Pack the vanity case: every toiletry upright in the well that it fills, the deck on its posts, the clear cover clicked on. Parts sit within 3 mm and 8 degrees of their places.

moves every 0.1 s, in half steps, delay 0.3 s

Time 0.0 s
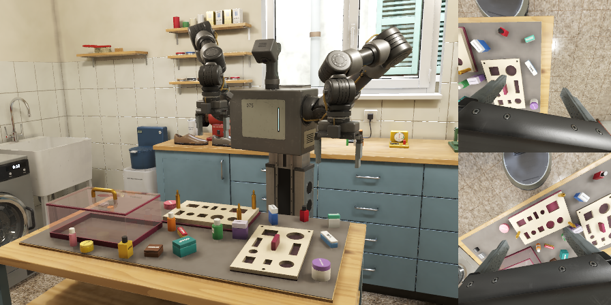C511 R485557596500600500581500441110e475461660 L580570528500600500581500441110e630484563

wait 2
L500498500500502502500
L500494500499506504500
L500492498498510509500
L500488498497514513500
L499486496495518515500
L499482496492524520500
L497480497491526523500
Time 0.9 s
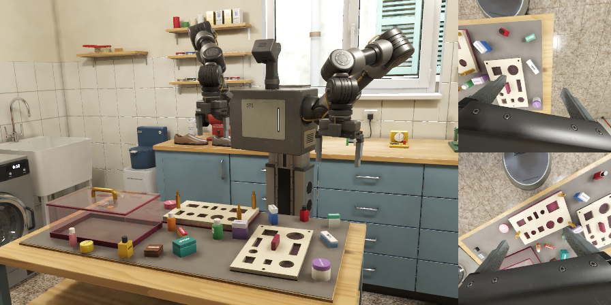C511 R485557596500600500581500441110e475461660 L580569528495600499578503437110e632485564

L495476497489528525500
L495474497487530525500
L498474498484530528500e563536525
L500476498484528528500
L502480500484524528500
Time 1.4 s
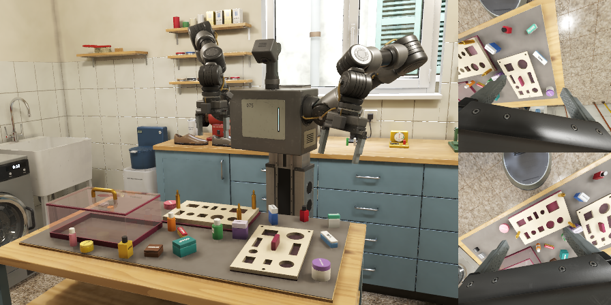C511 R485557596500600500581500441110e475461660 L580564527475597495560511421110e645490568

L506486499485516526500e558558520
L508494500489510525500e552558521
L511502502495504522500e545560517
L511514504502496520500e538564512
L509524504508490517500e532566507
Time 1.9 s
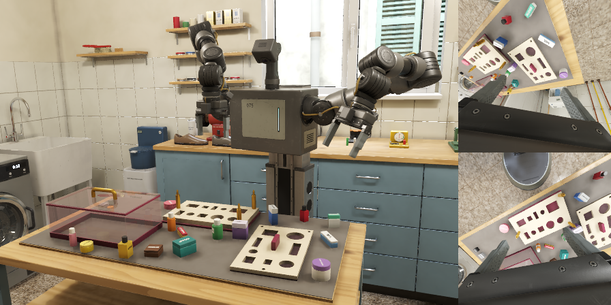C511 R485557596500600500581500441110e475461660 L580559526451586490539512409110e662502573

L506534507514488515500e528568504
L498538511518486514500e518564500
L489540513520488514500e509564494
L475542518522490514500e499568486
L464542521521494512500e493566479
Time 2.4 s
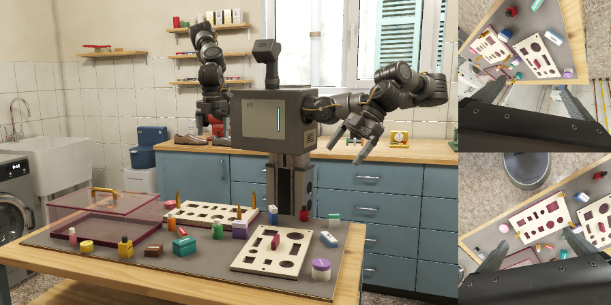C511 R485557596500600500581500441110e475461660 L582564527437577491542523412110e671519576

L454538523521498512500e484564475
Re500500500 L444534525519500510500e476560468
L437528529518502508500e469556462
L426522533517506504500e457544456
L422520536517508502500e450534450
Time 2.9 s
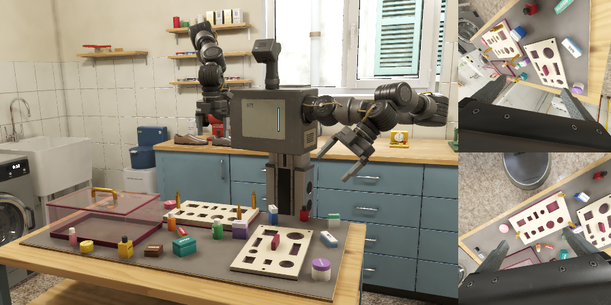C511 R485557596500600500581500441110e475461660 L574575532429571501543544421110e671536572

L422512538512510499500e446522451
L425508540512512497500e442512452
L427502539509514494500e436500451
L431500540504514491500e435492455
L437498539502512489500e435482457
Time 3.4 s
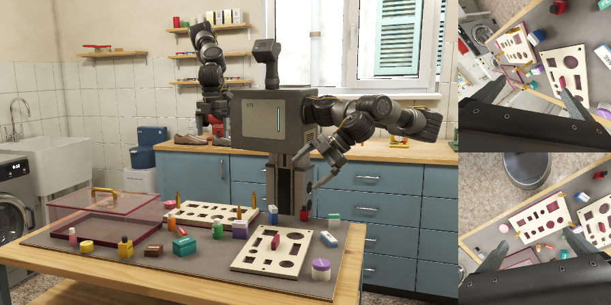C511 R485557596500600500581500441110e475461660 L555580542428568515537556426110e659547561

L445496537499512488500e438466461
L452494533496512484500e434458464
L460494530492510483500e438452469
L466494524490508482500e439446475
L473492518489506480500e442434480
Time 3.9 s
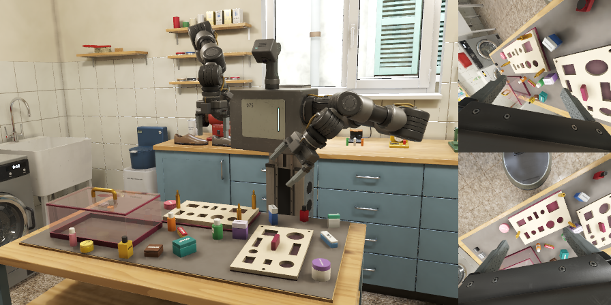C511 R485557596500600500581500441110e475461660 L538580552438574525533554423110e642544549

L481492515487504480500e446430488
L488492509485502481500e449434493
L495490503483500481500e454436498
L499490496483500481500e460432503
L505488493483498481500e465432508
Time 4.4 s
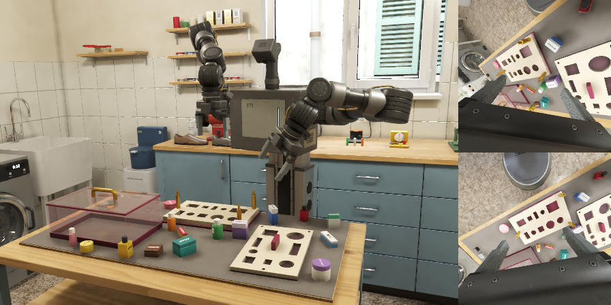C511 R485557596500600500581500441110e475461660 L531578557452586520537540416110e627529543

L508486490484496483500e470438511
L509486488484496485500e474440514
L511486485485494487500e479442517
L511486485485494487500e481448517
L513486485485494489500e483454516
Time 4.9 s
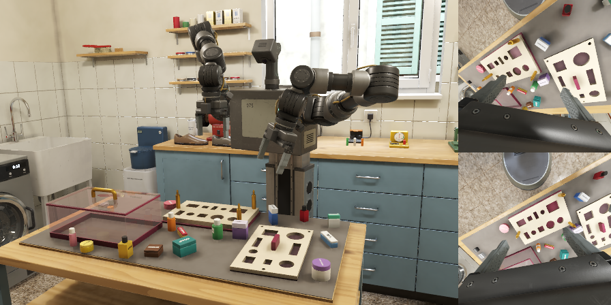C511 R485557596500600500581500441110e475461660 L532575555467594506544521412110e617512544

L511486485488496491500e487460515
L511486487490496492500e491466514
L510488490490496494500e493472514
L508492492493496495500e494478512
L505494495495498497500
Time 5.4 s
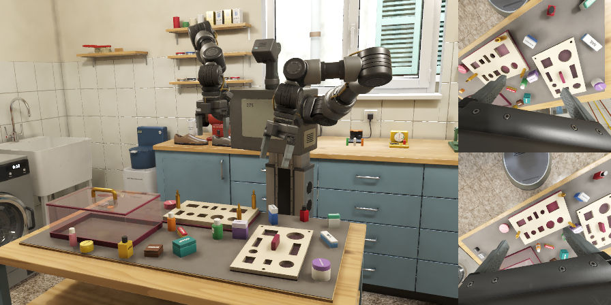C511 R485557596500600500581500441110e475461660 L535572551476597493549506413110e612499549

L502496498498498498500
hold
L502500500
hold
hold
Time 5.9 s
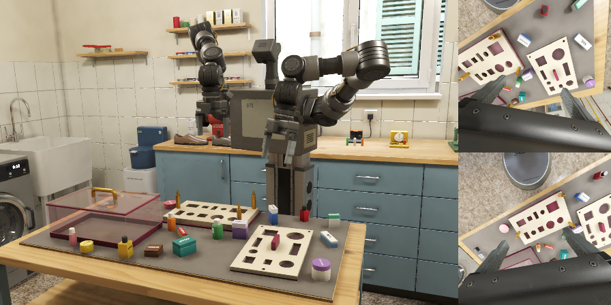C511 R485557596500600500581500441110e475461660 L536570550479597488551500414110e611494551

R497500505500502500500 L500500498
R483500516500508500500e476498512 L503506479500498500500
R464502531500516500500e451500521 L511514457500494500460
R445506547500526500500e425504531 L516522435500490500460
R433508558500532500500e411508541 L519528422500488500460
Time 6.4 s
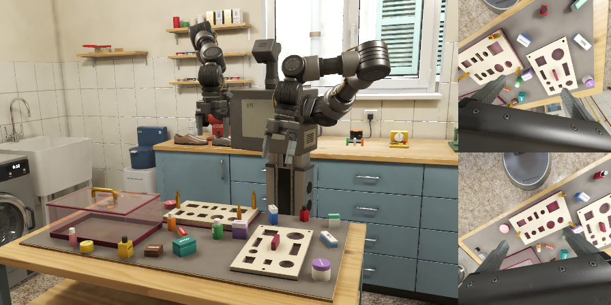C511 R485557597500600500580500440110e475461660 L537570549479597488551500414110e611494551

R427508566500536500500e406512548 L523532413500486500462
R423510569500536500500e406520554 L524534408498486498500
R422512571502538500500e404528557 L526538406498486498500
R421516569502538500500e412530557 L524542408498486500500
R421520569502538500500e417534560 L524546408500486500500
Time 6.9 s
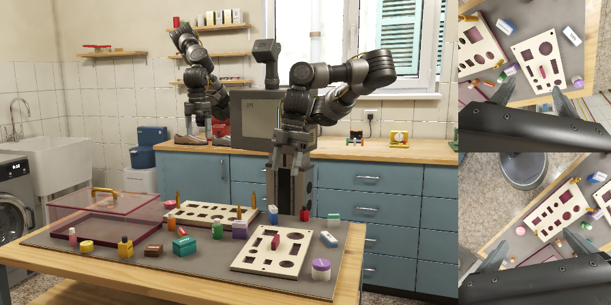C511 R469558611500600499562500421110e456463670 L541577530480597486560501420066e615501548

R421522569500538502500e420540563 L525548410498488500500
R421524569500538502500e418550564 L523550411498488500500
R422528571500538500500e429550567 L521552413498486500500
R423534569502538500500e435552568 L520554416498488500500
R423536569502538502500e439558567 L522558415498488500500
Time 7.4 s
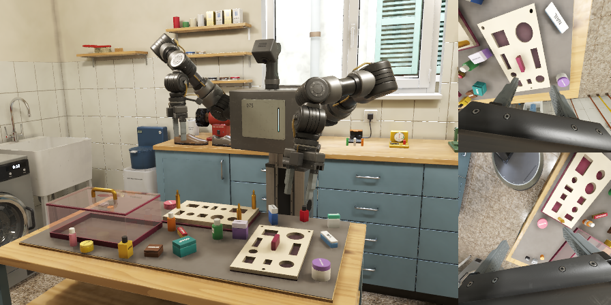C511 R449563629500600499532499405110e433471686 L548589506483597484569500427064e614509545

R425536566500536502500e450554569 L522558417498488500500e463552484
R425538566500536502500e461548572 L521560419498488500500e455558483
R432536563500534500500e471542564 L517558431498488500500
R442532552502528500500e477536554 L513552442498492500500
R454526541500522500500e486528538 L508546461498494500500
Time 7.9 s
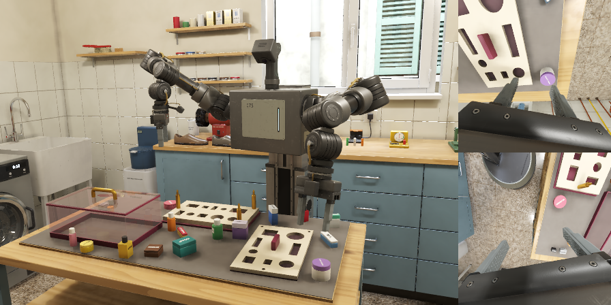C511 R429572647500600500498500400110e416486704 L553603484484597482576500435064e606519541

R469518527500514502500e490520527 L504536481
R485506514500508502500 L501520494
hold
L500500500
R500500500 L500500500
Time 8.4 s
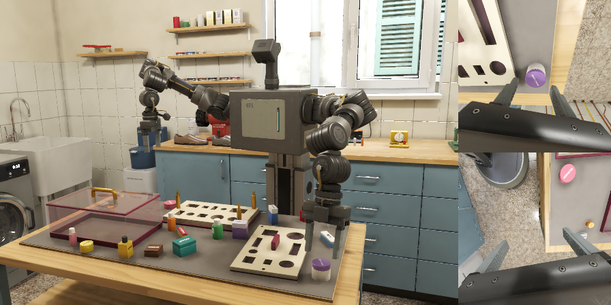C511 R417579658500600500478500402110e410495718 L556615473486597481580500440064e596531539

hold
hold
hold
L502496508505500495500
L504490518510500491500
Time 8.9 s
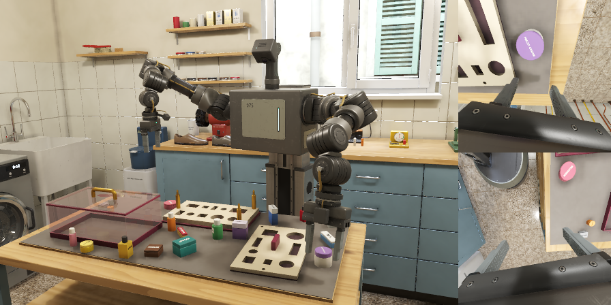C511 R416579658500600500477500403110e410495718 L556615473485597480580500440064e596531539

L506486525516500488500e461500501
L509488531519500485500
L507496531519500485500
L506502527518500488500
L505512521512500491500
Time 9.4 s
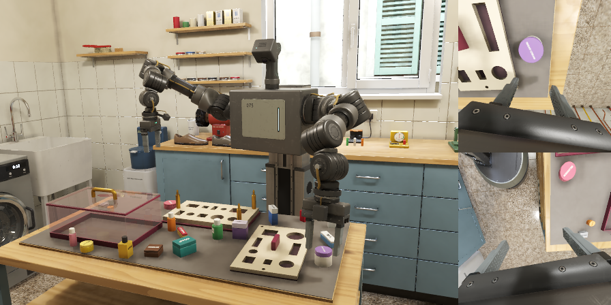C511 R416579658500600500477500403110e410495718 L557613476492599488580500440064e591531539

L503518514507500494500
L503514505503500497500
L502506502
hold
hold
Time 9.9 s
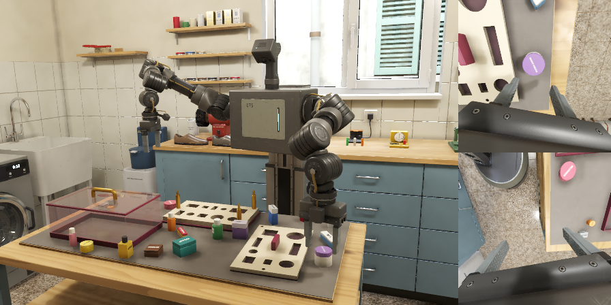C511 R416579658500600500477500403110e410495718 L558616482500600500580500440064e580534540

hold
L504494507500506500500
L505490515500514500500
L509484523500520500500
L511484528500524500500
L509490531500526500500
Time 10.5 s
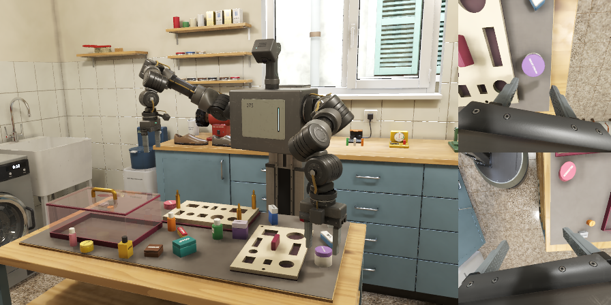C511 R416579658500600500477500403110e410495718 L558616482500600500579500438064e580534540

L508500527500524500500
L506512519500516500500
L503518512502510502500
L501516506
L500506502500500500500
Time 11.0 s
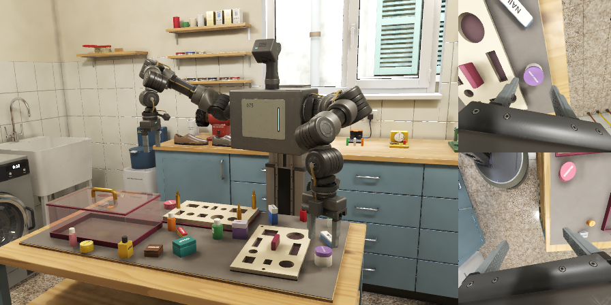C511 R416579659500600500477500403110e410495718 L561613489500600499565499424064e593527539

L500500500
hold
hold
hold
L500522500
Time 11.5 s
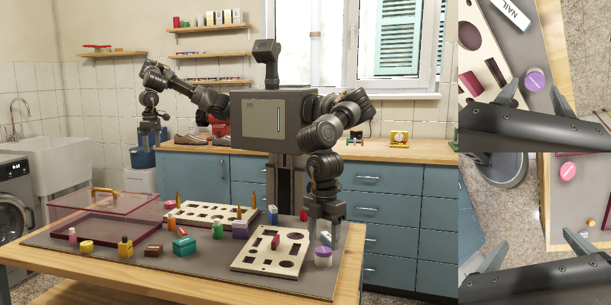C511 R416579658500600500477500403110e410495718 L561616491500600500561500421064e595528539

L502540500
L502544500
L500534498500500500460
L500522500500500500460
L500510500500500500460
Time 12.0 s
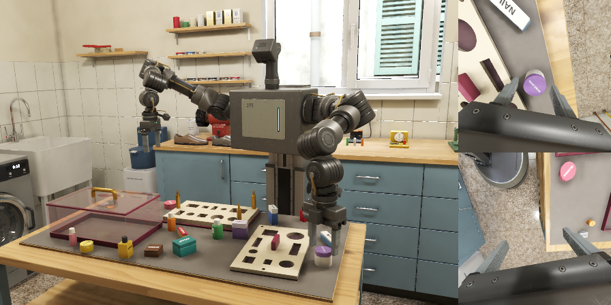C511 R416579658500600500477500403110e410495718 L562621490500600500562500421064e595531539

L500504502500500500460
L500502500500500500460
L500502500500500502490
L500502500500500500490
L500502500500500500490
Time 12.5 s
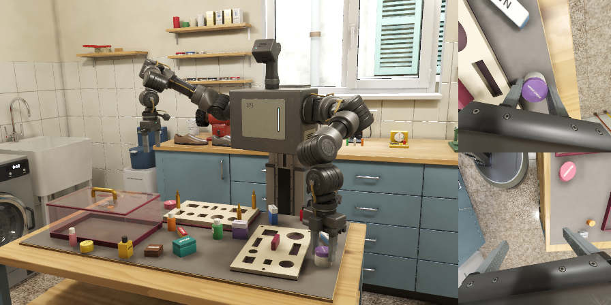C511 R416579659500600500477500403110e410495718 L561625490500600500561500421045e594534539

hold
hold
hold
L492480510500504500500
L480458521500510500500
L460450540500520500500
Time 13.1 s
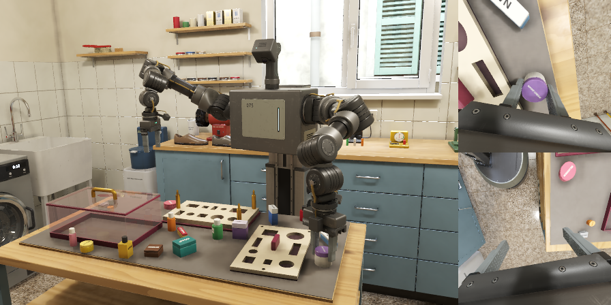C511 R416579659500600500477500403110e410495718 L561625490500600500561500421045e594534539

L444456560500528500500
L428460574500534500500e491460506
L425464578502538500500e479460507
L422466579502538500500e469468507
L424466579502538500500e465472508
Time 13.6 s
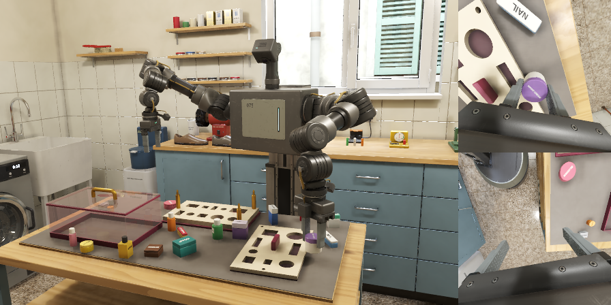C511 R417579658500600500477500403110e410495718 L554617498500600499551499414045e596528539

L422466579500538500500e457472510
L424464579500538502500e454468513
L424466579502538502500
L422464579502538500500
L424466579500538500500
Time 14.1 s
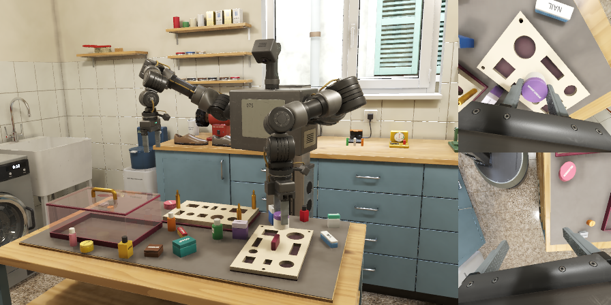C511 R416579658500600500477500403110e410495718 L534608519500600499519499402045e588519541

L422468579500538500500e431456532
L422476581500538500500e426456537
L420484582500538500500e426474535
L422502581502538500500e425498531
L425524576502538500500e423510532
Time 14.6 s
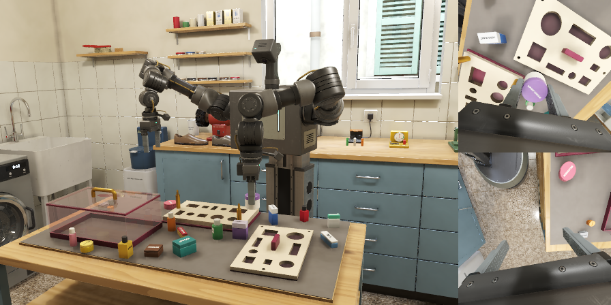C511 R416579658500600500477500403110e410495718 L514599540500600500485500401045e572511547

L432550569500534502500
L440568561500530502500
L454572549500524502500
L465564537500518500500
L480546521
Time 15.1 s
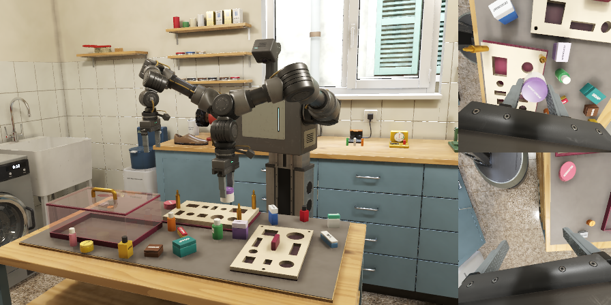C511 R416579658500600500477500403110e410495718 L495602560500600500453500412045e552510556

L492528508
L498514502
L502504500500502502500
hold
L500498500500500500500
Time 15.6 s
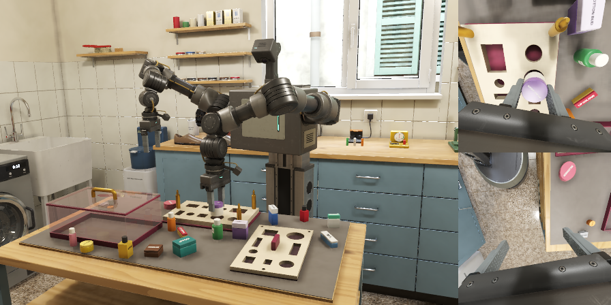C511 R416579658500600500477500403110e410495718 L487617569500600500441500419045e542520560

hold
hold
hold
hold
L500504500
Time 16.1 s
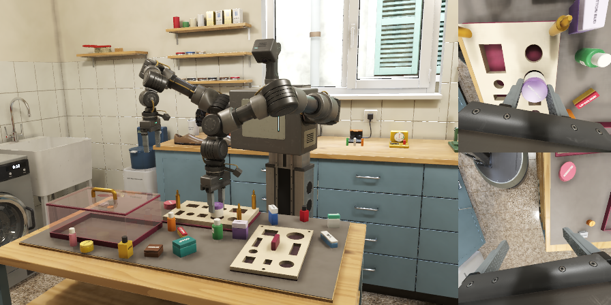C511 R416579658500600500477500403110e410495718 L487618569500600500441500419045e542521560

L500510502
L500518502
L500522500
L500522500
L500518500
hold
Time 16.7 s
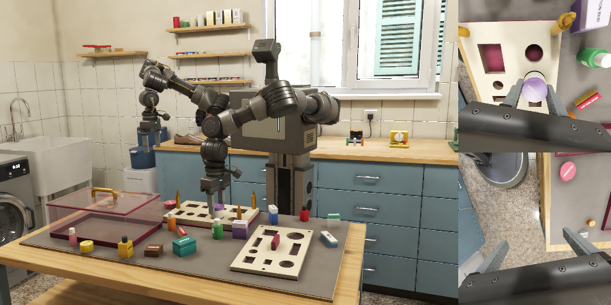C511 R416579658500600500477500403110e410495718 L487620569500600500441500419045e541522559

hold
hold
L502502500500500500511
hold
hold
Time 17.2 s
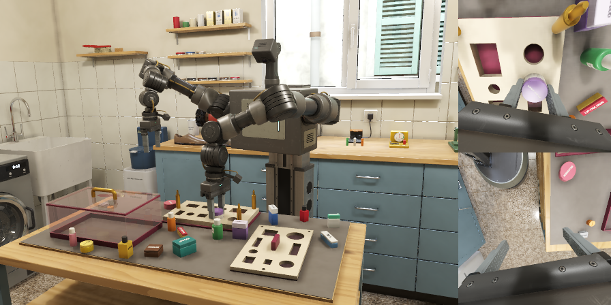C511 R416579658500600500477500403110e410495718 L487623569500600500441500419045e541525559

hold
L500486500
L500464500
L500452500
L500454502
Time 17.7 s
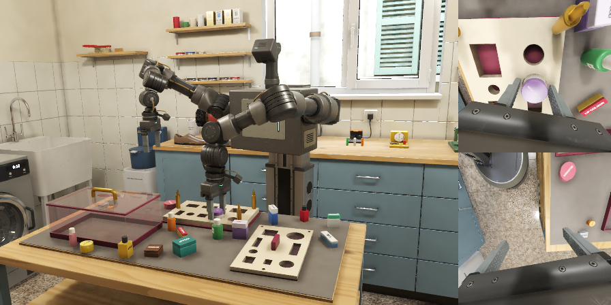C511 R416579658500600500477500403110e410495718 L487623569500600500441500419056e541525559

L500470502
L500486500
hold
hold
hold
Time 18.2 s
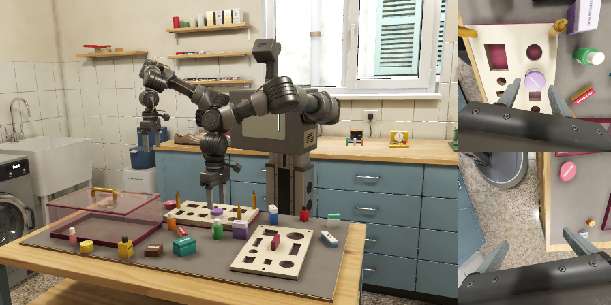C511 R416579659500600500477500403110e410495718 L487614569500600500441500419056e542519559

hold
R502492500e502492500 L500492500e500490502
R500478500e502478500 L500478500e500478502
R500464500e500464500 L500462500e500464500
R502452502e500454500 L502452500e500454500
R502446502e502452502 L502446500e500450500
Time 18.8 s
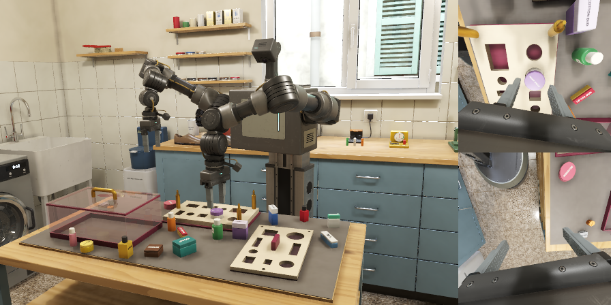C511 R416578658500600500477500403110e410494718 L487613569500600500441500419056e542518560

R500450500e502454502 L500450500e500454500
R500454500e500456500 L500454500e500456500
R500454500e500456500 L500454500e500454500
R500456500e500456500 L500456500e500456500
R500458500e500458498 L500458500e500458500
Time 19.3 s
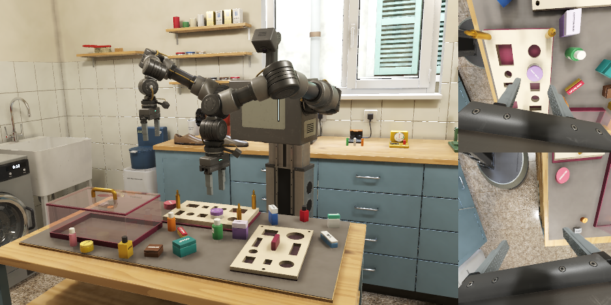C511 R417565659500600500477500403110e411483718 L487600569500600500441500419056e543507560

R502458500e500456498 L500458500e498458500
R502456500e500456500 L500456500e500456500
R500462500e498460498 L500462500e500460500
R500474500e496466499 L502474500e498468498
R500490502 L502490500
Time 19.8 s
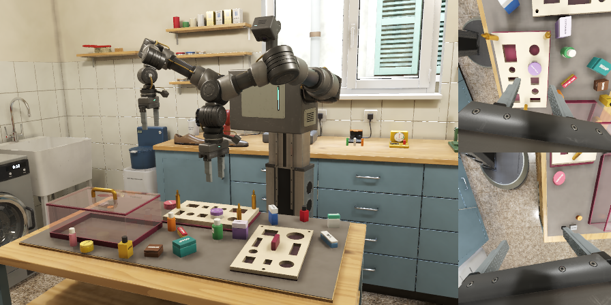C511 R417554658500600500477500403110e411472718 L487588569500600500441500419056e543495560

R500498500
hold
hold
hold
hold
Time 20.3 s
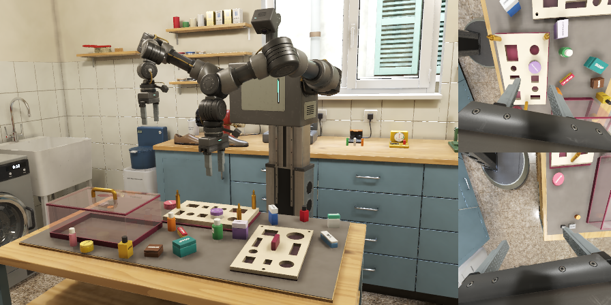C511 R417550659500600500477500403110e410465718 L487584569500600500441500419056e542489560

B500500502
B500500506
B500500511
B500500517
B500500523
B500500529
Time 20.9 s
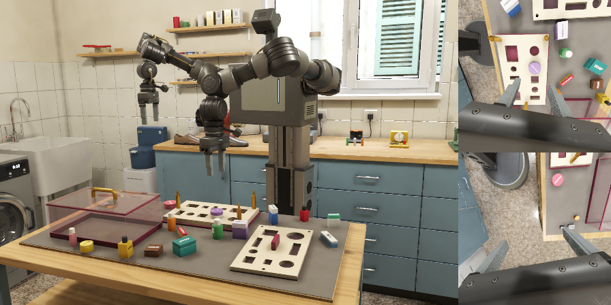C511 R417550657500600500478500402110e410465717 L488584568500600500442500419056e543489560

B500500534
R502498498 L502500500 B500500538
B500500543
B500500548
R502500500 B500500553
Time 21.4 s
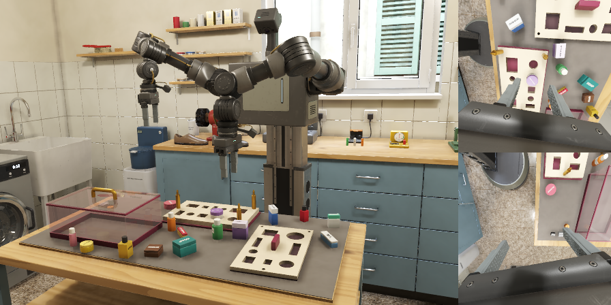C511 R421549643500600500489500401110e408465703 L501584562500600500451500413056e555489559

B500500558
L504500499 B500500561
B500500565
R502498500 B500500570
B500500572
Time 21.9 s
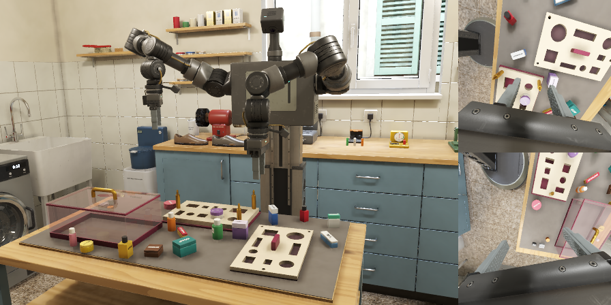C511 R432549616500600500508500400110e407465675 L526584553500600500469500405056e579489561

B500500575
R502500500 B500500577
B500500581
B500500581
R500498502500498500500 B500500582
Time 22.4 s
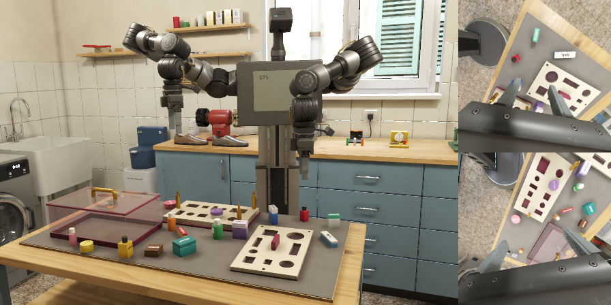C511 R455549585500600500535500406110e415465636 L564584550500600500496500400056e611489571

R500498502 B500500584
L500498502 B500500585
B500500586
B500500586
B500500585
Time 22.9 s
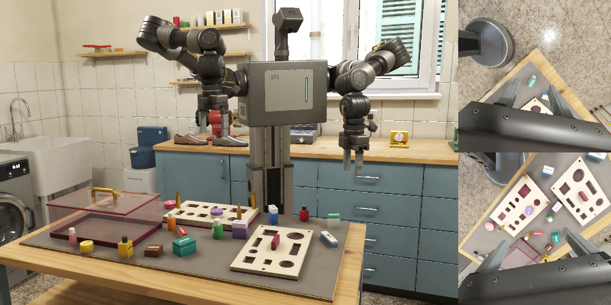C511 R492549559500600500563500422110e438465594 L605584559500600500527500404056e644489594

B500500583
B500500584
B500500581
B500500580
B500500576
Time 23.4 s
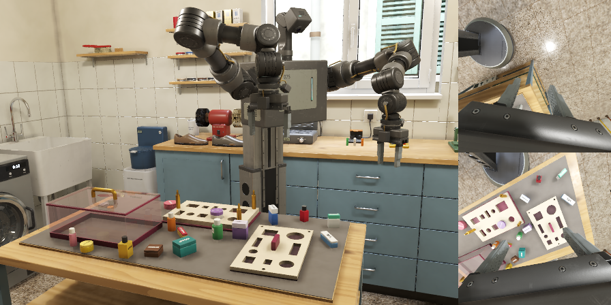C511 R536549545500600500585500447110e473465561 L643584581500600500556500417056e669489627

B500500574
B500500572
B500500568
B500500564
R498500500 B500500560
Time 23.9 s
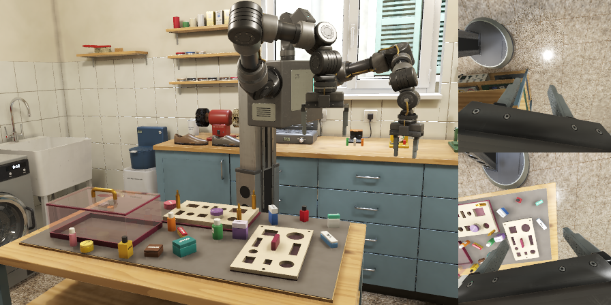C511 R578549545500600500597500474110e514465542 L670584612500600500578500437056e681489663

B500500557
B500500553
L500500498 B500500548
B500500543
B500500538
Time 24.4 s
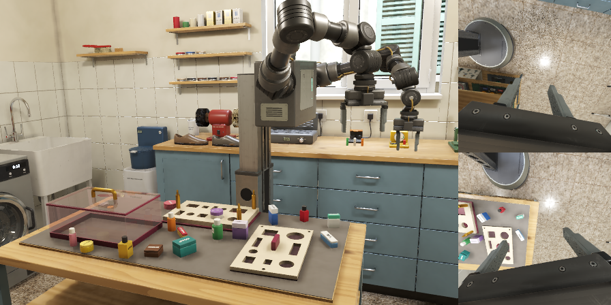C511 R610549554500600500600500497110e550465536 L684584640500600500590500457056e683489694

R498500498 L498498498 B500500533
R498500498500502500500 B500500527
B500500522
B500500517
R498500498 L500500498 B500500511
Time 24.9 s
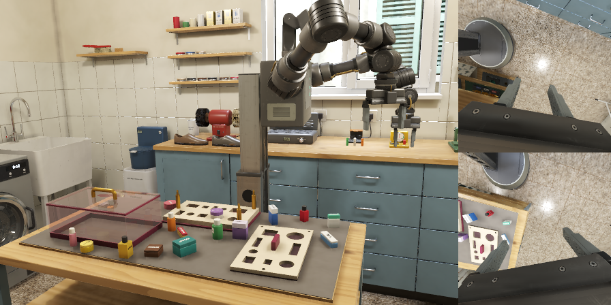C511 R629549563500600500599500512110e573465537 L690584659500600500596500471056e680489714

B500500505
B495500501
B485500500
B471500499
B459500500
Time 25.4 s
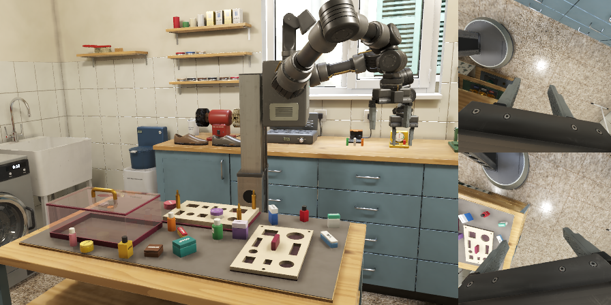C511 R634549567500600500599500516110e581465538 L691584665500600500597500476056e678489720

B449500500
B443500500
B439500500
B439500500
R502500500 B444500500
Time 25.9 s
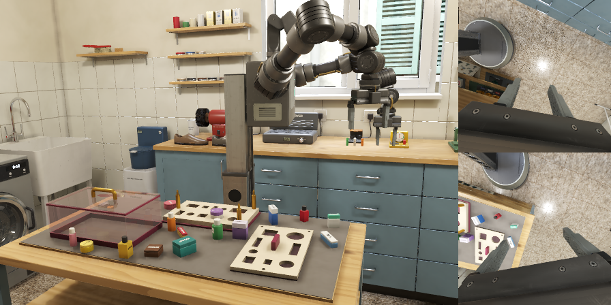C511 R614549571500600500599500516110e565465542 L671584670500600500597500476056e661489724

B451500500
B461500500
B473500500
B487500501
hold
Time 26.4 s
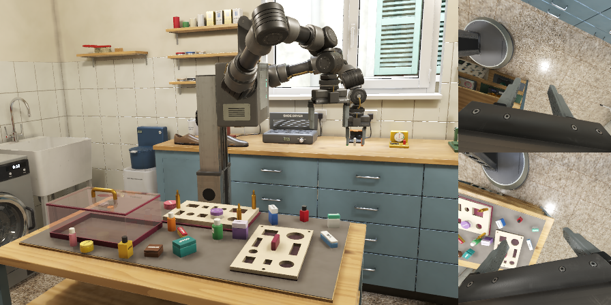C511 R584549579500600500599500516110e534465550 L641584678500600500597500476056e631489732

B499500500
B498500499
B497500500
B496500500
B495500500
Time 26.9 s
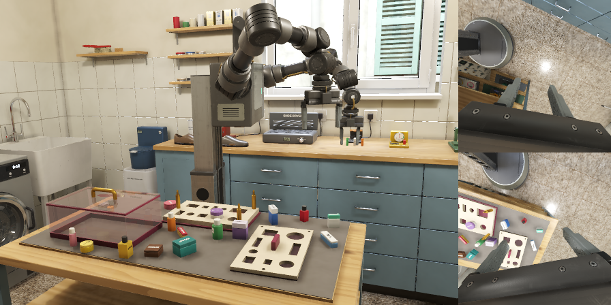C511 R581550580500600500599500516110e527465552 L637585679500600500597500476056e624489734

B494500500
B493500500
B493500500
B492500500
B491500500
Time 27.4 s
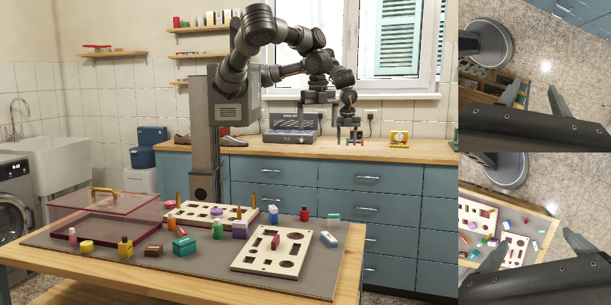C511 R577549581500600500599500516110e525465552 L634584680500600500597500476056e621489735

B490500500
B490500500
B490500500
B490500500
B489500500
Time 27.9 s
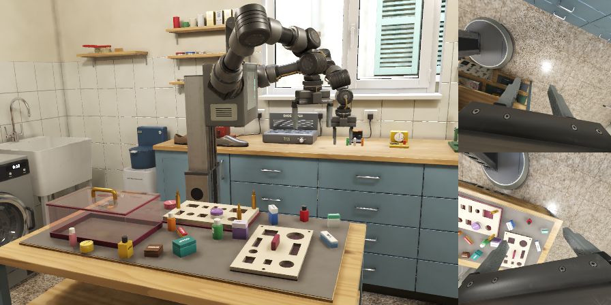C511 R572549582500600500599500516110e520465554 L629584681500600500597500476056e617489736

B489500500
B489500500
B490500500
B490500500
B490500500
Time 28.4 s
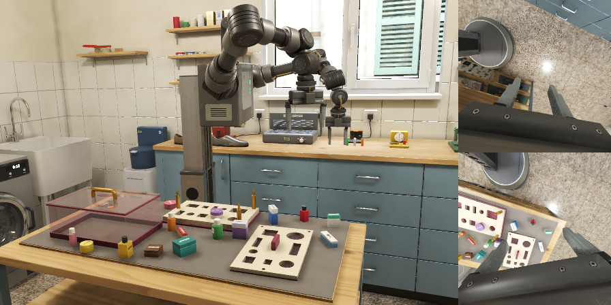C511 R567549583500600500599500516110e515465555 L623584682500600500597500476056e611489737

B491500500
B492500500
B492500500
B492500500
B493500500
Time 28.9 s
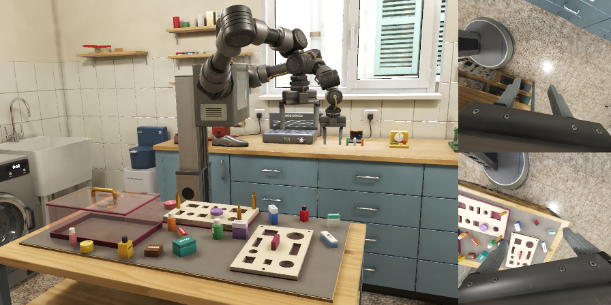C511 R562549585500600500599500516110e509465556 L618584683500600500597500476056e606489738

B494500500
B495500500
B497500500
B498500500
B498500500
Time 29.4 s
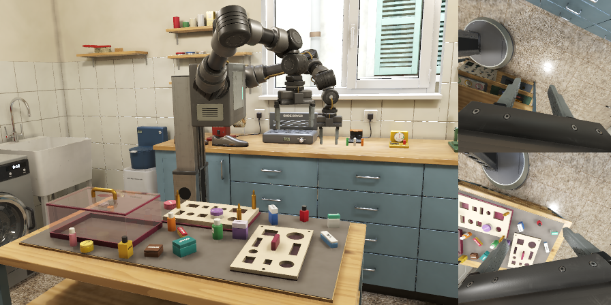C511 R558549586500600500599500516110e505465557 L614584684500600500597500476056e602489739

hold
hold
B499500500
B498500500
B497500500
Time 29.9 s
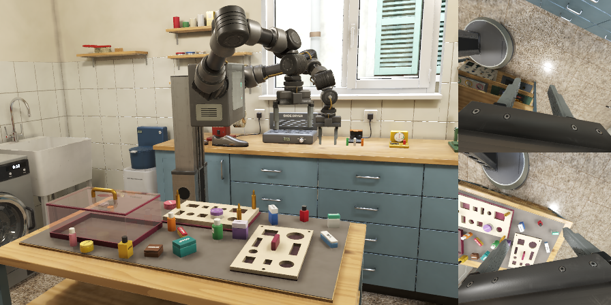C511 R557549586500600500599500516110e504465557 L613584685500600500597500476056e601489740

B496500500
B495500500
B495500500
B495500500
B495500500
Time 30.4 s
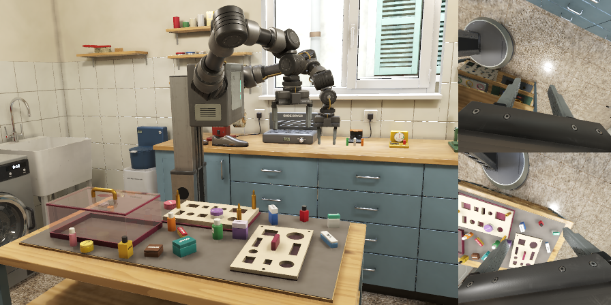C511 R555549586500600500599500516110e503465558 L612584685500600500597500476056e600489740

B496500500
B496500500
B497500500
B501500500
hold
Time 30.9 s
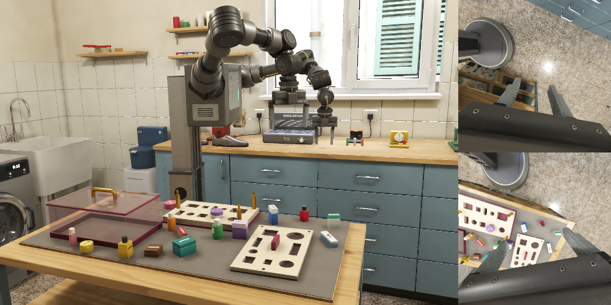C511 R553549587500600500599500516110e500465558 L609584686500600500597500476056e597489741

hold
hold
hold
hold
hold
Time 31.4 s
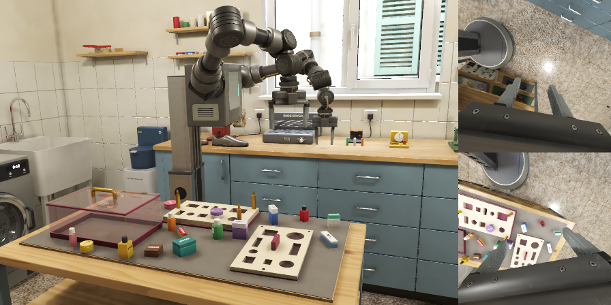C511 R553550587500600500599500516110e500465558 L610584686500600500597500476056e597489741

hold
hold
hold
hold
hold
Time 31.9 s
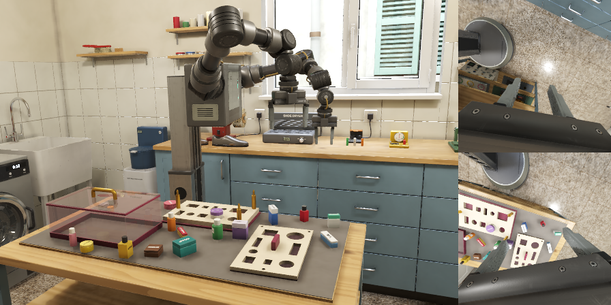C511 R553549587500600500599500516110e500465558 L610584686500600500597500476056e597489741

hold
hold
hold
hold
B502500500
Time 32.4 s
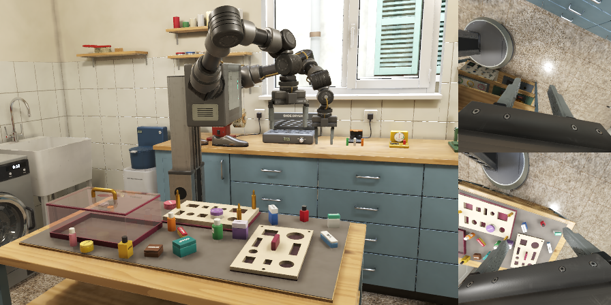C511 R553549587500600500599500516110e500465558 L609584686500600500597500476056e597489741

B504500500
B506500500
hold
B498500499
B497500492
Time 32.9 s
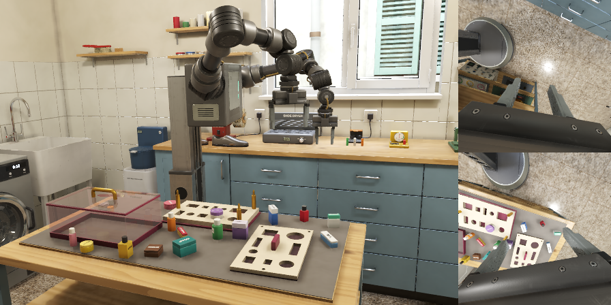C511 R554549587500600500599500516110e501465558 L610584685500600500597500476056e598489740

B499500479
R494498499 B500500466
L501502494 B500500455
B500500445
L499500496 B500500436
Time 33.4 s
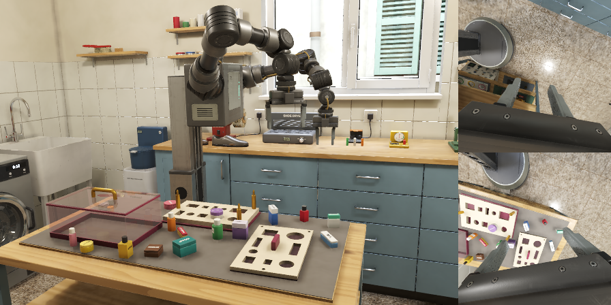C511 R549549584500600500599500512110e497465558 L609584680500600500596500472056e599489737

R494498499 B500500430
B500500427
L498498500 B500500425
B500500425
B500500429
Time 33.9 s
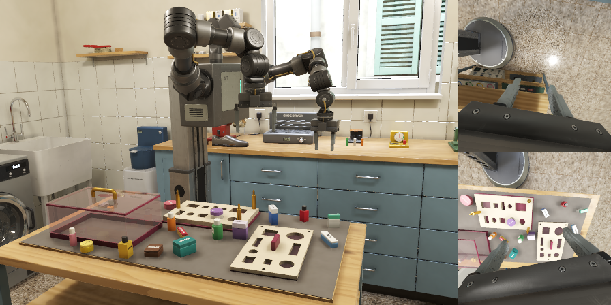C511 R519549570500600500599500488110e464465556 L600584649500600500587500451056e603489709

B500500435
B500500440
B500500451
B500500462
R504500501 L505500503 B500500475
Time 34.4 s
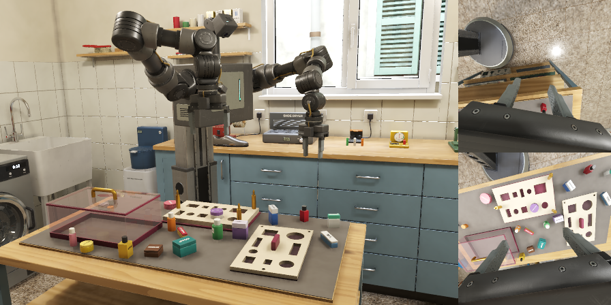C511 R481549563500600500593500462110e424466565 L580584618500600500570500429056e599489675

R506500501 B500500487
R507498503 L505500503
hold
hold
R500500500
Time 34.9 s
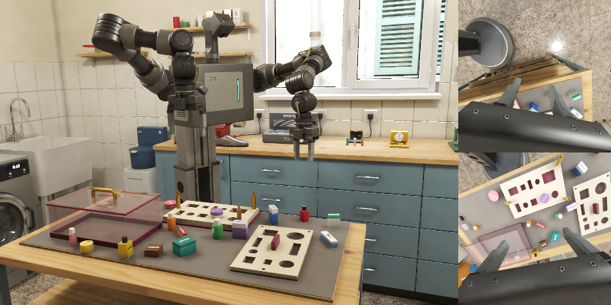C511 R466550563500600500588500453110e407466573 L571584608500600500563500422056e594489659

hold
hold
R500500500
hold
hold
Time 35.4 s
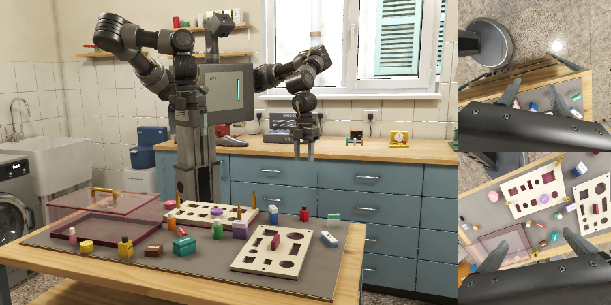C511 R466549564500600500588500453110e407465573 L571584608500600500563500422056e594489660

hold
R506514492500508500500 L511494522
R513530485500516500460 L527486545
R522544479500524500460 L542480566
R529552475500530500460 L549478581
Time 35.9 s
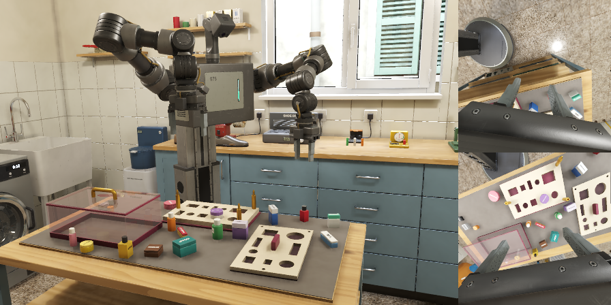C511 R466550563500600500588500452110e407465573 L571584608500600500563500422056e594489660

R530558471500534500460 L554478592e561474580
R528564469498536500473e536546469 L555480596e559474589
R527568467498536498500 L555482596
R529572467500536498500 L555484600
R529574467500536500500e537560473 L557490600
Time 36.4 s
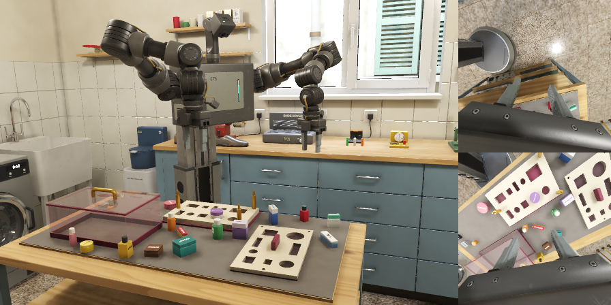C511 R473563557500600501573501432057e415471567 L583579628500600499563500422056e608484675

R532576468498536500500e537564475 L559494599
R530578469498536498500 L557498600
R529582467498536498500 L557502600
R529584467500536498500 L555506600e524506607
R530584469500534500500 L555510596
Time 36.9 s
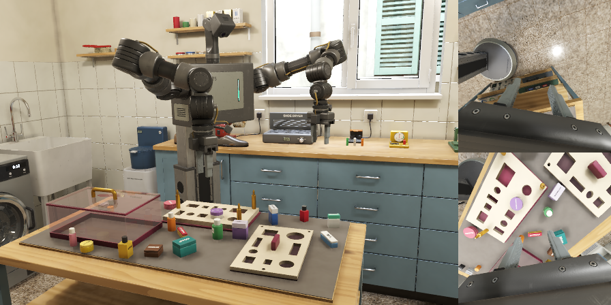C511 R480582548499600500548500412052e425486560 L598576653500600500563500422056e622481701

R526578471498530500500 L550510587
R521572477498524498500 L544510576
R513556485498516498500 L534508560
R505540493500508498500 L521506540
R501520496 L511502520
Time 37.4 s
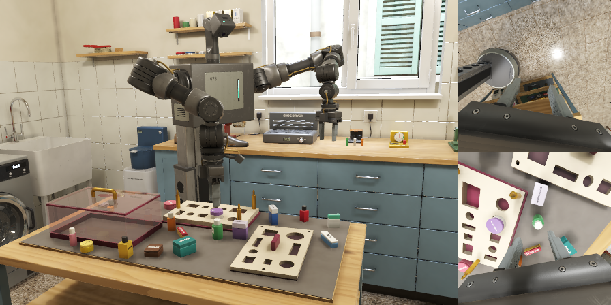C511 R487603540499600500519500402052e437500557 L613578678500600500563500422056e629484729

R500508498
L500500500
hold
hold
hold
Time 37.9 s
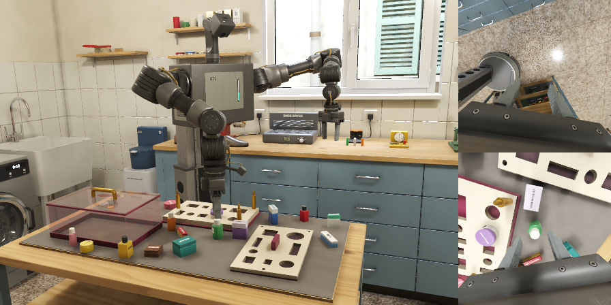C511 R488611539500600500514500401052e440507556 L617579685500600500563500422056e630487740

R500528500
R500554498
R500554498500500502500
R502534498e505532503
R500526500
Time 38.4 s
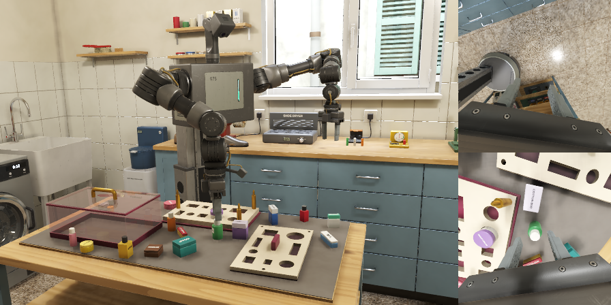C511 R488614539500600500514500401052e441508556 L617579685500600500563500422056e630487740

R498526500498500500460
R500520500498500500460
R500512500500500500460
R500504500500500498460
R500500500500500498465
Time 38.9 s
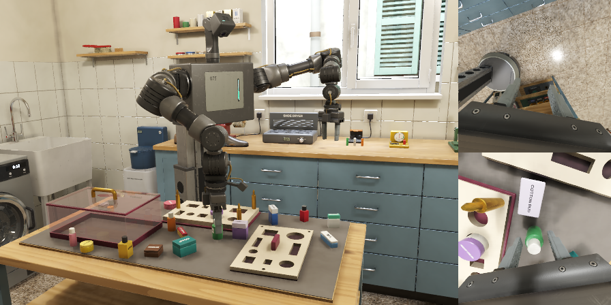C511 R488623538499600500514500401052e443517557 L617579685500600500563500422056e630487740

hold
hold
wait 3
R503480505500502500500
R507462515500504500500
R515450531500508500500
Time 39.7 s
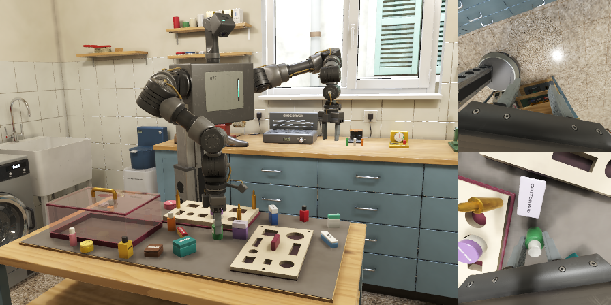C511 R488624538500600500514500401032e443518557 L617579685500600500563500422056e630487740

R522448550500514502500
R531450565500518500500
R535458572500520500500
R538470576502520500500
R535486574502520500500
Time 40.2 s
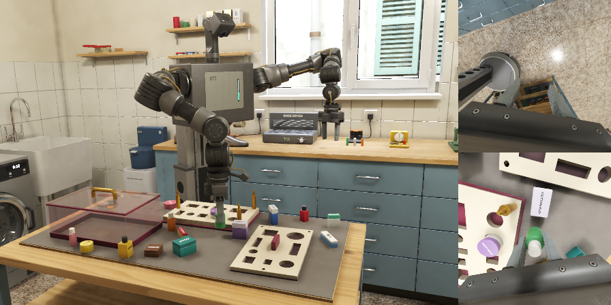C511 R491615544500600499508499400032e442512556 L617579685500600500563500422056e630487740

R524516552500514502500
R515542529
R504542509500502500500
R500528502
hold
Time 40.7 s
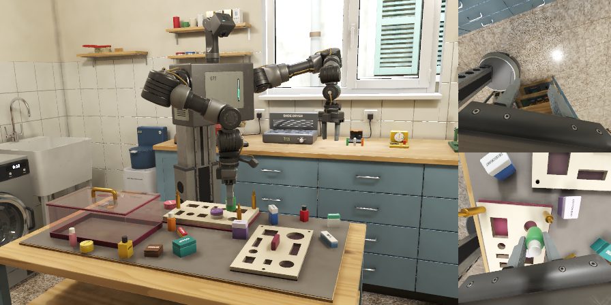C511 R500610562500600499491499400032e448511557 L617579685500600500563500422056e630487740

R498504500
hold
hold
hold
hold
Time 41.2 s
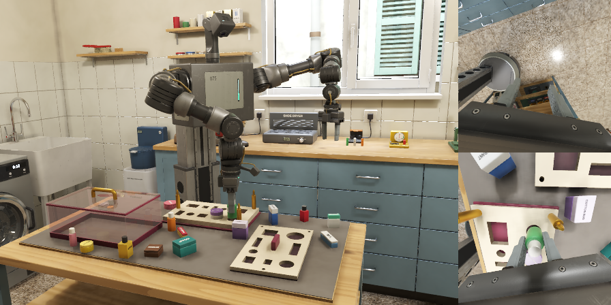C511 R501617563500600499490499400032e449516557 L617579685500600500563500422056e630487740

R500498500
hold
hold
R500506502
R498512502e506502501
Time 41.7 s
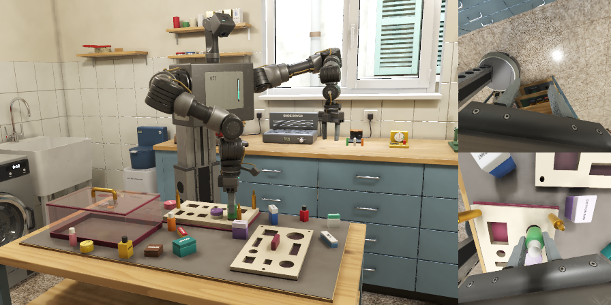C511 R501617563500600499490499400032e449516557 L617579685500600500563500422056e630487740

R498518502
R500520500
R500520500
R500518502
hold
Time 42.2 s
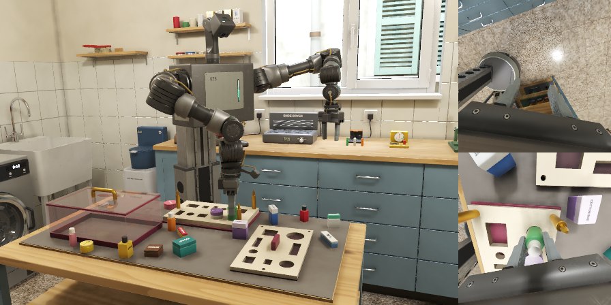C511 R501619563500600499490499400032e450516557 L617579685500600500563500422056e630487740

hold
hold
R500500500500500500512
hold
hold
hold
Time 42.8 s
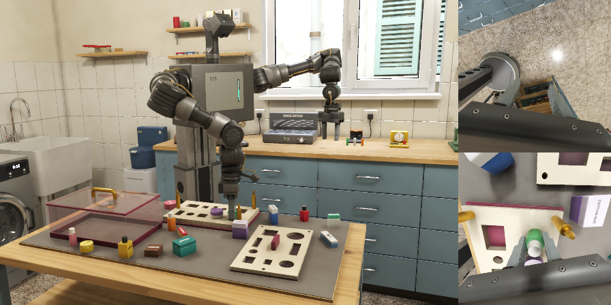C511 R501622564500600499490499400032e451519558 L617579685500600500563500422056e630487740

R500496500
R500474500
R498448498500502500500
R491430488500506500500
R477428472500512500532
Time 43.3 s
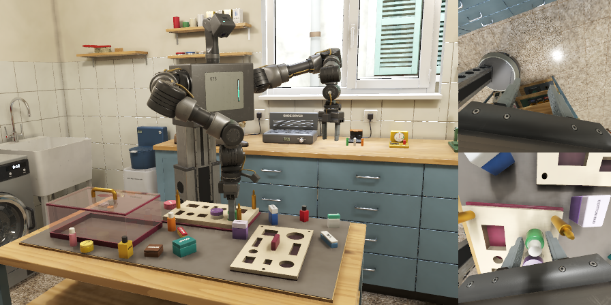C511 R501622564500600500490499400044e451519558 L617579685500600500563500422056e630487740

R459456446500524500500
R443488421502534500500
R434508408502540500500
R434512406500540500500e452502498
R434512408498540500500
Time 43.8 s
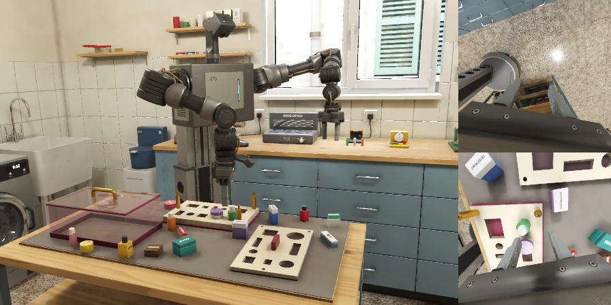C511 R495607556500600499478499403063e443509556 L617579685500600500563500422056e630487740

R437510410498540500500
R435510410500540500500
R435512410500540500500
R440514417500536500500
R449516429498530500500
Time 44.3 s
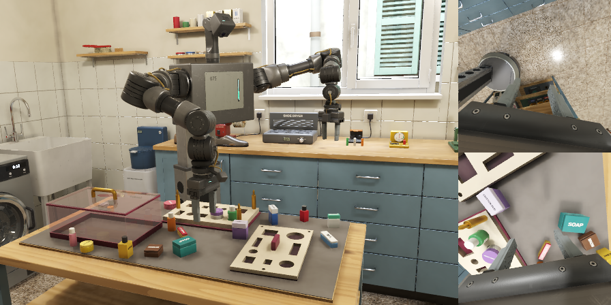C511 R478610531500600500444500417076e431511556 L617579685500600500563500422056e630487740

R467522454498520500500
R484526475498512500500
R493518489
hold
hold
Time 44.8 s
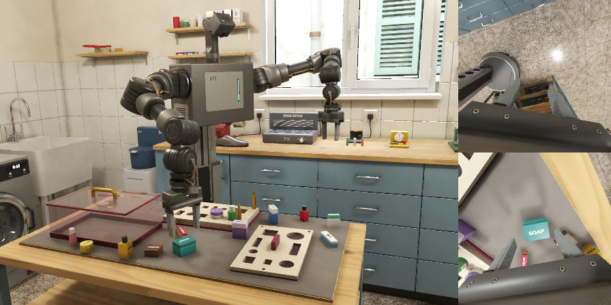C511 R465615514500600500424500435076e430516557 L617579685500600500563500422056e630487740

R500500502
hold
hold
R500500500
R500510500
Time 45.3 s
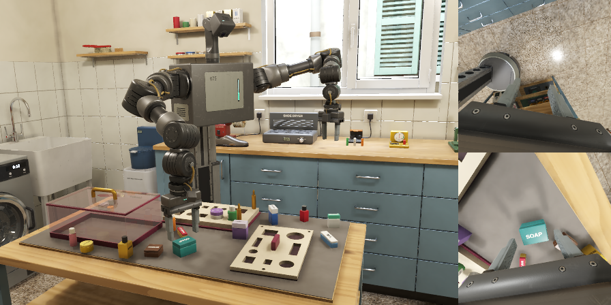C511 R464617513500600500424500435076e431518557 L617579685500600500563500422056e630487740

R500528502
R501538504
R500536500
R500526500500500500460
R500516500500500500460
R500508502500500500460
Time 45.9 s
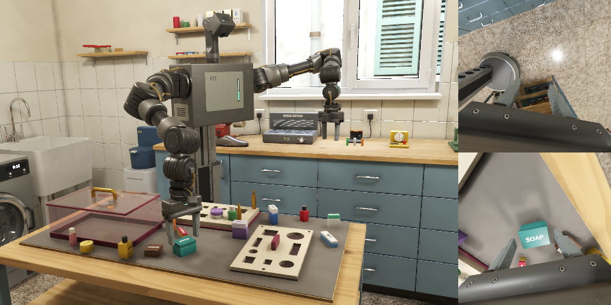C511 R464621514500600500424500435076e433521557 L617579685500600500563500422056e630487740

R500502500500500500460
R500500500500500500490
R500500500500502500490
R500500500500502500490
R500500500500500500500
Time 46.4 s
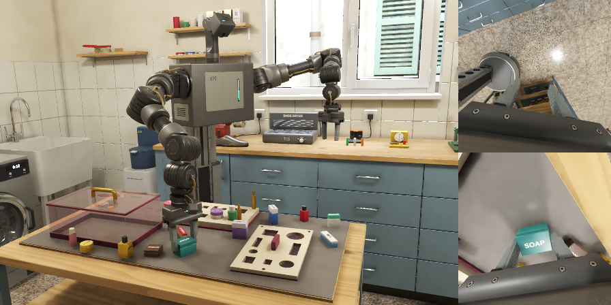C511 R465625514500600500424500435057e434524557 L617579685500600500563500422056e630487740

hold
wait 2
R507480511500504500500
R514460526500512500500
R528454549500522500500
R539460571500530500500
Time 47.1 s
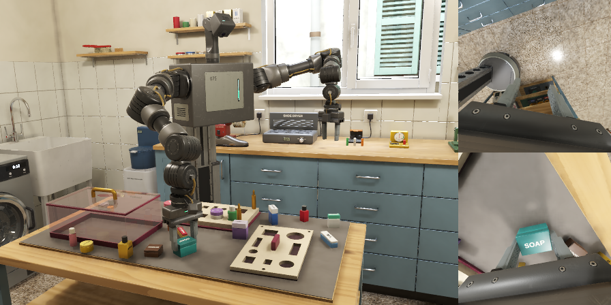C511 R465625514500600500423500436057e434524557 L617579685500600500563500422056e630487740

R548460584500536500500e481478498
R550460587502538500500e493480497
R553462590502538500500e505484497
R553462589502538500500
R553462590502540500500
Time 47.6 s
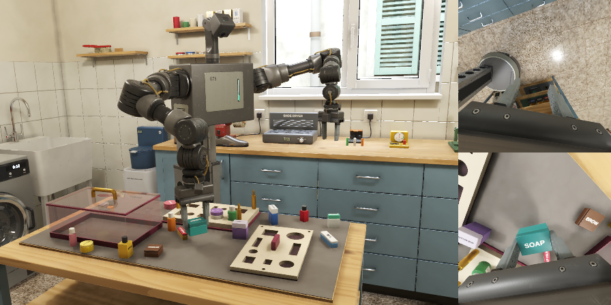C511 R474614530500600499410500457057e427517557 L617579685500600500563500422056e630487740

R551464591502540500500e534474496
R551474589502538502500e547476498
R553482589502538502500e557480497
R553494590502540500500e564486502 Le500502500
R552500587500540500500e568494503
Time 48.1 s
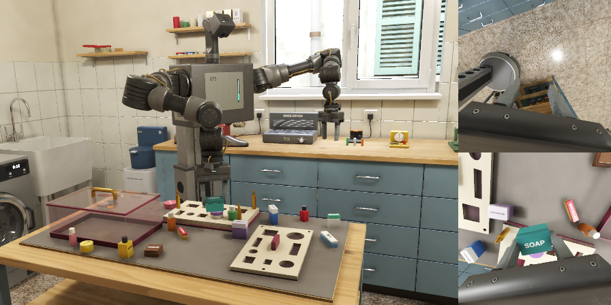C511 R488605553501600499400501490057e431513556 L617579685500600500563500422056e630487740

R548520586500538500500e571518506
R547538582502534500500
R537554565502528500500
R527558545500520500500
R514546524500512500500
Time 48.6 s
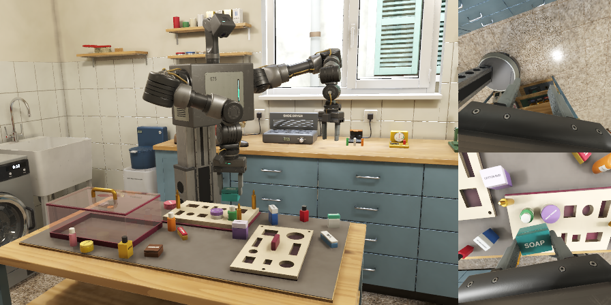C511 R501606575500600500403500525057e447511557 L617579685500600500563500422056e630488740

R505530511
hold
R498504500
hold
hold
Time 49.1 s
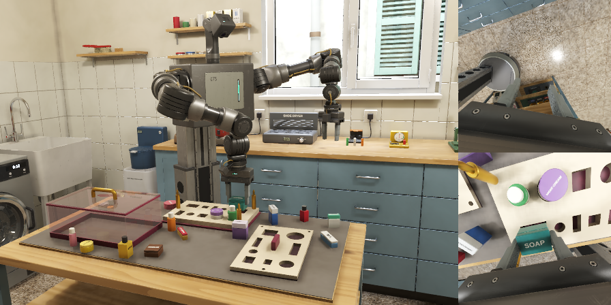C511 R506617584500600500407500537057e457522559 L617579685500600500563500422056e630488740

R500498500
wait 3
R500504502
R501512504
R500520502
R500522500
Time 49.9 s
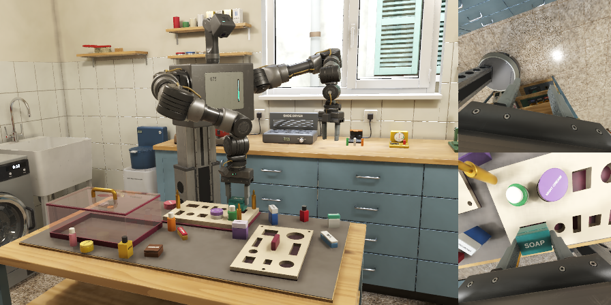C511 R506617584500600500407500537057e457522559 L617579685500600500563500422056e630488740

R500520500
R500516500
R500510500
hold
hold
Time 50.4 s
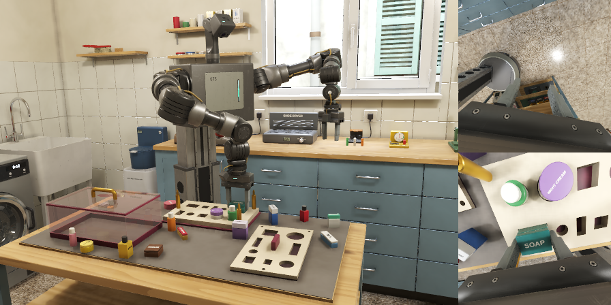C511 R506622584500600500407500537057e458525560 L617579685500600500563500422056e630488740

R500500500500500500511
hold
hold
hold
R498496500
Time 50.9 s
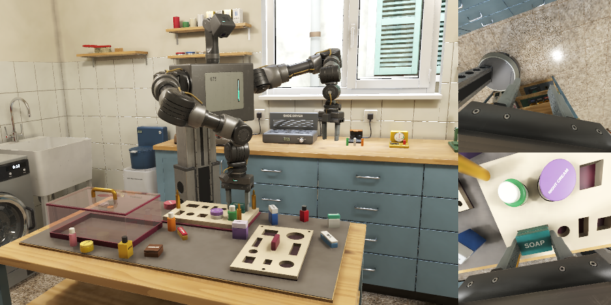C511 R506623584500600500407500537061e458526560 L617579685500600500563500422056e630488740

R498476500
R495452497
R477440481502500500500e464450486
R454440461504500499481
R436450445506498499500
R426462435506496499500
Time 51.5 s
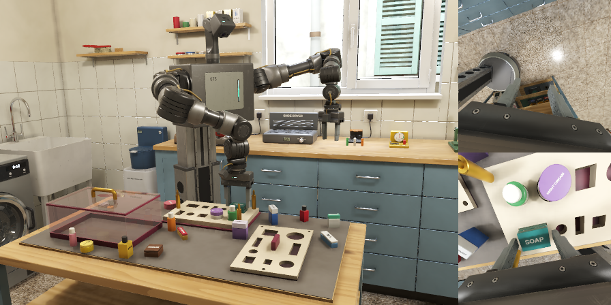C511 R506619584500600500407500537068e457523559 L617579685500600500563500422056e630488740

R421474430507496496500
R419482430507498496500
R419482430506498499500e409480504
R419482430506498499500
R420482428506498499500
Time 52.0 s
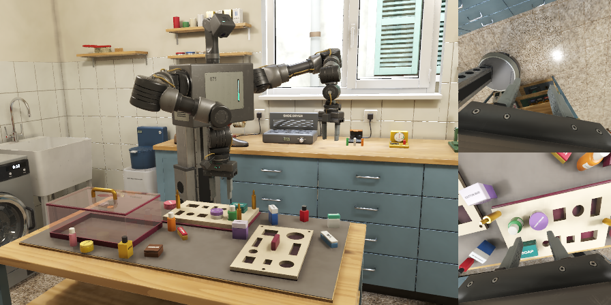C511 R490607570502600505406500535049e434514556 L617579685500600500563500422056e630488740

R418484428506496499500
R419484430506496499500
R419482430506498499500
R418482428506498499500
R421482430506496499500e477486507
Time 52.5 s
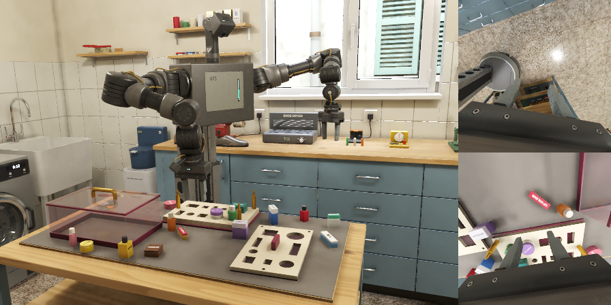C511 R468602551504599510406500533049e412510559 L617579685500600500563500422056e630487740

R418482428506496499500e486486503
R420482428506498499500e502492500
R418486428506498499500e517492494
R418492428506496499500
R421508432506496499500
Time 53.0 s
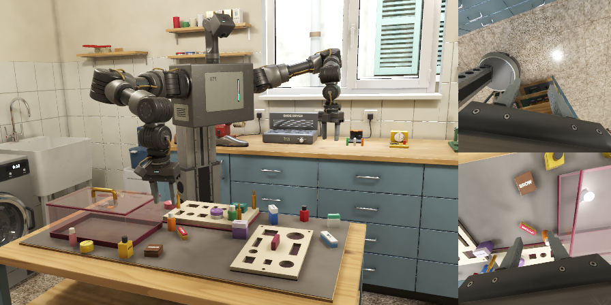C511 R447598533506598517405500530049e403507562 L617579685500600500563500422056e630488740

R429526438504498501500e587534478
R450548452502498502500e590552482
R470564468e574570491
R484562485e549570499
R493548495e527552502
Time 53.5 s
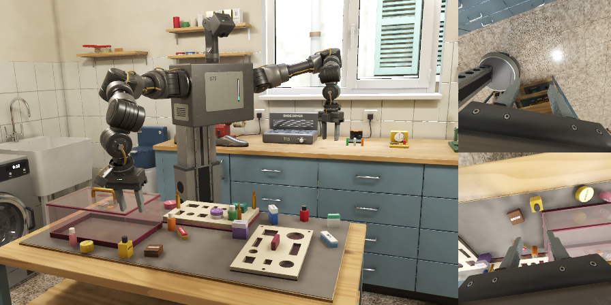C511 R426598516507597523404501528049e416510559 L617579685500600500563500422056e630487740

R498526498
hold
hold
hold
hold
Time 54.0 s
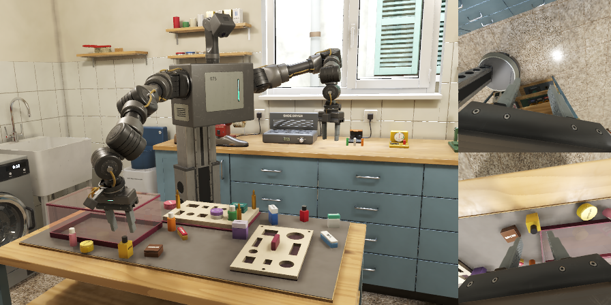C511 R421610511507597523404500528049e427523558 L617579685500600500563500422056e630488740

R500530500
R500556500
R500554500
R500534498
R500526500
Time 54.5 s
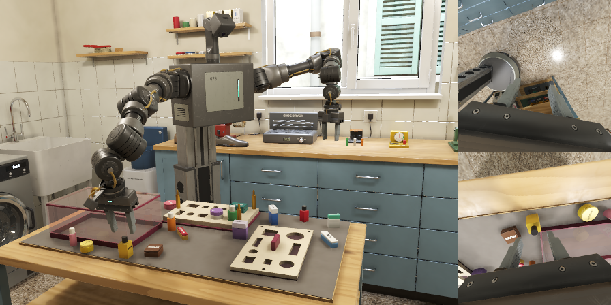C511 R422612511507597523404500527049e428525558 L617579685500600500563500422056e630487740

R500526500500500500460
R500520500500500500460
R500512500500500500460
R500504498500500498460
R500502500500500498469
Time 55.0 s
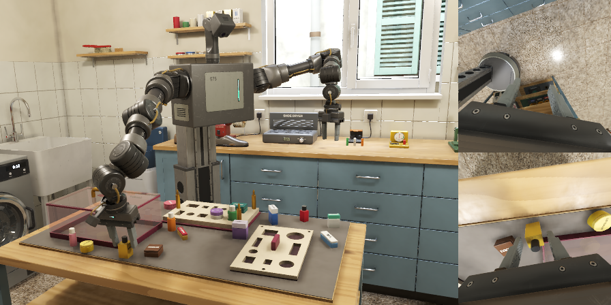C511 R422623511507597523404500527049e430534559 L617579685500600500563500422056e630488740

hold
hold
hold
hold
R500478500
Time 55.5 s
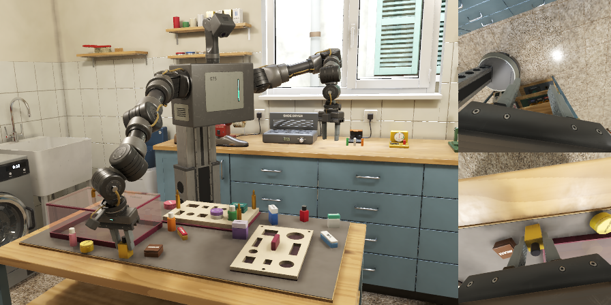C511 R422624511507597523404500528030e430536560 L617579685500600500563500422056e630488740

R500450502
R503422503
R506406509
R506392509
R507392515
R519410531502502502500e434412509
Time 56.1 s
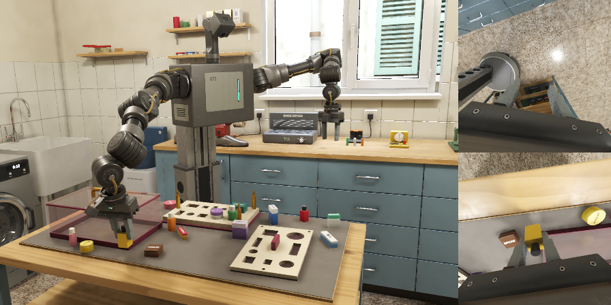C511 R422613511507597523404501528030e428527558 L617579685500600500563500422056e630488740

R536432549
R552468566502502500500
R563502578500504500500
R568524583
R568530583502504498500
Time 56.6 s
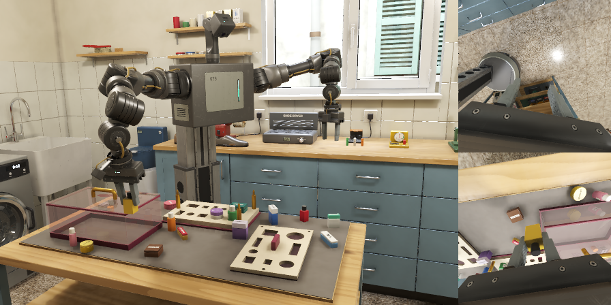C511 R428591519507597523404500528030e413505559 L617579685500600500563500422056e630488740

R568532581502504498500
R568534581502504498500
R566534583502504500500e503512497
R566534585502506500500
R568534585
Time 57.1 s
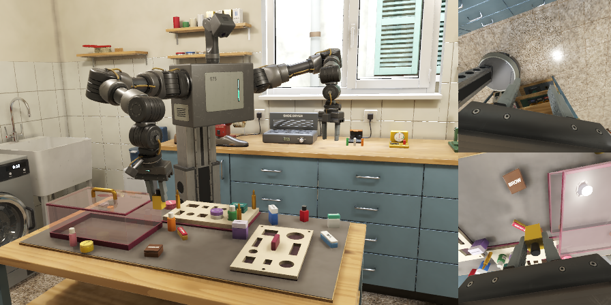C511 R445597539507597522405500531030e400507564 L617579685500600500563500422056e630488740

R566534583502504498500
R566534583500504498500
R563534580500504500500
R557536569502504500500
R543536554
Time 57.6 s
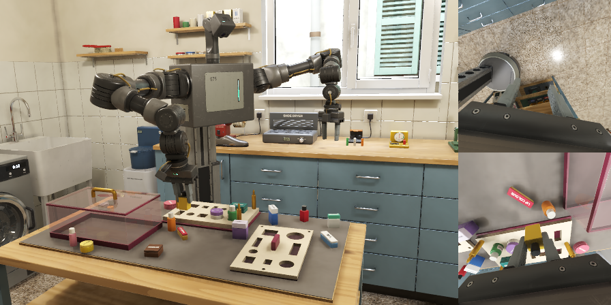C511 R463606561509597522406500535030e403511562 L617579685500600500563500422056e630488740

R526532533
R509524514
R501512504
hold
hold
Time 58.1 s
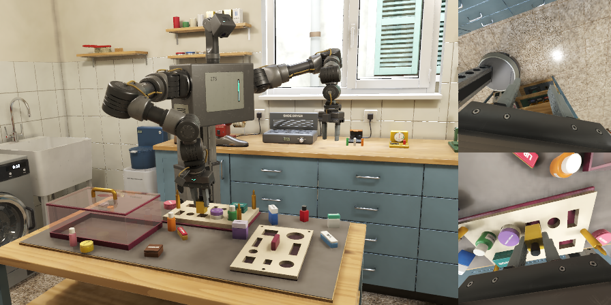C511 R474615574509597523407500537030e413518559 L617579685500600500563500422056e630488740

hold
hold
R500506500
R500512500500502500500
R500518500
R500522500
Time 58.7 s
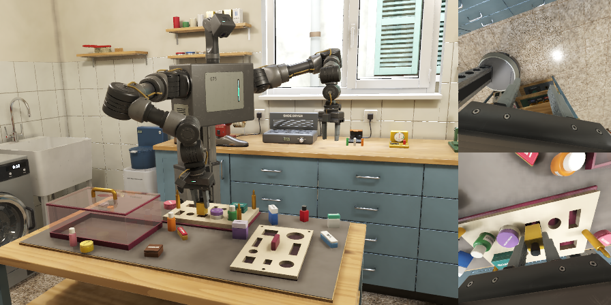C511 R474616575509597523407500537030e414519559 L617579685500600500563500422056e630488740

R500522500
R500516500
R500510500
hold
hold
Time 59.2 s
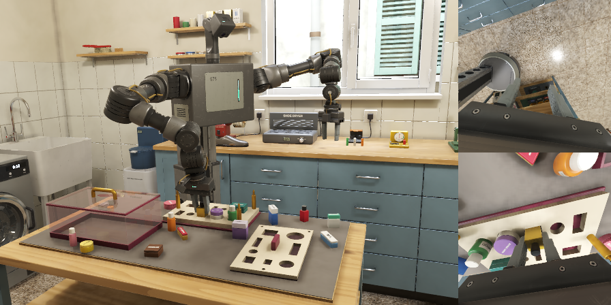C511 R474621574509597523407500538030e415522559 L617579685500600500563500422056e630488740

hold
R500502500500500500510
R500502500500500500507
hold
hold
R500494502
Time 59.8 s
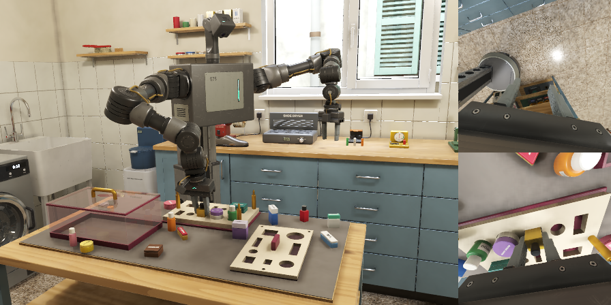C511 R474622574509597523407500538031e415523559 L617579685500600500563500422056e630488740

R500472502
R498448498
R484428491
R467420481500500500503
R442430468e438454514
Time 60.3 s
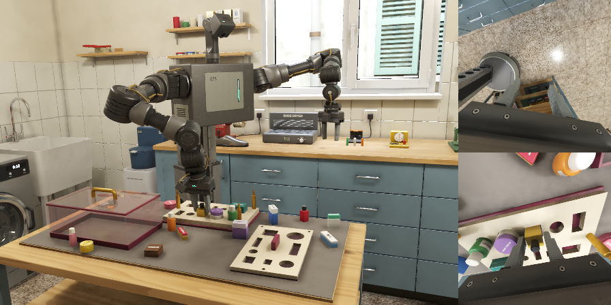C511 R474619575509597523407500538037e415522559 L617579685500600500563500422056e630488740

R418444457
R405452452
R405456452
R403460450
R403466450
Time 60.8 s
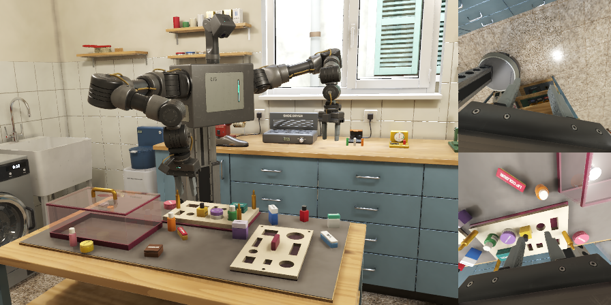C511 R460601567510597522407500538040e401511563 L617579685500600500563500422056e630488740

R399470451
R399474453
R409478459e463490527
R418480465e474476520 Le500496500
R420482465e481472517
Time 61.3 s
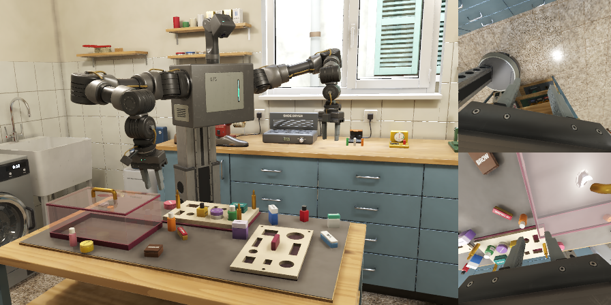C511 R435591555510597523407501538040e382509573 L617579685500600500563500422056e630488740

R411490461e485476516
R400500457e490482510
R394516456e495494505
R390524459
R389528462
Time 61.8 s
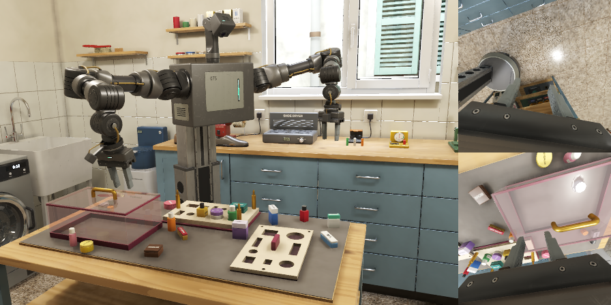C511 R412587545510597523407501538040e375504579 L617579685500600500563500422056e630487740

R391530463
R396538466e531524473
R412550473e540538468
R445568484e535544476
R477576491e525546482
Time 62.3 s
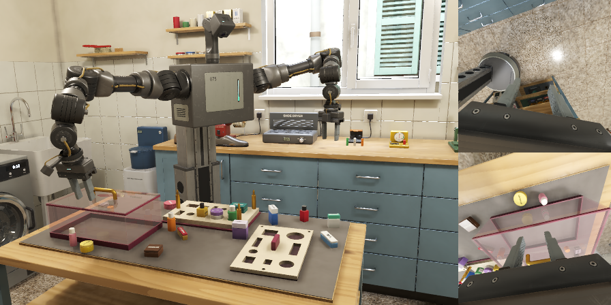C511 R384594536510597523408501538040e377505578 L617579685500600500563500422056e629487740

R495564495e517538492
R500544498e509524496
R500520500e503512497
hold
R500500500498500500500
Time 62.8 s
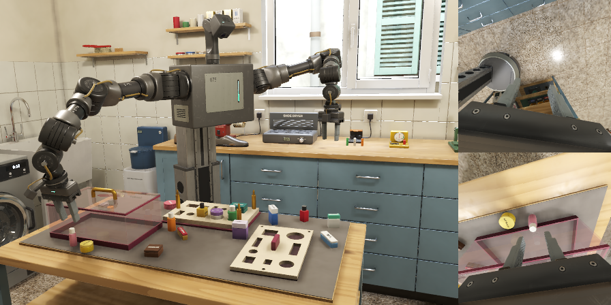C511 R374610533510597523407500538040e385515572 L617579685500600500563500422056e629488740

hold
hold
R500500500
hold
R500516498
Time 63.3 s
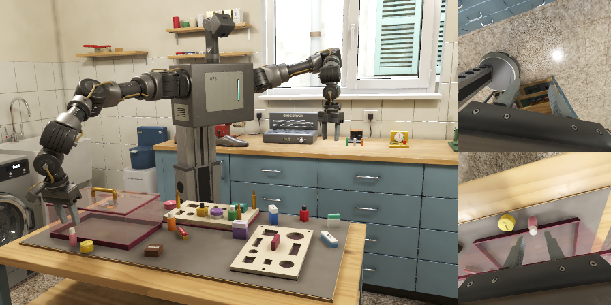C511 R374612533509597522407500538040e385517572 L617579685500600500563500422056e630487740

R502540498
R500548498
R500540498500500500460
R500526498
R500514500
hold
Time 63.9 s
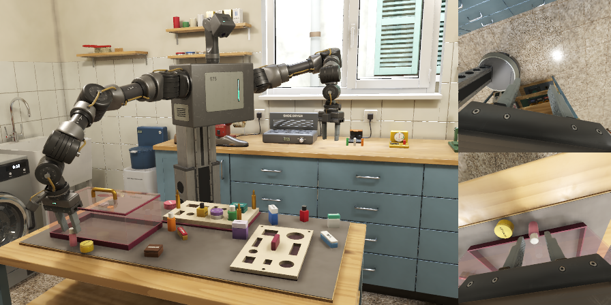C511 R374619533509597523407500538040e387521571 L617579685500600500563500422056e629487740

hold
hold
hold
hold
R500476500
R500450500
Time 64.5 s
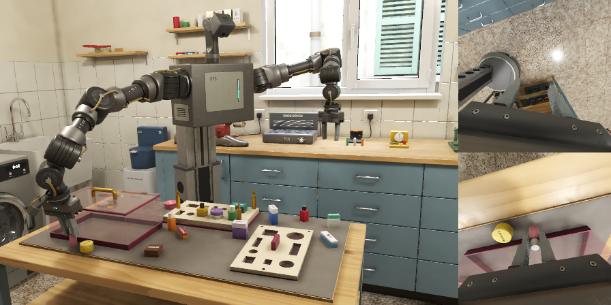C511 R374622532509597522407500538020e389523570 L617579685500600500563500422056e629487740

R500422500
R500410502
R501414504
R501426504
R502432502
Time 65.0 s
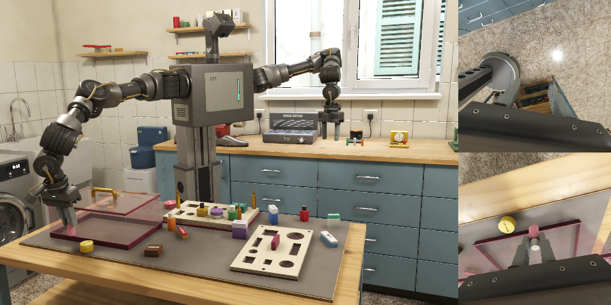C511 R374610532509597522407500538020e385518571 L617579685500600500563500422056e629487740

R519436494502506500500
R544440488502516500500
R574456491500526500500
R594478499500534500500
R602496508500536500500
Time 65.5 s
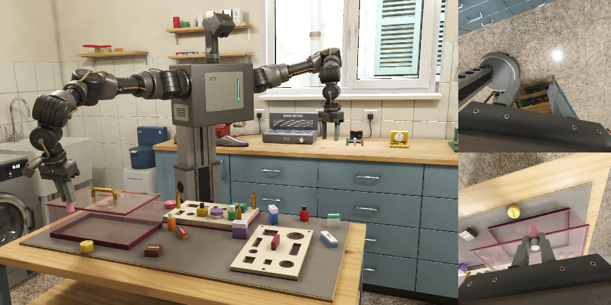C511 R376592531510597522409500541020e382508573 L616579685500600500563500422056e629487740

R609500512502538500500
R609500520502538498500e481502515
R611500528500538498500e484508512
R608498535500534498500
R605498540500534498500
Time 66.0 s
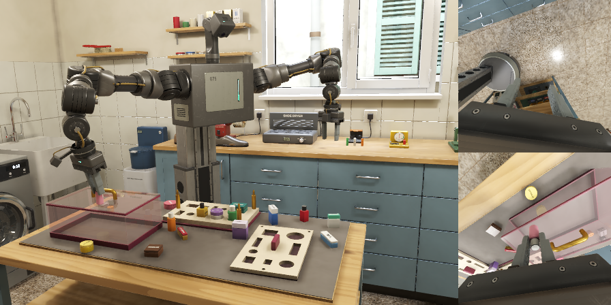C511 R402587532515597518425499566020e378504576 L617579685500600500563500422056e629487740

R600500545500532498500
R599504549502532498500
R598510552502530498500
R594518555502528498500
R595524556500528498500
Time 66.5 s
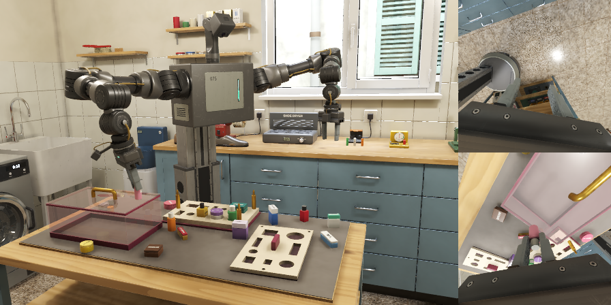C511 R429587542520597512449500586020e376505578 L617579685500600500563500422056e630487740

R591526559500526500500
R590526562502526500500
R588526564502526498500
R587526566500524498500
R587526568500524498500e581496459
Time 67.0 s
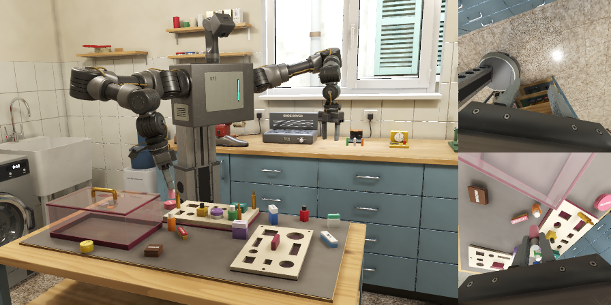C511 R453592556522597506472500596020e382505573 L617579685500600500563500422056e630487740

R585526569502524500500
R581528570502522500500
R577536569500520500500
R573546568500520500500
R563548560500516498500
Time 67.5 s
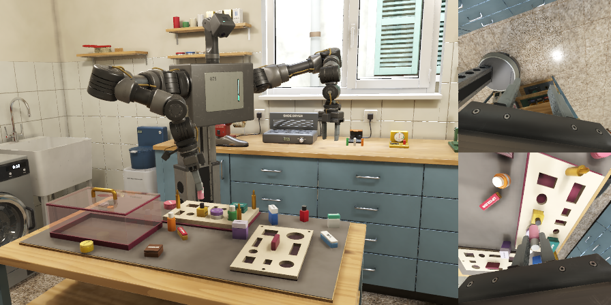C511 R476599573524597501494500600020e402505563 L617579685500600500563500422056e629487740

R548548551500512498500e590536490
R530538532500508500500
R514528517
R503516505
hold
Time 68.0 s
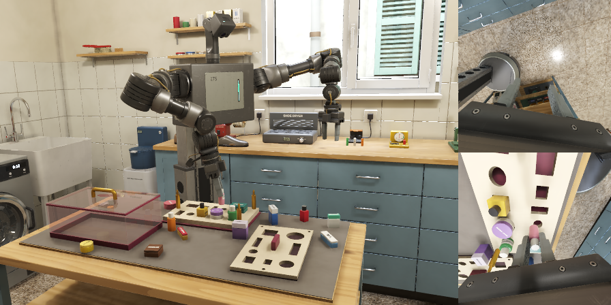C511 R492611588524597497508501600020e430513556 L617579685500600500563500422056e629487740

hold
hold
hold
R500504500
R498512500
R498520500
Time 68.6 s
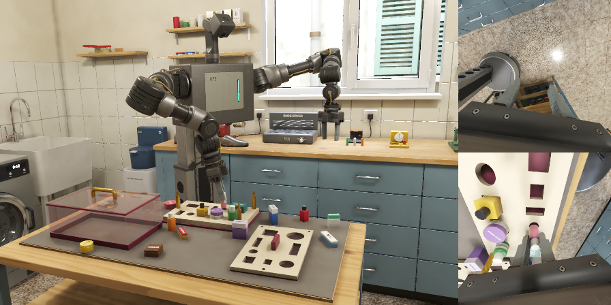C511 R493614589524597497509501600019e435516556 L617579685500600500563500422056e629487740

R498524500
R500522500
R500516500
R500508500
R500502500
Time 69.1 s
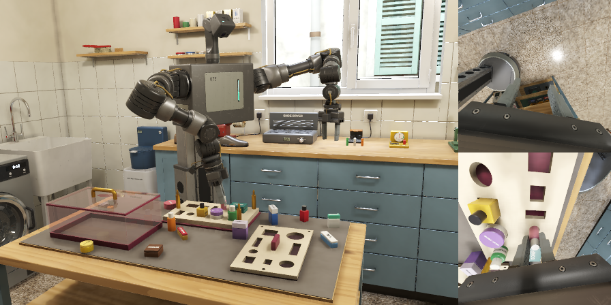C511 R493618589524597497509501600019e435519557 L617579685500600500563500422056e629487740

hold
hold
R500502500500500500513
hold
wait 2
R500488500
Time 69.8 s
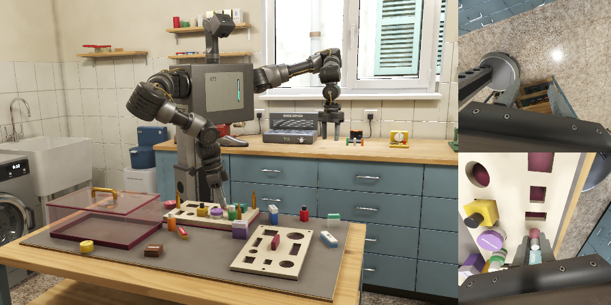C511 R493620589524597497509501600019e435520557 L617579685500600500563500422056e629487740

R500466500
R500442500
R500426502e502440498
R500414502e502426500
R500406500e497420503
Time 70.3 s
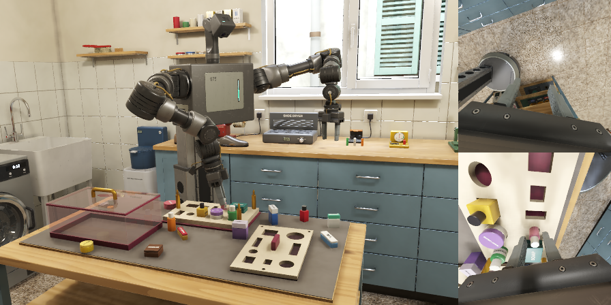C511 R493617589524597497509501600032e434518557 L617579685500600500563500422056e629487740

R500406500e489422505
R500416500e492430508
R500434500
R500452500
R500470500
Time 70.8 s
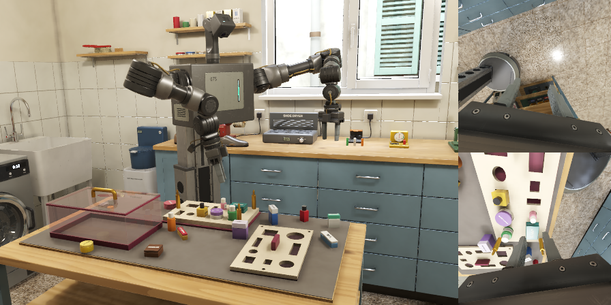C511 R493595589524597497509501600032e433500557 L617579685500600500563500422056e629487740

R500488500
hold
hold
B500500498
B500500492
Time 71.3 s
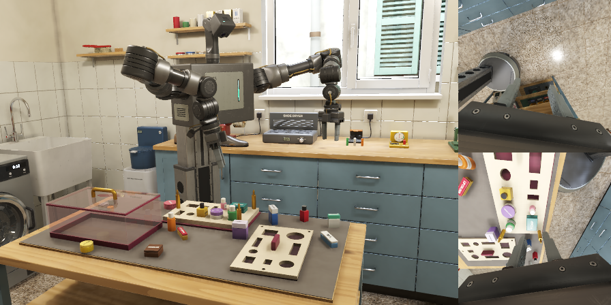C511 R493583589524597497509501600032e431491558 L617579685500600500563500422056e629487740

B500500484
B500500475
R498500498 B500500467
L497498497 B500500459
B500500453
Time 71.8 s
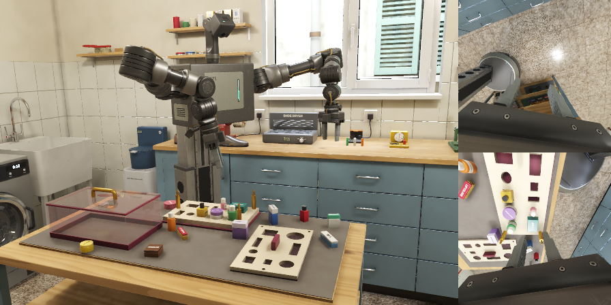C511 R490583589524597497511501599032e428491559 L616579682500600500561500421056e630487736

R498500500500502500500 B500500446
L500500500 B500500440
B500500435
R498500500 B500500429
L498500498 B500500425
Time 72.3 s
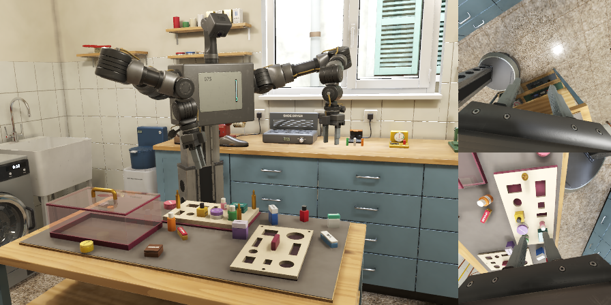C511 R471583588523597493528501596032e405491569 L610579659500600500547500412056e633487710

L498498498 B500500423
B500500419
B500500418
B500500417
B500500418
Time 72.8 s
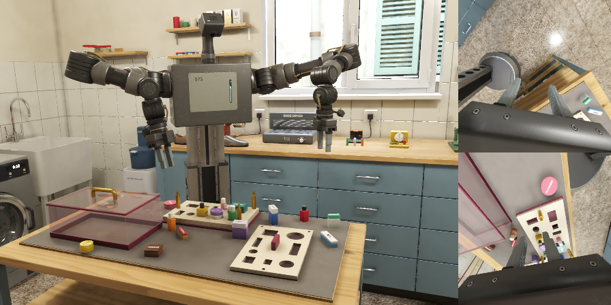C511 R439584594520597487553501585032e371491593 L593579624500600500522500402056e629487668

B500500420
B500500422
B500500424
B500500428
B500500432
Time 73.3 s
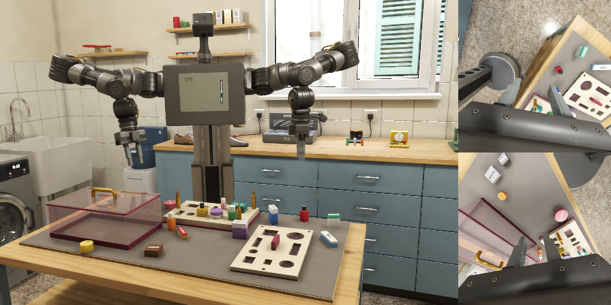C511 R407584611515597481576501564032e341491631 L562579592500600500491500400056e610487623

B500500438
B500500445
B500500451
L502500502 B500500458
B500500465
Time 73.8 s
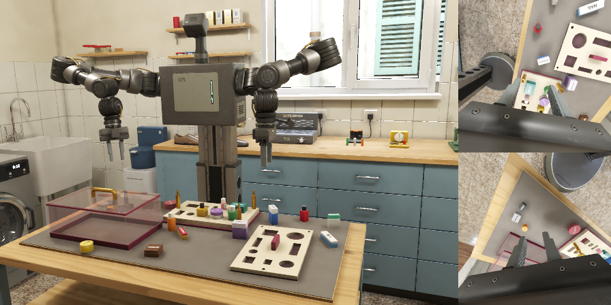C511 R384584632509597478591501542032e326491670 L529579574500600500465500407056e583487590

L502500500 B500500473
R502498498 L502500500 B500500482
B500500490
L504502501
R502500500
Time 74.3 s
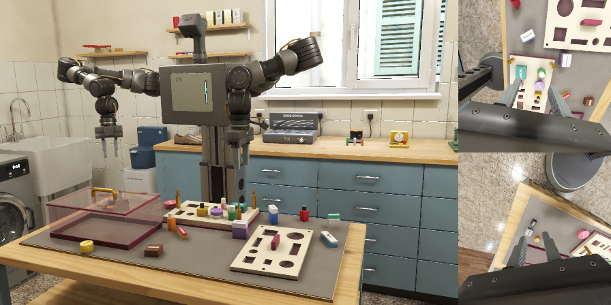C511 R374584647506597477596501528032e323491693 L508579567500600500451500413056e564487576

L502500500
hold
hold
hold
R481492508504500501500 L501514479503494503493
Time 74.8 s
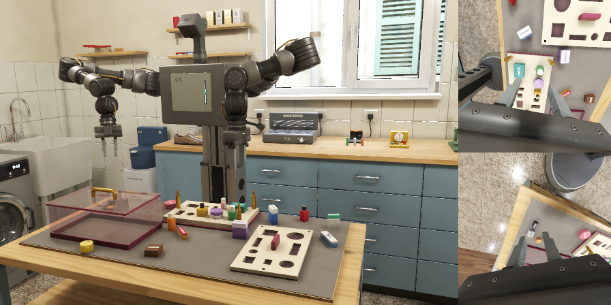C511 R373583649505597477597501526032e323491695 L506579567500600500449500414056e562487574

R459486519509500502500 L500530457504488509500
R439480528511500504500 L502546436507482515500
R426480535515500503500 L499556424508480517500e518556496
R416482537517500504500 L501566416506478519500
R413488540517500504500 L501570414504478520500
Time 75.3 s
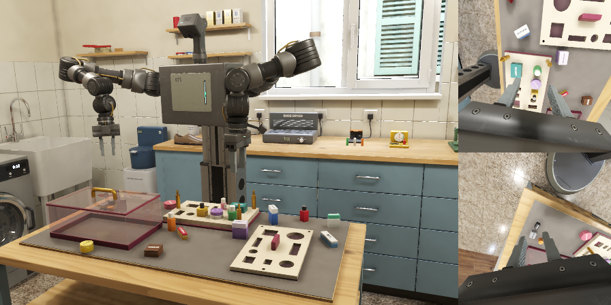C511 R369582651505598480597501526032e322490699 L506582562497600502453500412056e563490574

R416496537517500504500e494498544 L501570424504480518500
R426500533515500505500e497496531 L499566441503484514500
R445502527511500504500e500500516 L498556466500492508500
R461502519509500504500e498498511 L499544486499496504500
R480502511 L500524498
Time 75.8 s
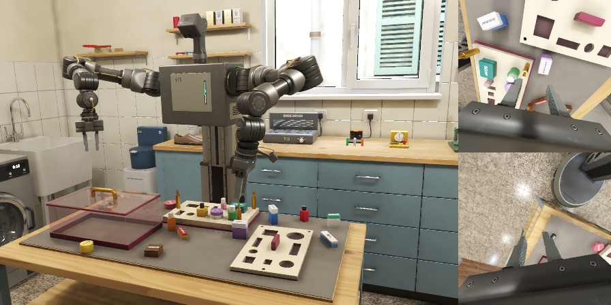C511 R349578660502600493597500526032e319489715 L506598542481598507470501405049e563503572

hold
L500500500
hold
hold
L498528500
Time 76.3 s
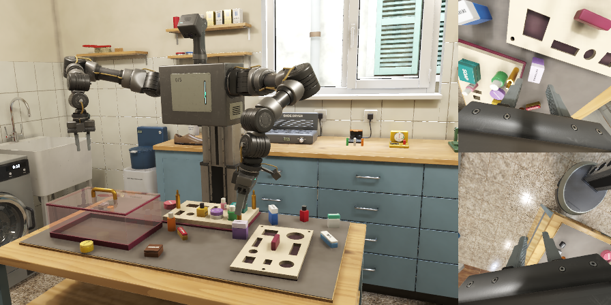C511 R340579665500600500597500526032e319488717 L506608538477597507474500404049e561509571

L498554500
L500556500
L500538498
L500528500
L500526502498500500460
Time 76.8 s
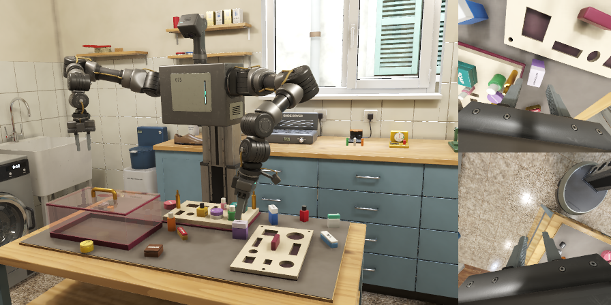C511 R340579665500600500597500526032e319488717 L506613538477597507473500404049e560512570

L500520502498500500460
L500512500500500500460
hold
L500502500500500500465
hold
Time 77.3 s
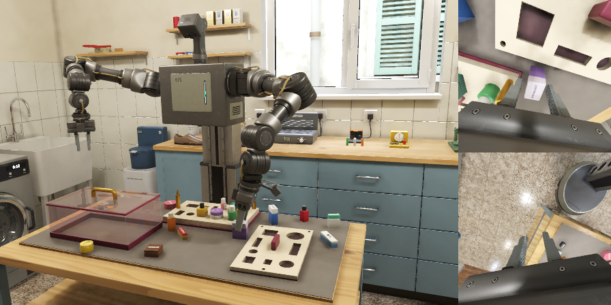C511 R340579665500600500597500526032e319488717 L506621538477597506474500404049e558517569

hold
hold
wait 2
L500476502
L498450502e511464502
L495424505
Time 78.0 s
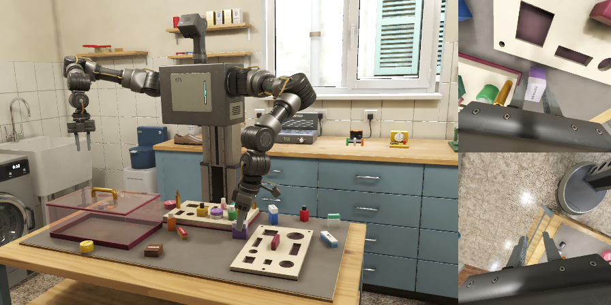C511 R340579665500600500597500526032e319488717 L506622537477597506473500404030e558517569

L492412512
L484406522500502500500
L475410534
L461434554502504500500
L448464571502504500500
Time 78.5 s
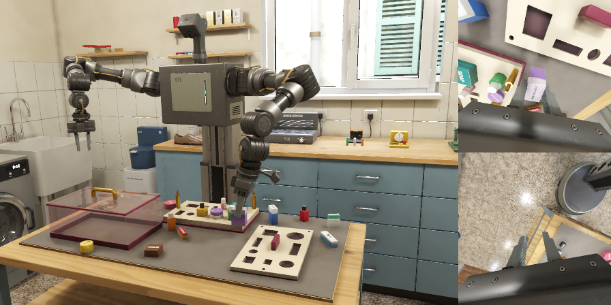C511 R340579665500600500597500526032e319488717 L505608539477597506474499404030e562509571

L440492581502506500500e482492492
L437508584e470498486
L437516586500504500500e465506483
L439518585500506500500e459508481
L440520587e448514479
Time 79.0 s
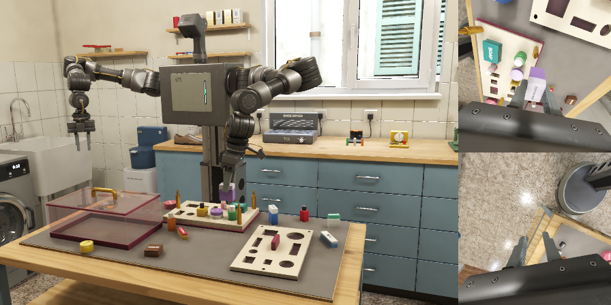C511 R340579665500600500597500526032e319488717 L495594554477597507471500404030e563502572

L439518585500504502500e438512479
L439524585500504502500
L441528583500506500500
L442536581502506500500
L444538578
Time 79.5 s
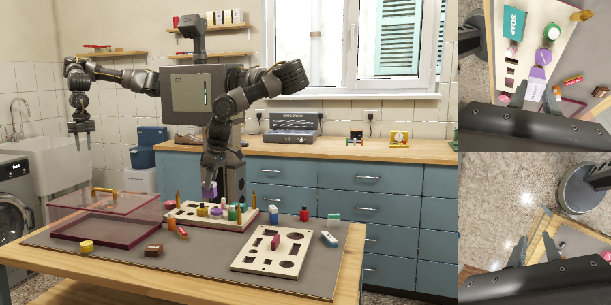C511 R340579665500600500597500526032e319489717 L479599576477597507467499406030e550505567

L453542566500502502500
L464542551500504500500
L480534529e459526499
L492524512e482516500
L498512502e496510501
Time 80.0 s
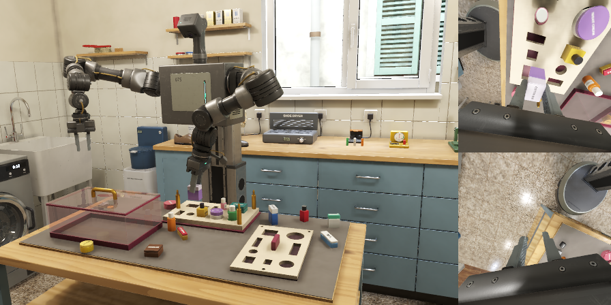C511 R340579665500600500597500526032e319488717 L464609597477597509464500407030e528514563

L500504500e500504500
hold
hold
hold
hold
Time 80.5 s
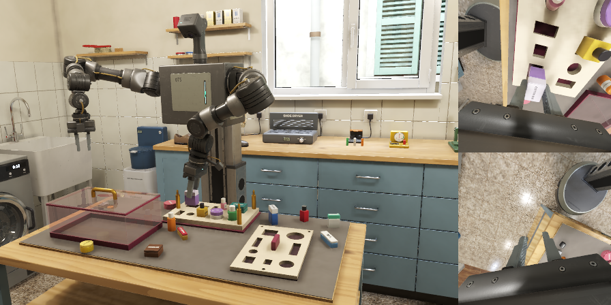C511 R340579665500600500597500526032e319488717 L462614601478597509462500407030e522518563

hold
L501504504
L501506506
L501508506
L500508502
L502514500
L502520500
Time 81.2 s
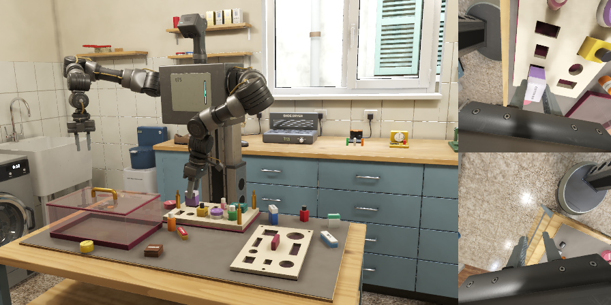C511 R340579665500600500597500526032e319488717 L462615601478597509462500407030e522519563

L500522500
L500518500
L500510500
hold
hold
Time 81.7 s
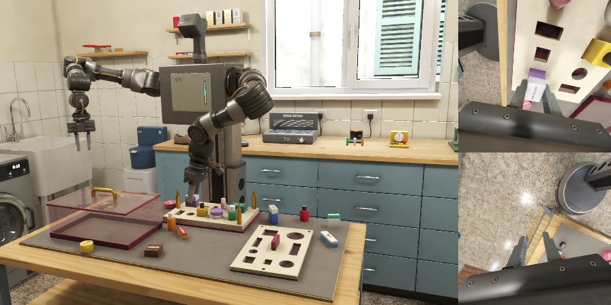C511 R340579665500600500597500526032e319488717 L462619601478597509462500407030e522522563

L500502500500500500511
hold
hold
hold
hold
hold
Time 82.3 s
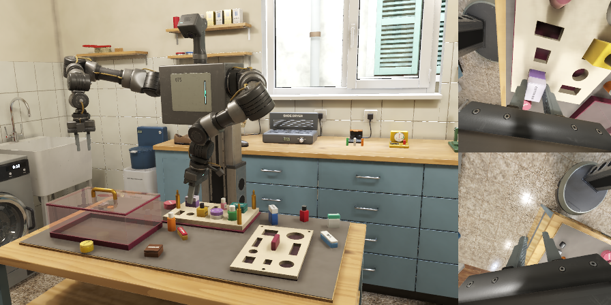C511 R340579665500600500597500526032e319488717 L462620601478597509462500407031e522523564

L500486502
L502464502
L515448495500506498500
L541448481497514497500e536446498
L565458471497524495500e563448498
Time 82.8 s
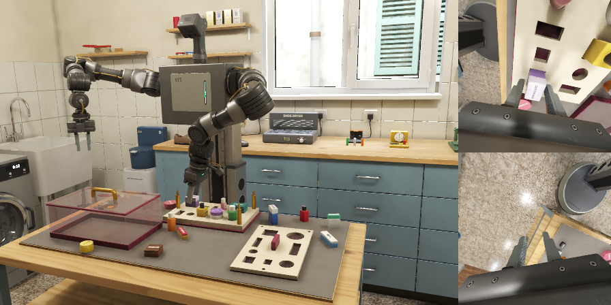C511 R340579665500600500597500526032e319488717 L462618602478597509462500407041e522523563

L584472465497532495500e581462504
L594484460496536493500e587472511
L595486458496538493500e584474516
L593486458496536493500
L595486458494536493500
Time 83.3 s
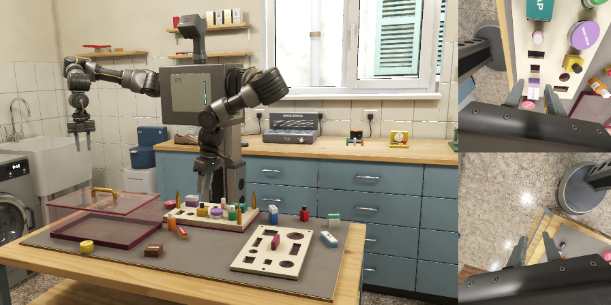C511 R340579665500600500597500526032e319489717 L477608595483598510445499416041e534511563

L595486458492536494500
L595486458492536494500
L593490458492536494500e580502537
L593496456492538494500
L593506456492538494500
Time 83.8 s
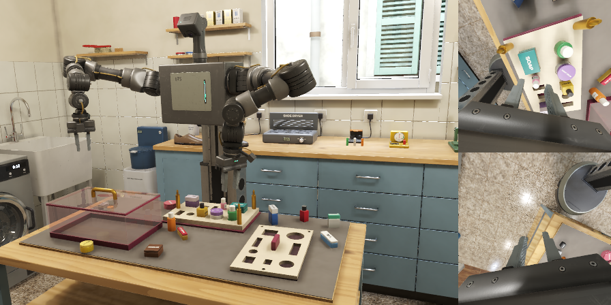C511 R340579665500600500597500526032e319488717 L501604584492599509421499439041e558506569

L592514455491536496500
L589522457491534496500
L578524464491530498500
L557526473493524497500
L535530484496514499500
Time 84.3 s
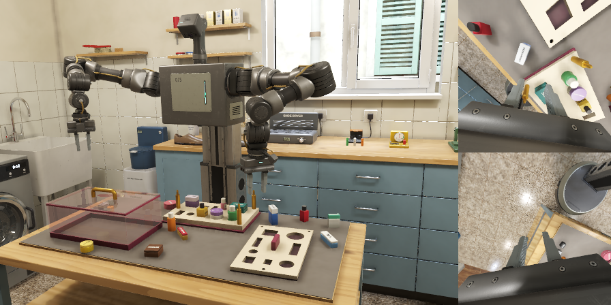C511 R340579665500600500597500526032e319488717 L525605572498600504405500467041e577507580

L517524492498506498500
L505512497
hold
L500500500500500500500
hold
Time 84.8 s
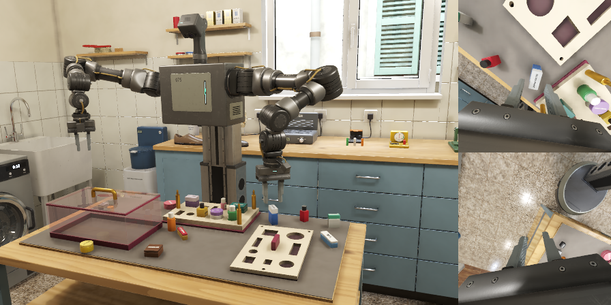C511 R340579665500600500597500526032e319488717 L536612567500600500402500482041e585511585

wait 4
L498498500
hold
hold
hold
L500522498500502500500
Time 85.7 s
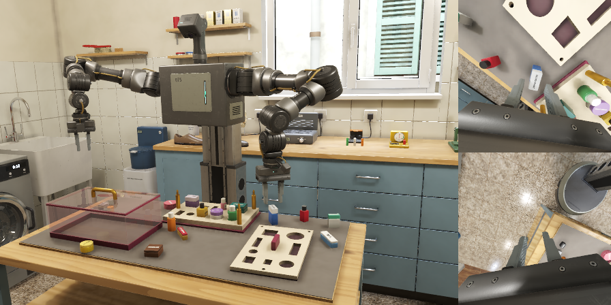C511 R340579665500600500597500526032e319488717 L536612567500600500402500482041e585511585

L500542498
L500544498
L500534498500500500460
L500522500
L500512502
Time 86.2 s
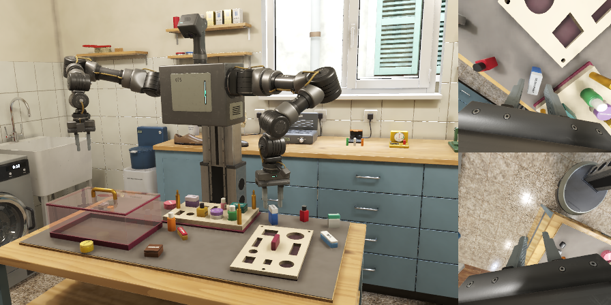C511 R340579665500600500597500526032e319488717 L536617566500600500401500483041e583513584

hold
L500500500
hold
hold
hold
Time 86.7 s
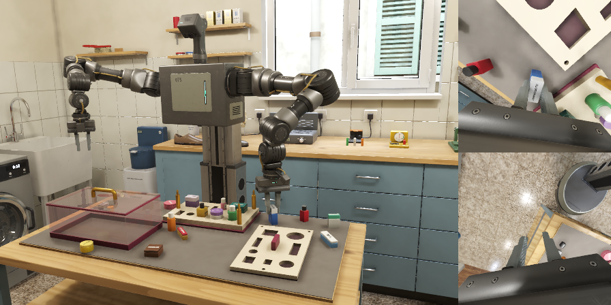C511 R340579665500600500597500526032e319488717 L536621566500600500401500483021e582515583

hold
L490478502500502500500
L474456504500506500500
L449444510500510500500
L427444514500514500500
L411442516500516500500
L405444517500518500500
L402448518500518500500
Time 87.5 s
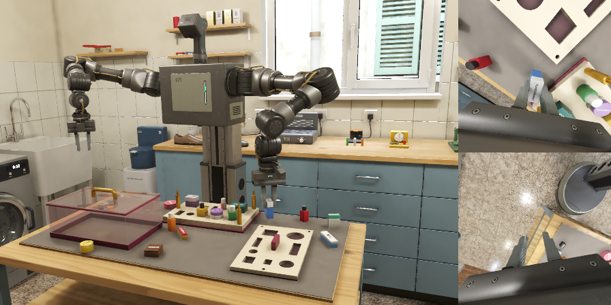C511 R340579665500600500597500526032e319488717 L531614567500600500401500487021e580512582

L398456519500520500500
L394474522502520500500
L392490520502520500500e384486461
L388500521500520500500e378490466
L387502519500522500500e377494474
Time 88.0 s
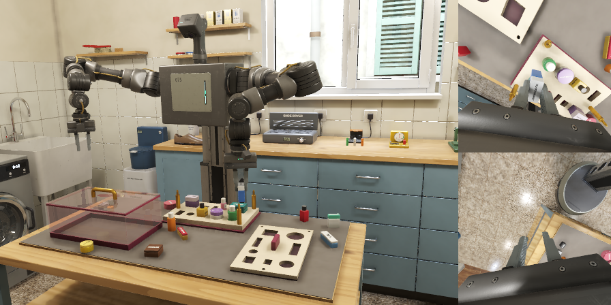C511 R340579665500600500597500526032e319488717 L506600572500600499400500503021e561506571

L388504521500522500500
L390508523500522502500
L394524522500520502500
L402540518500518500500
L419550514498516500500
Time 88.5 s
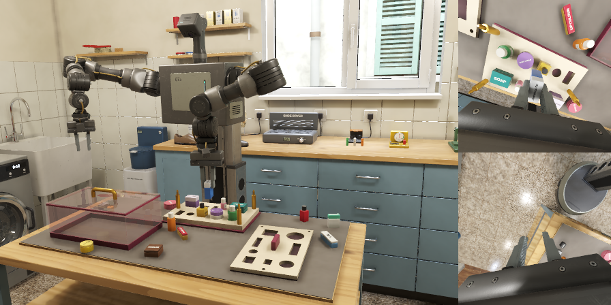C511 R340579664500600500597500526032e319488717 L477600578501600500402501522021e529504563

L439550512498512502500
L467540508
L486528501
hold
L502504500
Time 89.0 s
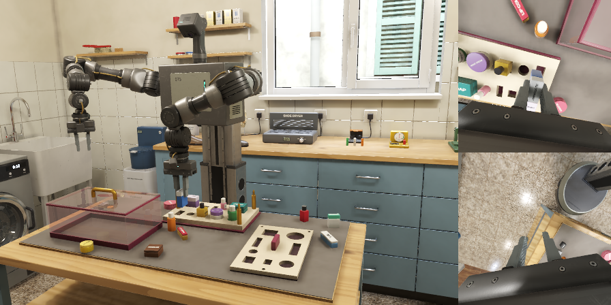C511 R339579665500600500597500526032e319488717 L454609583501600500407500536021e505512565

hold
L500500502
hold
hold
hold
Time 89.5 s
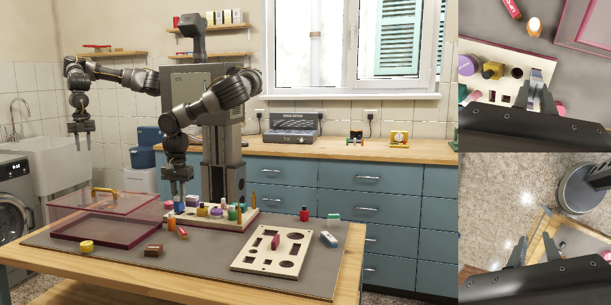C511 R340579665500600500597500526032e319488717 L452613583500600500407500537021e503515565

L500506500500502500500
L500514502e492504502
L500520502
L500522500
L500522500
L500516500
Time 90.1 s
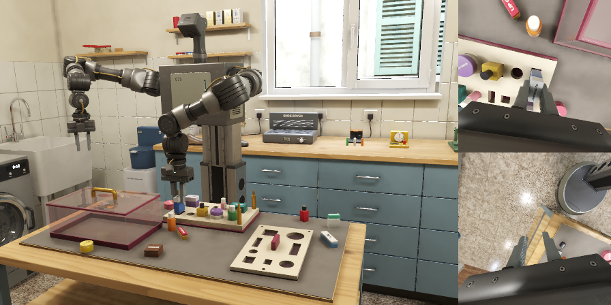C511 R340579665500600500597500526032e319488717 L452615583500600500407500538021e502516565

L500508500
hold
hold
L500502500500500500511
hold
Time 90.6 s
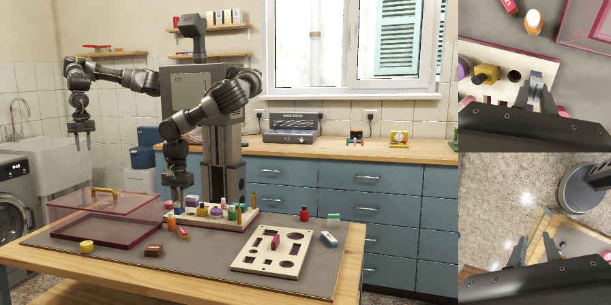C511 R340579665500600500597500526032e319488717 L452619583500600500407500538021e501519566

hold
hold
L500486500
L502462502
L518448498500496500500
L548450493500488500500
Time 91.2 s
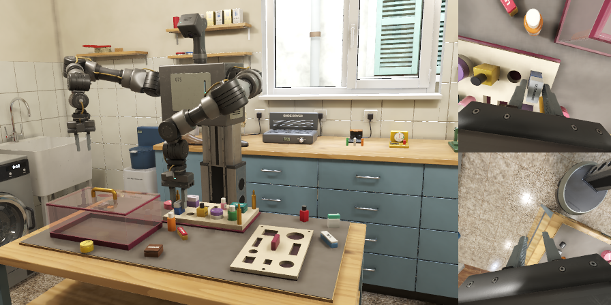C511 R340579665500600500597500526032e319488717 L452619583500600500407500538032e501519566

L580466492500480500509
L600482490500474500500
L610494487500472500500e605490495
L612498487502472500500
L612498487502472500500
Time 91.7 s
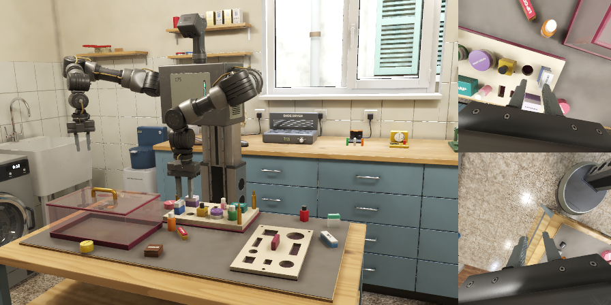C511 R339579665500600500597500526032e319488717 L461609582500600500405500530035e512512563

L610498489500472498500
L612498489500472498500
L614498488500472500500
L612498487500472500500e616494543
L610498487500474500500e612492552
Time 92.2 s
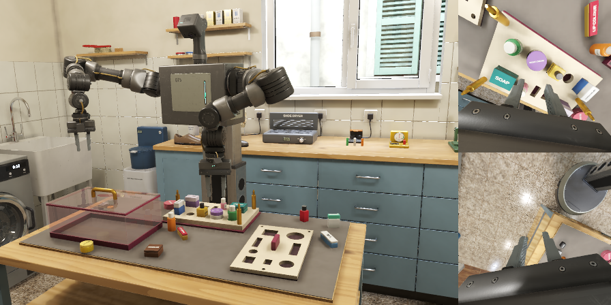C511 R340579665500600500597500526032e319488717 L489608579500600500400500506041e541511564

L610498487500472500500
L610498489500472500500
L612500489500472498500
L612500487502472498500
L608502488500472500500
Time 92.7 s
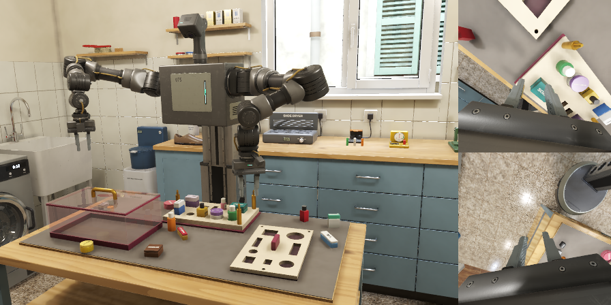C511 R340579665500600500597500526032e319488717 L518608575499600500402499481041e573510577

L610504487500472500500
L604506489500474498500
L592508491500478498500
L570514492500482500500
L544524494500488500500
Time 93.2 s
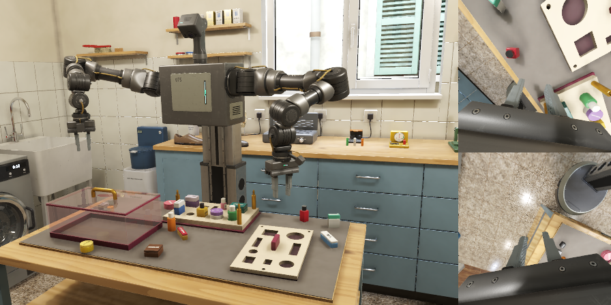C511 R340579665500600500597500526032e319488717 L547608571499600500410499456041e596512597

L520524498
L506512499
hold
hold
hold
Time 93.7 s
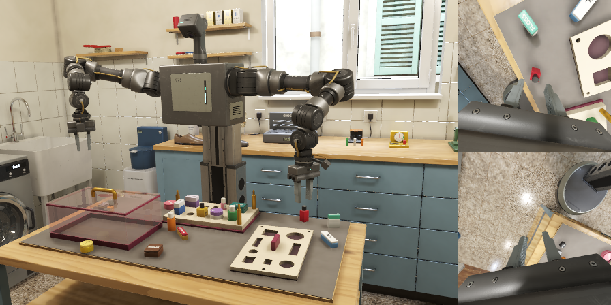C511 R340579665500600500597500526032e319488717 L563612570500600500417500444041e603514606

hold
hold
L501528496500498500500
L503554493500496500500
L501550496
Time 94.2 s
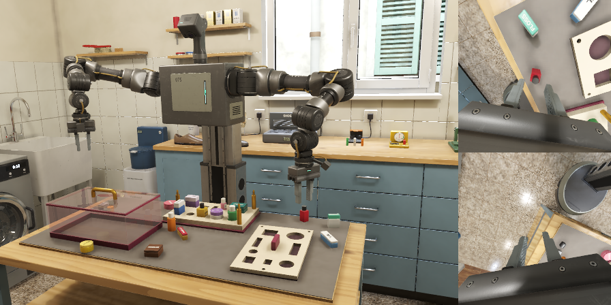C511 R340579665500600500597500526032e319488717 L563613569500600500417500444041e603514606

L500526498
L500520500
L500524502500500500460
L500520502
L500512500
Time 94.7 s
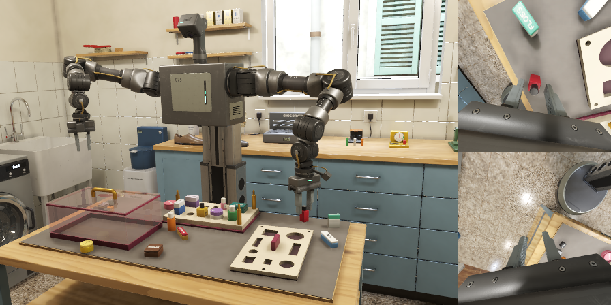C511 R340579664500600500597500526032e319488717 L564622568500600500418500443041e600515601

hold
hold
hold
hold
hold
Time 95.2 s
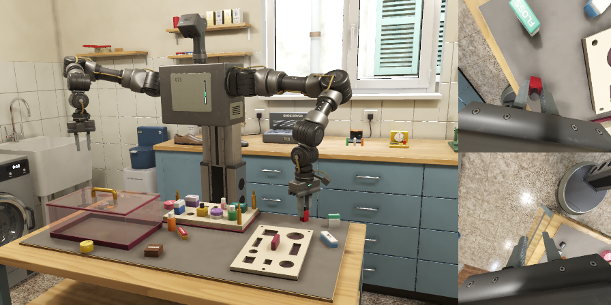C511 R340579665500600500597500526032e319488717 L564625569500600500418500443022e598516600

L490480502500498500500
L475458508498496500500
L450446515498490500500
L427446523500486498500
L412448526502484500500
L408448527502484500500
L406448527502482500500
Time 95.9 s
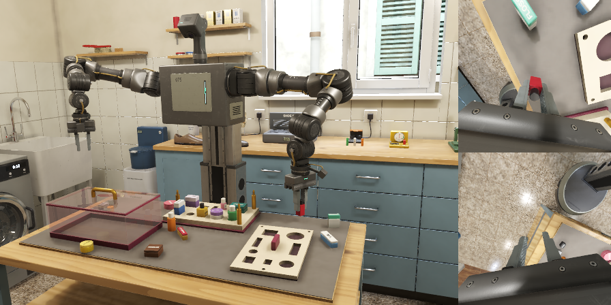C511 R340579665500600500597500526032e319488717 L559619570499600499420499440022e599515601

L406446527502482500500
Re500500500 L406446527502482500500e434478435
L404452530500482500500e423474433
L400470531500482500500e404470427
L394490532502482500500e384474424
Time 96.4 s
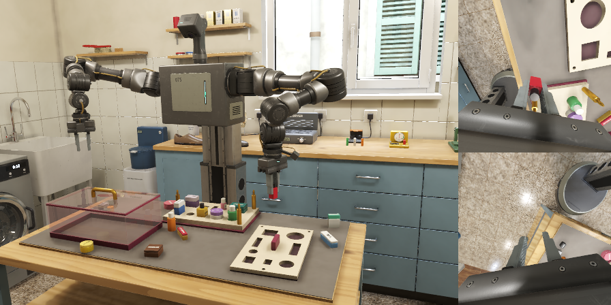C511 R340579665500600500597500526032e319488717 L535605577500600499430500428022e589512589

L394508530502480500500e369486429
L396522532500480502500e366502442
L396528532500480502500e371516453
L398528531500480502500e369524464
L400536531500480502500e369530474
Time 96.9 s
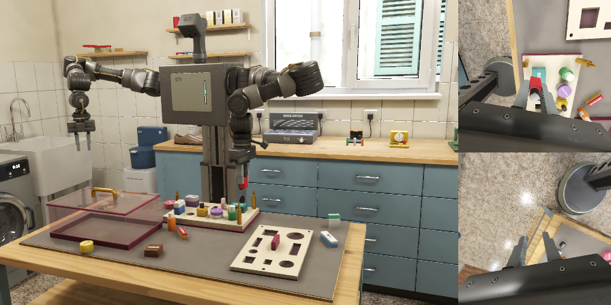C511 R340579665500600500597500526032e319488717 L509599586501600500443500418022e562506571

L406546529500482500500
L425554523500486500500
L442552517500490502500
L469544509
L488528503
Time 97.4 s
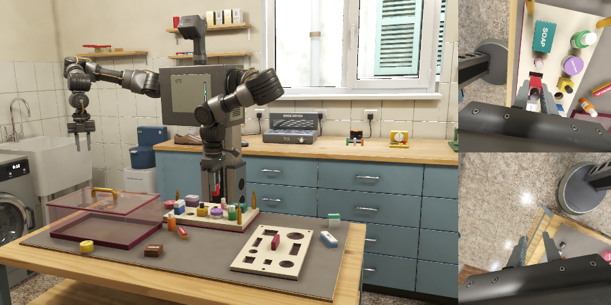C511 R340579665500600500597500526032e319489718 L483608594501600500458500409022e527513563

L500512500
hold
L500500500
hold
hold
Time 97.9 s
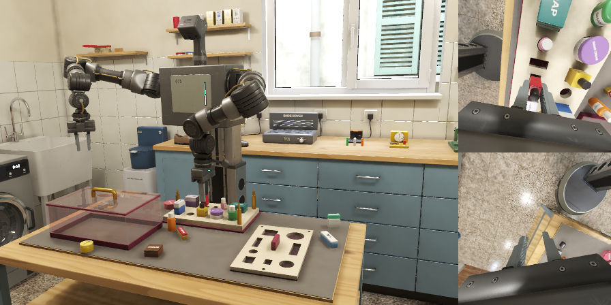C511 R340579665500600500597500526032e319489718 L475617596500600500462500407022e518521563

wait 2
L500504500500498500500
L500512500
L500520500
L500524500
L500522500
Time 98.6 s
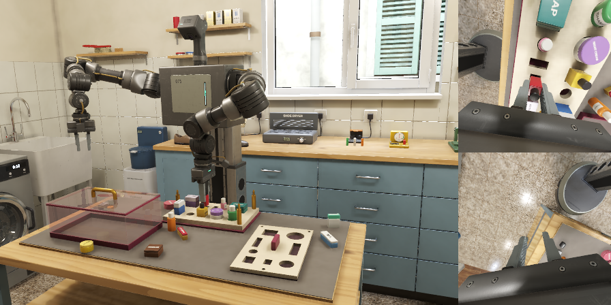C511 R340579665500600500597500526032e319489718 L475618596500600500463500407022e518522563

L500516500
hold
L500504500
hold
hold
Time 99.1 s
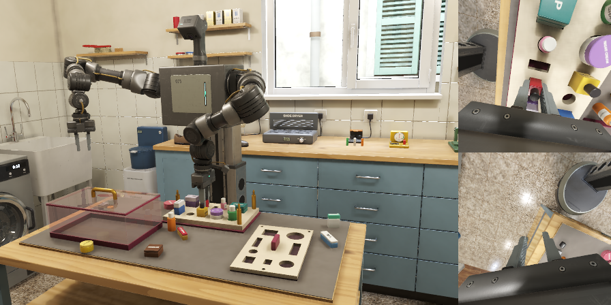C511 R340579665500600500597500526032e319489718 L475623596500600500463500407022e518526564

L500502500500500500511
hold
hold
hold
L502486500
L502462500
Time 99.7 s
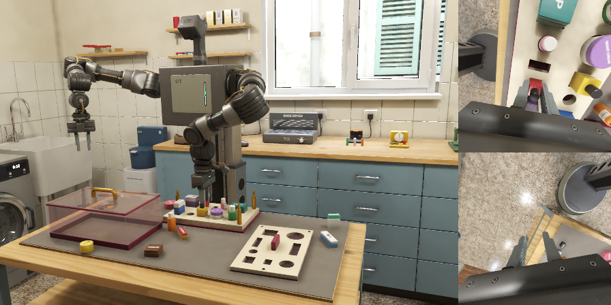C511 R340579665500600500597500526032e319489718 L475623596500600500463500407030e518526564

L510440498500504500500
L527430492500508500500
L553436480500516500523
L581456469500526500500e601454504
L598472463500532500500
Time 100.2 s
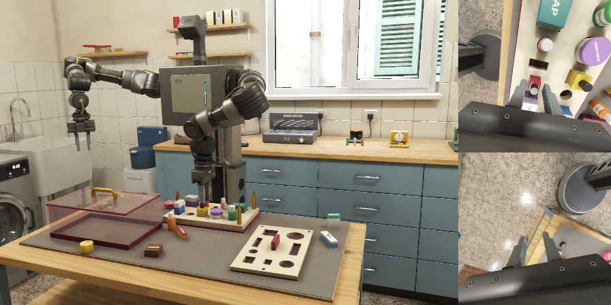C511 R340579665500600500597500526032e319489718 L475617596500600500462500408033e519521563

L604476462500532500500
L602478463500532498500
L602480463500532498500
L602486463500534498500
L604494462500534500500
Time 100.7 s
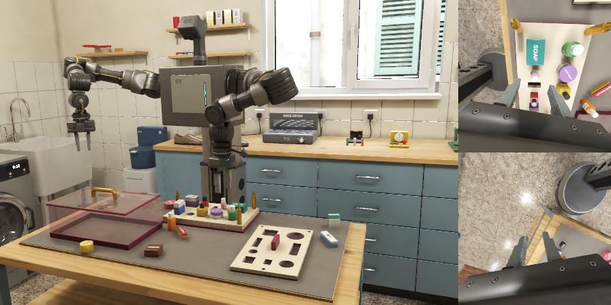C511 R340579664500600500597500526032e319489718 L495605588499600500443499418056e546511565

L604502460500534500500e603504567
L604510460500534500500e591504568
L604514462500534498500
L604514462500534498500
L602514461500534500500
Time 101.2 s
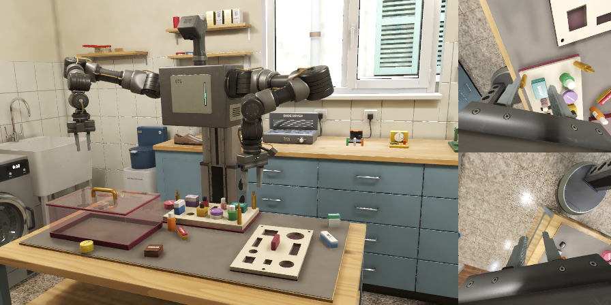C511 R340579665500600500597500526032e319489718 L522603578499600500421500439056e578510580

L602514461500534500500
L602514463498534498500
L604514462498534498500
L604514460498534500500
L600514461500534500500
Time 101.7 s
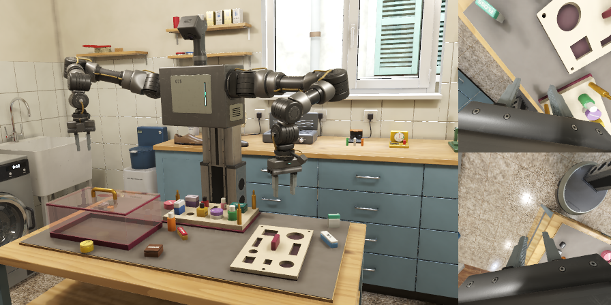C511 R340579665500600500597500526032e319489718 L549606567499600501406500465056e596513597

L594516464500532498500
L585516466498528498500
L566520473498520498500
L540526485500512498500
L517524494500506500500
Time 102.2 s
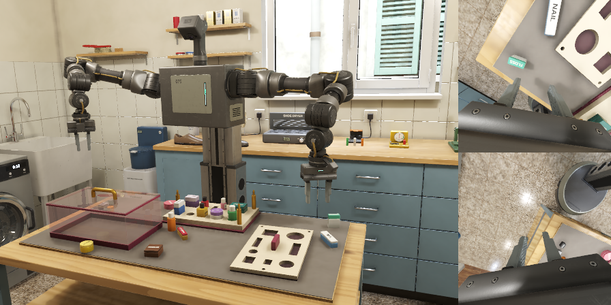C511 R340579665500600500597500526032e319489718 L575610557500600501400500495056e602515605

hold
hold
L498500500
L500500500
hold
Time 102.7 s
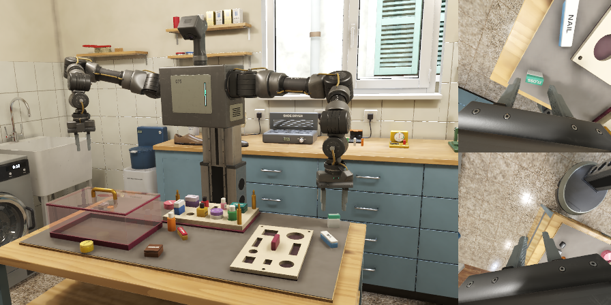C511 R340579664500600500597500526032e319489718 L585615553500600500400500505056e601516604

hold
L501522496
L503542493500502498500
L503544495
L500534498500500500460
L500522502500498500460
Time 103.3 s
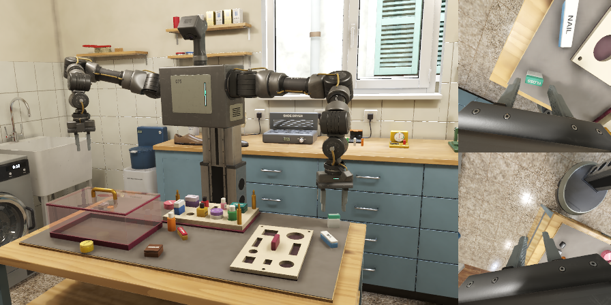C511 R340579665500600500597500526032e319489718 L585617553500600500400500505056e601516603

L500510502500500500460
L500502500498500500460
L500500500498500500462
L500500500500500500500
hold
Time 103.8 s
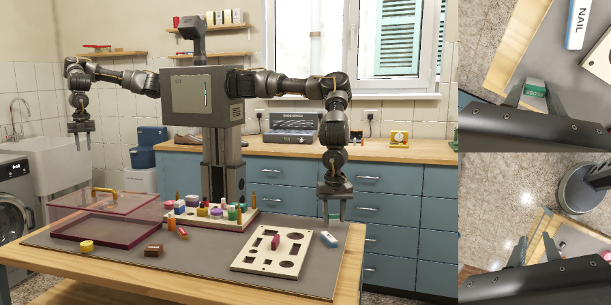C511 R340579665500600500597500526032e319489718 L586625552500600500400500505038e598517599

hold
hold
hold
L487480505500496500500
L468462511500490500500
L441456521500480500500
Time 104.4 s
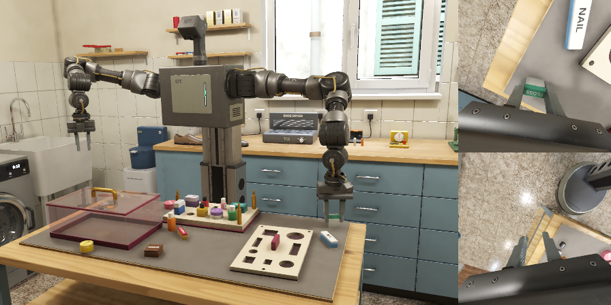C511 R340579665500600500597500526032e319489718 L586625552500600500400500505037e598517599

L419460533500472500500
L406462538500468500500
L398464537500464500500
L396464538502464502500
L396464540502464502500
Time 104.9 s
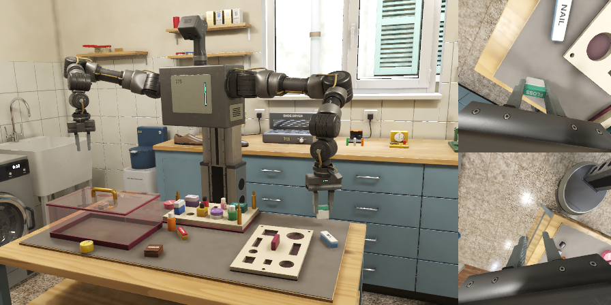C511 R340579665500600500597500526032e319489718 L575617557500600500400500492037e600516602

Re500498500 L396462540502464502500e466486457
L394462540502464500500
L394462538500464500500
L397466542502464500500
L394466540502462502500
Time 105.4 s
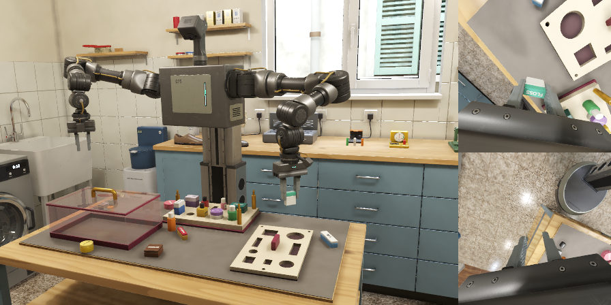C511 R340579665500600500597500526032e319489718 L548607567500600500408500461037e595514596

Re500502500 L394470540502462502500e408466429
L394486540500462500500e389464427
L392504541500462500500
L392520541502462500500
L394528540502464502500
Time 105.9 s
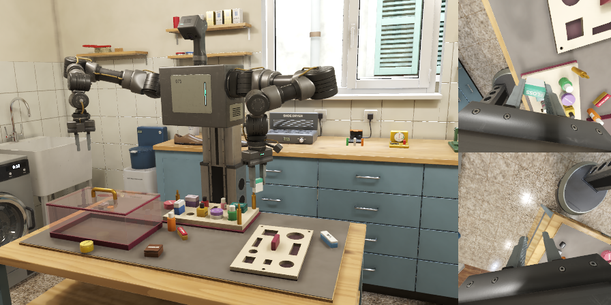C511 R340579665500600500597500526032e319489718 L521598578500600500426500433037e577509580

L398534537500464502500
L404544538500466502500e370528470
L432556528500476500500e402538485
L462566515498486500500
L485554505
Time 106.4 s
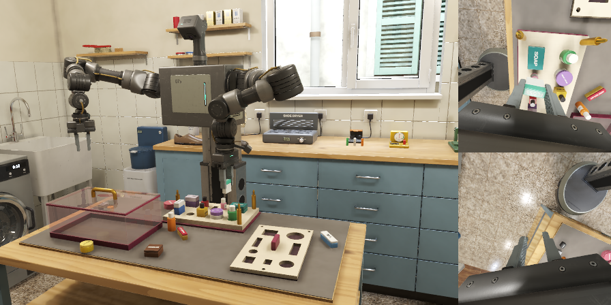C511 R340579665500600500597500526032e319489718 L493603588500600500451500413037e543510565

L498534500500498502500
L502514500
hold
hold
hold
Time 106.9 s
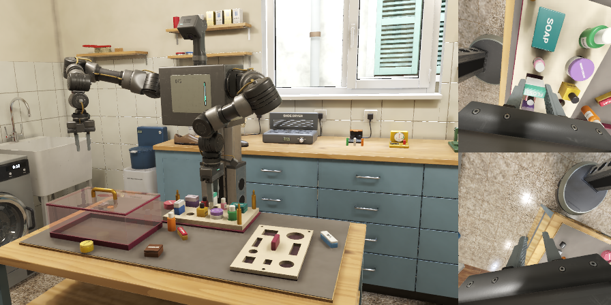C511 R340579664500600500597500526032e319489718 L483616593500600500462500407037e529520563

L500500500
hold
hold
hold
hold
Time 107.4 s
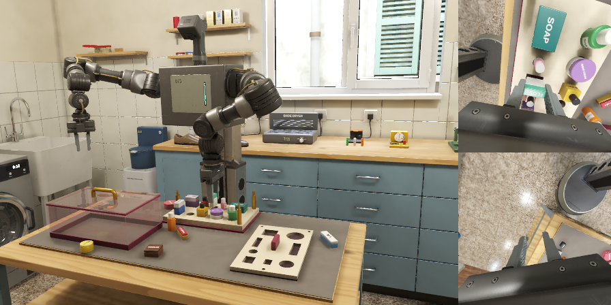C511 R340579665500600500597500526032e319489718 L483617593500600500463500407037e529520563

L502502502
L504506501
L504508501
L502508500
L500514500
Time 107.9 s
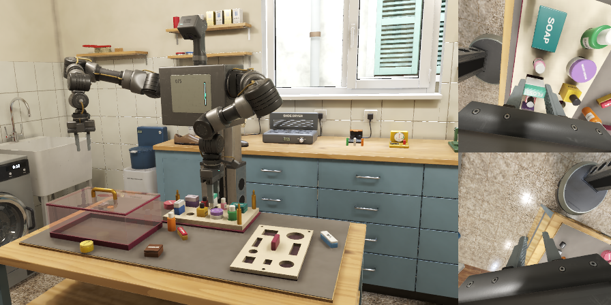C511 R340579665500600500597500526032e319489718 L483617593500600500462500407037e529520563

L500520500
L500522500
L500518500
hold
hold
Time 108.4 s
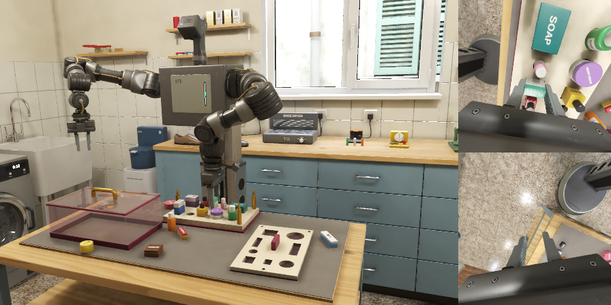C511 R340579665500600500597500526032e319489718 L484621593500600500462500407037e529523563

hold
L500500500500500500511
hold
hold
hold
L500488500
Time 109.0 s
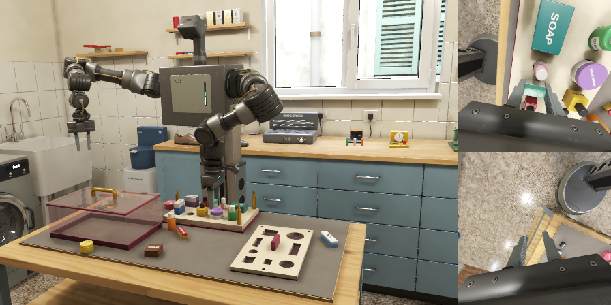C511 R340579665500600500597500526032e319489718 L484623593500600500462500407040e529525564

L500464500
L490444490500502502500
L473436473501506504500
L455444455504510507497
L438464436505512511500e498464498
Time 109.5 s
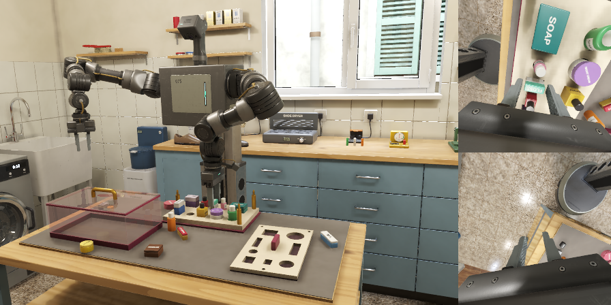C511 R340579665500600500597500526032e319489718 L484618592500600500462500407048e530523563

Re498502502 L428482426507514513500e491482498
L425490423507516513500e481496498
L423492423507516515500e473498500
L424494425507516515500
L428494428505514513500
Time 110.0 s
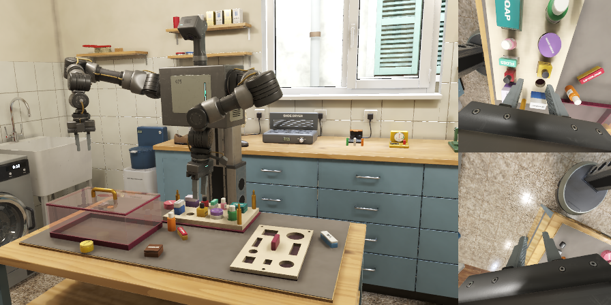C511 R340579665500600500597500526032e319490718 L469608578492600505453501412045e529513563

L436500435505514511500
L450508450504510509500
L469520470503506505500
L487522487
hold
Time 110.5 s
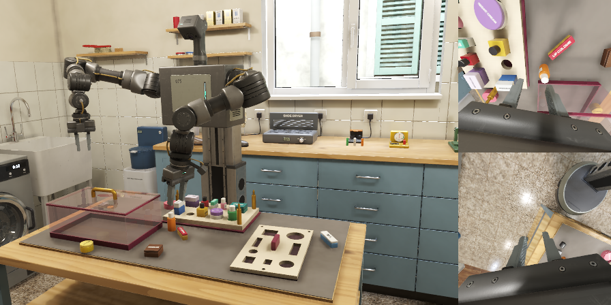C511 R340579665500600500597500526032e319490718 L451607560482598513441500419045e519514563

hold
hold
L500500500
hold
hold
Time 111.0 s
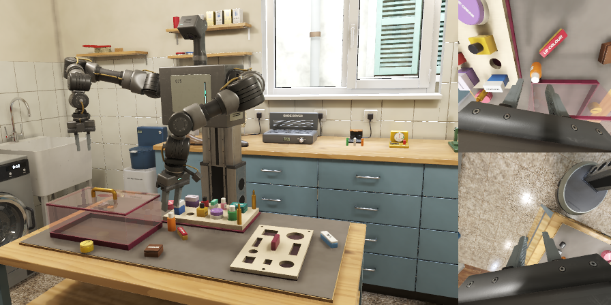C511 R340579665500600500597500526032e319490718 L448610557481597514440500420045e515516563

L500530502
L500554502500502502500
L500554502
L500534498
L500526498
L500526500500500500460
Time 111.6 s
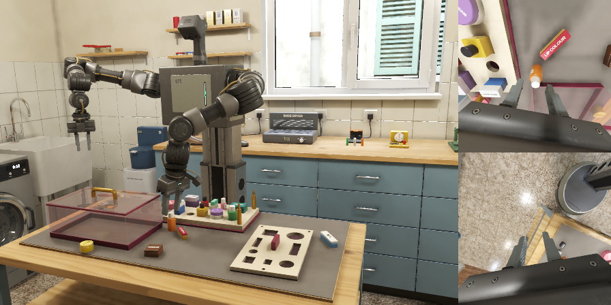C511 R340579665500600500597500526032e319490718 L448616557481597515440500420045e514520563

L500520502500500500460
L500512500500498500460
L500506500500498500462
hold
hold
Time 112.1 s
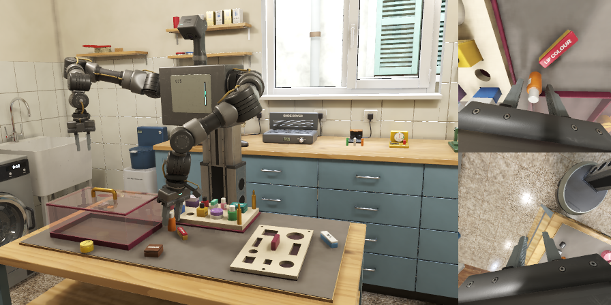C511 R340579665500600500597500526032e319490718 L448623557480597515439500421038e512525564

hold
hold
L503482505e510480498
L509460512
L518440527
L526434543500500500500
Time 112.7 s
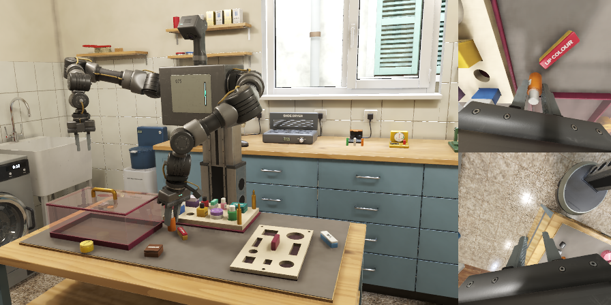C511 R340579665500600500597500526032e319490718 L448624557480597515440500420026e512526564

L534432552
L538440559
L541468563502498500500
L541504563
L531538546e523524503
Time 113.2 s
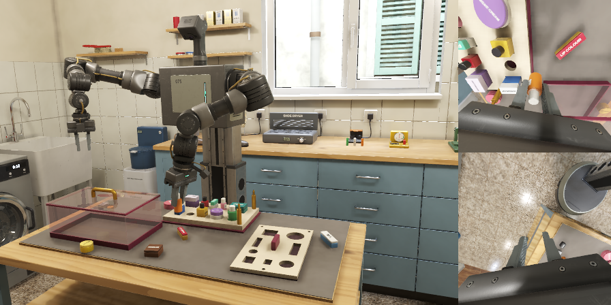C511 R340579665500600500597500526032e319490718 L454608567480597514440499420026e522517563

L519552529e509526502
L509544514e500526502
L503528505e500520502
Le498506500
L500504500
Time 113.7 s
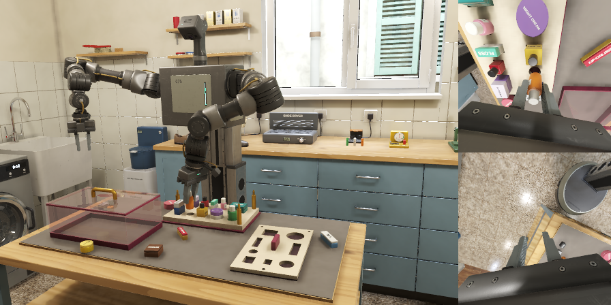C511 R340579665500600500597500526032e319490718 L462613579480597515441500419026e531518563

hold
hold
hold
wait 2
L500504500
L500510500
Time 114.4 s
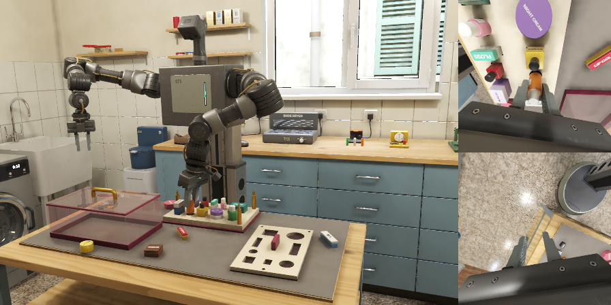C511 R340579665500600500597500526032e319490718 L462616579480597515441500419026e531521563

L500518500
L500524500
L500522502
L500518500
hold
hold
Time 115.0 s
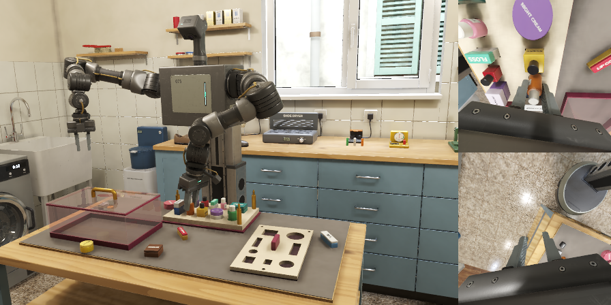C511 R340579665500600500597500526032e319490718 L462619579480597515441500419026e530523564

hold
L500500502500500500512
hold
hold
hold
L500496500
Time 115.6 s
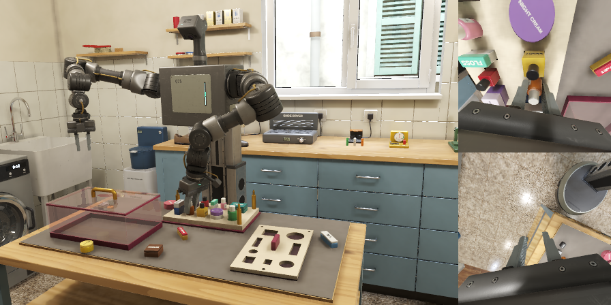C511 R340579665500600500597500526032e319490718 L462622579480597515441500419026e530525564

L500474500
L502450498
L512432489498506500500
L528430477498514498503
L546448459497524497500
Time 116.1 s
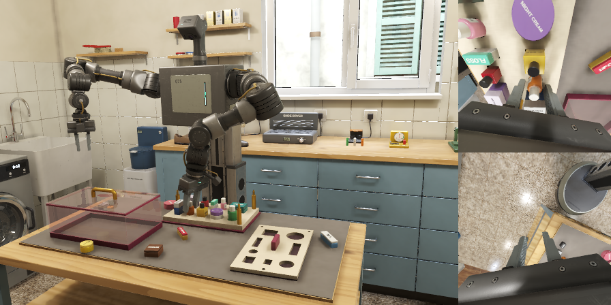C511 R340579665500600500597500526032e319490718 L462618579480597515441500419038e530524564

L564470440497532495500
L573486432496538493500e530466504
L573488432495538495500e528468506
L571486435495538495500e526476506
L573486434493538495500e526476506
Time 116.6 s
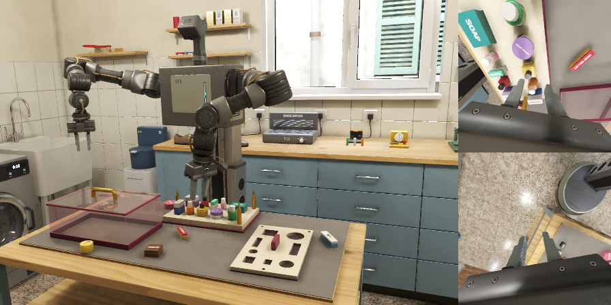C511 R340579665500600500597500526032e319490718 L473605569485598515427500432041e538513564

L573488434493538495500
L572490430493538495500
L571502433493538497500
L571508433491538498500
L573516432491538498500
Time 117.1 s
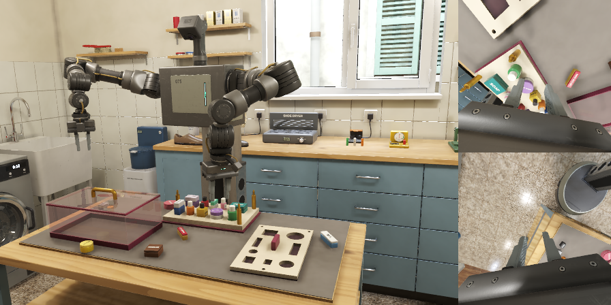C511 R340579665500600500597500526032e319490718 L492602551494599513408500461041e545506565

L572520430491538498500
L570522431492538500500e511524502
L569522433492538500500e511530502
L573524432492538500500e504526501
L569522433492538500500e498526498
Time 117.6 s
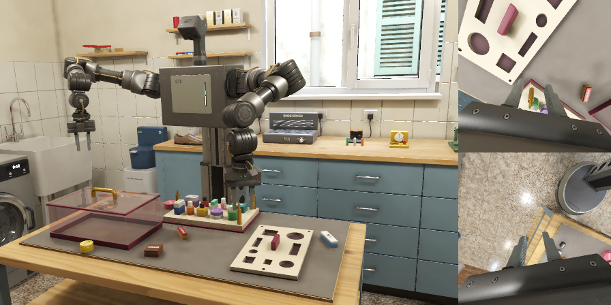C511 R340579665500600500597500526032e319490718 L510605533499600508400500495041e548506566

L562524439492534500500e493530497
L552524447492528502500e491528498
L535528463494520501500e489530498
L520530481498512500500e488532501
L506522492e492522500
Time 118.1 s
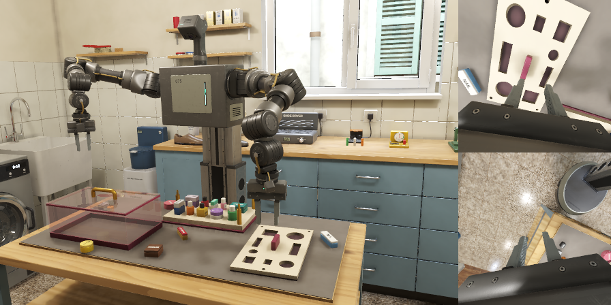C511 R340579665500600500597500526032e319490718 L528611516500600502404500527041e548513566

Re498498502 Le496506501
hold
hold
L500502502
hold
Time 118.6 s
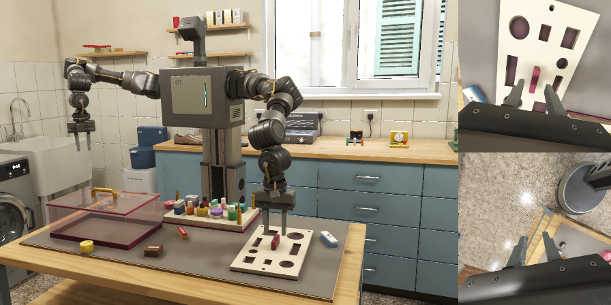C511 R340578664500600500597500526032e319490718 L531616512500600500406500534041e546519566

hold
L502520500498500500500
L502540500
L502544502
L500534500500500500460
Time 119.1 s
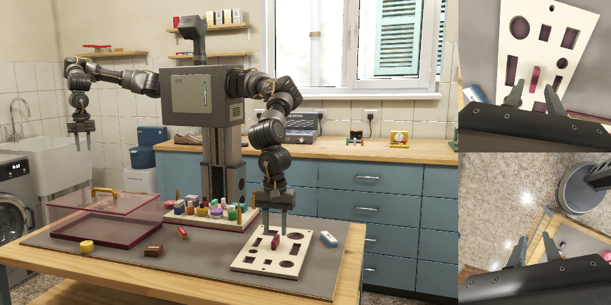C511 R340579665500600500597500526032e319489718 L531616512500600500406500534041e546519566

L500522500
L500512500
hold
hold
hold
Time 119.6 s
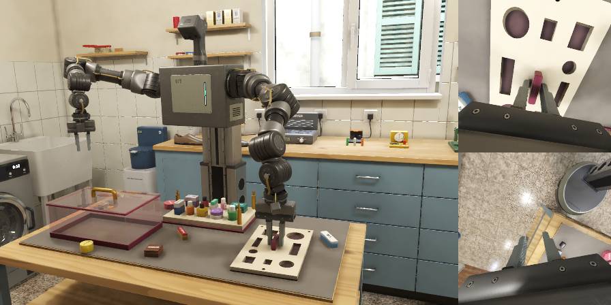C511 R340579664500600500597500526032e319489718 L532625512500600500406500534016e543525566

hold
hold
L497480505500504500500
L492458512500508500500
L481436525498516500500
L472426539500524500500
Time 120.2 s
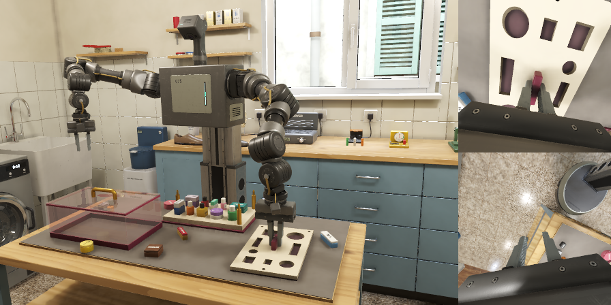C511 R340579665500600500597500526032e319489718 L532625512500600500406500534014e543525566

L465420547500530500500
L464420549502532502500
L462426550502532502500
L461436552502534500500
L461458552500534500500
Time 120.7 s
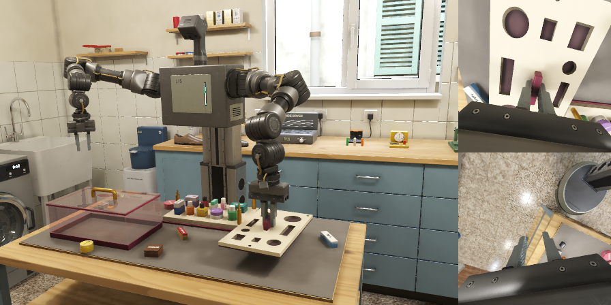C511 R340579665500600500597500526032e319489718 L527610519500600499413501549014e553513568

L461478554500534500500e507482505
L461492554502534500500e502488502
L461496554502536502500e498488500
L461496552502534502500
L461494552500534500500
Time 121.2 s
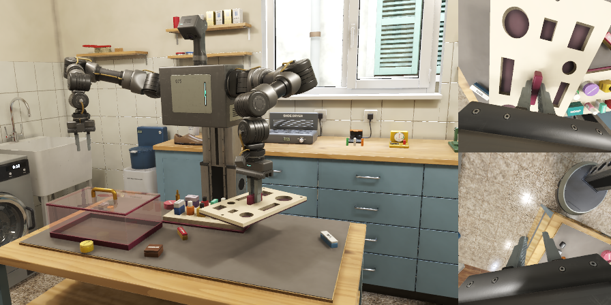C511 R340579665500600500597500526032e319489718 L517597532500600499431501573014e559504570

L462494552500534500500
L463496554500536500500
L463496554502534500500
L461496554502534500500
L461496552500534500500
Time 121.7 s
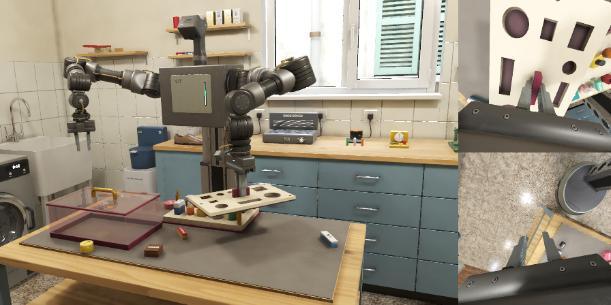C511 R340579665500600500597500526032e319489718 L507596546500600499458501591014e557502570

L461496552500534502500
L463496554500534502500e470490493
L463496554502534500500
L462494552500534500500
L461494552500534500500
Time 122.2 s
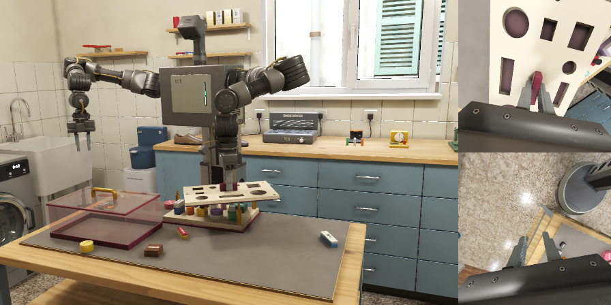C511 R340579664500600500597500526032e319489718 L497596560500600500488500599014e552501568

L461496554500534500500
L462498552502534500500
L469504546502530500500
L474510539500524500500
L483514522500514500500
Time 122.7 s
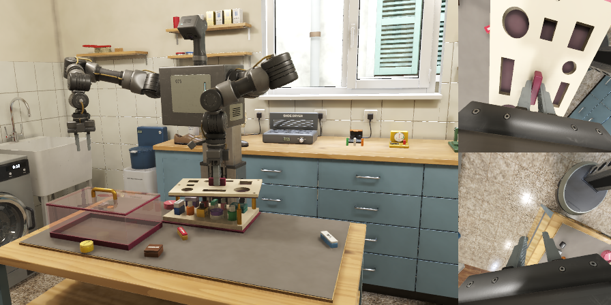C511 R340579665500600500597500526032e319489718 L487595574500600500519500598014e541499565

L492516510500508502500
L499510504
hold
hold
hold
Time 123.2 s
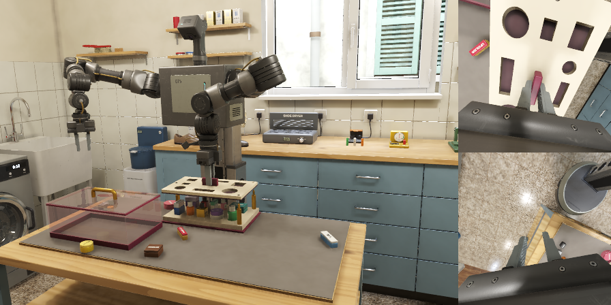C511 R340579665500600500597500526032e319489718 L481598582500600500537500593014e532502564

hold
hold
hold
L502504500
L502510500
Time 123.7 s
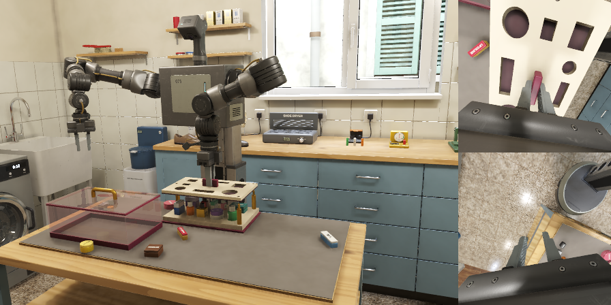C511 R340579665500600500597500526032e319489718 L481599582500600500537500593014e533502564

L502512500
L502510500
L500510500
L500512500
L500514500e492504500
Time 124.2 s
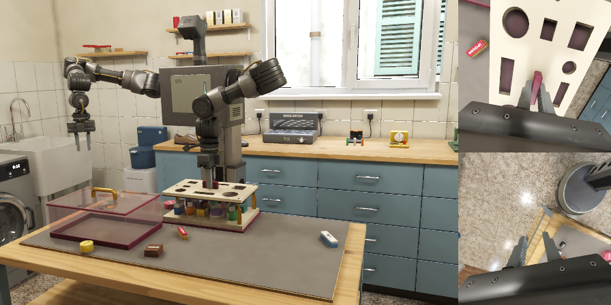C511 R340579665500600500597500526032e319489718 L482601582500600500537500593014e533504564

L500516502
L500516502
L500514502
hold
L500502500
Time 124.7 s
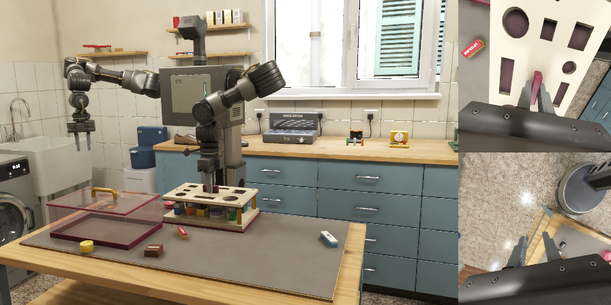C511 R340579665500600500597500526032e319489718 L482605582500600500537500593014e532506563

hold
hold
L500504500500500500524
hold
hold
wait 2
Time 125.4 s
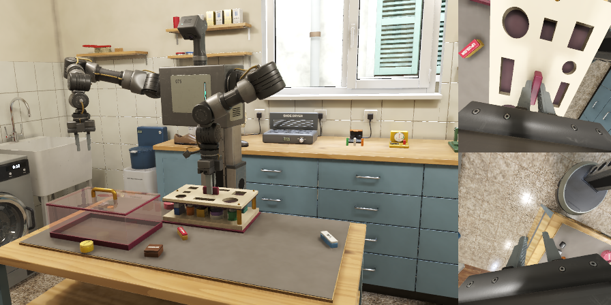C511 R340579665500600500597500526032e319489718 L482606582500600500537500593015e531507563

hold
L500486500
L500462500
L486448511500494500535
L460452532500486500500
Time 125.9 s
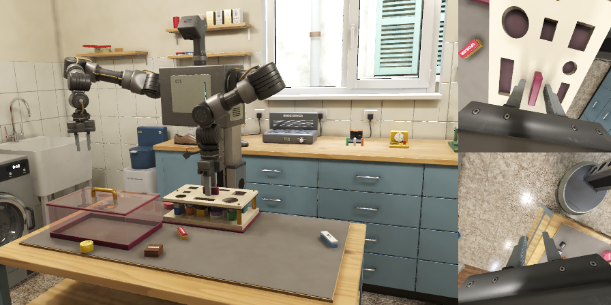C511 R340579665500600500597500526032e319489718 L482606582500600500538500593038e531507563

L435470548500478498500
L417492558500472498500
L410508565502470500500e379506509
L409516568500470500500e378510513
L413518567500470500500e380516523
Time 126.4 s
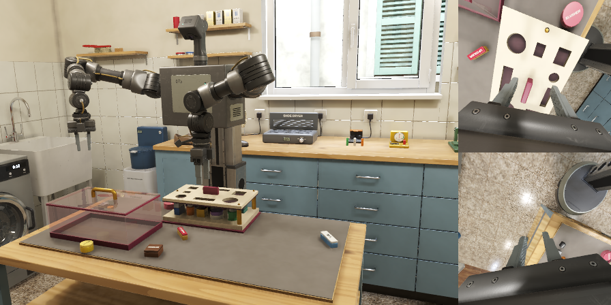C511 R340579665500600500597500526032e319489718 L472596589500600499526501596072e523500563

L413520567500468502500e384524532
L418530562500470502500e395532536
L428548553500476500500
L446566541500482500500
L466578524500488502500
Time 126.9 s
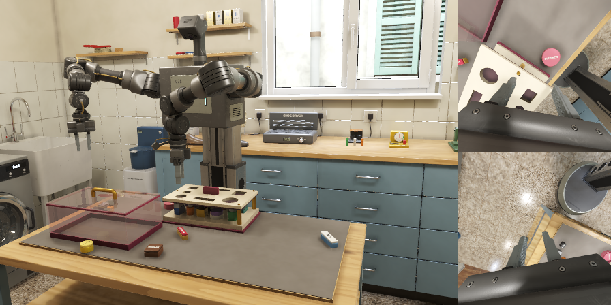C511 R340579665500600500597500526032e319489718 L449601607500600500498500600073e491504569

L486572511500494502500
L497556505
L500534500
L500516500
hold
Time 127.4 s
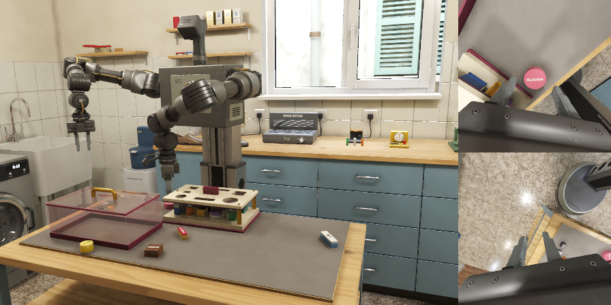C511 R340579665500600500597500526032e319489718 L439618615500600500486500599073e476519576

hold
hold
hold
hold
hold
hold
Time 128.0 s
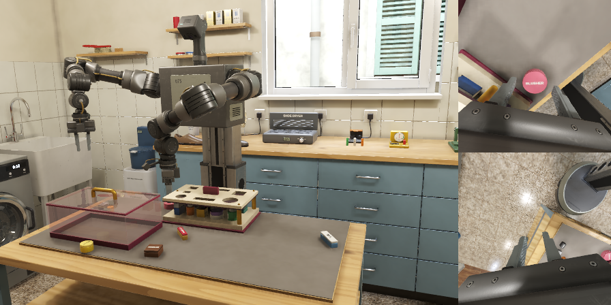C511 R340579665500600500597500526032e319489718 L439621615500600500486500599073e476523576

hold
L502506502
L502514502
L502524502
L502528500500498500460
L502522500498500500460
L500512500500500500460
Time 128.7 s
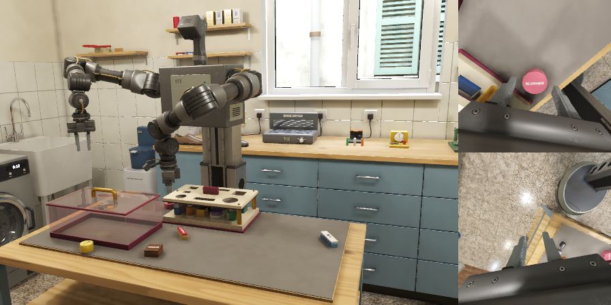C511 R340579665500600500597500526032e319489718 L439623615500600500486500599073e476524576

L500504502500500500460
L500500500500500500490
L500500500500500500490
L500502500500500500490
hold
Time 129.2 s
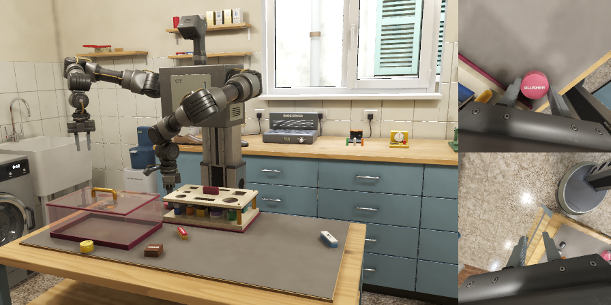C511 R340579665500600500597500526032e319489718 L439627615500600500486500599053e476527577

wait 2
L502476500
L503450497
L508426492
L514412489e517422484
L521402483
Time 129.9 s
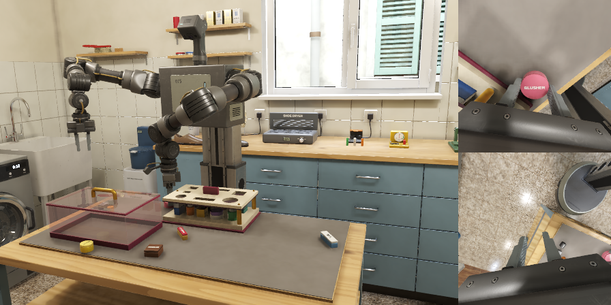C511 R340579665500600500597500526032e319489718 L439624615500600500486500599053e476526577

L528404477
L548428460
L569454443
L582472434502498500500
L585476430
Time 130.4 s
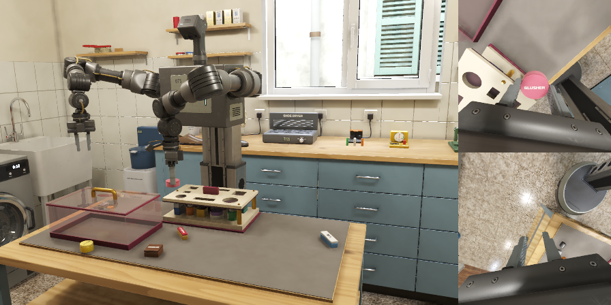C511 R340579665500600500597500526032e319489718 L444601610500600500486500599053e482507572

L583480432e609476484
L582482434
L582488434
L583496432
L583500430498498500500
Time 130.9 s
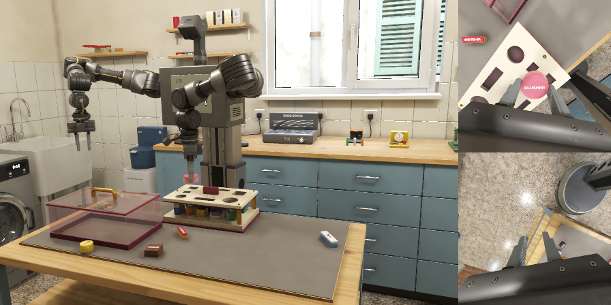C511 R340579664500600500597500526032e319489718 L465594593500600500485500599053e509499565

L583502430
L583506432500498498500e592502516
L580512435e584506518
L564528447e563518515
L546542461e537526508
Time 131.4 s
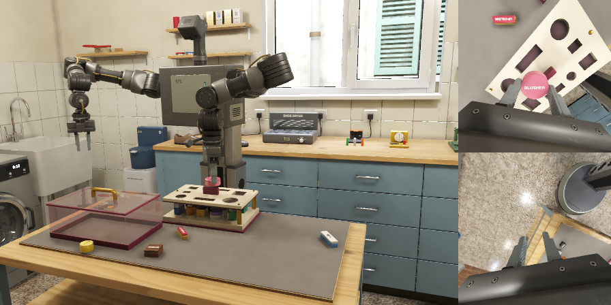C511 R340579664500600500597500526032e319489718 L486593575499600500485500599053e539499565

L526538480
L510526491
L502514498
hold
hold
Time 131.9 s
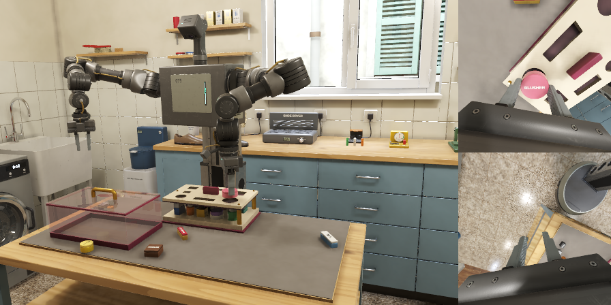C511 R340579664500600500597500526032e319489718 L499601564500600500484500599053e553503568

hold
hold
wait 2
L500504502
L500510502
L500516502
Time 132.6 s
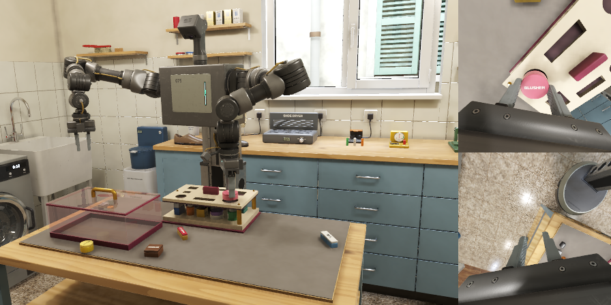C511 R340579665500600500597500526032e319489718 L499602564500600500484500599053e553505568

L500516500
L500514500
L500510500
L500506500
hold
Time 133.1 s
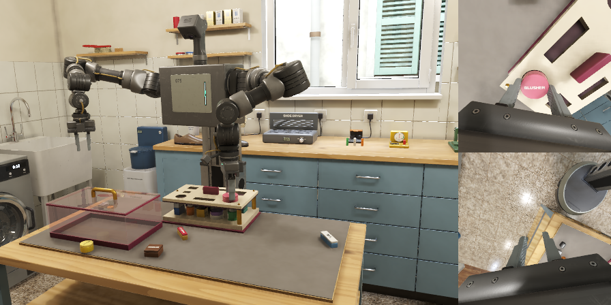C511 R340579665500600500597500526032e319489718 L499605564501600500484500599053e552506567

hold
L500500500500500500512
hold
hold
hold
L502496500
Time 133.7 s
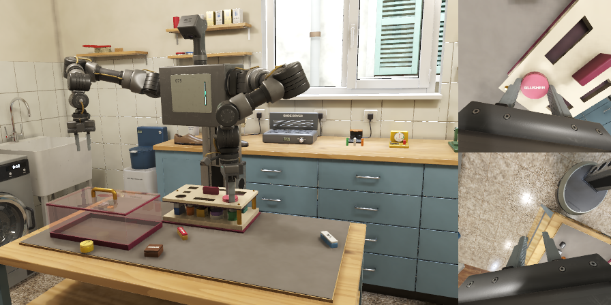C511 R340579665500600500597500526032e319489718 L499606564500600500484500599053e552507567

L508478498500496500500
L515460493500490500476
L531466483500480500500
L550482474500470500500
L561496470500464500500
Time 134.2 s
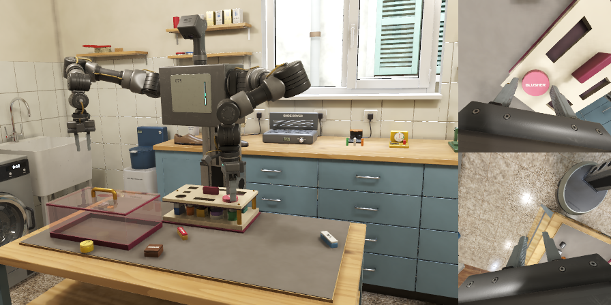C511 R340579664500600500597500526032e319489718 L500604563500600500482500598065e553506567

L566502467500462500500
L566506467500460500500
L564508467500460500500
L562512467500460500500e535506521
L564516465500460500500e533504519
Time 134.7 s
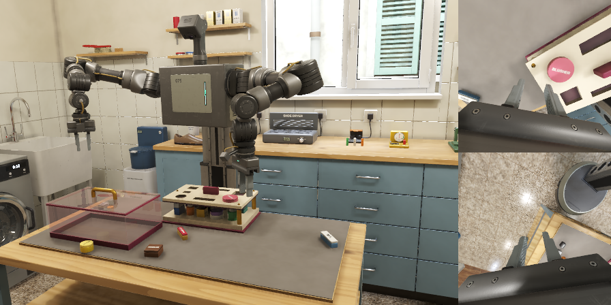C511 R340579665500600500597500526032e319489718 L514600556500600500455500589041e565505572

L564516465500462500500
L566516467498460498500
L566518467498460498500
L566516467500460500500
L564516467500462500500
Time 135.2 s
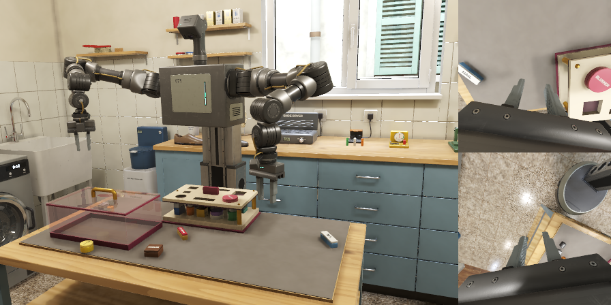C511 R340579665500600500597500526032e319489718 L530604547500600501426499567041e574507578

L564516467500460500500
L564516465500460498500
L564518465500460498500
L566520467498462500500
L566520467498462500500
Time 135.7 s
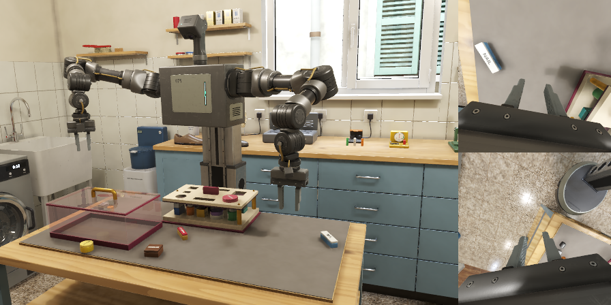C511 R340579665500600500597500526032e319489718 L548608538500600501407499537041e580511581

L566520467500460498500
L562522467500460498500
L556524469500464500500
L549524472498470500500
L535528482498480498500
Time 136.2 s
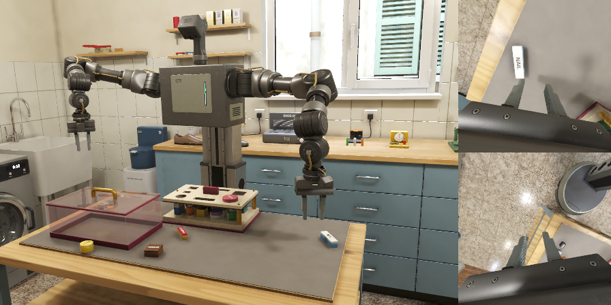C511 R340579665500600500597500526032e319489718 L565614529500600501400500502041e579514581

L520530489500488498500
L507520496
hold
L500500500
hold
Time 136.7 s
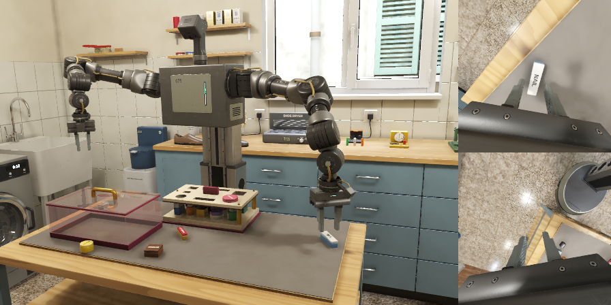C511 R340579665500600500597500526032e319489718 L574621524500600500402500481041e574520578

hold
hold
L500508498
L500516498
L500522498
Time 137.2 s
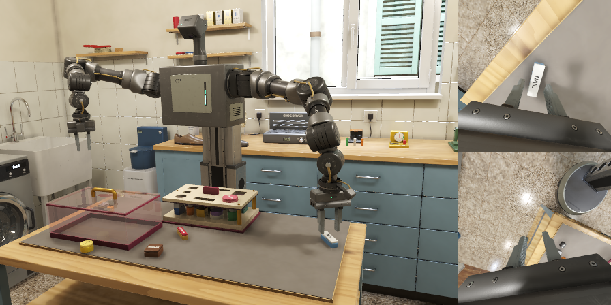C511 R340579665500600500597500526032e319489718 L574621523500600500402500481041e574521578

L500526498498500500460
L500522500
L500512500
hold
hold
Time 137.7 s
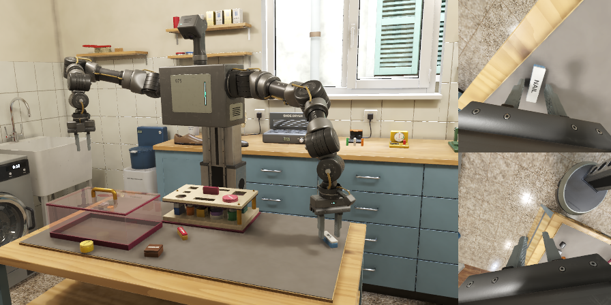C511 R340579665500600500597500526032e319489718 L574626523500600500402500481040e572524577

hold
hold
L489480505500498500500e511478504
L474462512500492500500e523464509
L450454524500486500500
L430458534500480500500
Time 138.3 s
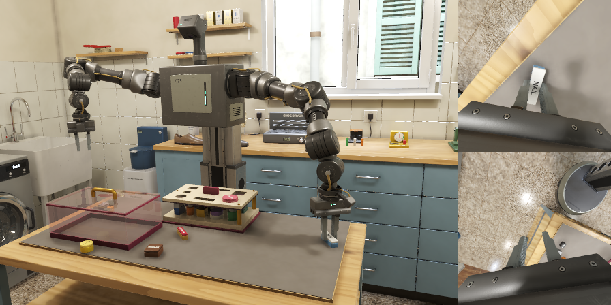C511 R340579665500600500597500526032e319489718 L574627523500600500402500481021e571525577

L415458540502476500500
L409460541502474500500
L406460540500472502500
L405460542500472502500
L409458541502474500500e485482487
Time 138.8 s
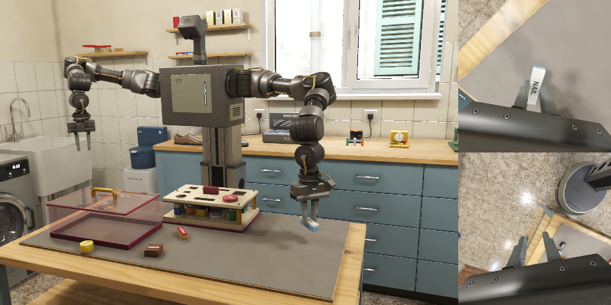C511 R340579665500600500597500526032e319489718 L558616531500600499406500466021e578517580

L407458542502474500500e475478481
L407460542502472500500
L405462542502472502500
Re500502500 L405464542500472502500e457482473
L405468542500472500500e444474470
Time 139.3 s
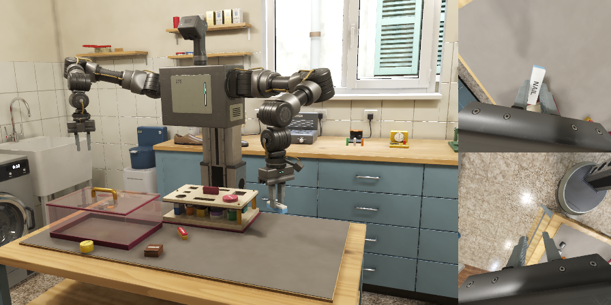C511 R340579665500600500597500526032e319490718 L534605542500600499417500444021e576512579

L403478544502472500500e433468466
L401488545502472500500e427474465
L400496545500472500500e419484467
L400500545500470500500
L401500545502470502500
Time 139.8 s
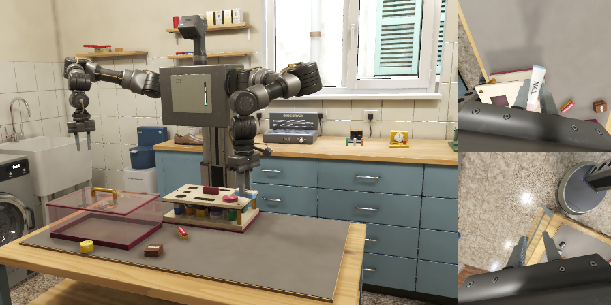C511 R340579665500600500597500526032e319489718 L509597553500600499434500425021e564507572

L405502544502472502500
L416512537500476500500
L435520529500480500500
L461524517500488500500
L483522508
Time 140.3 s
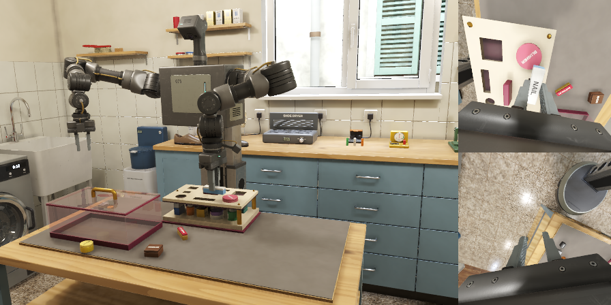C511 R340579665500600500597500526032e319490718 L483597565500600500455500410021e541505565

L498512502500498502500
L502504500e502494500
Le502490500
hold
hold
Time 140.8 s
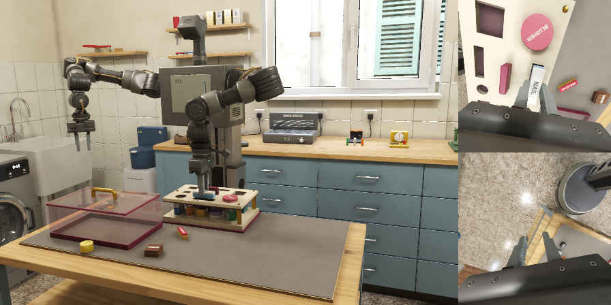C511 R340579665500600500597500526032e319490718 L476602568500600500463500407021e531509563

hold
hold
L500504502
L499506504
L497506505
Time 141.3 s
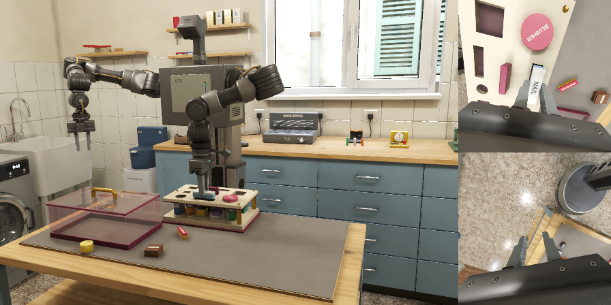C511 R340579665500600500597500526032e319489718 L476602568500600500463500407021e531508563

L498506502
L500512500500502500500
L502516500
L500514500
L500512500
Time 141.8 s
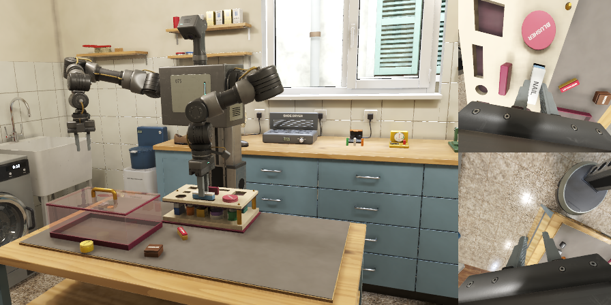C511 R340579665500600500597500526032e319489718 L476604569500600500463500407021e531509563

hold
hold
hold
L500500500500500500511
hold
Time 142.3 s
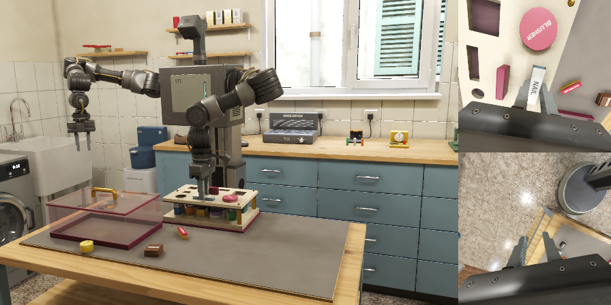C511 R340579665500600500597500526032e319489718 L476607569500600500462500408021e530511563

hold
hold
L500498500
L502482500
L500460500
L500440500e505456503
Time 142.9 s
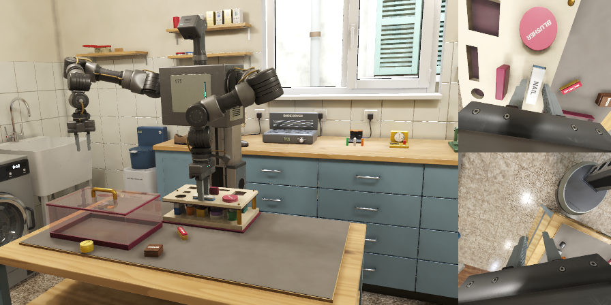C511 R340579665500600500597500526032e319489718 L476607569500600500462500408032e530511563

L500430502e503436505
L500428502e504434507
L500434500e504436509
L500450500e498452509
L500466500e495464507
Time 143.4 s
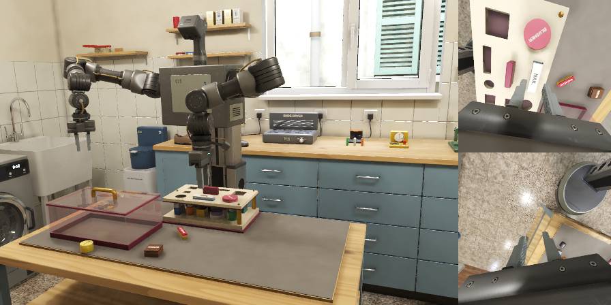C511 R340579665500600500597500526032e319490718 L476594569500600500462500408032e531503563

L500482500e499478504
hold
hold
hold
hold
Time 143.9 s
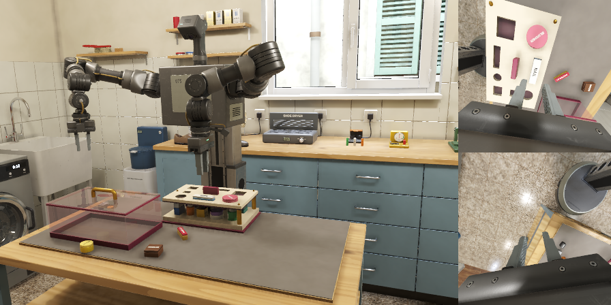C511 R340579665500600500597500526032e319489718 L476584569500600500462500408032e532491565

B500500504
B500500512
B500500521
L504500499 B500500530
R503498497 B500500538
L504500499 B500500546
B500500552
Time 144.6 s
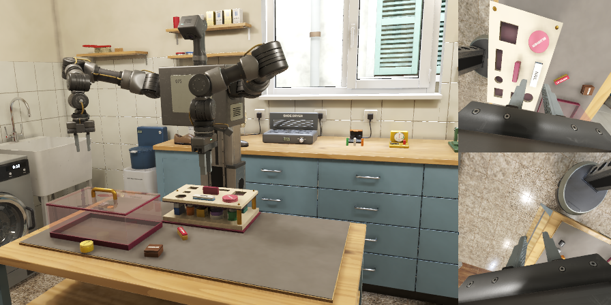C511 R341579660500600500596500529032e319490713 L480584569500600500465500406032e536491567

L502500500500498500500 B500500559
R502500500 B500500565
B500500570
L502500502 B500500574
B500500577
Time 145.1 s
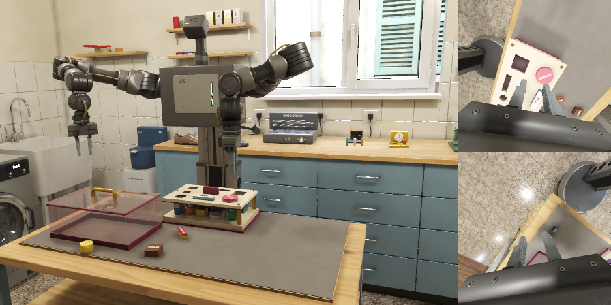C511 R352579636500600500589500546032e320489684 L505584572500600500483500401032e561491581

R500500500 B500500580
B500500580
B500500582
B500500581
B500500581
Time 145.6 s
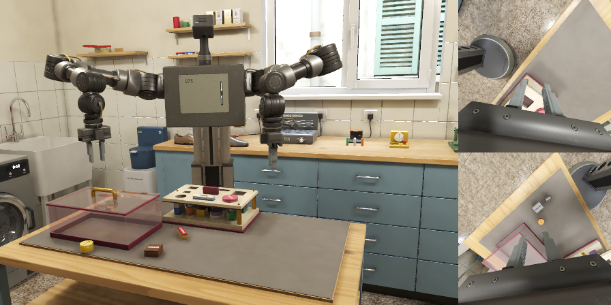C511 R376579604500600500572500569032e333489641 L542584586500600500512500401032e593491609

B500500577
B500500573
B500500571
B500500565
B500500560
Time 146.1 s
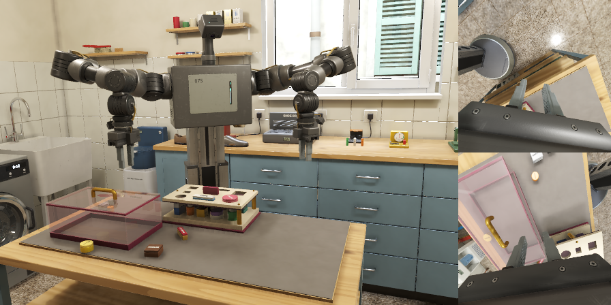C511 R412579578500600500548500588032e359489600 L575584611500600500541500409032e616491649

B500500553
B500500546
B500500539
R496500501 L498500498 B500500530
B500500521
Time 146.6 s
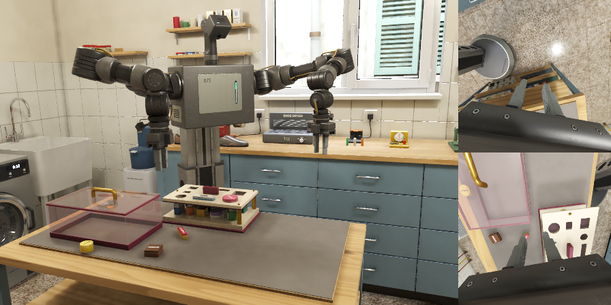C511 R444579567500600500526500597032e388489575 L595584638500600500562500421032e626491684

B500500513
L499498496
R498500500
hold
hold
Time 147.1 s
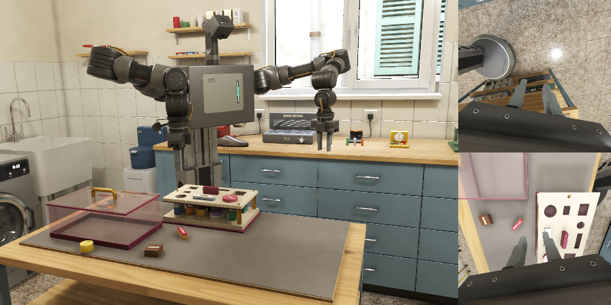C511 R459579564500600500515500599032e402490567 L601584650500600500570500428032e627491700

R500498500 L500500502500502500500
hold
hold
hold
R500518490500492500540 L507494515
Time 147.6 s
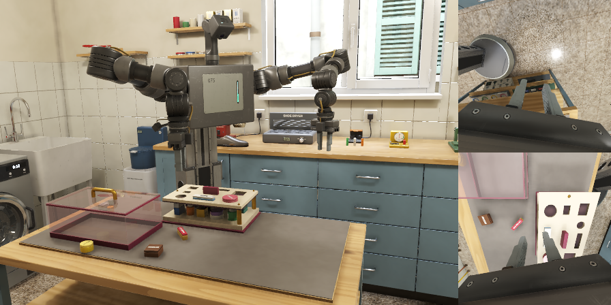C511 R458579564500600500515500599032e401490567 L601584650500600500569500428032e627491700

R501536477500482500540 L516486533
R502554465500474500540 L526482552
R503564458500470500537 L532480560
R502574454500466500500 L536482568
R502582452498462498500 L536486570
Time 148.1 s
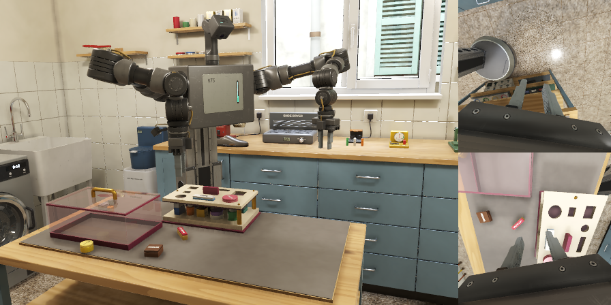C511 R458584561500600500507500600052e402492566 L603582655500600500569500428032e628490704

R501588451498462498500e520556487 L533494566500500500500
R502590452500466500500e520566487 L530498559
R501588459500470500500e520566489 L523500546
R501580467498476498500 L515502529
R501560479498484498500 L507502515
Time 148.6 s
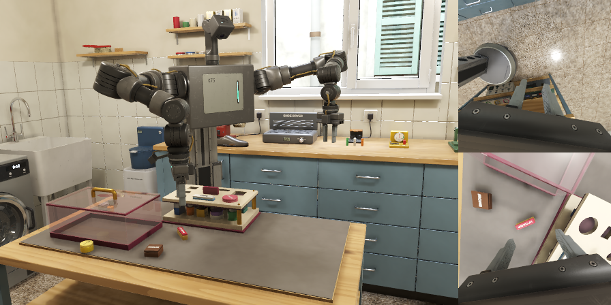C511 R459604549500600500475500597082e407503563 L612579672500600500569500428032e631491724

R500540490
R500522498 L500498502
R500508500
hold
hold
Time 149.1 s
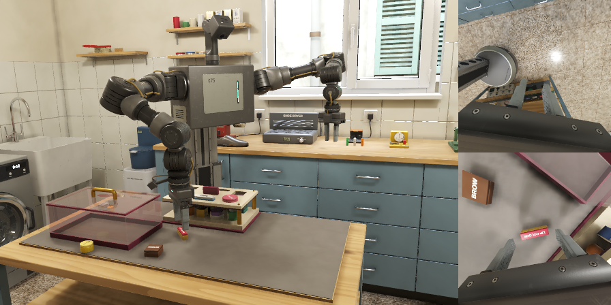C511 R459621543500600500461500592082e412515561 L615579677500600500569500428032e632492732

R500508500
R502516500
R502524500
R502526500500498500460
R498520502500498500460
R498510500500500500460
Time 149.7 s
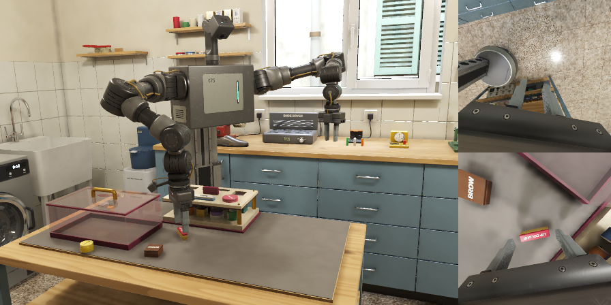C511 R459623543500600500461500592082e413517561 L615579677500600500569500428032e632492732

R500504500500500500460
R500504500500500500490
R500504500500500500490
R500504500500500500490
hold
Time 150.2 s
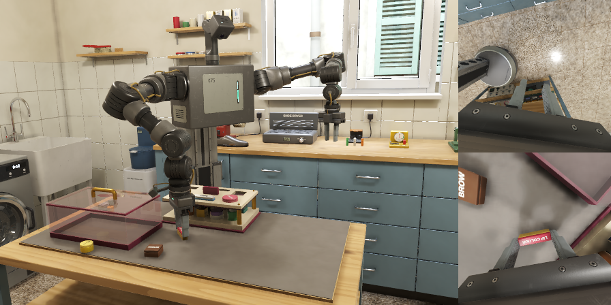C511 R459626543500600500460500592063e414519561 L615579677500600500569500428032e632492732

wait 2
R501480504
R505454511500496500500
R514428524500490500500
R521416538500484500500e494448501 Le500498500
R527410547500480500500e498442500
R531410555502478500500
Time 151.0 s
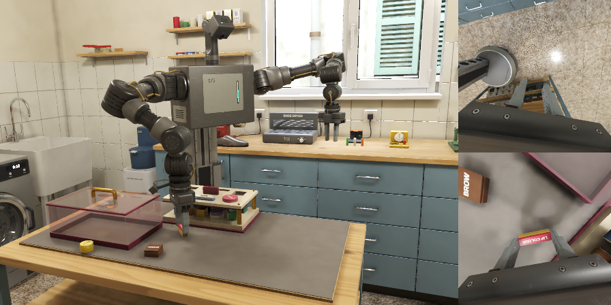C511 R460622544500600500459500591063e413517561 L615579677500600500569500428032e632492732

R537422565502474502500
R543438574500470502500
R550454585500464502500 L500500500
R554468592502462502500e564474494
R554480594502462500500e577478497
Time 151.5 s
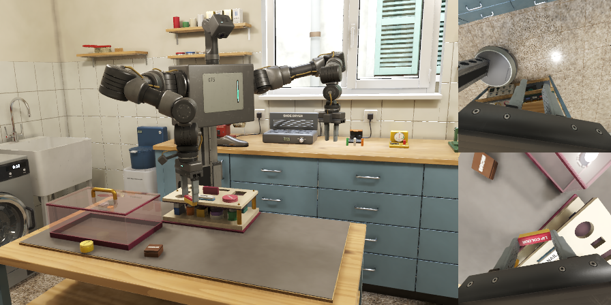C511 R467600557501600500443501583063e413504561 L615579677500600500569500428032e632492732

R554490592500462500500
R554502592500460500500
R551512589502462500500
R542530577502468500500
R531542556502478500500
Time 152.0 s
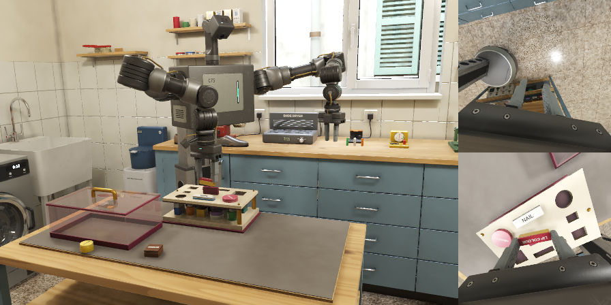C511 R481593579500600499420501559063e430498560 L615579677500600500569500428032e632492732

R517538531500488500500
R507528511
R498514502
hold
hold
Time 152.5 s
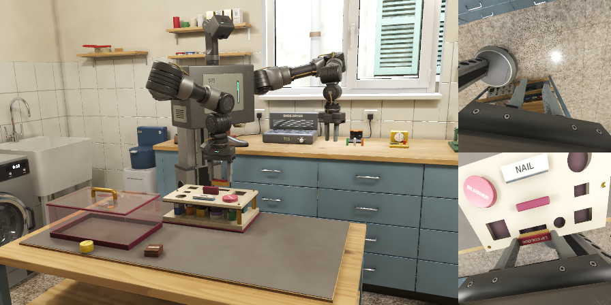C511 R491600596500600500408500538063e450504560 L616579677500600500569500428032e632492732

hold
hold
hold
hold
R501502494500498500500
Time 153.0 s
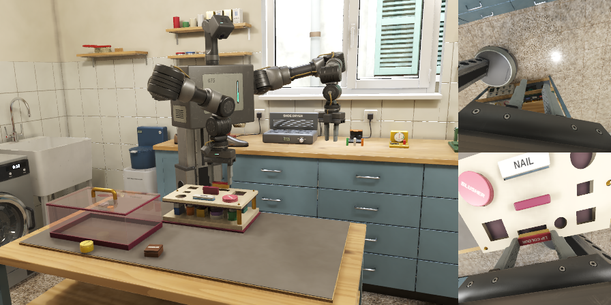C511 R491602597500600499407500538063e451506560 L615579677500600500569500428032e632492732

R502506489
R502508491
R501508496
R500510498
R498514500e502504500
R498514500
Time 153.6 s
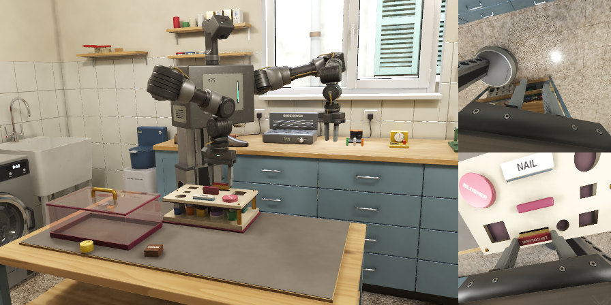C511 R491603595500600499407500537063e450506560 L615579677500600500569500428032e632492732

R500510502
R500506500
hold
hold
hold
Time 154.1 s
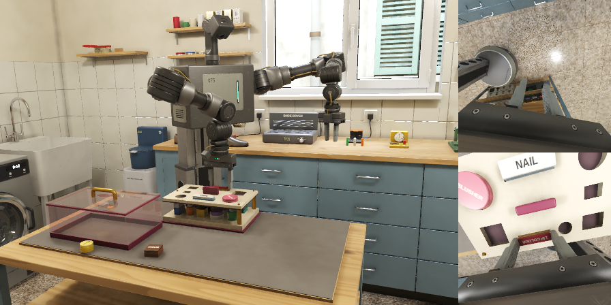C511 R491606595500600499407500537063e451508560 L615579677500600500569500428032e632492732

R500502500500500500511
hold
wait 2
R500500500
hold
R498486498
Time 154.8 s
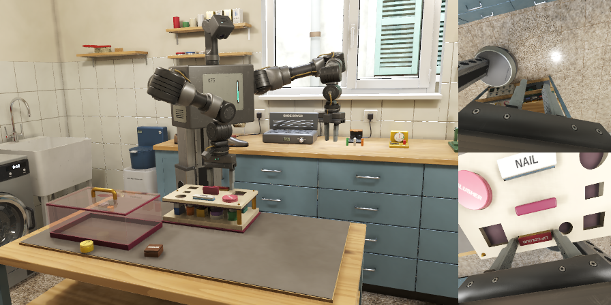C511 R491606595500600500407500537074e451508560 L615579677500600500569500428032e632492732

R494466493
R486452474500498500488
R470456449500496500500
R457468428502494500500
R448486413502494500500
R444502408500494500500
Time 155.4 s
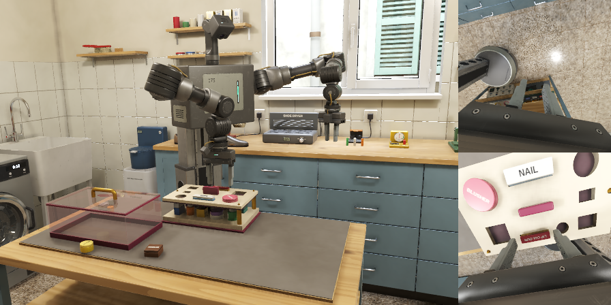C511 R490600593500600499407500537074e447504560 L616579677500600500569500428032e632492732

R445514410500494500500e419504504
R447520411500494500500
R447524411498494500500
R445528412498494500500
R447530411498494500500
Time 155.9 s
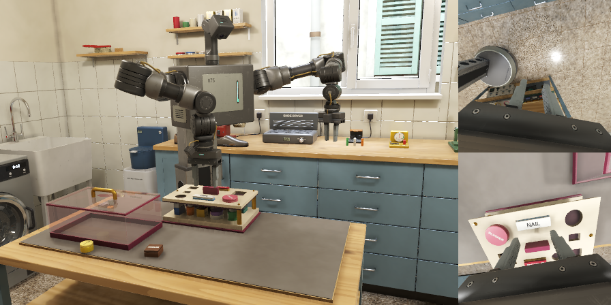C511 R477598571500600500405500531062e424502560 L615579677500600500569500428032e632492732

R447532410498494500500e468514505
R447532410500494500500e482512504
R450530413500494500500e488512503 Le500494498
R450528413498494500500
R449528411498494500500
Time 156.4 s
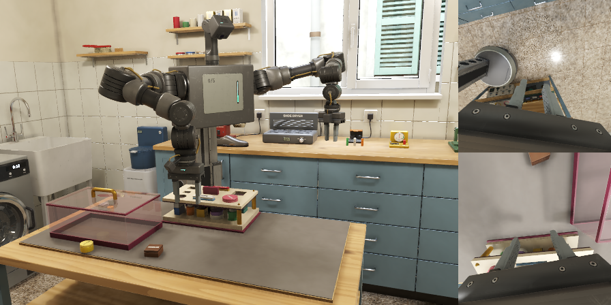C511 R463605548500600500403500526062e411506561 L615579677500600500569500428032e632492733

R447532411498494500500e508534498 Le500502500
R452530416498494500500
R457532428498496500500
R469530445498496500500
R483532469
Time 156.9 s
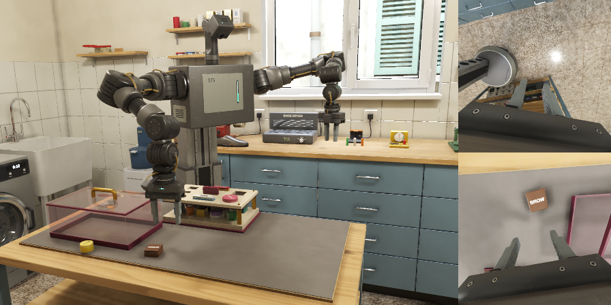C511 R449613525500600500402500521062e411511561 L615579677500600500569500428032e632491732

R493526487
R499514496
hold
hold
hold
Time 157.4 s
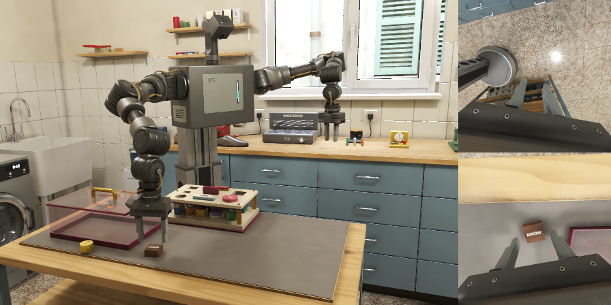C511 R442621513500600500402500518062e417518560 L615579677500600500569500428032e632491732

hold
R500508500
R500516500502498498500
R502524500
R502526500500500500460
R500520500500500500460
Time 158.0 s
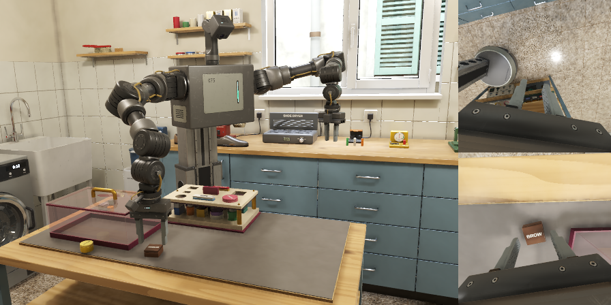C511 R441622513500600500402500518062e417519560 L615579677500600500569500428032e632491732

R500510500500500500460
R500504500
R500502500498500500460
R500502500500500500490
R500502500500500500490
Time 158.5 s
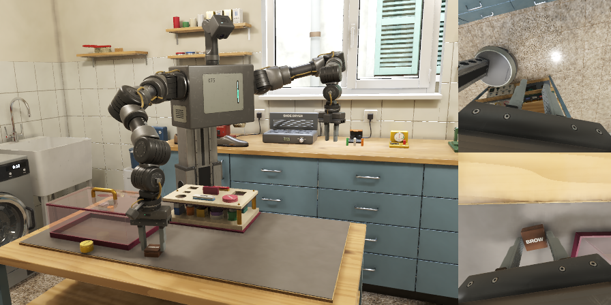C511 R442627513500600501402500517044e419523560 L615579677500600500569500428032e632491732

R500502500500500500490
hold
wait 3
R508480508
R519460520500502500500
R536450541500504500500
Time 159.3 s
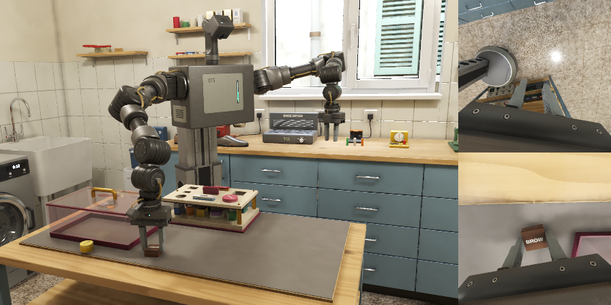C511 R442627513500600500402500517043e419523560 L615579677500600500569500428032e632491732

R551454560500504500500
R563454570500506500500
R568454573502506500500
R570454574502506500500
R568454575502506502500
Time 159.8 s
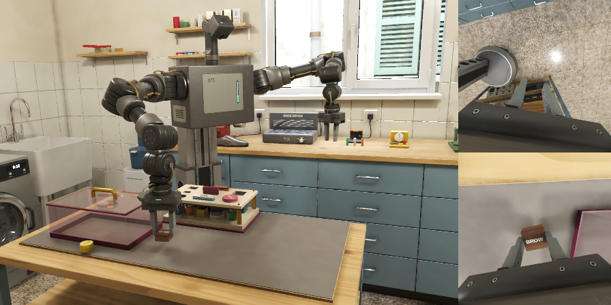C511 R450617522500600499402500520043e414516561 L615579677500600500569500428032e632491732

R568454575502506502500
R571452576502506500500
R571454576502506500500e540474495
R570456574500506500500e550470495
R571462576500506500500e561464497
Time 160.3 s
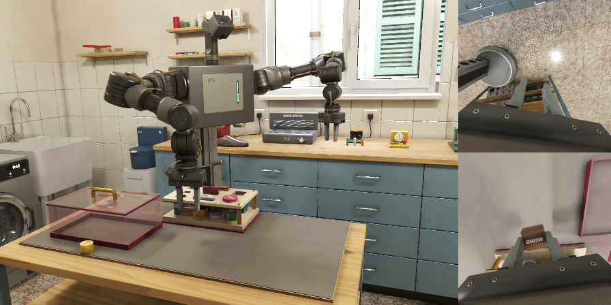C511 R468605541500600500403500526043e416510560 L615579677500600500569500428032e632491732

R573468578502508500500e569464499
R571476580502508502500
R574482582502506502500
R573500580500506500500
R571518576500506500500
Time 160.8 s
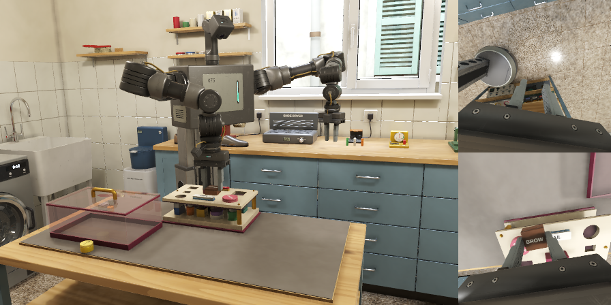C511 R487595561500600500405501532043e429502559 L615579677500600500569500428032e632491732

R561530568502506500500
R549534553e564520510
R527530531500502498500
R511522512
R501514504
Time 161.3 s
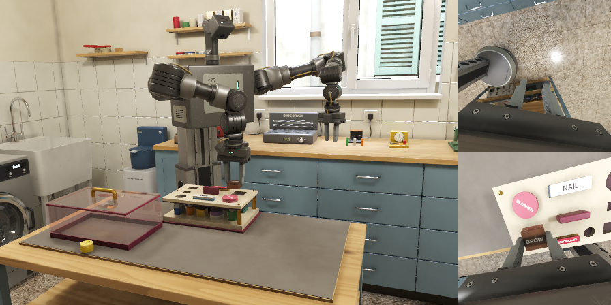C511 R505598580500600500407500537043e451504560 L616579677500600500569500428032e632491732

hold
hold
hold
hold
R500504498
R497510497
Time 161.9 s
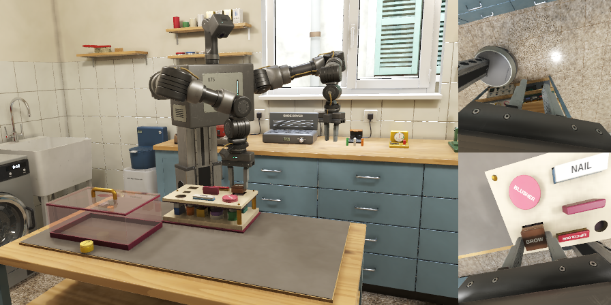C511 R507602583501600500407501537043e457507561 L615579677500600500569500428032e632491732

R498516498
R500518500
R500514500500502500500
R500510500
R500506500
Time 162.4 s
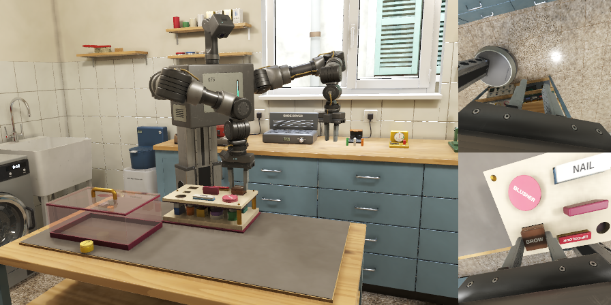C511 R507604583501600500407501537043e457509561 L615579677500600500569500428032e632491732

hold
hold
R500502500500500500511
hold
hold
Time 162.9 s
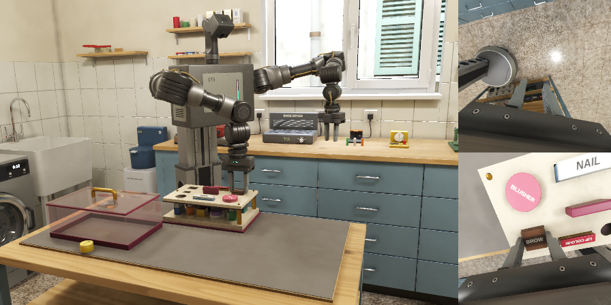C511 R507606583501600500407501538043e457511561 L615579677500600500569500428032e632491732

hold
R496486499
R491464496
R472450486502500500500
R445454474504500499500
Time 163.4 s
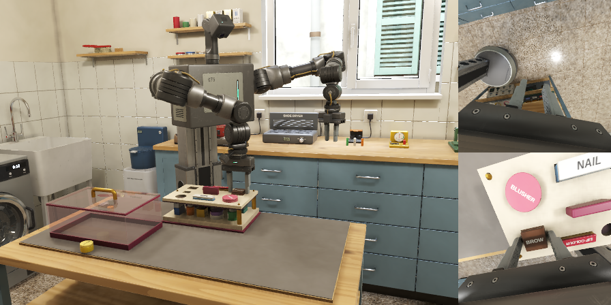C511 R507607583500600500407500538054e457511561 L615579677500600500569500428032e632491732

R421468460504500499503
R407484453506500499500
R400494449506500499500e380494496
R400498449506500499500e382496504
R401498451506498499500e388502511
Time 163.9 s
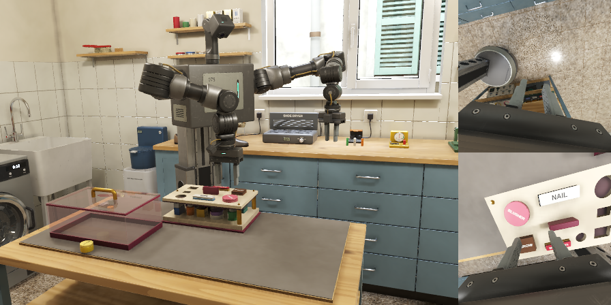C511 R495597577501600502407500538057e443504559 L616579677500600500569500428032e632491732

R403498450505500497500e393500518
R400500449506500499500
R400500449506500499500
R400500449506500499500
R400498449504500499500
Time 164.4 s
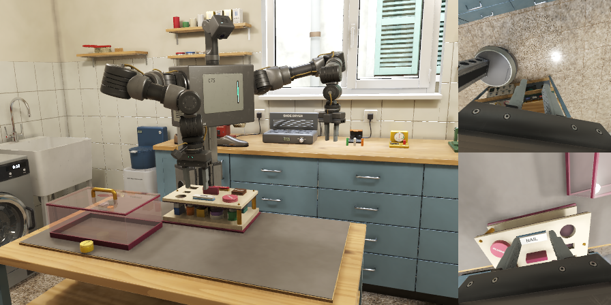C511 R469596563504600507407501538057e413504561 L615579677500600500569500428032e632491732

R403498450504500499500
R401498451506500499500
R401500451506500499500e454504525
R403500450504500499500e462498521
R403500450504500499500
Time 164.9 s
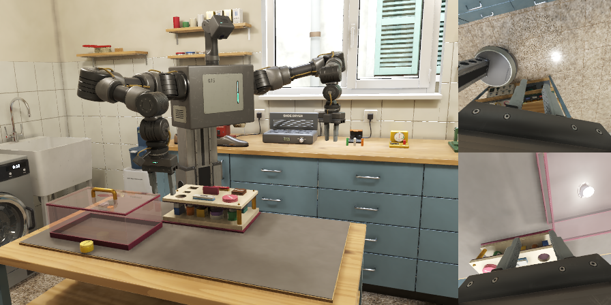C511 R442596550505599513407500537057e391506569 L615579677500600500569500428032e632491732

R403500450504500499500
R400500449504500499500
R400500449504500499500
R402502448506500499500
R403510450506500499500
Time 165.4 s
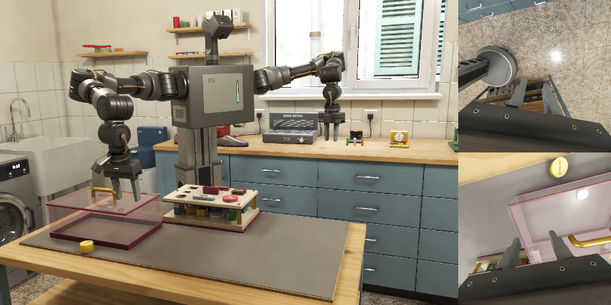C511 R417596538507598517407500537057e382507574 L615579677500600500569500428032e632491732

R416532455
R442566468502500502500
R465588479e561562472
R480592486
R488578492
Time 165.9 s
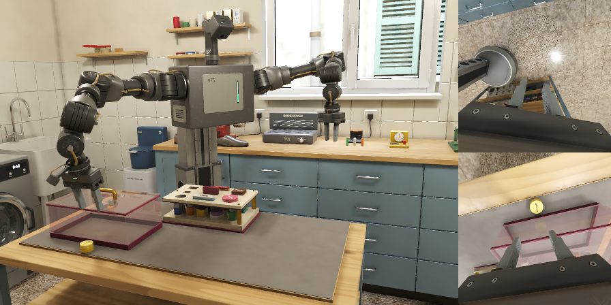C511 R392600526510597522407501538057e389510570 L615579677500600500569500428032e632491732

R495558497
R498536498
R500516500
hold
hold
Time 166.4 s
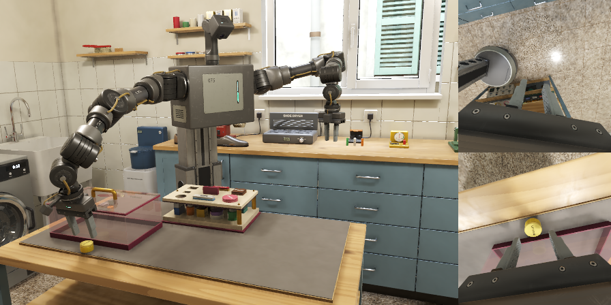C511 R388619523509597523407500538057e401526565 L615579677500600500569500428032e632491732

hold
R502510500
R504520499500500498500
R502528500
R502528500500500500460
R500522500500498500460
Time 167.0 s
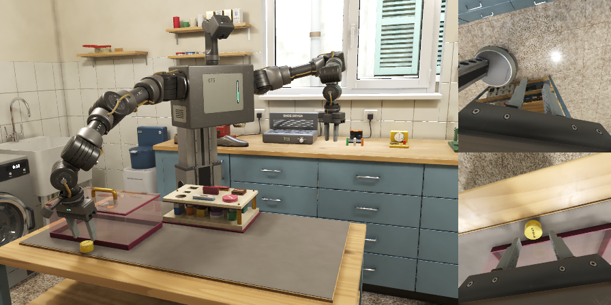C511 R388621523509597522407500538057e402528565 L615579677500600500569500428032e632491732

R500512500500500500460
R500504500500500500460
R500502500500500500461
hold
hold
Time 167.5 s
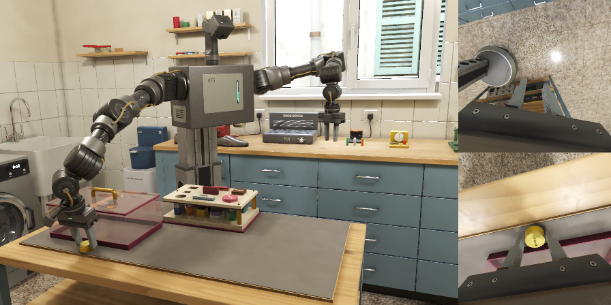C511 R389627523509597523407500537039e405533566 L615579677500600500569500428032e632491732

hold
hold
R500476500
R500448502
R503420503
R506404509
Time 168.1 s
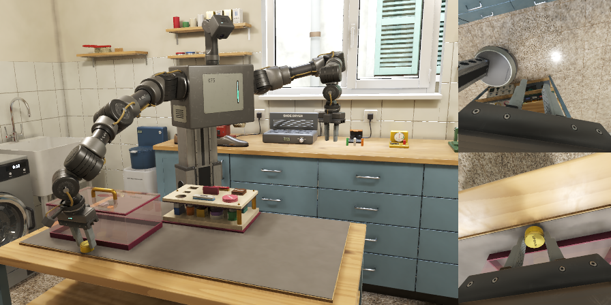C511 R389626523509597523407500537038e405534566 L615579677500600500569500428032e632491732

R509394510
R511392514
R529406526
R549424542
R567448559
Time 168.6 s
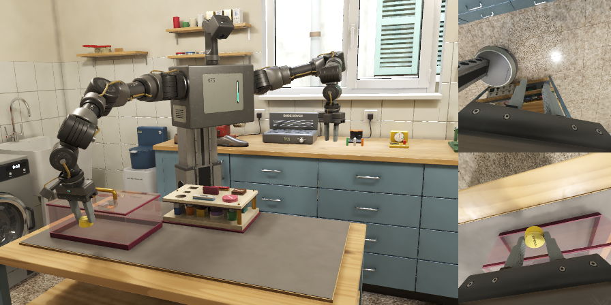C511 R390604524509597522407501537038e395516567 L615579677500600500569500428032e632491732

R579466570502498500500
R585478575
R587486575e472492521
R589496574e484496512
R587506575e497500503
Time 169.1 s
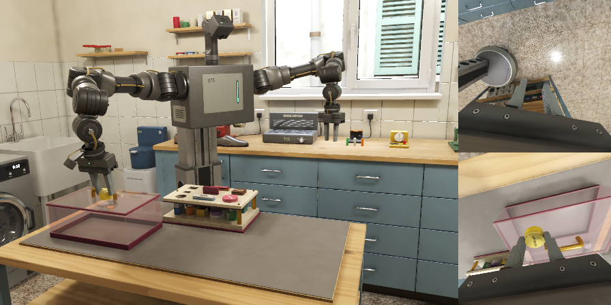C511 R405589537508597522407500536038e380505576 L615579677500600500569500428032e632491732

R585514575
R587516577502498498500
R587516577
R588518579
R587522575502500500500
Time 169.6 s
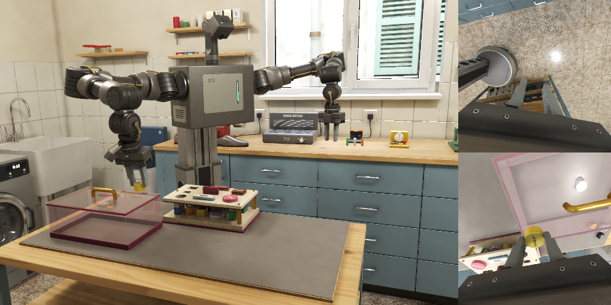C511 R427589556508597522407500536038e376504578 L615579677500600500569500428032e632491732

R582528572e560496466
R571538562
R554542549
R531536530
R514526515
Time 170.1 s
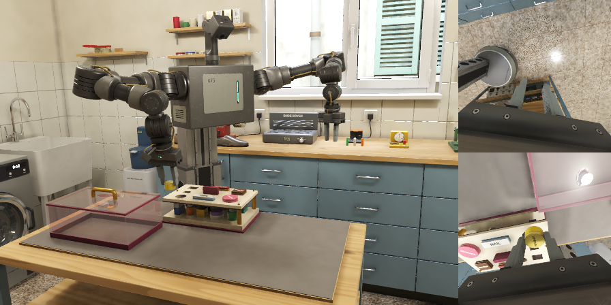C511 R449595574508597522406500535038e386504571 L615579677500600500569500428032e632491732

R503514505
hold
hold
R500500500
hold
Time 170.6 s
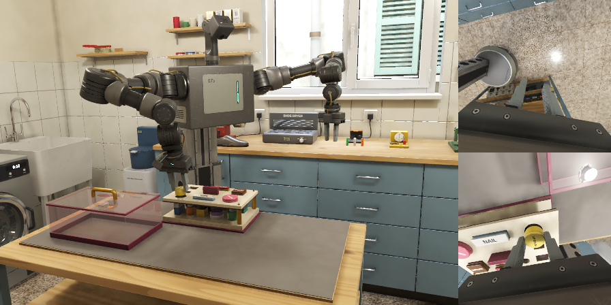C511 R455602580509597522406500535038e394507567 L615579677500600500569500428032e632491732

hold
R500506500
R502510500
R502514500
R500516500
R500514500
R500510500
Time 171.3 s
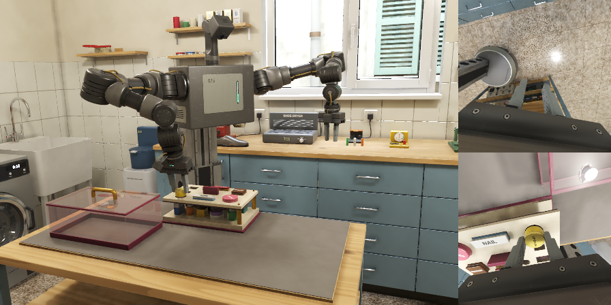C511 R455603579509597523406500535038e395507567 L615579677500600500569500428032e632491732

R500506500
hold
hold
R500500500500500500511
hold
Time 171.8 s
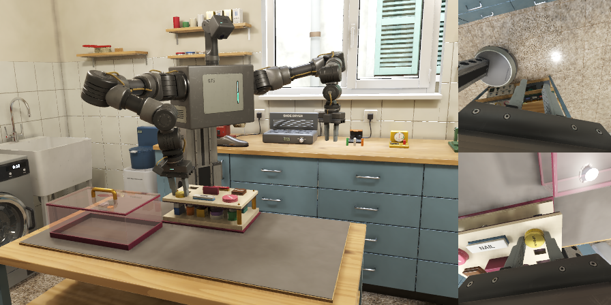C511 R455606579509597523406500535038e395509567 L615579677500600500569500428032e632491732

hold
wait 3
R500490502
R500472502
R500450500
R498434500
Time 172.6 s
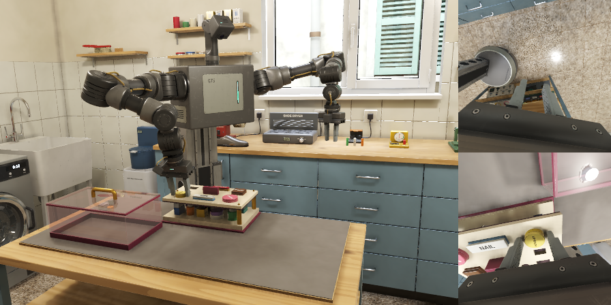C511 R455606579509597523406500535049e395509567 L615579677500600500569500428032e632491732

R500428500e488462509
R500432502e492462508
R500442500
R500458500
R500474500
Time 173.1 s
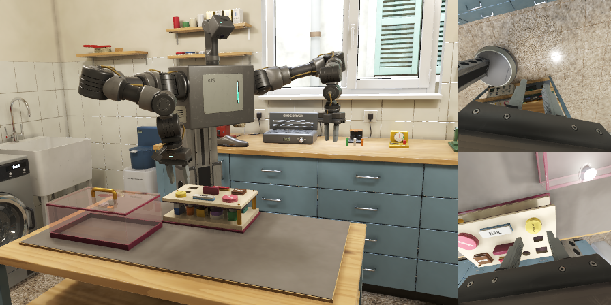C511 R455593579509597522406501535049e392503568 L615579677500600500569500428032e632491732

hold
hold
R500500500
hold
hold
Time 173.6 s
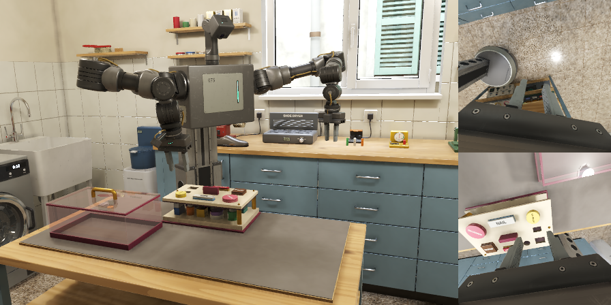C511 R455583580509597522406501535049e391498570 L615579677500600500569500428032e632491732

B500500493
B500500480
R498500500 B500500465
R496502499 L497498497 B500500454
R494502499 B500500443
L497500497 B500500435
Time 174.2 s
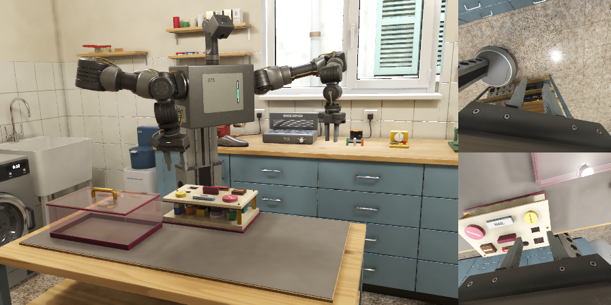C511 R452583580509597522407500537049e387498572 L615579674500600500567500426032e632491728

L498500498 B500500429
B500500428
B500500426
B500500430
B500500437
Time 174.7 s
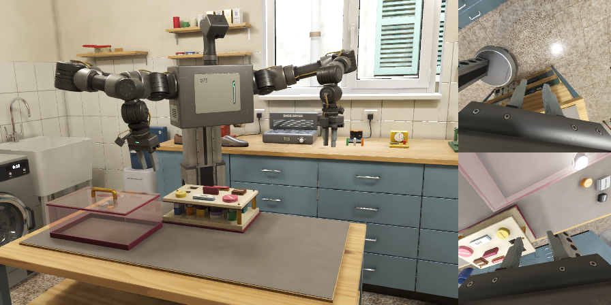C511 R425584589514597520418500557049e360499595 L604579644500600500549500413032e633491693

B500500445
B500500454
L502500502 B500500468
R502498500 L502500502 B500500482
hold
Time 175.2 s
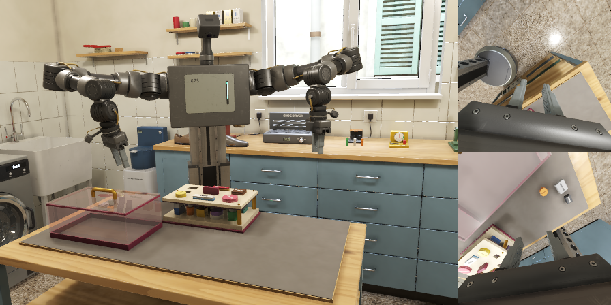C511 R397584605519597516435501576049e336499628 L584579613500600500526500403032e625491654

R504498499 L505502503
hold
R502500500
hold
hold
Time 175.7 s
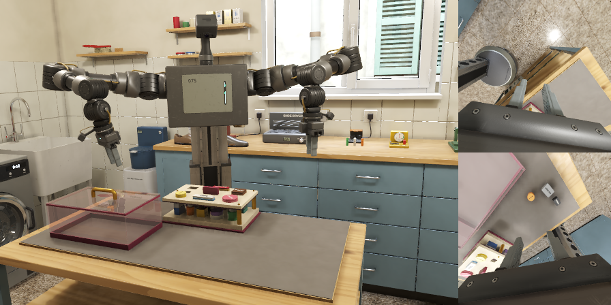C511 R391583611520597514440501580049e331498637 L578579607500600500520500402032e622491644

hold
hold
R495520497497506505494
R486542493494512510500
R479564488491516512500
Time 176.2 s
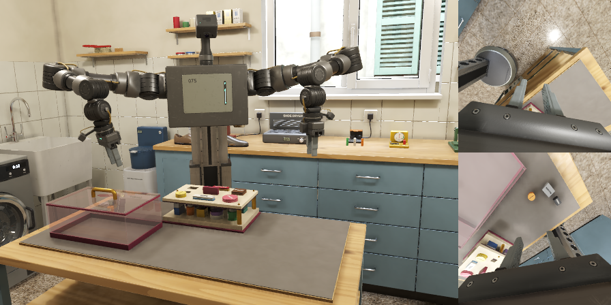C511 R391583610520597514440500580049e331498636 L578579607500600500520500402032e622491645

R474576485489518515500
R472586486490520519500
R475590487490520519500e514532472
R479584488491518516500
R482572492492514512500e512542481 Le500498500
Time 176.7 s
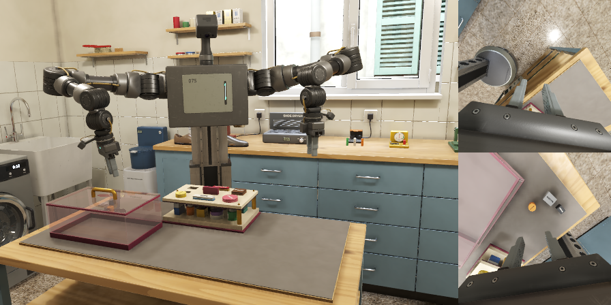C511 R387595608512599508448500585043e332504634 L579579607500600500520500402032e622491645

R488556494495508507500e505544493
R494540499497504503500
R498520498
hold
hold
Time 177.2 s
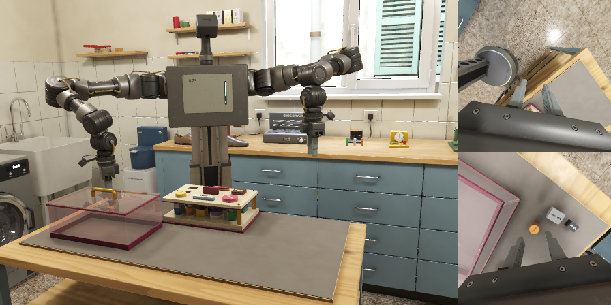C511 R382615606501600501460499592043e335514629 L579579607500600500520500402032e622491645

hold
hold
hold
R500520502
R503540503500500502500
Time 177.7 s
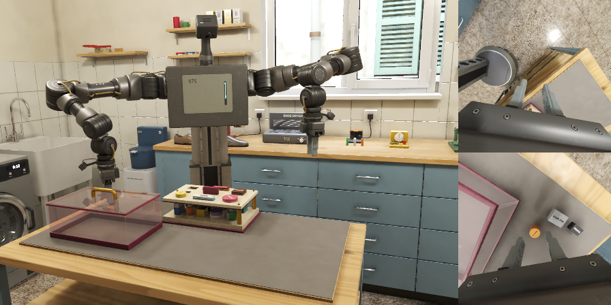C511 R382618605500600500461500592043e336516628 L579579607500600500520500402032e622491645

R503544503
R502534500500500500460
R500522500500500500460
R500512500500500500460
R500504500500500500463
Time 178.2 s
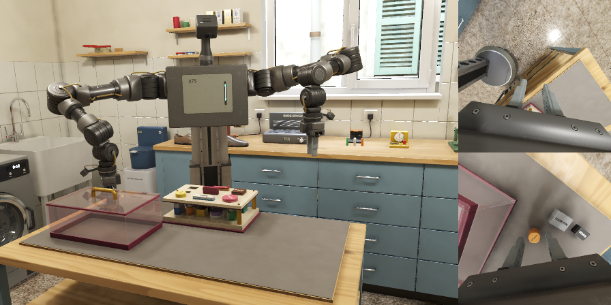C511 R382625606500600500461500592043e337519627 L579579607500600500520500402032e622491645

hold
hold
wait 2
R500476500
R506452501
R531440499
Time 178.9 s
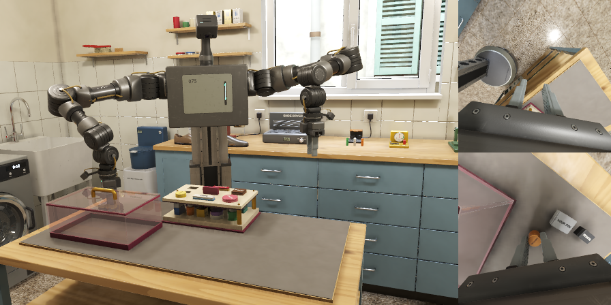C511 R382627606500600501461499592024e338521626 L579579607500600500520500402032e622491645

R559442497500500500500
R583454496e554476439
R599464494e575478424
R607470492
R605472493500498500500
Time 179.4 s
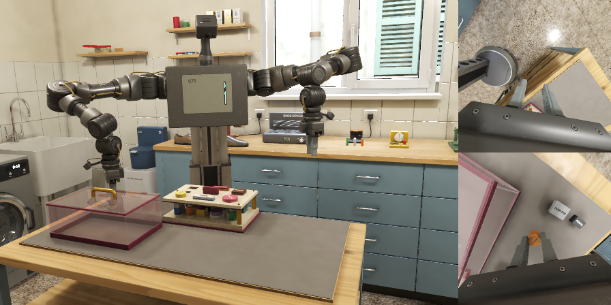C511 R388616606500600500461500592024e339516624 L578579607500600500520500402032e622491645

R608470496
R606470497
R605470495e605474446
R605470493
R607472492502498500500
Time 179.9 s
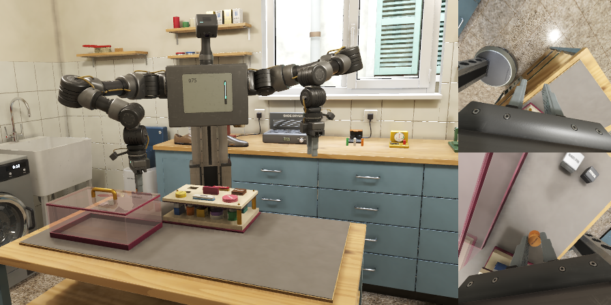C511 R415608604499600500460500592024e361512604 L579579607500600500520500402032e622491645

R608474496
R608480496
R607486494e609484484
R609492494e613472491
R607496494498498498500e610476498
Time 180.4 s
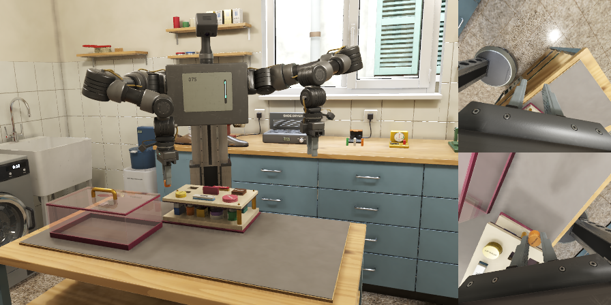C511 R443601602499600501460499591024e389506592 L579579607500600500520500402032e622490644

R593504495e595494503
R575512497
R545518498
R518518498
R504512499
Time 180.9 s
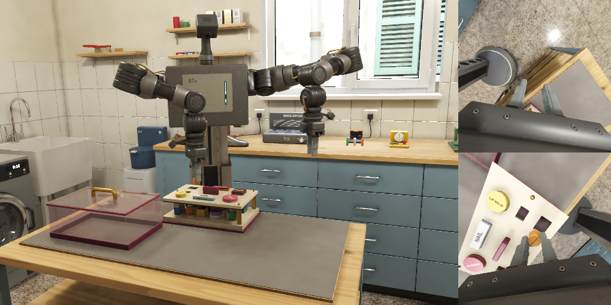C511 R470599600499600500459500591024e417502590 L579579607500600500520500402032e622491645

R500504500
hold
hold
hold
hold
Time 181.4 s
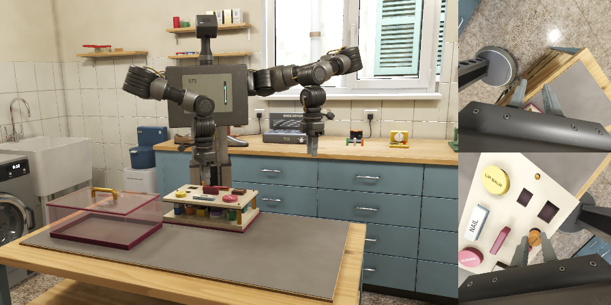C511 R476602600500600500459500591024e423505590 L578579607500600500520500402032e622491645

R496506501
R496512501
R496516501
R500516500
R500514500
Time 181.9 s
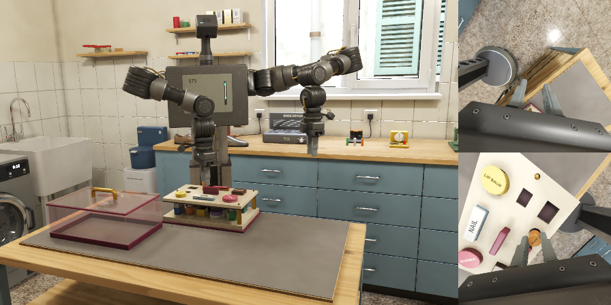C511 R476603600500600500459500591024e423505590 L579579607500600500520500402032e622491645

R500510500
R500506500
hold
hold
R500500502500500500511
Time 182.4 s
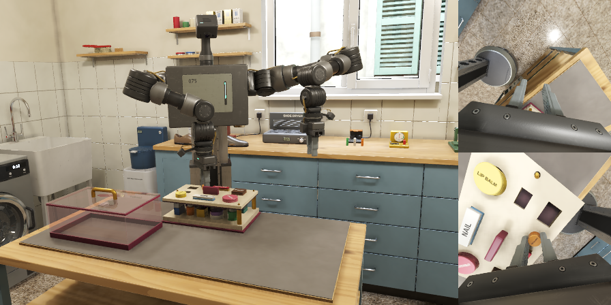C511 R476607600500600500459500591024e423509590 L579579607500600500520500402032e622491645

hold
hold
R498500500
R498496500
R494476499
R484458502500496500500
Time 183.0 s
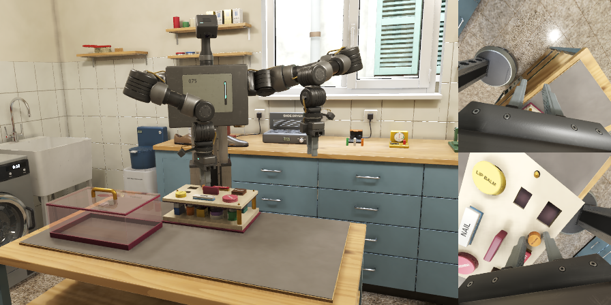C511 R476607600500600500459500591035e423509590 L579579607500600500520500402032e622491645

R453462509500490500500
R420482516500484500503
R398498519500480500500e412488499
R388508523502478500500e402492504
R389512525502478502500e401502508
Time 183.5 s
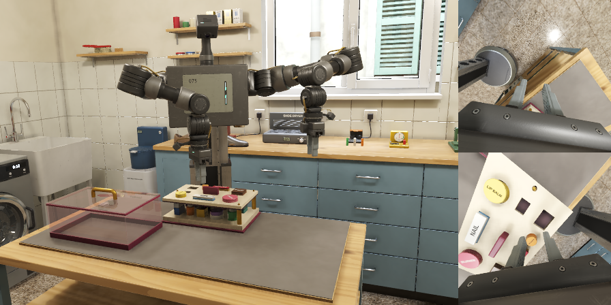C511 R470600601500600500454500589035e418504590 L579579607500600500520500402032e622491645

R391514527500478502500e403512514
R393518526500478500500e400514521
R394520528500478500500
R392522529500478500500
R394520530500478500500
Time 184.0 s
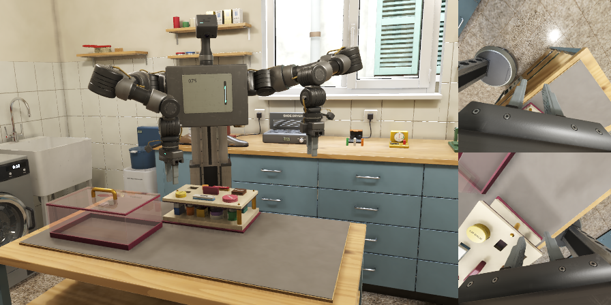C511 R441603608500600500438500578038e393503592 L579579607500600500520500402032e622491645

R394520530500478500500
R393522533500478502500
R393522533500478502500
R395522534500478500500
R395526536500478500500e386534612
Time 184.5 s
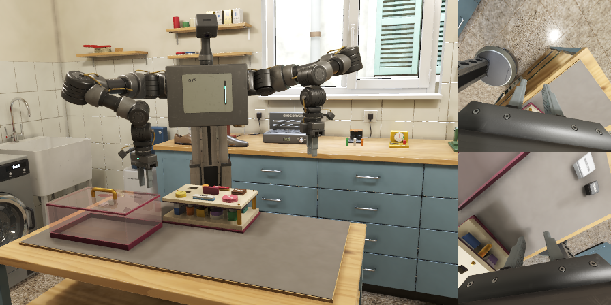C511 R414608615500600500423500564038e364509602 L579579607500600500520500402032e622491645

R395528536500478500500e396526620
R407528531500480500500e422516610
R424526527500484500500e443510593
R449530520500488502500e465520563
R474530510e483524535
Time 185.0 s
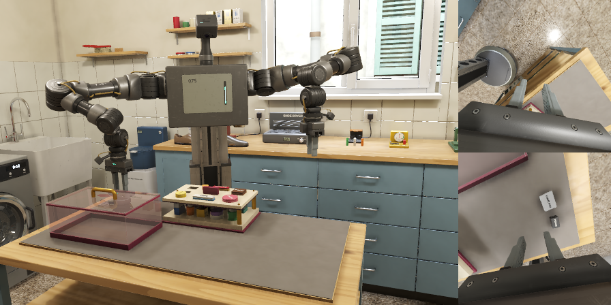C511 R386615625500600500412500548038e335516629 L578579607500600500520500402032e622491645

R490520502e491516514
hold
hold
hold
hold
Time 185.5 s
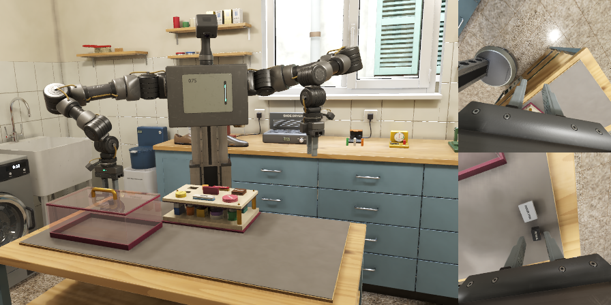C511 R377621628500600501409500542038e327520644 L579579607500600500520500402032e622491645

R499508506498504500500
R498518509498506500500
R498524509500506500500
R499526504500502500462
R500520500
R500512500
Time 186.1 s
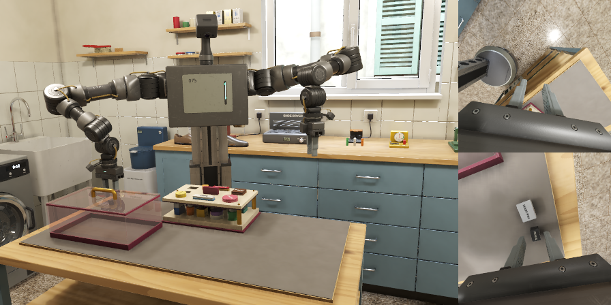C511 R377623629500600500410500544038e327521644 L579579607500600500520500402032e622491645

hold
R500504500
hold
hold
hold
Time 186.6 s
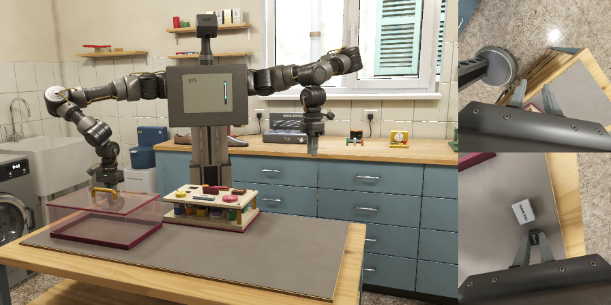C511 R377627630499600500411500545018e327523644 L579579607500600500520500402032e622491645

hold
R509484496500496498500
R520466489500488498500
R537460483500478500500
R552468478500470502500
R563472471500466502500
R567474469502464500500e553486418
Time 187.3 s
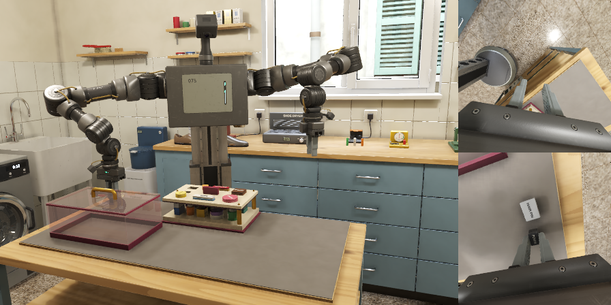C511 R379622628500600499408501540018e327522643 L578579607500600500520500402032e622491645

R567476469502462500500
R567476470500462500500
R566476473500462500500
R566474473500462500500
R567474470500462500500
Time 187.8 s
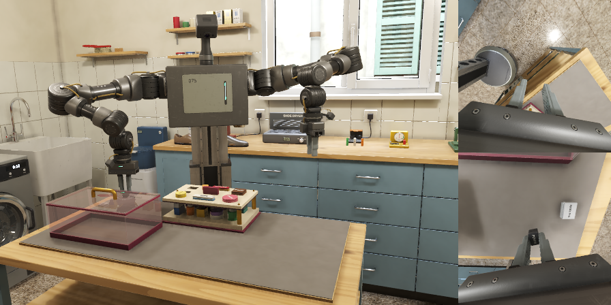C511 R396615621500600500400500509018e339519624 L579579607500600500520500402032e622491645

R567476470500464500500
R565476471500464498500
R565476471500462498500e563476459
R565476471500462500500
R567478470500462500500
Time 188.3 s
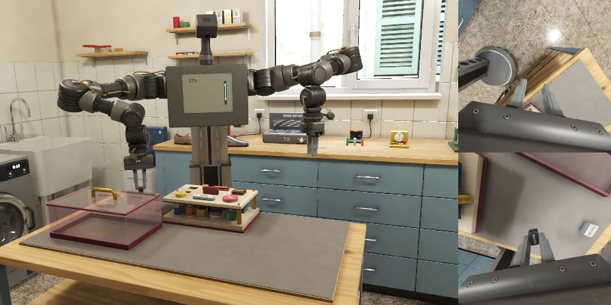C511 R413609613500600500403500475018e356516608 L579579607500600500520500402032e622491645

R567478470500462500500e573464467
R565478471500462498500e574456473
R565476471498462498500
R565478471500464498500
R565482471500464500500
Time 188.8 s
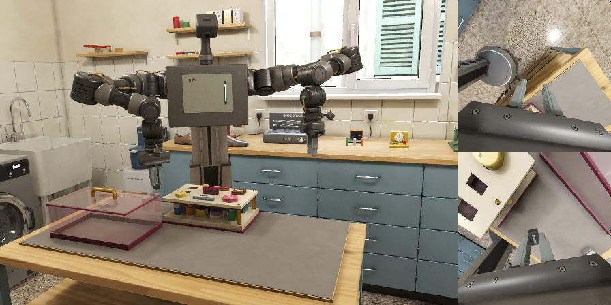C511 R430603605500600500418500443018e374509597 L579579607500600500520500402032e622491645

R565486469500462500500
R565492471500462500500
R565496471500464498500
R558504475498468498500
R547512479498474498500
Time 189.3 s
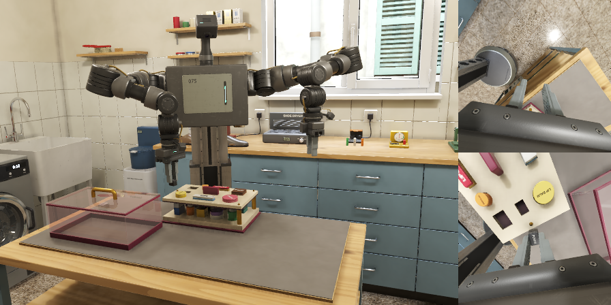C511 R447598597501600500441500419018e391503592 L579579607500600500520500402032e622491645

R528518488500482500500
R513518495
R503512497
R500504500
hold
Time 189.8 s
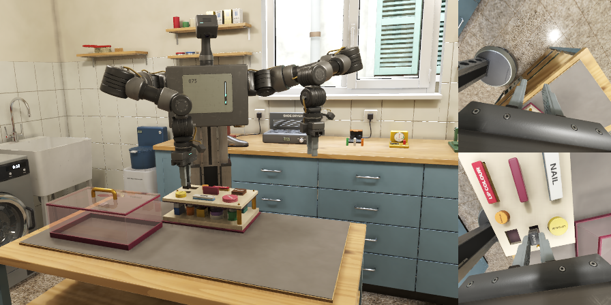C511 R459601592501600500462500408018e403504590 L579579607500600500520500402032e622491645

hold
R500500500500498500500
hold
hold
R498506500
R496510501
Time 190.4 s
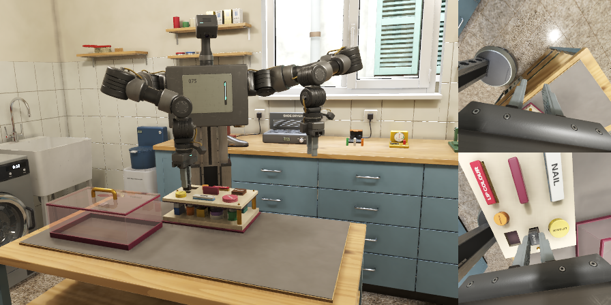C511 R459602592501600500462500407018e404506590 L579579607500600500520500402032e622491645

R496514501
R498516500
R500516500
R500512500e504500499
Re502498500
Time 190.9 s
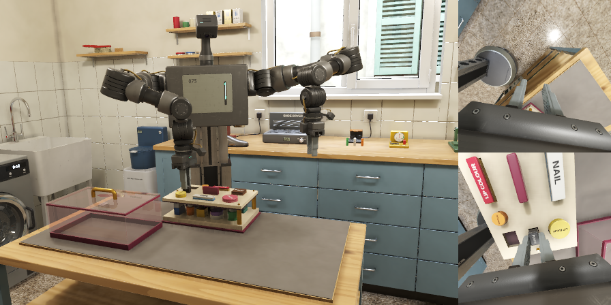C511 R459604592501600500463500407018e404507590 L579579607500600500520500402032e622491645

hold
hold
hold
hold
R500500500500498500511
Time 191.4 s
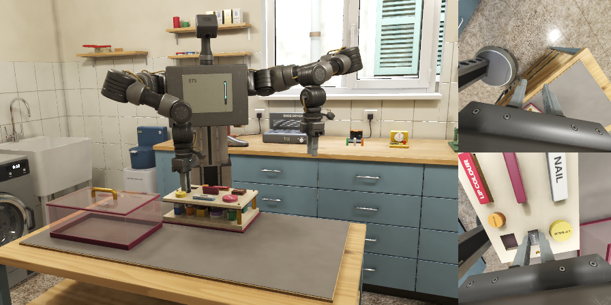C511 R459606592501600500463500407018e404508590 L579579607500600500520500402032e622491645

hold
R500500500500500500500
hold
R496488501
R491466504
R467462509500500500525
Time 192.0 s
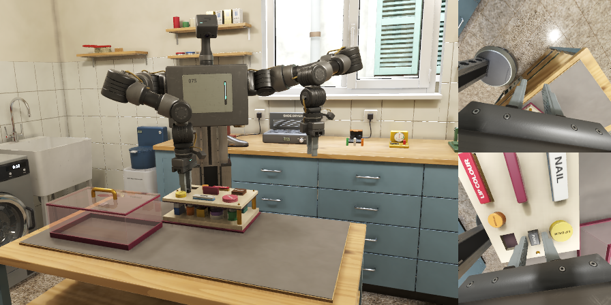C511 R459606592501600500463500407029e404508590 L579579607500600500520500402032e622491645

R434478517
R409500525500498500500
R396512528
R392518529e399504527
R392518529
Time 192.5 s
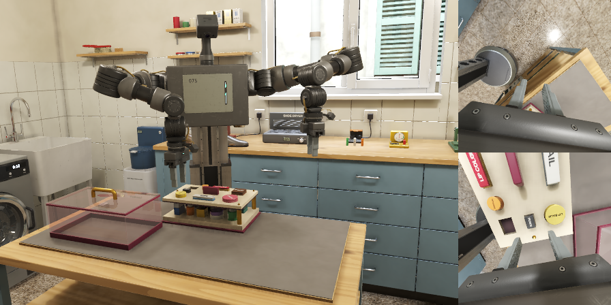C511 R450600594501600500463500407054e397504591 L579579607500600500520500402032e622491645

R396518530500498502500
R394518530
R394518528
R392520529500498500500
R392520531
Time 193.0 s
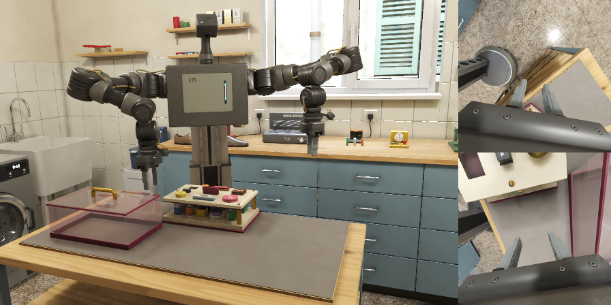C511 R422605602501600500465500406054e371506599 L579579607500600500520500402032e622491645

R394522530e407514580
R396526530500498502500e411520588
R397528527e418530599
R403530526
R413530524
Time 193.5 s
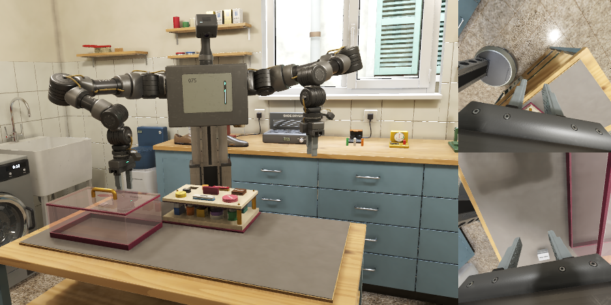C511 R394610610501600500466500406054e344510618 L578579607500600500520500402032e622491645

R434532517
R463532510
R482526504
hold
R500502500
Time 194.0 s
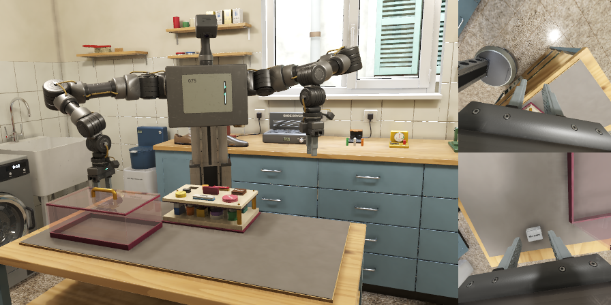C511 R373619616500600500467500406054e328516640 L578579607500600500520500402032e622491645

hold
hold
R503508503
R503518503
R503526503
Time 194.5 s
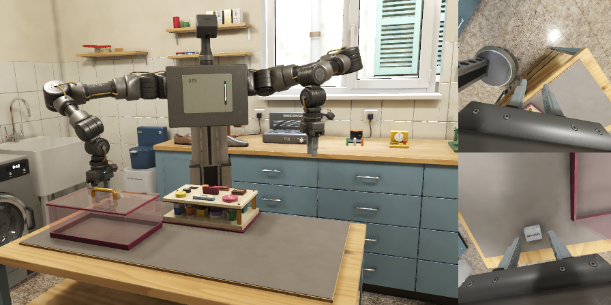C511 R371621616500600500467500406054e327517642 L579579607500600500520500402032e622491645

R500526502502500500460
R500520500500500500460
R498512500500500500460
R500504500500500500460
R500502500
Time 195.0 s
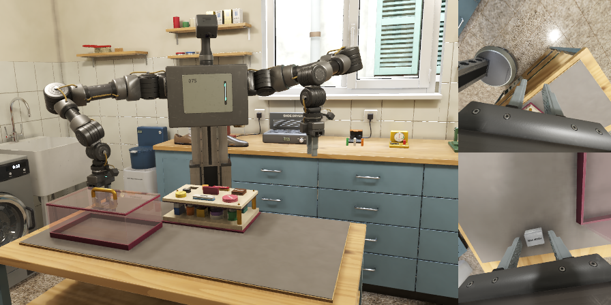C511 R372626617500600501467501406049e328520640 L579579607500600500520500402032e622491645

hold
hold
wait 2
R512482497500506500500
R526464496500514500500
R546460494500524500500e519482465
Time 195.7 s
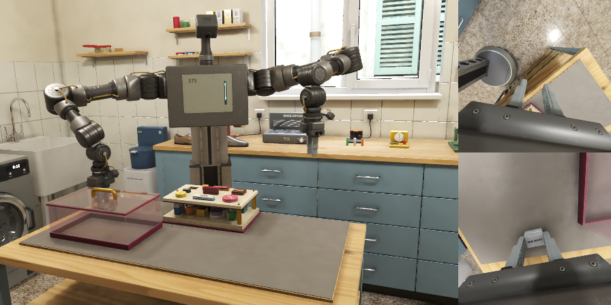C511 R372627617500600500467500406035e329520640 L579579607500600500520500402032e622491645

R564466494500532500500
R576470491500536500500
R579472488500538500500
R579474488502540500500
R578474491502540500500
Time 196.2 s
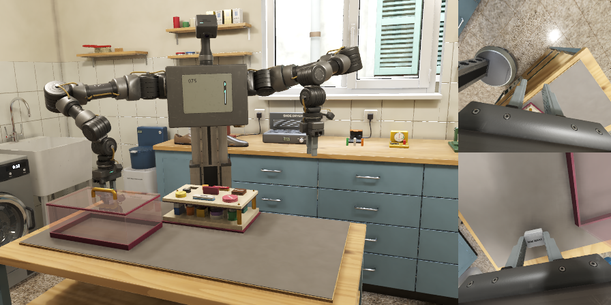C511 R381620616500600500452500412035e332518634 L578579607500600500520500402032e622491645

R578474491500540500500e572480428
R580472490500540500500e577478431
R582472490500540500500
R580472490500540500500
R579474488500540500500
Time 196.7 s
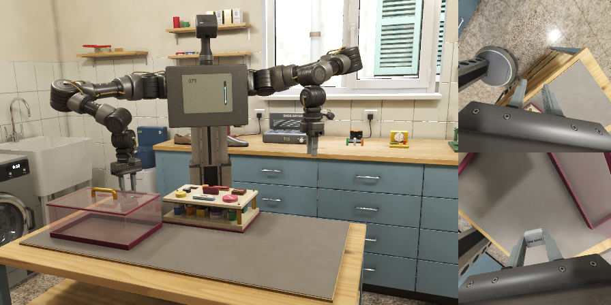C511 R401613613500600500425500434035e347515615 L578579607500600500520500402032e622491645

R580476490502540500500
R580476490500542500500
R580478490500540500500
R580478490500540500500
R580478490500540500500e582476473
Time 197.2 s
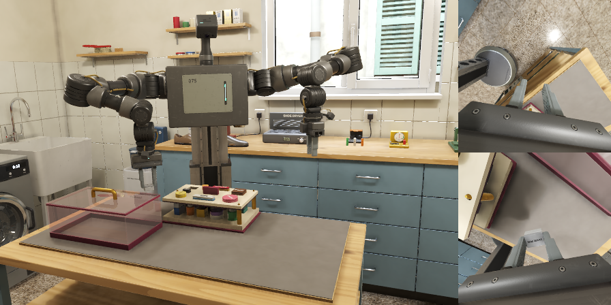C511 R422606610500600500406500465035e368511600 L579579607500600500520500402032e622491645

R577482489500540500500
R580486490500540498500
R580490490500540498500
R576492491500538500500
R570498490500536500500e572488494
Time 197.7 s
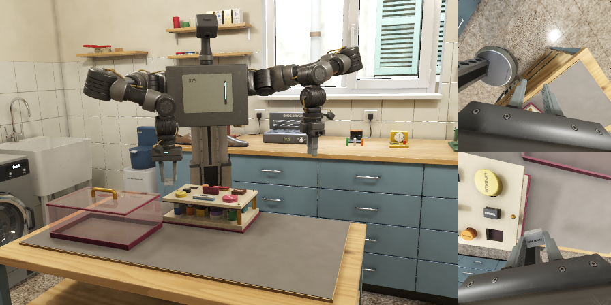C511 R443600607500600500400500501035e390506592 L579579607500600500520500402032e622491645

R558508493500530500500e565484498
R536514496500518498500e543494500
R516516498500508498500
R504512499
hold
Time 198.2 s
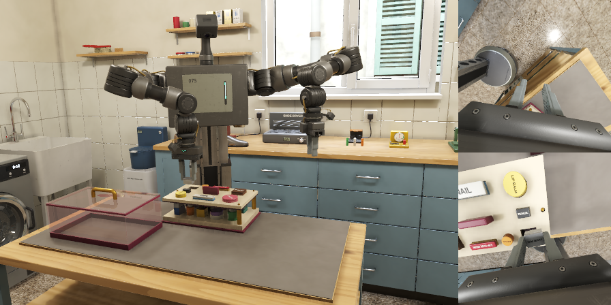C511 R461600604500600500406500533035e409504590 L579579607500600500520500402032e622491645

hold
hold
hold
R498506500500502500500
R498512500
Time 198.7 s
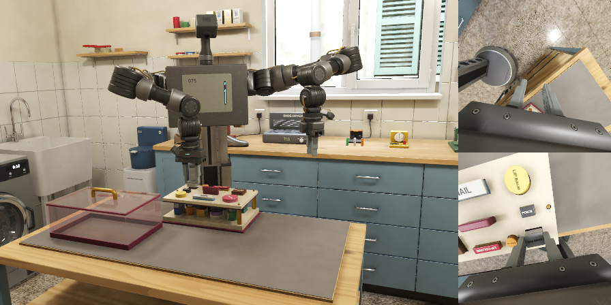C511 R464602604501600500407501537035e411505590 L578579607500600500520500402032e622491645

R498516500
R500516500
R500516500
R500512500
hold
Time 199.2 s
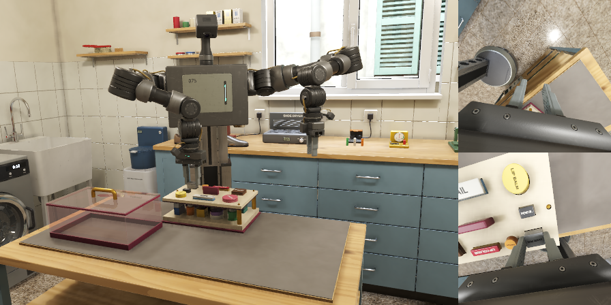C511 R464604604501600500407501538035e411507590 L579579607500600500520500402032e622491645

hold
hold
R498502500500500500511
hold
hold
hold
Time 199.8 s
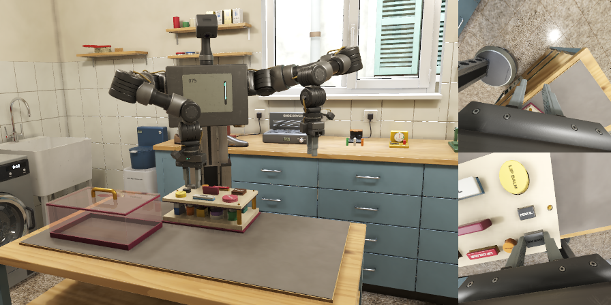C511 R464606604501600500407501538035e411509589 L579579607500600500520500402032e622491645

hold
hold
R500486500500498500500
R495464497500496500500
R481454488500488500500
R461460474500476500500
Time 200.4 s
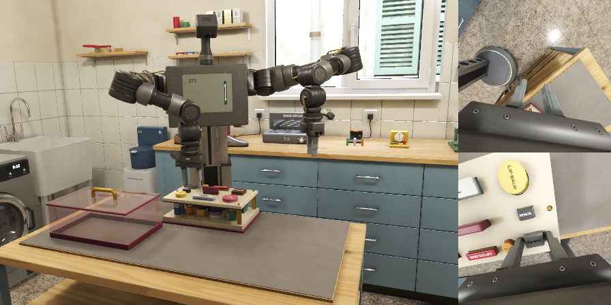C511 R463607604501600500407501538046e411509589 L579579607500600500520500402032e622491645

R447472465500466500493
R440478460500462500500
R440480460500462500500
R440482460500462502500e441472513
R440482460500462502500
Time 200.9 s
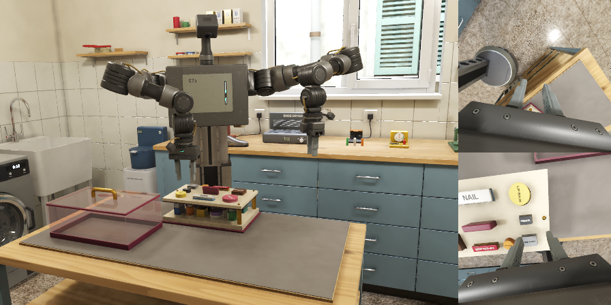C511 R457598599501600500403501522046e402501590 L579579607500600500520500402032e622491645

R442482460500462500500
R440482460500462500500
R437482459500460500500
R439482458500460500500
R440482460498462500500
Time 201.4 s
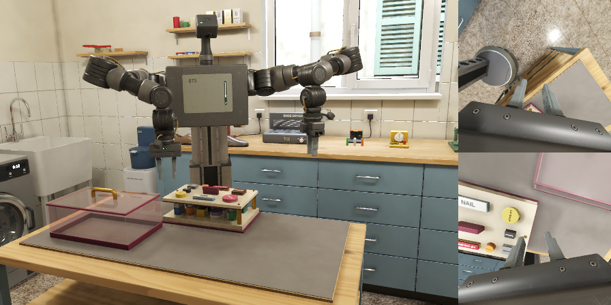C511 R441593589500600501401500488039e387495594 L579579607500600500520500402032e622491645

R440482460498462500500
R441482458500460500500e466478520
R442484460500460500500
R439486458498462500500
R440488460500462502500
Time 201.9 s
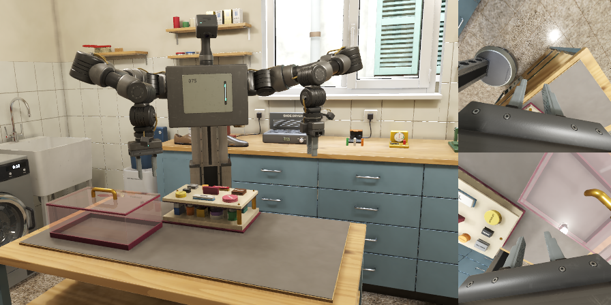C511 R425588578500600500411500454039e374491600 L579579607500600500520500402032e622491645

R439490458500460502500
R442492460498460500500e474506512
R442492460498462500500e477510509
R442494462500464500500
R447498467500466500500
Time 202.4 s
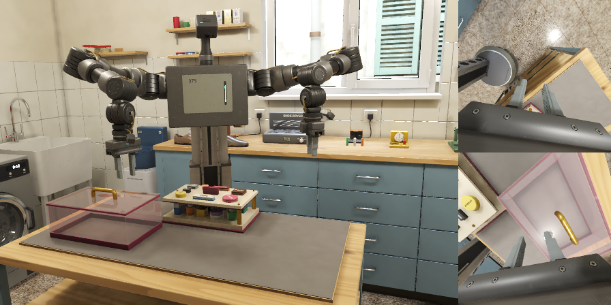C511 R409585568500600501433500426039e368488604 L579579607500600500520500402032e622491645

R459508474500474500500
R474520483500482500500e493524497
R488522491498490500500e491528498
R495512495e496516499
Re498504500
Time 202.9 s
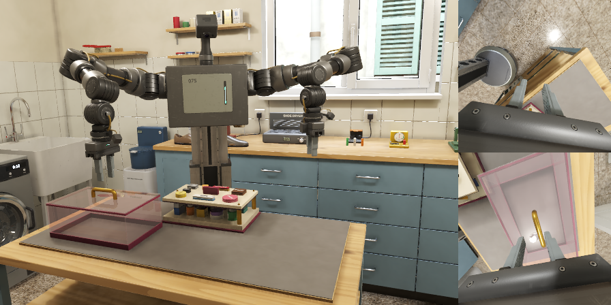C511 R395584559500600500458501409039e364489606 L579579607500600500520500402032e622491645

R500498500
hold
hold
hold
R502520502
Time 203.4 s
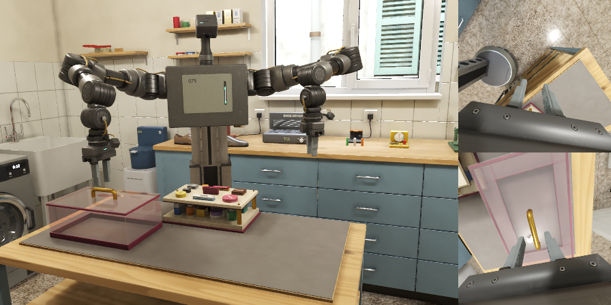C511 R393587557500600500463500407039e363493605 L579579607500600500520500402032e622491645

R505538503502500500500
R502542502
R500534500500500500461
R500522500
R500510500
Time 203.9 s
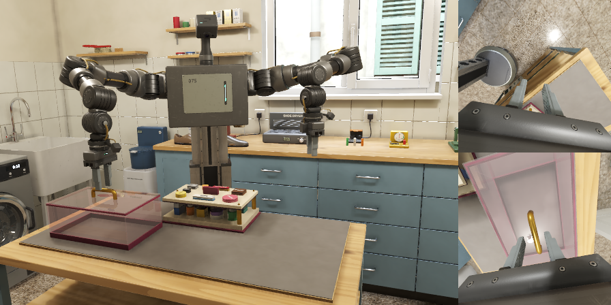C511 R394592558500600501463501407039e364495604 L579579607500600500520500402032e622491645

hold
hold
hold
hold
R503480503
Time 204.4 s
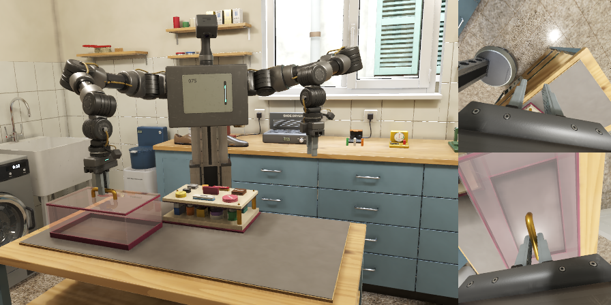C511 R394596557500600500462500407012e364499604 L579579607500600500520500402032e622491645

R507458505
R517432504
R526416506
R533406509
R535408510
R548422514
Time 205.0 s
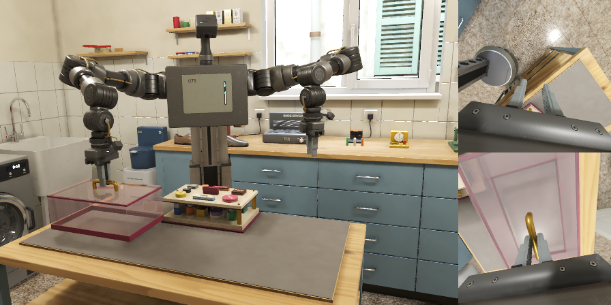C511 R396587558500600501462501407012e364494604 L578579607500600500520500402032e622491645

R564436518e533454499
R577454524e546448496
R586468526500498500500e551458490
R591478529e552476486
R593482528e554486484
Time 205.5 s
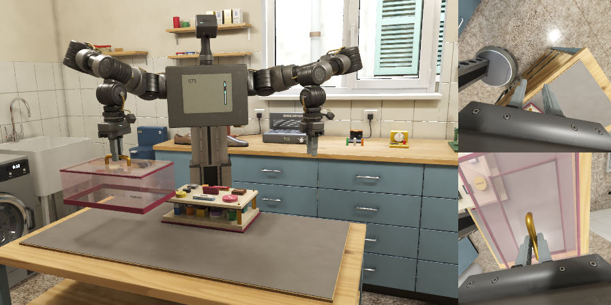C511 R409567562500600500462500407012e368482606 L578579607500600500520500402032e622491645

R590486527e556490483
R590486527e560490484
R591488529e564490485
R593488528e567492487
R593490528e569492488
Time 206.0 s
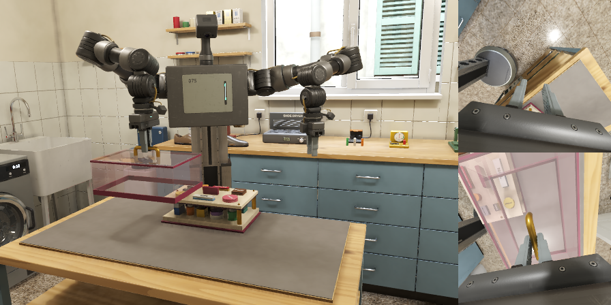C511 R432563568500600500462500407012e382475602 L579579607500600500520500402032e622491645

R593492528
R593492528
R591492529
R591490529
R588492527e582480510
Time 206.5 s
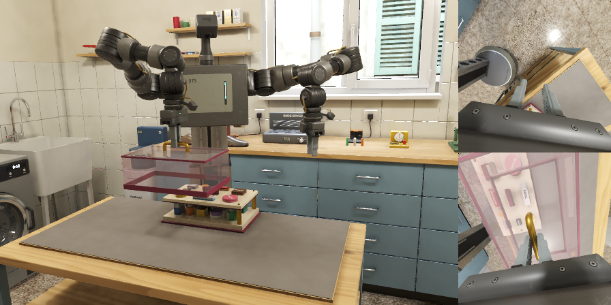C511 R456561575500600500463500407012e400473598 L579579607500600500520500402032e622491645

R579500525e577482513
R562508519e559496509
R536512512
R513512503
R500508502
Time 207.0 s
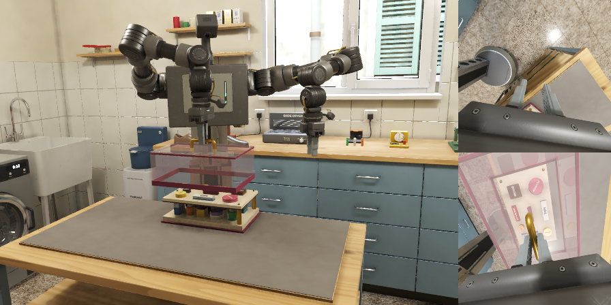C511 R479561582500600501463500407012e421471599 L579579607500600500520500402032e622491645

hold
hold
hold
hold
hold
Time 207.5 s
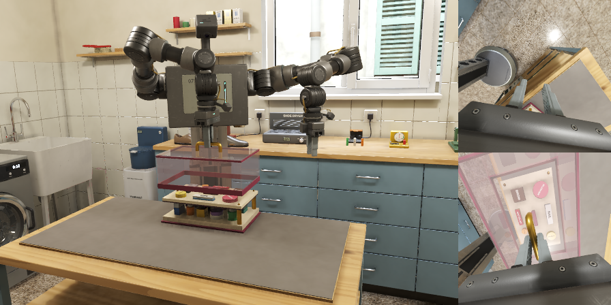C511 R482564583500600500463500407012e425473599 L578579607500600500520500402032e622491645

hold
hold
hold
hold
hold
hold
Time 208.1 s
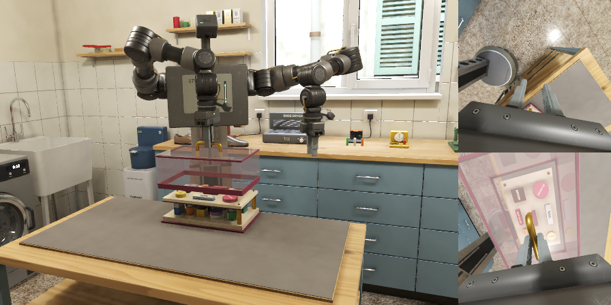C511 R482564583500600500463500407012e425473599 L579579607500600500520500402032e622491645

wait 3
R500498500
R502504498
R502520498
R500538500500502500500
R498560500
R498574500
R498578500
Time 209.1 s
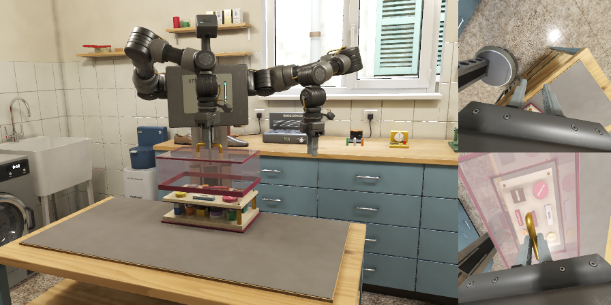C511 R482566582500600500463500407012e426475598 L579579607500600500520500402032e622491645

R500572502
R500554502
R500536502
R498524502
R498520502
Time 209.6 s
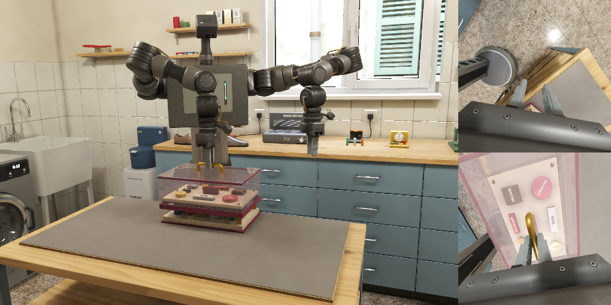C511 R482584582500600500462500407012e428488594 L579579607500600500520500402032e622491645

R498514500
R500512500
hold
R500500502
hold
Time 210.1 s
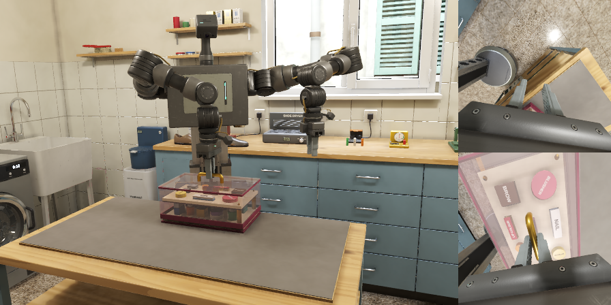C511 R482592582500600500462500407012e429493593 L579579607500600500520500402032e622491645

hold
R498504500
R498512500
R498518500
R498526500
hold
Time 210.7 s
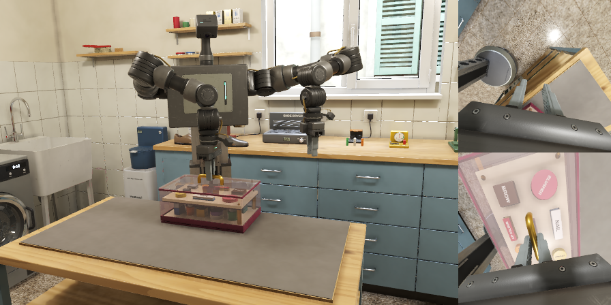C511 R482594582500600500462500407012e429494593 L579579607500600500520500402032e622491645

hold
hold
R498510500
R498498500
R498492500
R498488500
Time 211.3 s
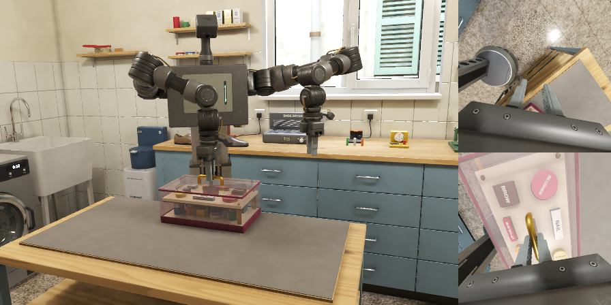C511 R482594582500600500462500407012e429495592 L579579608500600500520500402032e622491645

hold
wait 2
R498492500
R498498500500500500525
hold
hold
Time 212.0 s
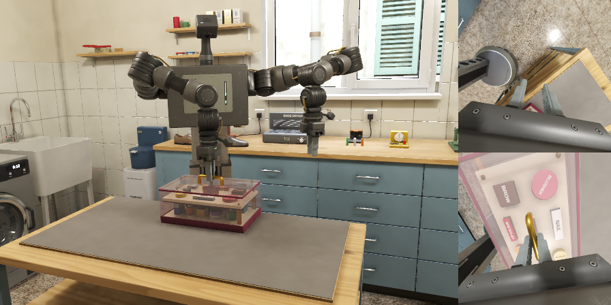C511 R482594582500600500462501407012e429495592 L579579607500600500520500402032e622491645

hold
R500498500
R500478500
R494456501
R468450505e468454505
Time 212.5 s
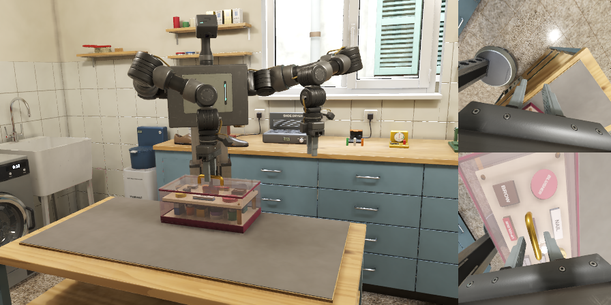C511 R482594582500600500462500407037e429495592 L579579607500600500520500402032e622491645

R439458510
R412472512
R398486513
R394492512
R394492514
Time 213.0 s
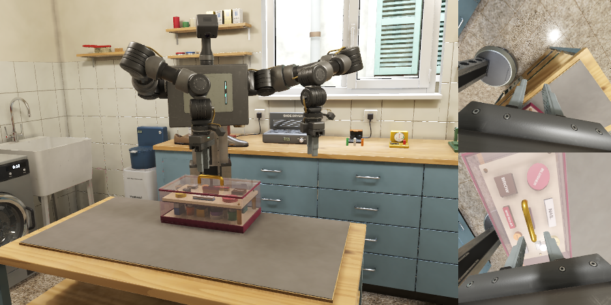C511 R474584584500600500462500407037e422487593 L579579607500600500520500402032e622491645

R396490513
R395490516500500502500
R397492515e406488527
R396492513e407486533
R396492513e406490540
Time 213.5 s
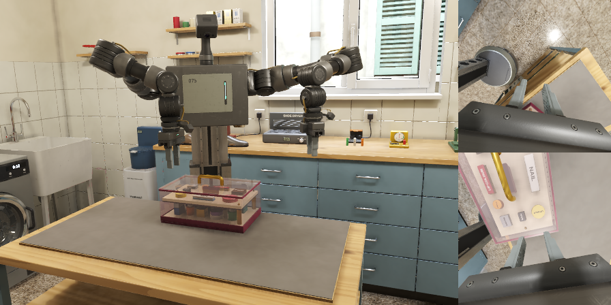C511 R446581587501600500462500407037e395483595 L579579607500600500520500402032e622491645

R396492513e405498544
R396494513e405502550
R396494513e408502556
R394496514e411506561
R396498513e418512562
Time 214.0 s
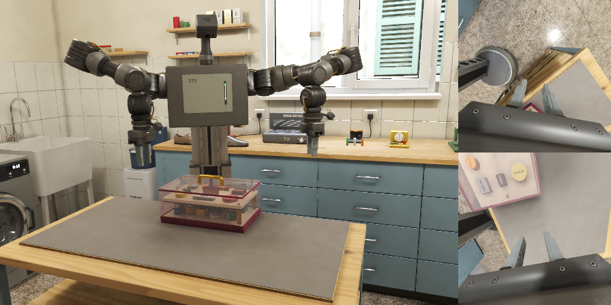C511 R419579591500600500462500407037e370481605 L579579607500600500520500402032e622491645

R407500513e425514560
R421502512e440516553
R438502508e456508543
R458500505e472506529
R480500502
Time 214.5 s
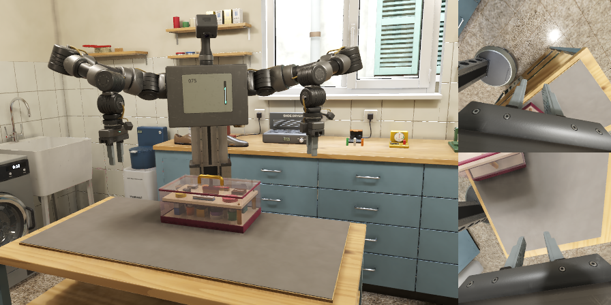C511 R394579595500600500462500407037e347483621 L578579607500600500520500402032e622491645

R494500499
hold
hold
hold
hold
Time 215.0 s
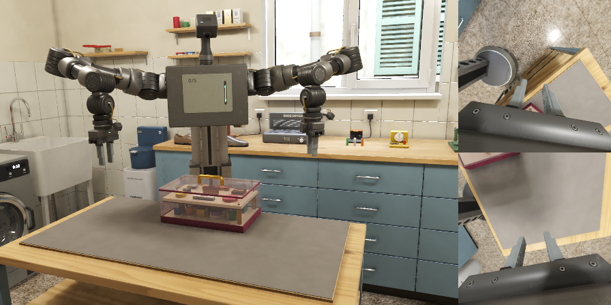C511 R386579596500600500462500407037e341485628 L579579607500600500520500402032e622491645

hold
hold
hold
hold
hold
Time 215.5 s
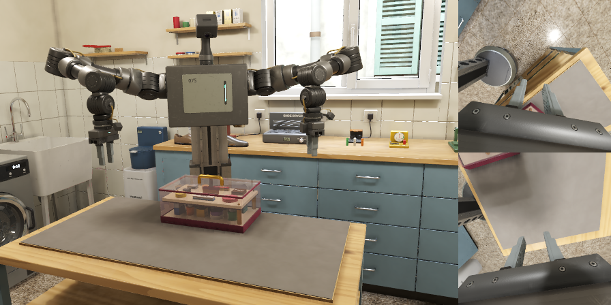C511 R386579596500600500462500407037e341485628 L579579607500600500520500402032e622491645

hold
hold
hold
hold
hold
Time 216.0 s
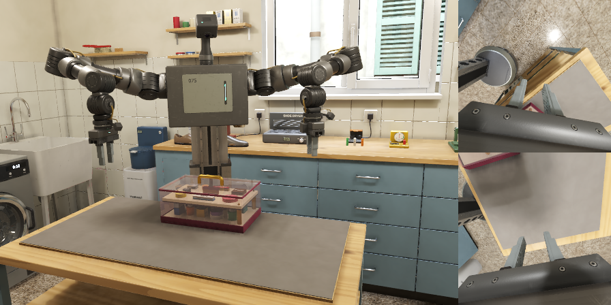C511 R386579595500600500462500407037e341485628 L579579607500600500520500402032e622491645

done
